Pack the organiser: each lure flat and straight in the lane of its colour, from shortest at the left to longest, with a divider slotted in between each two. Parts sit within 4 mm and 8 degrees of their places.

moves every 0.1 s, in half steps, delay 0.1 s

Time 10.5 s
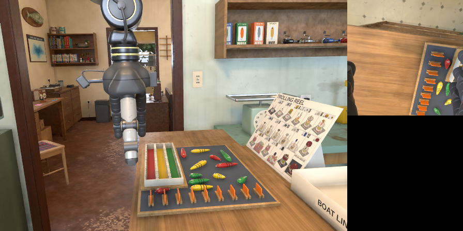C512 R475541385501600500483500598152t500408676i530590678m500590678r470590678e391393376

hold
B505500500
B517500500
B533500499
B546500499
B554500499
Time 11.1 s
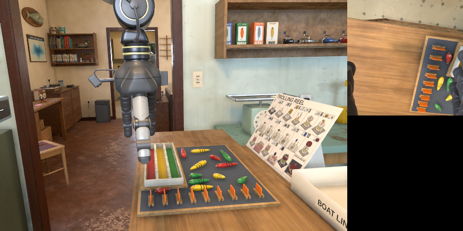C512 R484541386501600500483500598152t500408676i530590678m500590678r470590678e397393378

B556500499
B551500499
B540500499
B525500499
hold
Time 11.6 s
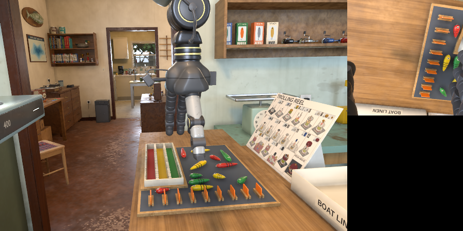C512 R509542391501600500483500599152t500408676i530590678m500590678r470590678e423393382

hold
hold
hold
hold
hold
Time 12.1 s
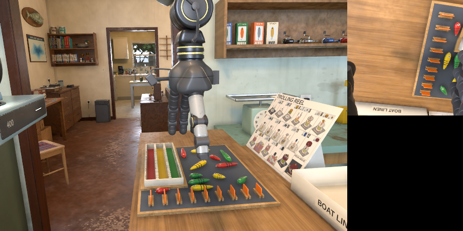C512 R510541390501600500483500599152t500408676i530590678m500590678r470590678e426393382

hold
hold
hold
Ri500504498r500504498
Ri500515493r500515493
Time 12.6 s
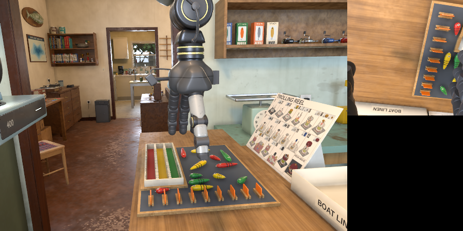C512 R510541390501600500483500599152t500408676i530590678m500590678r470590678e426393382

Ri500524487r500524487
Ri500527483r500527483
Ri500521485r500521485
hold
hold
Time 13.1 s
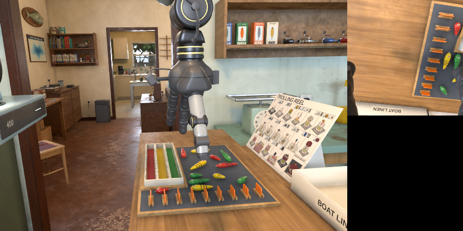C512 R510541390501600500483500599152t500407676i530622659m500590678r470622659e426393382

hold
R509506509500506500500t500501500m500499500
R519514517500512500500t500504500m500496500
R525518522500518500500t500508500m500493500
R526520524500522500500t500510500m500491500
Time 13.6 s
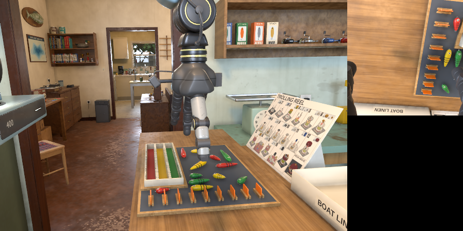C512 R512543393501600500489500599152t500410676i530625657m500587679r470625657e428394383

R528522526502534500500t500510499m500490499
R534526530502544500500t500509499m500490499
R538528533502550500500t500508500m500490500
R538528535502550498500t500506500m500490500
R536526533502550498500t500506500m500489500
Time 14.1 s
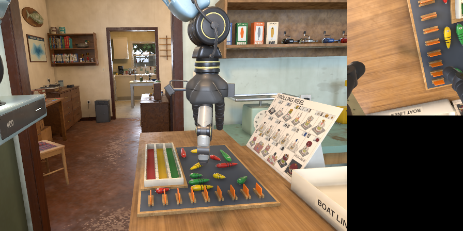C512 R521550400500600502525498597123t500424676i530625657m500571678r470625657e438399388

R536526531502550498500t500507500m500489500
R536526533502550498500t500508500m500489500
R538528535502550498500t500508500m500495500
R536528533500550498500t500508500m500495500
R538528533500550496500t500509499m500496500
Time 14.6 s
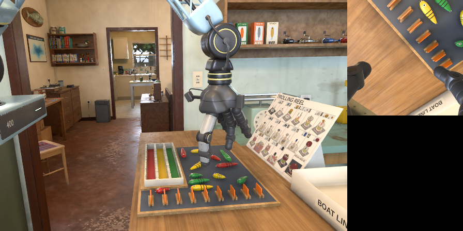C512 R531557409503600503566496575099t500434676i530625657m500557678r470625657e447405397

R536526533500550496500t500509499
R536526533500550496500t500501500m500494500
R536526533500548496500t500508500i500497503m500480498r500497503
R534526532500546496500t500499500i500500499m500501500r500500499
R530524528500540498500t500503500i500500499m500506500r500500499
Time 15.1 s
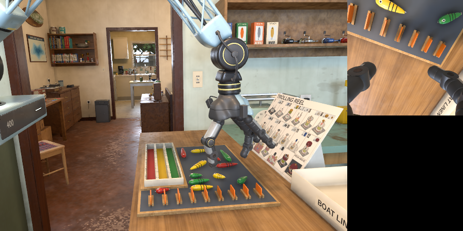C512 R540564418506600502593494537077t500443676i530623658m500543677r470623658e455412408

R528522526500534498500t500504500i500502498m500508501r500502498
R527520522500528498500t500502500m500504500
R523516520500522498500
R517510517500512498500
R511508511500506498500
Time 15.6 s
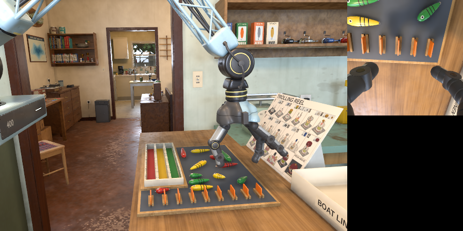C512 R548569424507600501599493511084t500445676i530625656m500553678r470625657e461418418

R508506507
hold
R502500502
R500500500
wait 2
R502508500t500504500m500496500
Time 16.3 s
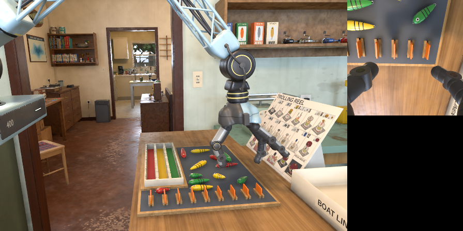C512 R549571425508600501599492509084t500445676i530625657m500553678r470625657e462420420

R506516502t500507500m500493500
R508520503t500510500m500490500
R508518503t500511500m500489500
R506518500t500512500m500488500
R506518500t500512500m500488500
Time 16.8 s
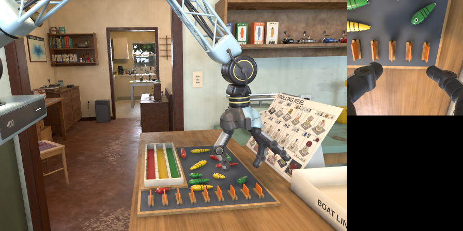C512 R550574426508600501599492509066t500454676i530625657m500543678r470625657e464423420

R508518501t500512500m500488500
R508516503t500512500m500488500
R506514502t500512500m500489500
R506516502t500512500m500489500
R506514500t500503499m500496499
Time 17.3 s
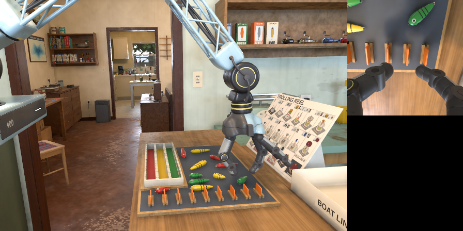C512 R552579426508600501599492509031t500471676i530625657m500525678r470625657e467427420

R504514500t500511496i500495504m500484494r500495504
R504512500t500502500i500500501m500498500r500500501
R504512500t500503501m500499502
R504510500t500501502
R504510502t500505499i500500501m500492498r500500501
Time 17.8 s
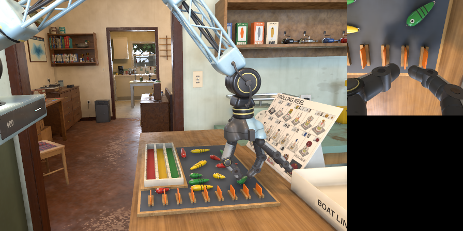C512 R554582426508600501599492509013t500479675i530623658m500516677r470623658e469430420

R504508502t500514494i500494505m500478490r500494505
R504506500t500501500i500500499m500502500r500500499
R502504500t500497502i500503497r500503497
R500504500i500509492m500510504r500509492
hold
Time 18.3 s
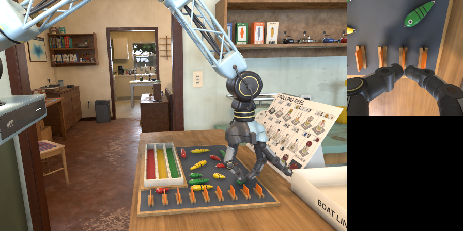C512 R555584427508600501599492509005t500484675i530619662m500512676r470619662e470431421

R502502500i500504496r500504496
hold
hold
Ri500503497r500503497
hold
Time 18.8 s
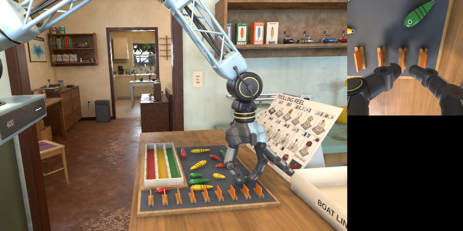C512 R555585427508600501599492509011t500482676i530622660m500516678r470622660e471432421

hold
R500512498
R498524498i500504496r500504496
R500532500
R500532500
R500524500
R500516500
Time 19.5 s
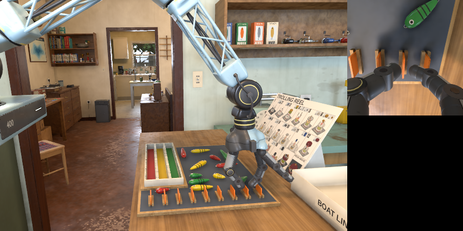C512 R555591427508600501599492509011t500482676i530622660m500516678r470622660e473436421

R500506500
hold
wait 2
Rt500502500i500503497m500499500r500503497
Rt500505500m500496500
Rt500505500
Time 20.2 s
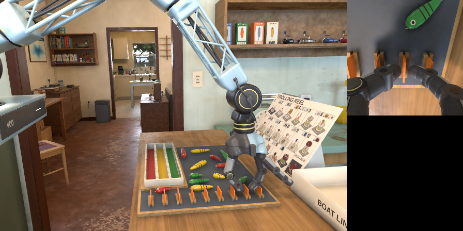C512 R555593427508600501599492509010t500482676i530622660m500516678r470622660e474437421

Rt500505500m500495500
Rt500505500m500495500
Rt500505500m500495500
Rt500502499m500498499
Rt500504497i500502498m500493496r500502498
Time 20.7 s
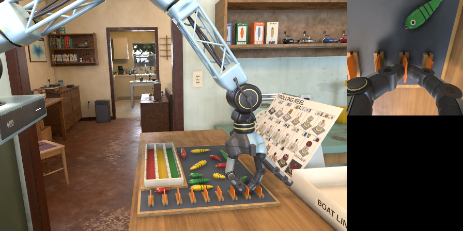C512 R555593427508600501599492509000t500488676i530621660m500511679r470621660e474437421

Rt500507496i500497502m500488494r500497502
Rt500508496i500494505m500487494r500494505
R500496500i500493505m500488495r500493505
R500474500i500495504r500495504
R494450504500494500500i500496503r500496503
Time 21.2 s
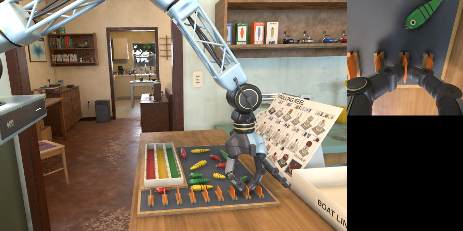C512 R555593427508600501599492509000t500488675i530613666m500510677r470613666e474437421

R471434514500470500500i500494504r500494504
R444436526500446500500i500497502r500497502
R423458539500430500500
R413480546502424502500i500499501r500499501
R410496548502422502500
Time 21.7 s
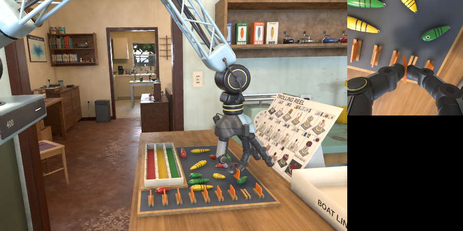C512 R545579432508600503590491542000t500488675i530608671m500510677r470608671e465423417

R411500546502422502500i500499500r500499500
R408500548500424502500
R410498548500424502500
R408500548502422502500
R411502546502424502500
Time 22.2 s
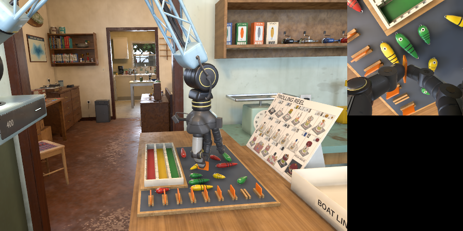C512 R521578444504600507541492591000t500488675i530602674m500510677r470602674e458415411

R419504540502436502500
R429508537500452502500
R452514525500474502500
R475518514
R492514505502498500500
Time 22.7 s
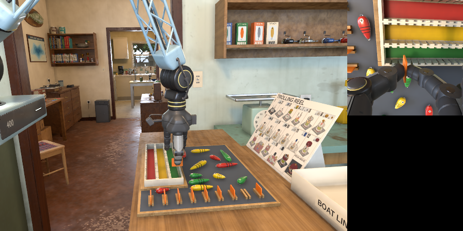C512 R501580454500600508491492599000t500488675i530601675m500510677r470601675e456412411

hold
hold
R500500498
hold
hold
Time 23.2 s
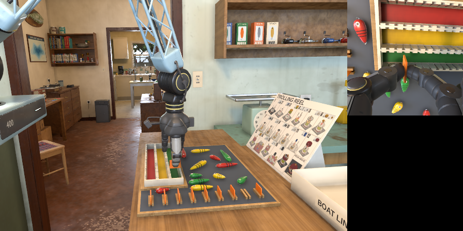C512 R500582455500600509491491599000t500488675i530601675m500510677r470601675e457413411

R500506500
R500510502
R500510502
R500506500
hold
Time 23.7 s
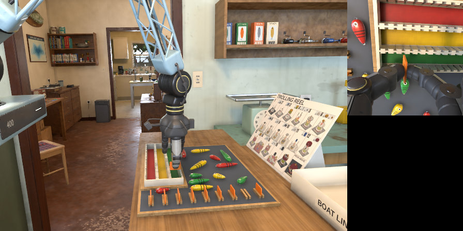C512 R500584455499600509491491599000t500488675i530601675m500510677r470601675e458414412

R500502500
hold
hold
hold
R500500500498500502500
hold
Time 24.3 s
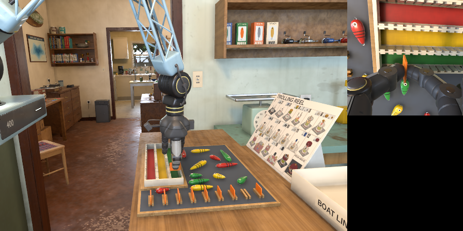C512 R500584455500600509491491599000t500488675i530601675m500510677r470601675e458415412

R502504500
R500506500
R500508500
R500510500
R500512500
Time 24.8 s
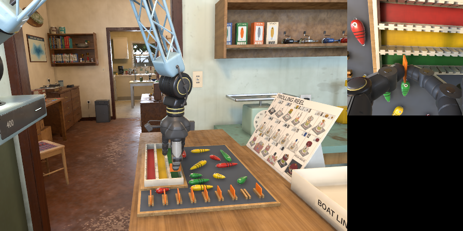C512 R500585455499600508491492599000t500488675i530601675m500510677r470601675e459416413

R500512500
R500512500
R498512500
R498512500
R500510500
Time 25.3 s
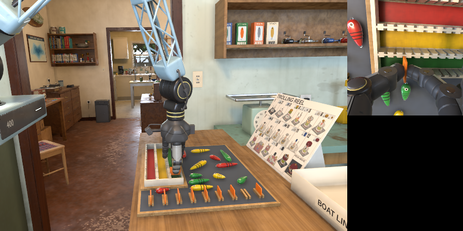C512 R501589455499600508491492599000t500488675i530601675m500510677r470601675e461418414

R500510500
R500510500
R500508500
hold
hold
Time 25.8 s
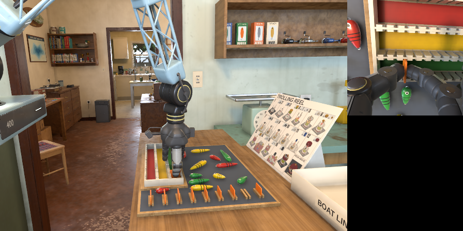C512 R501591455499600508491492599000t500488675i530601675m500510677r470601675e462420415

Ri500506497m500489496r500506497
Rt500504499i500503498m500495498r500503498
Rt500499500i500499500m500500499r500499500
Ri500496502m500501500r500496502
Ri500499501r500499501
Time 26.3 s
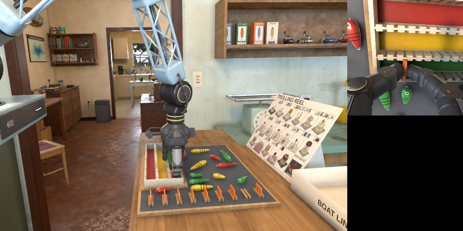C512 R501591455499600508491492599000t500487676i530602674m500511677r470602674e462420415

Rt500499500m500501500
Rt500498500i500503499m500502500r500503499
Rt500495500i500504497m500504500r500504497
hold
Ri500509494m500503500r500509494
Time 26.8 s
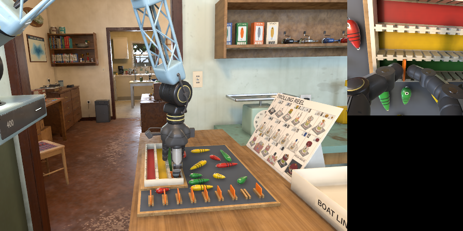C512 R501591455499600508491492599006t500484676i530602674m500514678r470602674e462420415

Ri500511493r500511493
Ri500518487r500518487
Ri500511492r500511492
hold
Ri500505496m500501501r500505496
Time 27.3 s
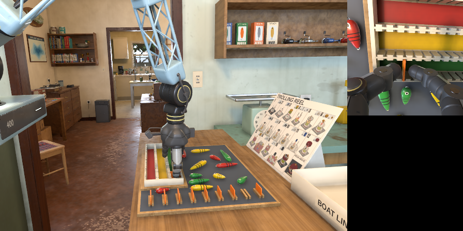C512 R501591455499600508491492599011t500482676i530616665m500516678r470616665e462420415

Ri500505496r500505496
R500486498i500505496r500505496
R504464496500502500500i500505495r500505495
R523456484500520500500i500504496r500505496
R548468467500546500500i500505496r500505496
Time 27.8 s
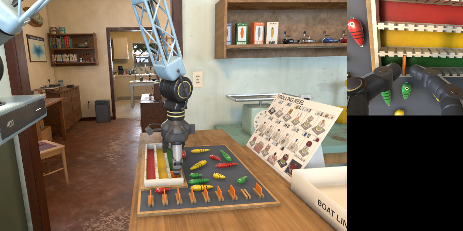C512 R501587455499600508493492599012t500482676i530621661m500517678r470621661e460417414

R565486456500564500500i500503497
R567494455500572500500i500504496r500502498
R565498456500574500500i500502498r500501499
R565500456498574498500
R565500456498576498500
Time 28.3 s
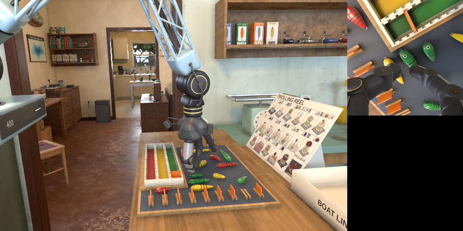C512 R518583443503600508551492586012t500481676i530625657m500517678r470625657e460416412

R565500457498576498500
R565500456498574498500
R565500457498574498500
R563502458498568500500
R561502460498560500500
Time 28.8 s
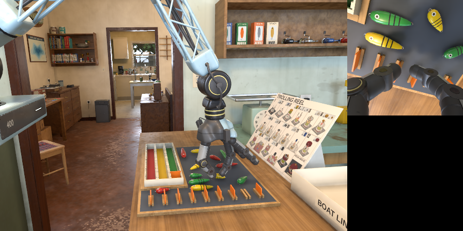C512 R535583432507600503594492533012t500481676i530625657m500517678r470625657e463421419

R548506467498542498500
R529514480500520498500
R513512491
hold
R500502500
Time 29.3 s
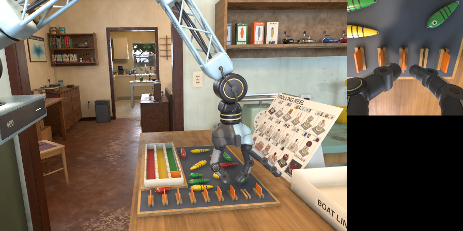C512 R544586426508600501599492508012t500481676i530625657m500517678r470625657e467427421

hold
hold
hold
R500500500
R500508500
R500518500
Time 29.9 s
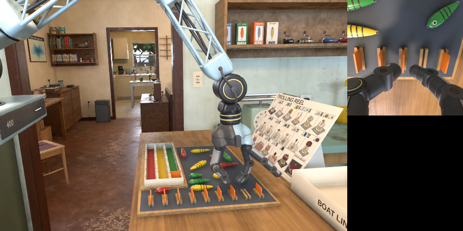C512 R544586426508600501599492509012t500481676i530625657m500517678r470625657e467427421

R500528500
R500530500
R500524500
R500514500
hold
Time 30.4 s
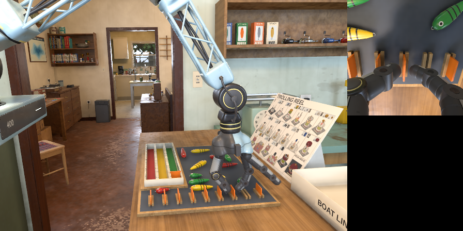C512 R544593426508600501599492509012t500481676i530625657m500517678r470625657e470431421

hold
hold
Rt500504500m500496500
Rt500505500m500494500
Rt500505500m500494500
Rt500505500m500494499
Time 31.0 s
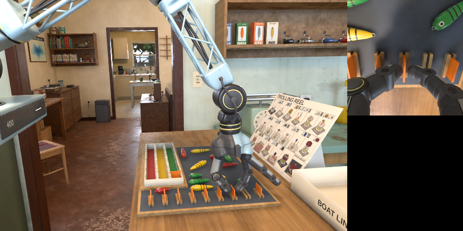C512 R544593426508600501599492509005t500485676i530625657m500513679r470625657e470431421

Rt500505500m500495499
Rt500501500m500498499
Rt500503498i500497502m500493497r500498502
Rt500506497i500493506m500488495r500493506
Rt500508496i500493506m500486494
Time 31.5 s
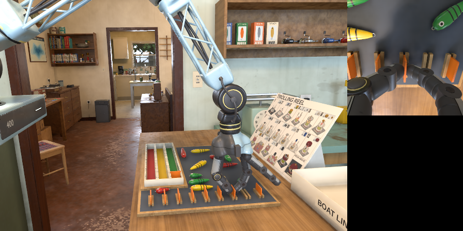C512 R544593426508600501599492509000t500487676i530623658m500510678r470624658e470431421

Ri500492506r500492506
R500486500t500508496i500492506r500492506
R498462502i500492506r500492506
R485446513500484500500t500508497i500492505r500492505
R459444535500456500500i500492505r500492505
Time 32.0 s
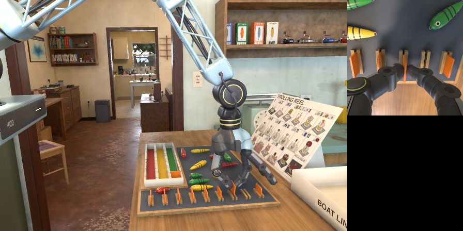C512 R544588426508600501599492510000t500488675i530611667m500509678r470611668e469429421

R440458552500436500500i500492505r500492505
R432476559500428500500i500492505r500492505
R427492563500424502500i500492504r500493504
R427500565500422502500
R429500565502424502500i500496502
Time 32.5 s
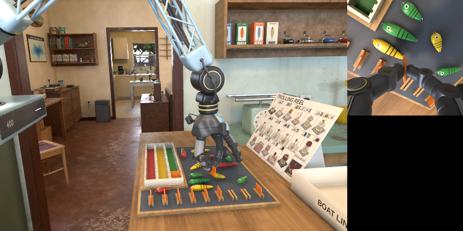C512 R528580441507600505575492565000t500488676i530599675m500509678r470600675e460417418

R427500565502424502500i500497501
R427500565502424502500
R427500565502424500500
R432502561502430500500
R438506556500442502500
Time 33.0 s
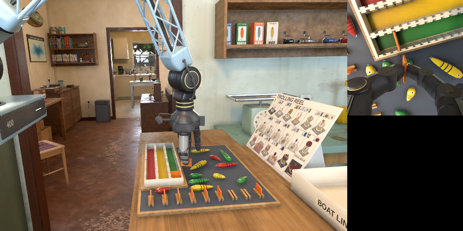C512 R508581458502600508515492598000t500488676i530595676m500509678r470599675e457414417

R453512545500462502500
R470518528500482502500
R485516513
hold
R500502500
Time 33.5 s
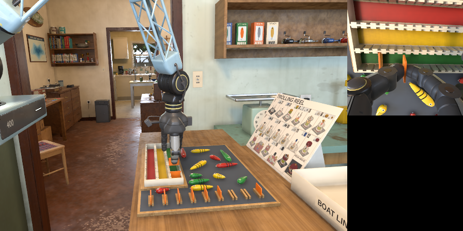C512 R499584466499600508491492599000t500488676i530595676m500509678r470599675e458415421

hold
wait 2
R500500502
R500504502500498500500
R500508502
R500510500
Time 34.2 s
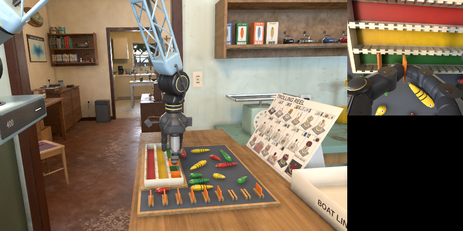C512 R499585467499600508491492599000t500488676i530595676m500509678r470599675e458416421

R500510500
R500512500
R500512500
R500512498
R500510498
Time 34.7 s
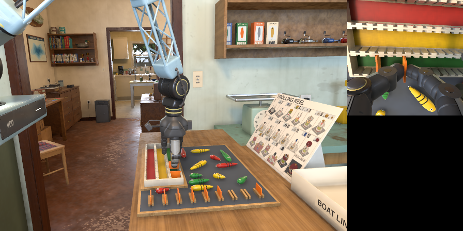C512 R499588467499600508491492599000t500488676i530595676m500509678r470599675e460418422

R500510500
R500512500
R500512500
R500512500
hold
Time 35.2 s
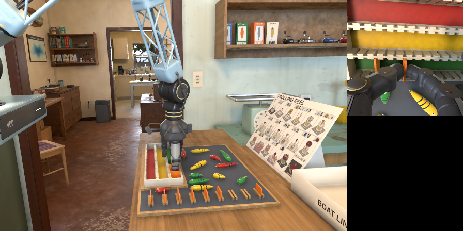C512 R499591467499600508491492599000t500488676i530595676m500509678r470599675e462420423

R500502500
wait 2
Rt500505498m500493497
Rt500501500m500499500
Rt500499500m500501500
hold
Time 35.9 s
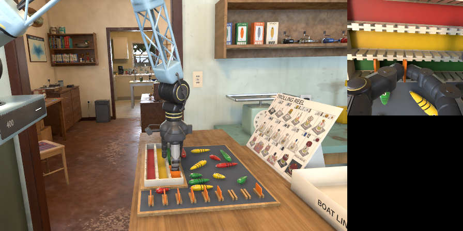C512 R499591467499600508491492599000t500487676i530595676m500510678r470599675e462420423

Rt500499499m500501499
Rt500499500
Rt500495500m500504500
Rt500494500i500514493m500505500r500513492
Ri500517491r500519488
Rt500498500i500517490r500520486
Ri500516489r500513490
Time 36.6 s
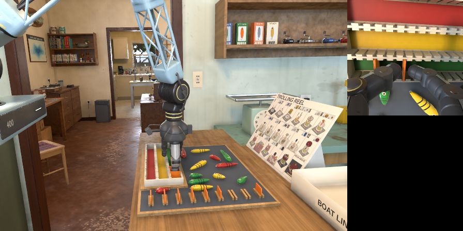C512 R499591467499600508491492599010t500481676i530606671m500515678r470609669e462420423

Rt500501500i500513490r500508493
Ri500509493r500505496
Ri500505496
Rr500501499
R500490498
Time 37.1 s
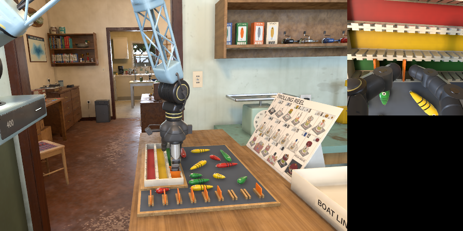C512 R499591467499600508491492599011t500481676i530624658m500516678r470625657e462420423

R502468496500502500500r500500499
R513456483500514498500r500504497
R533464458500540500500
R548480441500562500500r500504497
R555494436500572500500r500501499
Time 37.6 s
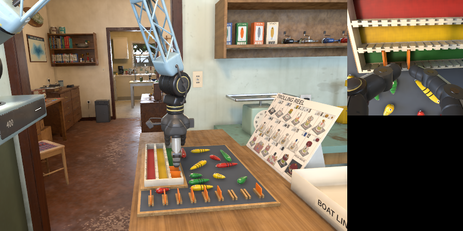C512 R503584463501600508504492600011t500481676i530624658m500516678r470624658e458415420

R553498436500574500500
R551498437500574500500
R553500438498576498500r500502498
R551500437498576498500
R550500439498574500500
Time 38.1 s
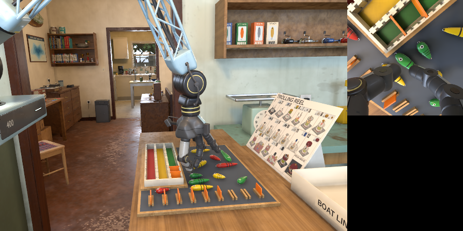C512 R517583446506600506566492575011t500481676i530624658m500516678r470622659e458415419

R551500437498574500500
R551502437498570498500
R548502443498562498500
R539506453500546500500
R528512468500524500500
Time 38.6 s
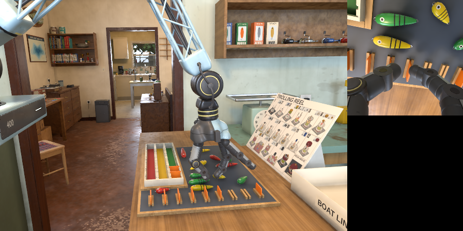C512 R530584429508600501598492519011t500481676i530624658m500516678r470623659e461419422

R513514481
R502508494498500498500
hold
hold
hold
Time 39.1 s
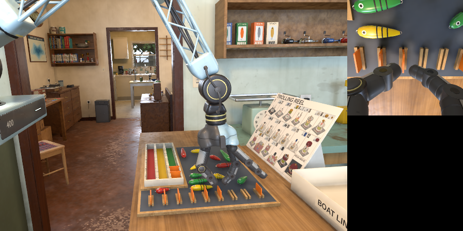C512 R534586425508600500599492508011t500481676i530624658m500516678r470623659e463422422

R500510500
R500518500
R500528500
R500530500
R500524500
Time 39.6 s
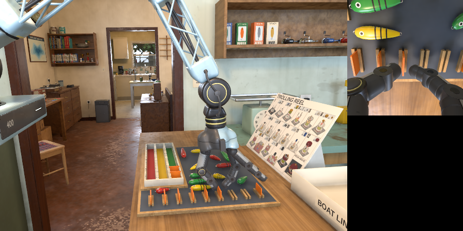C512 R534589425509600500599491509011t500481676i530624658m500516678r470623659e465424422

R500512500
R500506500
hold
hold
hold
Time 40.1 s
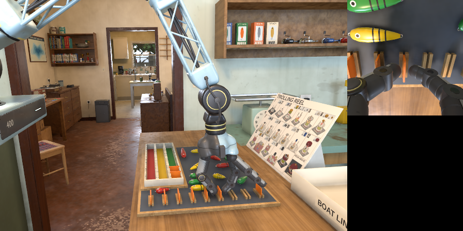C512 R534593425509600500599491509011t500481676i530624658m500516678r470623659e467426422

Rt500501500m500499500r500502498
Rt500505500m500496500
hold
Rt500505500m500496500
Rt500505500m500495500
Rt500505500
Rt500501500m500499500
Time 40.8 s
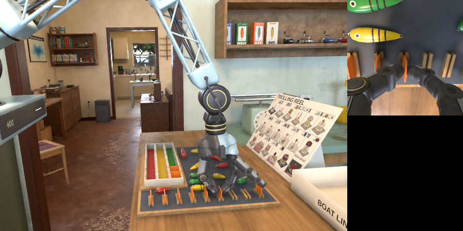C512 R534593425509600500599491509001t500487676i530624658m500511678r470622660e467426422

Rt500503498m500495497r500502498
Rt500506497i500496503m500490495r500499501
Rt500508496i500492507m500487494r500494505
R500494500i500490508r500492506
R500474500i500493505r500491507
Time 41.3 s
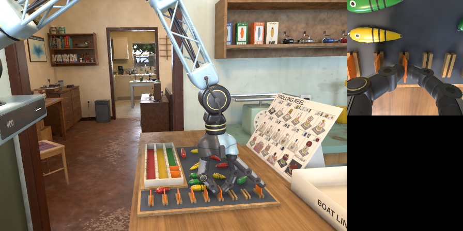C512 R534593425509600500599491509000t500488675i530618663m500510677r470619662e467426422

R496452506500494500500i500494504r500493505
R478442533500470500500i500494504r500493504
R458448559502446502500i500493504r500496502
R446468578502430502500i500494504r500495503
R444486582500424502500i500495503r500493504
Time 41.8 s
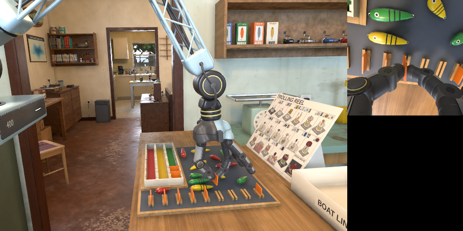C512 R530582431508600502595491529000t500488675i530607670m500510677r470607670e460418421

R442498586500422500500i500496502r500493504
R444500586502422500500
R442500586502422502500i500498501r500497501
R444500584500422502500i500497501r500497501
R444500586500424502500
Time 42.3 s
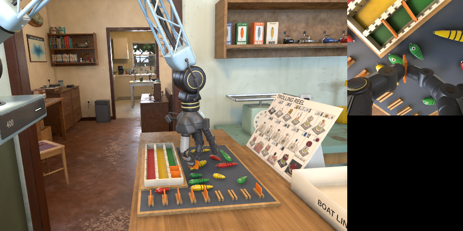C512 R514580454505600507554492584000t500488675i530601674m500510677r470600674e457414422

R442502584502426502500i500497501r500496502
R446504576502438502500i500496501r500497501
R457508565502452500500
R471514546502472500500
R484518523
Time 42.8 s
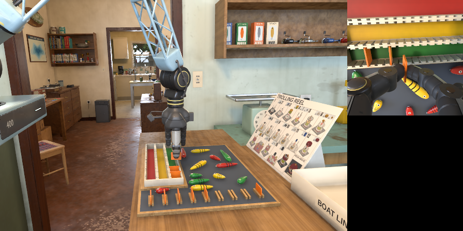C512 R501581475500600508496492600000t500488675i530595676m500510677r470595676e457415426

R495514508
hold
R500500500500500500500
hold
hold
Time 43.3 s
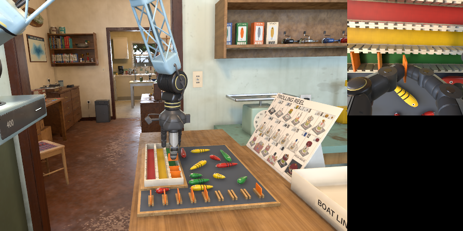C512 R499584478500600508491492599000t500488675i530594676m500510677r470595676e458416428

hold
R498500500
R498502500
R500504500
R500508500
R500510500
R500512500
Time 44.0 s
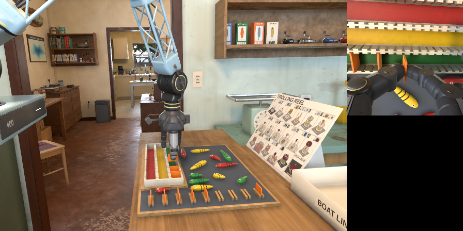C512 R498585478500600508491492599000t500488675i530594676m500510677r470595676e458417429

R500512500
R500512500
R500510500
R500510500
R500512500
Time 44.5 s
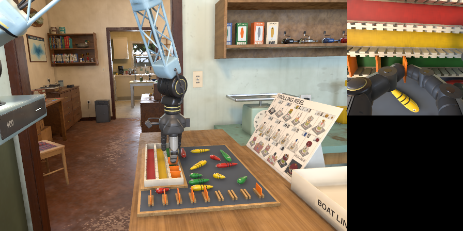C512 R498588478500600508491492599000t500488675i530594676m500510677r470595676e460419430

R500512500
R500512500
R500510500
hold
hold
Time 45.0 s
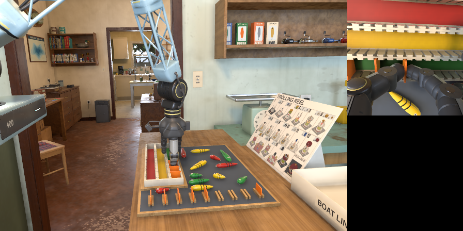C512 R498591478499600508491492599000t500488675i530594676m500510677r470595676e461421431

Rm500489496
Rt500504499m500495498
Rt500499500m500499500
Rm500501500
hold
Rt500499499m500501499
Rt500498500i500502499m500502500r500502499
Rt500496500m500504500
Rt500496500
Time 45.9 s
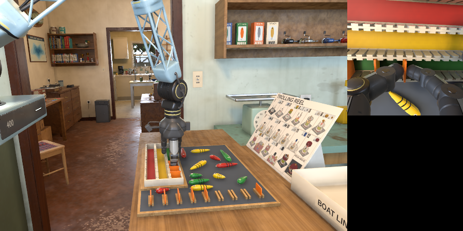C512 R498591478500600508491492599003t500485675i530595675m500512677r470595676e462421431

Ri500511494r500511494
Ri500519490m500502500r500520489
Ri500517490r500520488
Ri500516489r500516489
Ri500511491r500510492
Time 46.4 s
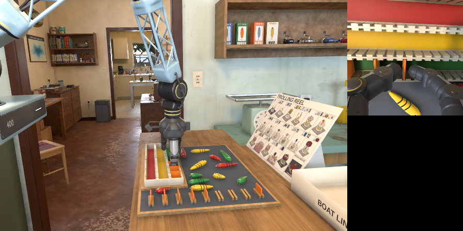C512 R498591478500600508491492599010t500482675i530614666m500516678r470616665e462421431

Ri500508493
Rt500499500i500505496m500501500r500503497
R500486500500502500500t500495500m500505500r500502498
R504464500500506500500t500492500m500508500
R512458503498526500500t500492500m500508500
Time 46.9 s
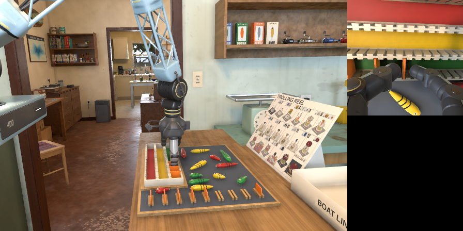C512 R499589478500600508492492599015t500479675i530625657m500518678r470624658e461421431

R520472505498552502500
R527488510498570502500
R530494506496576500500
R528496504496578500500
R526496506498578500500
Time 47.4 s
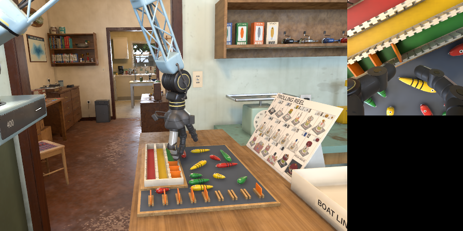C512 R505584479503600506545493589029t500473675i530625657m500525678r470624657e456416438

R528500506498576500500
R528498506498576500500
R528498508498576502500
R528500508498576502500
R528502506498576502500
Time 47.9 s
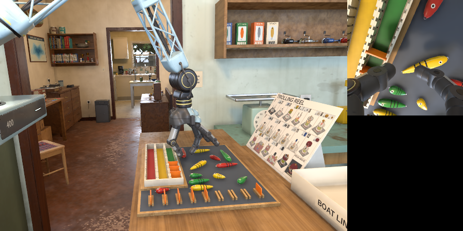C512 R512583481504600502592496538029t500473675i530625657m500525678r470624657e452418451

R528500506498576500500
R528500506498576500500
R528500506498576502500
R530500506500576502500
R530502506500576500500
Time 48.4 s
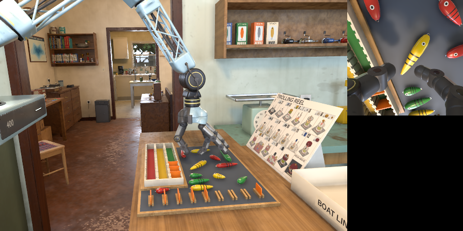C512 R519584483502600499595498469029t500473675i530625657m500525678r470624657e450423464

R526508506500560500500
R522514506500538500500
R516516501500518500500
hold
R500502500500500498500
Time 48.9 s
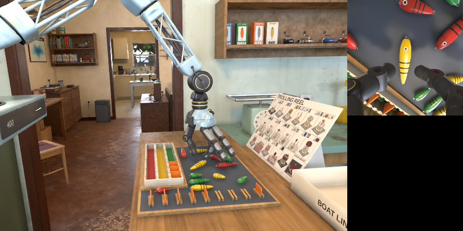C512 R525586484501600499575499434029t500473675i530625657m500525678r470624657e451429470

hold
hold
R500502500500500500500
R500514500500502500500
R502528500
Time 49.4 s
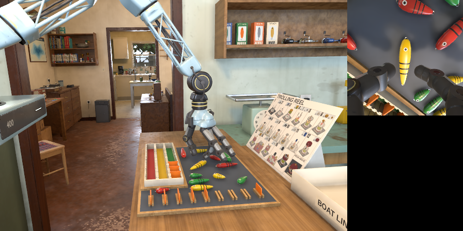C512 R525587484501600499575498434029t500473675i530625657m500525678r470624657e451429471

R502536500500502500500
R500532500
R498524500
R500516500
R500510500
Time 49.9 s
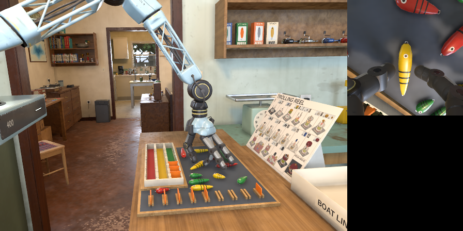C512 R525594484501600499575498433029t500473675i530625657m500525678r470624657e454434472

hold
hold
hold
R500502500
hold
R500502498
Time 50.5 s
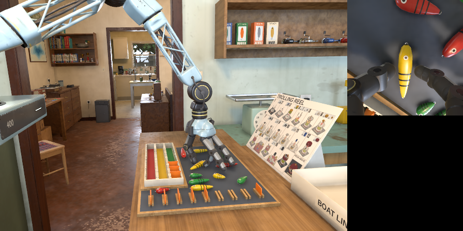C512 R525596484501600499575498433029t500473675i530625657m500525678r470624657e454435472

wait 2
Rt500500501
Rt500501500m500499500
Rt500504500m500496500
Rt500505500
Rm500496500
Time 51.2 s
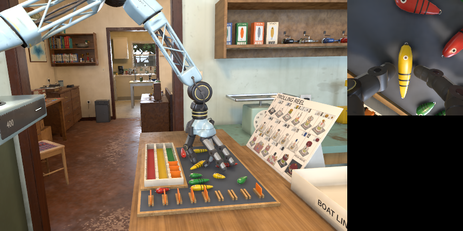C512 R525596484501600499575499433026t500474676i530625657m500523678r470624657e455435472

Rt500505500m500496500
Rt500505500m500496501
Rt500505500m500496501
Rt500503499i500498502m500497499r500498502
R500498500i500493506m500497498r500493505
R500476500t500506498i500493506m500494497r500493506
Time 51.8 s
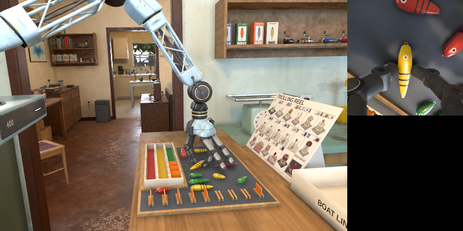C512 R525596484501600499575499433018t500477676i530624658m500519678r470623658e455435472

R502450494500498500500i500493505m500494498r500492506
R513436465500488500500t500505499i500494504r500494504
R525442430500476500500i500494504r500494504
R535464400500462502500
R538486384500450502500
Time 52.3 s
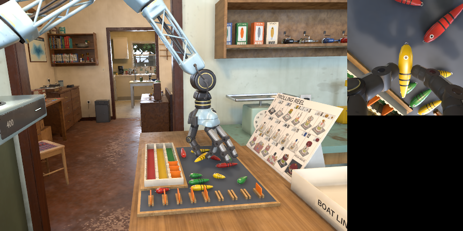C512 R528583474502600499582498443017t500479676i530613666m500519678r470612666e453427465

R541498377500446502500i500498502r500499501
R543502377502446500500
R543502377502446500500
R541506381500448500500
R533520398500458500500
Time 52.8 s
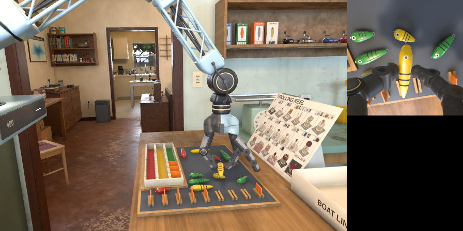C512 R539583442501600500599499489017t500479676i530611668m500519678r470611667e463426439

R526536422500468500500
R515542455500482500500
R505542484
R500528500
R500514502
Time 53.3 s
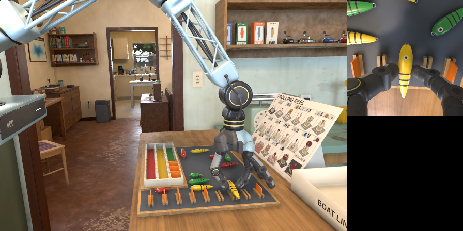C512 R544592428501600500600499509017t500479676i530611668m500519678r470611667e471433425

hold
hold
hold
hold
R498500500
hold
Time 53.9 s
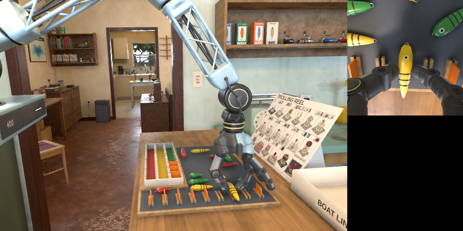C512 R544593428501600500600499508017t500479676i530611668m500519678r470611667e471434425

hold
hold
R500500500
R500502500
hold
hold
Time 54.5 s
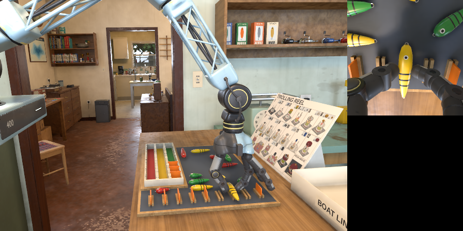C512 R544593428501600500600499508017t500479676i530611668m500519678r470611667e471434425

R500502500500498500500t500503499m500495499
Rt500501500m500498500
R500500500500498500500t500499500m500501500
R500498500
R500488500t500499500m500501500
R500478500500498500500t500499500m500501500
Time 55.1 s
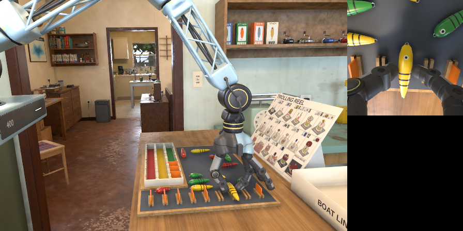C512 R544593428501600500600499510020t500478677i530611668m500521678r470611667e471434425

R500474500500494500500t500496500i500502499m500503500r500502499
R500478500500488500500t500493500i500508494m500506500r500507495
R500488498500484500500t500491500i500510492m500509500r500510493
R500496498500480500500t500490500m500511500r500509493
R500500498500478500500t500489499i500507494m500512500r500506495
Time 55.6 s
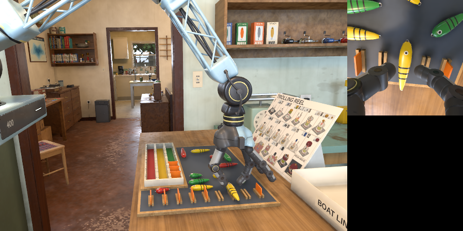C512 R544588428502600500598498518031t500472677i530617663m500526678r470617663e469430424

R500500498500478500500t500488499m500512500r500504497
R498500500502476500500t500488499m500511499
R498500498502474502500t500488500m500511500
R500500498500472502500t500488500i500501499m500511500r500501499
R500500498500472500500t500488500m500512500
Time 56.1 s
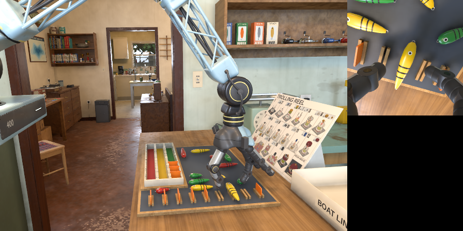C512 R544588428501600501592499538065t500455676i530624658m500544678r470623659e470430419

R500500500500470500500t500487500m500512500
R500498498500470500500t500487500m500512500
R500500498500468500500t500487500m500512500
R500500500500468500500t500488500m500511500
R500500498500468500500t500491500
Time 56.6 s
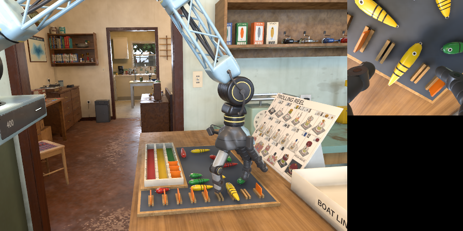C512 R544588427501600501578499563101t500438676i530624657m500562678r470623659e470431415

R500500496502468500500
R500500498502468500500
R500500498500468500500
R500500500500468500500
R500500500500468500500
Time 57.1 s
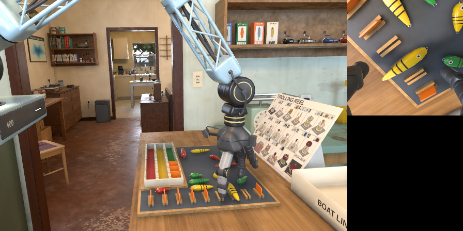C512 R544588427501600501556499583116t500429676i530624657m500569678r470623659e471431410

R500500498500470500500
R500500498500470500500
R498500500502470500500
R498500498502472500500
R500500496500472500500
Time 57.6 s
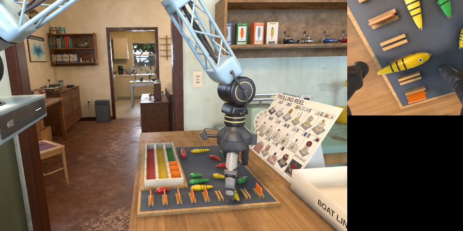C512 R544588427500600501530499595116t500429676i530625657m500569678r470623659e471432405

R500500500500474500500
R500500500500476500500
R500500498500476500500
R500500498500478500500
R500500500500480500500
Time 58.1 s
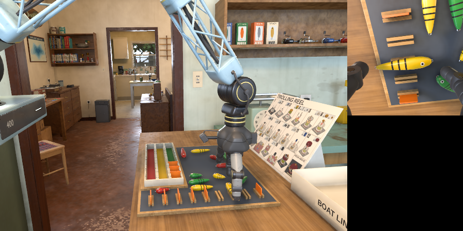C512 R544588426500600501506499600116t500429676i530625657m500569678r470623659e471433402

R500500500500482500500
R500502498500486500500
R500504498500492500500
R500504500
hold
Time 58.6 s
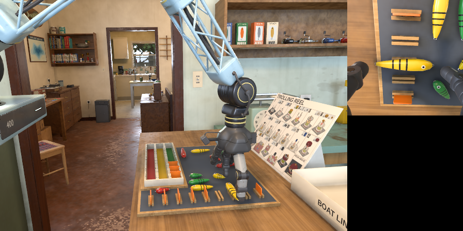C512 R544589426500600501492499600116t500429676i530625657m500569678r470623659e472434399

hold
hold
R500510500
R502520500502498500500
R502524498
R500522498
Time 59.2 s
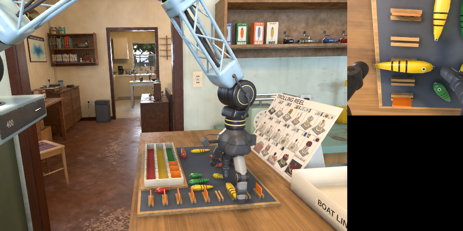C512 R544591426500600501491499600116t500429676i530625657m500569678r470623659e473435399

R500516500
R500508502
R500504500
hold
hold
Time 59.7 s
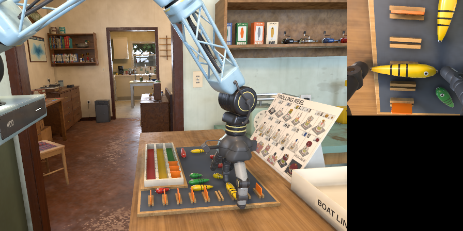C512 R545595426500600502491498600116t500429676i530625657m500569678r470623659e474438399

hold
Rt500505500m500498500
R498498498498502500500t500506500m500496500
hold
Rm500496500
R500500500t500497500m500500499
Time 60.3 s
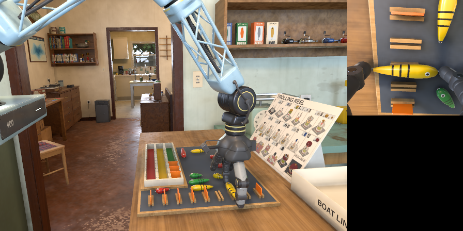C512 R544594426500600501492499600109t500434676i530625657m500566678r470623659e474438400

Rt500499500i500497503m500497500r500500499
Ri500494505m500498500r500498501
R500496500t500503500m500496501r500498502
R500474500
R498452506500504500500i500496503r500502498
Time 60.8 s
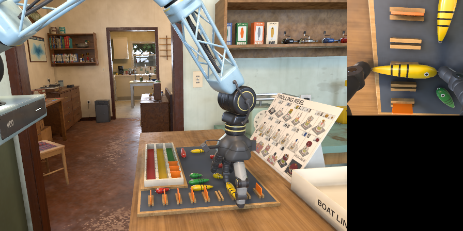C512 R544594426500600501492499600108t500433676i530619662m500564678r470618663e474438400

R492448531500530500500r500501499
R484460561500558500500i500497502m500496500
R481478575500576500500
R479490571498584500500i500499501r500502498
R476496562498588502500
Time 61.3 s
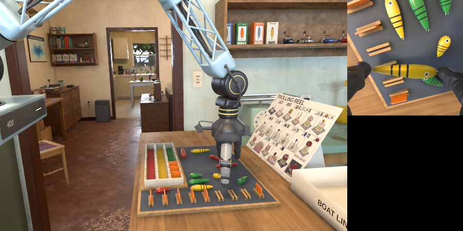C512 R541584438501600501535498594108t500433676i530615665m500564678r470617664e469429410

R471498562500588500500e479484595
R466500560500588500500e475484593
R458498555498588500500e472484586
R453500547498588500500e468482580
R447498540498588500500
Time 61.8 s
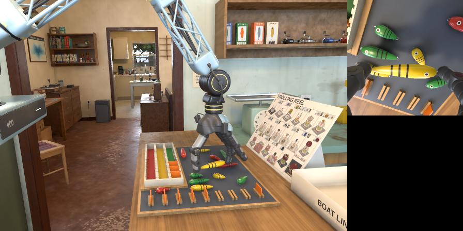C512 R532584454501600501592499539108t500433676i530615665m500564678r470614666e463424434

R441498536500588500500
R438500530500588500500
R434500521498588500500
R433498517498588500500
R431498513498588500500
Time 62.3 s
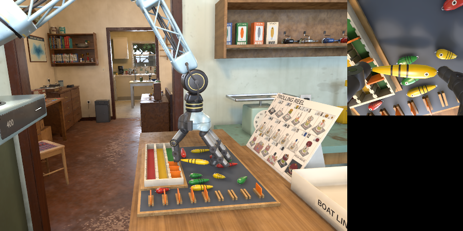C512 R516584462501600500591499459108t500433676i530615665m500564678r470614666e453419453

R433500509498590500500
R433500505500590500500
R431500505500586500500
R430504503498576500500
R434508503498562500500
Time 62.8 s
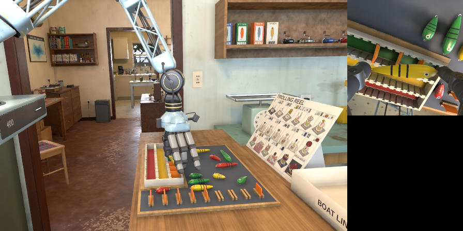C512 R498584464501600499533499406108t500433676i530615665m500564678r470614666e441415466

R450512502500538500500
R472514500500516502500
R488510499
hold
R500500500
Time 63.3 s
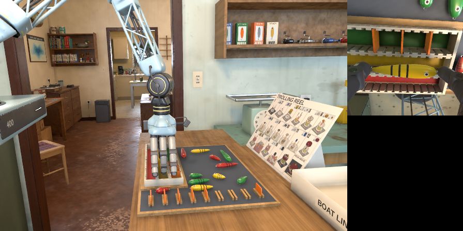C512 R489587464500600499509499400108t500433676i530615665m500564678r470614666e437415471

R500500498500500500500
hold
hold
R498510502
R496522502
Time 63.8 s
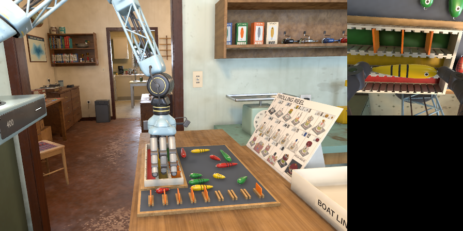C512 R489587464500600499509499400108t500433676i530615665m500564678r470614666e437415471

R498532502498498498500
R498532500
R498526500
R500516498
R500510500
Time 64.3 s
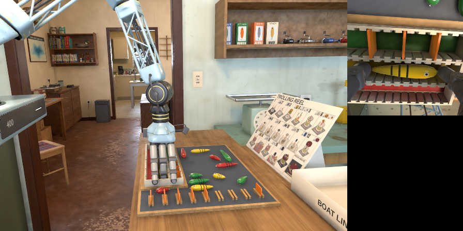C512 R488594464501600498510498401108t500433676i530615665m500564678r470614666e441419472

hold
R500502500
hold
hold
Rt500502500m500498500r500504497
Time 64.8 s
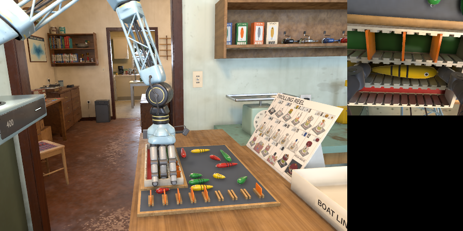C512 R488595464501600498510498401108t500433676i530615665m500564678r470614666e442420471

Rt500501500m500499500r500501499
Rt500499500m500501500r500499500
Rr500499501
Rt500498500m500501500
Rm500501500
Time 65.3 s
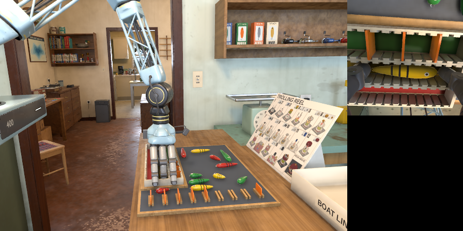C512 R488595464501600498510498401110t500432676i530615665m500565678r470615665e442420471

Rt500498500
R500494502490500499500
R500488502480500499500t500498500e448516577
R498484504476500498500e440518584
R500486494478500498500t500501500i500505496m500501500r500505496
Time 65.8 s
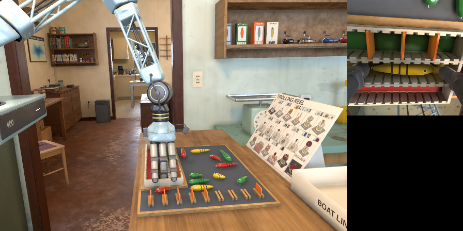C512 R488594465501600490510490401112t500430676i530615665m500566678r470614666e438421478

R503488484484500499500t500501500i500507494r500507494
R503494482i500507494
R503498484i500505496r500505495
R501500488i500504497
R500500494
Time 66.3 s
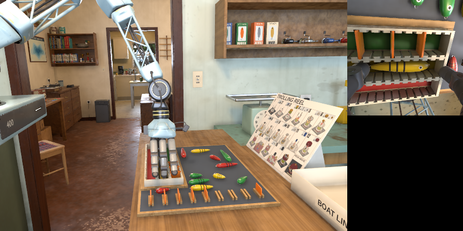C512 R489592461502598481510481402112t500431676i530623658m500566678r470618663e431424487

Rr500506494
R500500498
hold
hold
Rr500503497
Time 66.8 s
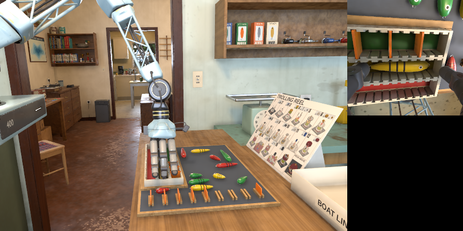C512 R489592460502598481510481402112t500431676i530625657m500566678r470618663e431424487

hold
R500500498
R500500494r500504497
R501500490
R501500488r500505496
R501500490r500505495
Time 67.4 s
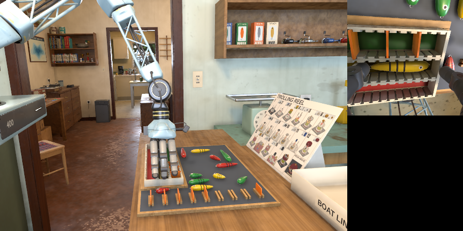C512 R489592459502598481510481402112t500431676i530625657m500566678r470619662e432424487

Rr500504496
hold
Rr500505496
hold
hold
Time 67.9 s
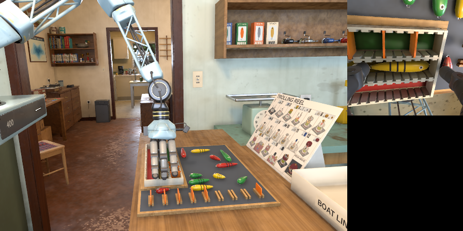C512 R489592458502598481510481402112t500431676i530625657m500566678r470620661e432423486

R500482500t500503500m500498500
R502464500500498500500t500506500m500495500
R512458499500488498500t500509500m500491500r500502498
R524464498502476500500t500510500m500490500
R534474498502462502500t500508500m500489500
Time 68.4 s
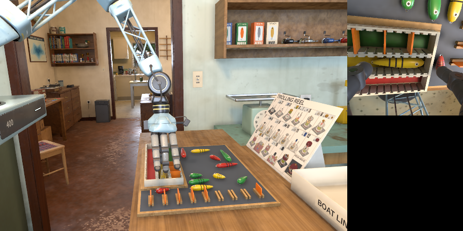C512 R491585458504598482515481403099t500437676i530625657m500560678r470623659e429420484

R540482497504454502500t500506500m500489500
R540488499504448502500t500506500m500488500
R538494497504444502500t500507500m500488500
R536498497504442502500t500508500m500488500
R538500499506444502500t500509500m500489500
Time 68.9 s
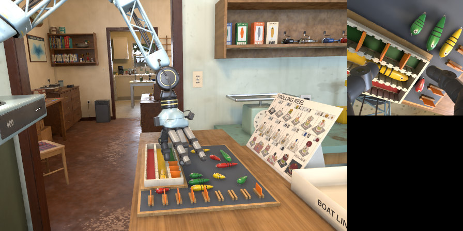C512 R501581458509599487557484420073t500446676i530625657m500543678r470622660e435414473

R538500499506444502500t500510500m500489500
R538500497504444502500t500511500m500488500
R536500497504444504500t500512500m500494500
R536500499504444504500t500512500m500495500
R538500497504444504500t500512500m500496500
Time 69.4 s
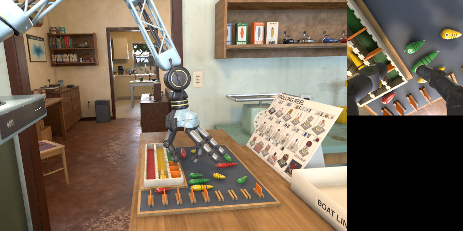C512 R511581458510599495590488459043t500461676i530625657m500528678r470622660e445413457

R538500499502444504500t500501499m500498499
R538500499502444504500t500501499i500498502m500494499r500501499
R538500499502444504500t500502500i500500499m500499500r500503497
R538500497502442504500t500504500r500503497
R538500497502442504500t500504500
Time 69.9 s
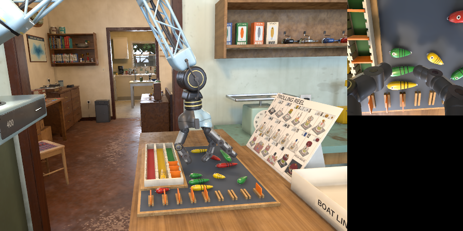C512 R521581457508600500599492510032t500468676i530622659m500523678r470621660e454415442

R538502499500444504500t500504500
R538502499500444504500t500501500i500504496m500498500r500503497
R538504501500444504500t500501500i500503498m500497499r500501499
R538506499500444504500t500502500i500505495m500501500r500504496
R538512499498446504500i500504496m500498499r500503497
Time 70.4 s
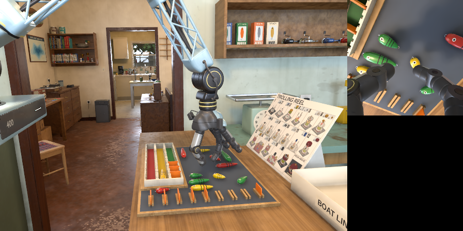C512 R531582457503600502581496559027t500471676i530621661m500522678r470620661e462421430

R536516499498452502500i500499500r500502498
R530520500500464502500i500502498m500501500r500503497
R520522499500476500500r500503497
R510520501500486500500i500503498r500503497
R504514500r500503497
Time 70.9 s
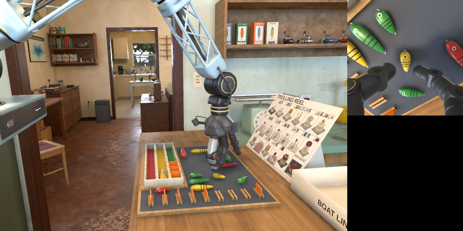C512 R539587457501600501556498583026t500473675i530624657m500523677r470618663e469430424

R500508500r500503497
hold
Rr500505496
R500500500r500506495
Rr500505496
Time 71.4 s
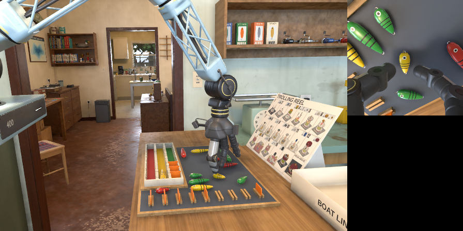C512 R539588457500600501555498584027t500473675i530625657m500523677r470617664e470432424

Rr500505496
R500502500500498500500r500505496
R498512500500490500500r500505496
R496524502500484500500
R498530502500488500500
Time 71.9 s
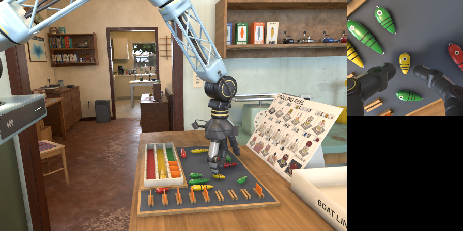C512 R539590457500600501551499586027t500473675i530625657m500523677r470624658e471432424

R500526502500494500500r500502498
R500518500
R500514498
R500508498
R500504500
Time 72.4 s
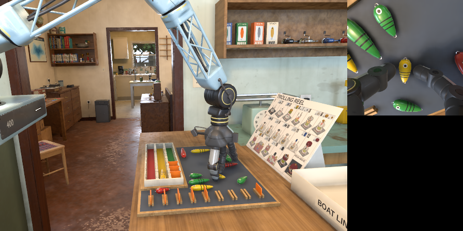C512 R539596457500600501547499588027t500473675i530625657m500523677r470623659e473437424

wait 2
Rt500502501m500498501r500502498
Rt500506501m500496501
Rt500504500
Rt500506500m500494500
Rt500507499
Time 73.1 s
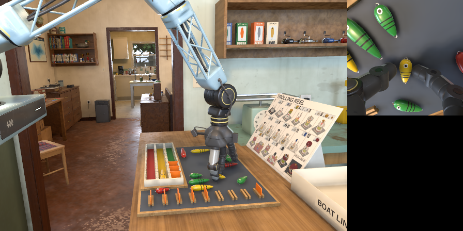C512 R539595457500600501547499588022t500475676i530625657m500521678r470622659e473437424

hold
Rt500502499m500498499
Rt500503499i500497502m500494498r500500499
R500490502i500495504r500498502
R500466502t500504499i500494505r500497502
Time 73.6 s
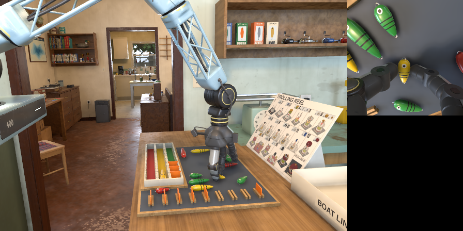C512 R539595457500600501547499588017t500477676i530624658m500517678r470621660e473437424

R503446488500510498500i500492506r500499501
R507438462500530500500i500492506r500499500
R510450441500552500500i500493505r500501499
R513474425500568500500
R514494419500574500500r500496503
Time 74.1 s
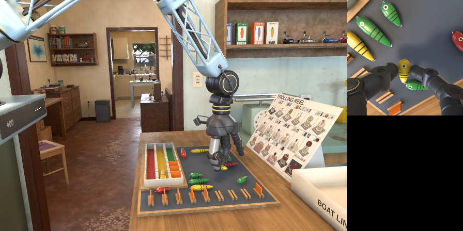C512 R540584450501600501564499577016t500477676i530613666m500517678r470616664e468428421

R516502417500576500500
R516512421498574500500
R513530431498568500500
R509542453498550500500
R504546476500524500500
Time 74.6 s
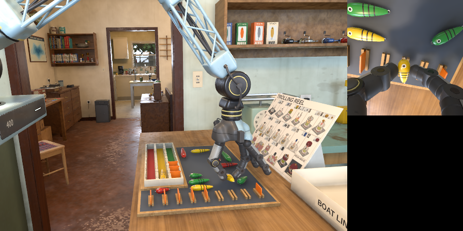C512 R544586430501600500598499520016t500477676i530611667m500517678r470613667e469429419

R500536494500508500500
R498520500
R500508502
hold
hold
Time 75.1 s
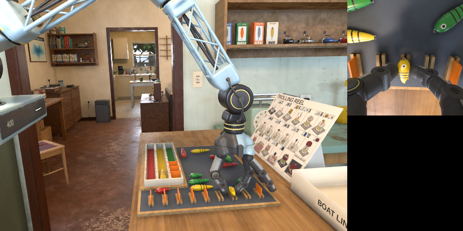C512 R544593427501600500600499508016t500477676i530611667m500517678r470613667e472434420

hold
Rt500502499m500497499
Rt500499500m500499500
Rm500501500
R500498500500502500500t500499500m500501500
R500488500t500499500m500501500
R500478500500504500500t500498500m500502500
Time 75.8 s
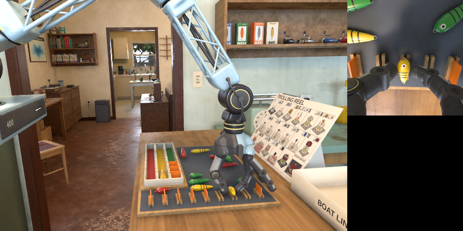C512 R544593427501600500600499507019t500476676i530611667m500518679r470613667e472434420

R500474498500520500500t500495500i500503498m500506500r500503498
R498478498500540500500t500493500i500508494m500510500r500507494
R498486498498558498500t500490500i500510492m500511500r500509493
R498494498498570498500t500489500i500509493m500512500r500508493
R498500500498578500500t500489500i500506495m500511500
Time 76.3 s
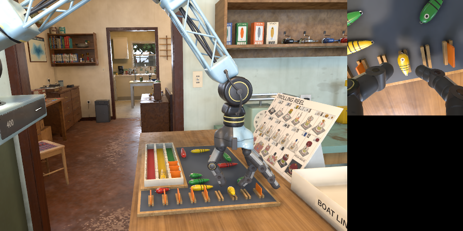C512 R544588426502600499597498475037t500468676i530619661m500529679r470621660e469430424

R500500498498582500500t500492499m500509499r500502498
R500500498498584498500t500496499r500505496
R498498498498584498500i500501499r500505496
R498500498498580498500m500501500
R500500498498574500500r500501499
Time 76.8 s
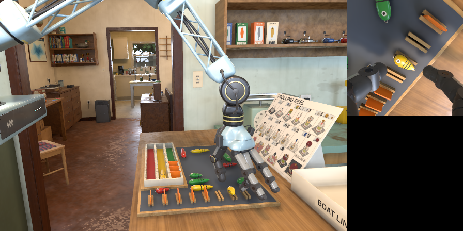C512 R544588426501600498553497415057t500459676i530624657m500539678r470624658e468431436

R498502498498562500500
R498504500498550500500
R498504500500530500500r500502498
R500504500
hold
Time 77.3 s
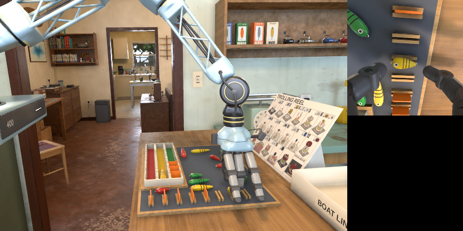C512 R543589426500600497510497401057t500459676i530624657m500539678r470623659e467434445

hold
hold
R500508500498504500500
R502518500498508500500
R502524502500506500500
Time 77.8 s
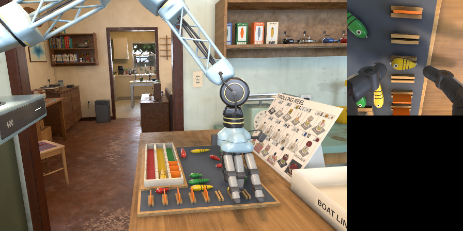C512 R543590426500600497509497400057t500459676i530624657m500539678r470623659e468435445

R502522500
R500514498
R500508500
hold
R500502500
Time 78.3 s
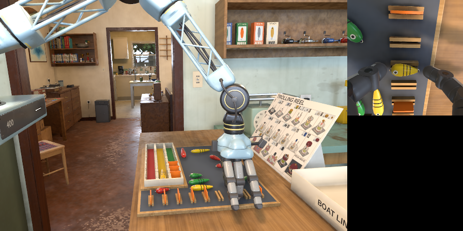C512 R544594426500600497507497400057t500459676i530624657m500539678r470623659e470438445

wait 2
Rt500501500m500499500r500502498
Rt500505500m500495500
hold
Rt500505500m500496500
Rt500505500m500496500
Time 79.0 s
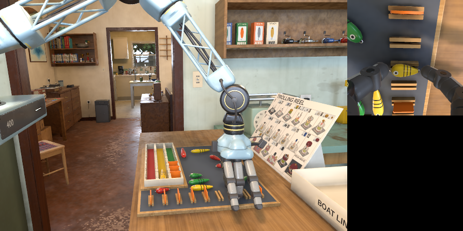C512 R544594426500600497507497400049t500462676i530624657m500535678r470622660e470438445

Rt500501500m500499500
R500496500t500501500i500497503m500497500r500501499
R500474500500502500500i500495505r500499500
R499452508500500500500t500502499i500493506m500496499r500499501
R493446544500482500500i500496503m500496499
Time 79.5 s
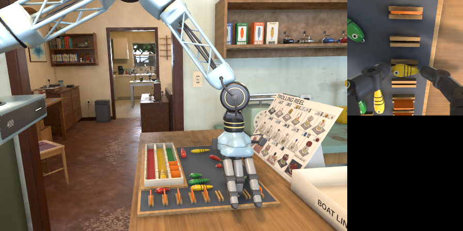C512 R544591426500600497506497400048t500463676i530621660m500535678r470619662e469437446

R486456581500460500500t500502500i500499501r500501499
R481476605500438500500i500498502
R480492609500420500500
R481500605500412500500i500500499r500498501
R479500605500412502500
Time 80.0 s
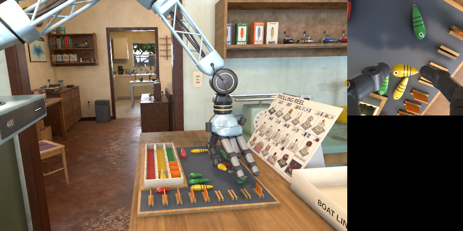C512 R540583449502600497554496416047t500463676i530617664m500534678r470619662e461429451

R475500604502412502500i500502498r500496503
R473500604502412500500
R471500602502412500500
R467500602502412502500
R463500600502412502500
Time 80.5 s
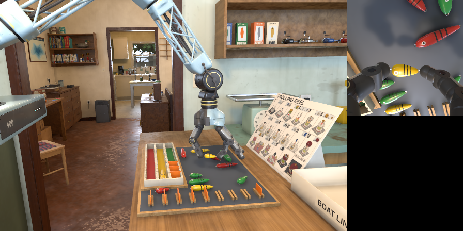C512 R533584476503600499598497482047t500463676i530614666m500534678r470615665e459427455

R459500597502412500500
R451498595502412500500
R445500592500412502500
R438500588500414502500
R432500581502414502500
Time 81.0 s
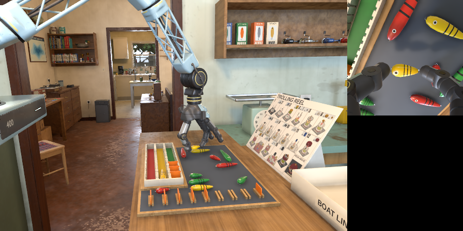C512 R520584502502600501580497559047t500463676i530614666m500534678r470614665e457427457

R421498571502412500500
R414500558502412500500
R405500545502416502500
R404502531500424502500
R412504520500444502500
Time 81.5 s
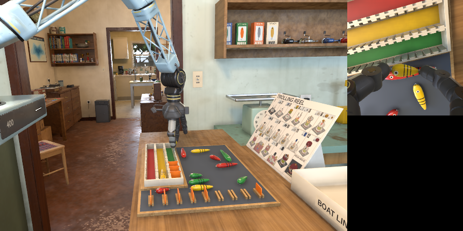C512 R498584518501600503514497599047t500463676i530614666m500534678r470614665e455425459

R427506517500466502500
R451512511500484500500
R472514504
R490510501
R498506498500502502500
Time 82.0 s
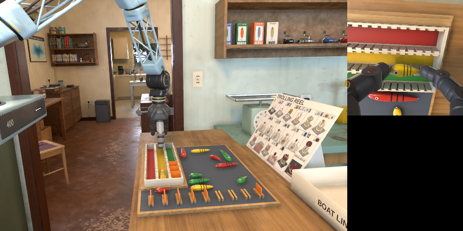C512 R484586521500600503491497600047t500463676i530614666m500534678r470614665e451422462

hold
hold
R500498500
hold
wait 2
R500510500502498500500
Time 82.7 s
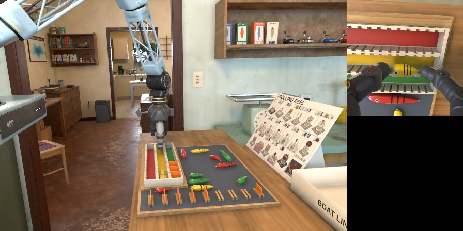C512 R484587521500600503492497600047t500463676i530614666m500534678r470614665e451423462

R500520502
R500528500
R500528500
R500524500
R500516500
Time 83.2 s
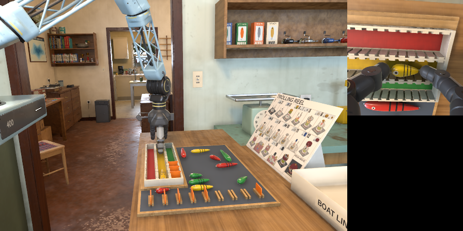C512 R484593521499600503491497600047t500463676i530614666m500534678r470614665e453426463

hold
R498502500
hold
hold
R500500500t500501500i500503498m500498500
Rt500500499i500501500m500499500
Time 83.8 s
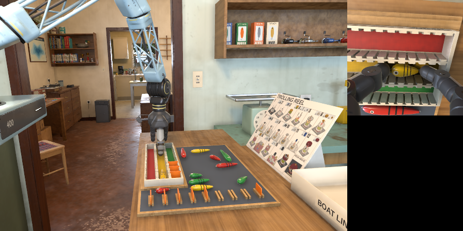C512 R484594521500600503491497600047t500463676i530614666m500534678r470614665e454428464

Rt500499500m500501500
Rt500499500
Rt500499500m500502500
Rt500498500
R500498498508500501500i500504498r500504497
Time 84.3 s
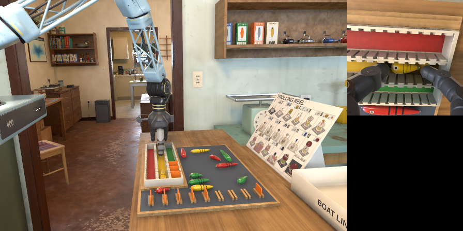C512 R484594522500600503491497600050t500462676i530614665m500536678r470614665e454428465

R500494496522500502500i500507495r500507495
R501488490532500502500i500506495r500507495
R501486488536500505500i500505496r500505496e546500395
R501490492534500504500i500504497r500503497e545508399
R500494494526500504500e540514417
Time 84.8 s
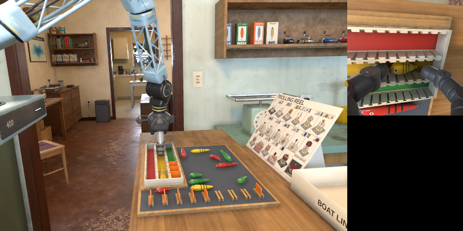C512 R484592520498597525491475596052t500461676i530622659m500536678r470622660e460427450

R500494496516500501500i500501498r500503497
Ri500502498r500505496
Ri500504496
Ri500503497r500503497
Ri500505496
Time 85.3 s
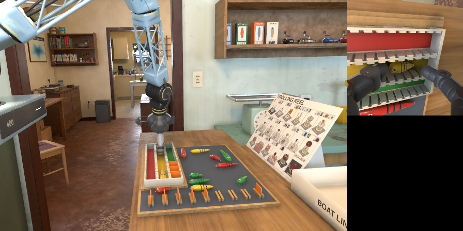C512 R484591520497594534491466594052t500461676i530621660m500537678r470625657e465428439

hold
hold
R500500504i500503497
R501500510
R503500514
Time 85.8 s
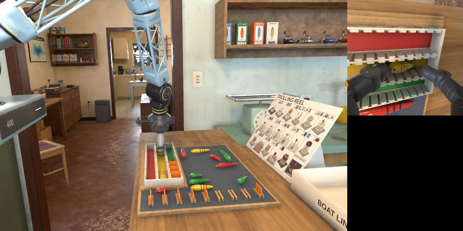C512 R484591521497594534491466594052t500461676i530623658m500537678r470625657e465428439

R503500514i500503497
R499500516
R497500518
R497500516
R497500510
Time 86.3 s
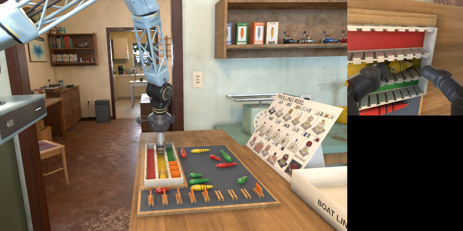C512 R484591525497594534491466594052t500461676i530622659m500537678r470625657e465429442

hold
hold
R500498498
hold
hold
hold
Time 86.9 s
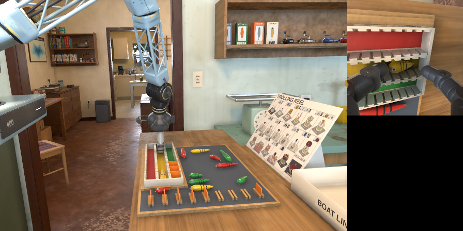C512 R484591526497594534491466594052t500461676i530622659m500537678r470625657e465429443

R500500506
R499500512
R497500516
R495500514
R495500508
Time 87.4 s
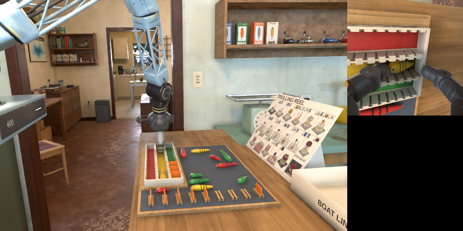C512 R483591528497594534491466594052t500461676i530622659m500537678r470625657e465430444

hold
hold
R500472498t500502500i500502498m500498500
R505446492t500505500m500495500
R521444457498500500500t500509500m500491500
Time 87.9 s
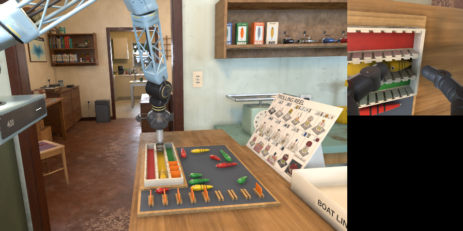C512 R483587529497594534491466594051t500461676i530622660m500536678r470625657e464428444

R540462419494498502500t500511500i500503497m500489500
R554482394488498501500t500504500m500498500
R558492386486498499500t500503499i500502498m500496499r500497503
R556498386484496499500t500501500i500504496m500498500r500500501
R558500384484496499500t500505500i500504496m500495500
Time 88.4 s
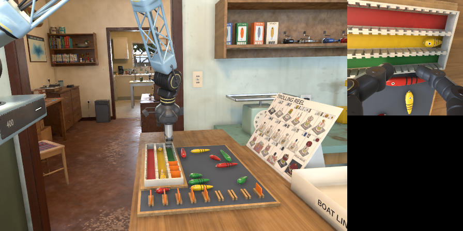C512 R494580505498596526489474596033t500471676i530620661m500527678r470624657e462421429

R560500384484496499500
R558500386484498499500t500501500m500499500
R556500386482498497500t500502499i500502498m500497499r500499501
R558500386482498497500t500501500i500505496m500499500r500501499
R556500388484496497500t500502500i500504496m500497500r500500499
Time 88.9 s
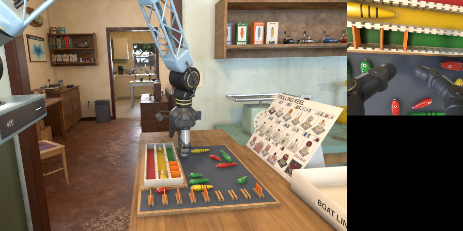C512 R510580474499599512486488598024t500474675i530619662m500522678r470624658e462420417

R554504392484498499500i500502498m500498500r500498501
R547510407488498499500i500499500r500498502
R537518428492498497500i500503497m500502500r500503497
R521526457i500507494r500508493
R507528480r500505496
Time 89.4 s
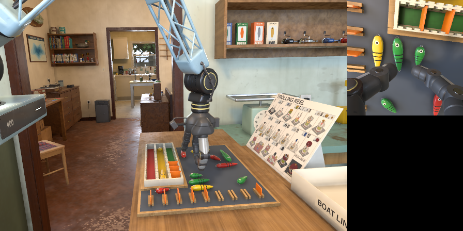C512 R522583450500600503484497599022t500476675i530617664m500521678r470619662e464422409

R502518496498500500500i500508493r500505496
Ri500504496
hold
hold
R500516498500492500500i500503497r500502498
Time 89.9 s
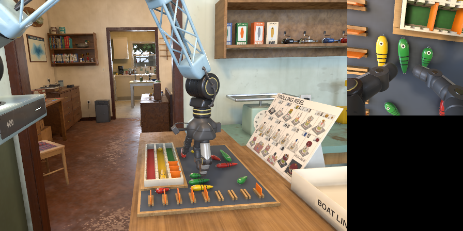C512 R522586449500600502484498599023t500476675i530622659m500522678r470623658e466424409

R500532498500484500500i500503497
R500538498500486500500i500505496
R500534498
R498524500i500503497
R498518500
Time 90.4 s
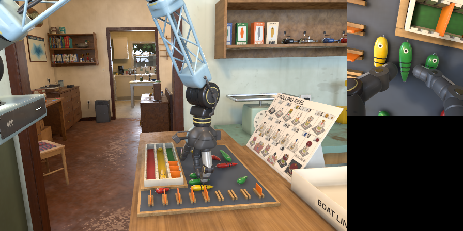C512 R522594448499600502476498597023t500476675i530625657m500523678r470623659e470429409

R500510500
hold
R500502500
Rt500499501
Rm500500501
hold
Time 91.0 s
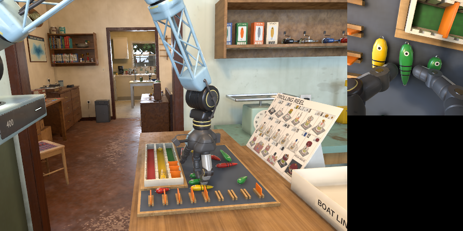C512 R522596448500600501476499597022t500476675i530625657m500522678r470623659e471431410

hold
hold
Rt500501501m500497500r500502498
Rt500505500m500494499
hold
R500504502t500506500m500495500
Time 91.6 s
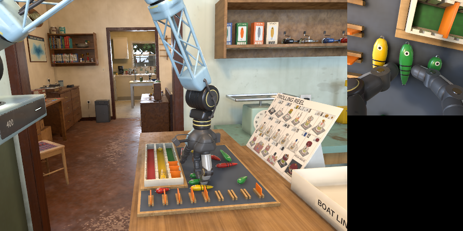C512 R522595448500600501476499597018t500478676i530625657m500519678r470622659e470431410

Rt500502499i500499501m500498499
Rt500503498i500495505m500496498r500500499
R500500504i500493506r500498502
R500482502t500505499i500493506m500496499r500497502
R500458504502498500500i500495504r500499501
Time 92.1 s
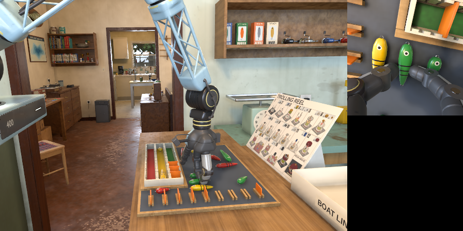C512 R522595448500600501476499597014t500479675i530620661m500517677r470618663e470431410

R504440524500496500500i500495503
R508438551500494500500m500495499r500501499
R516458585500492500500i500496503e496496528
R519484604500488500500e513520545
R522504610500486502500i500497502r500498501
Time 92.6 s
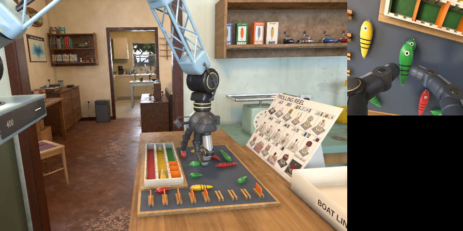C512 R525583461500600502471499596014t500479676i530613666m500517678r470616664e466425412

R520516608500488500500
R514536583500490500500r500496502
R508550555500492498500r500496503
R504552524
R502542506
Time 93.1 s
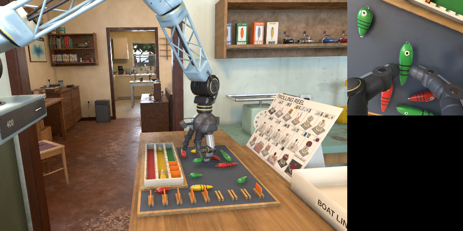C512 R529591483499600501462499592014t500479676i530610668m500517678r470612667e473436426

R500526498
R500512498
hold
R500502500
hold
hold
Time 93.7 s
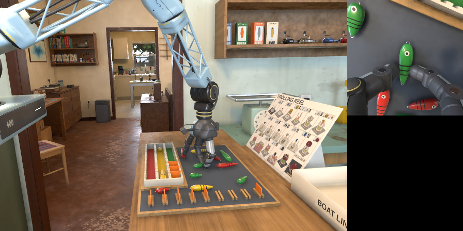C512 R529595483500600501462499592014t500480676i530610668m500517678r470611668e475440428

R500500500
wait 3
Rt500502500m500497499
Rt500501500m500499500
Rt500499500m500501500
hold
Rt500498500m500501500
Rm500501500
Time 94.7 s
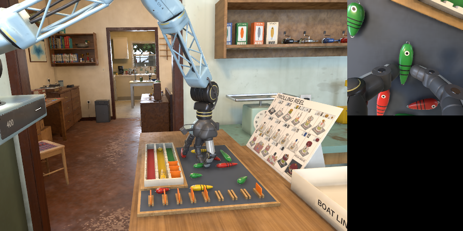C512 R529595483500600501462499592016t500479676i530610668m500518678r470611668e475440428

Rt500495500m500504500
Rt500493500i500506496m500506500r500506495
Rt500493500i500510493r500510492
Rt500494500i500511492r500511492
Ri500508494r500508494
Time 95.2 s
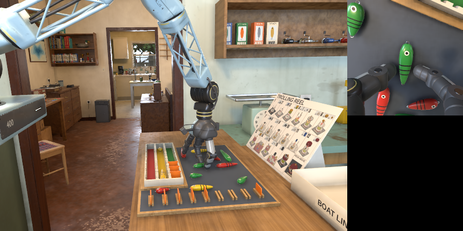C512 R529595483500600501462499592028t500473676i530618663m500524679r470617663e475440428

Ri500505496r500505496
hold
Ri500501499
Rt500500499
Rt500501500
Rt500502500
R500492500t500503500
R500474500
R497456492500502500500
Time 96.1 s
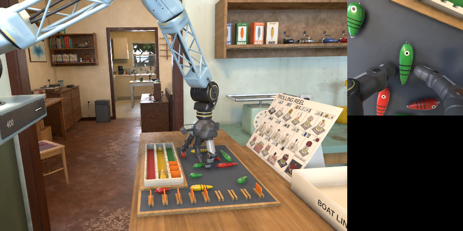C512 R529595483500600501462499592029t500472676i530625657m500525679r470624658e474440428

R486446469500510502500
R476450444500520502500
R467468422500530500500
R462490415500534500500
R465502423500532502500
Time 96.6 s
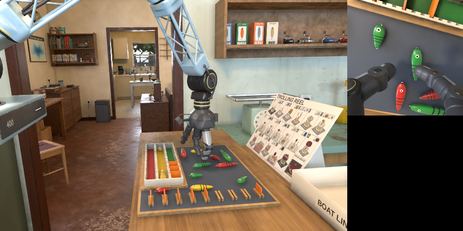C512 R524584473500600501475499597028t500473676i530625657m500525679r470624658e468428422

R474506442500524502500
R484512465
R491514481500504500500
hold
hold
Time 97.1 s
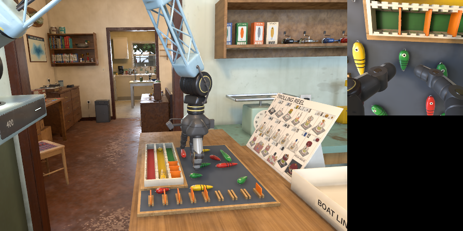C512 R518586459500600502492498600028t500473676i530625657m500525679r470624658e465423417

R500500500
hold
hold
hold
R498514502
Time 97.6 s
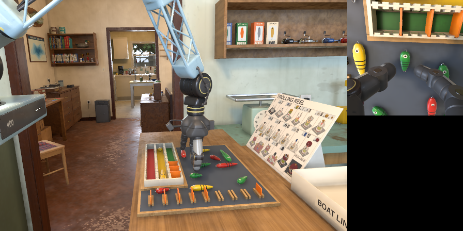C512 R518586459500600502492498600028t500473676i530625657m500525679r470624658e465423417

R498530502
R498538502
R500534500498502500500
R500526498
R500518500500500500500
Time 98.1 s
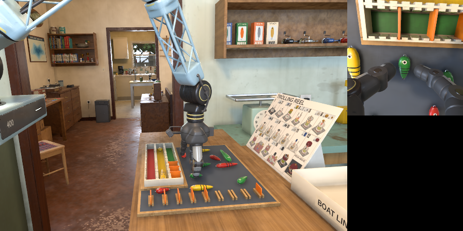C512 R518593459500600501493499600028t500473676i530625657m500525679r470624658e468428419

R500510500
R500504500
hold
Rm500499499
hold
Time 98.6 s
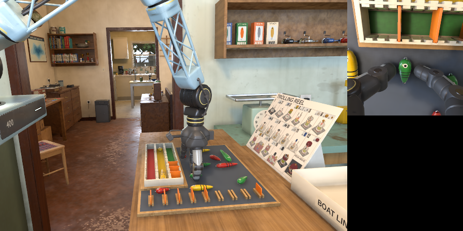C512 R518596459500600501493499600028t500473675i530625657m500525678r470624658e469430420

Rt500501501
Rm500499500
Rt500504500m500496500
Rt500505500
Rt500506500m500496501
Rm500496501
Rt500506499m500495500
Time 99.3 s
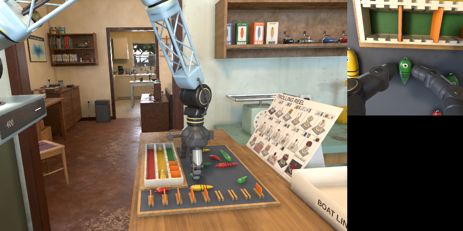C512 R518595459500600501493499600021t500475676i530625657m500520678r470624658e469429420

Rt500503499m500497499
Rt500505498i500497503m500495498r500498502
R500500502i500495504m500496498r500496504
R500478502i500494505r500495505
R502454498502504500500t500505499i500495504r500495504
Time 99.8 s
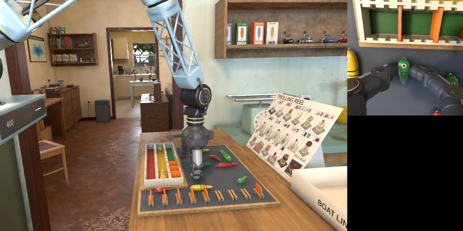C512 R518595459500600501493499600016t500477676i530622659m500517678r470623659e469429420

R513438481500520500500i500494505
R527442464500542500500t500504499i500494504m500495499r500498501
R540464451500560500500
R544484445500572500500
R546496445500576500500i500498502r500504497
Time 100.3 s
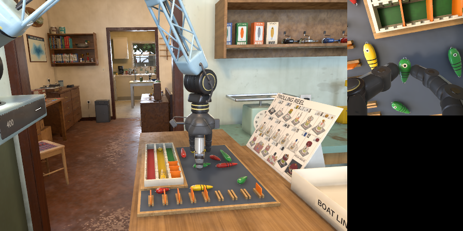C512 R523583453501600501519498598016t500478676i530613666m500518678r470612667e464421416

R544500447500576500500
R544500445498576500500
R544502445498576500500i500500499m500495498
R544504445498576500500i500502498
R544508447500576498500t500503499i500501499
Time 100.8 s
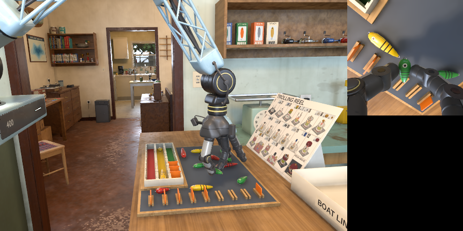C512 R535583438501600501579499562016t500478676i530611668m500518678r470614666e465424417

R540522451500570498500i500499501
R533536456498560500500
R520544473498536500500
R509542491
R500528500500502498500
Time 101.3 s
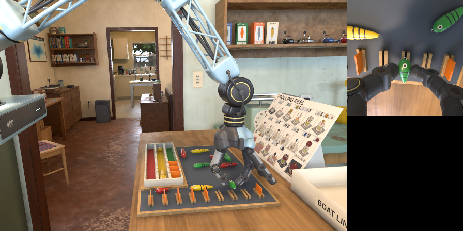C512 R544590427501600500600499510016t500478676i530611668m500518678r470614666e471431419

R500512502
R500502502
R498502500
hold
hold
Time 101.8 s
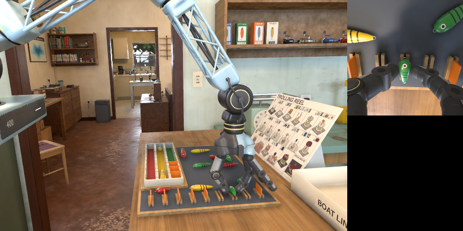C512 R544593426502600500600498509016t500478676i530611668m500517678r470614666e472434419

Rt500502499m500496499
Rt500501500m500499500r500501499
Rt500499500m500501500r500501500
R500498500500502500500r500501500
R500488500t500499500m500501500
R500476500500504500500t500499500m500501500
R500472500500526500500t500497500m500503500
R498478500500552500500t500493500i500505497m500507500r500504497
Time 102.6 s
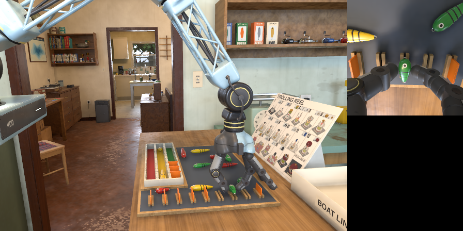C512 R544591426502600500600498507019t500477676i530611668m500519678r470613667e471432419

R500488500498574500500t500491500i500509493m500510500r500507495
R500496500498588500500t500489500i500510492m500511500r500509492
R500500498498596498500t500488500i500505496m500512500r500505495
R498500498498600498500t500490500i500509492m500510500r500505496
R498498498498598498500r500503497
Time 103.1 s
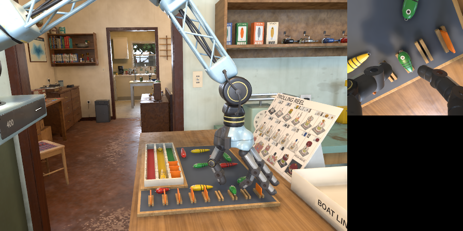C512 R544588426502600499582498443044t500465676i530618663m500532678r470617664e469431431

R500500500498594500500i500505496r500505496
R500502500498582500500i500505496r500506495
R500506500498564500500i500503497
R500516498498536500500
R500526498498514500500
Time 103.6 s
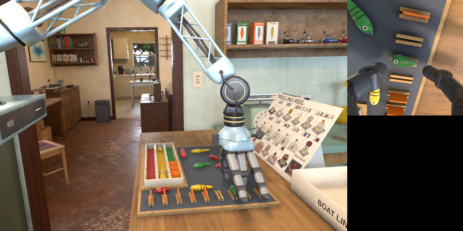C512 R544589426501600497517497402056t500459676i530624658m500539678r470624658e467434444

R500528498i500503497
R500522500
R500512502
R498506500
R500502500
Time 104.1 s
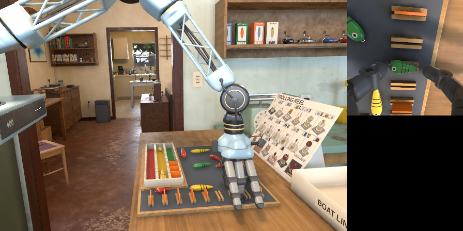C512 R544594426500600497511497401056t500459676i530622659m500539678r470624658e470438445

hold
R500500500
hold
hold
R504498502500512500500
R506500504500522500500
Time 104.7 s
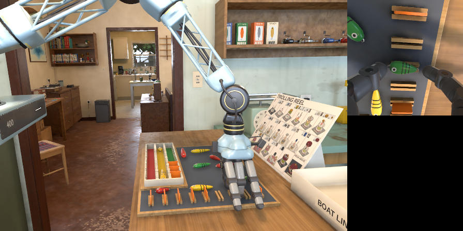C512 R544595426500600497510497401056t500459676i530622659m500539678r470624658e470438445

R506500504500518500500
R502500500500508500500
hold
hold
hold
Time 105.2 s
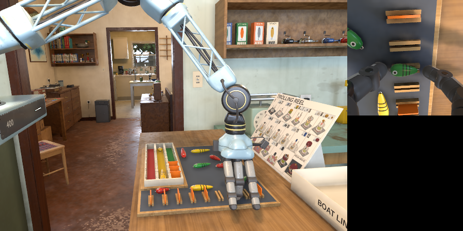C512 R545595426500600497500497400056t500459676i530622659m500539678r470624658e470440447

R502500502t500503500i500503497m500498500
Rt500506500m500494500
hold
Rt500506500i500503497m500494500
Rt500503499i500502498m500496499r500500499
Ri500501499r500498502
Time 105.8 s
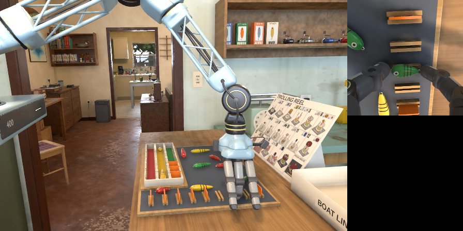C512 R545595427500600497500497400048t500464677i530621660m500535679r470624658e470440447

Ri500499500r500498502
R500494500r500499501
R500474500
R499452508500496500500i500503498r500499501
R491446541500478500500
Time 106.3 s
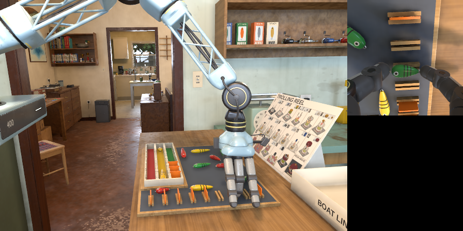C512 R545591427500600497500497400047t500463676i530615665m500534678r470620661e469438447

R484454579500456500500
R481474601500434500500
R481490601500420500500
R481500599500412502500
R481500599502412502500
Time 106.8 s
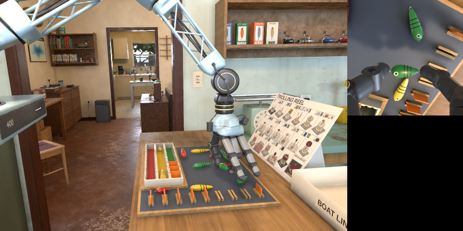C512 R541583448502600497550496414047t500463676i530618663m500534678r470620662e462430452

R479500599502412502500
R475500595502412500500
R473500594502412500500
R473500596502412502500
R471500596502412502500
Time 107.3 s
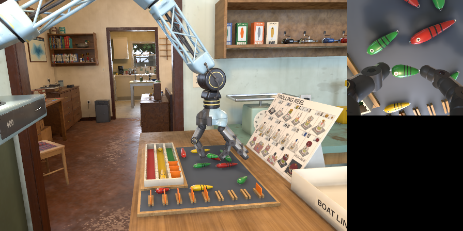C512 R535583474503600499598497478047t500463676i530618663m500534678r470620662e459428454

R469502594502412500500
R465500592502412500500
R461500592502412500500
R456500589502412502500
R450500585500412502500
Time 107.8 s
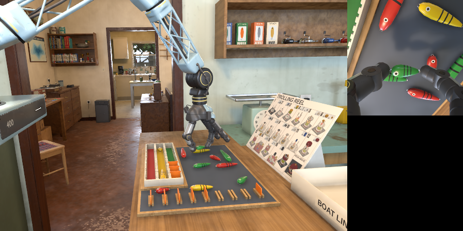C512 R526583499503600502582497556047t500463676i530618663m500534678r470620662e459429456

R442500578500412500500
R431500571502412500500
R420500556502414502500
R415500542502420502500
R418504530500440502500
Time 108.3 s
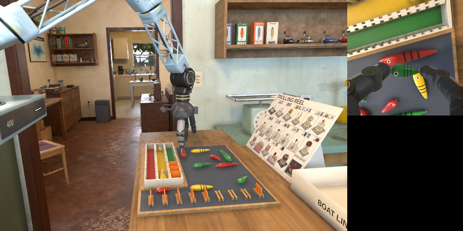C512 R508583518500600503516497599047t500463676i530618663m500534678r470620662e458429457

R428506523500464500500
R451512515500482500500
R473514508
R490510503
R498504500
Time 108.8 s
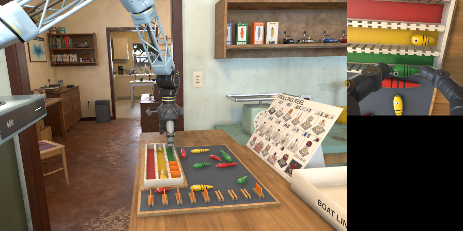C512 R494586522500600502491498600047t500463676i530618663m500534678r470620662e455427460

hold
hold
hold
hold
R498510502502502500500
R498520502502504500500
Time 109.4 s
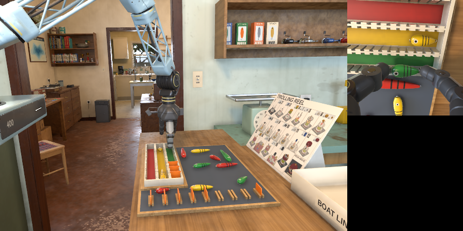C512 R494586522500600502492498600047t500463676i530618663m500534678r470620662e456427460

R498528500
R500530500500502500500
R500524500
R500516500
R500508498
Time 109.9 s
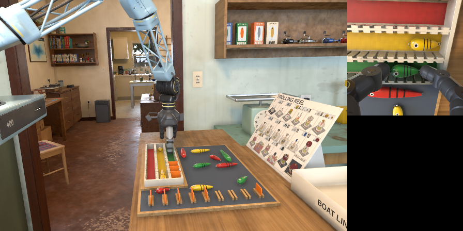C512 R494593523500600503494497600047t500463676i530618663m500534678r470620662e457431463

R500504498
hold
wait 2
Rt500501500i500501499m500498500
Rt500499500i500501500m500499500
Rm500501500
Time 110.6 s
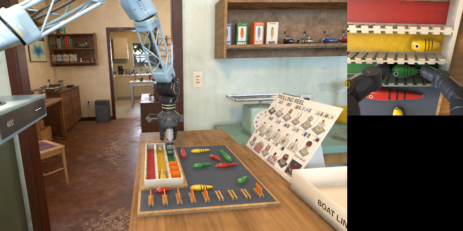C512 R494594523500600503494497600048t500463676i530617664m500535679r470620662e458432463

Rt500499500
Rt500499500i500501500m500502500
Rt500498500i500499501
Ri500499501m500502500
Rt500499500m500502500
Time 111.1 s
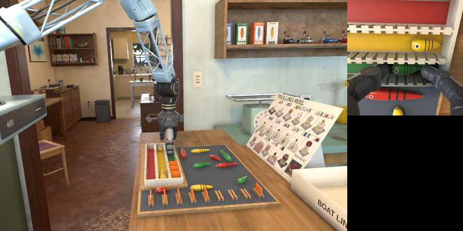C512 R494594523500600503494497600051t500461676i530617664m500536679r470620662e458432463

R498498498508500501500i500501499m500502500
R498494496522500502500m500502500
R501488492534500502500i500502498r500501499
R503486490540500503500i500505496r500502498e544498393
R503490490536500503500m500499500r500504497e539506401
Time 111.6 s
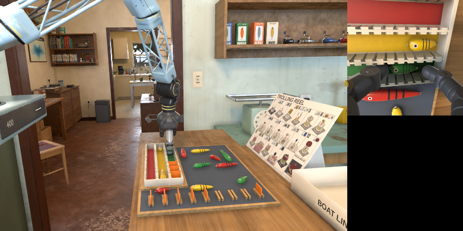C512 R494592522499598520494480598053t500461676i530615665m500538678r470619662e462431453

R500492494526500502500i500508493r500505496e534514416
R500496496516500503500e526514440
R500498498i500505496r500503497
Ri500505496
R498500500502500500500
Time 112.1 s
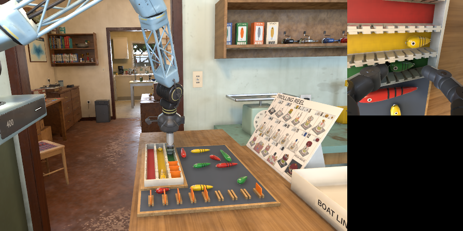C512 R494591521497593535494465593053t500461676i530622659m500537678r470622659e469432436

Rr500504496
Rr500504496
R502498504
R501500508r500504496
R503500510
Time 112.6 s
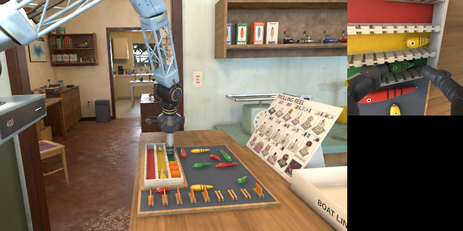C512 R494591522498593536494464593053t500461676i530623658m500537678r470622660e469433435

R503500512
R503498514
R501500516
R499500516
R499500512
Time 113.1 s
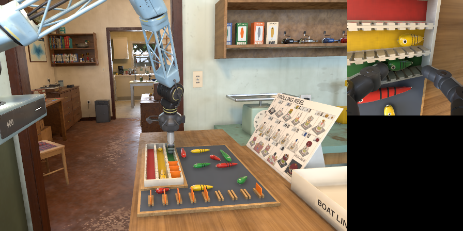C512 R495591525497593536494464593053t500461676i530623658m500537678r470622660e469433437

R500500506
hold
hold
hold
R500500506
R499500512
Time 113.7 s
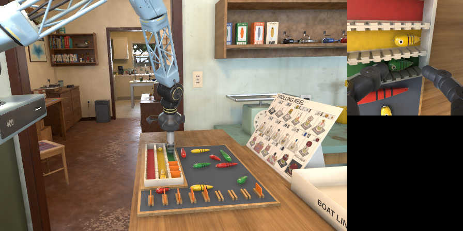C512 R495591526497593536494464593053t500461676i530623658m500537678r470622660e469434439

R499500516
R499498514
R499500508
R500500502
hold
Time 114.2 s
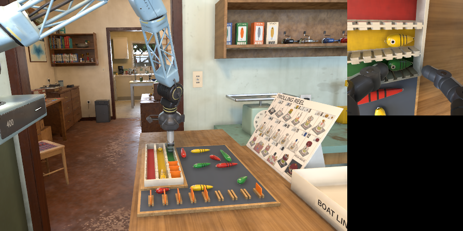C512 R495591530497593536494464593053t500461676i530623658m500537678r470622660e469434441

hold
R500474500t500504500m500496500r500503497
R500450494498504500500t500507500m500492500
R507444462496522500500t500510500m500490500
R513458431496540500500t500505500m500494500
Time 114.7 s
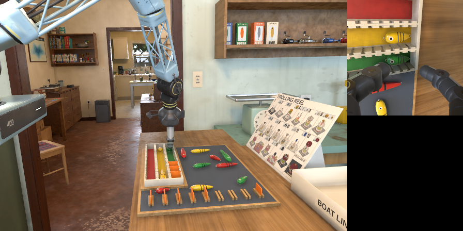C512 R495584528499593535497465593043t500465676i530623658m500532678r470621660e466430440

R518478419494558500500t500505500m500495500
R515492425492570501500t500502500i500501499m500496499r500503497
R513498433490576503500t500503500i500499501m500496499r500501499
R515498431490576503500i500502498m500499500r500504496
R517498429490576503500t500502499i500501499m500497499r500503497
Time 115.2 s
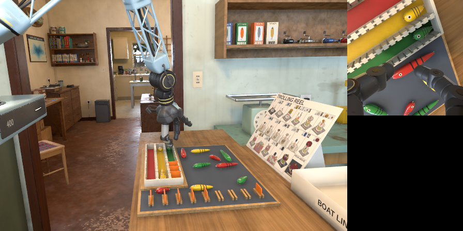C512 R499580509515595526550470581030t500471676i530622659m500524678r470620661e452415446

R517498429492576505500t500501500i500503497m500501500
R517500433492576505500t500501500r500503497
R519498431492576505500r500503497
R517498431493576508500r500503497
R517500431495576508500r500503497
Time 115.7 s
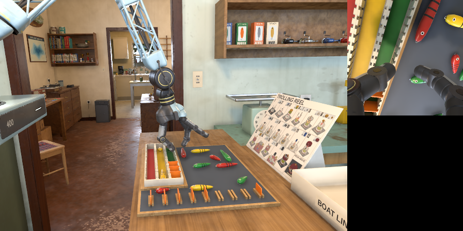C512 R504580490521598508592478531029t500473676i530622659m500525678r470618663e439411462

R519502429497576508500
R519500431497576508500
R519500431499576508500
R517500429499576508500
R519500429501576508500r500506495
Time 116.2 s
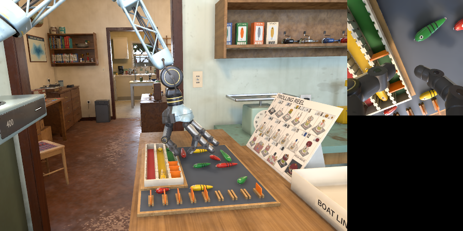C512 R508580471513599496592486463029t500473676i530622659m500525678r470616665e436414471

R519500429504576506500
R517500427504574506500
R519500427506574504500r500505496
R519500429506574504500r500505496
R517504427508572503500r500505496
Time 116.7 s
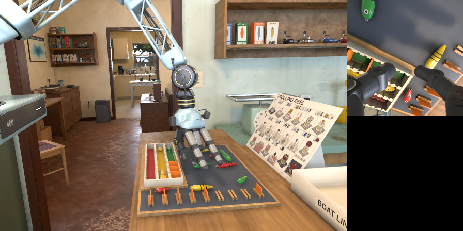C512 R513580452503600495547494412029t500473676i530622659m500525678r470620661e441419471

R517514429506560502500r500504496
R515522433504544500500
R509528459502522500500r500503497
R503524482
R500516496500500500500
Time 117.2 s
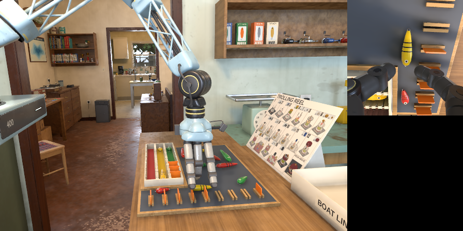C512 R516585437500600499508499400029t500473676i530622659m500525678r470622660e450424464

Rr500504496
hold
hold
R504506498500508500500
R506516498500514500500
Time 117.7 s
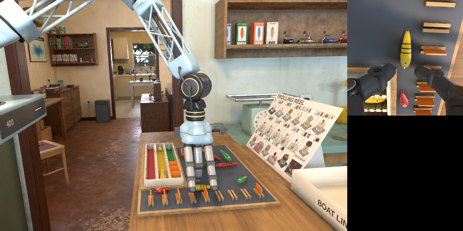C512 R516586437500600499508499400029t500473676i530622659m500525678r470622660e452425464

R506524498500514500500
R504528498500510500500
R502530498e514524507
R500528500
R500520500
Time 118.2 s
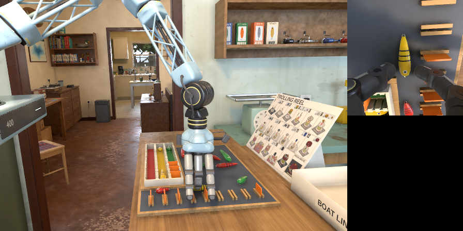C512 R518593437500600499499499400029t500473676i530622659m500525678r470622660e455430465

R500512500
R500506498
R500504500
hold
hold
Rt500501500m500499500r500503497
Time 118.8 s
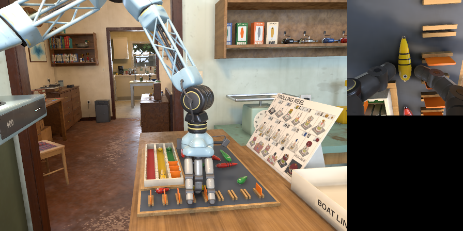C512 R518596437500600499499499400028t500473676i530622659m500525678r470622660e457433465

Rt500504500m500496500
hold
Rt500505500m500496500
Rt500505500m500496500
Rt500505500m500496500
Rt500501500m500499500
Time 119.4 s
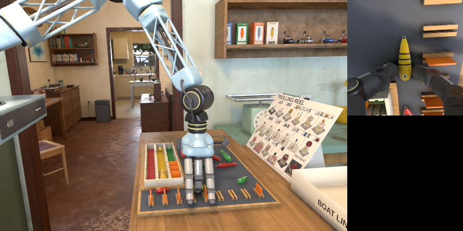C512 R518596437500600499499499400020t500477676i530622659m500520678r470621660e457432465

Rt500503499i500500499m500497499r500501499
R500498498i500498502r500499501
R500476500t500504499i500497502m500495499r500498502
R502452498500496500500i500499501r500498501
R515440493500478500500i500499500r500498501
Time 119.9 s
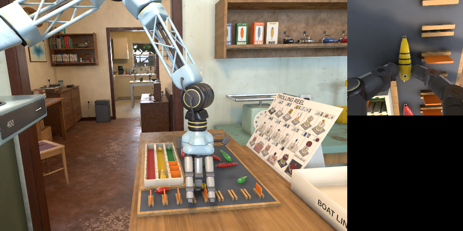C512 R518593437500600499499499400017t500478676i530617664m500519678r470619662e456431465

R527446484500456500500i500501499r500498501
R540466477500438500500r500495504
R544484475500428500500i500496503r500494504
R546496475500424500500
R546498475500424500500
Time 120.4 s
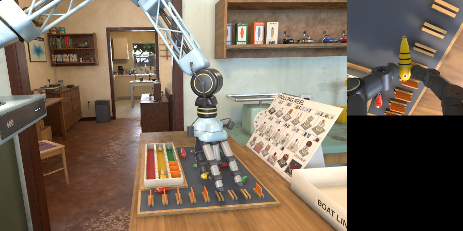C512 R526583432501600499546498411017t500478676i530615665m500519678r470612667e455424457

R546500475500424500500
R544502475502424500500e528510448
R544506475502424500500e530514446
R544510475502424500500
R542520477500426500500
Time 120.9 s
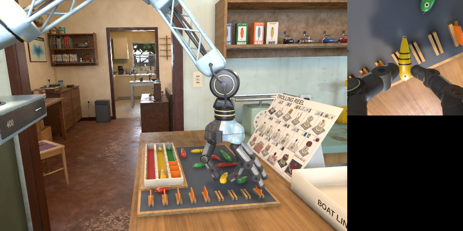C512 R538584426501600500593499463017t500478676i530613667m500519678r470610668e463427443

R535532480500434500500
R521540489500458500500
R508540495502484498500
R500528500
R500512500
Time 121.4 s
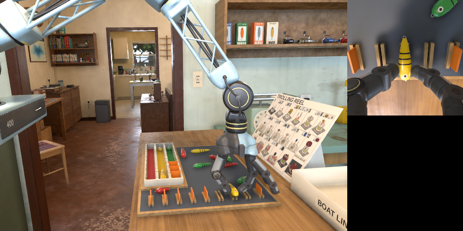C512 R545593422501600500600499502017t500478676i530613667m500519678r470610668e470434432

R500504500500500500500
hold
hold
Rt500502499m500497498
Rt500501500m500499500
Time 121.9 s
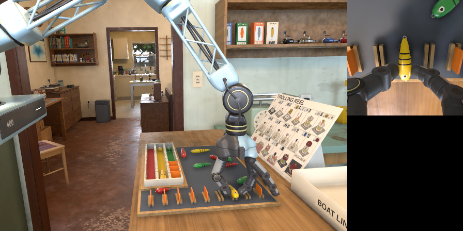C512 R545593422501600500600499502017t500478676i530613667m500519678r470610668e471435432

R500500500500498500500t500499500m500501500
R500498500
R500488498t500499500m500501500
R500478500500498500500t500499500m500501500
R500472502500486500500t500497500i500502498m500503500r500503498
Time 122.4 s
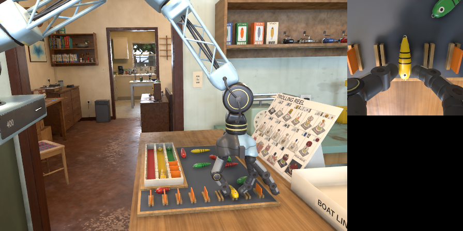C512 R545592422501600500600499503020t500477676i530613667m500521678r470610668e471434432

R500478502500474500500t500493500i500507495m500506500r500508494
R500488502500464500500t500491500i500509493m500509500r500511492
R500496504500458500500t500489500i500508493m500511500r500510493
R500500504500452500500t500488500i500504496m500512500r500506495
R500500504500448500500t500488500i500505496m500512500r500503497
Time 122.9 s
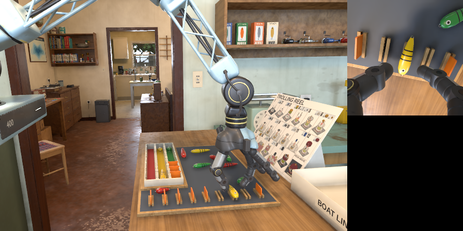C512 R545588423502600501595498532041t500467676i530619662m500531678r470622659e469431428

R500500504502444500500t500488500i500505496m500511500
R500500504502442500500t500488500i500505496m500511500
R500500504502442500500t500488500i500504497m500511500r500501499
R500500506500442500500t500489500m500511500
R500500506500440500500
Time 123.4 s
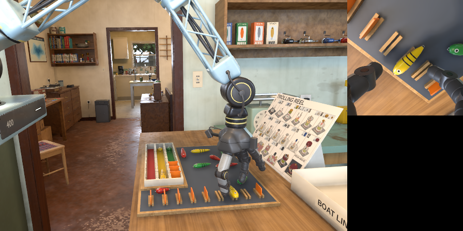C512 R545588424501600502566498575075t500450676i530623658m500548678r470624657e470430420

R500500506502442500500
R500500504502444500500
R500500504502446500500e502502478
R502500504502450500500
R502500504500456500500
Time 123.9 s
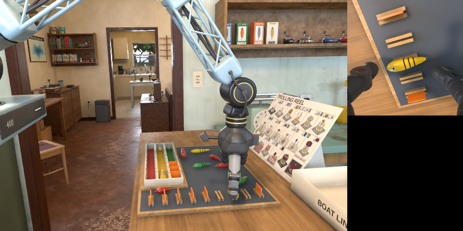C512 R545588425500600502519498598086t500445676i530624657m500554678r470624657e471431413

R500502502500462500500
R500504502502468500500
R500516504502482500500
R500526500
R500528502
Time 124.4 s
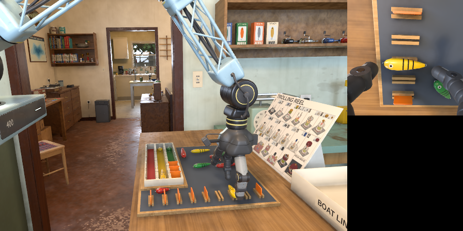C512 R545590426500600503492497600086t500445676i530624657m500554678r470624657e472433408

R500522500
R498514498
hold
hold
hold
R500500502t500503500m500497500
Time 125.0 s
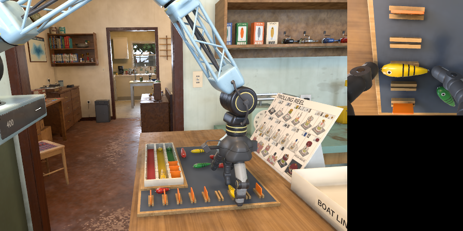C512 R545594426500600503492497600086t500445676i530624657m500554678r470624657e474436409

Rt500504500m500495500
R498500502
Rt500504500m500495500
Rt500504500m500495500
Rt500501499i500499501m500497499r500499501
Ri500495504r500497503
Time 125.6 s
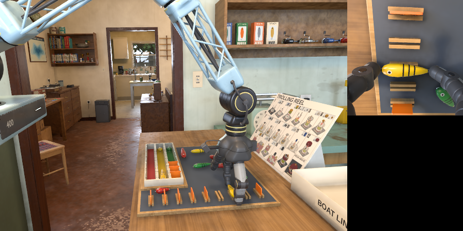C512 R544595426500600503492497600078t500448676i530624657m500549678r470624657e474436409

R500496500i500493506r500496504
R500474500t500503500i500493505m500497500r500495505
R499452508i500495504r500493505
R493444544r500496503
R484450583
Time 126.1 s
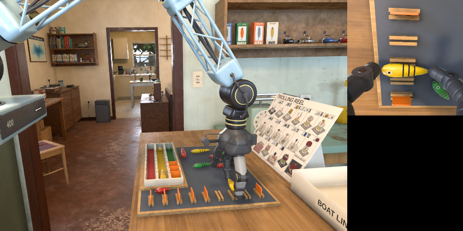C512 R544588427500600503492497600078t500448676i530616664m500549678r470617663e472433409

R478472611i500499501m500496500r500498501
R476488619
R474500618
R470500618502498500500
R462500618
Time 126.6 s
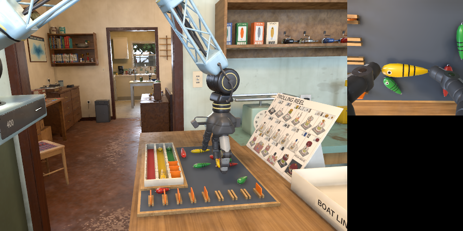C512 R538583457500600503492497600077t500448676i530615665m500549678r470614665e468428424

R458498615502500500500
R450498613502500500500
R442500608504500500500e475492568
R433500602e469486566
R423500595e466484560
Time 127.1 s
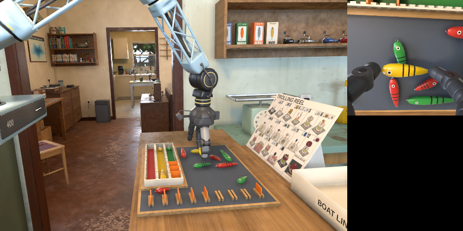C512 R525583486499600505492495600077t500448676i530615665m500549678r470614665e463426442

R410498580502498500500
R399500565
R392498547502500500500
R391500532
R406502519
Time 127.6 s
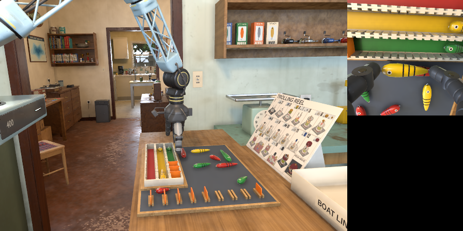C512 R500583505500600507492493599077t500448676i530615665m500549678r470614665e452420455

R423508513
R451512507
R474514504
R490510501
hold
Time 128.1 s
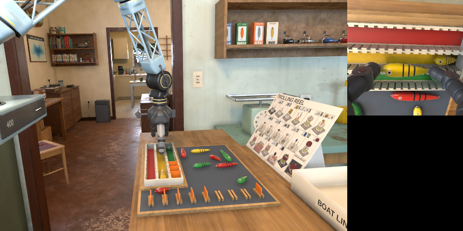C512 R485586507500600507492493599077t500448676i530615665m500549678r470614665e446416461

R500500500
hold
hold
R500512500502500500500
R500522500
R502530498
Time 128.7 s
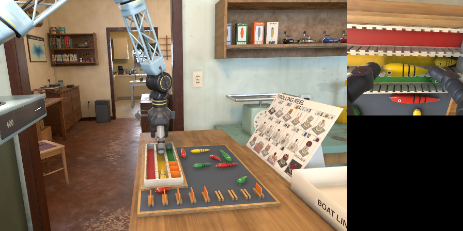C512 R485587508499600507491493599077t500448676i530615665m500549678r470614665e447417461

R502528498
R498524498
R500516500
R500510500
hold
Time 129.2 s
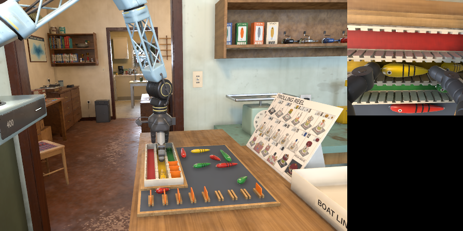C512 R485593507499600508492492599077t500448676i530615665m500549678r470614665e450422463

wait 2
Rt500501500m500498500
Rt500501500m500499500
Rt500499500m500501500
hold
Rt500498500m500501500
Rt500498500m500502500
R500498498504500500500
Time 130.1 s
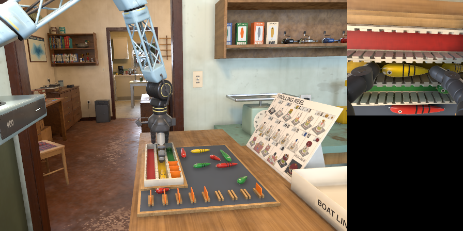C512 R485594507499600508491492599080t500447676i530615665m500551678r470614665e450422463

R498494498512500501500i500503497r500504497
R498492496516500501500i500506495r500507495
R500492496514500501500i500507495r500507495
Ri500506496r500505496
Ri500503497r500504497
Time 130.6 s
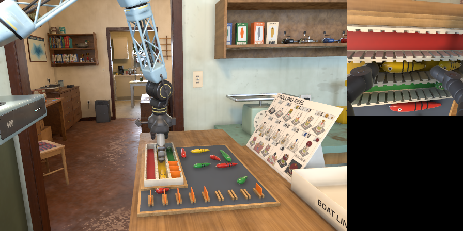C512 R485592507499599517492483598083t500446676i530622659m500552678r470621660e454422454

hold
Ri500503497
Ri500503497
R500500502i500503497
R499500508i500503497
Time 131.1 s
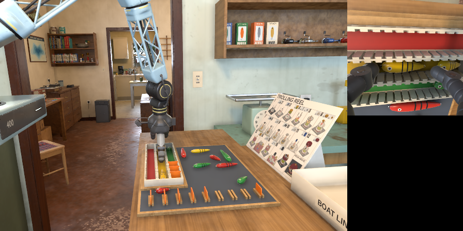C512 R485592507499599517492483598083t500446676i530620661m500552678r470624657e455422453

R501500514i500503497r500500499
R499500516i500506494
R499500512r500502498
Rr500503497
Rr500503497
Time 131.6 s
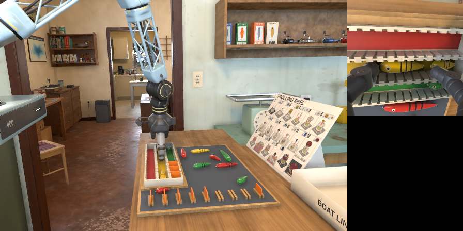C512 R485592510499599517492483598083t500446676i530619662m500552678r470621660e454422455

Rr500505496
Rr500503497
Rr500505496
Rr500504496
hold
R500500504
Rr500504496
Rr500503497
hold
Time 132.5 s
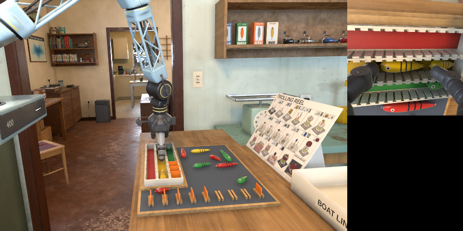C512 R485593511499599517492483598083t500446676i530619662m500552678r470622660e454422456

hold
R500472500t500503500m500496500
R506446494500504500500t500507500m500493500
R534442470500522500500t500510500m500490500
R562460442498542502500t500512500m500489500
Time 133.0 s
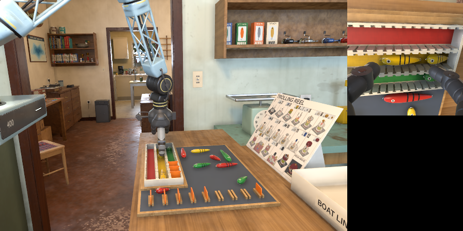C512 R486585510500599517494483598074t500449676i530619662m500547678r470621660e452418454

R579480431496562502500t500512500m500489500
R577492433494574502500t500512500m500488500
R575498437494580502500t500512500m500488500
R575500437494582502500t500512500m500489500
R577500435494582502500t500503499i500505496m500496499r500503498e493514540
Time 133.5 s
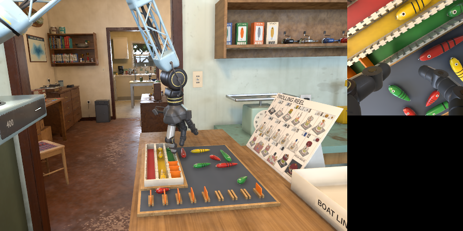C512 R506582493506599512553487584040t500466676i530619662m500530678r470621660e449415451

R575500435494580502500t500501500i500506495m500499500r500504496e497518542
R575500437494580502500t500503500m500498500
R577500435496580504500t500502500i500502498m500497500r500501499
R577500435498580504500t500502499i500498501m500497499r500496503
R577500435498580504500t500502500i500501499m500499500r500501500
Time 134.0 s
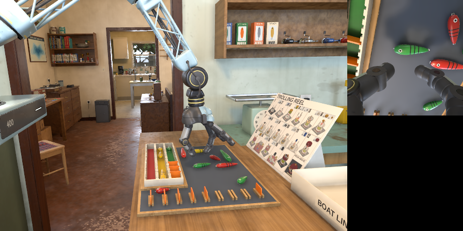C512 R526581475507600503596492526031t500471676i530623658m500525678r470624657e451421460

R577500435498580504500t500502500i500500499m500498500r500500501
R577500435498580504500i500497502m500498500r500498502
R577502435500580504500t500499500i500501499m500501500r500501499
R575502435502576502500t500501500i500503498m500501500
R570506439502562502500
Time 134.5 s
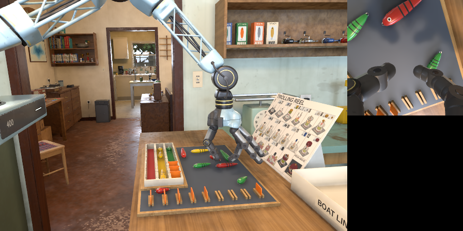C512 R546582458502600499589497454028t500472676i530623658m500524678r470621661e459433463

R562512444500544500500t500501500r500505496
R543520463500524500500
R521522483r500502498e516528497
R504514494
R500506500
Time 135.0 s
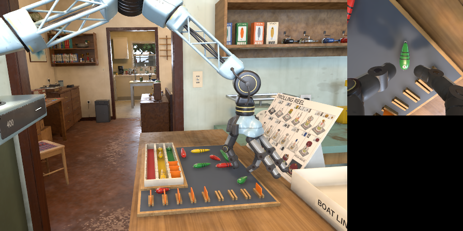C512 R558586448500600499572499431027t500473676i530625657m500524678r470625657e467444460

hold
hold
R496516498
R494530498
R496538498500502500500
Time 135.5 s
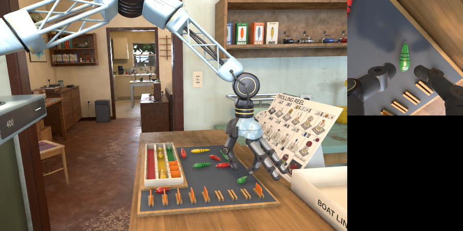C512 R557588448501600499572499431027t500473676i530625657m500524678r470625657e468445460

R500534500
R500526500
R500518500
R500510500
hold
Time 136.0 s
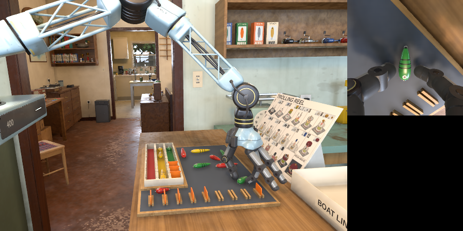C512 R557595448501600499572499430027t500473676i530625657m500524678r470625657e470450460

hold
R500500500
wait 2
Rt500503500m500498500
Rt500504500m500496500
Rt500504500
Rt500504500m500496500
Rt500504500m500496500
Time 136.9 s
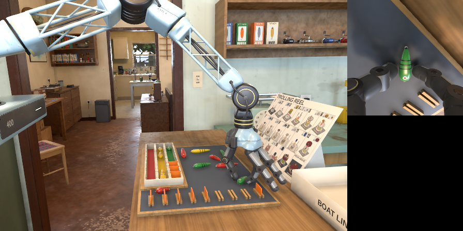C512 R557596448501600499572499430021t500477676i530625657m500521678r470625657e470451460

Rt500504500m500496500
Rt500501500m500499500
Rt500502499i500496503m500496499r500496504
R500490500i500494505r500493506
R500470500t500504499i500493506m500495498
R495448492500490500500i500493506r500495504
R486438475500476500500i500493505r500496503
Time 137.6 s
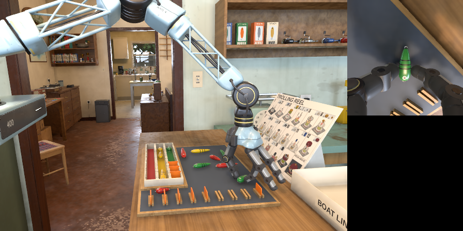C512 R557593448501600499572499430017t500478676i530620661m500519678r470619662e469449460

R477448456500460500500i500496503m500496499r500496503
R468470440500444500500i500497502r500496503
R465490431500432502500i500497502r500497502
R463502427502430502500
R465516433502434502500e507478432
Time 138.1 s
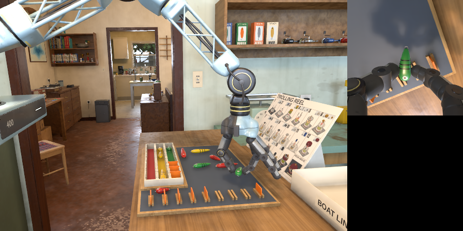C512 R551583436502600499594498465017t500479676i530612667m500519678r470613666e466434448

R470532446500442502500r500498501
R478544466500458502500
R491544483500480500500
R496534494500494500500
R500518500
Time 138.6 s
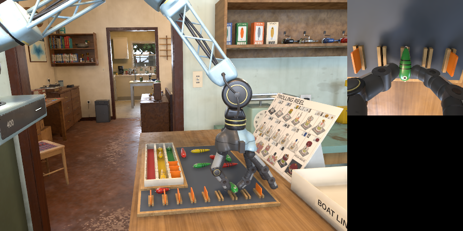C512 R544591424501600500600499508017t500479676i530611668m500519678r470611668e470434435

R500506502
R500502500
hold
hold
Rt500502499m500496499
Rt500501500m500499500
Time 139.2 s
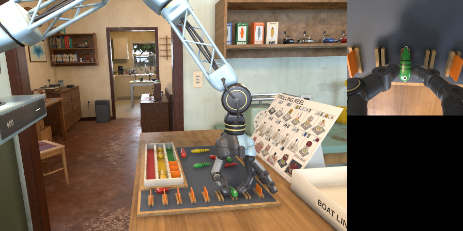C512 R544593424501600500600499509017t500479676i530611668m500519678r470610668e471435435

R500500500500498500500t500499500m500501500
R500498500
R500488500t500499500m500501500
R500478500500496500500t500499500m500501500
R500472500500480500500t500496500i500503498m500503500r500503498
R500476500500460500500t500493500i500508494m500507500r500508494
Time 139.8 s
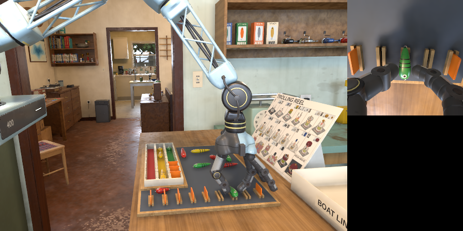C512 R544591424501600500599499511020t500478676i530611668m500521678r470610668e470434435

R500488502502440500500t500490500i500511492m500509500r500511492
R500498504502428500500t500489500i500509493m500511500r500510493
R500500502502422500500t500488500i500506495m500511500r500506495
R500498502502418500500t500488500m500512500r500503497
R500498504502414500500t500488500i500504496m500512500r500503498
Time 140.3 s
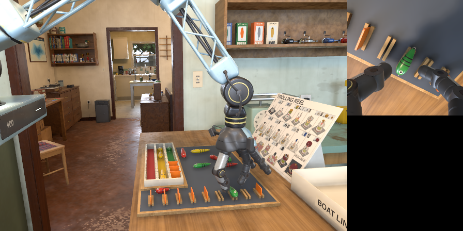C512 R544588425501600501579498561045t500465676i530621660m500533678r470623659e469431426

R500500504502414498500t500490500m500510500r500503497
R500500504502420500500r500503497
R500500502502426500500i500504496e504504466
R502502502502436500500i500503497
R502506502502448500500
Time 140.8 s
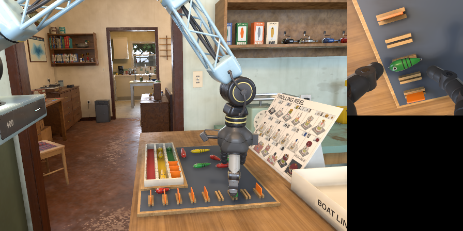C512 R544588425500600503516497599070t500453676i530622660m500546678r470624657e470431414

R500516502500470500500
R500526500500490500500
R500530502i500503497
R500524500
R498512498
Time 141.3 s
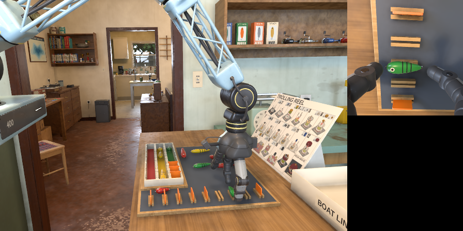C512 R545593426499600503491497600071t500452676i530621661m500546678r470624657e473435411

R498504500i500503497
R500502500
Ri500503497
Ri500503497
Ri500506494
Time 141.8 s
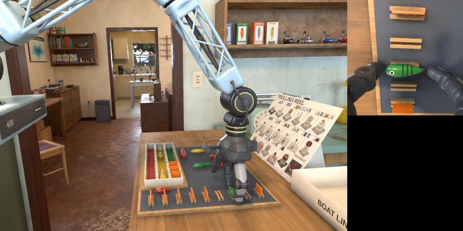C512 R545595426500600503491497600071t500452676i530618663m500546678r470624657e474436411

Rt500502500m500498500
R498498500500496500500t500505500m500495500
R496498500500494500500
Rt500505500m500495500
R500500500500498500500t500501499m500498499
Rt500502499i500504497m500496499r500497503
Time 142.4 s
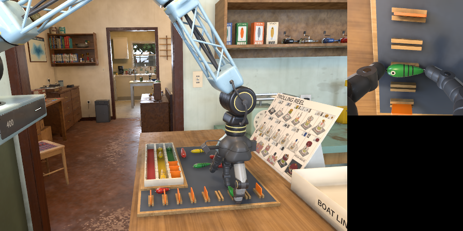C512 R544594426499600503489497599063t500456676i530619662m500543678r470624657e473435410

Rt500503499i500502498r500494505
Ri500501499
R500496500i500499501
R500472502i500496503r500496503
R497448512
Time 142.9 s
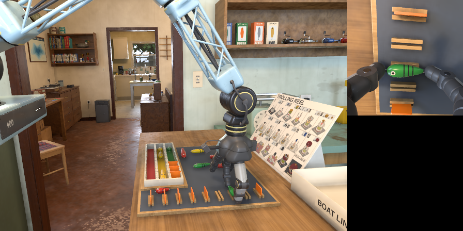C512 R544594426499600503488497599062t500456676i530621661m500542678r470618662e473435410

R490442551i500499501
R483454593i500498501r500498501
R479474621500500500500
R475490629502502500500i500499500
R471498628i500499500
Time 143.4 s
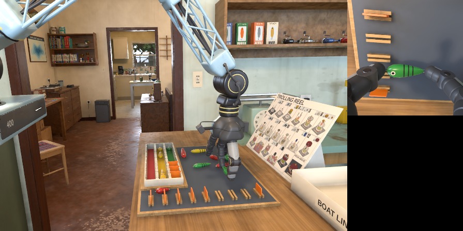C512 R541583442500600503488497599062t500456676i530615665m500542678r470614665e468427419

R469500626
R467500626502500500500
R461500626
R455500621504502500500e479500575
R447500619e475498574
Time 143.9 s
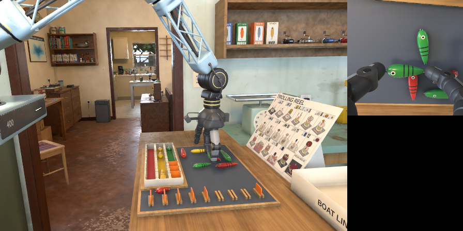C512 R533583476500600505490495599062t500456676i530614665m500542678r470614665e465427438

R436498614
R423498603502500500500
R406500582
R396502559502500500500
R403502539
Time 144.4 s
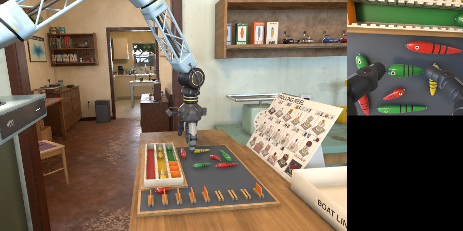C512 R514583504499600506491494599062t500456676i530614665m500542678r470614665e456425456

R418504524502500500500
R445512514
R469514508
R488512503
hold
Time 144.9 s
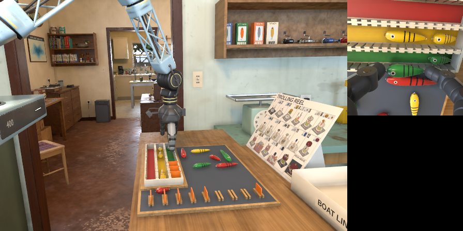C512 R496585511500600507491493599062t500456676i530614665m500542678r470614665e449420462

hold
hold
R500510500500504502500
R500522500500506500500
R500530500502504500500
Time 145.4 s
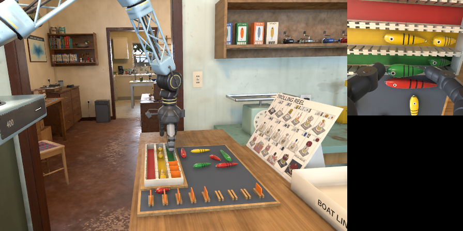C512 R495586511499600508492492599062t500456676i530614665m500542678r470614665e449421462

R500530500502502500500
R500524498
R500516498
R500508500
R500504498
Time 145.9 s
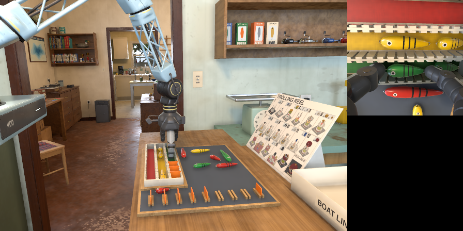C512 R495593511499600508494492599062t500456676i530614665m500542678r470614665e452426464

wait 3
Rt500501500m500498500
Rt500499500m500499500
Rm500501500
Rt500499500
Rt500499500m500502500
hold
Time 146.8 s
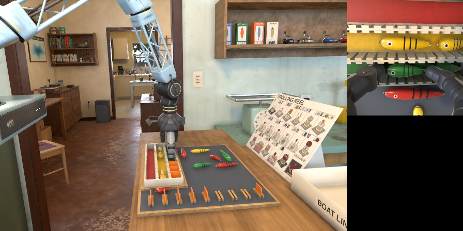C512 R495594511499600508494492599065t500455676i530614665m500543678r470614665e453426464

R500498500504500500500t500499500
R500494498514500501500t500499500i500505497r500505497
R500492496518500501500i500507495r500507495
R502492494514500501500t500499500i500507494r500507494
R500496498508500501500i500505496r500505496
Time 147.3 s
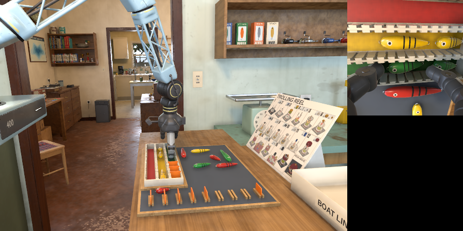C512 R496593511499599517494483598066t500454676i530619661m500544678r470620661e456425457

Ri500504497r500504497
Rr500502498
Ri500501499
Rr500501499
R502500502r500503497
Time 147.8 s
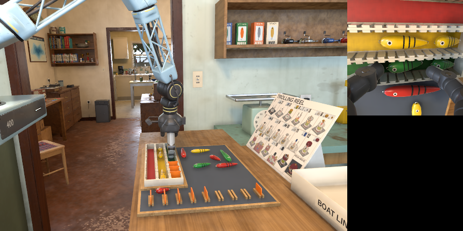C512 R496592511499598519494481598067t500454676i530624657m500544678r470621660e458425453

R506500502r500503497
R504500504r500504496
R500500506
R495500510
R495500510
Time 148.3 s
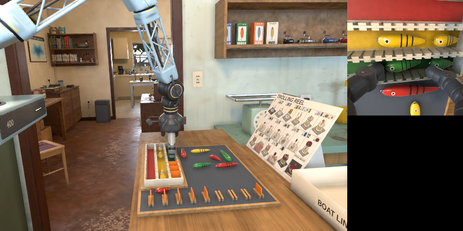C512 R496592512499598519494481598067t500454676i530624657m500544678r470621660e458426453

hold
hold
hold
hold
R498498504
R496498506
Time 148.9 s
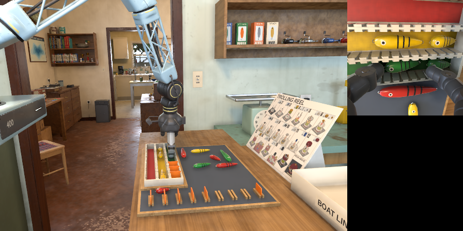C512 R496592513499598519494481598067t500454676i530624657m500544678r470621660e458426454

hold
hold
hold
R500474500t500503500m500497500r500504497
R502450500500504500500t500507500m500493500
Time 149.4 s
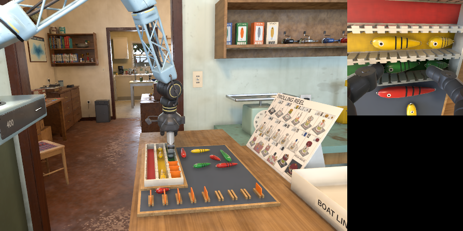C512 R495592514499598519494481598067t500454676i530624657m500544678r470621660e457426455

R514448503498530500500t500510500m500490500
R526464506496556500500t500512500m500489500
R531480512494572500500t500512500m500488500
R529490510494578502500t500501500m500498500
R528494508494580502500t500502499i500496504m500496499r500496504e448504583
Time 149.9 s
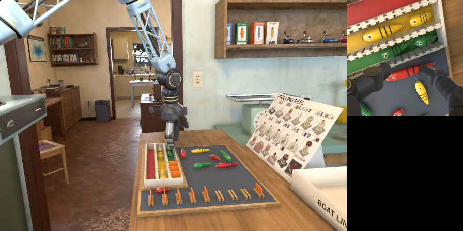C512 R500582515505599516534483592039t500467676i530624657m500530678r470625657e448419461

R528498508496580502500t500502500i500501500m500498500r500500499e448510585
R527498512496580500500t500505500m500495500r500501499e450518583
R528500508494580502500i500501499r500502498
R530498508496580502500t500501500m500499500
R529498510496578502500t500502500i500499501m500497499r500496503
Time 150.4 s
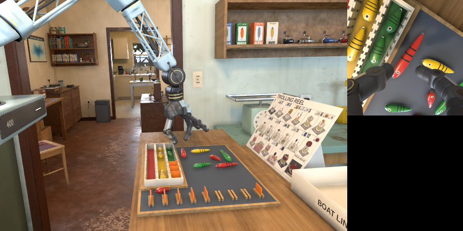C512 R508581517510599506589488545032t500470676i530623658m500526678r470625657e436422481

R529500510498578504500t500499500i500502498m500499500r500500501
R529500510498580504500t500502500i500500499m500497500r500498502
R530502506500580502500i500499501m500498500r500497503
R528502508500578502500t500501500i500503497m500501500r500501499
R528502508500578504500
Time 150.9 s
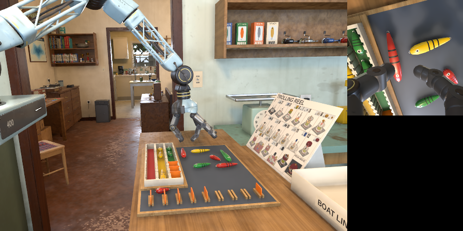C512 R515582519507600498596492474028t500472676i530620661m500524678r470621660e430432495

R530502508502580504500
R530506508504580502500i500505496e500546530
R530508506504580500500
R528512506504578502500i500503497
R526516506504574502500
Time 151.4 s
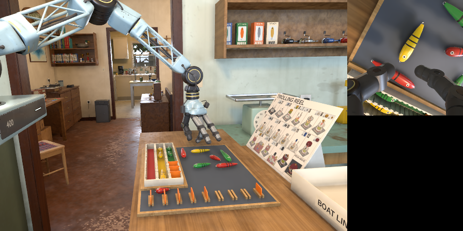C512 R523583522502600497554497416030t500472675i530625657m500526678r470624657e430444504

R520522503502554500500
R512526503502530500500
R506518502500512498500
R502508498500504498500
hold
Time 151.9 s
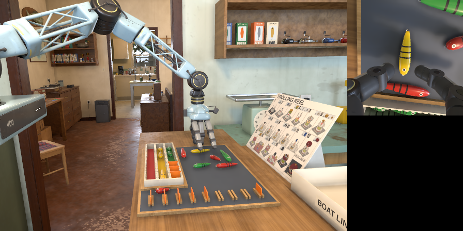C512 R526588522500600498522498402030t500472675i530625657m500526678r470624657e433453506

hold
hold
R498514500500504500500
R494526498500508500500
R496530498
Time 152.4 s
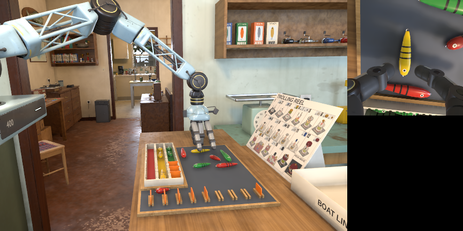C512 R526590522501600499520498402030t500472675i530625657m500526678r470624657e432453507

R498526498
R498520498
R500514498
R500508500
R500504500
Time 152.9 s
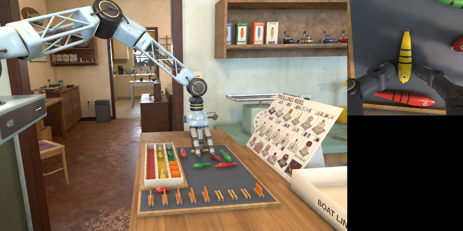C512 R525596522500600498519498402030t500472675i530625657m500526678r470624657e434457507

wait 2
Rt500503500m500497500
Rt500504500m500496500
Rm500496500
Rt500504500m500496500
Rt500504500m500496500
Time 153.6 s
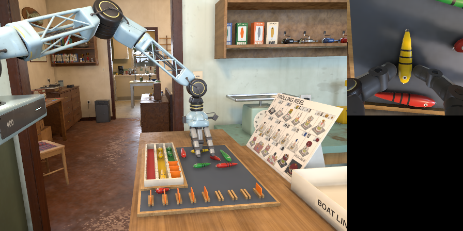C512 R525596522501600499519499402024t500475675i530625657m500522678r470624657e434457508

Rt500504500m500496500
Rt500504500
Rt500501500i500498502m500497499r500499501
R500486498t500502499i500493506m500496498r500495504
R500458498t500503499i500493506m500494498r500494505
R504438478500496500500i500493506m500495499r500493505e491458487
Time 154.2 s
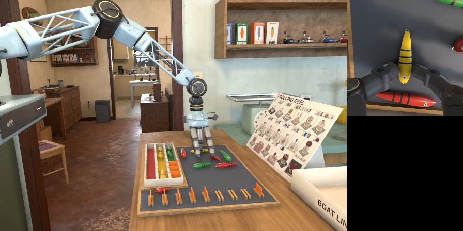C512 R525595522501600499519499402018t500477676i530623659m500519678r470623658e434456507

R510438441500486502500i500494505r500494505e502450472
R519456403500470502500e523446454
R525478379500454502500i500499501r500496503e540448439
R525494371500444502500r500495503e551456429
R523500369500442502500e553462424
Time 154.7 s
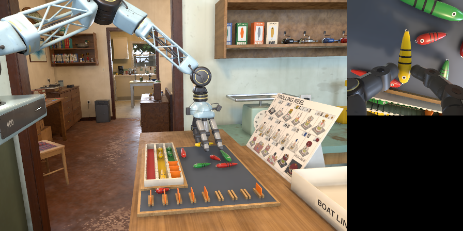C512 R529583504501600499538499408018t500477676i530615666m500519678r470614665e437443498

R525500369500440500500i500501499e554464418
R525498369500440500500e552466413
R523498369500440502500e553472409
R523500369500442502500e551476407
R525500369500442500500e549480405
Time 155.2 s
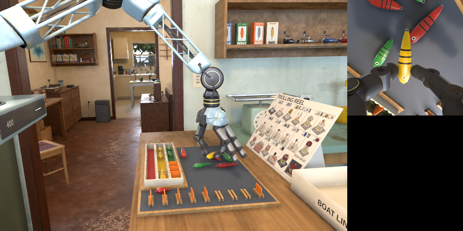C512 R535583470501600499581499441018t500477676i530613666m500519678r470610667e451434476

R525500369500442500500e545482401
R525500369500440500500e543488397
R523502371500442502500e539492397
R522512383500450500500e537502406
R519528403502466500500e535516424
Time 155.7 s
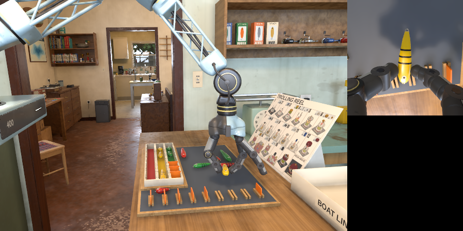C512 R542583436501600499600499491018t500477676i530613667m500519678r470610667e463430449

R511542435500480500500
R506546470
R500536494
R500518502
R498508500
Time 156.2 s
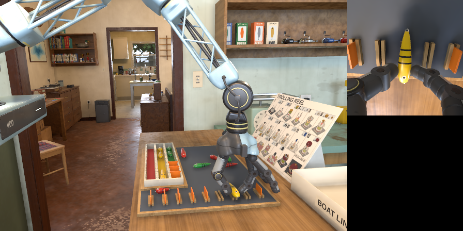C512 R545592421501600500600499509018t500477676i530613667m500519678r470610667e470436438

hold
R500500500
hold
hold
hold
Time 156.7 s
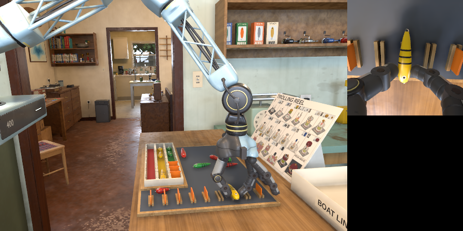C512 R545593421501600500600499509018t500477676i530613667m500519678r470610667e471437438

R500500500500498500500t500502499i500502499m500498499
Rt500499500i500501500m500499500
Rm500501500
R500498500t500499500
R500488500t500499500m500501500
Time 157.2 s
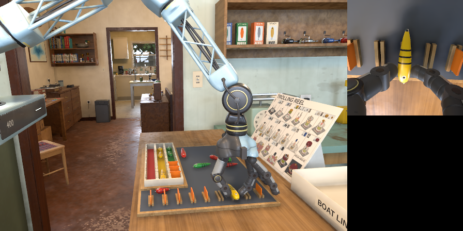C512 R545593421501600500600499510020t500476676i530613667m500520678r470610667e471436438

R500476500502498500500t500498500m500502500
R500472500502490500500t500495500i500504497m500506500r500504497
R498478500500480500500t500492500i500507494m500509500r500509494
R500488504500472500500t500490500i500506495m500511500r500509494
R500496506500468500500t500489500i500505496m500511500r500508494
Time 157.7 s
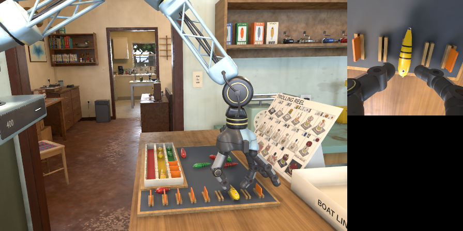C512 R545588421502600500598498519033t500471676i530615665m500527678r470617663e469433436

R498500502500466500500t500488500i500506495m500511500r500506495
R498502502500462500500t500488500i500505496m500511500
R500500504500460500500t500488500i500505496m500512500
R500500506500458500500t500488500i500505496m500512500
R500500504500456500500t500487500i500505496m500512500r500501499
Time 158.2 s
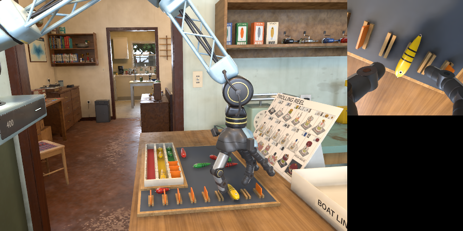C512 R545588423502600500586498551066t500454676i530620661m500544678r470624658e469431432

R500500504502454500500t500487500m500512500
R500500504502454500500t500487500i500502498m500511500
R500500502500454500500i500502498m500509500e503500482
R500500506500454502500i500503497
R500498506502454502500
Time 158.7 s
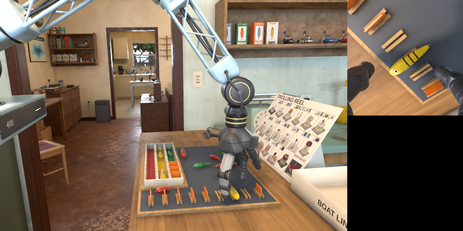C512 R545588424501600501557498582099t500438676i530622659m500560679r470624657e469431425

R500500504502454500500
R500500502502456498500
R500500504500458500500
R500500504500462500500
R500500504500466500500
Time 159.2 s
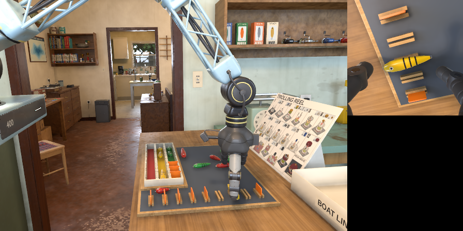C512 R545588425500600502519498598102t500436676i530622659m500561679r470624657e470431419

R500500502500468500500
R500500504502470500500
R500506502502476500500
R500516502500488500500
R500526500500496500500
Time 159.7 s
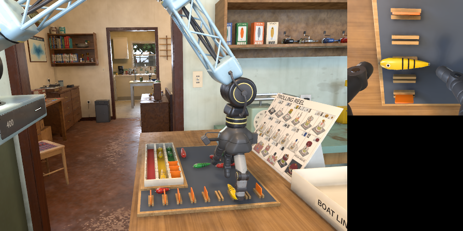C512 R545589426500600502493498600102t500436676i530622659m500561679r470625657e471431415

R500528500
R500524498
R500512500
R498506502
hold
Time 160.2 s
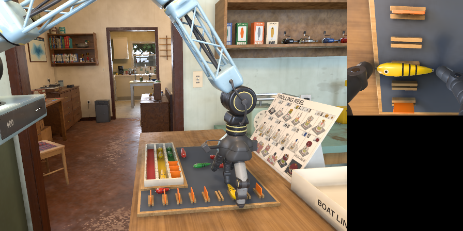C512 R545594426500600502492498600102t500436676i530622659m500561679r470624657e473435415

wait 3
Rt500505500i500502498m500498500
Rt500506500m500496500
hold
Ri500503497m500496500
Rm500496500
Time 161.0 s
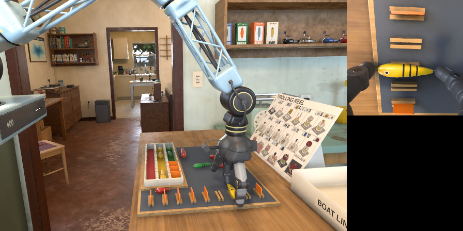C512 R544595426500600502492498600094t500441676i530621660m500559679r470624657e473435415

Rt500499500i500503498m500497500r500499501
Ri500501499m500498500r500495504
Rt500501500i500499501m500497500r500494505
Ri500496503r500494505
Rt500502500r500496504
Rr500496503
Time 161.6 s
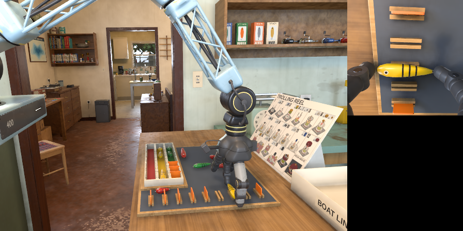C512 R545594426500600502492498600094t500440676i530621661m500557678r470619661e473435415

Ri500496503
R500484502r500499501e493490512
R498458504r500499500e483472513
R494444532r500499501e475462520
R485450575
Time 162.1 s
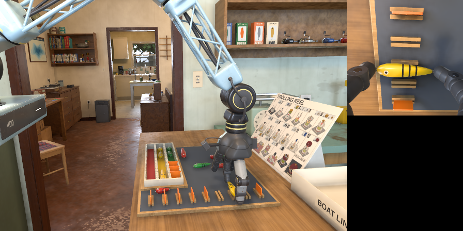C512 R544591426500600502492498600093t500440676i530615665m500557678r470616664e472433416

R476468611
R469486626
R461496626
R451500621
R440500616
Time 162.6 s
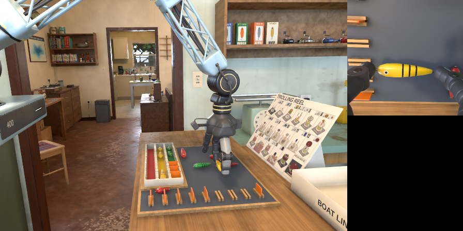C512 R538583453500600502492498600093t500440676i530615665m500557678r470615665e465427432

R426500607500498500500
R411498594e459474563
R396498579502498500500e454468557
R386498558
R379500538
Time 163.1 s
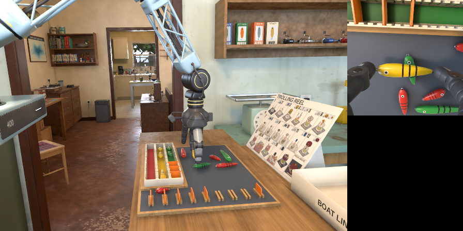C512 R517584480500600503491497600093t500440676i530615665m500557678r470615665e456421449

R386502522
R401504513
R427508507
R456514505
R478514500
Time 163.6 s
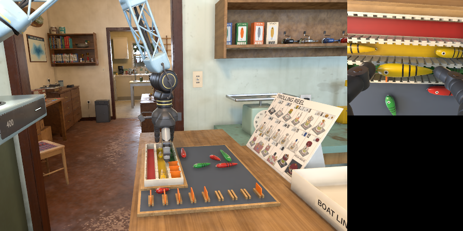C512 R490585486500600503491497600093t500440676i530615665m500557678r470615665e445413456

hold
R498502500
hold
hold
R500508500
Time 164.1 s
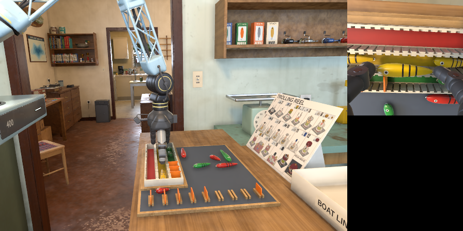C512 R487586486500600503491497600093t500440676i530615665m500557678r470615665e445413457

R500514500
R500520500
R500520500
R500516500
R500510500
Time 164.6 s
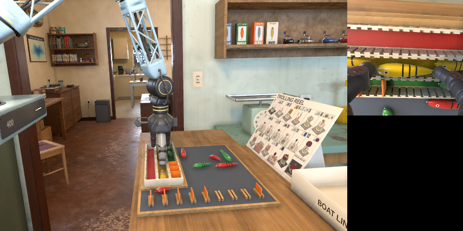C512 R487590486500600503491497600093t500440676i530615665m500557678r470615665e447416458

R500506500
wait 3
Rt500501500m500499500
Rt500501500m500499500
Rt500499500m500501500
hold
Rm500501500
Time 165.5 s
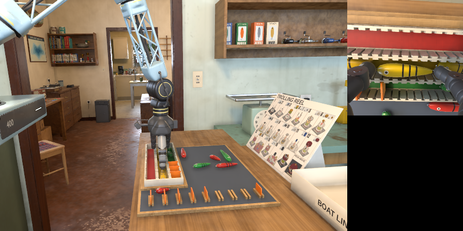C512 R487592487500600503491497600094t500440676i530615665m500558678r470615665e448417458

Rt500499500
R500498500i500503498m500501500r500503498
R500494500i500506495r500506495
R500490500i500507494r500507494
R500486500i500506495
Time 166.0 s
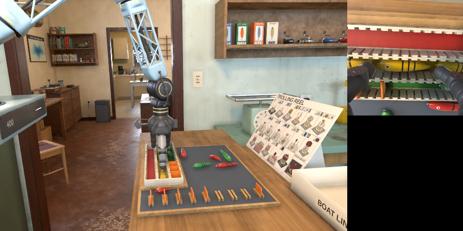C512 R487591487500600503491497600096t500439676i530619662m500559678r470618663e448417458

R500486498i500504496
R500490498i500503498m500501500r500505496
R500494500
Rr500505496
Rr500503497
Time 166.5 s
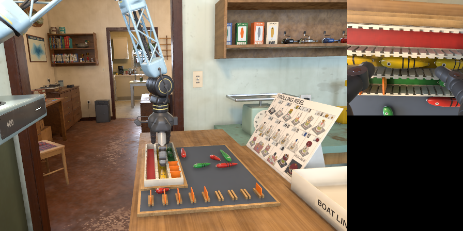C512 R487589486500600503491497600096t500439676i530625657m500559678r470622659e446415457

hold
Rr500502498
Rr500504496
Rr500504496
R502492502500504500500t500503500m500497500r500503497
R505478510500510500500t500506500m500494500
R511472519500520500500t500510500m500491500
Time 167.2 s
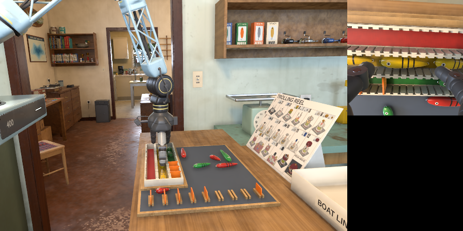C512 R487588487500600503492497600096t500439676i530625657m500559678r470622660e446415457

R516476527502532500500t500510500m500489500
R520484533502544500500m500489500
R523488540502552498500t500507500m500488500
R523494542502554498500t500508500m500488500e479508547
R523496544504556498500t500510500m500488500
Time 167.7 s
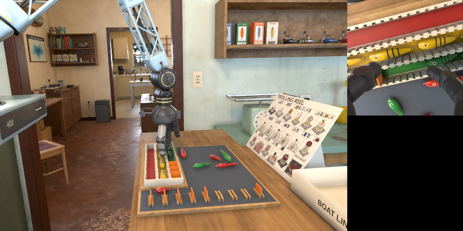C512 R491582494501600504524495597070t500451676i530625657m500544678r470621660e441413462

R523500542502556498500t500511500m500489500
R523498542502556496500t500512500m500489500
R523498544502556496500t500512500m500494500
R523500542502556496500t500505499m500498499
R523502540502556496500t500503499i500498502m500495499r500502499
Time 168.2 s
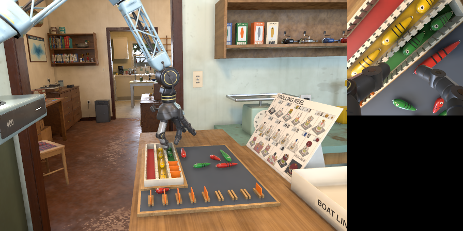C512 R498582506505600506569493572038t500466676i530625657m500527679r470621660e436417475

R523500542502556496500t500502500i500500499m500498500r500503497
R523500542500554496500t500505500m500498500r500503497
R525498544500554496500i500501499
R523500544500556494500t500502499i500502498m500496499r500499501
R523500542500556494500t500501500i500504496m500499500r500501499e457540565
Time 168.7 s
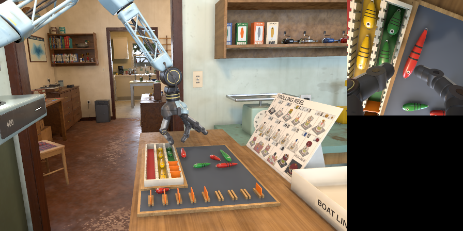C512 R504582517509600503595490528030t500471676i530621661m500525678r470624657e429424490

R523500542500554496500t500501500i500505496
R525502544500550496500i500503497m500502500r500501499
R523504538498540496500i500504496m500501500
R516508529498528496500i500501499
R510508523500516498500i500501499
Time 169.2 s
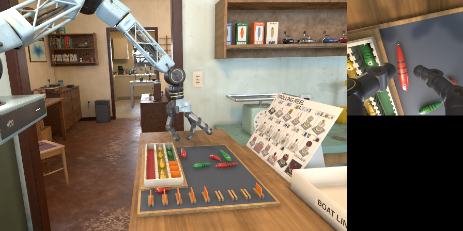C512 R510583528513599498598487482028t500473676i530624658m500524678r470625657e420436505

R509510513500508498500
R506508506
hold
hold
R500500498
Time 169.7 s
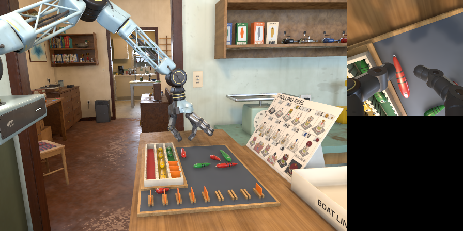C512 R512585531514599496596486474028t500473676i530624657m500524678r470625657e419440508

hold
hold
hold
R498514498
R498530498
R498542498
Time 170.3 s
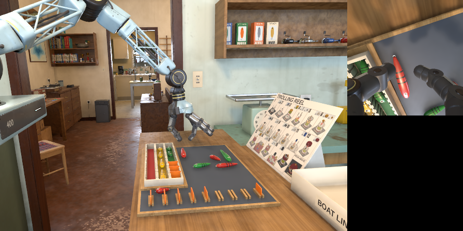C512 R512585531514599496596486474028t500473676i530624657m500524678r470625657e420441508

R500540498
R498530498
R500518498
R506508498
R514502499
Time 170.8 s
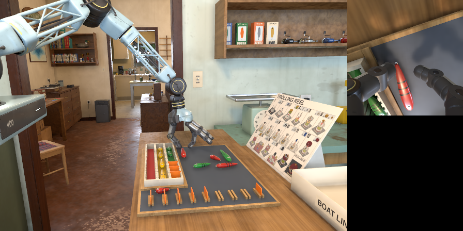C512 R512594531514599496596486474028t500473676i530624657m500524678r470625657e422446509

R518500501
R520498501
R520498499
R520500499
R522500500e510514501
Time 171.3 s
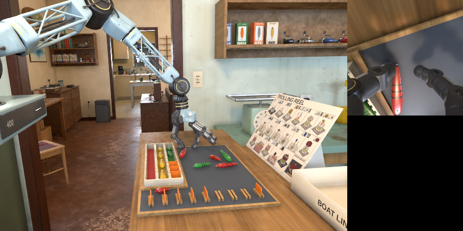C512 R516594531514599496596486474028t500473676i530624657m500524678r470625657e425448509

R522498500e510512501
R514482501e502496496
R502464498502502502500e495478492
R489454485502506504500
R478456468503510508500
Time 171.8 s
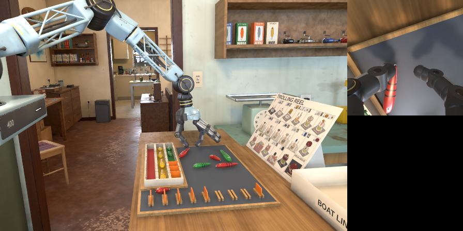C512 R520591531513599497596487474028t500473676i530624657m500524678r470625657e426448508

R471472458505514512500
R469490454505518516500
R472500464503514514500
R482500477501508508500
R489498487
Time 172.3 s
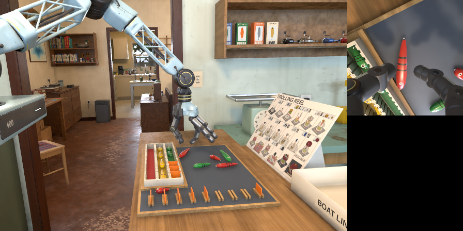C512 R513585521503600499592497462028t500473676i530624657m500524678r470625657e428439502

hold
R500502500500500502500
hold
hold
hold
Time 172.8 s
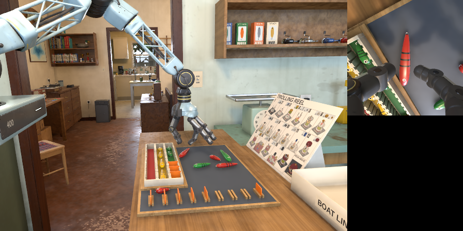C512 R512585520501600500592499461028t500473676i530624657m500524678r470625657e428438501

R500516496t500501500m500499500
R500534494500502500500t500502500i500498502m500497500r500498502
R500542494t500501500i500501500m500499500r500500501
R500536498t500502500i500499501m500497500r500499501
R500528500t500500501i500500499m500501500r500500499
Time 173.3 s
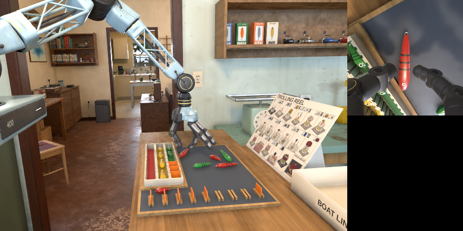C512 R512591519501600499592499460025t500474676i530624657m500522678r470624657e430441502

R500520500r500501499
R500510500i500504496r500504496
R500504500i500503497r500503497
R500502500t500500499i500503497r500504496
hold
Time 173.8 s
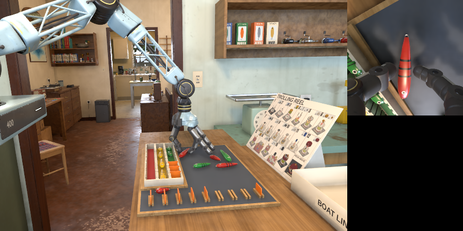C512 R512596519501600499592499460026t500474676i530620661m500523678r470622660e432444502

Ri500503497
Ri500503497
Rt500501500i500506494m500499500r500503497
Rt500504500m500496500
hold
Rt500504500m500496500
Rt500504500m500496500
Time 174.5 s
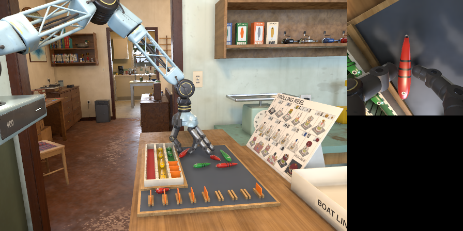C512 R512596519501600500592499460021t500476676i530619662m500521678r470621660e432444502

Rt500504500m500496500
Rt500501500m500499500
Rt500502499i500504497m500496498r500502498
R500496498i500501499r500499500
R500474498t500504499i500499500m500495499r500498501
R502448494i500497502r500499501e480468495
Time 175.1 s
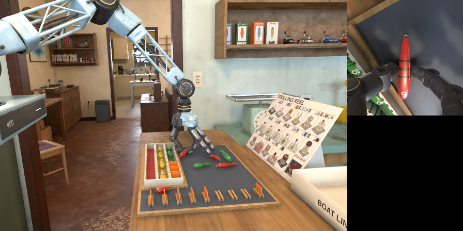C512 R512596519501600499592499460017t500478676i530620661m500518678r470619662e432444502

R512436467500496498500i500494504
R523444431500492500500i500493505m500495498
R535464398500488502500
R540486385500484502500
R541498381500480500500e553482438
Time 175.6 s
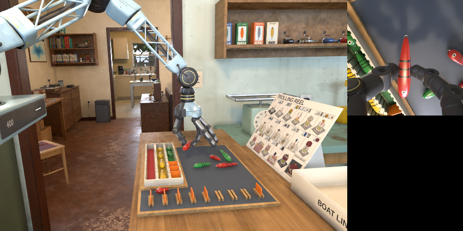C512 R516583507501600500594498465016t500479676i530612666m500518678r470617664e433433494

R542500381500480500500e553486436
R543500379500480500500e553490434
R543500377500480502500
R541500379500480500500
R543498381500482500500
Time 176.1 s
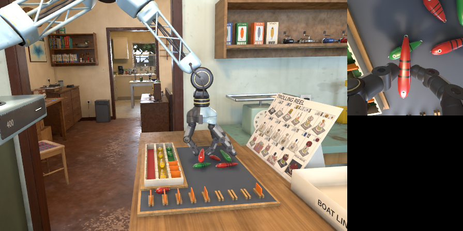C512 R527583475501600500599499483016t500479676i530611667m500518678r470617663e447430476

R541498381500482500500
R543500381500480500500e545504427
R543502381500480500500e543508429
R540508385500482500500
R533522402500486500500
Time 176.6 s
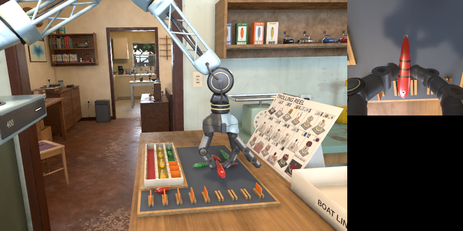C512 R539583443501600500600499501016t500479676i530611667m500518678r470617663e460430456

R525538426500492500500
R515544461
R505540486498500498500
R498526500
R498512502
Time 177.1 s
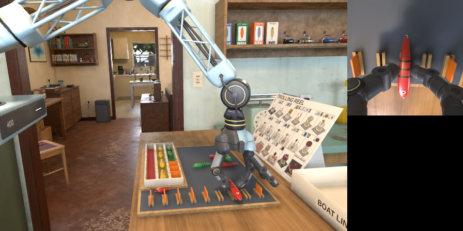C512 R544592427501600500600499508016t500479676i530611667m500518678r470617663e469437445

hold
R500502500
hold
hold
hold
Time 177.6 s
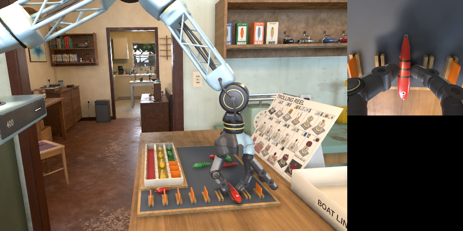C512 R544593427502600500600498508016t500479676i530611667m500518678r470617663e469438445

Rt500502499m500498499
Rt500501500m500499500
Rt500499500m500501500
R500498500
R500488500t500498500m500501500
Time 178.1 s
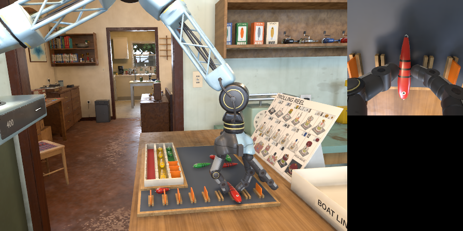C512 R544593427502600500600498508018t500478676i530611667m500519678r470617663e469438445

R500476500500502500500t500498500m500501500
R500472500500508500500t500495500i500503498m500505500r500502499
R500478498500512500500t500492500i500508494m500508500r500504496
R500488498500516500500t500490500i500510493m500511500r500506495
R500496500500518500500t500489500i500509493m500512500r500505496
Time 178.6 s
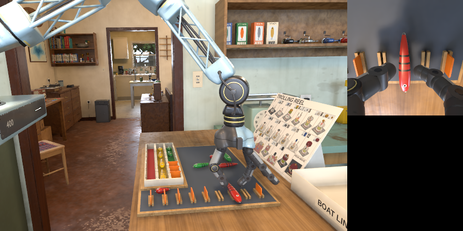C512 R544588427502600500600498502030t500472676i530616664m500525678r470618663e467435446

R498500500500520500500t500488500m500512500
R498500498500520500500t500488500i500502498m500512500r500504497
R500500498500522500500t500488500i500504496m500511500
R500500500500524500500t500488500m500511500e499508518
R500500500500526500500t500487500m500512500
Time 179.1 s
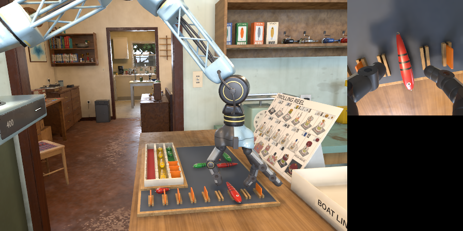C512 R544588427502600500598498482064t500455676i530621660m500543678r470624658e467435448

R500500500500526500500t500487500m500512500
R500500498500528500500t500487500m500512500
R500498498500528500500t500488500m500511500
R500498500500528500500t500488499m500511499
R500500500500530500500t500488499m500511499
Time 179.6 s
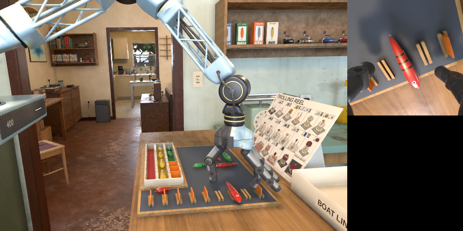C512 R544588427501600500591499458099t500437677i530621660m500561679r470623658e466437452

R500500498500530500500t500488500m500512500
R500500500500530500500t500488500m500511500
R500500500498530500500t500491500
R500500498498530500500e496512524
R500500500500530500500t500499500
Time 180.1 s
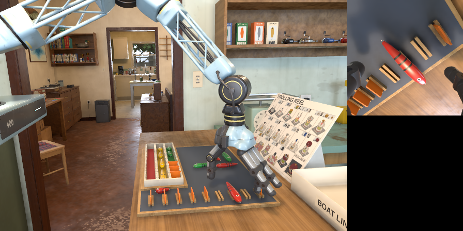C512 R544588426501600499576498435130t500422676i530621660m500576678r470623658e466439456

R500500500500530500500
R500500498500530498500
R500500498500530500500
R500500500500530500500
R500500500500528500500
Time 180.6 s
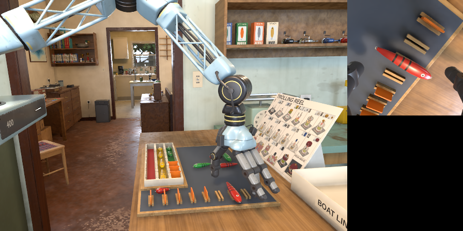C512 R544588426501600499554499416131t500421676i530621660m500576678r470623658e465441460

R500500500498526500500
R500498498500526500500
R500500500500526500500
R500500498500524500500e497510518
R500500500500522500500
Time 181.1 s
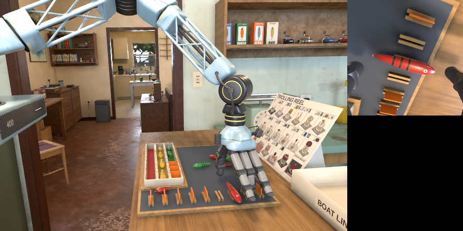C512 R544588426500600499532499405131t500421676i530621660m500576678r470623658e465443463

R502500502500522500500
R502500498498520500500
R500500498500518500500
R500500500500516500500
R500504498500514500500
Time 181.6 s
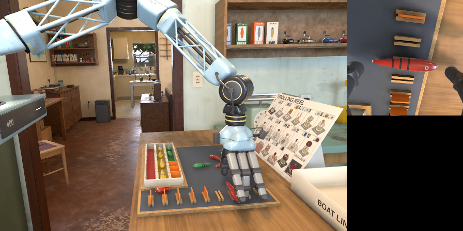C512 R545588426500600499514499401131t500421676i530621660m500576678r470623658e464445467

R500516500500508500500
R500526500
R500528500
R498524500
R498514500
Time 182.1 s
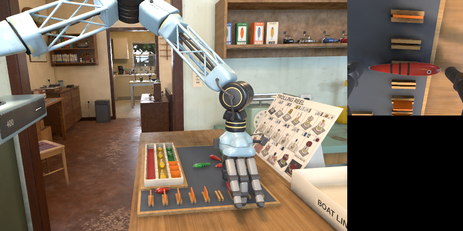C512 R545593426500600498509498400131t500421676i530621660m500576678r470623658e466449467

hold
hold
R500500498t500502500i500504497m500498500
R500500496t500506500m500495500
R500500498500498498500t500505500m500495500
Rm500495500
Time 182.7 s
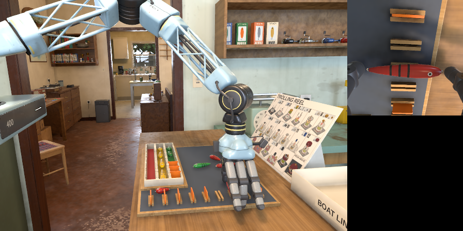C512 R544594426500600498509498400127t500423676i530623658m500574678r470623658e467450466

Rt500498500m500499500
Rt500499501i500497502m500496501r500499500
Ri500495504m500497501r500498502
R500496500t500503500i500493505m500495501r500498502
R500476502i500495504
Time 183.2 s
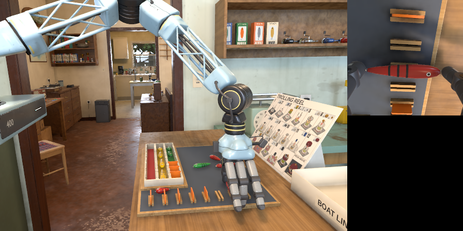C512 R544594426501600499510498400123t500424677i530622659m500570678r470620661e466449466

R497454510i500496504m500497500r500499500
R487448545i500497503e463470536
R474460586r500499501
R462480612i500500499r500496503
R450492613i500500499
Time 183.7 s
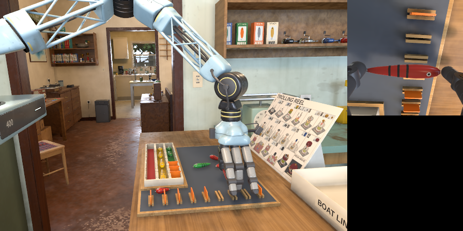C512 R542585435501600499510499400122t500425676i530615665m500570678r470619662e459443472

R429500597500502502500i500499500r500498501
R412500582i500499501r500499500e432470553
R395500563
R386498548
R379498532
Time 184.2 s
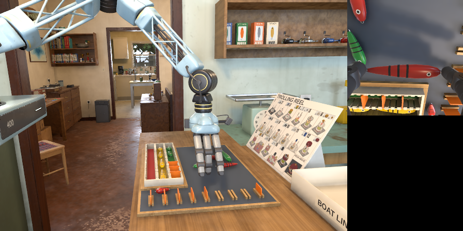C512 R522584459501600498509498400122t500425676i530615665m500570678r470614665e443435486

R378500521e437448512
R379500514e441452506
R383500506e448454500
R400502501e460462495
R420508502e474474494
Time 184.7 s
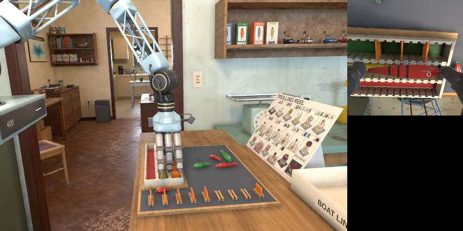C512 R490584464501600499509499400122t500425676i530614665m500570678r470614665e427421488

R448514502e488490497
R470516502
R488510499
R496504500
hold
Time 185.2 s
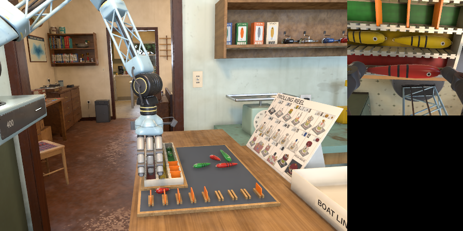C512 R478587465501600499509499400122t500425676i530614665m500570678r470614665e423418487

hold
hold
R502510498500502500500
R502522498
R502530500500502500500
R502530500
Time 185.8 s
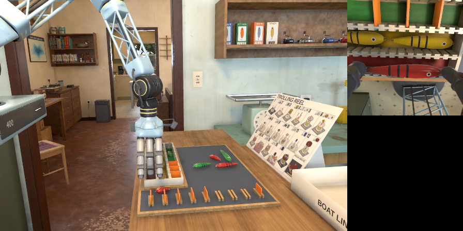C512 R477590465500600499508498400122t500425676i530614665m500570678r470614665e425420488

R500524500
R498516498
R498508500
R500504500
hold
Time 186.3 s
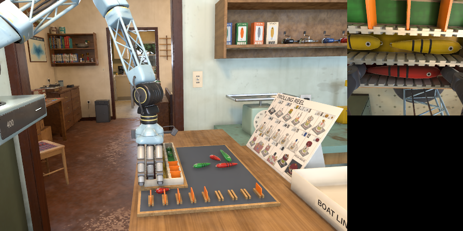C512 R478595465500600498508498400122t500425676i530614665m500570678r470614665e430423488

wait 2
Rm500497500
Rt500501500m500499500
Rt500499500m500501500
hold
Rt500499500m500501500
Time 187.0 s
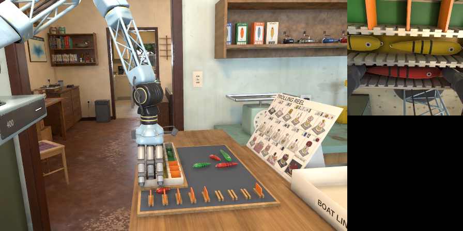C512 R478595465500600499508499400123t500424676i530614665m500571678r470614665e430423487

Rt500498500m500502500
Rt500498500m500502500
Rt500498500
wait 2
R500498500498500500500
R498492500488500499500
R498484502478500498500t500501500i500503498m500501500r500503498e435522568
R496482500476500498500i500507495r500507495e433526569
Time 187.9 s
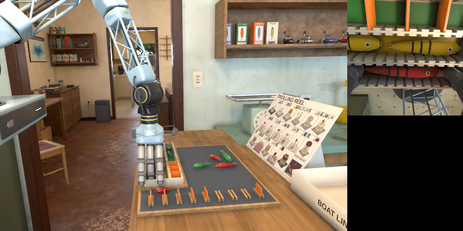C512 R478595465500600496507496400128t500421676i530614665m500573678r470614665e427424491

R501486492480500499500t500501500i500508494m500501500r500508495e446526556
R503492484486500499500t500501500i500506495m500501500r500506495e470518534
R501498482r500504497e491508511
R501500486e502500500
R501500490i500502498e504498498
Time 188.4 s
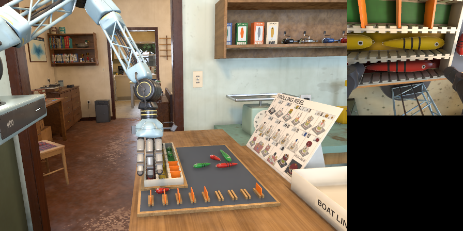C512 R478592462501598481507481402128t500423676i530623659m500574678r470623658e416429502

R500500496e502498498
hold
hold
Ri500503497
hold
hold
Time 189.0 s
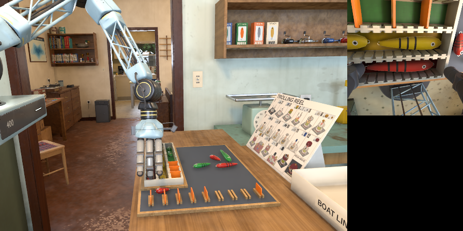C512 R478592461501598481507481402128t500423676i530622659m500574678r470624657e417429501

R500500496
R501500492
R501500490
R501500492
hold
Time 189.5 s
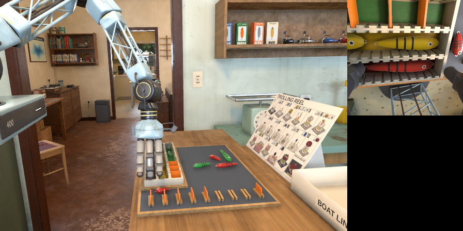C512 R478592460501598481507481402128t500423676i530622659m500574678r470624657e418428500

hold
hold
R500484498t500504500i500502498m500497500r500500499
R500468498500498500500t500507500m500493500
R500462494500490500500t500510500m500490500
R503468486500482500500t500510500i500503497m500489500
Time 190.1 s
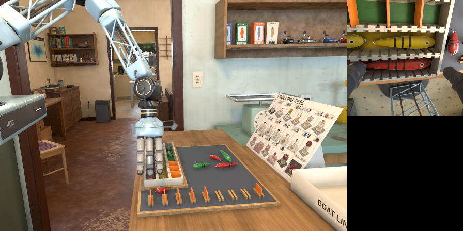C512 R478589459501598481508481402122t500426676i530621660m500571678r470621660e416426499

R510472479500472500500t500508500m500489500
R510476475500464500500t500506500m500489500
R512482473500456500500t500506500m500489500
R510492471500452500500t500507500m500489500
R512498469500450500500t500508500m500488500
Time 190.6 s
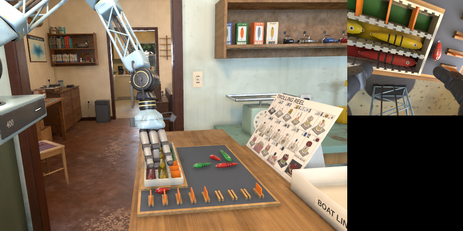C512 R480582454507598482535481408094t500437676i530621661m500554678r470619662e418416490

R512498471500450500500t500509500m500488500
R510498471500450500500t500509500m500495500
R512498471502450500500t500509500m500495500
R512500471502452500500t500510500
R512500473502454500500t500511500m500497500
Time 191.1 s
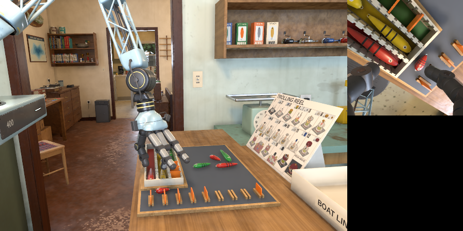C512 R483581447515598487572480434070t500448676i530621661m500542678r470619662e429408470

R510500475500454502500t500502500i500503497m500496500r500505496
R510500473500454502500t500501500i500504496m500499500r500506495
R510502473502456500500t500502500
R510502471502456500500t500502500m500498500r500503497
R510502471502456500500t500501500m500501500
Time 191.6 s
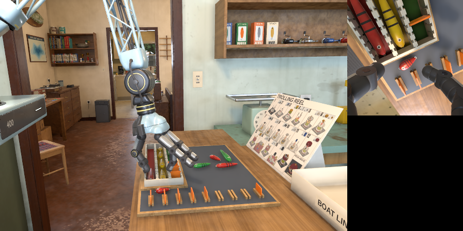C512 R487581440518598494593481470059t500455676i530620661m500538678r470624658e438404448

R512504473502454500500t500503500
R512508475502460500500i500503497m500501500
R510512479502474500500
R505512488502486502500i500503497
R502512494500492500500i500503497
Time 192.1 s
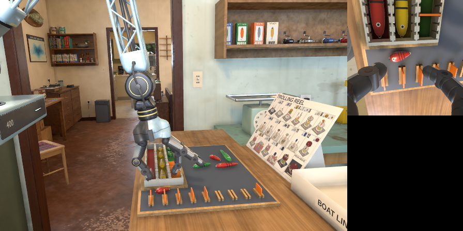C512 R489583433519598501598481505056t500458676i530619662m500538678r470625657e445404429

R502508494i500503497
R500506498500500500500i500503497
hold
Ri500505496
Ri500506495
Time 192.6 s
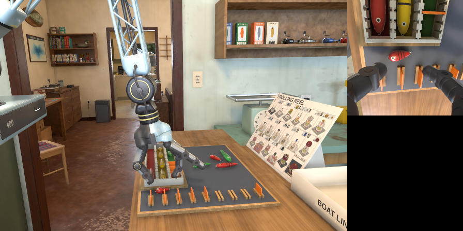C512 R490585432519598502598481508056t500459676i530616665m500538678r470625657e447406427

Ri500505496
Ri500505496
R500504500i500505496
R500518500i500505496
R498532500
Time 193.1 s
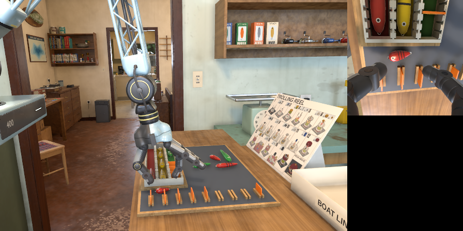C512 R490585432519598502598481508056t500459676i530622660m500538678r470625657e448406427

R500536500
R500532500i500502498
R500522500
R502514502
R516506507
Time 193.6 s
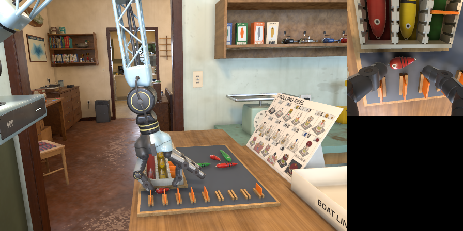C512 R490593432519598502598481508056t500459676i530623659m500538678r470625657e454412427

R523502510
R527500512
R523500510
R516500507
hold
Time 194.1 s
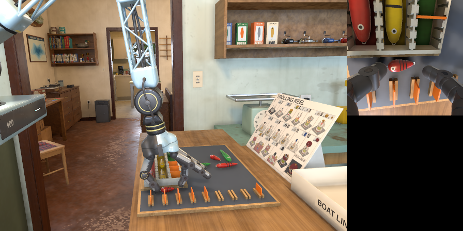C512 R495594434519598502598481508056t500459676i530623659m500538678r470625657e456414429

hold
hold
R512500501
R524498502
R530500502
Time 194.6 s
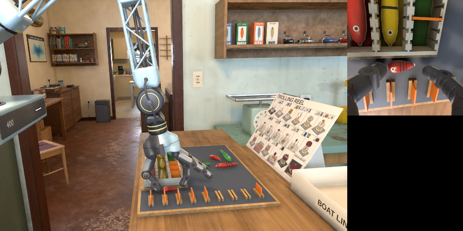C512 R497594435519598502598481508056t500459676i530623659m500538678r470625657e456414430

R528500502
R520500501
hold
hold
R500498500
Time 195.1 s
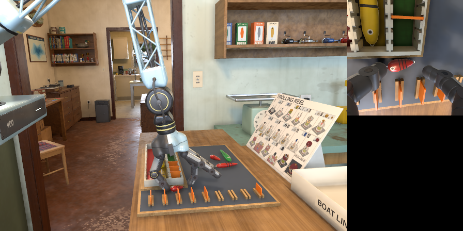C512 R502594435519598502598481508056t500459676i530623659m500538678r470625657e457415430

hold
hold
R512500503
R524500506
R530500508
R528500508
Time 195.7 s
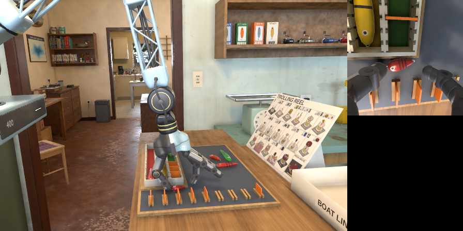C512 R505594436519598502598481508056t500459676i530623659m500538678r470625657e457416431

R518500503
hold
R500500500
hold
hold
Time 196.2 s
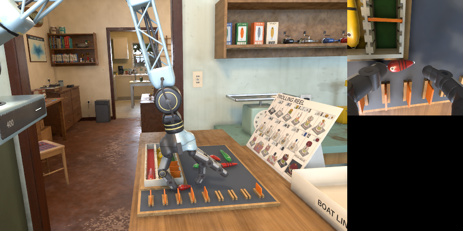C512 R509594437519598502598481508056t500459676i530623659m500538678r470625657e458417432

hold
R512500501
R524500502
R532500502
R530500502
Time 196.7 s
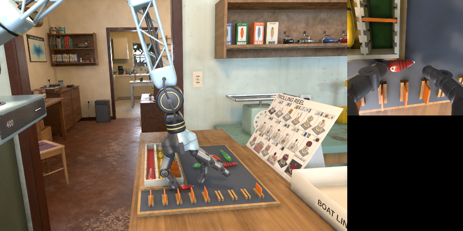C512 R511594437519598502598481508056t500459676i530623659m500538678r470625657e458418432

R518498503
R506500502
R502500500
hold
hold
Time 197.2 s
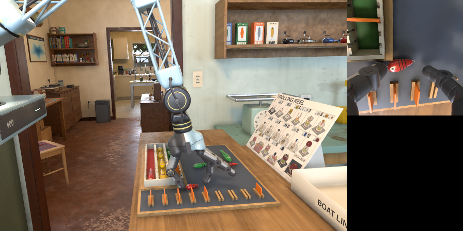C512 R515594438519598502598481508056t500459676i530623659m500538678r470625657e459419433

hold
hold
R512500501
R524500504e505508510
R530500504e505510512
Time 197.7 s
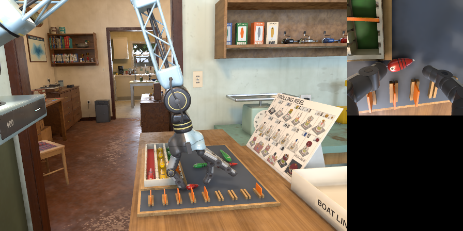C512 R516594438519598502598481508056t500459676i530623659m500538678r470625657e459419433

R528500504
R518498499
R508498499
hold
hold
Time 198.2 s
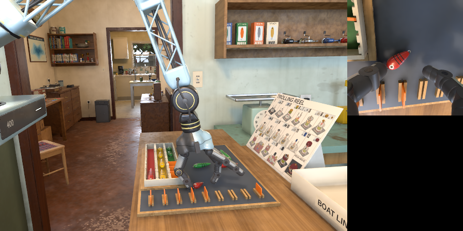C512 R522594438519598502598481508056t500459676i530623659m500538678r470625657e461421434

hold
R500476500t500504500i500502498m500496500
R500454500500504500500t500507500m500493500
R498450502500522504500t500510500m500490500
R494464506499542510500t500511500m500489500
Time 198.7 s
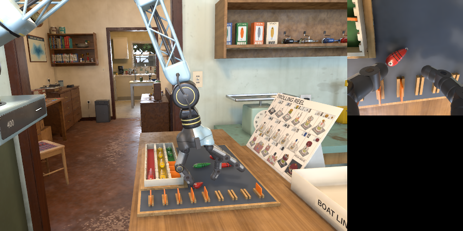C512 R522589438519598502598481507050t500462676i530622659m500535678r470625657e458417435

R493480510501560512500t500503499i500502498m500497499r500499501
R493492510501572514500t500503499i500499500m500496499r500495504
R492500505503576514500t500502500i500503497m500498500r500501500
R493504508505572512500t500501500m500499500r500501499
R494510506505558510500t500502500i500503497m500498500r500499501
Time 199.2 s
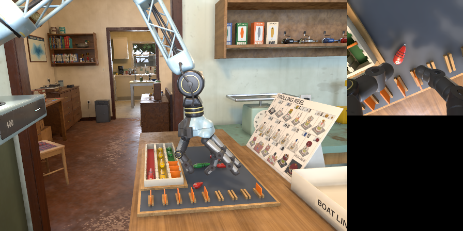C512 R520584440507600497589492455033t500470675i530619662m500526677r470622659e452418451

R496514502506542506500t500502500i500504496m500499500r500501499
R498512500504522504500t500501500
Rt500501500i500503497m500498500r500498502
Rt500502500i500506495m500499500r500501499
R500500500i500505496m500498500r500499501
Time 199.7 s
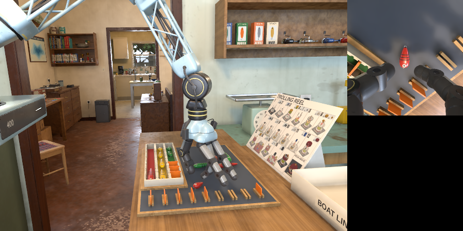C512 R519586441501600500569499428029t500472675i530619662m500524678r470623658e454422454

Rt500500501i500506495m500500501r500502498
Rt500501500m500499500r500501499
R500502500m500501500
R498516500t500501500
R498530498500502500500r500501500
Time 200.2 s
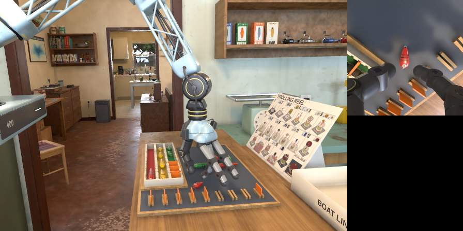C512 R519587441501600499570499428027t500473676i530624658m500523678r470624657e454422454

R498538498
R500534500
R500524500
R500516500
R500510500
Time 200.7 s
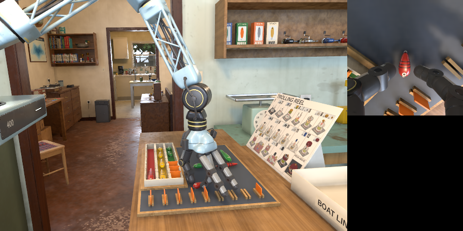C512 R518595440501600499569499428027t500474676i530624658m500524678r470625657e459427454

hold
R500502500
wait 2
Rt500501500m500499500
Rt500505500m500495500
hold
Rt500505500m500495500
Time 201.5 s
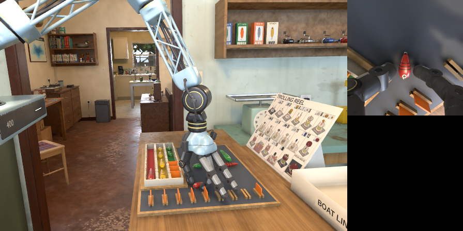C512 R518596441501600500569499428023t500475676i530624658m500522678r470625657e459428454

Rt500505500m500495500
Rt500505500
Rt500502499m500498499r500499501
Rt500503498i500498502m500496498r500495504
R500498498t500505498i500496503m500494498r500493506
R500480500i500495504m500495499r500493506
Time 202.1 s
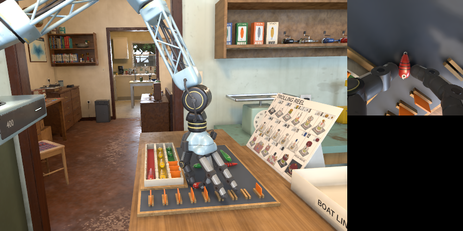C512 R518596440501600500569499428017t500478676i530623659m500518678r470622659e459428454

R502456498498496500500i500496503r500492506
R519440489498482500500t500504499i500494505r500495504
R538440475500466500500i500494505r500497502
R559460464502448500500i500496503m500494498r500497502
R571484455500434500500i500500499r500498501
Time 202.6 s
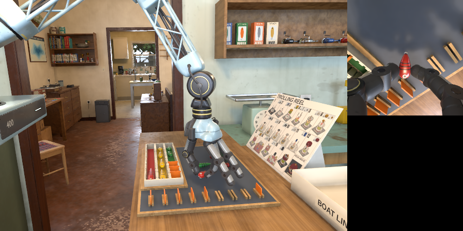C512 R524584437501600499581498441016t500479676i530614666m500519678r470613666e456422451

R575500453500428500500i500501499r500498501
R573510455500428500500i500498501e544532439
R565524460502436500500e544540445
R552538468502446500500
R529544482500468500500
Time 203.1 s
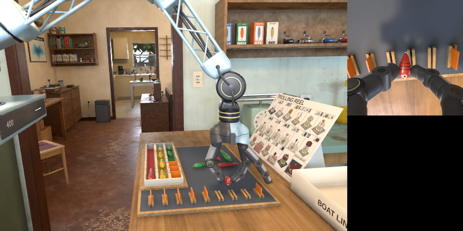C512 R542586426501600500600499499016t500479676i530612667m500519678r470611667e466428435

R511538493
R498524502500500498500
R500512500
hold
hold
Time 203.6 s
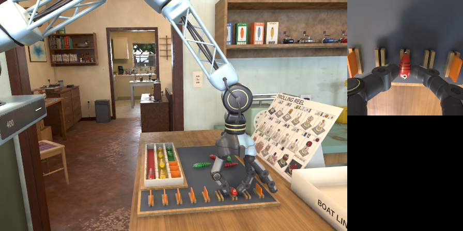C512 R545593424501600500600499508016t500479676i530612667m500518678r470611667e471435432

R498500502
hold
hold
hold
Rt500501500m500497499
R500500500500498500500t500501500m500499500
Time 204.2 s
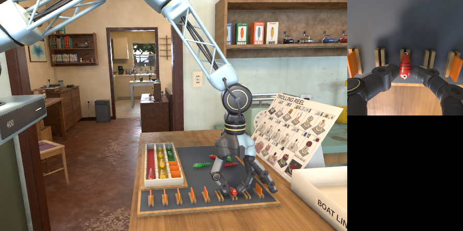C512 R545593424501600500600499508016t500479676i530612667m500518678r470611667e471435432

Rt500499500m500501500
R500498500m500501500
R500488500t500499500m500501500
R500478500500496500500t500498500m500502500
R500474500500474500500t500495500i500501499m500505500r500501499
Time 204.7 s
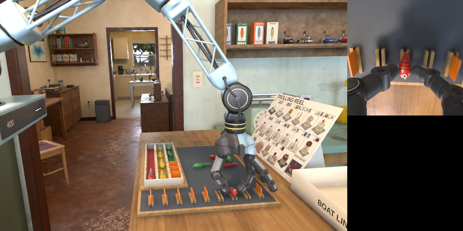C512 R545592424501600500600498509019t500477676i530612667m500520679r470611667e471434431

R500478500500448500500t500492500i500507495m500508500r500507495
R500488502502426500500t500489500i500510493m500510500r500510493
R500496502502412500500t500488500i500510493m500511500r500510493
R500500502502402500500t500488500i500506495m500512500r500507494
R500500502502398500500t500492500
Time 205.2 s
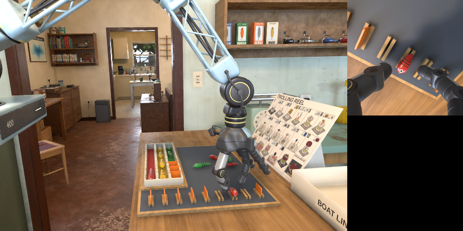C512 R545588425501600501577498564044t500465676i530622659m500532679r470622660e470430423

R500500502502402500500i500503497m500505499r500502498
R500500502502408500500r500503497
R502502502502420500500r500503497
R502506502502434500500i500504496r500505496
R500516502502462500500r500503497
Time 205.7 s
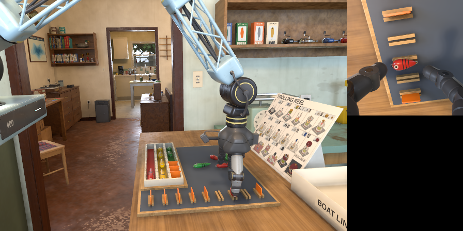C512 R545588425500600502505498600057t500459676i530622660m500539678r470620661e471432409

R498526502
R500528500r500505496
R500522500500500500500r500505496
R500514500
Rr500503497
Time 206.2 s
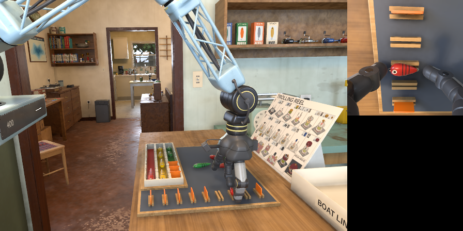C512 R545594426499600503493497600057t500459676i530622659m500539678r470623659e473436406

R500502500
hold
hold
R500500498t500504499i500503498m500497500
R500498496500498500500t500506499m500495500
Rt500505500
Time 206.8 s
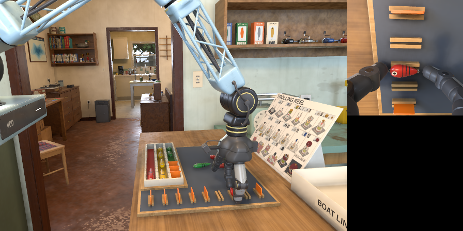C512 R545595425499600503493497600054t500460676i530623658m500538678r470625657e474437406

R500500498t500505500m500495500
Rt500500501m500499500
Rt500501500i500497503m500497500r500497503
Ri500494505r500494505
R500496500t500503499i500493506m500496499r500494505
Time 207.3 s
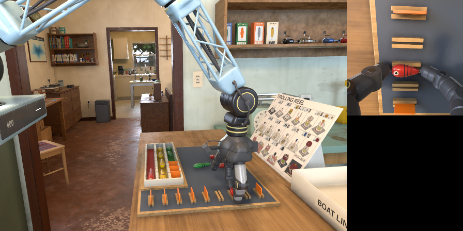C512 R545595425499600503493497600048t500463676i530623658m500535678r470624658e474437406

R500472504
R497448512i500496503r500496503
R490444549i500497502r500496503e478460534
R484458591
R479478623
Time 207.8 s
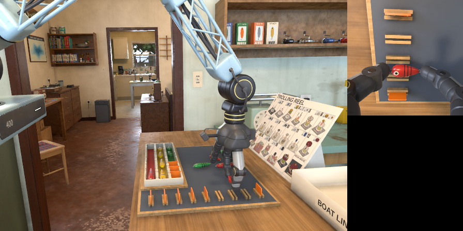C512 R543585432500600503492497600047t500464676i530615664m500535678r470616664e470431408

R475492627
R471498624
R467500624
R463500624
R457500621500498498500
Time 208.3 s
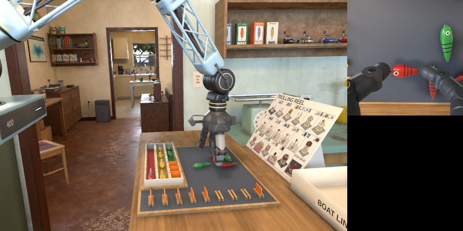C512 R536583465499600503493497600047t500464676i530615665m500535678r470615664e468428428

R452500619
R444500616
R436498610
R426498605
R417498596
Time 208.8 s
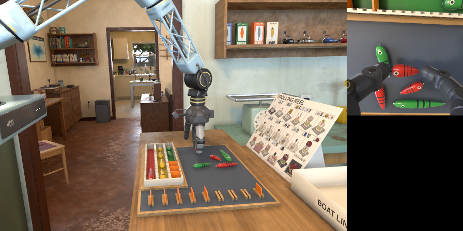C512 R522583495500600503492497600047t500464676i530615665m500535678r470615664e462427448

R408500588
R397500573e450478561
R387500560
R383498544
R386500530
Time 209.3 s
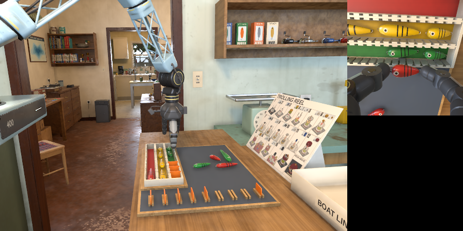C512 R495584516500600503492497600047t500464676i530615665m500535678r470615664e449422464

R400502519
R419506512
R447510508
R472514504
R488512501
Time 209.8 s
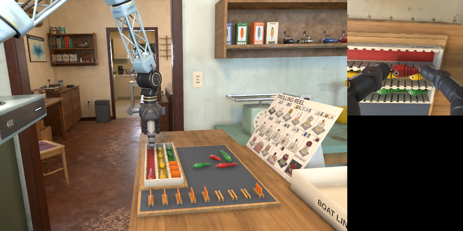C512 R474585520500600503492497600047t500464676i530615665m500535678r470615664e438416472

hold
hold
hold
hold
R500510500
R500522500500502500500
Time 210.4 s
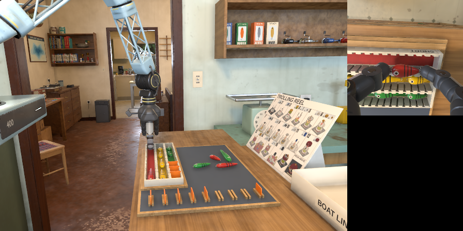C512 R473586520500600503492497600047t500464676i530615665m500535678r470615664e438417472

R500530500
R500530500
R500524500
R502516500
R500508500
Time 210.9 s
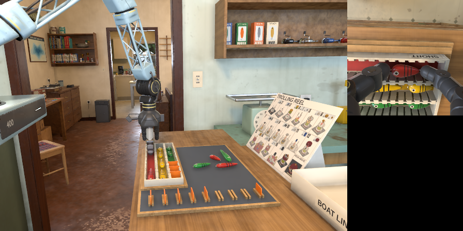C512 R473593520500600503493497600047t500464676i530615665m500535678r470615664e441422475

R500504500
hold
hold
hold
Rt500501500m500498500
Rt500501500m500500501
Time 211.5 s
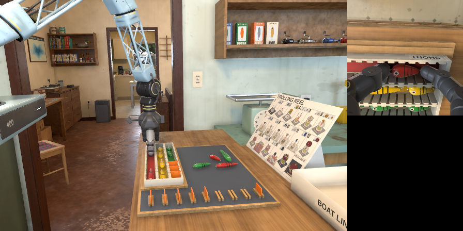C512 R473594521500600503493497600047t500464676i530615665m500535678r470615664e441423476

Rt500499500m500501500
hold
Rt500498500m500501499
hold
R498498498506500500500m500502500
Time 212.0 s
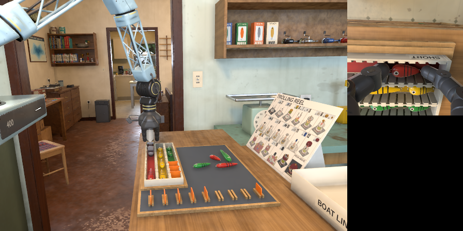C512 R473594521500600503493497600050t500462676i530615665m500536678r470615664e441423476

R498494496518500501500e527490454
R501490492528500504500t500499500i500502499m500501500r500502499e543488427
R501490492530500504500i500505496r500505496
R500492494528500502500i500507495r500506495
R500492494526500502500i500506495r500506495
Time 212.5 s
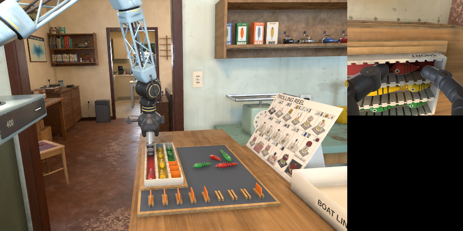C512 R473593520498598521492479597052t500461676i530618662m500537678r470618662e449421464

R498492494522500504500
R498494494518500503500i500503498r500503498
R500498498512500501500
R500500500i500501499
Rr500502498
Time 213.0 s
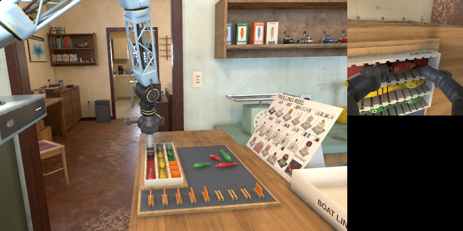C512 R473591519498593536493464593052t500461676i530624658m500537678r470623659e460424445

hold
Ri500503497
R502500500i500503497
R504500502
R503500508
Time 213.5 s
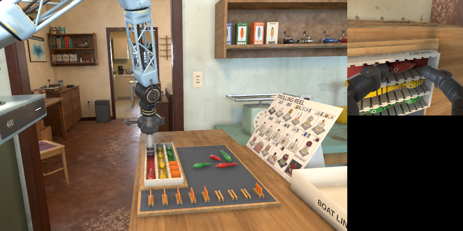C512 R473591519498593536493464593052t500461676i530622659m500537678r470623659e460424444

R501500512
R499500514
R499498514
R499498514
R499500516
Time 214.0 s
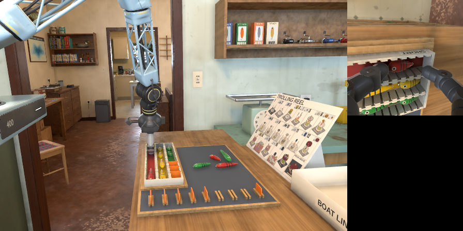C512 R473591523497593536493464593052t500461676i530622659m500537678r470623659e460424446

R499500512
R499500508
hold
hold
hold
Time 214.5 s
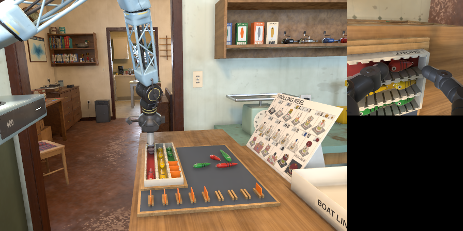C512 R473591525498593536493464593052t500461676i530622659m500537678r470623659e459425448

R498500504
R497500510
R499500514
R499500514
hold
hold
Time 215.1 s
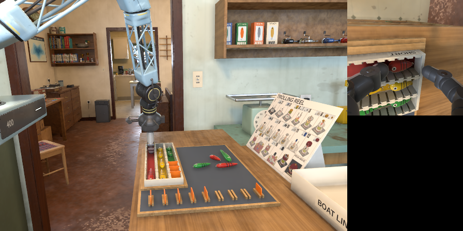C512 R473591527497593536493464593052t500461676i530622659m500537678r470623659e459425450

hold
R500472500t500504500i500503498m500497500r500502498e482476497
R508446497500504500500t500507500m500494500
R543442483496514500500t500510500m500491500
R582460468490528501500t500505500m500490500
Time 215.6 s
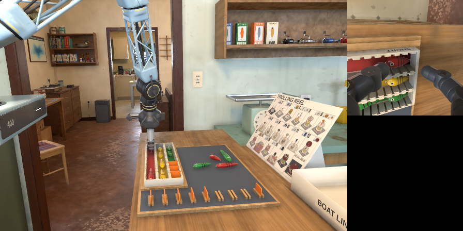C512 R473586528498593536494464593047t500464676i530623658m500535678r470622659e456421449

R611480460484542503500t500505500m500496500
R619492456482552503500t500504500m500496500
R622498454480556503500t500503500i500499501r500502498
R624500453480558505500i500495504m500497500r500499500
R626500453479558507500t500501500i500501500m500499500r500503497
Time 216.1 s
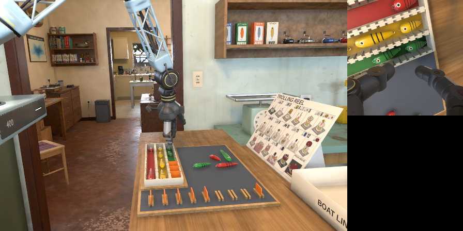C512 R500580517506597523530476592030t500472676i530624657m500526678r470622660e449417457

R625500455481558509500t500502499i500500501m500498499r500503497
R624502455483556509500t500501500i500503498m500500501r500506495
R619506456485554509500t500502500i500498502m500498500r500504497e529572544
R599518461487544507500i500497502r500501499
R574530471492530505500t500500501i500501499m500501500r500503498
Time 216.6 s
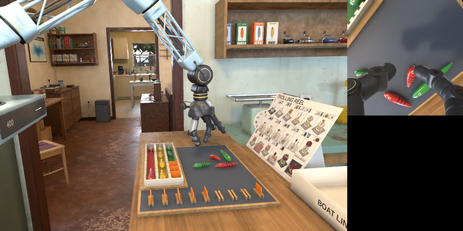C512 R532580505504600505574494567027t500474676i530624658m500524678r470622659e453431470

R543536483496516502500t500499500i500502498m500501500
R519532491
R502520498
hold
hold
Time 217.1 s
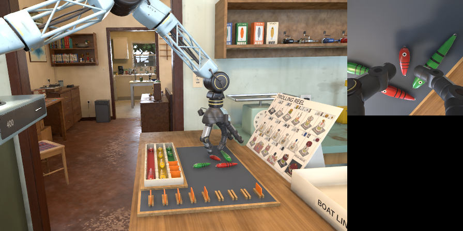C512 R543588500501600501583499555027t500473676i530624657m500524678r470624658e459443472

hold
hold
R498512502500496502500
R496526502500494502500
R498532502
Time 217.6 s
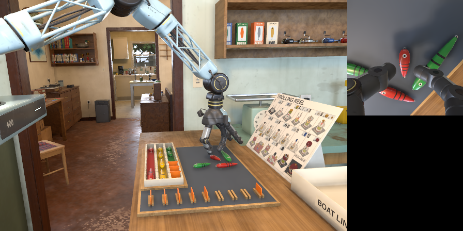C512 R543590501501600501582499557027t500473676i530624657m500524678r470624658e460444473

R500526500
R498520500
R500514500
R500506500
R500502498
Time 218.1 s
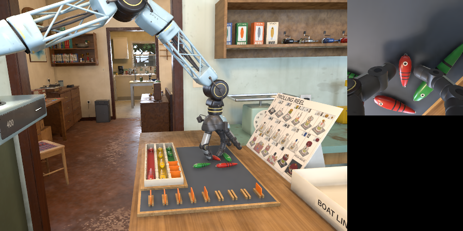C512 R542595501501600501582499558027t500473676i530624657m500524678r470624658e462448473

hold
R500500500500498500500
hold
R500500500
Rt500501500m500499500
Rt500504500m500496500
hold
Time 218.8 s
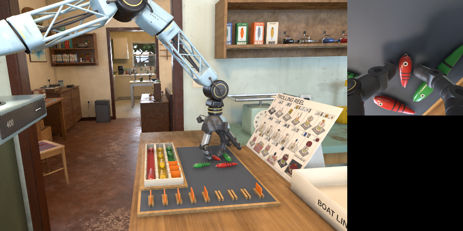C512 R542596501501600501581499559027t500473676i530624657m500524678r470624658e462448473

Rt500505500m500496500
Rt500505500m500496500
Rt500505500m500496500
Rt500501500m500499500
Rt500502499i500497503m500496498r500499501
R500496500i500493506r500496503
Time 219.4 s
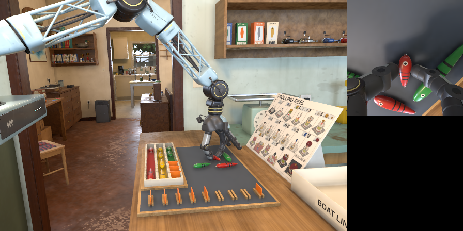C512 R542595501501600501581499559017t500478676i530624657m500519678r470624658e462448473

R500474500t500504499m500495499r500495504
R500448494500502498500r500495504
R503436460500506498500i500496503r500493505
R502444422500512500500i500495503r500493505
R504466388500522502500
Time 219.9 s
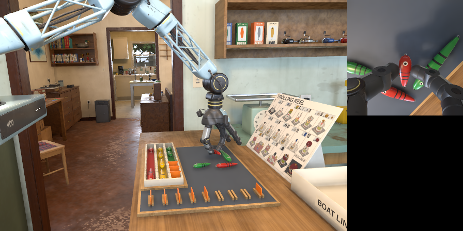C512 R543587498502600501582498557016t500479676i530617663m500519678r470617663e459441471

R503486374500528502500i500495503m500495498r500496503
R503498370500528502500e512476449
R503500368500528500500
R503500368500530500500
R501500368500530500500
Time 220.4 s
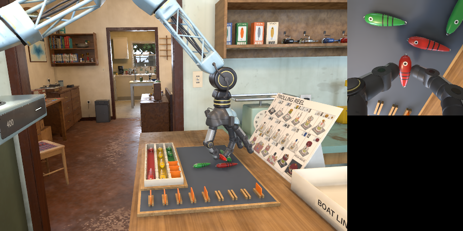C512 R544582466501600501593498537016t500479676i530611667m500518678r470611668e461432457

R503502368498528502500
R503504374498528502500
R502520394500524500500
R502536416500516500500
R499546452e523530484
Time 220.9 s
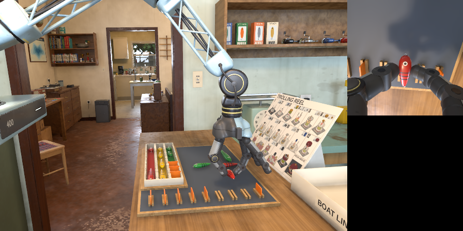C512 R544584433501600500599499512016t500479676i530611667m500518678r470611668e466430441

R501544484498502500500
R500530502
R500512502
R500504498
hold
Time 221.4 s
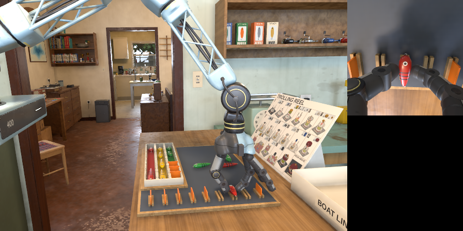C512 R544593427501600500600499509016t500479676i530611667m500518678r470611668e470436439

hold
hold
hold
Rt500502499m500498499
R500500500502502500500t500501500m500499500
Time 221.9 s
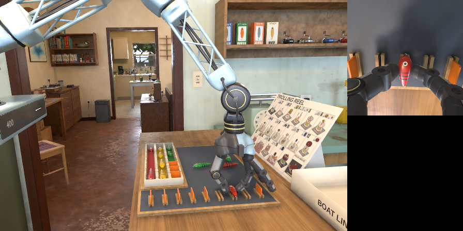C512 R544593427501600500600499509016t500479676i530611667m500518678r470611668e470436439

Rt500499500m500501500
R500498500
R498488502t500498500m500501500
R498476500500504500500t500498500m500501500
R500472498500522498500t500495500i500503498m500505500r500503498
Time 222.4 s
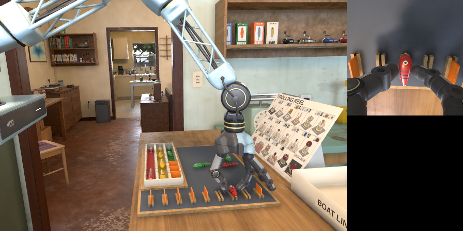C512 R544592427501600500600499508019t500477676i530611667m500520678r470611668e470435439

R500478498498542500500t500492500i500508494m500508500r500508494
R500488500498558500500t500490500i500510493m500510500r500511492
R500496500500570500500t500489500i500509493m500511500r500510492
R500498498500578498500t500488500i500507495m500512500
R500498498498584498500t500488500m500512500r500502498
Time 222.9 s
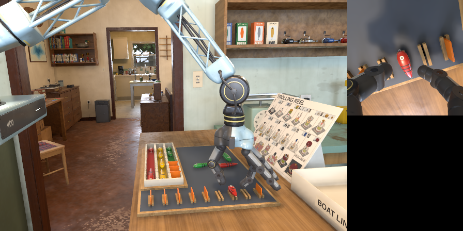C512 R544588426502600500592499461043t500466676i530621660m500532678r470622660e467434445

R500500500498586500500t500488500i500502498m500512500r500504496e492522556
R500502500498584500500t500491500
R502500498498580500500i500501499
R500500496498576500500r500503497
R500502498500566500500
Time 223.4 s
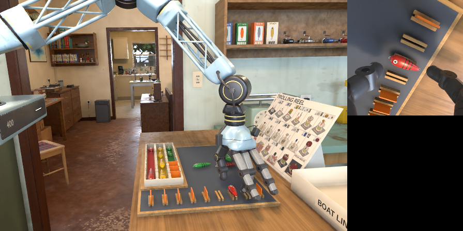C512 R544588426501600498539498408069t500453676i530625657m500546678r470621660e465439457

R502506500500552498500
R500516498498528500500r500503497
R500526500498510500500
R500528500r500503497
R500522498r500503497
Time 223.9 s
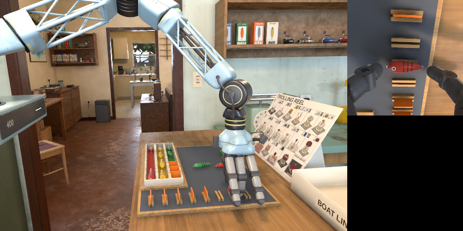C512 R545592426500600497508497400070t500452676i530625657m500546678r470619662e466444462

R498512498r500503497
R500506500r500503497
hold
hold
hold
Rt500504500m500496500r500509492
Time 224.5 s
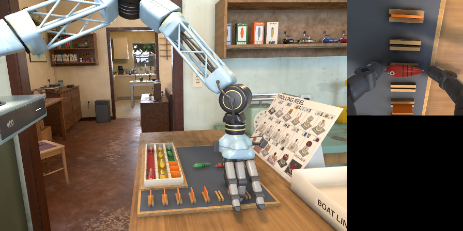C512 R545595426500600497508497400070t500452676i530625657m500546678r470616665e467446462

Rt500505500m500495500
R500498500m500495500
Rt500505500m500495500
Rt500502499i500498502m500496499r500504497
Ri500494505r500501499
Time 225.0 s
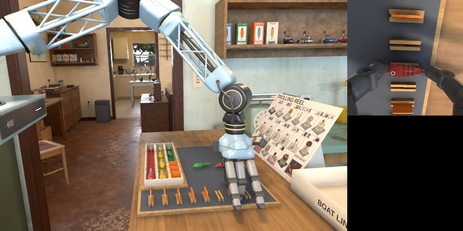C512 R545594426500600497508497400062t500456677i530625657m500542679r470620661e467446462

hold
R498496500i500495504r500498502
R498472500i500495504m500498500r500496503e490484505
R497446510500494500500e477466508
R492442550500474500500e464458522
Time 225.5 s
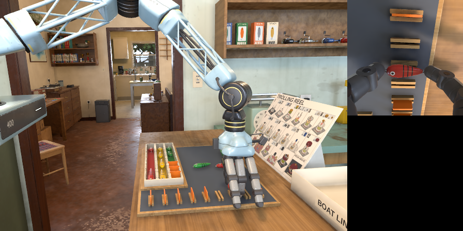C512 R544591426501600497509497400063t500455676i530617663m500542678r470618662e466445462

R484456591500452500500t500503500i500498501m500497500r500497502e458460531
R478478615500428500500e460466533
R476492615498412500500e466470524
R472500610498406500500e473474516
R468500610500406502500e473474512
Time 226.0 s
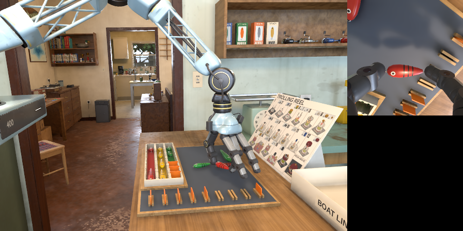C512 R540583451503600497562496422062t500456676i530614665m500542678r470615665e457435468

R460500609500406502500e475474508
R458500607502404500500e476474504
R450500605502404500500e478474502
R445500600502406498500
R435500594502406498500
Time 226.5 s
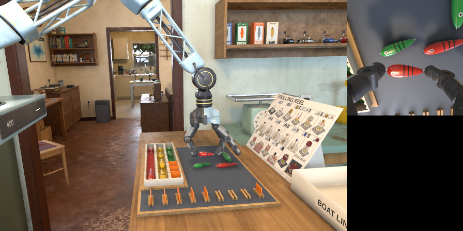C512 R529583479505600500600495498062t500456676i530614665m500542678r470615665e450428471

R426500587502406500500
R418498578502406500500
R411498570502406500500
R402500557502406500500
R396500547502406502500
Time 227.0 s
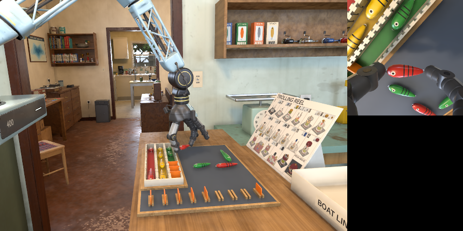C512 R507583501504600504565494576062t500456676i530614665m500542678r470615665e445420469

R391500534502408502500
R392500524502412502500
R401504515502434502500
R415506510502458502500
R443512506502480502500
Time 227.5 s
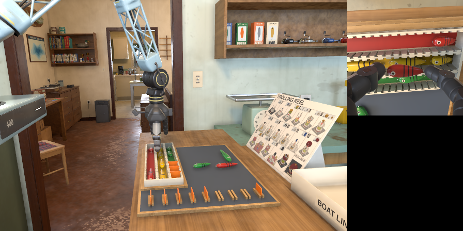C512 R480583508500600507497493600062t500456676i530615665m500542678r470615665e441414464

R468514504
R488512501500500502500
hold
Rt500502500m500495499
hold
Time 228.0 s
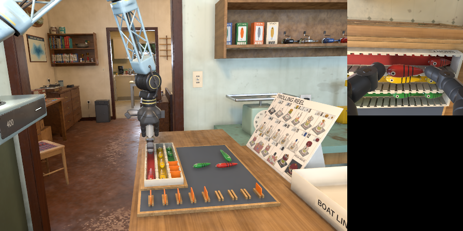C512 R474586509499600507491493599062t500456676i530615665m500542678r470615665e440414465

hold
hold
R500512500
R498522500500502500500
R498530500
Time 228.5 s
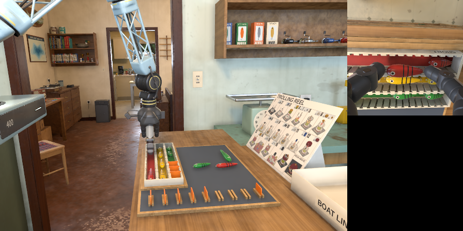C512 R474587509499600507492493599062t500456676i530614665m500541678r470615665e441414465

R500528500
R500524498
R500516500500500498500
R500510500
hold
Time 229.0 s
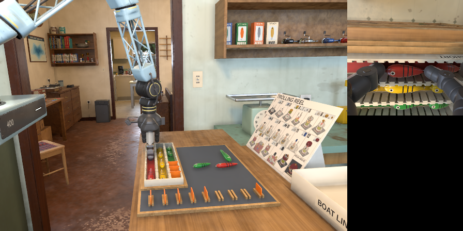C512 R474593509499600507492493599062t500456676i530614665m500541678r470615665e444419468

hold
hold
R498500500
hold
Rt500502500m500497500
Rt500501500m500499500
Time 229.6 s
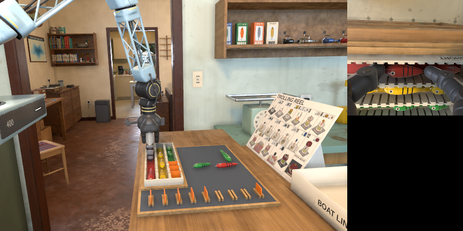C512 R474594509500600507492493599062t500456676i530615665m500542678r470615665e444419469

Rt500499500m500501500
hold
Rt500499500m500501500
Rt500498500m500501500
R500500500502500500500m500502500
R500496498510500501500i500505497r500505497
R500492496518500501500i500507495r500507495
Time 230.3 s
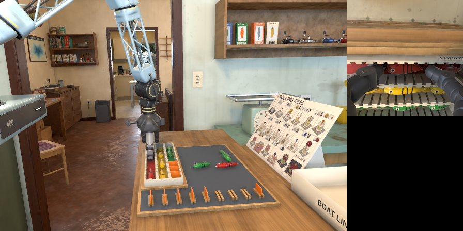C512 R473594510500600508492492599066t500454676i530615665m500544678r470615665e444419468

R502492494518500501500i500506495r500506495
R502494496512500501500i500503497r500504496
R500496500506500502500i500503497r500503497
Ri500503497r500503497
R500500498r500503497
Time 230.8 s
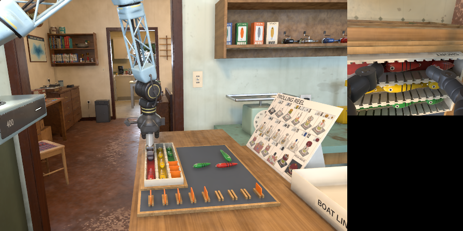C512 R474592509498598519493481598067t500453676i530618663m500544678r470620661e451419457

Ri500503497r500503497
Rr500503497
R500500504r500503497
R499500508r500503497
R499500512i500506495
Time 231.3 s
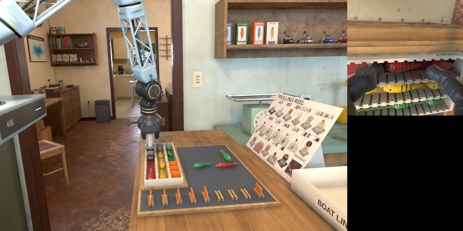C512 R474592509498598519493481598067t500453676i530616665m500544678r470617664e451419456

R499500510r500505496
hold
Ri500505496
R500500500i500505496r500505496
Ri500505496r500505496
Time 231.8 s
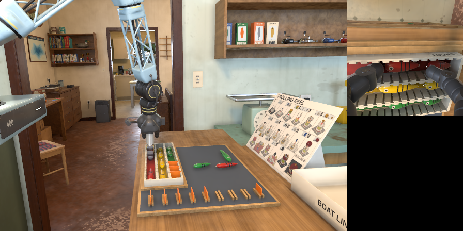C512 R474592511498598519493481598067t500453676i530620661m500544678r470620661e451419457

Ri500504496
hold
Ri500503497r500502498
R500500502
R500500506
Ri500504496
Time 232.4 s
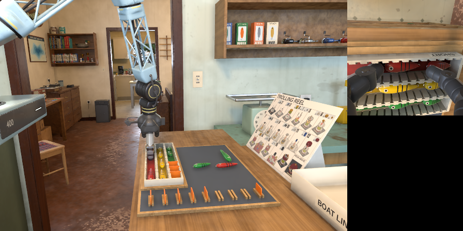C512 R474592511498598519493481598067t500453676i530622660m500544678r470623659e451419458

R500500500i500504496
hold
hold
hold
R500474500t500502500i500503497m500498500r500502498
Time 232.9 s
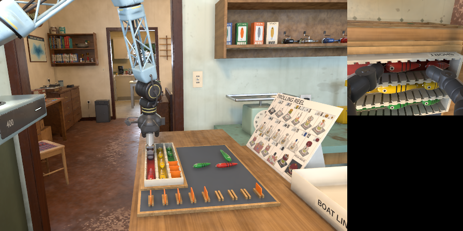C512 R474592512498598519493481598067t500453676i530622659m500544678r470623659e451419458

R506448498500504500500t500506500m500495500
R533444486500524500500t500509500m500491500e467460488
R560458474498546500500t500511500m500489500e470472500
R572478473496562500500t500512500m500488500e475486518
R566492475494572502500t500512500m500488500
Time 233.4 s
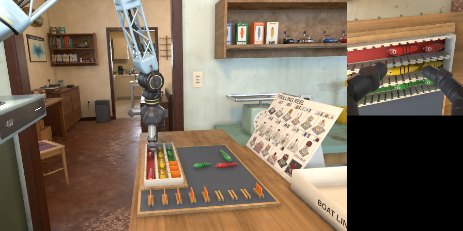C512 R480583509502598519509481598052t500461676i530621660m500536678r470622659e445412456

R562498476494578502500t500503499i500502498m500496499r500501499
R564500476494578500500t500501500i500504497m500499500r500503497
R564500474494578500500t500503500m500498500r500503497
R564500476496578502500t500503499i500503497m500496499r500502498
R564500476496578502500i500498501r500500499
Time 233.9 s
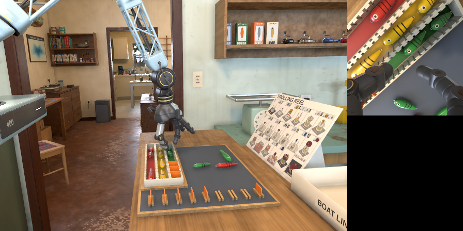C512 R498582502510599510570486570035t500469676i530623658m500528678r470621660e439414467

R564500476496576504500t500502500i500501499m500499500r500504497
R562500476496576504500i500499501m500498500r500504497
R564500474498576502500t500501500i500497503r500503498
R564500474498576502500t500499500i500501499m500501500r500503497
R564500474500578504500t500501500m500501501r500502498
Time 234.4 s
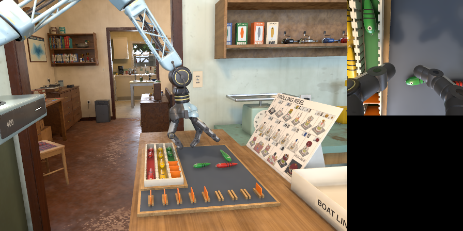C512 R514581496509600501599491507028t500472676i530622659m500524677r470622659e438422480

R566500477500578504500r500504496
R566500475500576502500t500501500e516554531
R564500474502576502500e520554525
R564500474502576502500
R566502475502578502500
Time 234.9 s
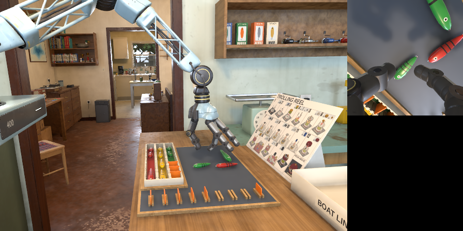C512 R531581489504600497580495440028t500473676i530624657m500525678r470622660e442436488

R564508474504576500500
R562516474504566500500
R558522474502550500500
R541528483502530500500
R519528493
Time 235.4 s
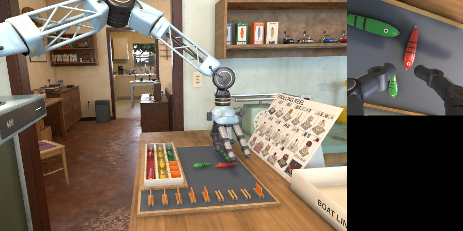C512 R548584482500600498530498405028t500473676i530625657m500525678r470622660e452451488

R502518498
hold
R500500500500500498500
hold
hold
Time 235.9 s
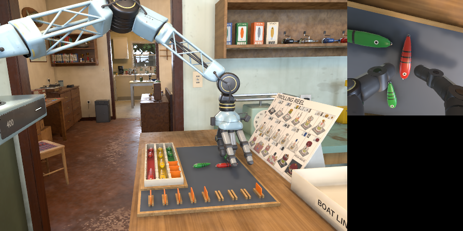C512 R550588481500600499525499403028t500473676i530625657m500525678r470622660e455454487

R496512498500504500500
R494524496500508500500
R494530496
R498526498
R500520498500502500500
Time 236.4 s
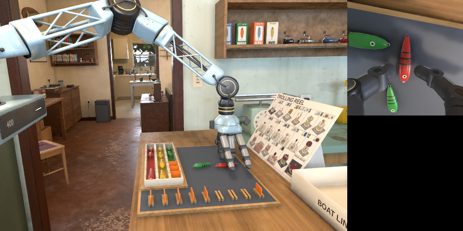C512 R549592481500600499521499402028t500473676i530625657m500525678r470622660e455456487

R500514498
R500508500
R500504500
hold
hold
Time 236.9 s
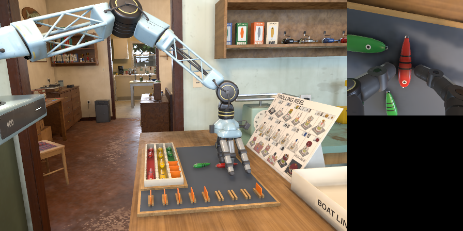C512 R549596481500600499520499402028t500473676i530625657m500525678r470622660e456458487

hold
Rt500503501m500496500r500503497
Rt500504501m500494500
Rt500505500
Rt500506500m500495500
Rt500504499m500499499
Rt500504498i500497503m500495498r500502498
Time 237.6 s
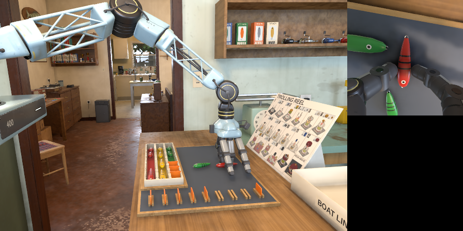C512 R549596481500600499520499402020t500476676i530625657m500519678r470621661e456458487

R500488498i500494505r500499500e491498507
R500464498t500503499i500493506m500494499r500499501
R497444486500490500500i500492506r500499501
R495436456500474500500i500492506
R495450427500454500500
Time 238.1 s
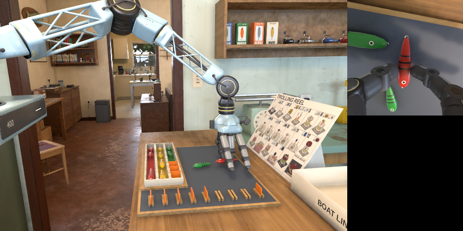C512 R549589480500600499523499403017t500477676i530617663m500518678r470617664e454454487

R494474411500440500500
R491492405500430502500
R491498401500426502500
R491498401500424502500e525462424
R491500401500424500500i500499501m500496498r500499501e524466421
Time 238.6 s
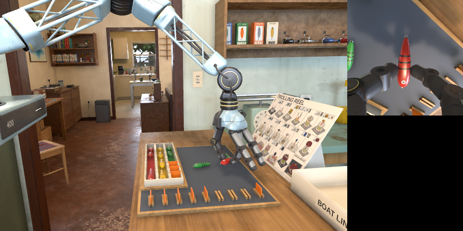C512 R547583457501600499570499429017t500477676i530612667m500518678r470617663e458440471

R491502401500424500500e524468413
R491504399500424502500e525472407
R493510405500430502500e524482411
R492528419500442502500e525498424
R494540443500460500500e526512444
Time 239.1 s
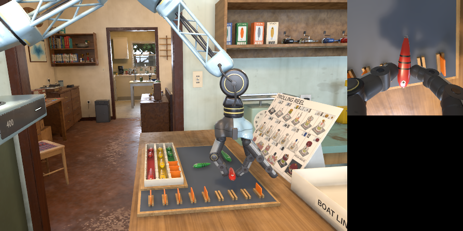C512 R545584431501600500599498490017t500477676i530611668m500518678r470617664e465432448

R496544470500480500500e522522471
R499536492e517522493
R500522502e510516501
R500508502e504506502
R500502498e500502500
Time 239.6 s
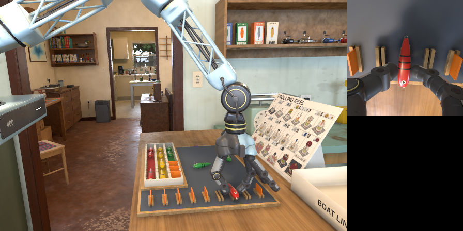C512 R545593424501600500600499509017t500477676i530611668m500518678r470617664e470436440

hold
hold
hold
hold
R500500500500498500500t500501500m500499500
Rt500499500m500501500
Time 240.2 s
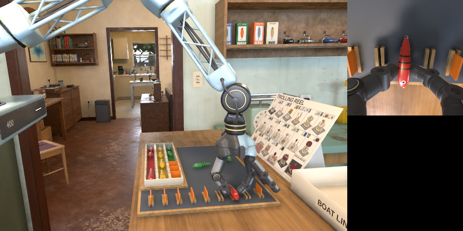C512 R545593424501600500600499508017t500477676i530611668m500518678r470617664e470437440

R500498500
R500488500t500499500m500501500
R500476500500498500500t500499500m500501500
R500472500502490500500t500497500i500502498m500504500r500501499
R498478500502480500500t500494500i500508494m500508500r500505496
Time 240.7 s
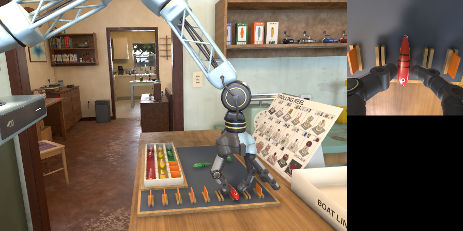C512 R545591424502600500600498510020t500476676i530611668m500519678r470617664e469435440

R500488500500472500500t500491500i500510492m500510500r500506495
R500496502500468500500t500489500i500510492m500511500r500506495
R498500502500466500500t500488500m500511500
R500500500500464500500t500488500i500504497m500512500r500502498
R500500502500460500500t500488500i500502498m500512500r500502498e503498486
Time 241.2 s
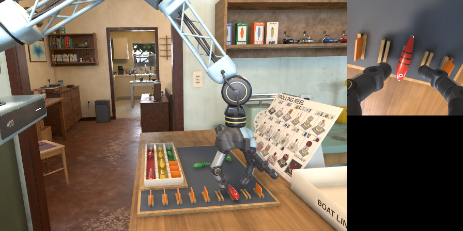C512 R545588424502600501594498534045t500464676i530622659m500533678r470623659e468432436

R500500502500456500500t500488500i500501499m500512500
R500502504502454500500t500488500m500512500r500503497
R500500500502454500500t500488500i500504496m500512500
R500500500500454500500t500487500m500511500
R500500504500454500500t500488500m500511500
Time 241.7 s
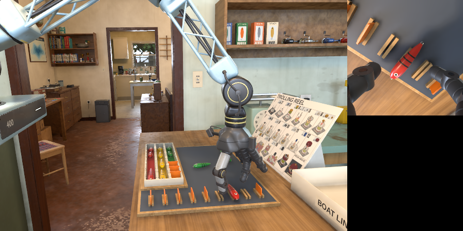C512 R545588424501600502573498568080t500447676i530621660m500551678r470622659e469431430

R500500502500454500500t500493500
R500498502500454500500t500496499
R500498502502456500500
R500500502502456500500
R500500500500458500500e503502486
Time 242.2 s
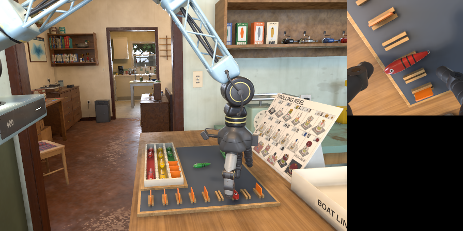C512 R545588425501600502538498592101t500437676i530622660m500561678r470622659e470431423

R500500502500462500500
R500500504500466500500
R500500502500468500500
R500502500500472500500
R500506500500476500500
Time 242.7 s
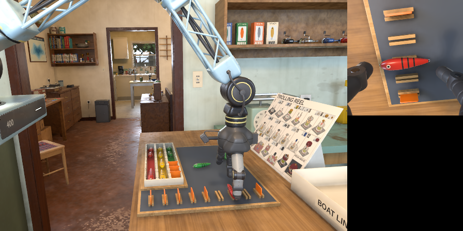C512 R545588426500600502504498600102t500436676i530622660m500561678r470622659e470431419

R500516502500486502500
R500526500
R500528500500500500500
R498522500
R498512498
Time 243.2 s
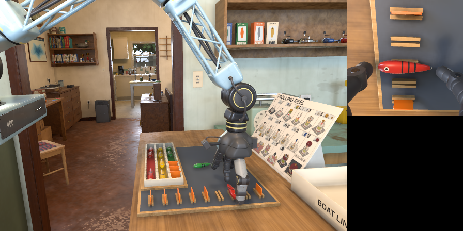C512 R545593426499600501493498600102t500436676i530622660m500561678r470622659e472434418

R498506498
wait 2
R500500500
hold
Rt500505500i500503497m500499500r500503498
R500500500502498500500t500508500m500496500
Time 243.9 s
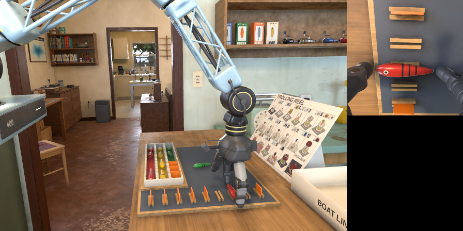C512 R544595426500600502493498600102t500436676i530622660m500561678r470622659e473435418

Rt500506500
R500500500500498500500t500503500m500496500
Rt500496500m500500499
Rt500498500i500502498m500497500r500498502
Ri500501499r500494505
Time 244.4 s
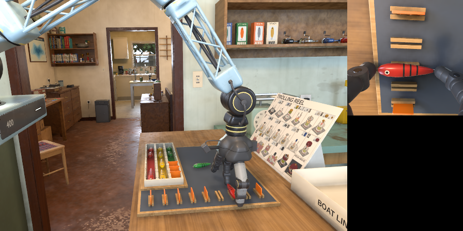C512 R545595426500600502492498600094t500441676i530621661m500558678r470624657e473435417

Rt500502500i500500499m500496500r500493506
R498496500i500500499m500496500r500494505
R498472504t500503500i500501499r500496503
R497450512r500497502
R490444549
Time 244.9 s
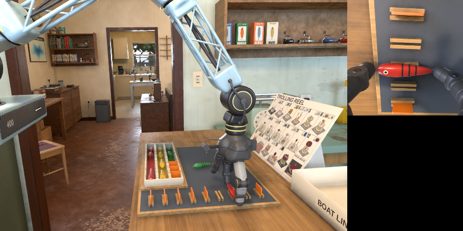C512 R544593426500600502492498600093t500440676i530615665m500556678r470617663e472434417

R482458591r500499501
R473476620
R465492626e480490579
R457498621e478492579
R448500617e475488572
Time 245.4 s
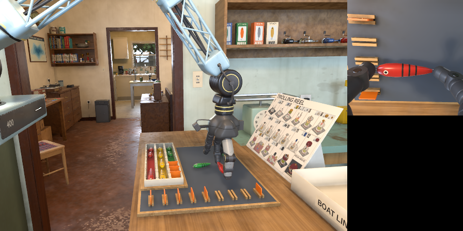C512 R539584449500600502492498600093t500440676i530615665m500556678r470615665e466427430

R434500610502500500500e469484566
R421500601
R408500586
R396498575
R386498558
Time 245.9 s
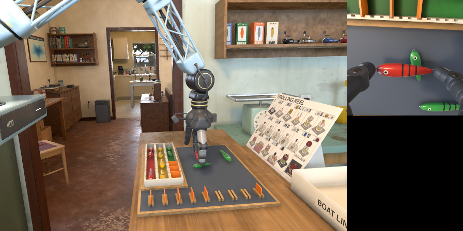C512 R520584477500600503492497600093t500440676i530615665m500556678r470615665e457422448

R380498546502498500500
R378500529
R380500518
R395502511
R415506508
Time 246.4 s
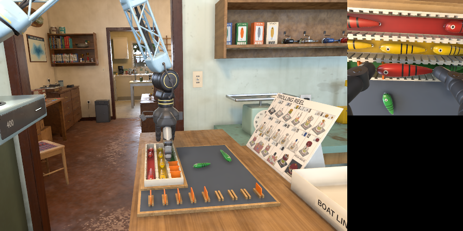C512 R489584488500600504491496600093t500440676i530615665m500556678r470615665e444412457

R446512504
R470516502
R488512499
R496504500500500502500
R500500500
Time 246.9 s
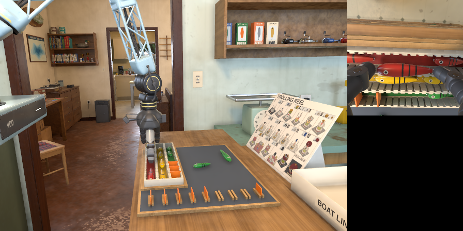C512 R476587489500600504491496600093t500440676i530615665m500556678r470615665e440411460

hold
hold
hold
R500506500500502500500
R502514500500504500500
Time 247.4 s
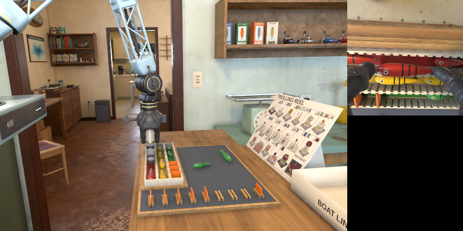C512 R476587489499600504491496600093t500440676i530615665m500556678r470615665e441411460

R502518500
R502518500
R500514498
R498510498
R500506500
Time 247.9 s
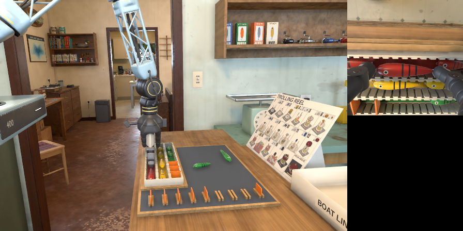C512 R476591489499600503493496600093t500440676i530615665m500556678r470615665e443414462

hold
R500500500
hold
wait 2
Rt500501500i500502499m500498500
Rt500499500i500501500m500499500
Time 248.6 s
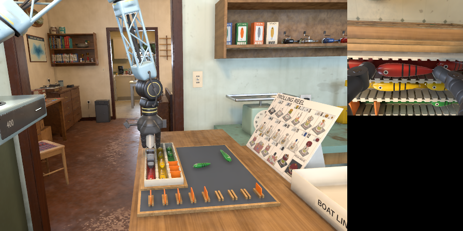C512 R476592489499600503493496600093t500440676i530615665m500556678r470615665e443415462

Rm500501500
Rt500499500
Rt500499500m500502500
Rt500498500m500502500
Rt500499500i500504497m500502500r500504497
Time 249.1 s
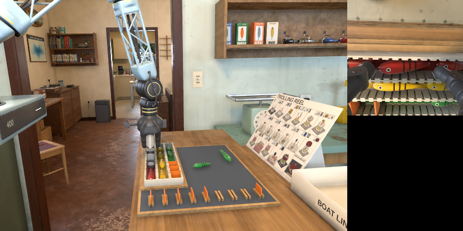C512 R476592489499600504493496600095t500439676i530615665m500558678r470615665e443415462

Ri500507494r500507495
Ri500506495m500501500r500507494
Ri500505495r500506495
Ri500505496
Ri500505496
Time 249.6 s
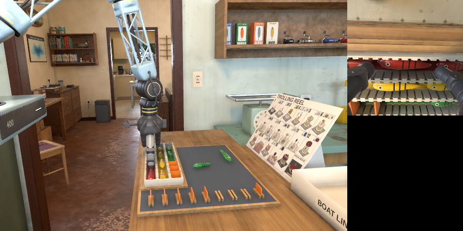C512 R476592489499600504493496600097t500438676i530618662m500559678r470623658e443415462

R500498500r500501499
R500494500i500504496
R500490500
R500486500i500502498e488488501
R500486500
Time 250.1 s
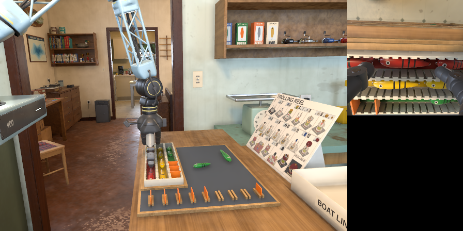C512 R476590489499600504493496600097t500438676i530624658m500559678r470623658e443414461

R500490500
R500494498
hold
R500498500
hold
hold
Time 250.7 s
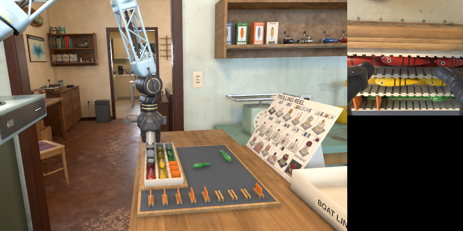C512 R476588489499600503493496600097t500438676i530625657m500559678r470623658e441412461

hold
R502494498t500504500m500496500
R506488496502500498500t500507500m500493500
R508486495t500510500m500490500
R506486494t500510500m500489500
R506486496t500508500m500489500
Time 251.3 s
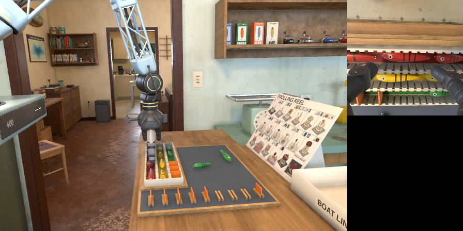C512 R477586489500600504493496600082t500445676i530625657m500551678r470623658e440411460

R508486497t500507500m500488500
R517488491t500509500m500488500
R523492488502500500500t500510500m500488500
R529496486t500512500m500488500
R531496484t500512500m500489500
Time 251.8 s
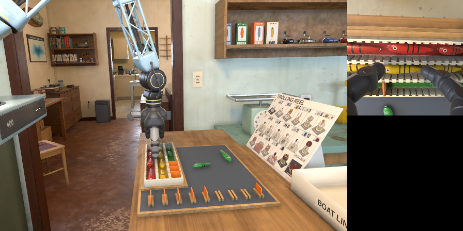C512 R481583487500600505493495600052t500458676i530625657m500534678r470623658e441409456

R529496484502498500500t500512500m500489500
R529496484t500512500m500489500
R529498484502500500500t500512500m500495500
R527500486502500500500t500511500m500495500
R523500488t500502500i500498502m500496499r500500499
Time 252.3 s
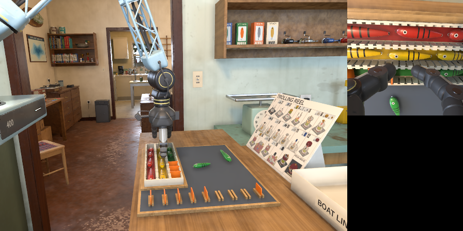C512 R489582483500600506492494599021t500475676i530625657m500520678r470623658e445410450

R523500488502500500500t500501500i500500501m500499500r500502498
R523500490t500503500m500499500r500502498
R521502489502500500500t500503499m500498499r500503497
R519502489i500497502m500497499r500501499
R515502491t500502500i500501499m500499500r500504497
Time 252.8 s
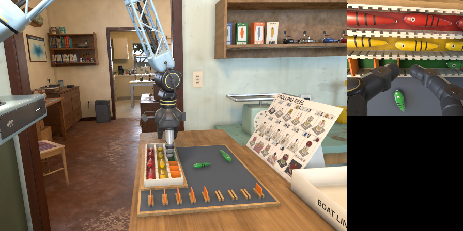C512 R495583480500600508492492599013t500479676i530623658m500516677r470621661e449412446

R513504493t500501500i500501499m500498500r500503497
R508506497t500501500i500502499r500501499
R504506496t500499500i500504496m500501500r500502498
R504506496t500501501m500502501
R504504496r500502498
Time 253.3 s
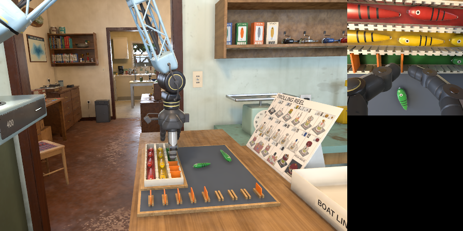C512 R498584478500600508492492599011t500480675i530622659m500515677r470623658e451413445

R504504498t500501500
hold
hold
R500500500
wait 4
R500510500
R500520500502498500500
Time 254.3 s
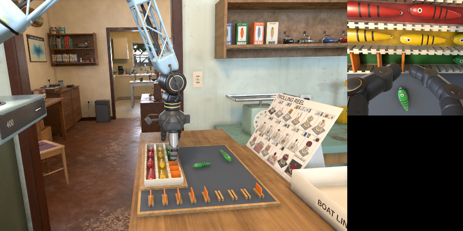C512 R498585478500600508492492599011t500481676i530625657m500516678r470624657e451414445

R500530500
R502530500500500500500
R500524500
R500514500
hold
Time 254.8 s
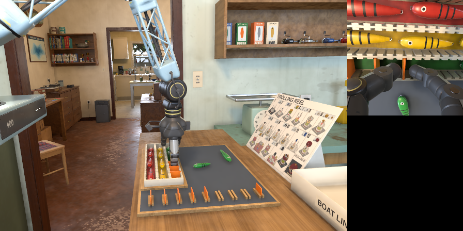C512 R499591478499600508491492599011t500481676i530625657m500516678r470624657e455419445

hold
hold
hold
Rt500503500m500496500
Rt500504500m500495500
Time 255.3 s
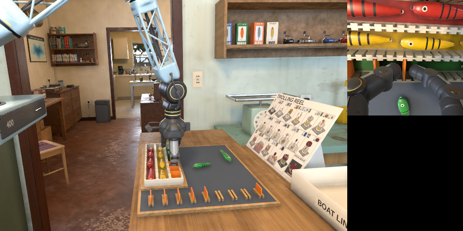C512 R499592478499600508491492599011t500481676i530625657m500516678r470624657e456419445

Rt500504500m500494500
Rt500504500m500494500
Rt500504500m500495500
Rt500504500
Rt500502499i500499501m500495498r500499501
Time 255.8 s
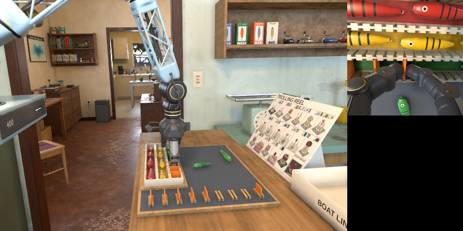C512 R499592478499600508491492599000t500486676i530625657m500510679r470624657e456419445

Rt500505498i500495505m500490495r500494505
Rt500507496i500493506m500486493r500493506
Ri500493506r500492506
R500492500t500508497i500492506m500486494r500492506
R500476500t500508497i500492506r500492506
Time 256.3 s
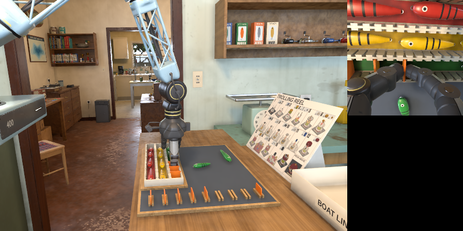C512 R498592478499600508491492599000t500487675i530618663m500508678r470617663e456419445

R500462500i500492506r500492505
R500456500i500492505r500492505
R492462499i500492505r500492505e474472498
R478472498i500493504m500487494r500492505e474474500
R454482495i500493504r500492504e472474500
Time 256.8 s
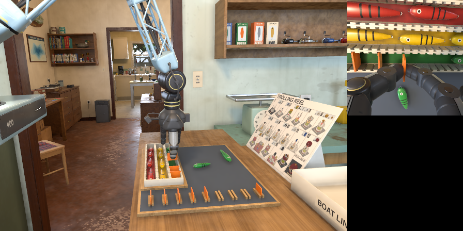C512 R497583478500600509491491599000t500487675i530606671m500508678r470605671e451413444

R430490491r500493503e470472502
R418498490i500496502r500494503
R424502493
R444510496i500497501
R468514498
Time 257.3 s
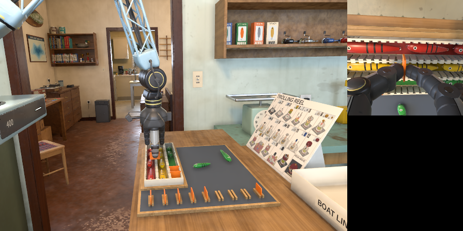C512 R480581476500600508491492599000t500487675i530599675m500508678r470595676e444407445

R486514499i500497501
R496508498
hold
R500500500
hold
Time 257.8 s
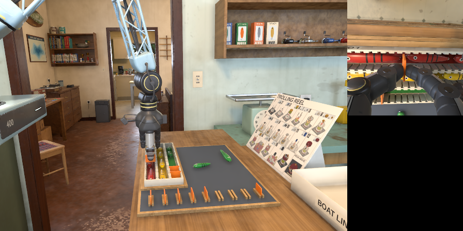C512 R477584476500600508491492599000t500487675i530595676m500508678r470595676e444407446

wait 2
R500500500
R502502502500498500500
R502504502
R500506500
R500510500
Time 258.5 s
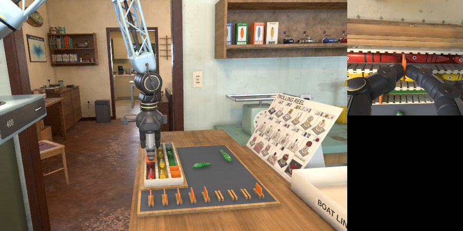C512 R477584476499600508490492599000t500487675i530595676m500508678r470595676e444408446

R500512500
R500512500
R500510500
R500510500
R500512500
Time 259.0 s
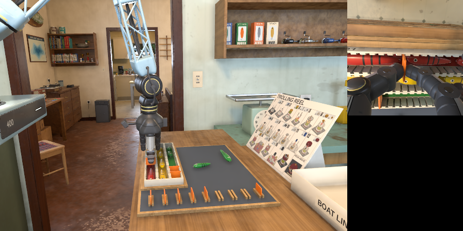C512 R477587476499600508490492599000t500487675i530595676m500508678r470595676e446410447

R500512500
R500512500
R500512500
R500512500
hold
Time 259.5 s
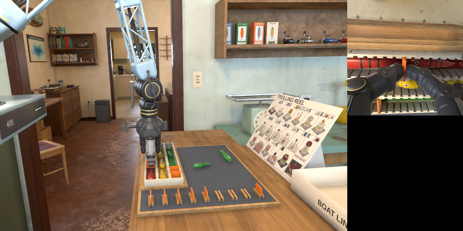C512 R477590476499600508490492599000t500487675i530595676m500508678r470595676e448412448

R500502500
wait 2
Rt500506498i500499500m500492497
Rt500501499i500499500m500498499
Rt500499500i500501500m500501500
Ri500501500
Rt500499500m500501500
Rt500499500
Rt500496500m500504500
Rt500494500i500512494m500506500r500512493
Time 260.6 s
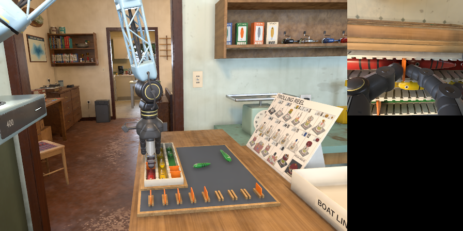C512 R477591476499600508490492599002t500485676i530596676m500510678r470595676e449413448

Rt500495500i500517491r500518490
Rt500498500i500516490r500520488
Rt500501500i500513491r500518488
Ri500511491r500512491
Ri500510492r500508494
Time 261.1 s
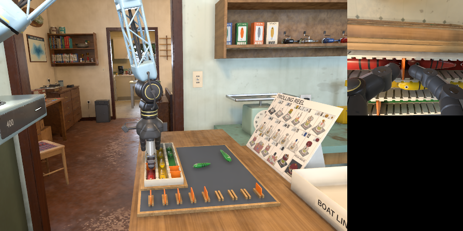C512 R477591476499600508490492599012t500480676i530614666m500516678r470616664e449413448

Ri500507494
hold
Rr500502498
hold
hold
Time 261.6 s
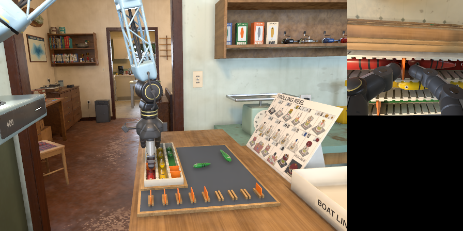C512 R477591476499600508490492599011t500481676i530624657m500516678r470623659e449413448

hold
Rr500503497
hold
hold
hold
R500496500
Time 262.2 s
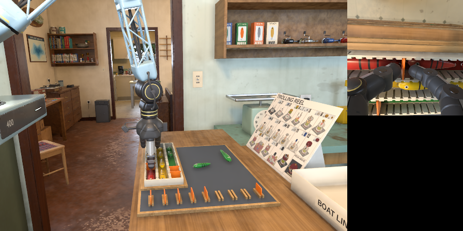C512 R477591476499600508490492599011t500481676i530624657m500516678r470622659e449413448

R502476498
R510456495
R548454479
R583468464
R595488459500502502500
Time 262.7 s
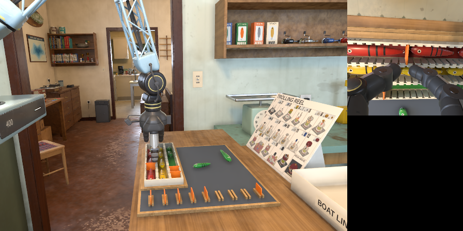C512 R483583474500600508490492599011t500481676i530624657m500516678r470622659e446408444

R583500464e530520472
R554508476
R531514488
R512512495
hold
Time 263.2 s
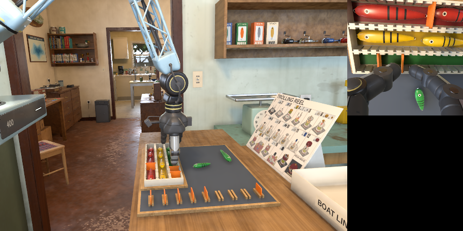C512 R499584467499600508491492599011t500481676i530624657m500516678r470622659e453413437

R498500500
R500500500
hold
hold
R498510500
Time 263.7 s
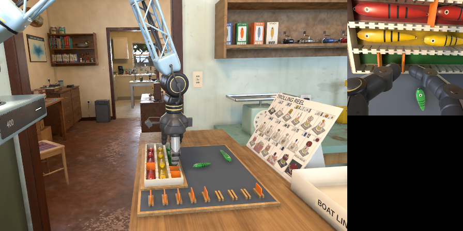C512 R500585467499600508491492599011t500481676i530624657m500516678r470622659e453413437

R498520500
R500528500
R502528500
R500522500
R500514500
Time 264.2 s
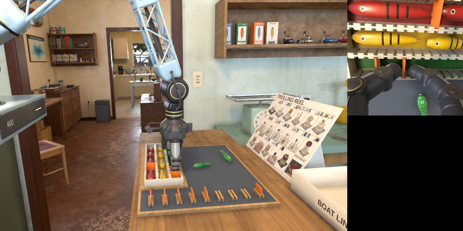C512 R499591467499600508491492599011t500481676i530624657m500516678r470622659e456417438

R500506500
hold
hold
Rt500501500m500497499r500502498
Rt500505500m500494499
Rm500494500
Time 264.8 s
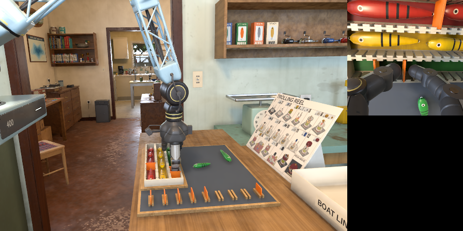C512 R499592467499600508491492599009t500482676i530624657m500515678r470622660e457418438

Rt500505500
Rt500505500m500495500
Rt500505500
Rt500502499i500499501m500495498
Rt500505497i500495504m500490495r500499500
R500498500t500507496i500493506m500486493r500495504
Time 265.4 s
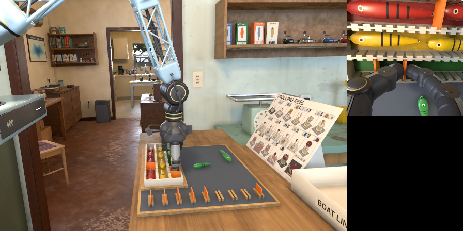C512 R499592467499600508491492599000t500487676i530624658m500509679r470621660e457418438

R500484500i500492506m500487494r500493506
R500470500t500508496i500492506r500494504
R500460500t500508497i500492506r500496503
R498458502i500492505r500496503
R489462517i500492505r500494504
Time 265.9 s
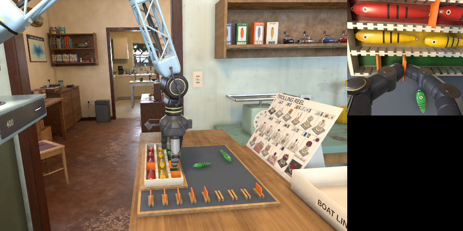C512 R499585467499600508491492599000t500487675i530612667m500508678r470611668e454414437

R473472538i500492505r500497502
R451484569i500492505
R435494592i500492505r500499500
R429498603
R429500603
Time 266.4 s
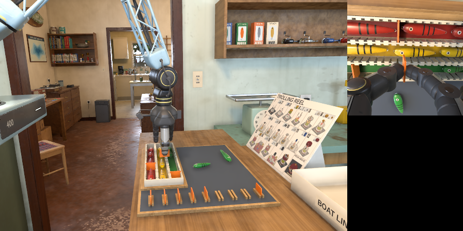C512 R488580483499600508491492599000t500487675i530600674m500508678r470606671e446409445

R435504590i500499500r500495502e459500573
R447508572e466504562
R465514548r500494503e485510541
R484518525i500498501r500494503e500512522
R495514508e505510508
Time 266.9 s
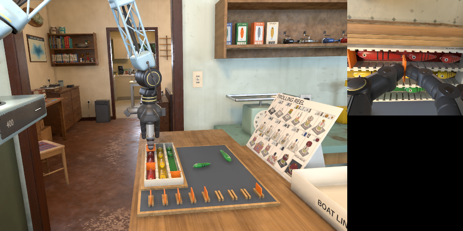C512 R475582502499600508491492599000t500487675i530598675m500508678r470600674e437410462

R498506502e504504500
Re502500498
hold
hold
hold
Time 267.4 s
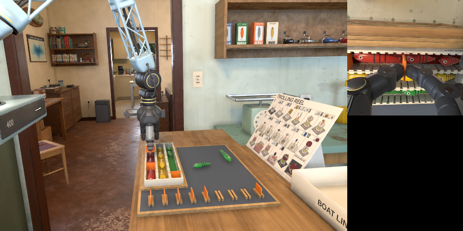C512 R474584503499600508491492599000t500487675i530596676m500508678r470596676e438411463

R500500500
hold
R500502500500498498500
R500506500
R500508500
R500510500
R500512498
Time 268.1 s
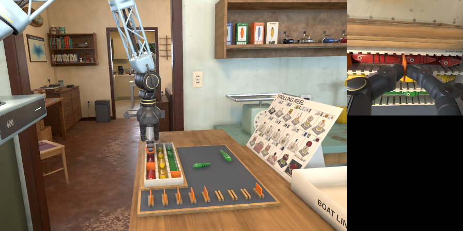C512 R474585503500600508490492599000t500487675i530596676m500508678r470596676e438412464

R500512498
R500510500
R500510500
R500512500
R500512500
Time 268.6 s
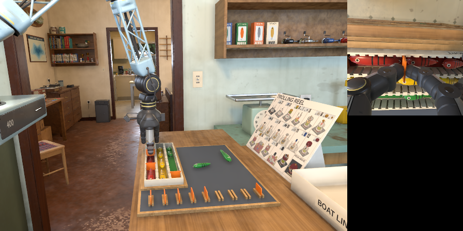C512 R474588503500600508490492599000t500487675i530596676m500508678r470596676e440414465

R500512500
R500510500
R500508500
hold
hold
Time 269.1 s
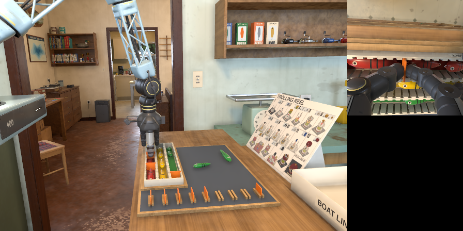C512 R474591503500600508490492599000t500487675i530596676m500508678r470596676e442416466

Rm500489495r500499500
Rt500503499m500495498
Rt500499500m500501500r500501500
Rr500501500
Rt500499500
Rm500501500
Rt500498500m500502500
Rt500495500i500505497m500506500r500505497
Rt500494500i500516491r500516491
Rt500497500i500520488r500517490
Ri500516490r500516490
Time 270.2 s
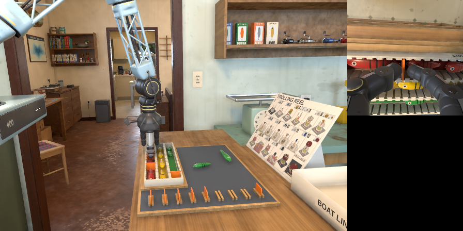C512 R474591503500600508490492599009t500482676i530602673m500514678r470602673e442416466

Rt500501500i500513490m500501500r500514490
Ri500509492r500511492
Ri500507494
Rr500503497
hold
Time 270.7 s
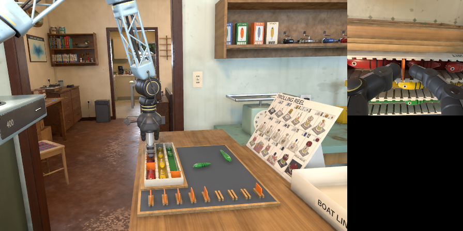C512 R474591503500600508490492599012t500481676i530623659m500516678r470623659e442416466

R502482496r500503497
R505458490
R521452459
R544466421
R562482392500502502500
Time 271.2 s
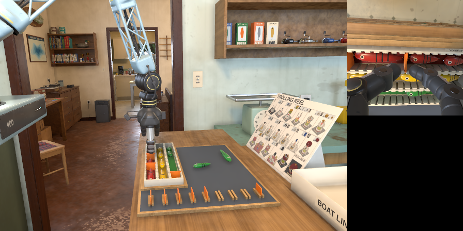C512 R476584499500600508490492599011t500481676i530625657m500516678r470622659e440411461

R564494382
R562498384
R562500388
R557502398
R548504413
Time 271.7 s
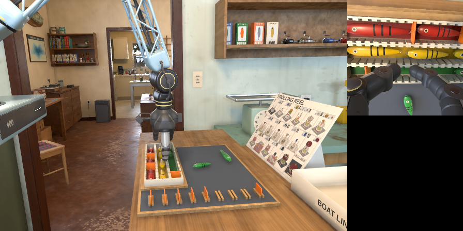C512 R492582470499600508491492599011t500481676i530625657m500516678r470622659e449410438

R534508438
R521514463
R509514485
hold
hold
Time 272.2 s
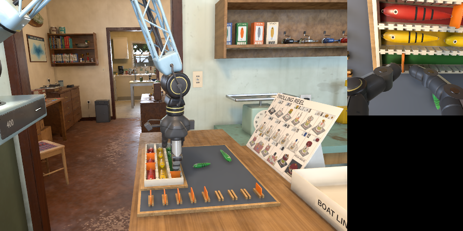C512 R501585455499600508491492599011t500481676i530625657m500516678r470622659e455412428

hold
hold
R500510500
R500520500
R500528500
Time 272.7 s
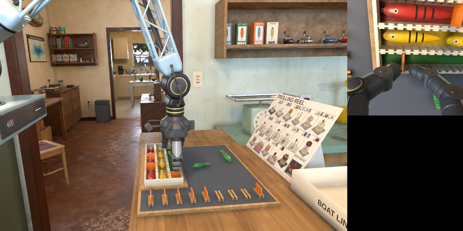C512 R501585455500600508491492599011t500481676i530625657m500516678r470622659e455413428

R500530500
R498522498
R498514498
hold
R500502500
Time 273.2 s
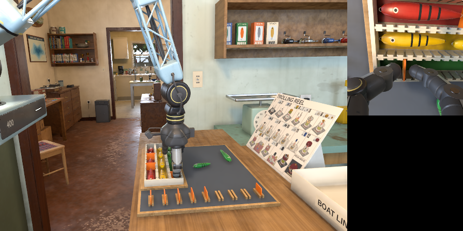C512 R501592455499600508491492599011t500481676i530625657m500516678r470622659e459417429

hold
hold
Rt500504500m500496500r500502498
Rt500505500m500495500
Rt500505500m500495500
Rt500505500m500495500r500503497
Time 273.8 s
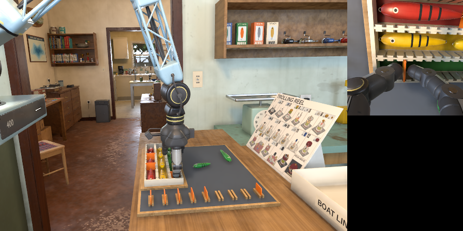C512 R501592455499600508491492599005t500485676i530625657m500513678r470621660e459417429

Rt500505500m500495500
Rt500501499m500498499
Rt500503498i500498502m500494497r500502498
Rt500506497i500494505m500489495r500499501
Rt500508496i500493506m500487494r500495504
Ri500492506m500488495r500493506
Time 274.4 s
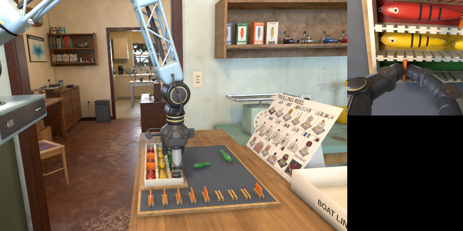C512 R501592455499600508491492599000t500487676i530623659m500510678r470619662e459417429

R500492500t500508497i500492506r500492506e494494506
R500476500i500492506r500493505e484484503
R500462500i500492505e478474496
R500456500i500492505r500499501e474470494
R497460510i500492505e474472502
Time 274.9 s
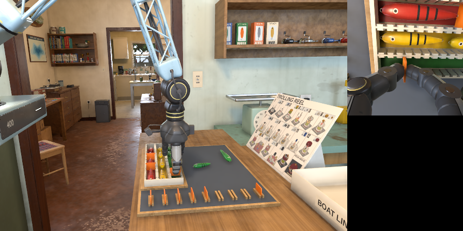C512 R500588455499600508491492599000t500488675i530610668m500509678r470607671e456414429

R486470531i500492505e475480516
R476478560e475484538
R461490592e473492564
R452496613
R447500623
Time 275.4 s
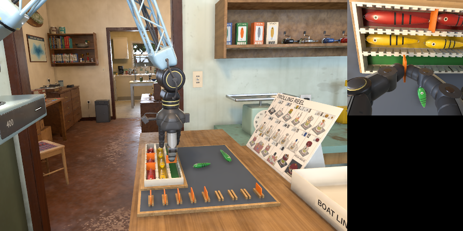C512 R496580467500600508491492599000t500488675i530600675m500509678r470608670e449409437

R449498621
R449500619
R449500619
R450500619
R454502609e463512574
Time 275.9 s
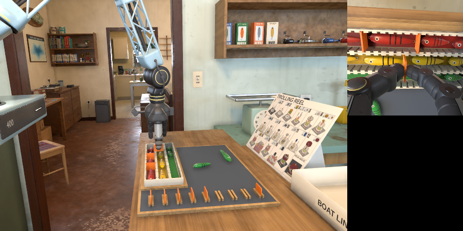C512 R482580499499600508491492599000t500488675i530600675m500509678r470608670e440410458

R461506594
R471512566
R483516539
R493516516
hold
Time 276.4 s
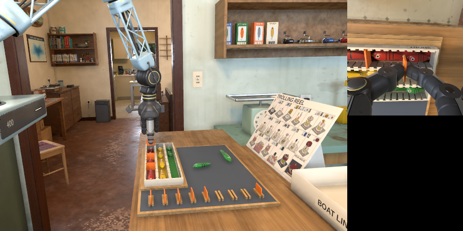C512 R473583520499600508491492599000t500488675i530600675m500509678r470608670e434414473

R500502502
hold
hold
hold
R500500498
hold
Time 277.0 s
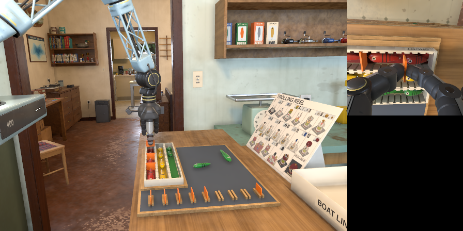C512 R473584521499600508491492599000t500488675i530600675m500509678r470608670e434415474

R498504498
R498506500
R500510500
R500510500
R500512498
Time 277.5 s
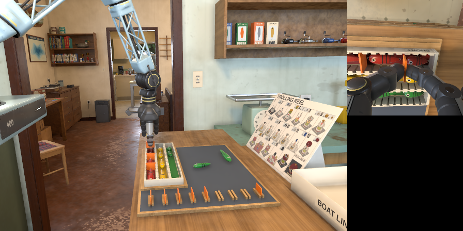C512 R473585521499600508491492599000t500488675i530600675m500509678r470608670e435415474

R500512498
R500512500
R500510500
R500510500
R500510500
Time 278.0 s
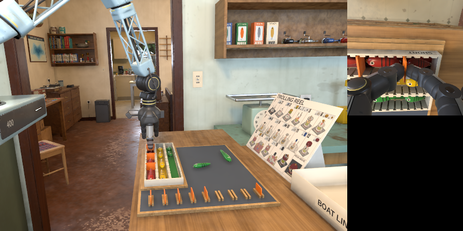C512 R473588521499600508491492599000t500488675i530600675m500509678r470608670e436418475

R500512500
R500510500
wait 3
Rt500504498m500494497
Rt500501500m500499500
Rt500499500m500501500
hold
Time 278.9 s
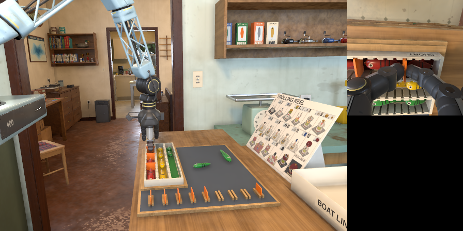C512 R473591521499600508491492599000t500487676i530600675m500510678r470608670e437419476

Rt500499500m500501500
Rt500499500
Rt500495500i500502499m500505500r500501499
Rt500494500i500513492r500508494
Rt500496500i500518488r500512491
Ri500517488m500502500r500511491
Ri500512491r500509493
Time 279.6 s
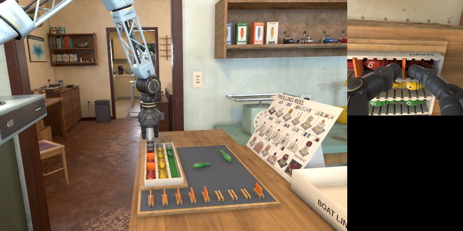C512 R473591521499600508491492599010t500481676i530610668m500515678r470615665e437419476

Ri500508493r500506495
Ri500505496
Ri500502498
Ri500505496
R502488498t500497500m500504500
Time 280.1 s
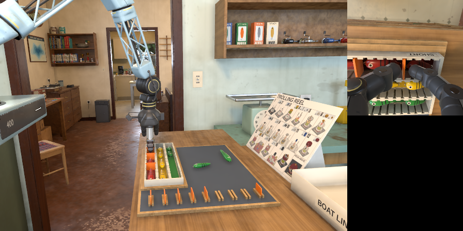C512 R473591521499600508491492599011t500481676i530622660m500516678r470624657e437419476

R506466498t500493500i500502498m500507500
R533458492500512500500t500492500m500509500r500500499
R573468485498530500500
R606486479496550500500t500496500r500501499
R618496480496564500500r500503497
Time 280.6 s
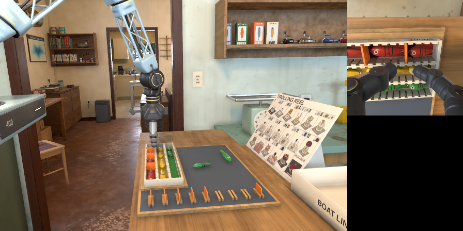C512 R480584519500600508501492600027t500474676i530624657m500524678r470621660e437416473

R618498480498570500500r500503497e519536521
R618498476498570500500r500505496
R620500476496570500500
R618500478496570500500
R618500480498570500500
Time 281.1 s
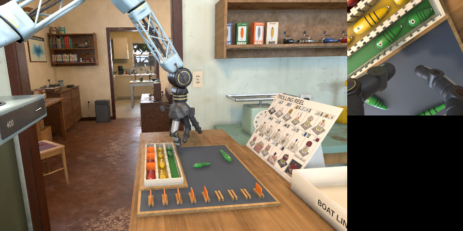C512 R511583513502600504559495581030t500472676i530624657m500526678r470622659e442426478

R620500478498570500500r500502498
R618502476498570502500
R614502480498566500500
R602506481500556500500e540574507
R583512484500538500500
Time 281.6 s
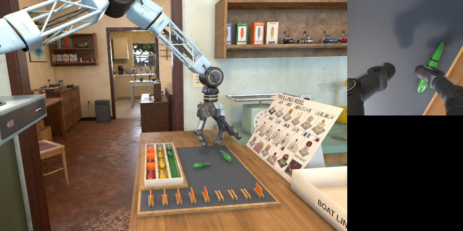C512 R542583508501600500596499529030t500472676i530624657m500526678r470623659e453444482

R557520488500520498500r500503497
R530522494500508498500
R510518497
hold
R500504500
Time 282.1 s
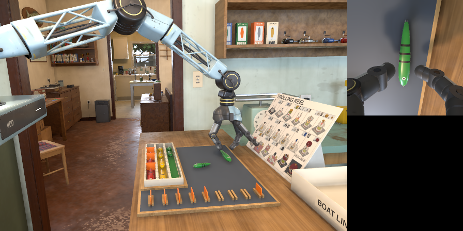C512 R555588505501600500599499510030t500472676i530624657m500526678r470622659e460457482

hold
hold
R498504496
R499512492
R499520492
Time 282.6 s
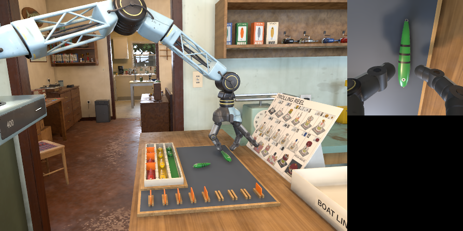C512 R555589505501600500599499510030t500472676i530624657m500526678r470622659e460457482

R500524494
R500522498
R500520500
R500516500
R500512500
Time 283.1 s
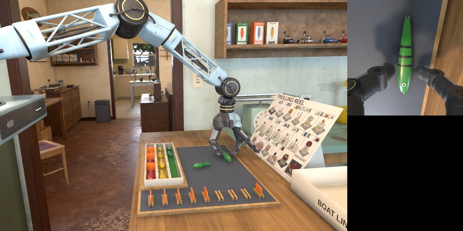C512 R556594504501600500599499510030t500472676i530624657m500526678r470622659e462460481

hold
R498502500
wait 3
Rt500503500m500496500r500502498
Rt500505500m500495500
Rm500495500
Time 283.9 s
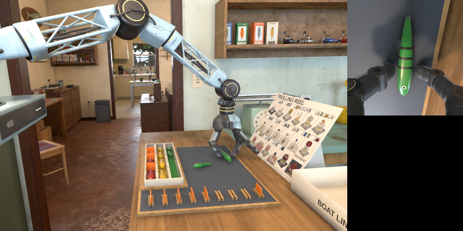C512 R555596504501600500599499510029t500473676i530624657m500525678r470622659e462461482

Rt500505500m500495500
Rt500505500m500495500
Rt500502499m500498499
Rt500503498i500495504m500496498r500500499
Ri500493506r500498501
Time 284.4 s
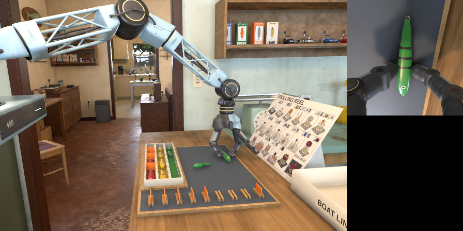C512 R555595504501600500599499511020t500476676i530624657m500520679r470621660e462461482

R502488500t500505499i500492506m500495499r500498502
R502462500i500492506
R497442482i500494504r500501499
R492436447i500496503
R490450413
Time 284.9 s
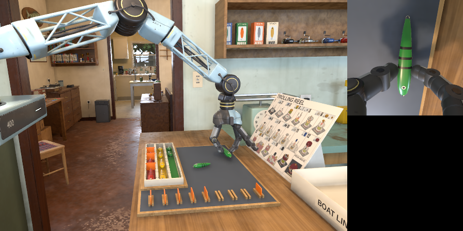C512 R555589503501600500599499510019t500477676i530614665m500520678r470616664e461456481

R488472389
R485492379e505452452
R483498376500502500500i500499501e507458450
R483500376e510462445
R483500374e512468441
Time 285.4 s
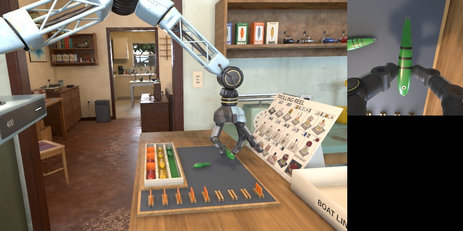C512 R552582475502600500599498510019t500477676i530612667m500520678r470613667e461441468

R485498373e514472439
R483500374e514474437
R483500376e515478435
R483504376500502502500e515484435
R486512391
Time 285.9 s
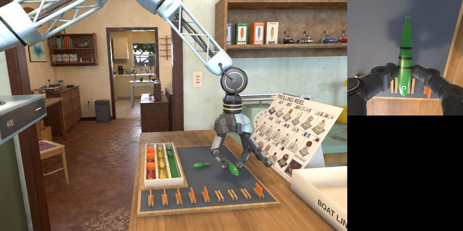C512 R547583442502600500600498510019t500477676i530611668m500520678r470613667e464433452

R488532413
R492544443
R496546474
R498532494
R500518500
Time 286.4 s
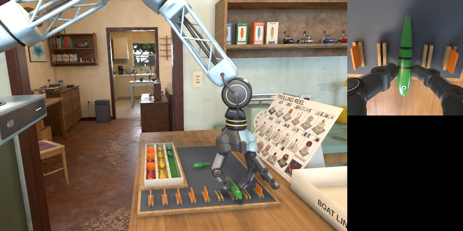C512 R545591422501600501600499509019t500477676i530611668m500520678r470613667e469435440

R500508502
hold
hold
hold
Rt500502500m500497499r500502499
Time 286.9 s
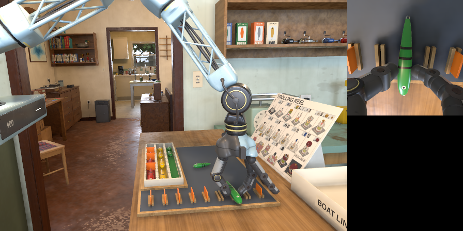C512 R545593423501600500600499509019t500477676i530611668m500520678r470613667e470437440

Rt500501500m500499500r500501500
R500500500500502500500t500499500m500501500
R500498500m500501500
R500488500t500499500m500501500
R500476500t500498500m500502500
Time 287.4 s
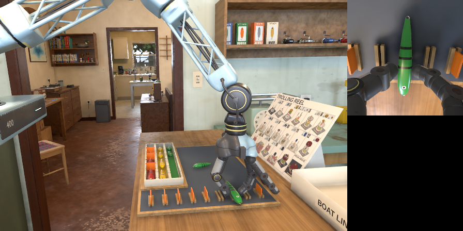C512 R545593423501600500600499508021t500476676i530611668m500521679r470613667e470437440

R500472500500506500500t500495500i500503498m500505500r500503498
R498478500500512500500t500492500i500508494m500508500r500508494
R500488500500514500500t500490499i500510492m500510499r500507495
R500496500500516500500t500489499i500509493m500511499r500506495
R500500502500518500500t500488500i500506495m500511500r500506495
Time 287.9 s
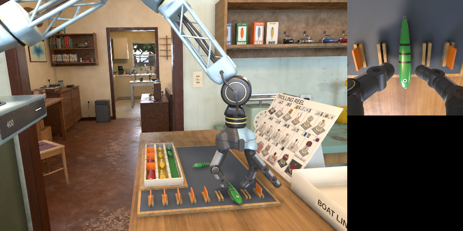C512 R545588423501600500600499501036t500469676i530617663m500528678r470618663e468434441

R500500502500520500500t500488500i500504497m500512500r500505495
R500500502500522500500t500488500m500512500
R500500500500522500500t500488500i500502498m500512500r500502498
R500500502500524500500t500487500m500512500r500503497
R500500502498524500500t500487500m500511500r500503497
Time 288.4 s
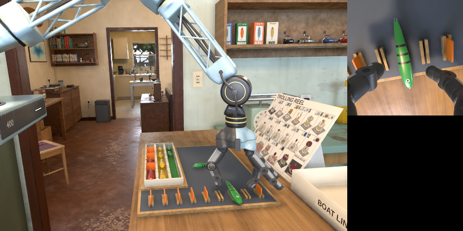C512 R545588423502600500598499482070t500453676i530624658m500546678r470620661e468434444

R500500502498526500500t500487500m500511500r500503497e496508524
R500500502500526500500t500488500m500511500r500503497
R500500500500526500500t500488500m500512500r500503497
R500498502500528500500t500487500m500512500
R500500504500528500500t500487500m500512500r500507494
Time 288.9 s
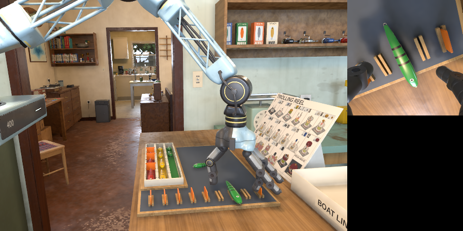C512 R545588423501600499592499460105t500435676i530625657m500563678r470618663e467436448

R500500502500528500500t500488500m500511500
R500500500500528500500t500489500m500511500r500508493
R500498502500528500500t500490500m500510500r500503497e496508524
R500500502500530500500
R500500504498530500500
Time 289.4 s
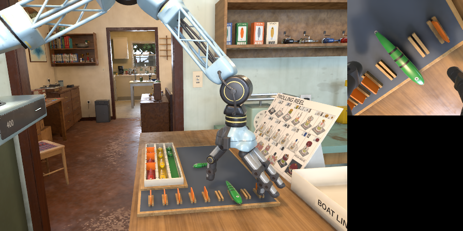C512 R545588424501600499578499437141t500417676i530625657m500582678r470625657e466438453

R500500502498528500500
R500498502500528500500
R500500500500528500500
R500500502500528500500
R500500504500526500500
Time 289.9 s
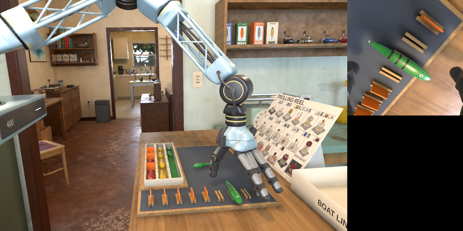C512 R545588424501600499558499419148t500414676i530625657m500585678r470625657e466440458

R500500502500526500500
R500500500500526500500
R500500500500526498500
R500500502498524498500
R500500502498522500500
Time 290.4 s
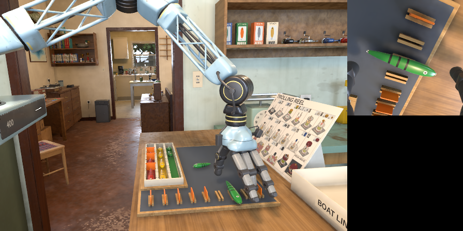C512 R545588425501600499536499407148t500413676i530625657m500585678r470625657e465442461

R500500502500520500500
R500500500500520500500
R500498500500520500500
R500500502500518500500
R500502502500514500500
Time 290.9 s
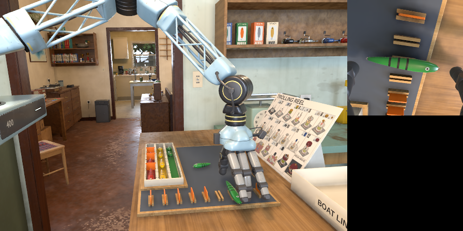C512 R545588425500600498517498402148t500413676i530625657m500585678r470625657e465443464

R500506500500512500500e501514512
R500516500500508500500
R500526500
R500526500
R500522498
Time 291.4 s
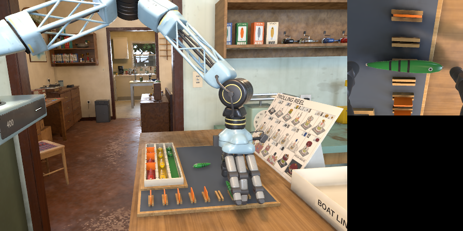C512 R544591426500600498508498400148t500413676i530625657m500585678r470625657e466447465

R498514500
hold
R500500500
R500500500
hold
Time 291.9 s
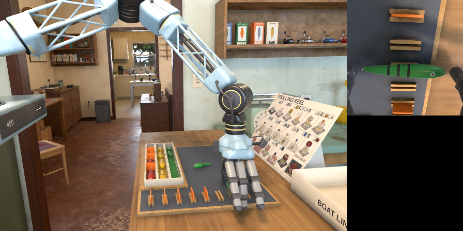C512 R544594426500600498508498400148t500413676i530625657m500585678r470625657e467449465

hold
Rt500502500m500499500
Rt500505500m500496500
hold
Rm500496499
Rt500502499m500497499
Rm500496500
Rt500500501i500498501m500497501r500498502
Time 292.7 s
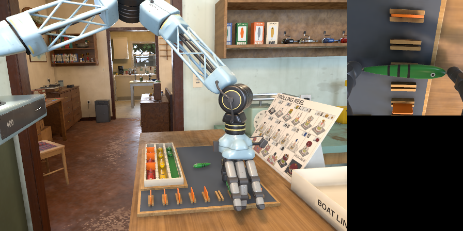C512 R544594426500600498508498400138t500418676i530625657m500580678r470625657e467449465

Ri500495504r500495504
Rt500503501i500494505m500496501r500493506
R498496500t500503500m500495501r500494505
R498478502i500495504r500495504
R497456510i500496503
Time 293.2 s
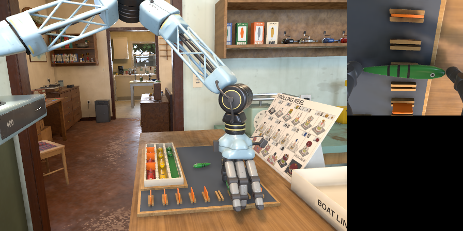C512 R544594426500600498508498400135t500419677i530619662m500577678r470619662e466448465

R489450541t500501500r500497502
R478458579t500500499i500508493m500501499r500508493
R476478583i500509493
R487492547t500502500i500504497m500498500r500505496
Ri500503498m500501500r500504497
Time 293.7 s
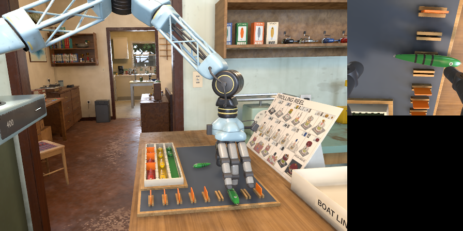C512 R541584439501600498509498400130t500421676i530622659m500574678r470621660e458441472

Rt500501500
Rr500501499
hold
hold
R504500478500502500500t500499500m500502500
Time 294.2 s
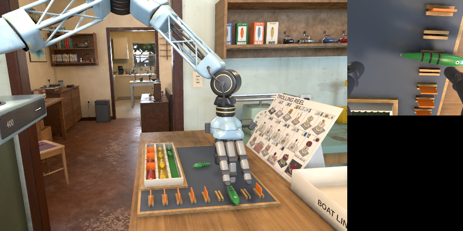C512 R540584440500600498508498400129t500422676i530625657m500575678r470624657e458441473

R507502456500506500500t500496500m500505500
R512504437502510500500t500492500m500508500
R513506433502512500500
R510512449m500504500
R504516472500504500500
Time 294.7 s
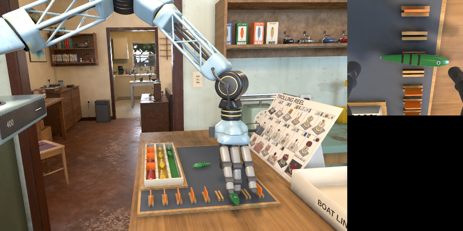C512 R542585429500600499502499400144t500415676i530625657m500583678r470624657e462442466

R501512492
hold
R500500498
hold
hold
hold
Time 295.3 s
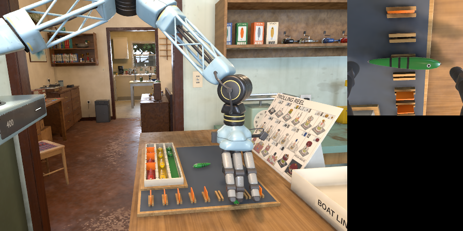C512 R543588425500600499500499400147t500414676i530625657m500584678r470624657e464443464

R498512500
R498524500
R500532500498500500500
R500528502
R500520502
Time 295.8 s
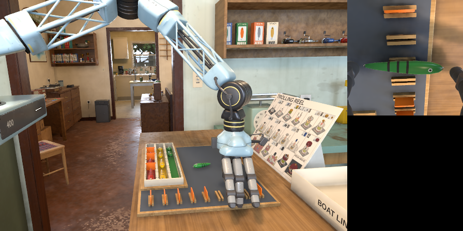C512 R543593425500600498500498400147t500414676i530625657m500584678r470624657e466446464

R500510500e504510504
Re502506504
hold
R500500500
hold
Rt500502500m500499500
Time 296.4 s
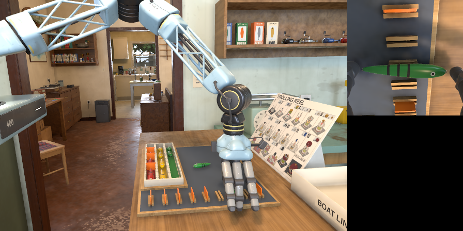C512 R543595425500600498500498400147t500414676i530625657m500584678r470624657e466448465

Rt500506500m500496500
R500500500500498500500
Rm500496500
Rt500499500m500501500
Rt500499501i500498502m500497501r500497502
Ri500496503r500494505
Rt500501501i500496504m500496501
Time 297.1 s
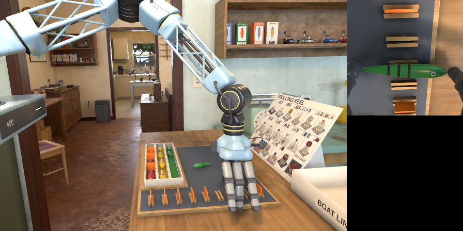C512 R543595425500600498501498400140t500417676i530624658m500580679r470622658e467448465

R500496500t500502500i500496503r500496503
R498476500i500495504r500496504
R497456508r500496503
R489450541i500496503
R480458579500498500500r500499501
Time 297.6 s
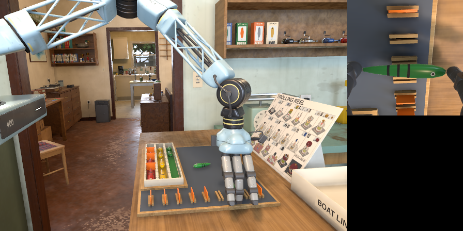C512 R543589426500600498501498400138t500418676i530617663m500580679r470616664e465445465

R474474606500496500500r500499500e452482559
R468488612500496500500e449490565
R454500609500496502500e448490560
R441500602500496502500e444482554
R422500587502496500500e441472546
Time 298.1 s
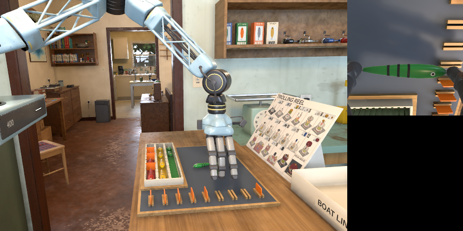C512 R534584454500600498504498400138t500418676i530615665m500580679r470614665e452439479

R407498568502496500500
R397500543500496500500
R396500525500496500500
R405504513500496502500
R423506509
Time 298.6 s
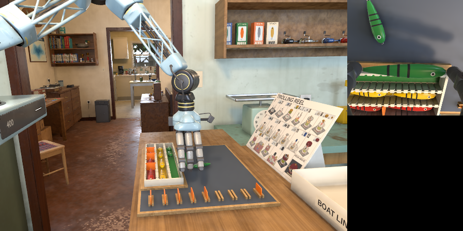C512 R508585467501600499508499400138t500418676i530615665m500580679r470614665e436429488

R452512505
R472514502
R488510501
hold
hold
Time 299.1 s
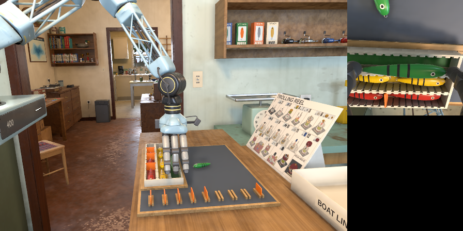C512 R499587468500600499509499400138t500418676i530615665m500580679r470614665e432425488

hold
R500512498
R500524498500502500500
R502532500
R500530500e516520505
R498524498e512516505
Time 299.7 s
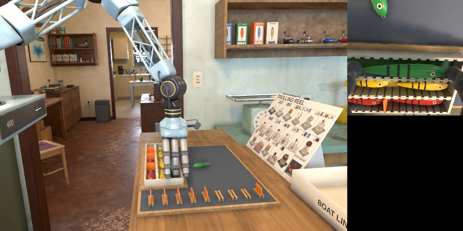C512 R499591468500600499508499400138t500418676i530615665m500580679r470614665e434428488

R500516500e508510503
R500510500e504506500
Re502502500
hold
hold
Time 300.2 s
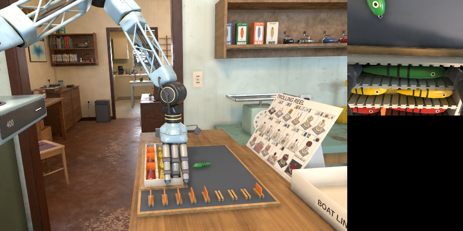C512 R499595468500600499508499400138t500418676i530615665m500580679r470614665e436431489

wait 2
Rm500499500
Rt500499500m500499500
R500496500494500500500m500501500
R500486502482500499500t500499500e461512543
R500480500474500498500e450518555
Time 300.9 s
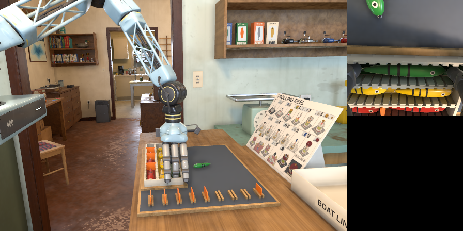C512 R499595468500600496508496400140t500417676i530615665m500580679r470614665e436431490

R500482496478500496500e454520549
R501490488486500497500t500499500i500505497r500505497
R501496486494500500500i500506495m500501500r500507495
R501498488i500506495r500506495
R503500490i500503497
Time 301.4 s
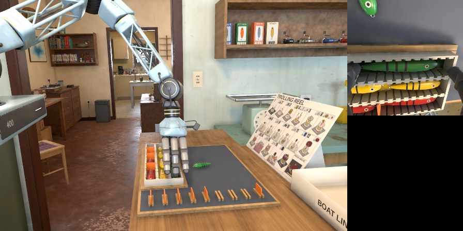C512 R499592466501599483507483402142t500416676i530619661m500581679r470619661e427435499

R500500494r500502499
hold
hold
Ri500501499r500499500
Ri500502499r500501499
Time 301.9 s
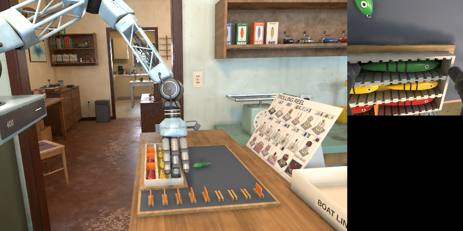C512 R499592465501599483507483402143t500415676i530622659m500582679r470622659e428434499

Ri500502498r500503498
hold
R500500498r500501499
R500500494i500503497m500500499
R501500490i500503497r500502498
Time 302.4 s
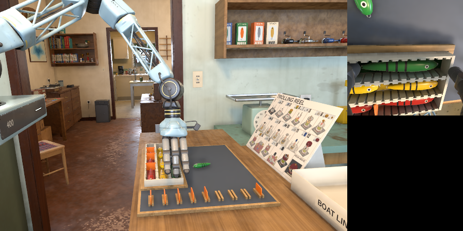C512 R499592465501599483508483402143t500415676i530619662m500582679r470623659e428434499

R501500488i500503497
R501500490
Ri500503497
Ri500503497
hold
Ri500505496
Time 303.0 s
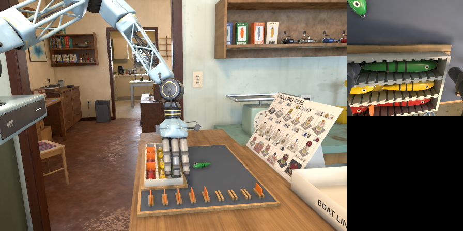C512 R499592463501599483508483402143t500415676i530616665m500582678r470622659e429434498

Ri500506495
hold
R500496500t500504500i500507494m500496500
R500490500t500507500m500492500
R498484500t500510500m500490500
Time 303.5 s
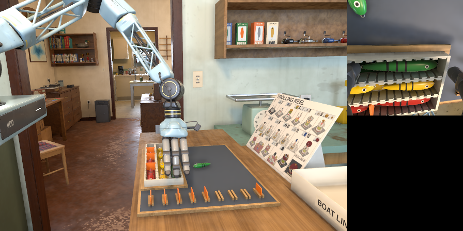C512 R499591463501599483507483402138t500417676i530621661m500579678r470622659e429434498

R498482500t500510500m500489500
R500482500t500508500m500489500
R502482500t500506500m500489501
R504484502t500506499m500489500
R506484506500498500500t500507500m500489500r500502498
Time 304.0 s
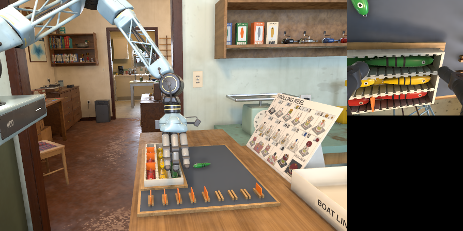C512 R499587463501599483507483402109t500430676i530625657m500562678r470622659e426431497

R511486509502496500500t500508500m500489500
R519488511504494500500t500509500m500489500
R523490514504494500500t500509500m500488500r500503497
R523488516504494500500t500509500m500488500
R523488518504494500500t500509500m500488500
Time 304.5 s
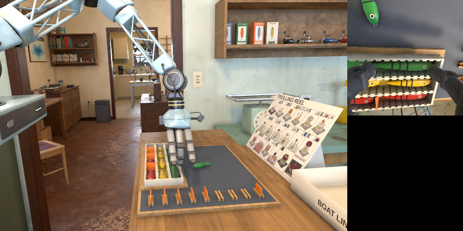C512 R503583466502599485512485402081t500441676i530625657m500545678r470621660e427429496

R523488516504494500500t500509500m500488500
R525490516504494500500t500509500m500488500
R525494518506492500500t500510500m500488500
R525500518506492500500t500511500m500495500
R527500518506492502500t500512500m500496500
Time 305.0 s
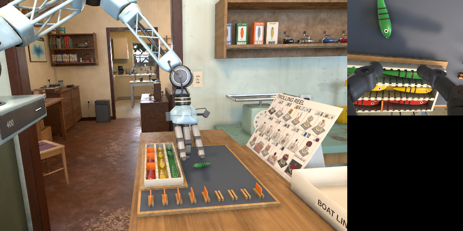C512 R510581471502599489518489402050t500454676i530625657m500527678r470621660e429429493

R529500518506492502500t500512500
R529500520506490500500t500512500
R527502518506492500500t500501500m500498500
R523502516504492500500t500501499i500498502m500496499r500502499
R521502514504494500500t500502500i500500499m500499500r500504497
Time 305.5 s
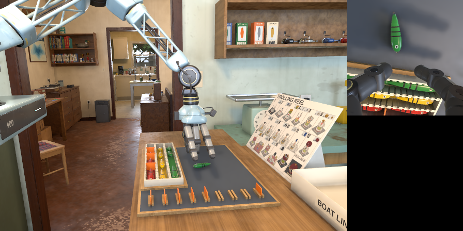C512 R517581476501600494525494403035t500466676i530625657m500525678r470621660e434430490

R519504513504494500500t500506500m500501500
R519506511504494500500t500505500
R517506511504494500500t500501500m500501500e512512499
R517504511504496500500t500501499i500503498m500497499r500499500
R517504513504496500500t500502500i500505495m500501500r500501498
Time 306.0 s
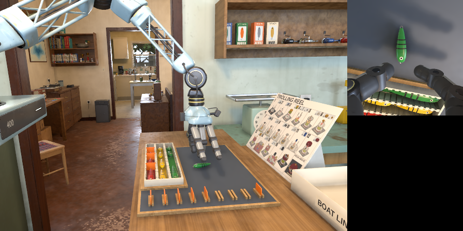C512 R522583479501600497531497405031t500470676i530620661m500524678r470623658e438433489

R515506509502496500500i500504496m500498500r500502498
R510508505t500502500i500499500m500498500r500502498
R504508504i500495504r500501499
R500508502502500500500i500502499m500502500r500505496
R502508500r500505496
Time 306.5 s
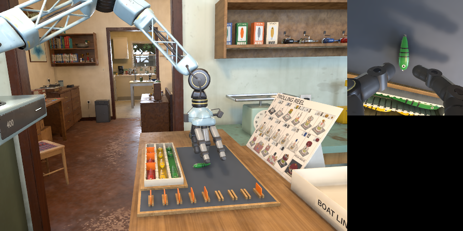C512 R525584481501600498533498406026t500472676i530620660m500522678r470618663e440435489

R502508500
R502506502r500504496
R502504502
R502504500i500501499
R500502498r500501499
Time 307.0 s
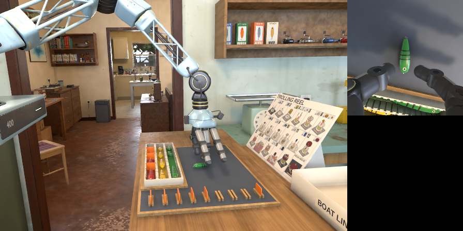C512 R525586482501600499533499406029t500472676i530624658m500525678r470624657e442437489

hold
hold
Ri500502498
R500500500
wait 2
R498516500500498500500
R498532500
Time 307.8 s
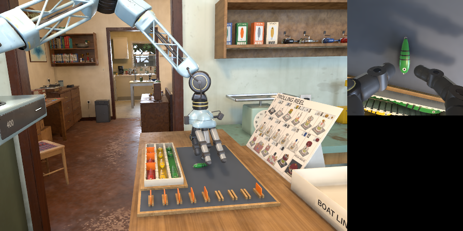C512 R525587482501600499533499406029t500472676i530623659m500525678r470625657e442437489

R498538498
R500534498
R500524500
R500516502
R500510500
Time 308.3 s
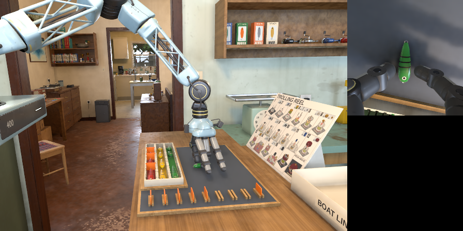C512 R525595482501600499534499406029t500472676i530623659m500525678r470625657e445442489

R500506500
hold
hold
Rt500503500i500502498m500497500
Rt500504500m500496500
Rt500504500m500496500
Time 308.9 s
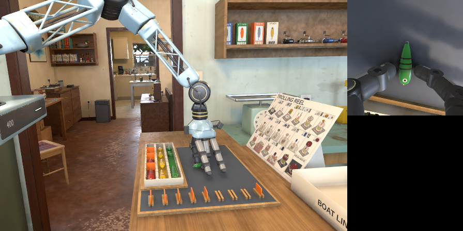C512 R525596482501600499534499406026t500473676i530622659m500523678r470625657e446442489

R500502498t500505500m500496500
Rt500505500m500496500
Rt500505500m500496500
Rt500505500
Rt500503499i500502498m500498499r500499501
Ri500499500m500496498r500494505
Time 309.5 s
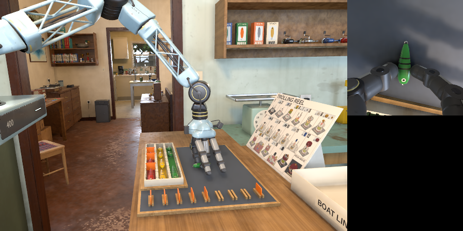C512 R525596482501600499534499406018t500477677i530622660m500518678r470625657e446442489

Rt500505498i500498502m500495498r500493506
R500490498i500498502r500492506
R500468498m500496499r500493506
R505446484500492500500i500499500r500493505
R513436459500480502500t500504499i500499501
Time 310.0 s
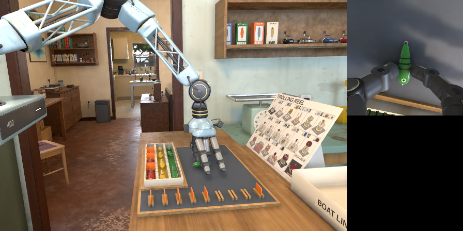C512 R525593482501600499534499406017t500478676i530618663m500518678r470616664e445440488

R523448429500462502500i500498501r500498501
R531474408500444500500i500496503r500499501e535470432
R533492398500432500500i500499501
R536498394500428502500
R538500392500426502500
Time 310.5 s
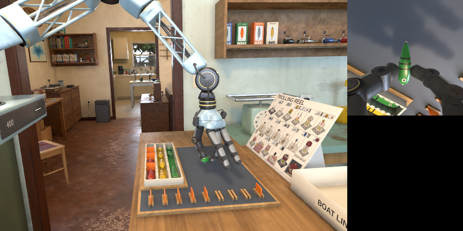C512 R531583463501600499567498426017t500478676i530611668m500518678r470611667e450431474

R538500394500426500500
R535500396502428500500
R533504396502428500500
R531516404500436500500
R525532424500452500500
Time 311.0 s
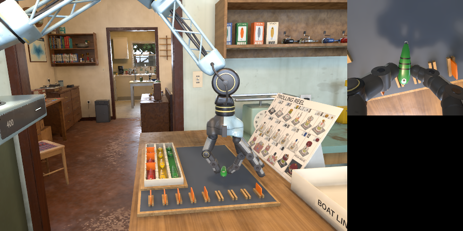C512 R541583435501600500599499485017t500478676i530616664m500518678r470611668e463429447

R515540453500472500500
R508542478500488500500e523530486
R500534494
R500518502
R500506500
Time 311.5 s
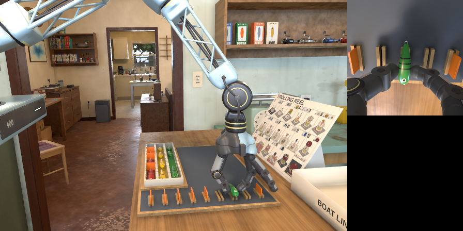C512 R545592424501600500600499509017t500478676i530616664m500518678r470611668e470435437

hold
hold
R500500502
hold
hold
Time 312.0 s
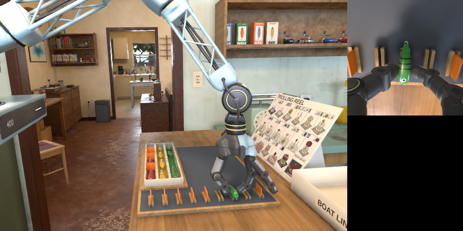C512 R545593424501600500600499509017t500478676i530616664m500518678r470611668e471436437

Rt500502499m500496499
R500500500500498500500t500501500m500499500
Rt500499500m500501500
R500498500
R500488500t500499500m500501500
R500476500500496500500t500499500m500501500
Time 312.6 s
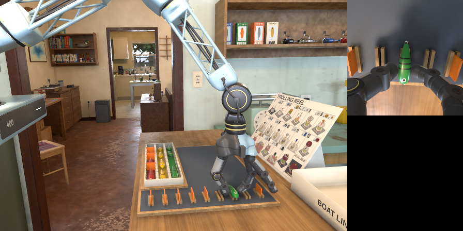C512 R545593424501600500600499510019t500477676i530616664m500520678r470611668e471436437

R500474500500486500500t500497500i500502498m500504500r500503498
R498478500500476500500t500493500i500505496m500507500r500508494
R500488502500466500500t500491500m500510500r500510492
R500496500502460500500t500489500m500511500r500509492
R500500500502454500500t500488500i500505495m500512500r500507494
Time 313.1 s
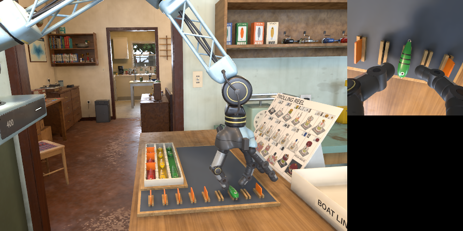C512 R545588424502600500596499529034t500470676i530620661m500528678r470619662e469432435

R500500500500450500500t500488500i500504496m500512500
R500500502500448500500t500488500i500504496m500512500
R500500504500446500500t500488500i500503497m500511500
R500500500502444500500t500488500m500511500
R500500502502442500500t500489500m500510500
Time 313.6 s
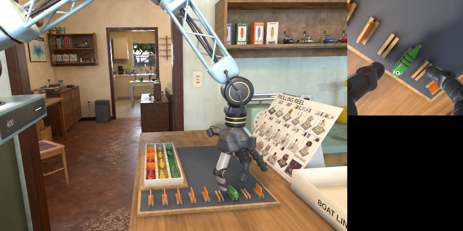C512 R545588425501600501571498570069t500453676i530619662m500545678r470624657e469431427

R500500502500444500500i500503497m500507500e502500476
R500500504500444500500i500503497
R500500504502446500500i500503497
R500498500502450500500i500503497
R500500500500454500500i500504496
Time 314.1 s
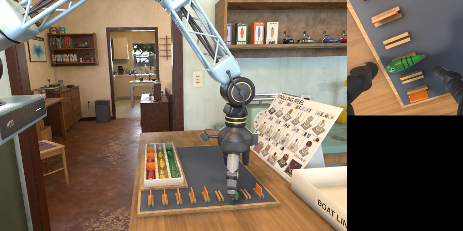C512 R545588425501600502527498596086t500444676i530616664m500553678r470624657e470431419

R500500504500458500500
R500502504500464500500i500506495
R500506500500470500500
R500516500500482500500
R500526500i500505496
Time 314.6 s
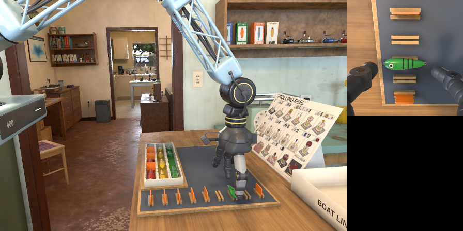C512 R545589426500600501493499600086t500444676i530618663m500554678r470624657e471431414

R500528500i500505496
R500524500i500505496
R500512500i500504496
R498506500i500503497
hold
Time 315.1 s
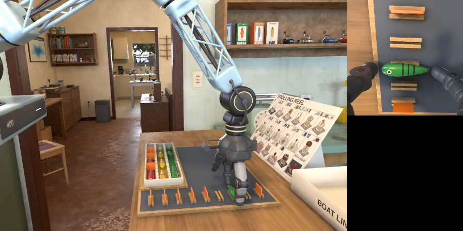C512 R545594426500600501493499600086t500444676i530623659m500554678r470624657e473435414

hold
hold
R500498500502496502500t500502500m500497500
R500498500502494502500t500504500m500495500
hold
Rt500504500m500495500
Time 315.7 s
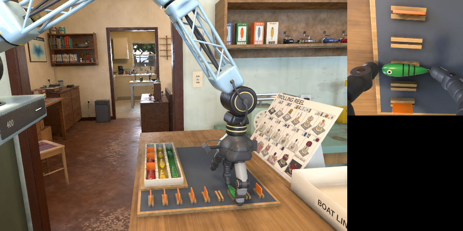C512 R545594426499600502490498599081t500446676i530625657m500550678r470624657e473436412

R498500502t500504500m500496500
Rt500501500m500498500
Rt500501499i500496504m500497499r500496503
R500496500t500502499i500494505m500496499r500494505
R500474502i500494505r500494505e489480509
R497450510m500497500r500495504e479464515
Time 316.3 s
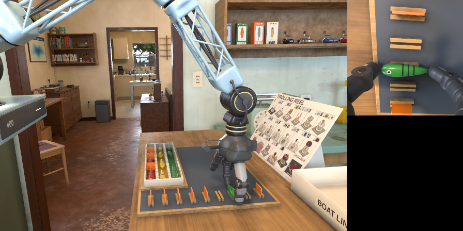C512 R544594426499600502490498599078t500447676i530622660m500548678r470621660e473436412

R490444549i500496503r500496503e474460530
R482456589
R476476617
R471492624
R467498624
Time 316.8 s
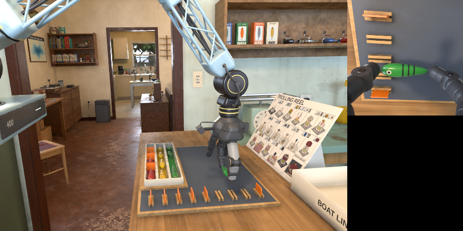C512 R541584442499600502490498599078t500447676i530616664m500549678r470616664e468427422

R463498622
R453498619502500500500
R444500614
R430500605e467486572
R417500594e459478567
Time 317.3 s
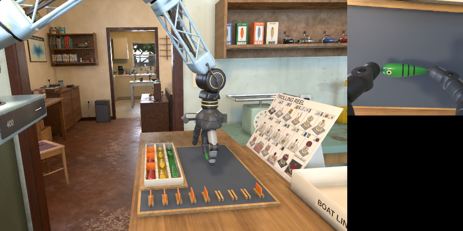C512 R530583474499600503490497599078t500447676i530615664m500549678r470616664e463426441

R403500573502502500500
R394500549
R402502527
R418504520
R445512512
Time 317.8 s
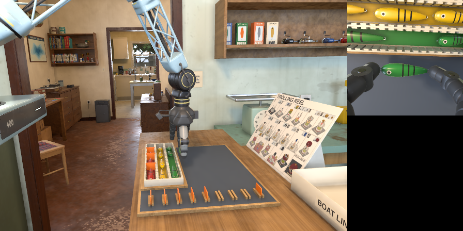C512 R505584491500600504491496600078t500447676i530615664m500549678r470616664e452419454

R468514506
R488512501
hold
R500500500
hold
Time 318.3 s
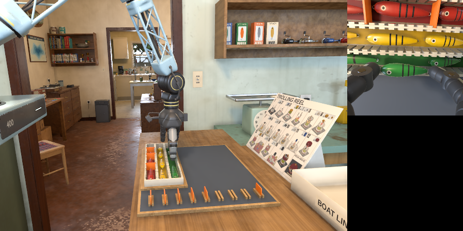C512 R497586493499600504491496600078t500447676i530615664m500549678r470616664e450418456

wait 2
R502508500
R502514498498502498500
R500520498
R498520500
R500516498
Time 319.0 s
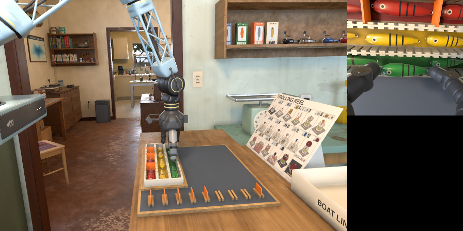C512 R497589493500600503492497600078t500447676i530615664m500549678r470616664e450420458

R502510498
R500504500
R500502500
hold
hold
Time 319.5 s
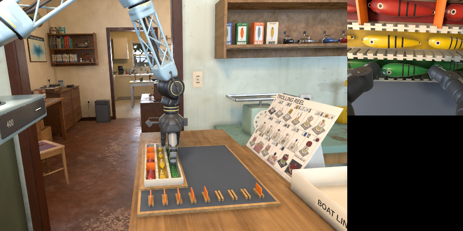C512 R497592493500600503492497600078t500447676i530615664m500549678r470616664e452421459

hold
Rm500497500r500499501
Rt500501500m500499500
Rt500499500m500501500r500500499
Rr500501499
Rt500498500m500501500r500501499
Rm500501500
Rt500498500
Rt500499500i500504497m500502500r500504497
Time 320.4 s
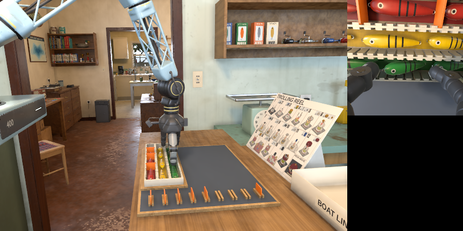C512 R497592493500600503492497600081t500446676i530615664m500550678r470616664e452421459

Ri500507495r500506495
Ri500507494r500507495
Ri500505496r500505496
R500496500i500503497r500503498
R500492500i500502498
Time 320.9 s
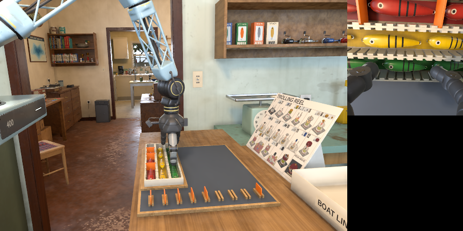C512 R497592493500600503492497600083t500445676i530624658m500552678r470623658e452421459

R500488500
R500486500i500504496
R500488500
R498492498
R500496498
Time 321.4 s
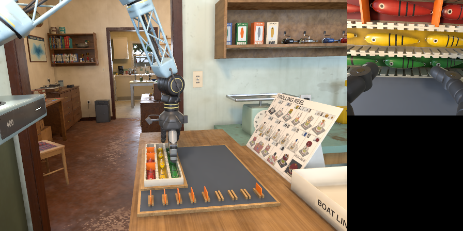C512 R497589493500600503492497600083t500445676i530621660m500552678r470625657e450420458

R500498500
hold
hold
hold
R509486491500498500500t500502500i500503497m500498500
R519474481500494500500t500506500m500495500
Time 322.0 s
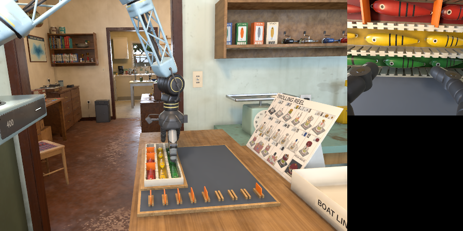C512 R497588493500600503492497600083t500445676i530622660m500552678r470625657e450419458

R537474464502484500500t500509500m500491500
R549482453502472502500t500511500m500489500
R562490442502462502500t500512500m500489500
R567494437502454502500t500512500m500489500
R569498433502450500500t500512500m500488500
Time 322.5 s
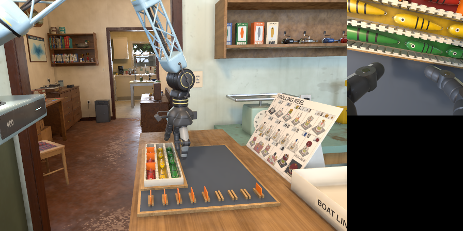C512 R508583483499600504473496596061t500456676i530621661m500540678r470625657e455418445

R571500431502448500500t500512500m500488500e541526425
R571502433502448502500t500512500m500488500e539530427
R571500433502448502500t500512500m500489500e537532426
R571502433502448502500m500498500e535536426
R573500433502448500500t500502499i500503498m500496499r500499501e531536428
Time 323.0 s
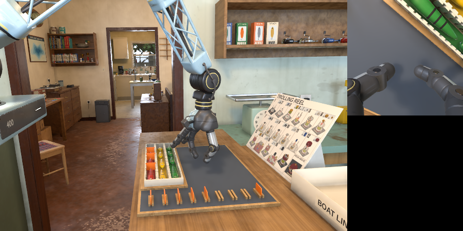C512 R526583465496600503432495573026t500473676i530621661m500523678r470624657e466425425

R571500433502448500500t500501500i500504496m500498500r500500499e529540434
R571500433502448502500t500503500m500495500e528542438
R571502433502448502500t500504500r500501499
R571502435502450500500t500500501m500499500
R569502437502450500500t500502500i500497502m500497499r500502498
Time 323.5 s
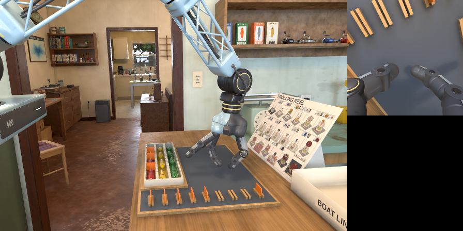C512 R545583447493600502406492533016t500479676i530624657m500518678r470621661e474436407

R567500439500452500500t500501500i500501500m500499500r500503497
R558502444500462500500i500501500m500498500
R549504455500474500500t500502499i500498502m500498499r500502498
R536506466500486500500t500501500i500499500m500499500r500504496
R526508476500492498500t500501500i500501499m500501500r500505496
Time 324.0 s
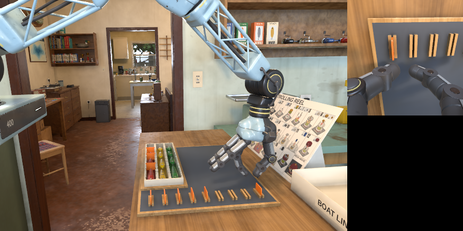C512 R561583432491600500400491495012t500480676i530624658m500516678r470620661e479449397

R517510485500496498500i500503497m500501501r500503497
R509508491r500503497
R502506496i500505496r500505496
Ri500505496r500505496
R500500500
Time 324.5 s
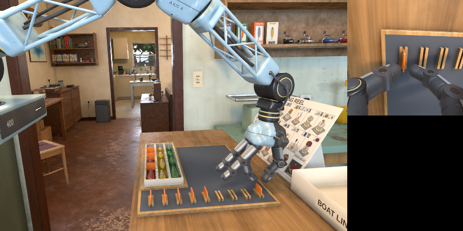C512 R565585428491600500401491491012t500481676i530620661m500516678r470619662e481453395

Ri500503497r500503497
hold
hold
R498508500
R496518500
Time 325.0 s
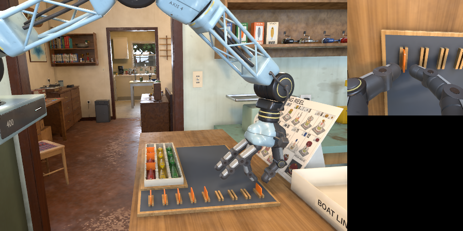C512 R565586428492600500401492492012t500481676i530624657m500516678r470624657e481453395

R498528500
R500530500
R498524500
R498514500
R500504498
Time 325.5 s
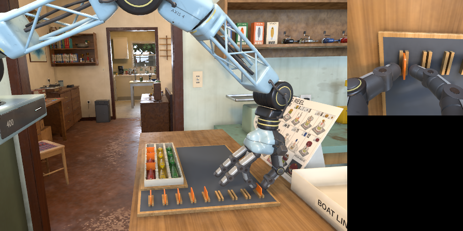C512 R565592428492600500401492492012t500481676i530625657m500516678r470624657e482457395

hold
hold
hold
Rt500503500m500496500
Rt500504500m500495500
Rt500504500m500495500
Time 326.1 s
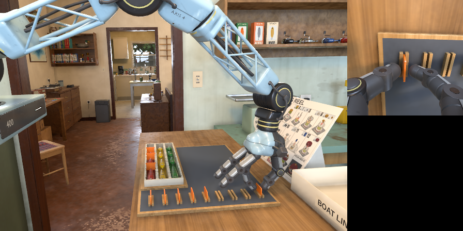C512 R565592427492600500401492492011t500481676i530625657m500516678r470624657e482457395

Rt500504500m500495500
Rt500504500m500495500
Rt500504500m500496500
R498486502t500501500m500497499
R496462502t500503498i500497503m500493496r500497502
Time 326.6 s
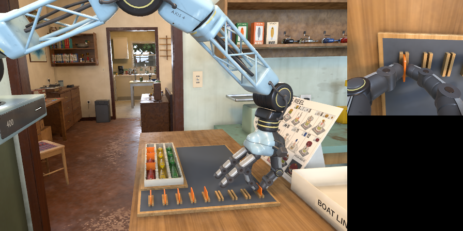C512 R565592427492600500401492492000t500486676i530625657m500510679r470624657e482457395

R477444514498512500500t500506497i500493506m500488494r500493506
R441442534498534500500t500508496i500493506m500487494r500492506
R410456554500552500500i500492506r500492506
R393478561500562500500i500492506r500492506
R389494562500568502500i500492506r500492505
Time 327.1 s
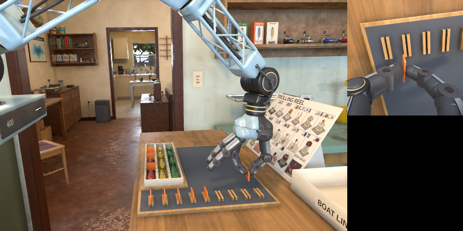C512 R554581434493600501401493513000t500487675i530617663m500508678r470616664e476441398

R387500564500570502500i500492505r500492505
R387498564500570502500i500492505r500492505
R387498564500570502500i500492505r500492505e455438571
R389498564500570502500i500492505r500492504
R389500564500570502500r500491504
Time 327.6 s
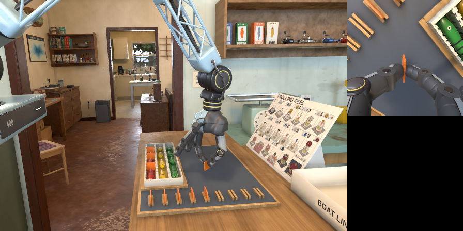C512 R525580451495600506428492569000t500487675i530605671m500508678r470604671e464422413

R389498564500570502500
R391498562500568502500
R402502557500556500500
R416506548498540500500
R439510534500522502500
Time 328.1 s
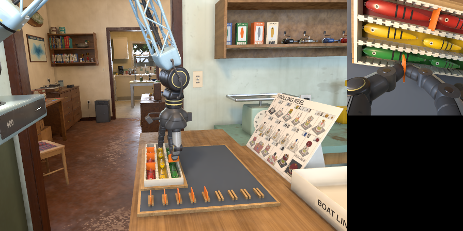C512 R497580468499600508481492598000t500487675i530600675m500508678r470596675e451410433

R467516520500508502500
R485516507
R496510502500500500500
hold
hold
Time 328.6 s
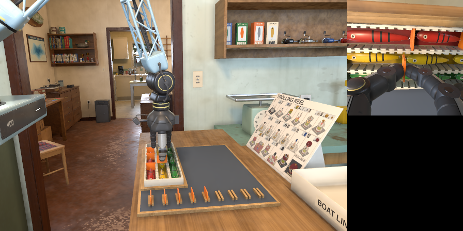C512 R488584473499600508492492599000t500487675i530599675m500508678r470596675e449410440

hold
hold
R502500502
R502502504500498500500
R502506502
R500510500
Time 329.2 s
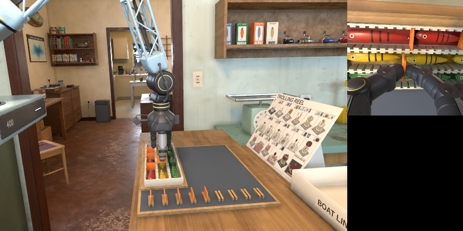C512 R488584474499600508491492599000t500487675i530599675m500508678r470596675e449410441

R498512500
R498512500
R500510500
R502510500
R500512500
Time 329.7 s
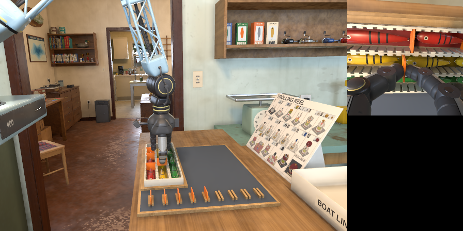C512 R488587474499600508491492599000t500487675i530599675m500508678r470596675e451412441

R500512500
R500512500
R500512498
R500512498
R500510500
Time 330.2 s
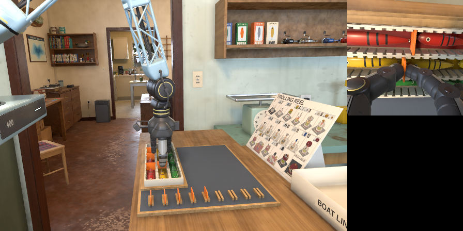C512 R488590474499600508491492599000t500487675i530599675m500508678r470596675e453414442

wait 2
Rm500489495r500499501
Rt500503499m500495498
Rt500499500m500500501r500500499
Rm500501500r500500499
Rt500499500
Rm500501499r500501500
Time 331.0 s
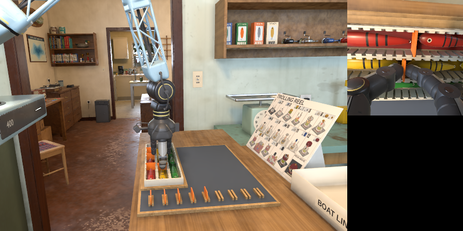C512 R488591474499600508491492599001t500485675i530599675m500509678r470595675e453415442

Rt500498500i500502499m500502500r500503499
Rt500495500m500505500
Rm500504500
Rt500497500i500508495m500505500r500510495
Rt500499500i500513491r500517491
Rt500501500i500518488r500516491
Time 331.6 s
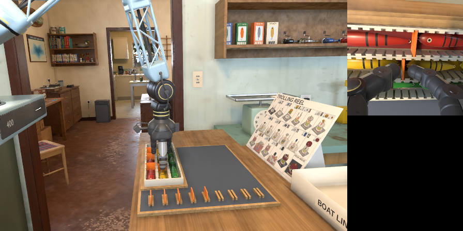C512 R488591474499600508491492599011t500480676i530605672m500515678r470603672e454415442

Ri500514489r500513491
Ri500510492r500511491
Ri500506495r500509493
Ri500504497
R502484498i500502498r500503498
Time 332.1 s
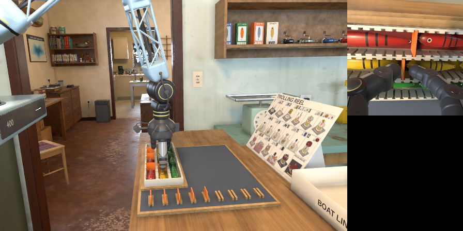C512 R488591474499600508491492599011t500481676i530623658m500516678r470623658e454415442

R504460494500502500500
R520454471500522500500
R538468441500548500500
R554486424500566500500
R556496422500574502500
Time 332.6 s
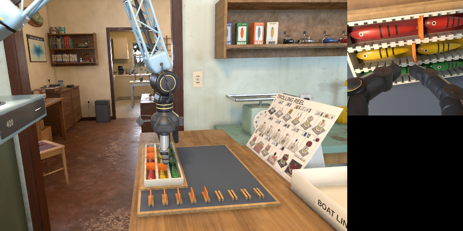C512 R494583465501600508514492599011t500482676i530624657m500516678r470625657e450410438

R554498424500576500500e507504492
R553500426500576500500
R553500426498576500500
R554500424498576500500
R555500426498576498500
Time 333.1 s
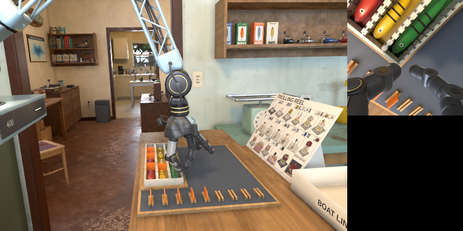C512 R508583445505600506574492567011t500482676i530624657m500516678r470625657e452411434

R553500426498576498500
R551500429498568498500
R547504433498556500500
R536508450498536500500
R522514469498516498500
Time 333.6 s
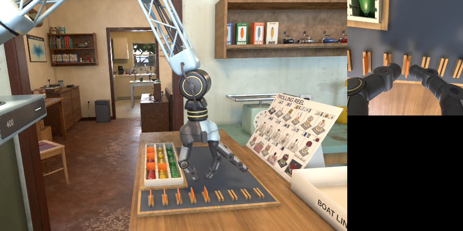C512 R522584426508600501599492512011t500482676i530624657m500516678r470625657e456416436

R507512486
hold
R500500500
hold
hold
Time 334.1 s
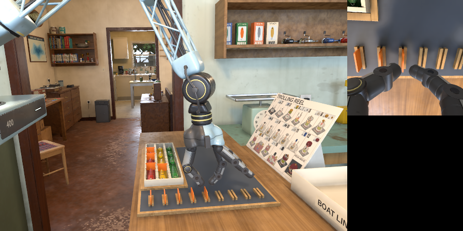C512 R523585424509600501599491509011t500482676i530624657m500516678r470625657e458418435

hold
R500510500
R500520500
R500528498
R500530498
R498522500
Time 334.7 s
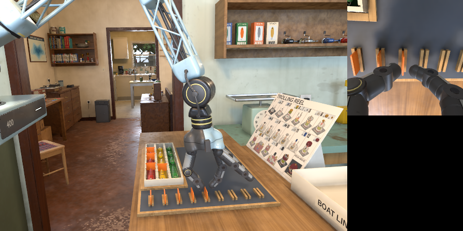C512 R524589424508600501599491509011t500482676i530624657m500516678r470625657e460421435

R500514502
hold
hold
hold
Rt500503500m500497500
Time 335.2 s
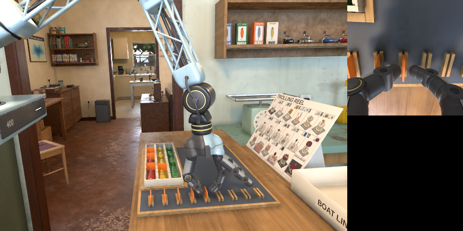C512 R524593424509600501599491509011t500482676i530624657m500516678r470625657e462423434

Rt500504500m500495500
Rt500504500
Rt500504500m500495500
Rt500504500m500495500
Rt500504500m500495500
R498486500t500501500m500497499
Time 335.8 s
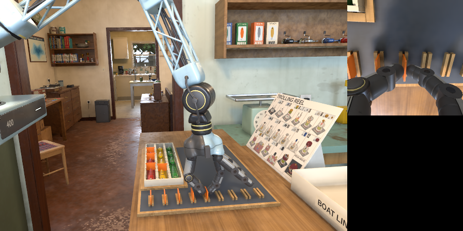C512 R524592424509600501599491509001t500486676i530624657m500511678r470625657e462423434

R498462502502498502500t500503498i500497503m500493496r500498502
R491446519502482500500t500507497i500494505m500488494r500494505e465462510
R479444549500458500500t500508496i500493506m500488494r500491508e457456511
R466458578500438500500t500508497i500492506m500488495r500492507e461460507
R462478590500426502500i500492506r500492506e474472504
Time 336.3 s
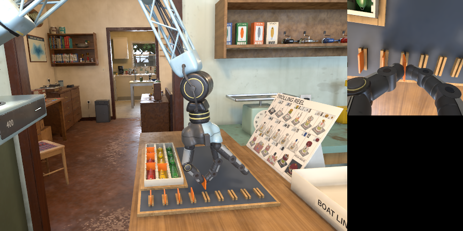C512 R521583429508600503597491523000t500487675i530619661m500509678r470619662e456416435

R459494591500422502500i500492506r500492506
R459500593500422502500i500492505
R459498595502424500500i500492505r500498501
R459500595502424500500i500492505
R459502593502424502500i500492505
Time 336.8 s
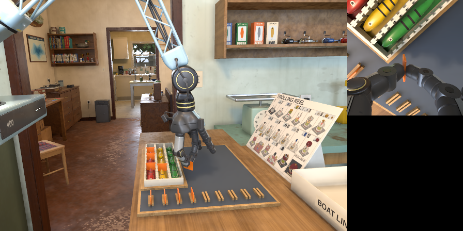C512 R511580453505600506559492580000t500488675i530607670m500509678r470608670e451411437

R457502593500422502500i500491504r500497502
R462502588502430500500i500494503r500495503
R464504580502444500500i500495502r500496502
R474510560502464500500
R483516539500482500500r500498501
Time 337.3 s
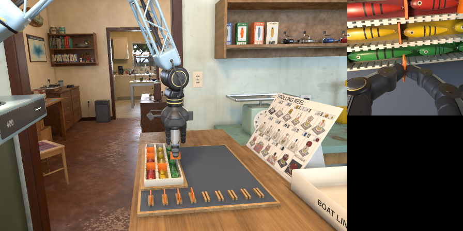C512 R500581477500600508499492600000t500488675i530597675m500509678r470603673e450412442

R493516516r500496502
R498510504
hold
Rr500498501
hold
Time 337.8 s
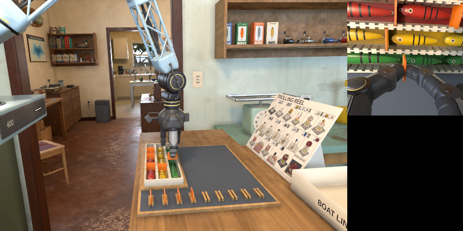C512 R498584482499600508491492599000t500488675i530595676m500509678r470599675e451414445

hold
R502500498
R502502498
R502504500
R502506500
R500510500
R500512500
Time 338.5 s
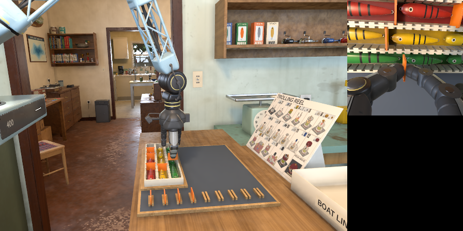C512 R498584482499600508491492599000t500488675i530595676m500509678r470598675e452415445

R500512500
R500512500
R502516498
R500512500
R500510500
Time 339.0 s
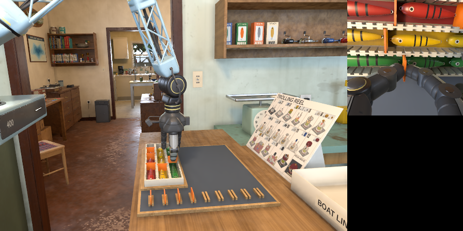C512 R498588482499600508491492599000t500488675i530595676m500509678r470598675e454417446

R500510500
R500512500
R500512500
R500508500
hold
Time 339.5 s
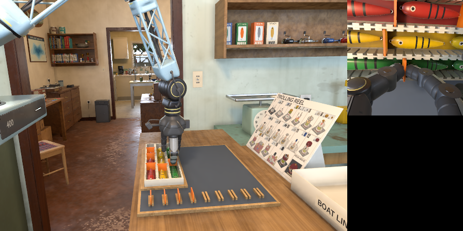C512 R498591482499600508491492599000t500488675i530595676m500509678r470598675e455419447

hold
Rt500505498m500492497r500499500
Rt500501499m500498499r500499500
Rt500499500m500501500r500501500
Rr500501500
Rt500499500m500501500
Rt500499500
Rt500496500m500504500
Rt500494500i500512494m500505500r500511494
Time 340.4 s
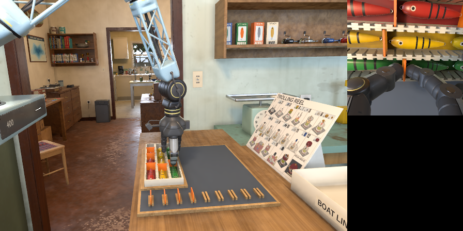C512 R498591482499600508491492599002t500485676i530595676m500511678r470599675e456419447

Rt500496500i500520489m500505500r500518488
Rt500498500i500520488r500518488
Ri500516489r500515489
Ri500511491r500510492
Ri500507494
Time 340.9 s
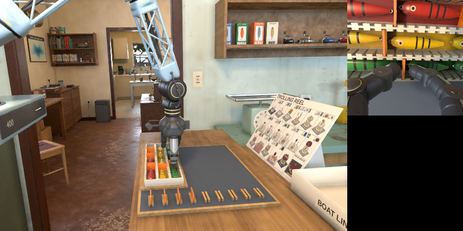C512 R498591482499600508491492599012t500481676i530619662m500516678r470621661e456419447

Ri500503497r500503497
Ri500505496
R500494498r500503497e496496500
R502472494i500503497r500504496e486480493
R505456482502510500500e477468482
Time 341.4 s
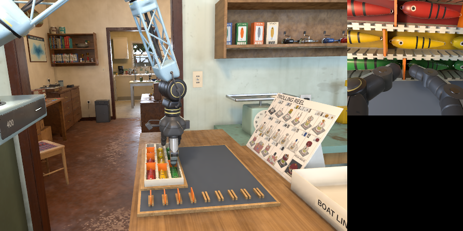C512 R498590482499600508491492599012t500481676i530624657m500516678r470621660e455419447

R512460449502534500500
R518478419500558502500r500503497
R525490407500570500500
R523498407500574500500
R522498409498576500500
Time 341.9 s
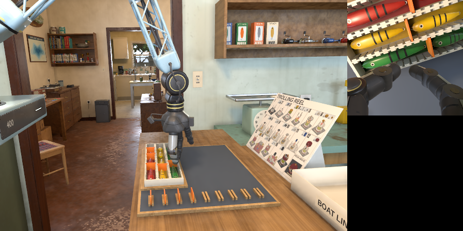C512 R503583465503600508533491594012t500481676i530625657m500516678r470621660e451412440

R522498409498578500500r500503497
R522500411498576500500
R522500411498576500500
R522500411498576500500r500503497
R520500413498572500500
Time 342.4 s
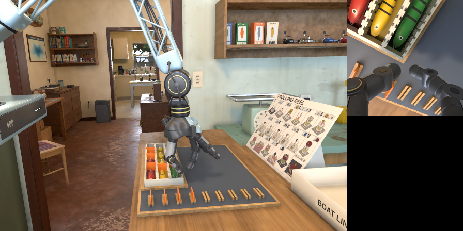C512 R509583441507600505587492549012t500481676i530625657m500516678r470620662e451411436

R520502417500562498500r500503497
R517506429500546498500r500503497
R512510451498526500500r500503497
R506514476r500503497
R502510494
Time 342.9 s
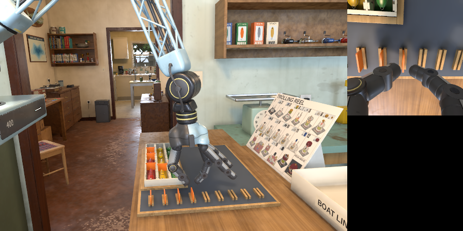C512 R513585423508600501599492509012t500481676i530625657m500516678r470617664e454413432

Rr500505496
R500500500500500500500r500506495
Rr500505496
R500500500r500505496
Rr500505496
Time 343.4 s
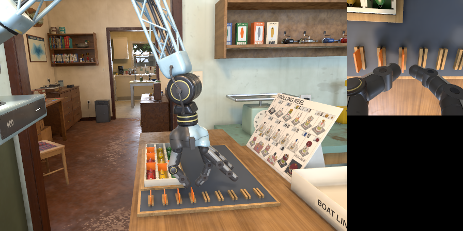C512 R513586423508600501599492509012t500481676i530625657m500516678r470619662e455414432

Rr500505496
hold
R500506500
R498516500r500502498
R498526500e516518503
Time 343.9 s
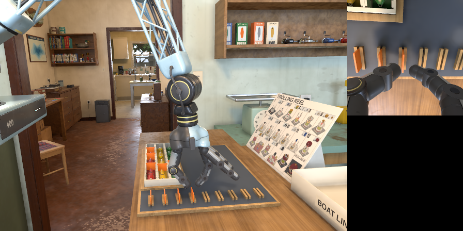C512 R513586423508600501599492509012t500481676i530625657m500516678r470623659e456415432

R500530500
R500526500
R500516500
R500506498
R500502500
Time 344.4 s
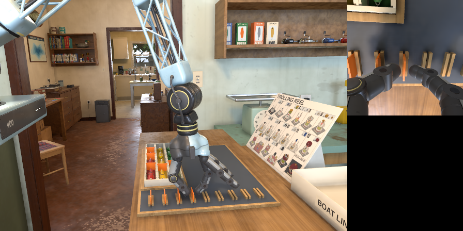C512 R513592423508600501599492509012t500481676i530625657m500516678r470623659e459419432

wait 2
Rm500499500r500502498
Rt500504500m500496500
Rt500505500m500495500
Rt500505500m500495500
Rt500505500m500495500
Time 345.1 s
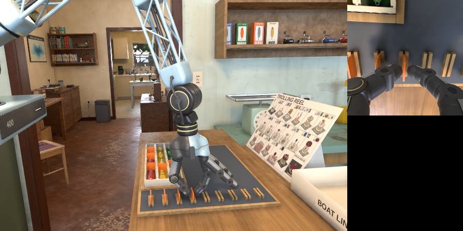C512 R513593423508600501599492509005t500484676i530625657m500513678r470622659e460419432

Rt500505500m500495500
Rt500502500m500499500
Rt500502499i500499501m500495498r500502498
Rt500505497i500493506m500490495r500498501
Rt500508496m500486493r500494505
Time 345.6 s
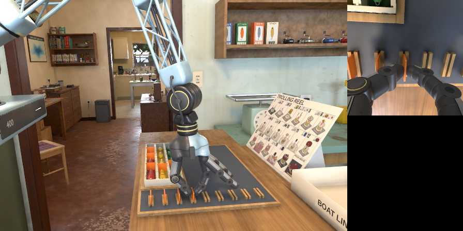C512 R513593423508600501599492509000t500487676i530624657m500510678r470622660e460419432

Ri500492506m500487494r500492506
R500484500t500508497i500492506r500494505
R498460502500498500500i500492506r500496503
R490444527500484500500i500492505r500498501
R478442561500464500500i500492505
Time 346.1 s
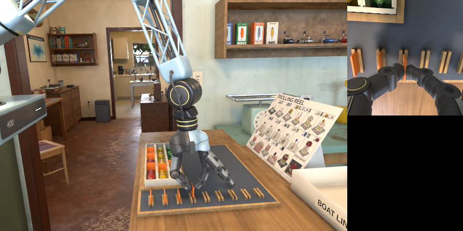C512 R513587423508600501599492510000t500488675i530612667m500509678r470610669e457416433

R468458590500446500500i500492505r500499501
R462480606500436500500i500492505r500496502
R460496611500430500500i500492505
R462500614500428500500
R460500613500428502500i500497501r500495502
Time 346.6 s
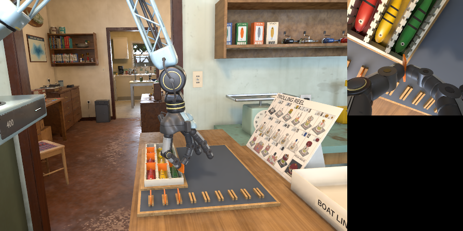C512 R504580449507600505580491560000t500488675i530600675m500509678r470604672e448408438

R458500611502430502500i500499500r500495503
R460500611502430502500r500494503e490504533
R460500611502428500500i500498501r500495502
R462500612502430500500
R463502606502434500500i500497501r500497501
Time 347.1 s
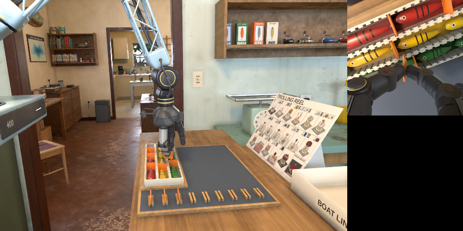C512 R493580479502600508526492596000t500488675i530597676m500509678r470597676e444409448

R467504592500448500500
R472506578500466500500
R480512553502482500500
R492518526
R497514508
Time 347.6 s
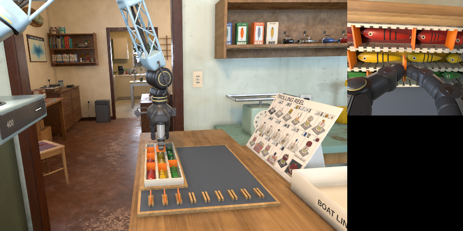C512 R486582499500600508491492599000t500488675i530594676m500509678r470595676e443412457

R498506502500500500500
hold
R500500498
hold
hold
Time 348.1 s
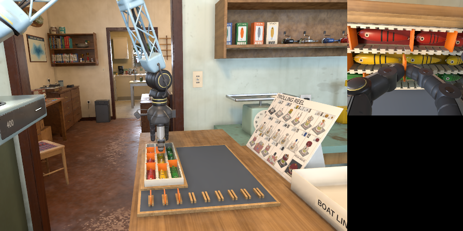C512 R485584499500600508491492599000t500488675i530594676m500509678r470595676e444413458

hold
R500500500
R502502502
R502506502
R502508500
R500510498
R500510498
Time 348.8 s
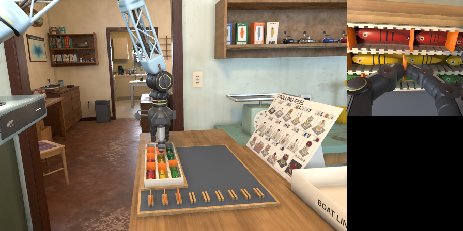C512 R486585500499600508491492599000t500488675i530594676m500509678r470595676e445414458

R500512500
R500512500
R500512500
R500510500
R500510500
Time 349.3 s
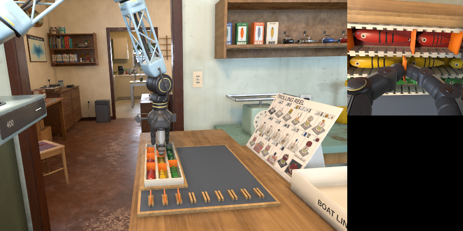C512 R486588500499600508491492599000t500488675i530594676m500509678r470595676e446416459

R500512500
R500512500
hold
hold
Rm500488495
Rt500504499m500494498
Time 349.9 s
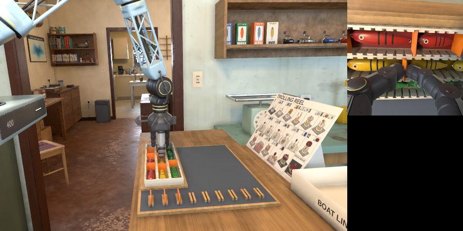C512 R486590500499600508491492599000t500488676i530595676m500509678r470595676e448418460

Rt500499500m500499500
Rm500501500
hold
Rt500499499m500501499
Rm500502500
Rt500495500i500504498m500505500r500504498
Rt500494500i500516492m500505500r500516492
Rt500496500i500517491m500504500r500517491
Rt500499500i500516490r500516490
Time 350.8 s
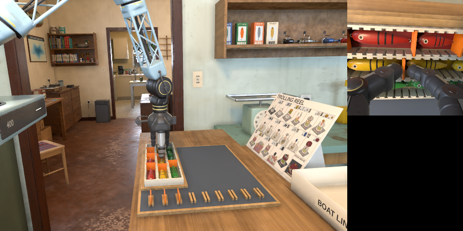C512 R486590500499600508491492599008t500482676i530600674m500514678r470600674e448418460

Ri500513490r500513490
Ri500512490r500512490
Ri500509493r500509493
hold
hold
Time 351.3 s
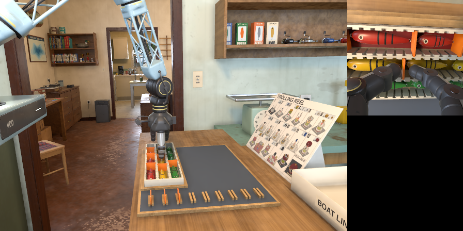C512 R486590500500600508491492599011t500481675i530623659m500516678r470623659e448418460

R500486494
R503464486500502500500
R509458455500520500500
R516472413500546502500
R524488383500564502500
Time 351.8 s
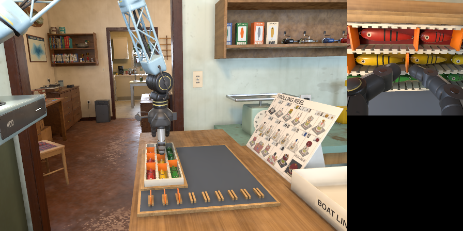C512 R487585496500600508497492600011t500481675i530624657m500516678r470624657e445414456

R527496376500574500500e501480458
R525498375500580500500e500484466
R525498377498580500500e504490466
R527500378498580500500e507492464
R527500376498580500500e508496467
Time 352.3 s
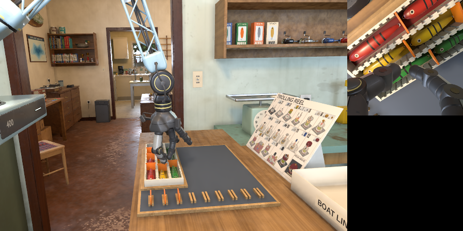C512 R493583464505600507559491580011t500481675i530624657m500516678r470624657e446409444

R525500377498580500500e508498469
R524500381498578500500e510502473
R524502389498566500500e512504475
R521502405498550500500e514506475
R515508431498530500500e516508479
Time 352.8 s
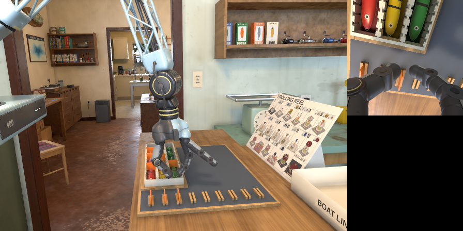C512 R500583432508600503597492522011t500481675i530624657m500516678r470624657e449409435

R509514461500512500500e517512483
R503512482
R502506494
R500502498498500498500
hold
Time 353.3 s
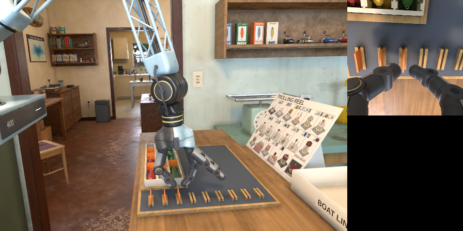C512 R502586422508600502599492509011t500481675i530624657m500516678r470624657e452411430

hold
R500500500
R500508500
R500518500
R500528500
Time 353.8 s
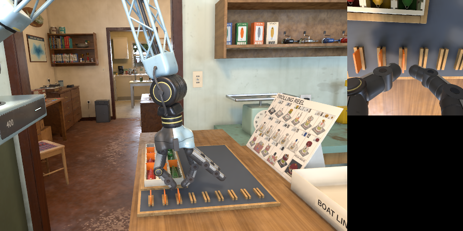C512 R502587422509600501599491508011t500481675i530624657m500516678r470624657e453411430

R500530500
R500522500
R500514500
hold
hold
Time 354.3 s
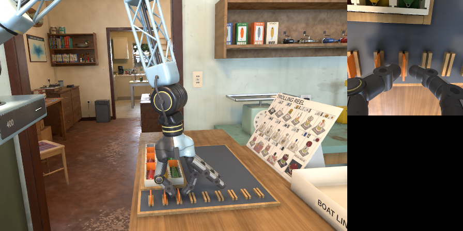C512 R503593422509600501599491509011t500481675i530624657m500516678r470624657e457415429

hold
Rt500503500m500497500
Rt500504500m500495500
Rt500504500
Rt500504500m500495500
Rt500504500m500495500
Rt500504500m500495500
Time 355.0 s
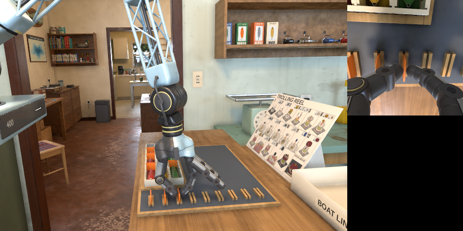C512 R503593422509600501599491509003t500485675i530624657m500511678r470624657e457415429

R500486500t500501500m500498499
R500464502500498502500t500503498i500499501m500493496r500498501
R498446522500488500500t500506497i500494505m500488494r500494505
R494442558500468500500t500508496i500490508m500487494r500493506
R494454592500450500500r500492506
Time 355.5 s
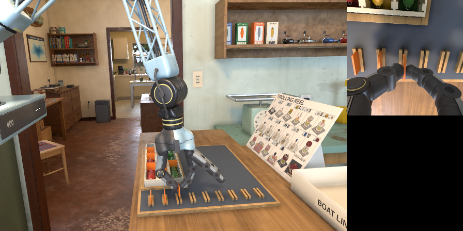C512 R502586423508600501599492512000t500487675i530623659m500509678r470622659e453411431

R492478612500436502500i500492506r500492506
R492494618500430502500t500507497i500492505r500492506
R492500620500430500500i500492505r500492505
R490500620502430500500i500492505r500492505
R489500622502428500500i500492505r500493505e497512538
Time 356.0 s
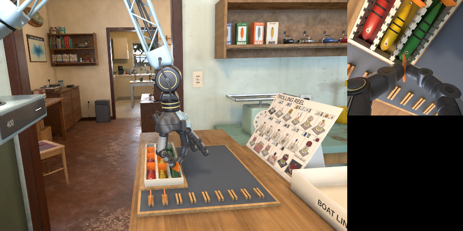C512 R500580452506600505577492563000t500487675i530609669m500509677r470610669e446407441

R492502620502428500500i500492505r500492504
R491500622502430500500i500494503r500496502
R492500620500432500500r500500499
R492500614500434500500i500498501r500498501
R491504604502444502500i500497501r500496502
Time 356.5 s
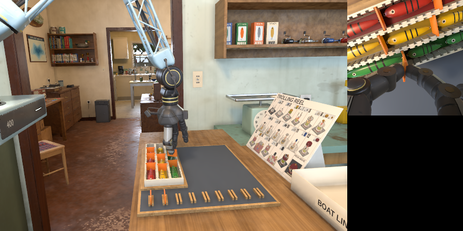C512 R498580484502600507523492597000t500487675i530598675m500509677r470601674e445411452

R494506586502460500500
R496512560502478500500
R495516536i500499500r500497501
R499516514
hold
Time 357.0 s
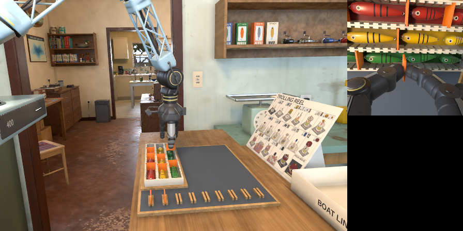C512 R496582504499600508491492599000t500487675i530595676m500509677r470597676e447417459

R500502500
hold
hold
hold
R500500498500498500500
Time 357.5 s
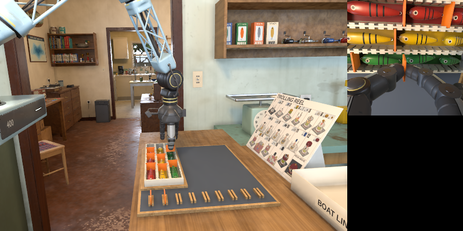C512 R496584504499600508492492599000t500487675i530595676m500509677r470595676e448418459

R502500500
R502502500
R502506500
R500510500
R500510500
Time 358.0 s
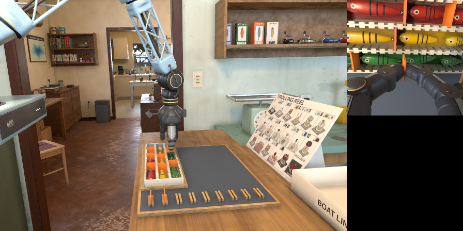C512 R496585504499600508491492599000t500487675i530595676m500509677r470595676e449418459

R500512500
R500512500
R500512500
R500510500
R500510498
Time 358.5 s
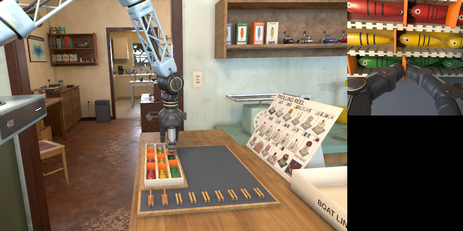C512 R496588504499600508491492599000t500487675i530595676m500509677r470595676e450421460

R500512498
R500512500
R500510500
R500506500
hold
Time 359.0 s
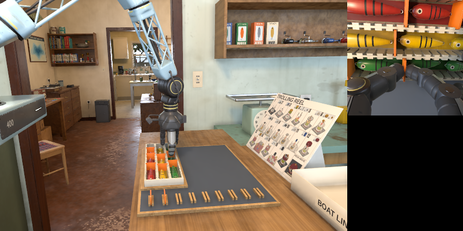C512 R496591504499600508491492599000t500487675i530595676m500509677r470595676e451423461

hold
Rm500489495r500499500
Rt500503499m500495498
Rt500499500m500499500r500501500
Rm500501500r500501500
Rt500499500
Rm500501500
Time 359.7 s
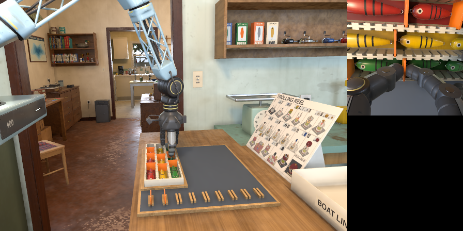C512 R496591504499600508491492599001t500486675i530595676m500510678r470596676e451423461

Rt500498500m500501500
Rt500496500m500504500
hold
Ri500512494m500504500r500512494
Rt500499500i500517491m500503500r500517491
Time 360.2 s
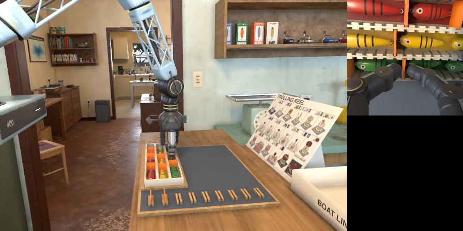C512 R496591504499600508491492599008t500482675i530595676m500514678r470596676e451423461

Ri500517490r500520487
Ri500516489r500517488
Ri500513490m500501500
Ri500510492r500508494
hold
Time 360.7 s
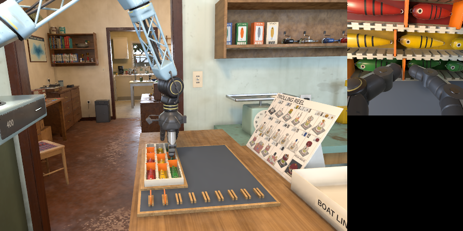C512 R496591504499600508491492599011t500482676i530620660m500516678r470622660e451423461

R500484494r500502498
R499462486500502500500i500502499r500502498
R497456454500520500500r500503497
R494468409500544500500
R495486375500564500500e481460461
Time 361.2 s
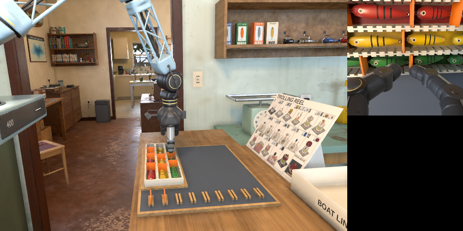C512 R496584498500600508501492600011t500482676i530625657m500517678r470622659e449418458

R493496365500576500500e485468463
R492498365498580500500e491474461
R491500367498580500500e495478460
R491500365498580500500
R492500365498582500500
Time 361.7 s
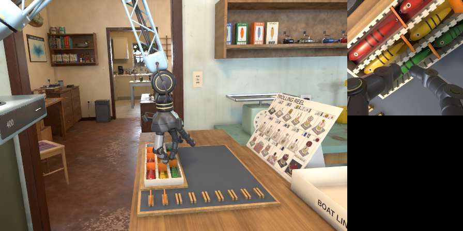C512 R494583463505600507565491576011t500482676i530625657m500517678r470622659e446409446

R493498369498580500500
R493500371498578500500
R494502381498566502500
R495504399500550500500
R495508427500530500500
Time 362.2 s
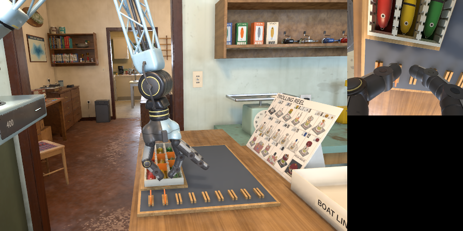C512 R492583429508600502598492518011t500482676i530625657m500517678r470622659e447406433

R497512458498512500500
R499512482
R500508496
hold
R500500500500500500500
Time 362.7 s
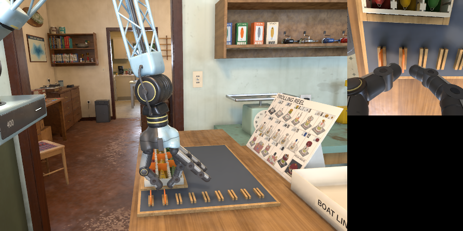C512 R492586421508600501599492509011t500482676i530625657m500517678r470622659e450407427

hold
R500500500
hold
R500506500
R500514500
R500524500
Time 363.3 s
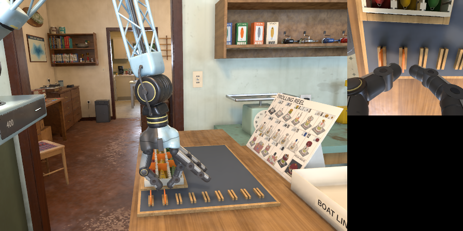C512 R492586421508600501599492509011t500482676i530625657m500517678r470622659e450408427

R500530498
R500526500
R500518500
R500508500
hold
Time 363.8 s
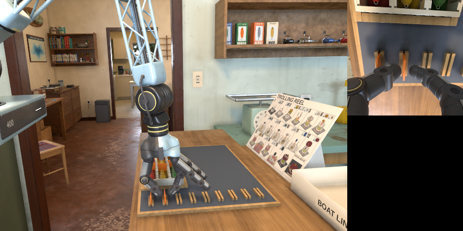C512 R492592421508600501599492509011t500482676i530625657m500517678r470622659e455413425

hold
Rt500501500m500498500r500503498
Rt500504500m500495500
hold
Rt500504500m500495500
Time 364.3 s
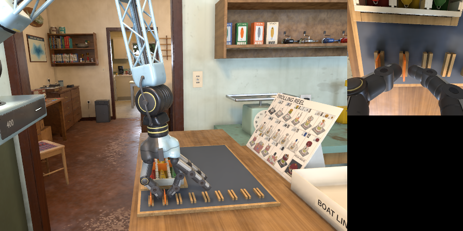C512 R492593421508600501599492509007t500484676i530625657m500514678r470624658e455413424

Rt500504500m500495500
Rt500504500m500495500
R500494500t500499500m500499499
R500470502t500502499i500498502m500494497r500498502
R501448514500494500500t500506497i500494505m500490495r500493506
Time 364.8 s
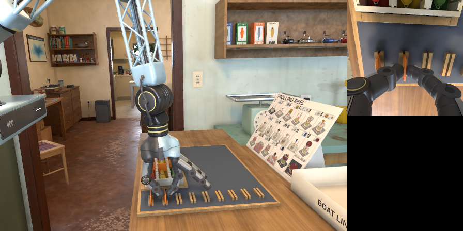C512 R492592421508600501599492509001t500486676i530625657m500510678r470625657e455412424

R500440550500480500500t500508496i500492506m500488494r500493506
R502448588500464500500i500493506r500492506
R504470615500450500500t500508497i500492506r500492506e463486574
R503490625500440502500i500492506r500492506e481502571
R503500629500438502500i500492506r500492505e490510559
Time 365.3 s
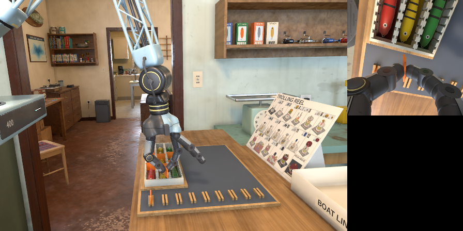C512 R492580440508600503592491537000t500487675i530614666m500509677r470614666e444404436

R503502627500440500500i500492505r500492505
R501502626500440500500t500507497r500492505
R503500627502438500500i500497502r500492505
R505500629502438500500i500496502r500492504
R505500627502440500500
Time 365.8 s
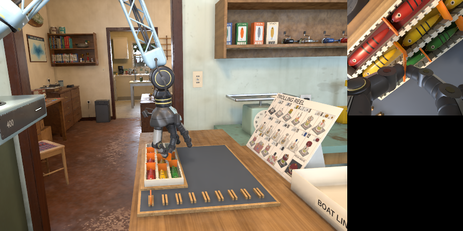C512 R493580474504600506558492581000t500488675i530606672m500509677r470602673e441408451

R503500629502440500500i500498501r500496502
R503500627502440500500i500497501m500489495r500497501
R503500623502440500500e505530544
R504500617502446500500e505532544
R501506602502462500500i500496502e507532541
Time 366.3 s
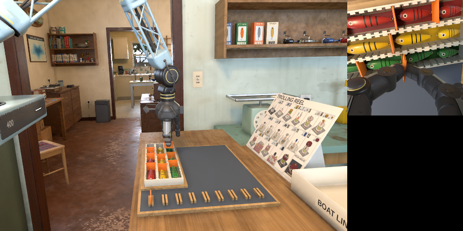C512 R494580508500600508506492600000t500488675i530599674m500509677r470595676e442414463

R502510580502478498500e508528533
R503514548502490498500e506524523
R500516524
R500512506
hold
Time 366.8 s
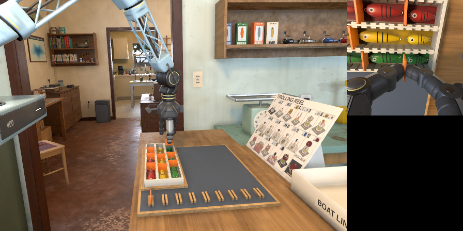C512 R494583523499600508491492599000t500488675i530596676m500509677r470595676e444422471

hold
R500500498
hold
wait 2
R500500500500498500500
R500502500
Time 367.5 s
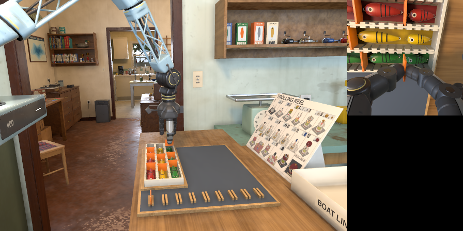C512 R494584523500600508491492599000t500488675i530596676m500509677r470595676e444422471

R500506500
R500510500
R500512500
R500512500
R500510500
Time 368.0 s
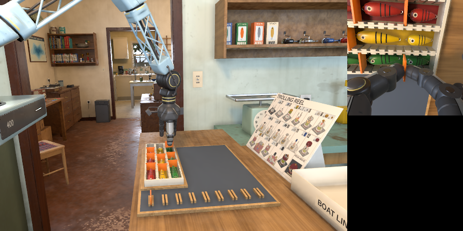C512 R494586523499600508491492599000t500488675i530596676m500509677r470595676e445423472

R500510500
R500512500
R500512498
R500512498
R500510500
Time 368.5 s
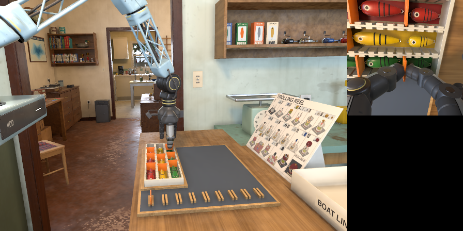C512 R494589523500600508491492599000t500488675i530596676m500509677r470595676e446425473

R500512500
hold
hold
R500500500
hold
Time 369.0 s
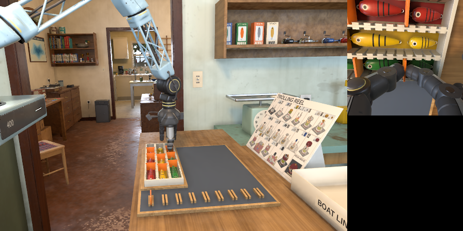C512 R494591523499600508491492599000t500488675i530596676m500509677r470595676e447427473

Ri500499500m500490496
Rt500503499m500496499
Rt500499500i500501500m500501500
Ri500501500
Rt500499500
Rt500499500m500501500
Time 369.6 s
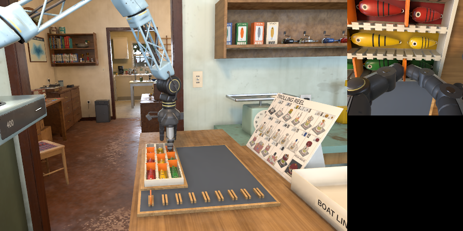C512 R494591523500600508491492599001t500486675i530596676m500511678r470595676e447427473

Rt500498500m500502500
Rt500496500m500503500
hold
Rt500498500i500513493m500503500r500513493
Rt500499500i500517490m500503500r500517491
Ri500516490r500517490
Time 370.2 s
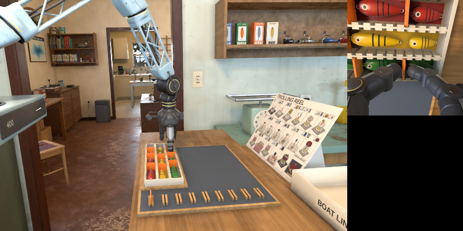C512 R494591523500600508491492599008t500482675i530603673m500514678r470601673e447427473

Rt500499500i500514490r500515490
Ri500513490r500513490
Rr500510492
Ri500505495
R498482496
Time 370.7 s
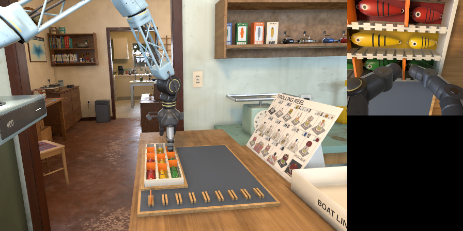C512 R494591523500600508491492599011t500482675i530623659m500516678r470623659e447427473

R499460488500502500500
R495454456500514500500r500501499
R488470411500530500500
R484488383500544502500i500501500
R485494375500556502500
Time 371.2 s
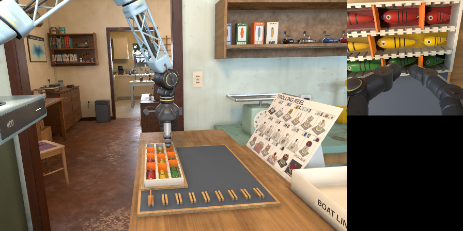C512 R493584510501600508505492600011t500482675i530624657m500516678r470624657e444419467

R485498375498560500500
R483500374498562500500
R483500374498562500500
R485498373500562502500
R485500375500562502500
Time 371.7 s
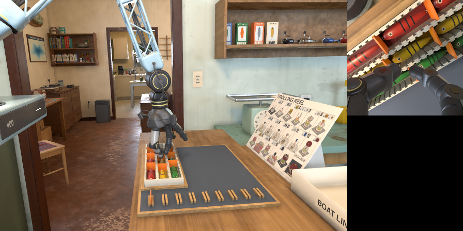C512 R489583477505600507557491582011t500481675i530625657m500516678r470625657e442410455

R483500374498562500500
R483500374498560500500
R483498376498560500500
R485500377498560502500
R484500381498558502500
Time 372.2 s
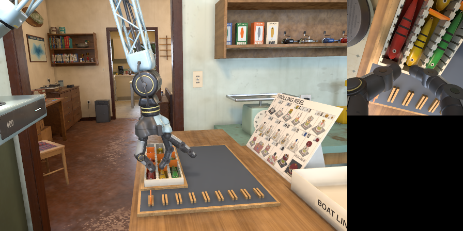C512 R484583444508600504592491538011t500481675i530625657m500516678r470625657e443405439

R485502395500546500500
R490504411500530500500
R492510439498514500500
R496514468498504500500
R497512488
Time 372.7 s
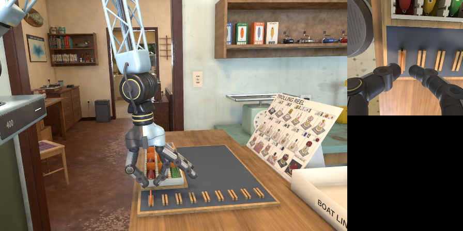C512 R482585421508600501599492509011t500481675i530625657m500516678r470625657e446404423

hold
R500502500
hold
hold
hold
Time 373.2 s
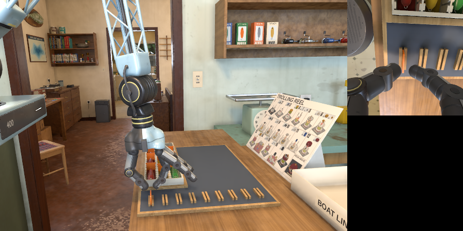C512 R482586420508600501599492509011t500481675i530625657m500516678r470625657e448405421

R500510500
R500520500
R500528498
R500528498
R500522500
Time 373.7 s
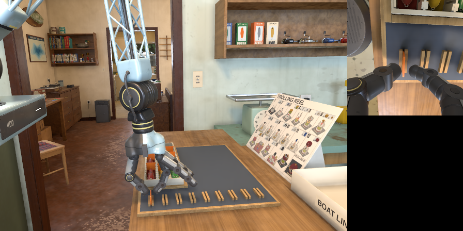C512 R482590420508600501599492509011t500481675i530625657m500516678r470625657e451408420

R500514500
hold
hold
hold
Rt500503500m500497500
Rt500504500m500496500
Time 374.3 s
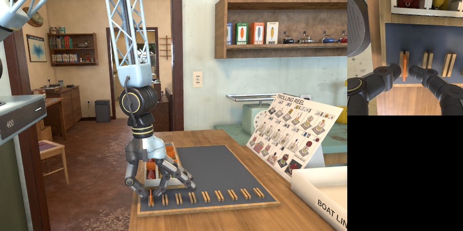C512 R482593420508600501599492509011t500482675i530625657m500516678r470625657e454411419

R500500500
Rt500504500m500496500
Rt500504500m500496500
Rt500504500m500496500
Rt500499500m500499500
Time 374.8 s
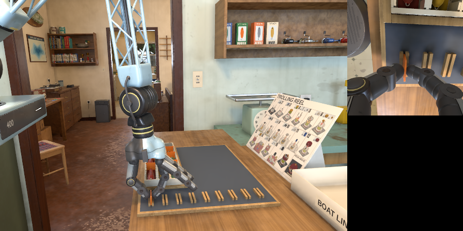C512 R482593420508600501599492509001t500487676i530625657m500511678r470625657e454411419

Rt500502499i500499501m500495498r500498502
Rt500505497i500495504m500490495r500494505
Rt500508496i500491508m500488494r500493506
R500486502m500489495r500492506
R502460504i500492506r500492506
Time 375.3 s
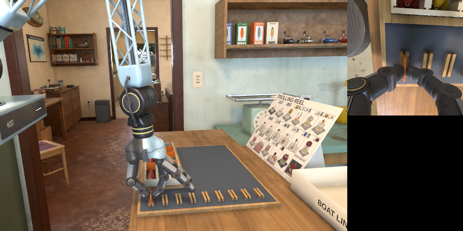C512 R482593420508600501599492509000t500488675i530619662m500509677r470619662e454411419

R500442526500490500500i500492506r500492506
R502442562500474500500i500492506r500492505e443458568
R503458596500460500500i500492505r500492505
R504478619500448500500i500496502r500492505
R501494624500440502500r500492505
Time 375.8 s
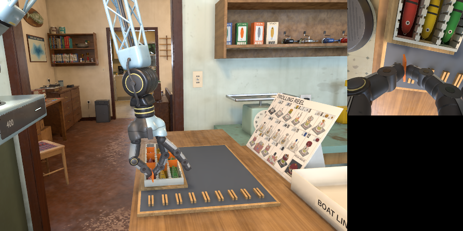C512 R482580435508600503595491530000t500488675i530606671m500509677r470607670e442402430

R503500625500438502500i500496502r500492504
R505500627500438500500i500494503r500493503
R503500629500440500500i500493504r500495502
R501500628502440500500
R503500627502438500500i500496502r500498501
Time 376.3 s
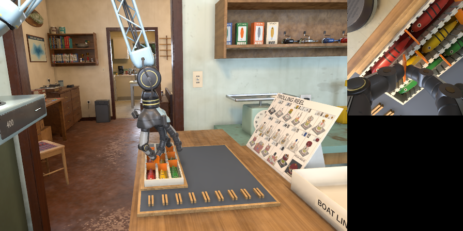C512 R483580469505600505564493576000t500488675i530600674m500509677r470596675e438404449

R503500625502438500500
R503502627502440500500e498524550
R503500629502440500500
R503502625502442500500i500498500
R504502613502450500500
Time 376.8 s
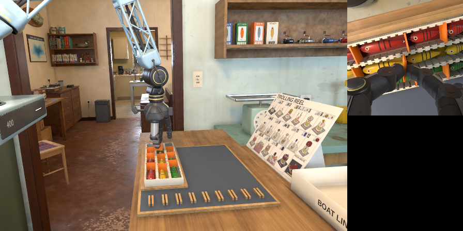C512 R483580503501600507513493599000t500488675i530597676m500509677r470595676e437410462

R503506594502466500500
R501510572502482498500
R501516540
R501516516502498500500
R502510502
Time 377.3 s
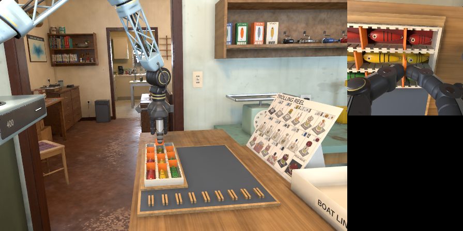C512 R483583522499600507492493599000t500488675i530595676m500509677r470595676e439417471

R502502500
hold
hold
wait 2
R500500500
R500502500
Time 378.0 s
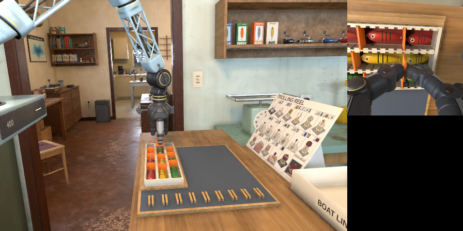C512 R484584522499600508491492599000t500488675i530595676m500509677r470595676e440418472

R500506500
R500510500
R500512500
R500512500
R498512498
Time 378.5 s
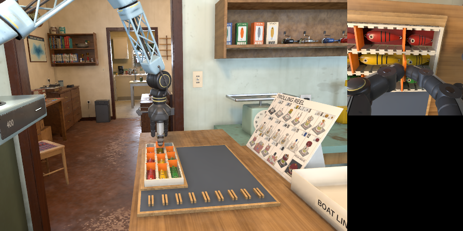C512 R484586522499600508491492599000t500488675i530595676m500509677r470595676e441420472

R498512498
R500510500500500498500
R502510500
R500512500
R500512498
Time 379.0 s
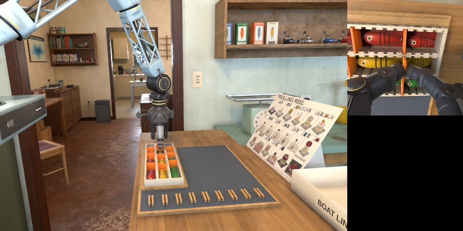C512 R484589522499600508491492599000t500488675i530595676m500509677r470595676e442421473

R500510500
R500506500
hold
hold
Rt500506498m500491497
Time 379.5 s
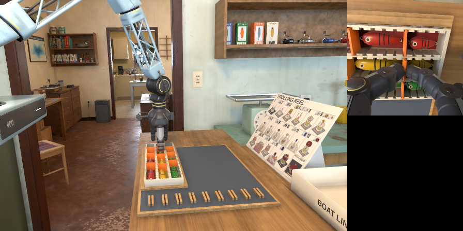C512 R484591522500600508491492599000t500488675i530595676m500509677r470595676e443423474

Rt500502499m500497499
Rt500499500m500500499
Rm500501500
Rt500499500
Rt500499500m500501500
Rt500497500i500502499m500503500r500502499
Rt500496500m500504500
Rt500497500i500505498r500505498
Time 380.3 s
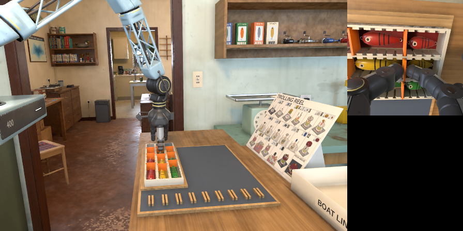C512 R484591522500600508491492599003t500485675i530595676m500511677r470595676e443423474

Ri500514493m500503500r500515492
Ri500517490r500519488
Ri500516490r500518488
Ri500514490r500514490
Rt500499501i500511492m500501501r500509493
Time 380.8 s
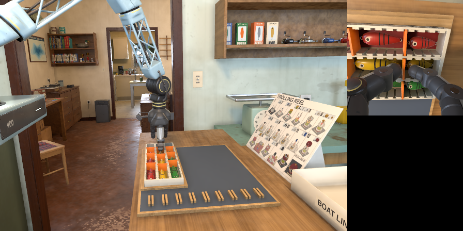C512 R484591522500600508491492599010t500482675i530613666m500516677r470614665e443423474

Ri500507494r500505496
R500498500t500497500m500502500r500503497
R500478500t500495500i500501499m500505500
R500452500500500502500t500491500m500509500
R500418498498500506500t500489500i500503497m500511500
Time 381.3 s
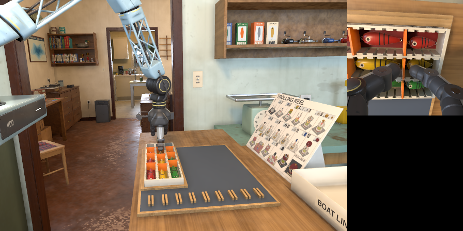C512 R484589522500600508491492599015t500480676i530621661m500518678r470624657e442422474

R504394498497500512500t500488500i500504496m500511500e470446464
R508382497495500520500t500489500m500511500e479452456
R511378493494500526500t500492500e491464453
R517380485494500528500
R522382477492500530500
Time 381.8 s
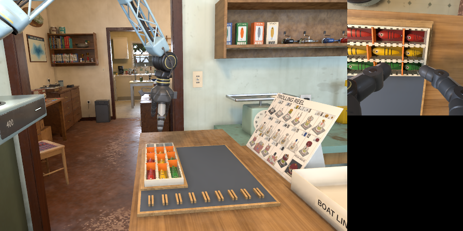C512 R485563521488599505492494599046t500465676i530621660m500534678r470625657e436410464

R535396460492500530500
R550416439492500530500
R564452420494500530500
R568484411494498530500
R564502418494498526500
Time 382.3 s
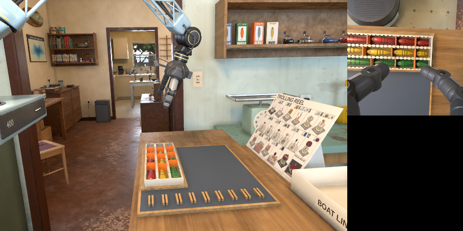C512 R494538509464593499492498600049t500463676i530621660m500535678r470625657e442409453

R553504432495500518500
R536502448495500510500
R522500466
R513500483
hold
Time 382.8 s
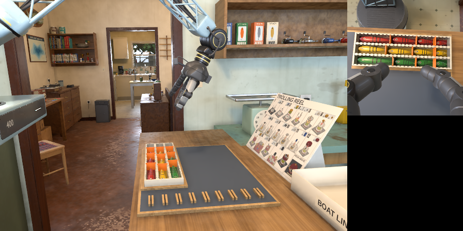C512 R506539493452588496492500600049t500462676i530621660m500535678r470625657e453417448

hold
hold
R491520491502500498500t500503500i500503497m500497500
R481542483503500492500t500507500m500493500
R468566470505502480500t500510500m500490500e474470492
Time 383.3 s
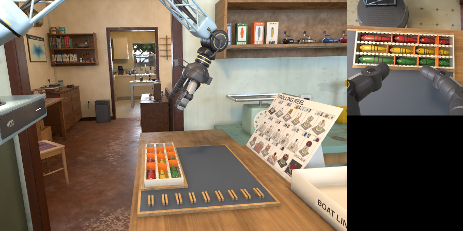C512 R505542491453588496492500600047t500464676i530621660m500534678r470625657e454417447

R459582461506502470500t500512500i500504496m500489500
R453592457509502465500t500512500m500489500
R455594455509500463500t500502499m500497499
R457592455509500463500t500501500m500499500
R457588459509500465500t500503500m500497500
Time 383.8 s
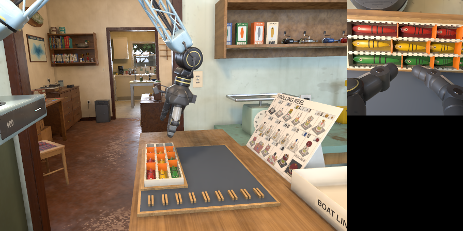C512 R496565481478598502492496600022t500476676i530620661m500521678r470625657e447409444

R462578465508500470500m500496500
R470568470508500476500t500505500m500495500
R481552481503500484500t500502499i500504496m500496499r500499501
R489536489t500501500i500505496m500499500r500500501
R494520498500500498500t500501500m500499500
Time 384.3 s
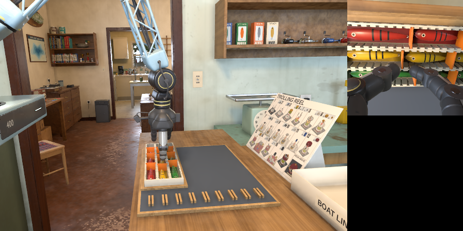C512 R488583473499600508491492599013t500480675i530620661m500516678r470624657e447409443

Rt500504499i500503497m500494498r500497503
Rt500501500i500503497m500500501r500499500
Ri500504496m500502501
Ri500503497m500503501r500503497
Ri500503497r500503497
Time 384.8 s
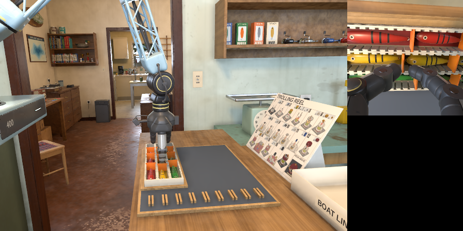C512 R488584473499600508491492599011t500482675i530621660m500516678r470620661e448410443

Rr500503497
R502508500i500503497r500503497
R502518500r500503497
R500526500i500503497r500503497
R500530500i500506494r500506494
R500524500r500507494
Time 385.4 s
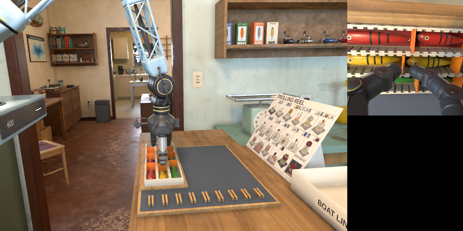C512 R488588473499600508491492599011t500481675i530618663m500516678r470618663e450413444

R500516498
R500506498r500505496
Rr500503497
hold
Rr500501499
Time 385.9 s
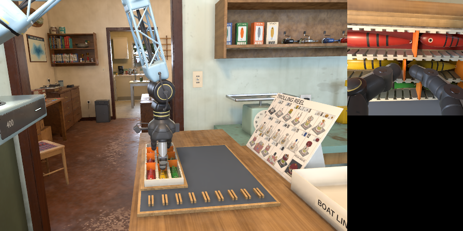C512 R488591473499600508491492599011t500481675i530619662m500516678r470624658e453415445

R500500500m500499500
Rt500504500m500496500
Rm500495500
Rt500504500m500495500
Rt500504500m500495500
Rt500504500m500495500
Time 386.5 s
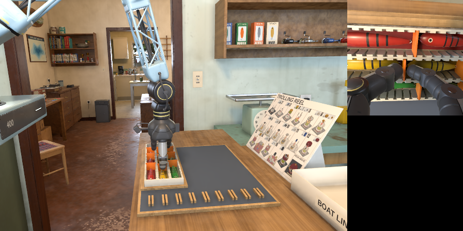C512 R488591473499600508491492599004t500485675i530619662m500512678r470625657e453415445

Rt500504501
R500488500t500501499i500505495m500496498r500499501
R500472500t500504498i500503498m500491496r500495504
R500460500t500507496i500498502m500486493r500493506
R498456500500502500500i500494504m500487494r500493506
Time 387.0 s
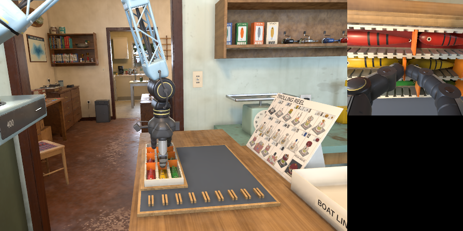C512 R488589473499600508491492599000t500487676i530619662m500509678r470623658e451413444

R498464496500518500500t500508496i500492506m500487494r500492506e470472506
R497476490498540500500t500508497i500492506r500492506e468480522
R497488488496562502500i500492505r500492506
R495494484496574502500i500493504r500492505
R495498484494578502500r500492505
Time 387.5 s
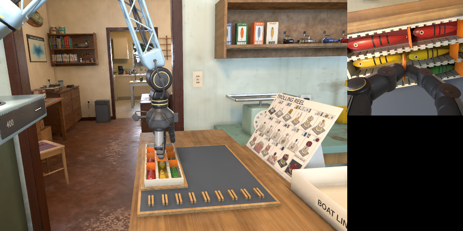C512 R488581472501600507518493598000t500487675i530610669m500509678r470612667e443407446

R495498484494580502500i500494503r500494504
R497500486496580502500i500493504r500493504
R497500484496578502500i500493504r500496502
R495502482496578504500
R495504486498578504500i500497501r500498501e483510547
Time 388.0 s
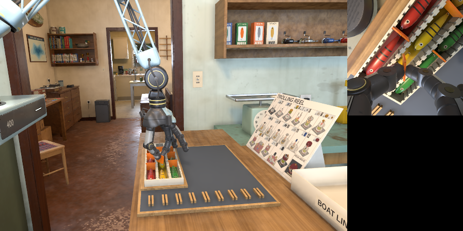C512 R487581467502600502579497561000t500488675i530599674m500509678r470601674e437407457

R497510488498570502500e489514541
R499514490498558502500
R499510492498534502500i500498501r500498501
R500504496
hold
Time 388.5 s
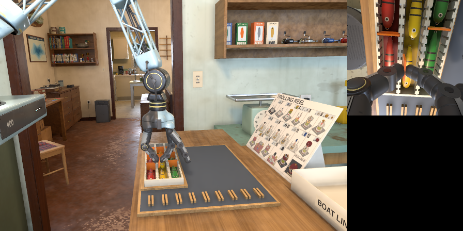C512 R486583464500600500600500509000t500488675i530596676m500509678r470599675e435410466

R500502500500500500500
hold
R500500500
hold
R500500496
R501502490
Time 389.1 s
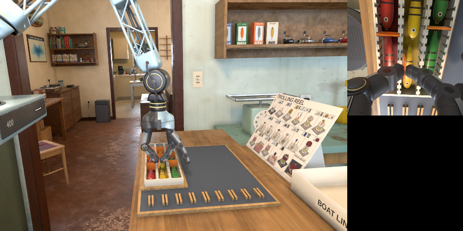C512 R486583464500600500600500508000t500488675i530595677m500509678r470598675e435410466

R501502488
R501502488
R501502488
R501502488
R501502488
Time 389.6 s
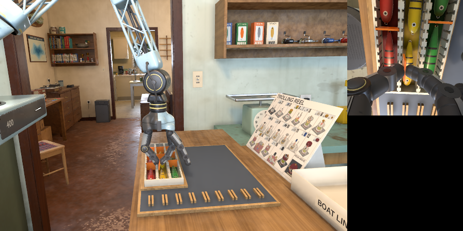C512 R486584461500600500600500509000t500488675i530595677m500509678r470598675e437410464

R501502488
R501502488
R501502488
R501502488
R501500488
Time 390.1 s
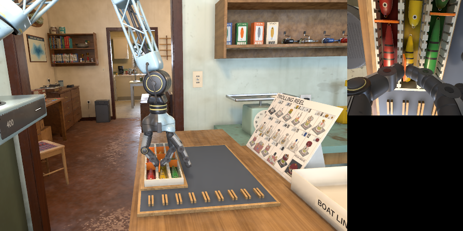C512 R487584458500600500600500509000t500488675i530595677m500509678r470598675e438410462

R501500488
R503502488
R503502488
R503504490
R500506494
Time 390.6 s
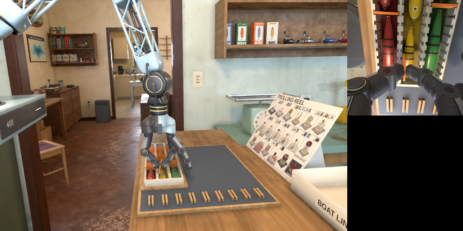C512 R487585455500600500600500509000t500488675i530595677m500509678r470598675e440411460

R500510496
R500512498
R500512498
R500508498
R500506500
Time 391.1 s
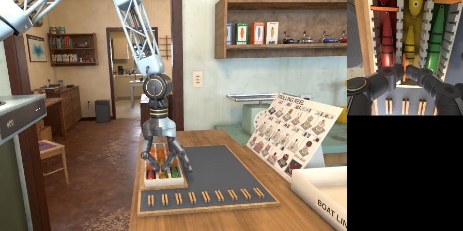C512 R487587454500600500600500509000t500488675i530595677m500509678r470598675e442412459

R504504500
R506500500
R508500499
R506500498
R504500500
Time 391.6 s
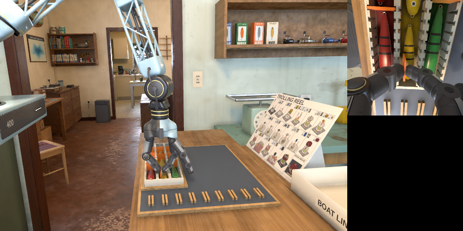C512 R488588454500600500600500509000t500488675i530595677m500509678r470598675e443413459

R504500500
hold
R500498500
R498494500
R496490500
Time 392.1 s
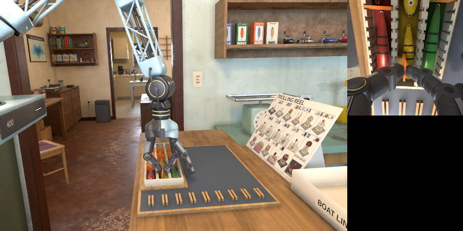C512 R489588454500600500600500509000t500488675i530594677m500509678r470598675e443413459

R498488500
R498488500
R500488500
R500488500
R500488500
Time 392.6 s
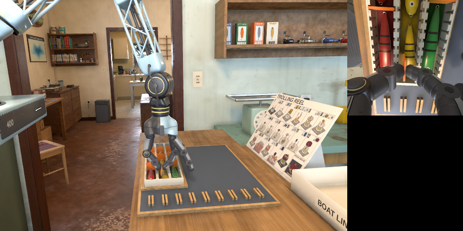C512 R489585454500600500600500509000t500488675i530594677m500509678r470598675e441411459

R500492500
hold
hold
R499492508500478498500
R499486518500456498500
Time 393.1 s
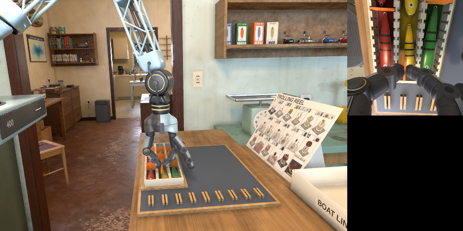C512 R489584454500600500600500509000t500488675i530594677m500509678r470598675e440410459

R498486526502440498500
R500492528502434498500
R500496526502430496500e504492478
R498498528502430496500e506494478
R498500528504430498500e512496473
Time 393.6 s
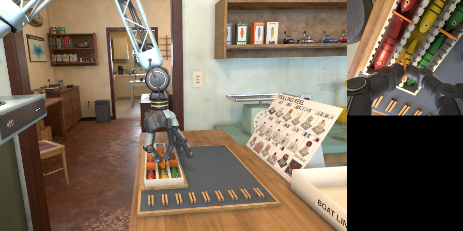C512 R489581460502600502582497558000t500488675i530595677m500509678r470598675e439407455

R500500528504430500500e516500469
R500500526504430498500e519500465
R500500528504430498500e519502465
R500502528506430500500e520506465
R500506528506432500500e522510469
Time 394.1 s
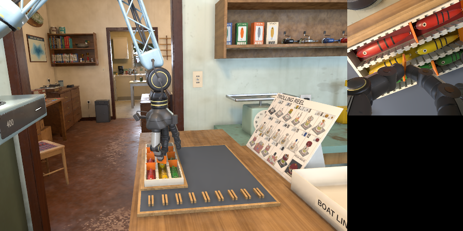C512 R488581468502600505530494595000t500488675i530594677m500509678r470598675e443407447

R500510522504450500500e523512480
R499514516502470500500
R499512510
hold
R500500500502500500500
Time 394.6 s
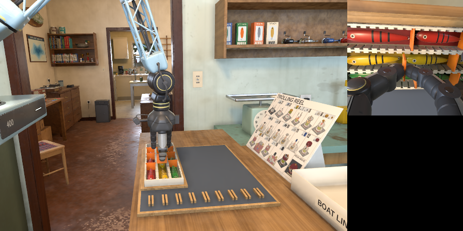C512 R488584473499600508491492599000t500488675i530594677m500509678r470598675e448410444

Rm500488495r500499500
hold
hold
R500494494500524500500r500498501
R503488486500548500500
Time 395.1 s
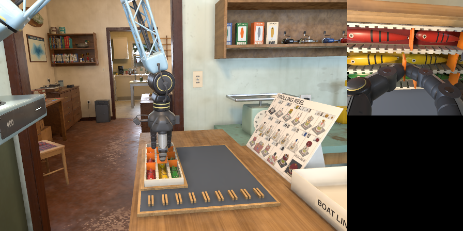C512 R488584474499600509491491599000t500488675i530594677m500509678r470597676e448410443

R505490484502566498500
R505494482502574498500
R505500482502578498500
R505500482502580498500
R503500482500580498500
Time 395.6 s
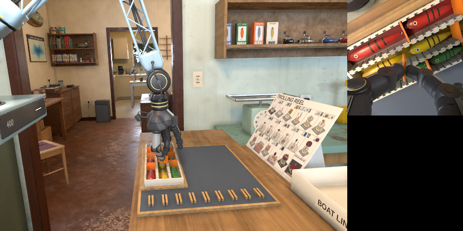C512 R490582470505599510547489588000t500488675i530595677m500509678r470595677e444407446

R503500484500580498500
R505500486500580498500
R507500484500578496500
R505504484500566496500e478508553
R503508486500552498500e485512547
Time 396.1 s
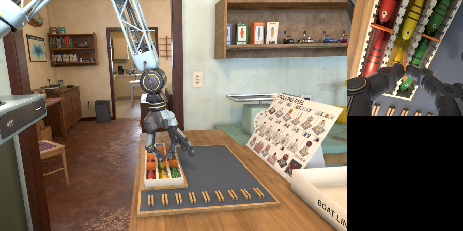C512 R491582465512599505594487533000t500488675i530595677m500509678r470595677e439407456

R503508492498530498500e492510530
Re497506512
hold
R498500500
hold
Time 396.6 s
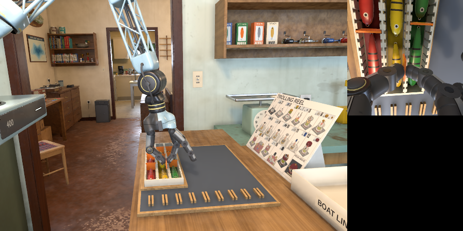C512 R492584463514599501599486509000t500488675i530594677m500509678r470595677e437409462

hold
R500500500
R500502504500500502500
R501504508500500506500
R501504512500500506500
R501504512500500506500
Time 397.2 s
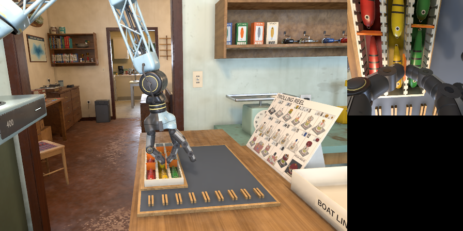C512 R492584464512599501599488509000t500488675i530594677m500509678r470595677e437410464

R501504510
R501504508500500504500
R501504508500500504500
R502506506500500504500
R500510504
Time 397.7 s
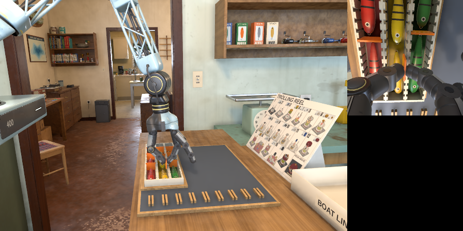C512 R492585467508600501599492509000t500488675i530594677m500509678r470595677e437412467

R500512502
R500512500
R500510500
R500508500
R498504500
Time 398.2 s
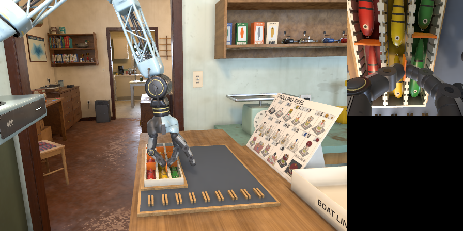C512 R492588467507600501599493509000t500488675i530594677m500509678r470595677e439414468

hold
R500500500
hold
hold
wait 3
R502494500
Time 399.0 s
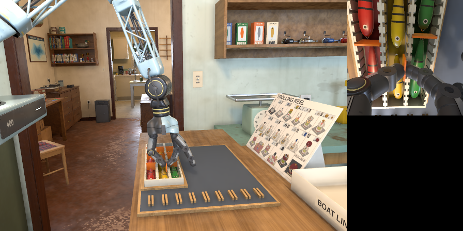C512 R492589467507600501599493509000t500488675i530594677m500509678r470595677e439415468

R504488500
R502478500
R500472498
R500478498
hold
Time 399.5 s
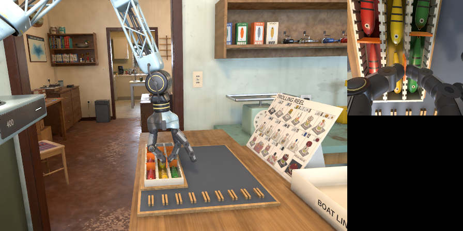C512 R492584467507600501599493509000t500488675i530594677m500509678r470595677e436412468

hold
R500500500
R498498500500496500500
R498496504500472500500
R495496508500446500500
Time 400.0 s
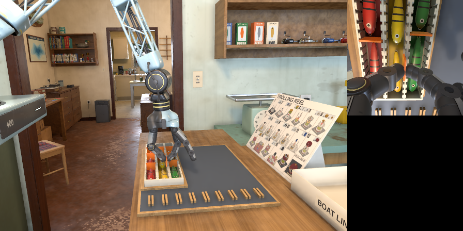C512 R492583468507600501599493512000t500488675i530594677m500509678r470595677e435411468

R495496508502430500500
R493498508502426502500
R495498508502424502500
R495500510502424500500
R495500510502424500500
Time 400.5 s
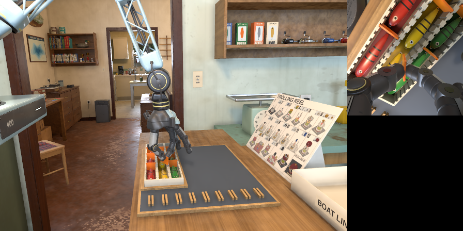C512 R491583470505600505571493570000t500488675i530594677m500509678r470595677e440409457

R495500508502426500500
R495500510502426500500e516502469
R495500510502426500500e516504473
R495504510500434500500e518506473
R495506508500446500500e520508477
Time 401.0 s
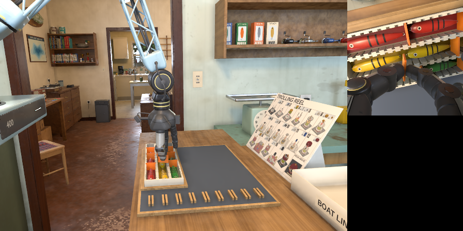C512 R489583473501600508511492599000t500488675i530594677m500509678r470595677e445409447

R498504504502468502500e513506487
R498502502
hold
hold
hold
R502492496500524506500
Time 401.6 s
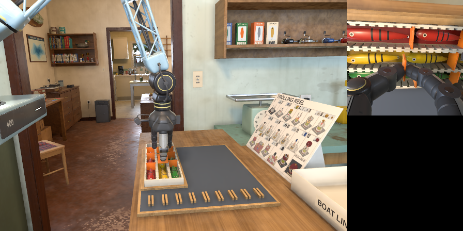C512 R489584473499600508491492599000t500488675i530594677m500509678r470595677e448410444

R505484492501548512500
R507486488505566518500
R507492484509576521500
R507498482513580521500
R505500482515580521500
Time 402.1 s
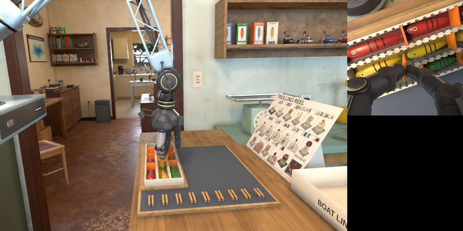C512 R490581471492599514536490593000t500488675i530594677m500509678r470595677e449410440

R505500482519578517500
R505500484519576513500
R503500484519568509500
R501502486518558507500e514506411
R501502488516552505500e509508422
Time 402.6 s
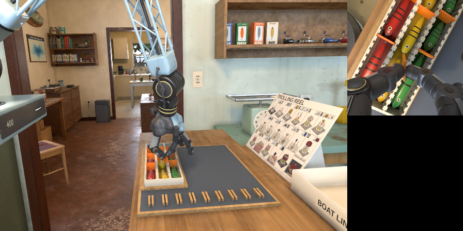C512 R491581468494594534588488546000t500488675i530594677m500509678r470595677e454411421

R501502490514542503500e509508430
R501504492512532501500e511512429
R503506492510528501500e514520419
R503506492508526501500e512526411
R500502496506516500500e509518434
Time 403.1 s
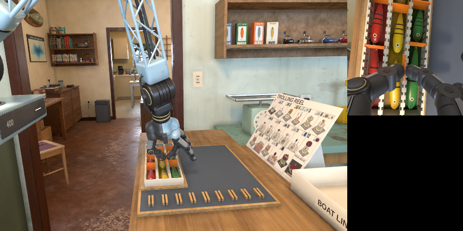C512 R492582465506589545599488510000t500488675i530594677m500509678r470595677e457414402

R498500498
hold
hold
hold
hold
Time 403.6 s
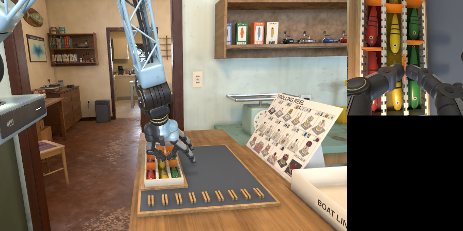C512 R492583465509588546599488503000t500488675i530594677m500509678r470595677e458416394

hold
R500502500
R500508498
R498510498
R498510498
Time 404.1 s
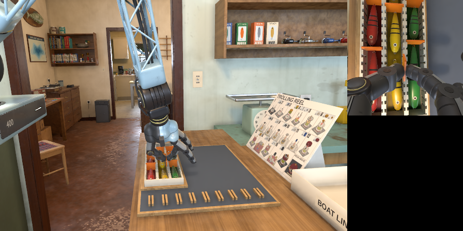C512 R492583464509588546599488503000t500488675i530594677m500509678r470595677e459417393

R498510498498502498500
R500512500t500509496
R500512498500500500500
R500512500
R498512504
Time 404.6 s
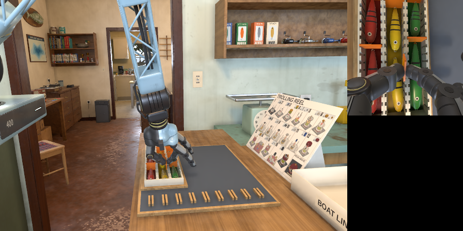C512 R492586464510588546599488502000t500488675i530594677m500509678r470595677e462423384

R500510498
R500508496
hold
R496502502
R500500500
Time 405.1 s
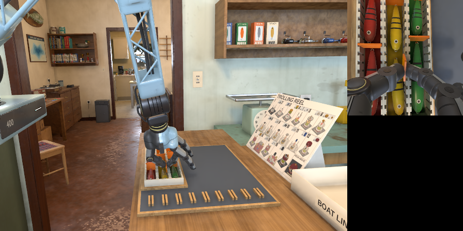C512 R492589464510588546599488502000t500488675i530594677m500509678r470595677e463428379

hold
hold
hold
hold
hold
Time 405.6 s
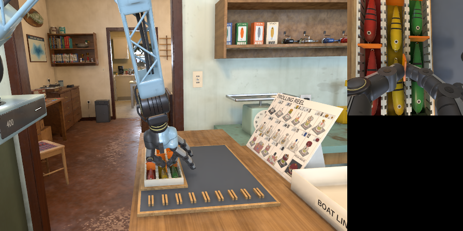C512 R492589464510588546599488502000t500488675i530594677m500509678r470595677e463428378

R502498500
R502490500
R502474500
R500462502
R500470502
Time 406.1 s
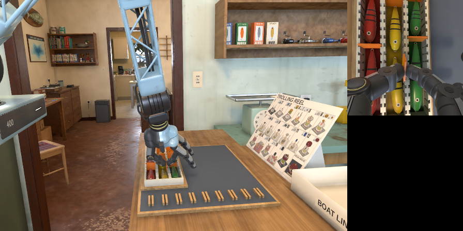C512 R492586464510588546599488502000t500488675i530594677m500509678r470595677e461422386

hold
hold
hold
hold
hold
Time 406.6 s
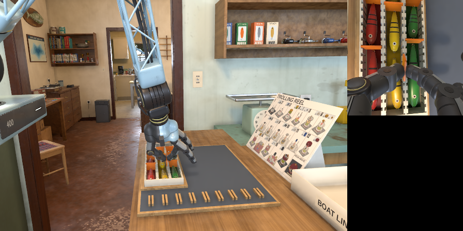C512 R492583464510588546599488502000t500488675i530594677m500509678r470595677e458416393

R500500502498490500500
R500500506494480500500
R497500510492476499500e492480584
R497500508492476499500e492488564
R498498502492476499500e492492554
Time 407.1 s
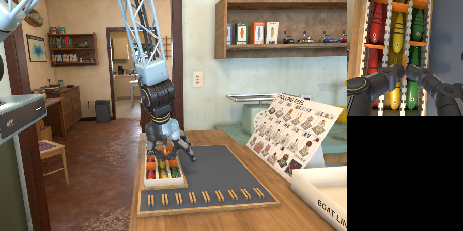C512 R492583466505590544598487514000t500488675i530594677m500509678r470595677e457413406

R498498506490468499500e492492556
R497498512486458497500
R497500512484450495500
R497500512484442493500
R495500514483432489500
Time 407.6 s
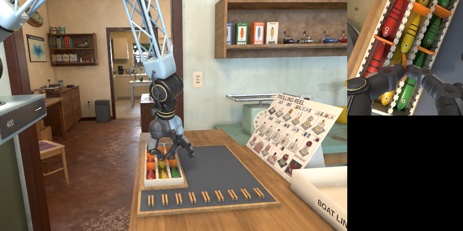C512 R491582467494594535588488546000t500488675i530594677m500509678r470595677e455412422

R495498516481424485500
R493498518483422483500
R493500518485422481500
R491502515487422479500e474492554
R491504513491430479500e477492542
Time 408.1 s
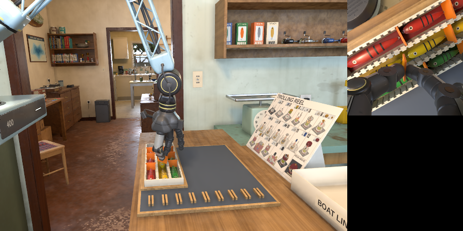C512 R490582471491598515538490592000t500488675i530594677m500509678r470595677e450411439

R491506515495440482500
R495506510499458488500
R498504504498480494500
hold
hold
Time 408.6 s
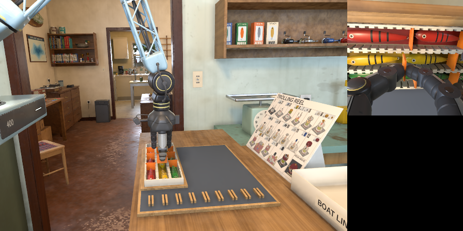C512 R488584473499600508491492599000t500488675i530594677m500509678r470595677e447410445

hold
hold
hold
R500496496502524500500
R503492492502548500500
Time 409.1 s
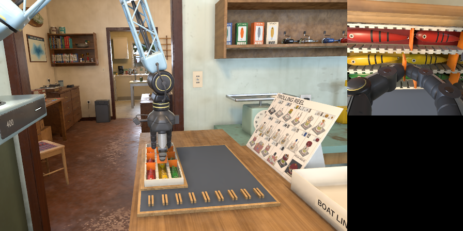C512 R488584474499600508492492599000t500488675i530594677m500509678r470595677e446410446

R505492488502566500500
R505496488502574498500
R505500490502578498500
R505500490502578498500
R505500490502578498500
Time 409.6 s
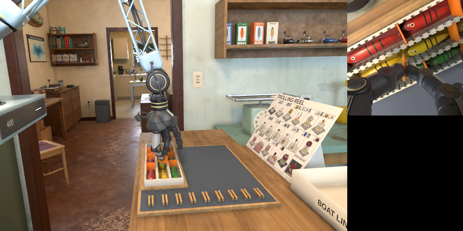C512 R489583471505599509548490587000t500488675i530594677m500509678r470595677e443408449

R503500490500576498500
R503500490500576496500e470502556
R505500492500576496500
R505504490500570496500
R505506492500558498500
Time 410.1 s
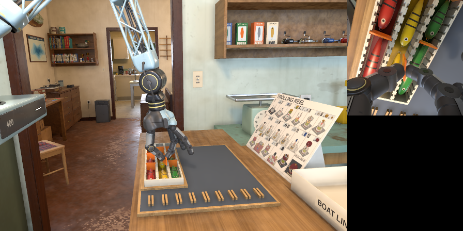C512 R491583469512599505593487535000t500488675i530594677m500509678r470595677e437408460

R502504494498534498500
hold
hold
hold
hold
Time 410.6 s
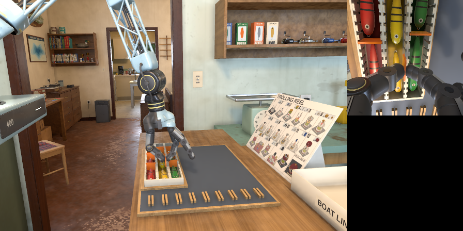C512 R491583467514599501599486508000t500488675i530594677m500509678r470595677e434410468

R500502500
R500506500
R500510500
R500510500
R502510500
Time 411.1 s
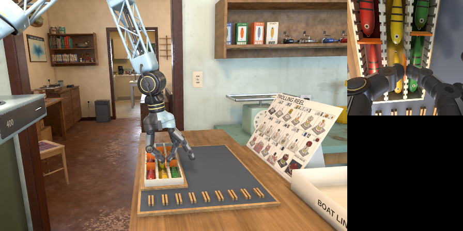C512 R491585467514599501599486508000t500488675i530594677m500509678r470595677e435411468

R502512500
R500512500
R498510500
R498508500
R500508498
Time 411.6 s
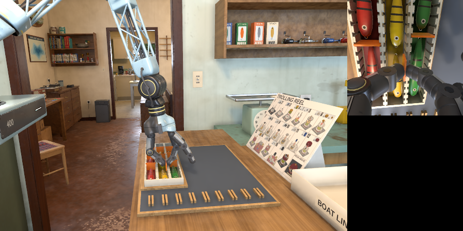C512 R491588468514599501599486508000t500488675i530594677m500509678r470595677e437412467

R498506498
R496502500
R500500500
R502500500
hold
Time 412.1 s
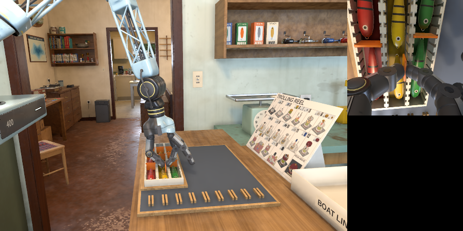C512 R491589467514599501599486508000t500488675i530594677m500509678r470595677e438413467

hold
hold
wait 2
R502494500
R502488500
R502476500
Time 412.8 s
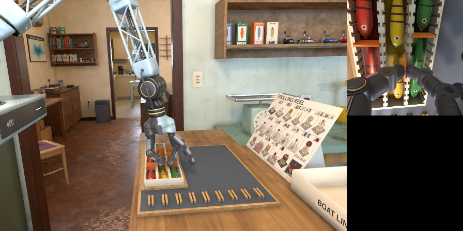C512 R492588467514599501599486508000t500488675i530594677m500509678r470595677e438413467

R500470500
R500478500
R500492500
hold
hold
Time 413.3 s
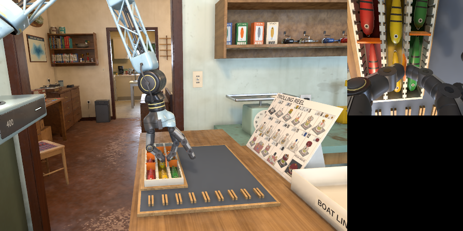C512 R492583467514599501599486508000t500488675i530594677m500509678r470595677e434410467

R498496504500470502500
R495494508500442504500
R498494506500428504500
R497498508502426504500
R497498510500424502500
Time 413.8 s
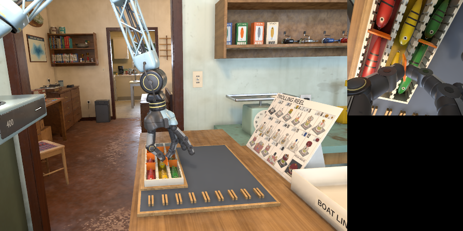C512 R491583469511599505588488547000t500488675i530594677m500509678r470595677e437408460

R497500508500424502500
R495500510500424504500
R495500510500426504500e520504471
R497500510498426502500e516504479
R495502510498426502500e516506479
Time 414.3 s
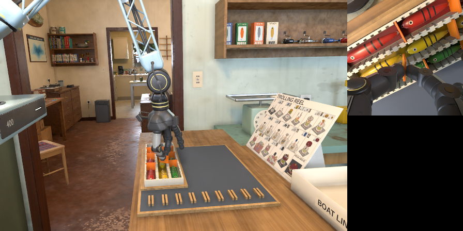C512 R490583472504600509537490592000t500488675i530594677m500509678r470595677e443408449

R495504510498434502500
R497504508500446500500
R498502506500468500500
R500502502
hold
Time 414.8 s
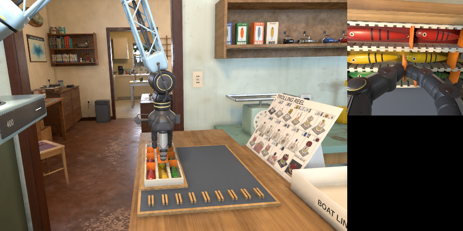C512 R489583474499600508491492599000t500488675i530594677m500509678r470595677e447410445

hold
hold
R501494492502524500500
R503490488502548500500
R503490486502566498500
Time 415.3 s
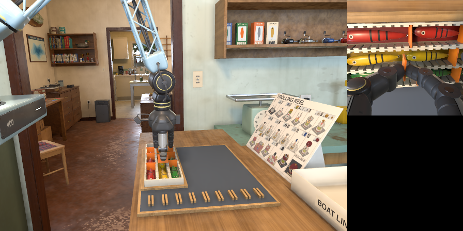C512 R489583473500600509503491600000t500488675i530594677m500509678r470595677e447410445

R503496486502574498500
R503498486502578498500
R503500484502578498500
R503500486500578498500
R503500488500578498500
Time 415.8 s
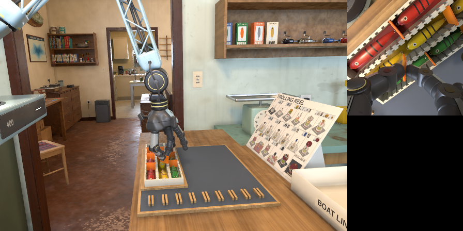C512 R490582469507599509565488575000t500488675i530594677m500509678r470595677e442407449

R503500488500578498500e472502554
R503500486500578496500e472506558
R503504488500568496500e476510554
R503508490498554498500e483512547
R503506492498530498500e490510531
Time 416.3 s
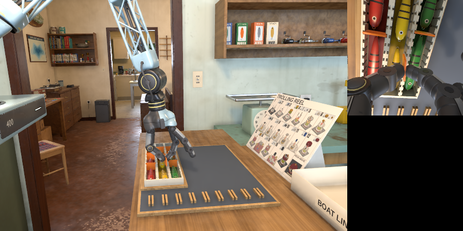C512 R491583466513599503598486517000t500488675i530594677m500509678r470595677e436408461

R502502496500510498500e495504514
hold
hold
hold
R500500502498500502500
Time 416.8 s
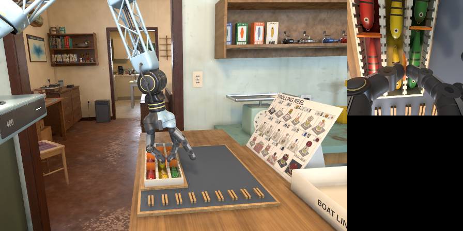C512 R492583465514599502599486509000t500488675i530594677m500509678r470595677e435409465

R500502506498500504500
R499506512500500506500
R501506510500500506500
R501506508500500506500
R501504510500500506500
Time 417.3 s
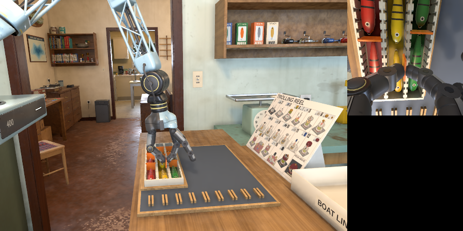C512 R492584467510600501599490509000t500488675i530594677m500509678r470595677e434411470

R501506508500500504500
R500510504
R500512500
R500512500
R500510500500500502500
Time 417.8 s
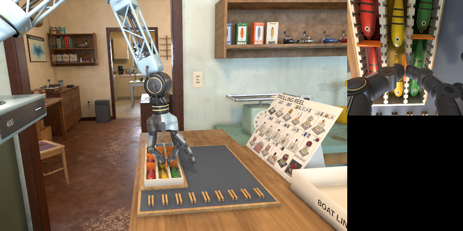C512 R492587468508600500599492509000t500488675i530594677m500509678r470595677e435414472

R500510500
R500508500
R498504500
R496500500
R496500500
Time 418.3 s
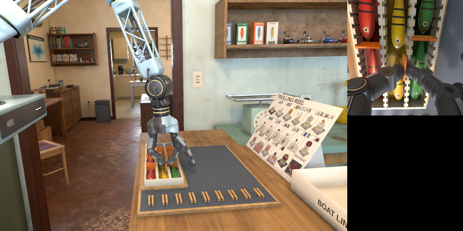C512 R491589468507600500599493509000t500488675i530594677m500509678r470595677e437416472

R496500500
hold
hold
hold
hold
R502494498
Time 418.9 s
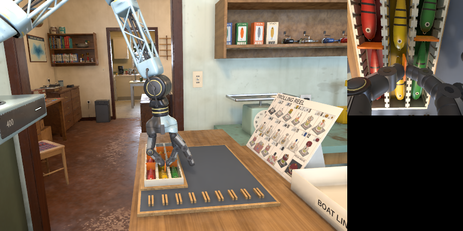C512 R491589469507600500599493509000t500488675i530594677m500509678r470595677e437415472

R502490500
R502488500
R500488500
R500488500
R500488500
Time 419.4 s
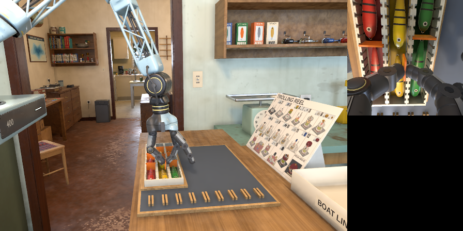C512 R491586468507600500599493509000t500488675i530594677m500509678r470595677e435414472

R500488500
R500488500
R500492500
R500496498
hold
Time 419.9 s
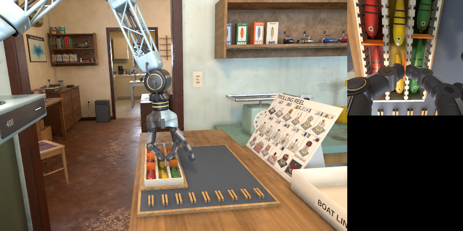C512 R491584469507600500599493509000t500488675i530594677m500509678r470595677e433412472

hold
R498498504500472500500
R496496506500442500500
R494496506502428500500
R496496506502426500500
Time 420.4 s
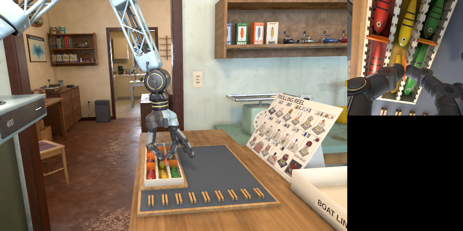C512 R491583469507600502594493535000t500488675i530594677m500509678r470595677e434411469

R495498508502426500500
R495500508502426500500
R496500506502426500500
R496500506502426500500
R495500508502426500500
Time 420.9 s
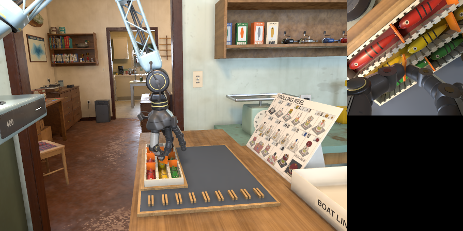C512 R489583471504600506550492586000t500488675i530594677m500509678r470595677e441408455

R495500508502426500500
R495502508502432502500
R495504508500444502500
R498504506500468500500
hold
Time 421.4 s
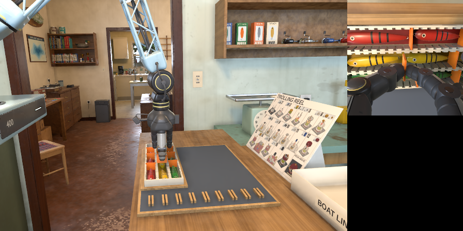C512 R488583473499600508493492599000t500488675i530594677m500509678r470595677e446409446

hold
R500500498
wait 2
R500500500
R502502500500498500500
R502504500
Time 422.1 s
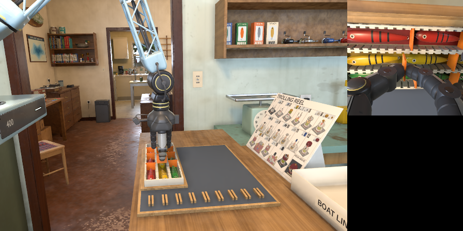C512 R488583473500600508492492599000t500488675i530594677m500509678r470595677e446409446

R500508500
R498510500
R500512500e506508506
R500512500e506508506
R500512500e508508505
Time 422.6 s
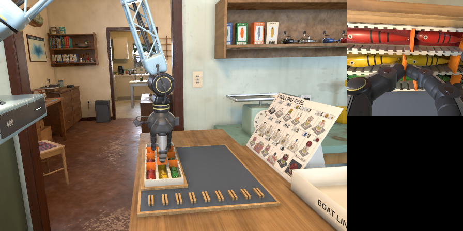C512 R488586473499600508491492599000t500488675i530594677m500509678r470595677e448411446

R500510500e508508503
R500510500e508508501
R500512500e508508501
R500512500e508510503
R500512500e508510503
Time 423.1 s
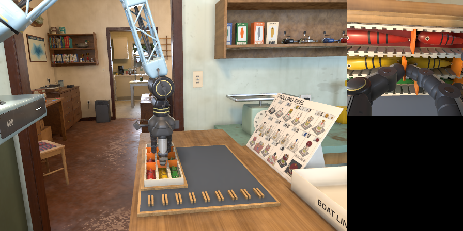C512 R488589474499600508491492599000t500488675i530594677m500509678r470595677e450413447

R500512500e508510503
R500512500e508508503
Re504506502
hold
hold
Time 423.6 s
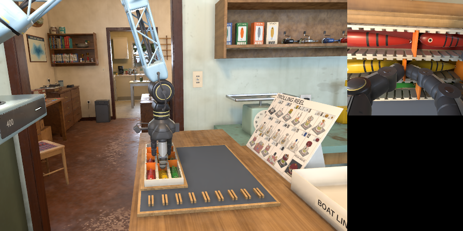C512 R488591473499600508491492599000t500488675i530595677m500509678r470595677e452415448

Rt500508497m500489496
Rt500504498m500495498
Rt500499500m500499500
Rm500501500
hold
Rt500500499m500501500
Rt500499500m500502500
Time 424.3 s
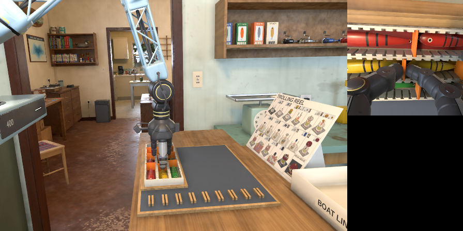C512 R488591473499600508491492599001t500486675i530595677m500510678r470595677e451415448

Rt500495500i500504498m500506500r500504498
Rt500494500i500508496r500516491
Ri500525485r500517491
Rt500499501i500524485r500516490
Ri500515489r500513490
Rt500501500i500507494r500510491
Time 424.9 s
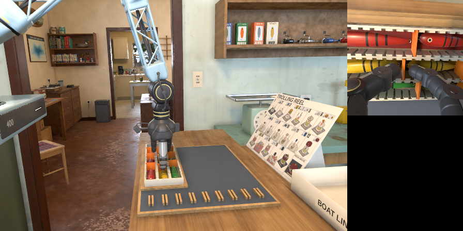C512 R488591474499600508491492599012t500480676i530616664m500516678r470613667e452415448

Ri500505496r500512490
Ri500505496
Ri500505496r500508493
Ri500503497m500499500r500503497
Rt500503500m500495499
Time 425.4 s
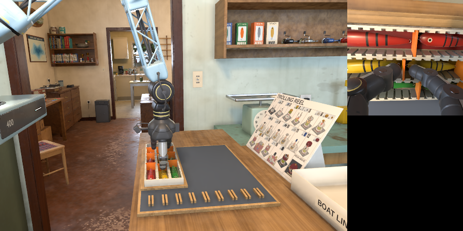C512 R488591474499600508491492599011t500481676i530623659m500516678r470624657e451415448

Rt500504500m500494499
Rt500504500m500495500
Rt500504500m500496500
Rt500504500m500496500
Rt500499500m500499500
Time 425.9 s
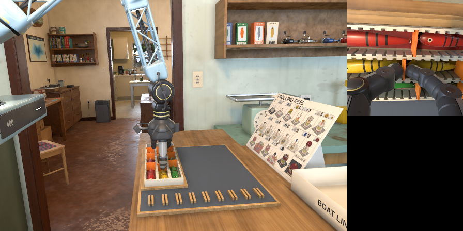C512 R488591473499600508491492599002t500485676i530625657m500510678r470625657e451415448

Rt500502499i500498502m500495498r500498502
Rt500506497i500493506m500490495r500493506
Rt500508496i500493506m500488494r500493506
Ri500492506r500492506
R500490500t500508497i500492506r500492506
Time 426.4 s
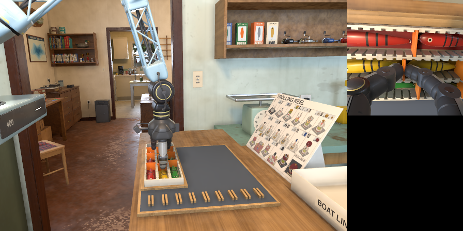C512 R488591474499600508491492599000t500486675i530620661m500508677r470620661e451415448

R500476500i500492506r500492506
R500462500i500492505r500492505
R500456500i500492505r500492505
R500462494502514500500i500492505r500492505
R503474488504536500500i500492505r500492505
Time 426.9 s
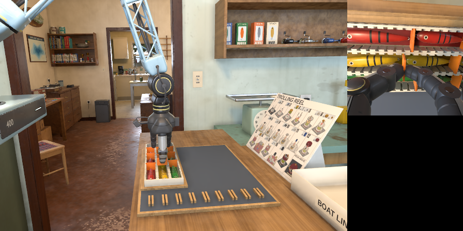C512 R488585474500600508491492599000t500487675i530608670m500508677r470608669e447410446

R503486482504558500500i500492504r500492504
R503494480504572500500
R503498480504580498500i500496502r500496502
R504498478504580496500i500496501r500496502e483492517
R504500478504580496500
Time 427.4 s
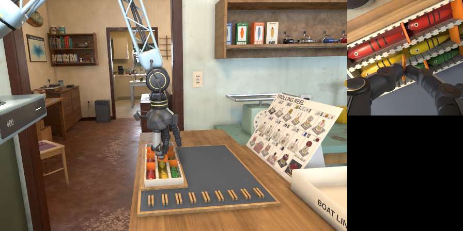C512 R489581470505599511542488590000t500487675i530598675m500508677r470598675e443406445

R503500480502580494500
R503502480502580494500
R503504482502580494500
R503508482500572496500
R503514486498558496500
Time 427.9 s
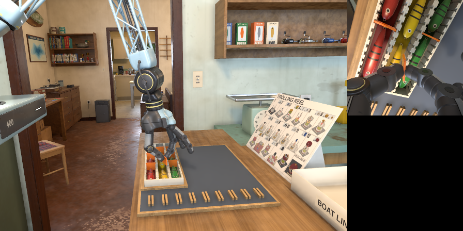C512 R491581464516598507591483537000t500487675i530594676m500508677r470595677e439405452

R501512492498536496500
R500508496
R500502498500502500500
hold
hold
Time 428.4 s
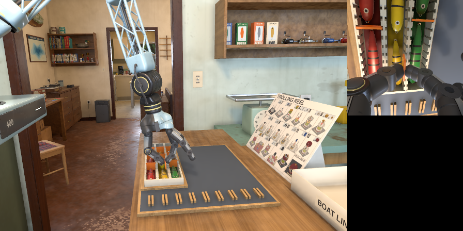C512 R491583462519598502598481509000t500487675i530594676m500508677r470595677e437408459

hold
hold
R500504500
R502508500
R502510500
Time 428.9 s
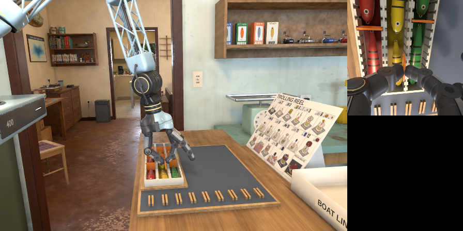C512 R491584462519598502598481509000t500487675i530594676m500508677r470595677e437408459

R502510500
R502510500
R502512500
R502512500
R502510500
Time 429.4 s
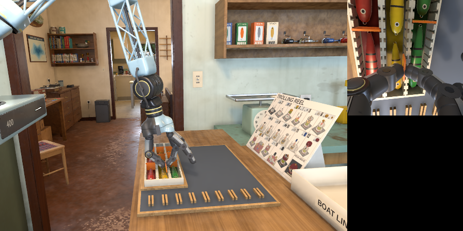C512 R492587462519598501598481509000t500487675i530594676m500508677r470595677e440410458

R500506500
R498504500
hold
R498500500
R496500500
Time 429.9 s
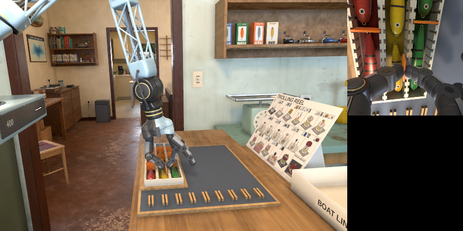C512 R492588462519598502598481509000t500487675i530594676m500508677r470595677e442411457

R496500498
hold
hold
hold
hold
R500496500
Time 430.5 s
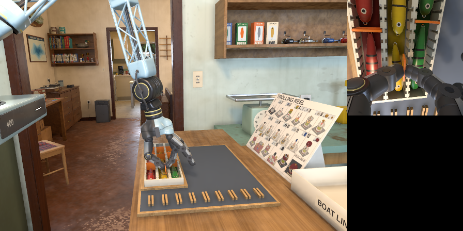C512 R491588462519598502598481509000t500487675i530594676m500508677r470595677e442411457

R500492500
R500488500
R500488500
R502488500
R500488500
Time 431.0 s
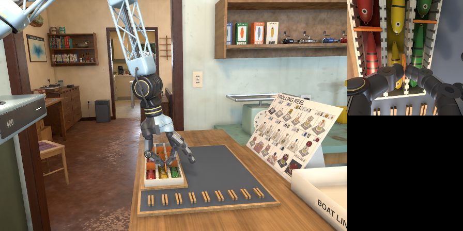C512 R491586462519598502598481509000t500487675i530594676m500508677r470595677e440409458

R500486500
R500488500
R500492500
hold
hold
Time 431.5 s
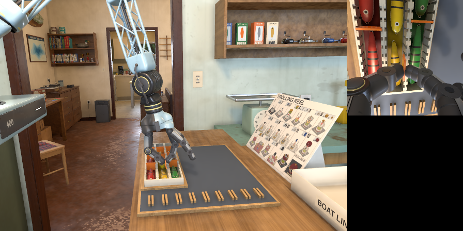C512 R491583462519598502598481509000t500487675i530594676m500508677r470595677e437408459

R498496506500478500500
R497490514500454502500
R497492516500434506500
R495496518498424506500
R495498518498420506500e521500463
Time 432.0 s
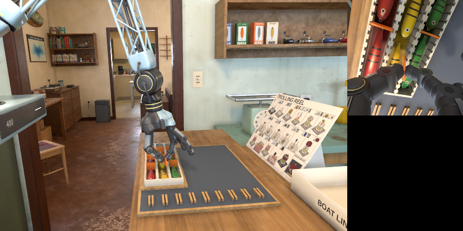C512 R490582465515599507589483543000t500487675i530594676m500508677r470595677e439406453

R497498518498420506500e518502469
R497500518498420506500e518506475
R497502518498420504500e515508481
R497500520496420504500e515508487
R497502518496422502500e515508493
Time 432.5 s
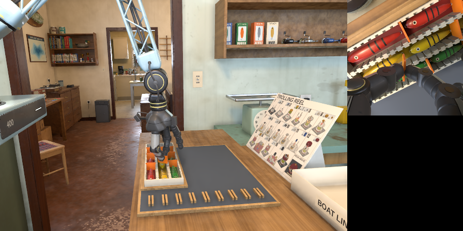C512 R489582470505599511536488592000t500487675i530594676m500508677r470595677e443407446

R497506516496434502500
R495510514498450502500
R497508510498472500500
R500502502500492500500
hold
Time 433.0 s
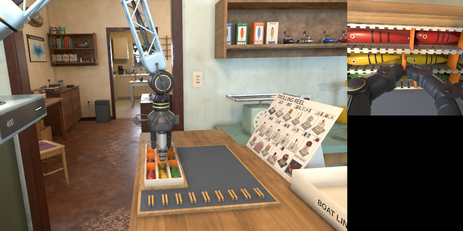C512 R488584473499600508491492599000t500487675i530594676m500508677r470595677e446409446

hold
R500500500500500500500
hold
hold
R500500502
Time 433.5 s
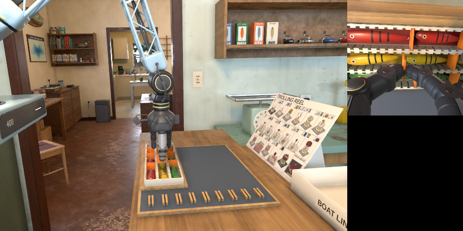C512 R488584473499600508492492599000t500487675i530594676m500508677r470595677e447409446

R502502502500498500500
R502506502
R500510500
R498512500
R498512500
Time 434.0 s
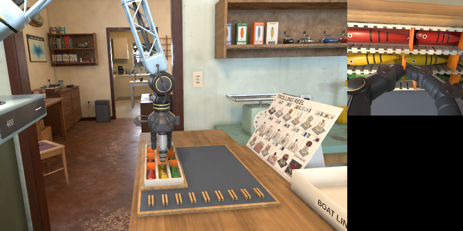C512 R488585474499600508491492599000t500487675i530594676m500508677r470595677e447410446

R500510500
R500510500
R500512500
R500512500
R500512500
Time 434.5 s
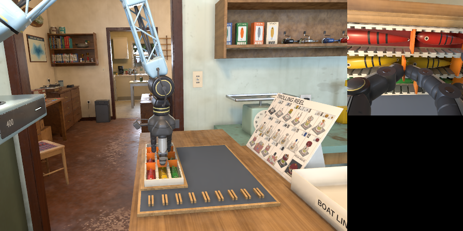C512 R488588474499600508491492599000t500487675i530594676m500508677r470595677e449413447

R500512500
R500512500
R500510500
hold
hold
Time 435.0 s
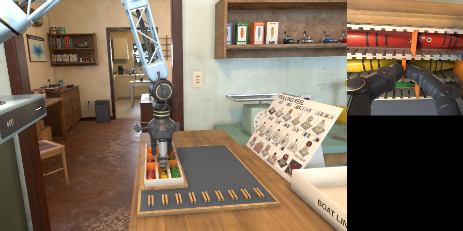C512 R488591474499600508491492599000t500487675i530594676m500508677r470595677e451415447

hold
Rt500504498m500494498
Rt500501500m500499500
Rt500499500m500501500
hold
Rt500499500m500501500
Rm500501500
Rt500496500i500504498m500504500r500504498
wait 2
Rt500499500i500514493m500503500r500514492
Ri500519490m500503500r500517490
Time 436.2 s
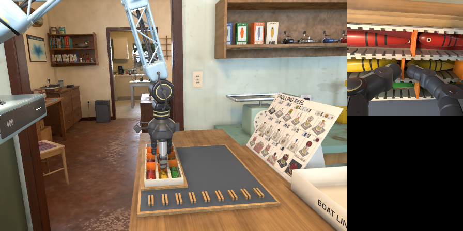C512 R488591474499600508491492599008t500481676i530597674m500513678r470598675e452415447

Ri500516490r500516490
Ri500514490r500514489
Ri500509492r500510492
Ri500507494r500507494
R500488500t500497500i500503497m500504500r500504497
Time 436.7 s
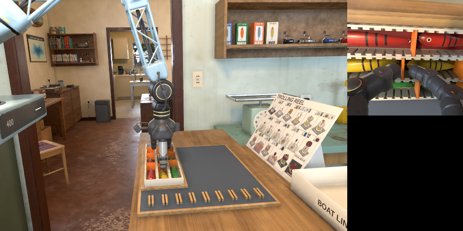C512 R488591474499600508491492599011t500481676i530622660m500516678r470620660e452415447

R500464500t500493500m500508500
R500434500500500504500t500490500m500511500r500501499
R502406502497500512500t500488500i500505496m500512500
R506386504495500520500t500488500m500512500e443448488
R510376507492500528500t500490500i500503497m500509500e453458491
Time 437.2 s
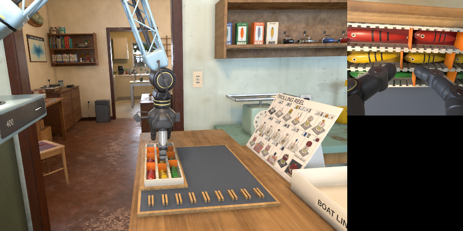C512 R488579474496600508491492599031t500472676i530622659m500526678r470624657e444407444

R513376511492500533500e470474492
R523378516491500535500
R534388528491500535500
R549408548489498535500
R560440558492498531500
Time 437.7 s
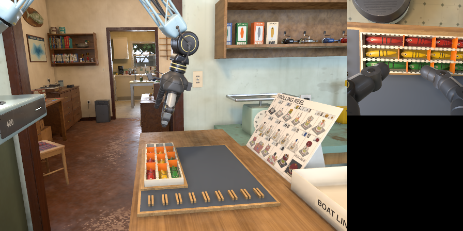C512 R492547477470595501492496600049t500463676i530625657m500535678r470624657e437401442

R562474561494498526500
R553496550495500520500
R537502537
R522502524500500504500
R509500511
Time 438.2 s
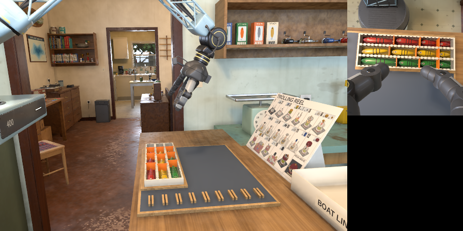C512 R505538490452588496491500600049t500462676i530625657m500535678r470624657e451416450

R502502502
hold
hold
hold
hold
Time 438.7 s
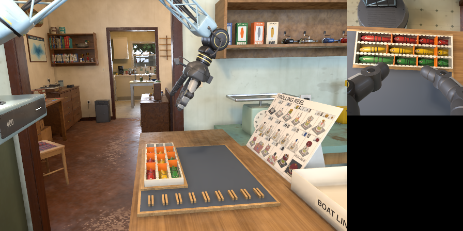C512 R507539492452588496491500600049t500462676i530625657m500535678r470624657e452417451

hold
hold
hold
hold
hold
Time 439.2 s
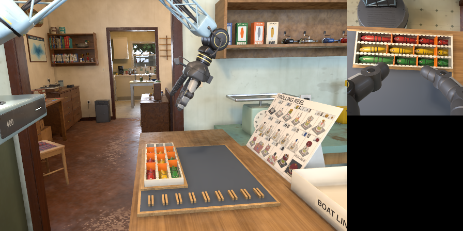C512 R507539492452588496491500600049t500462676i530625657m500535678r470624657e452417451

hold
hold
hold
hold
hold
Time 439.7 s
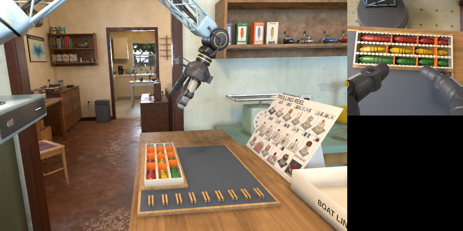C512 R507539492452588496491500600049t500462676i530625657m500535678r470624657e452417451

done
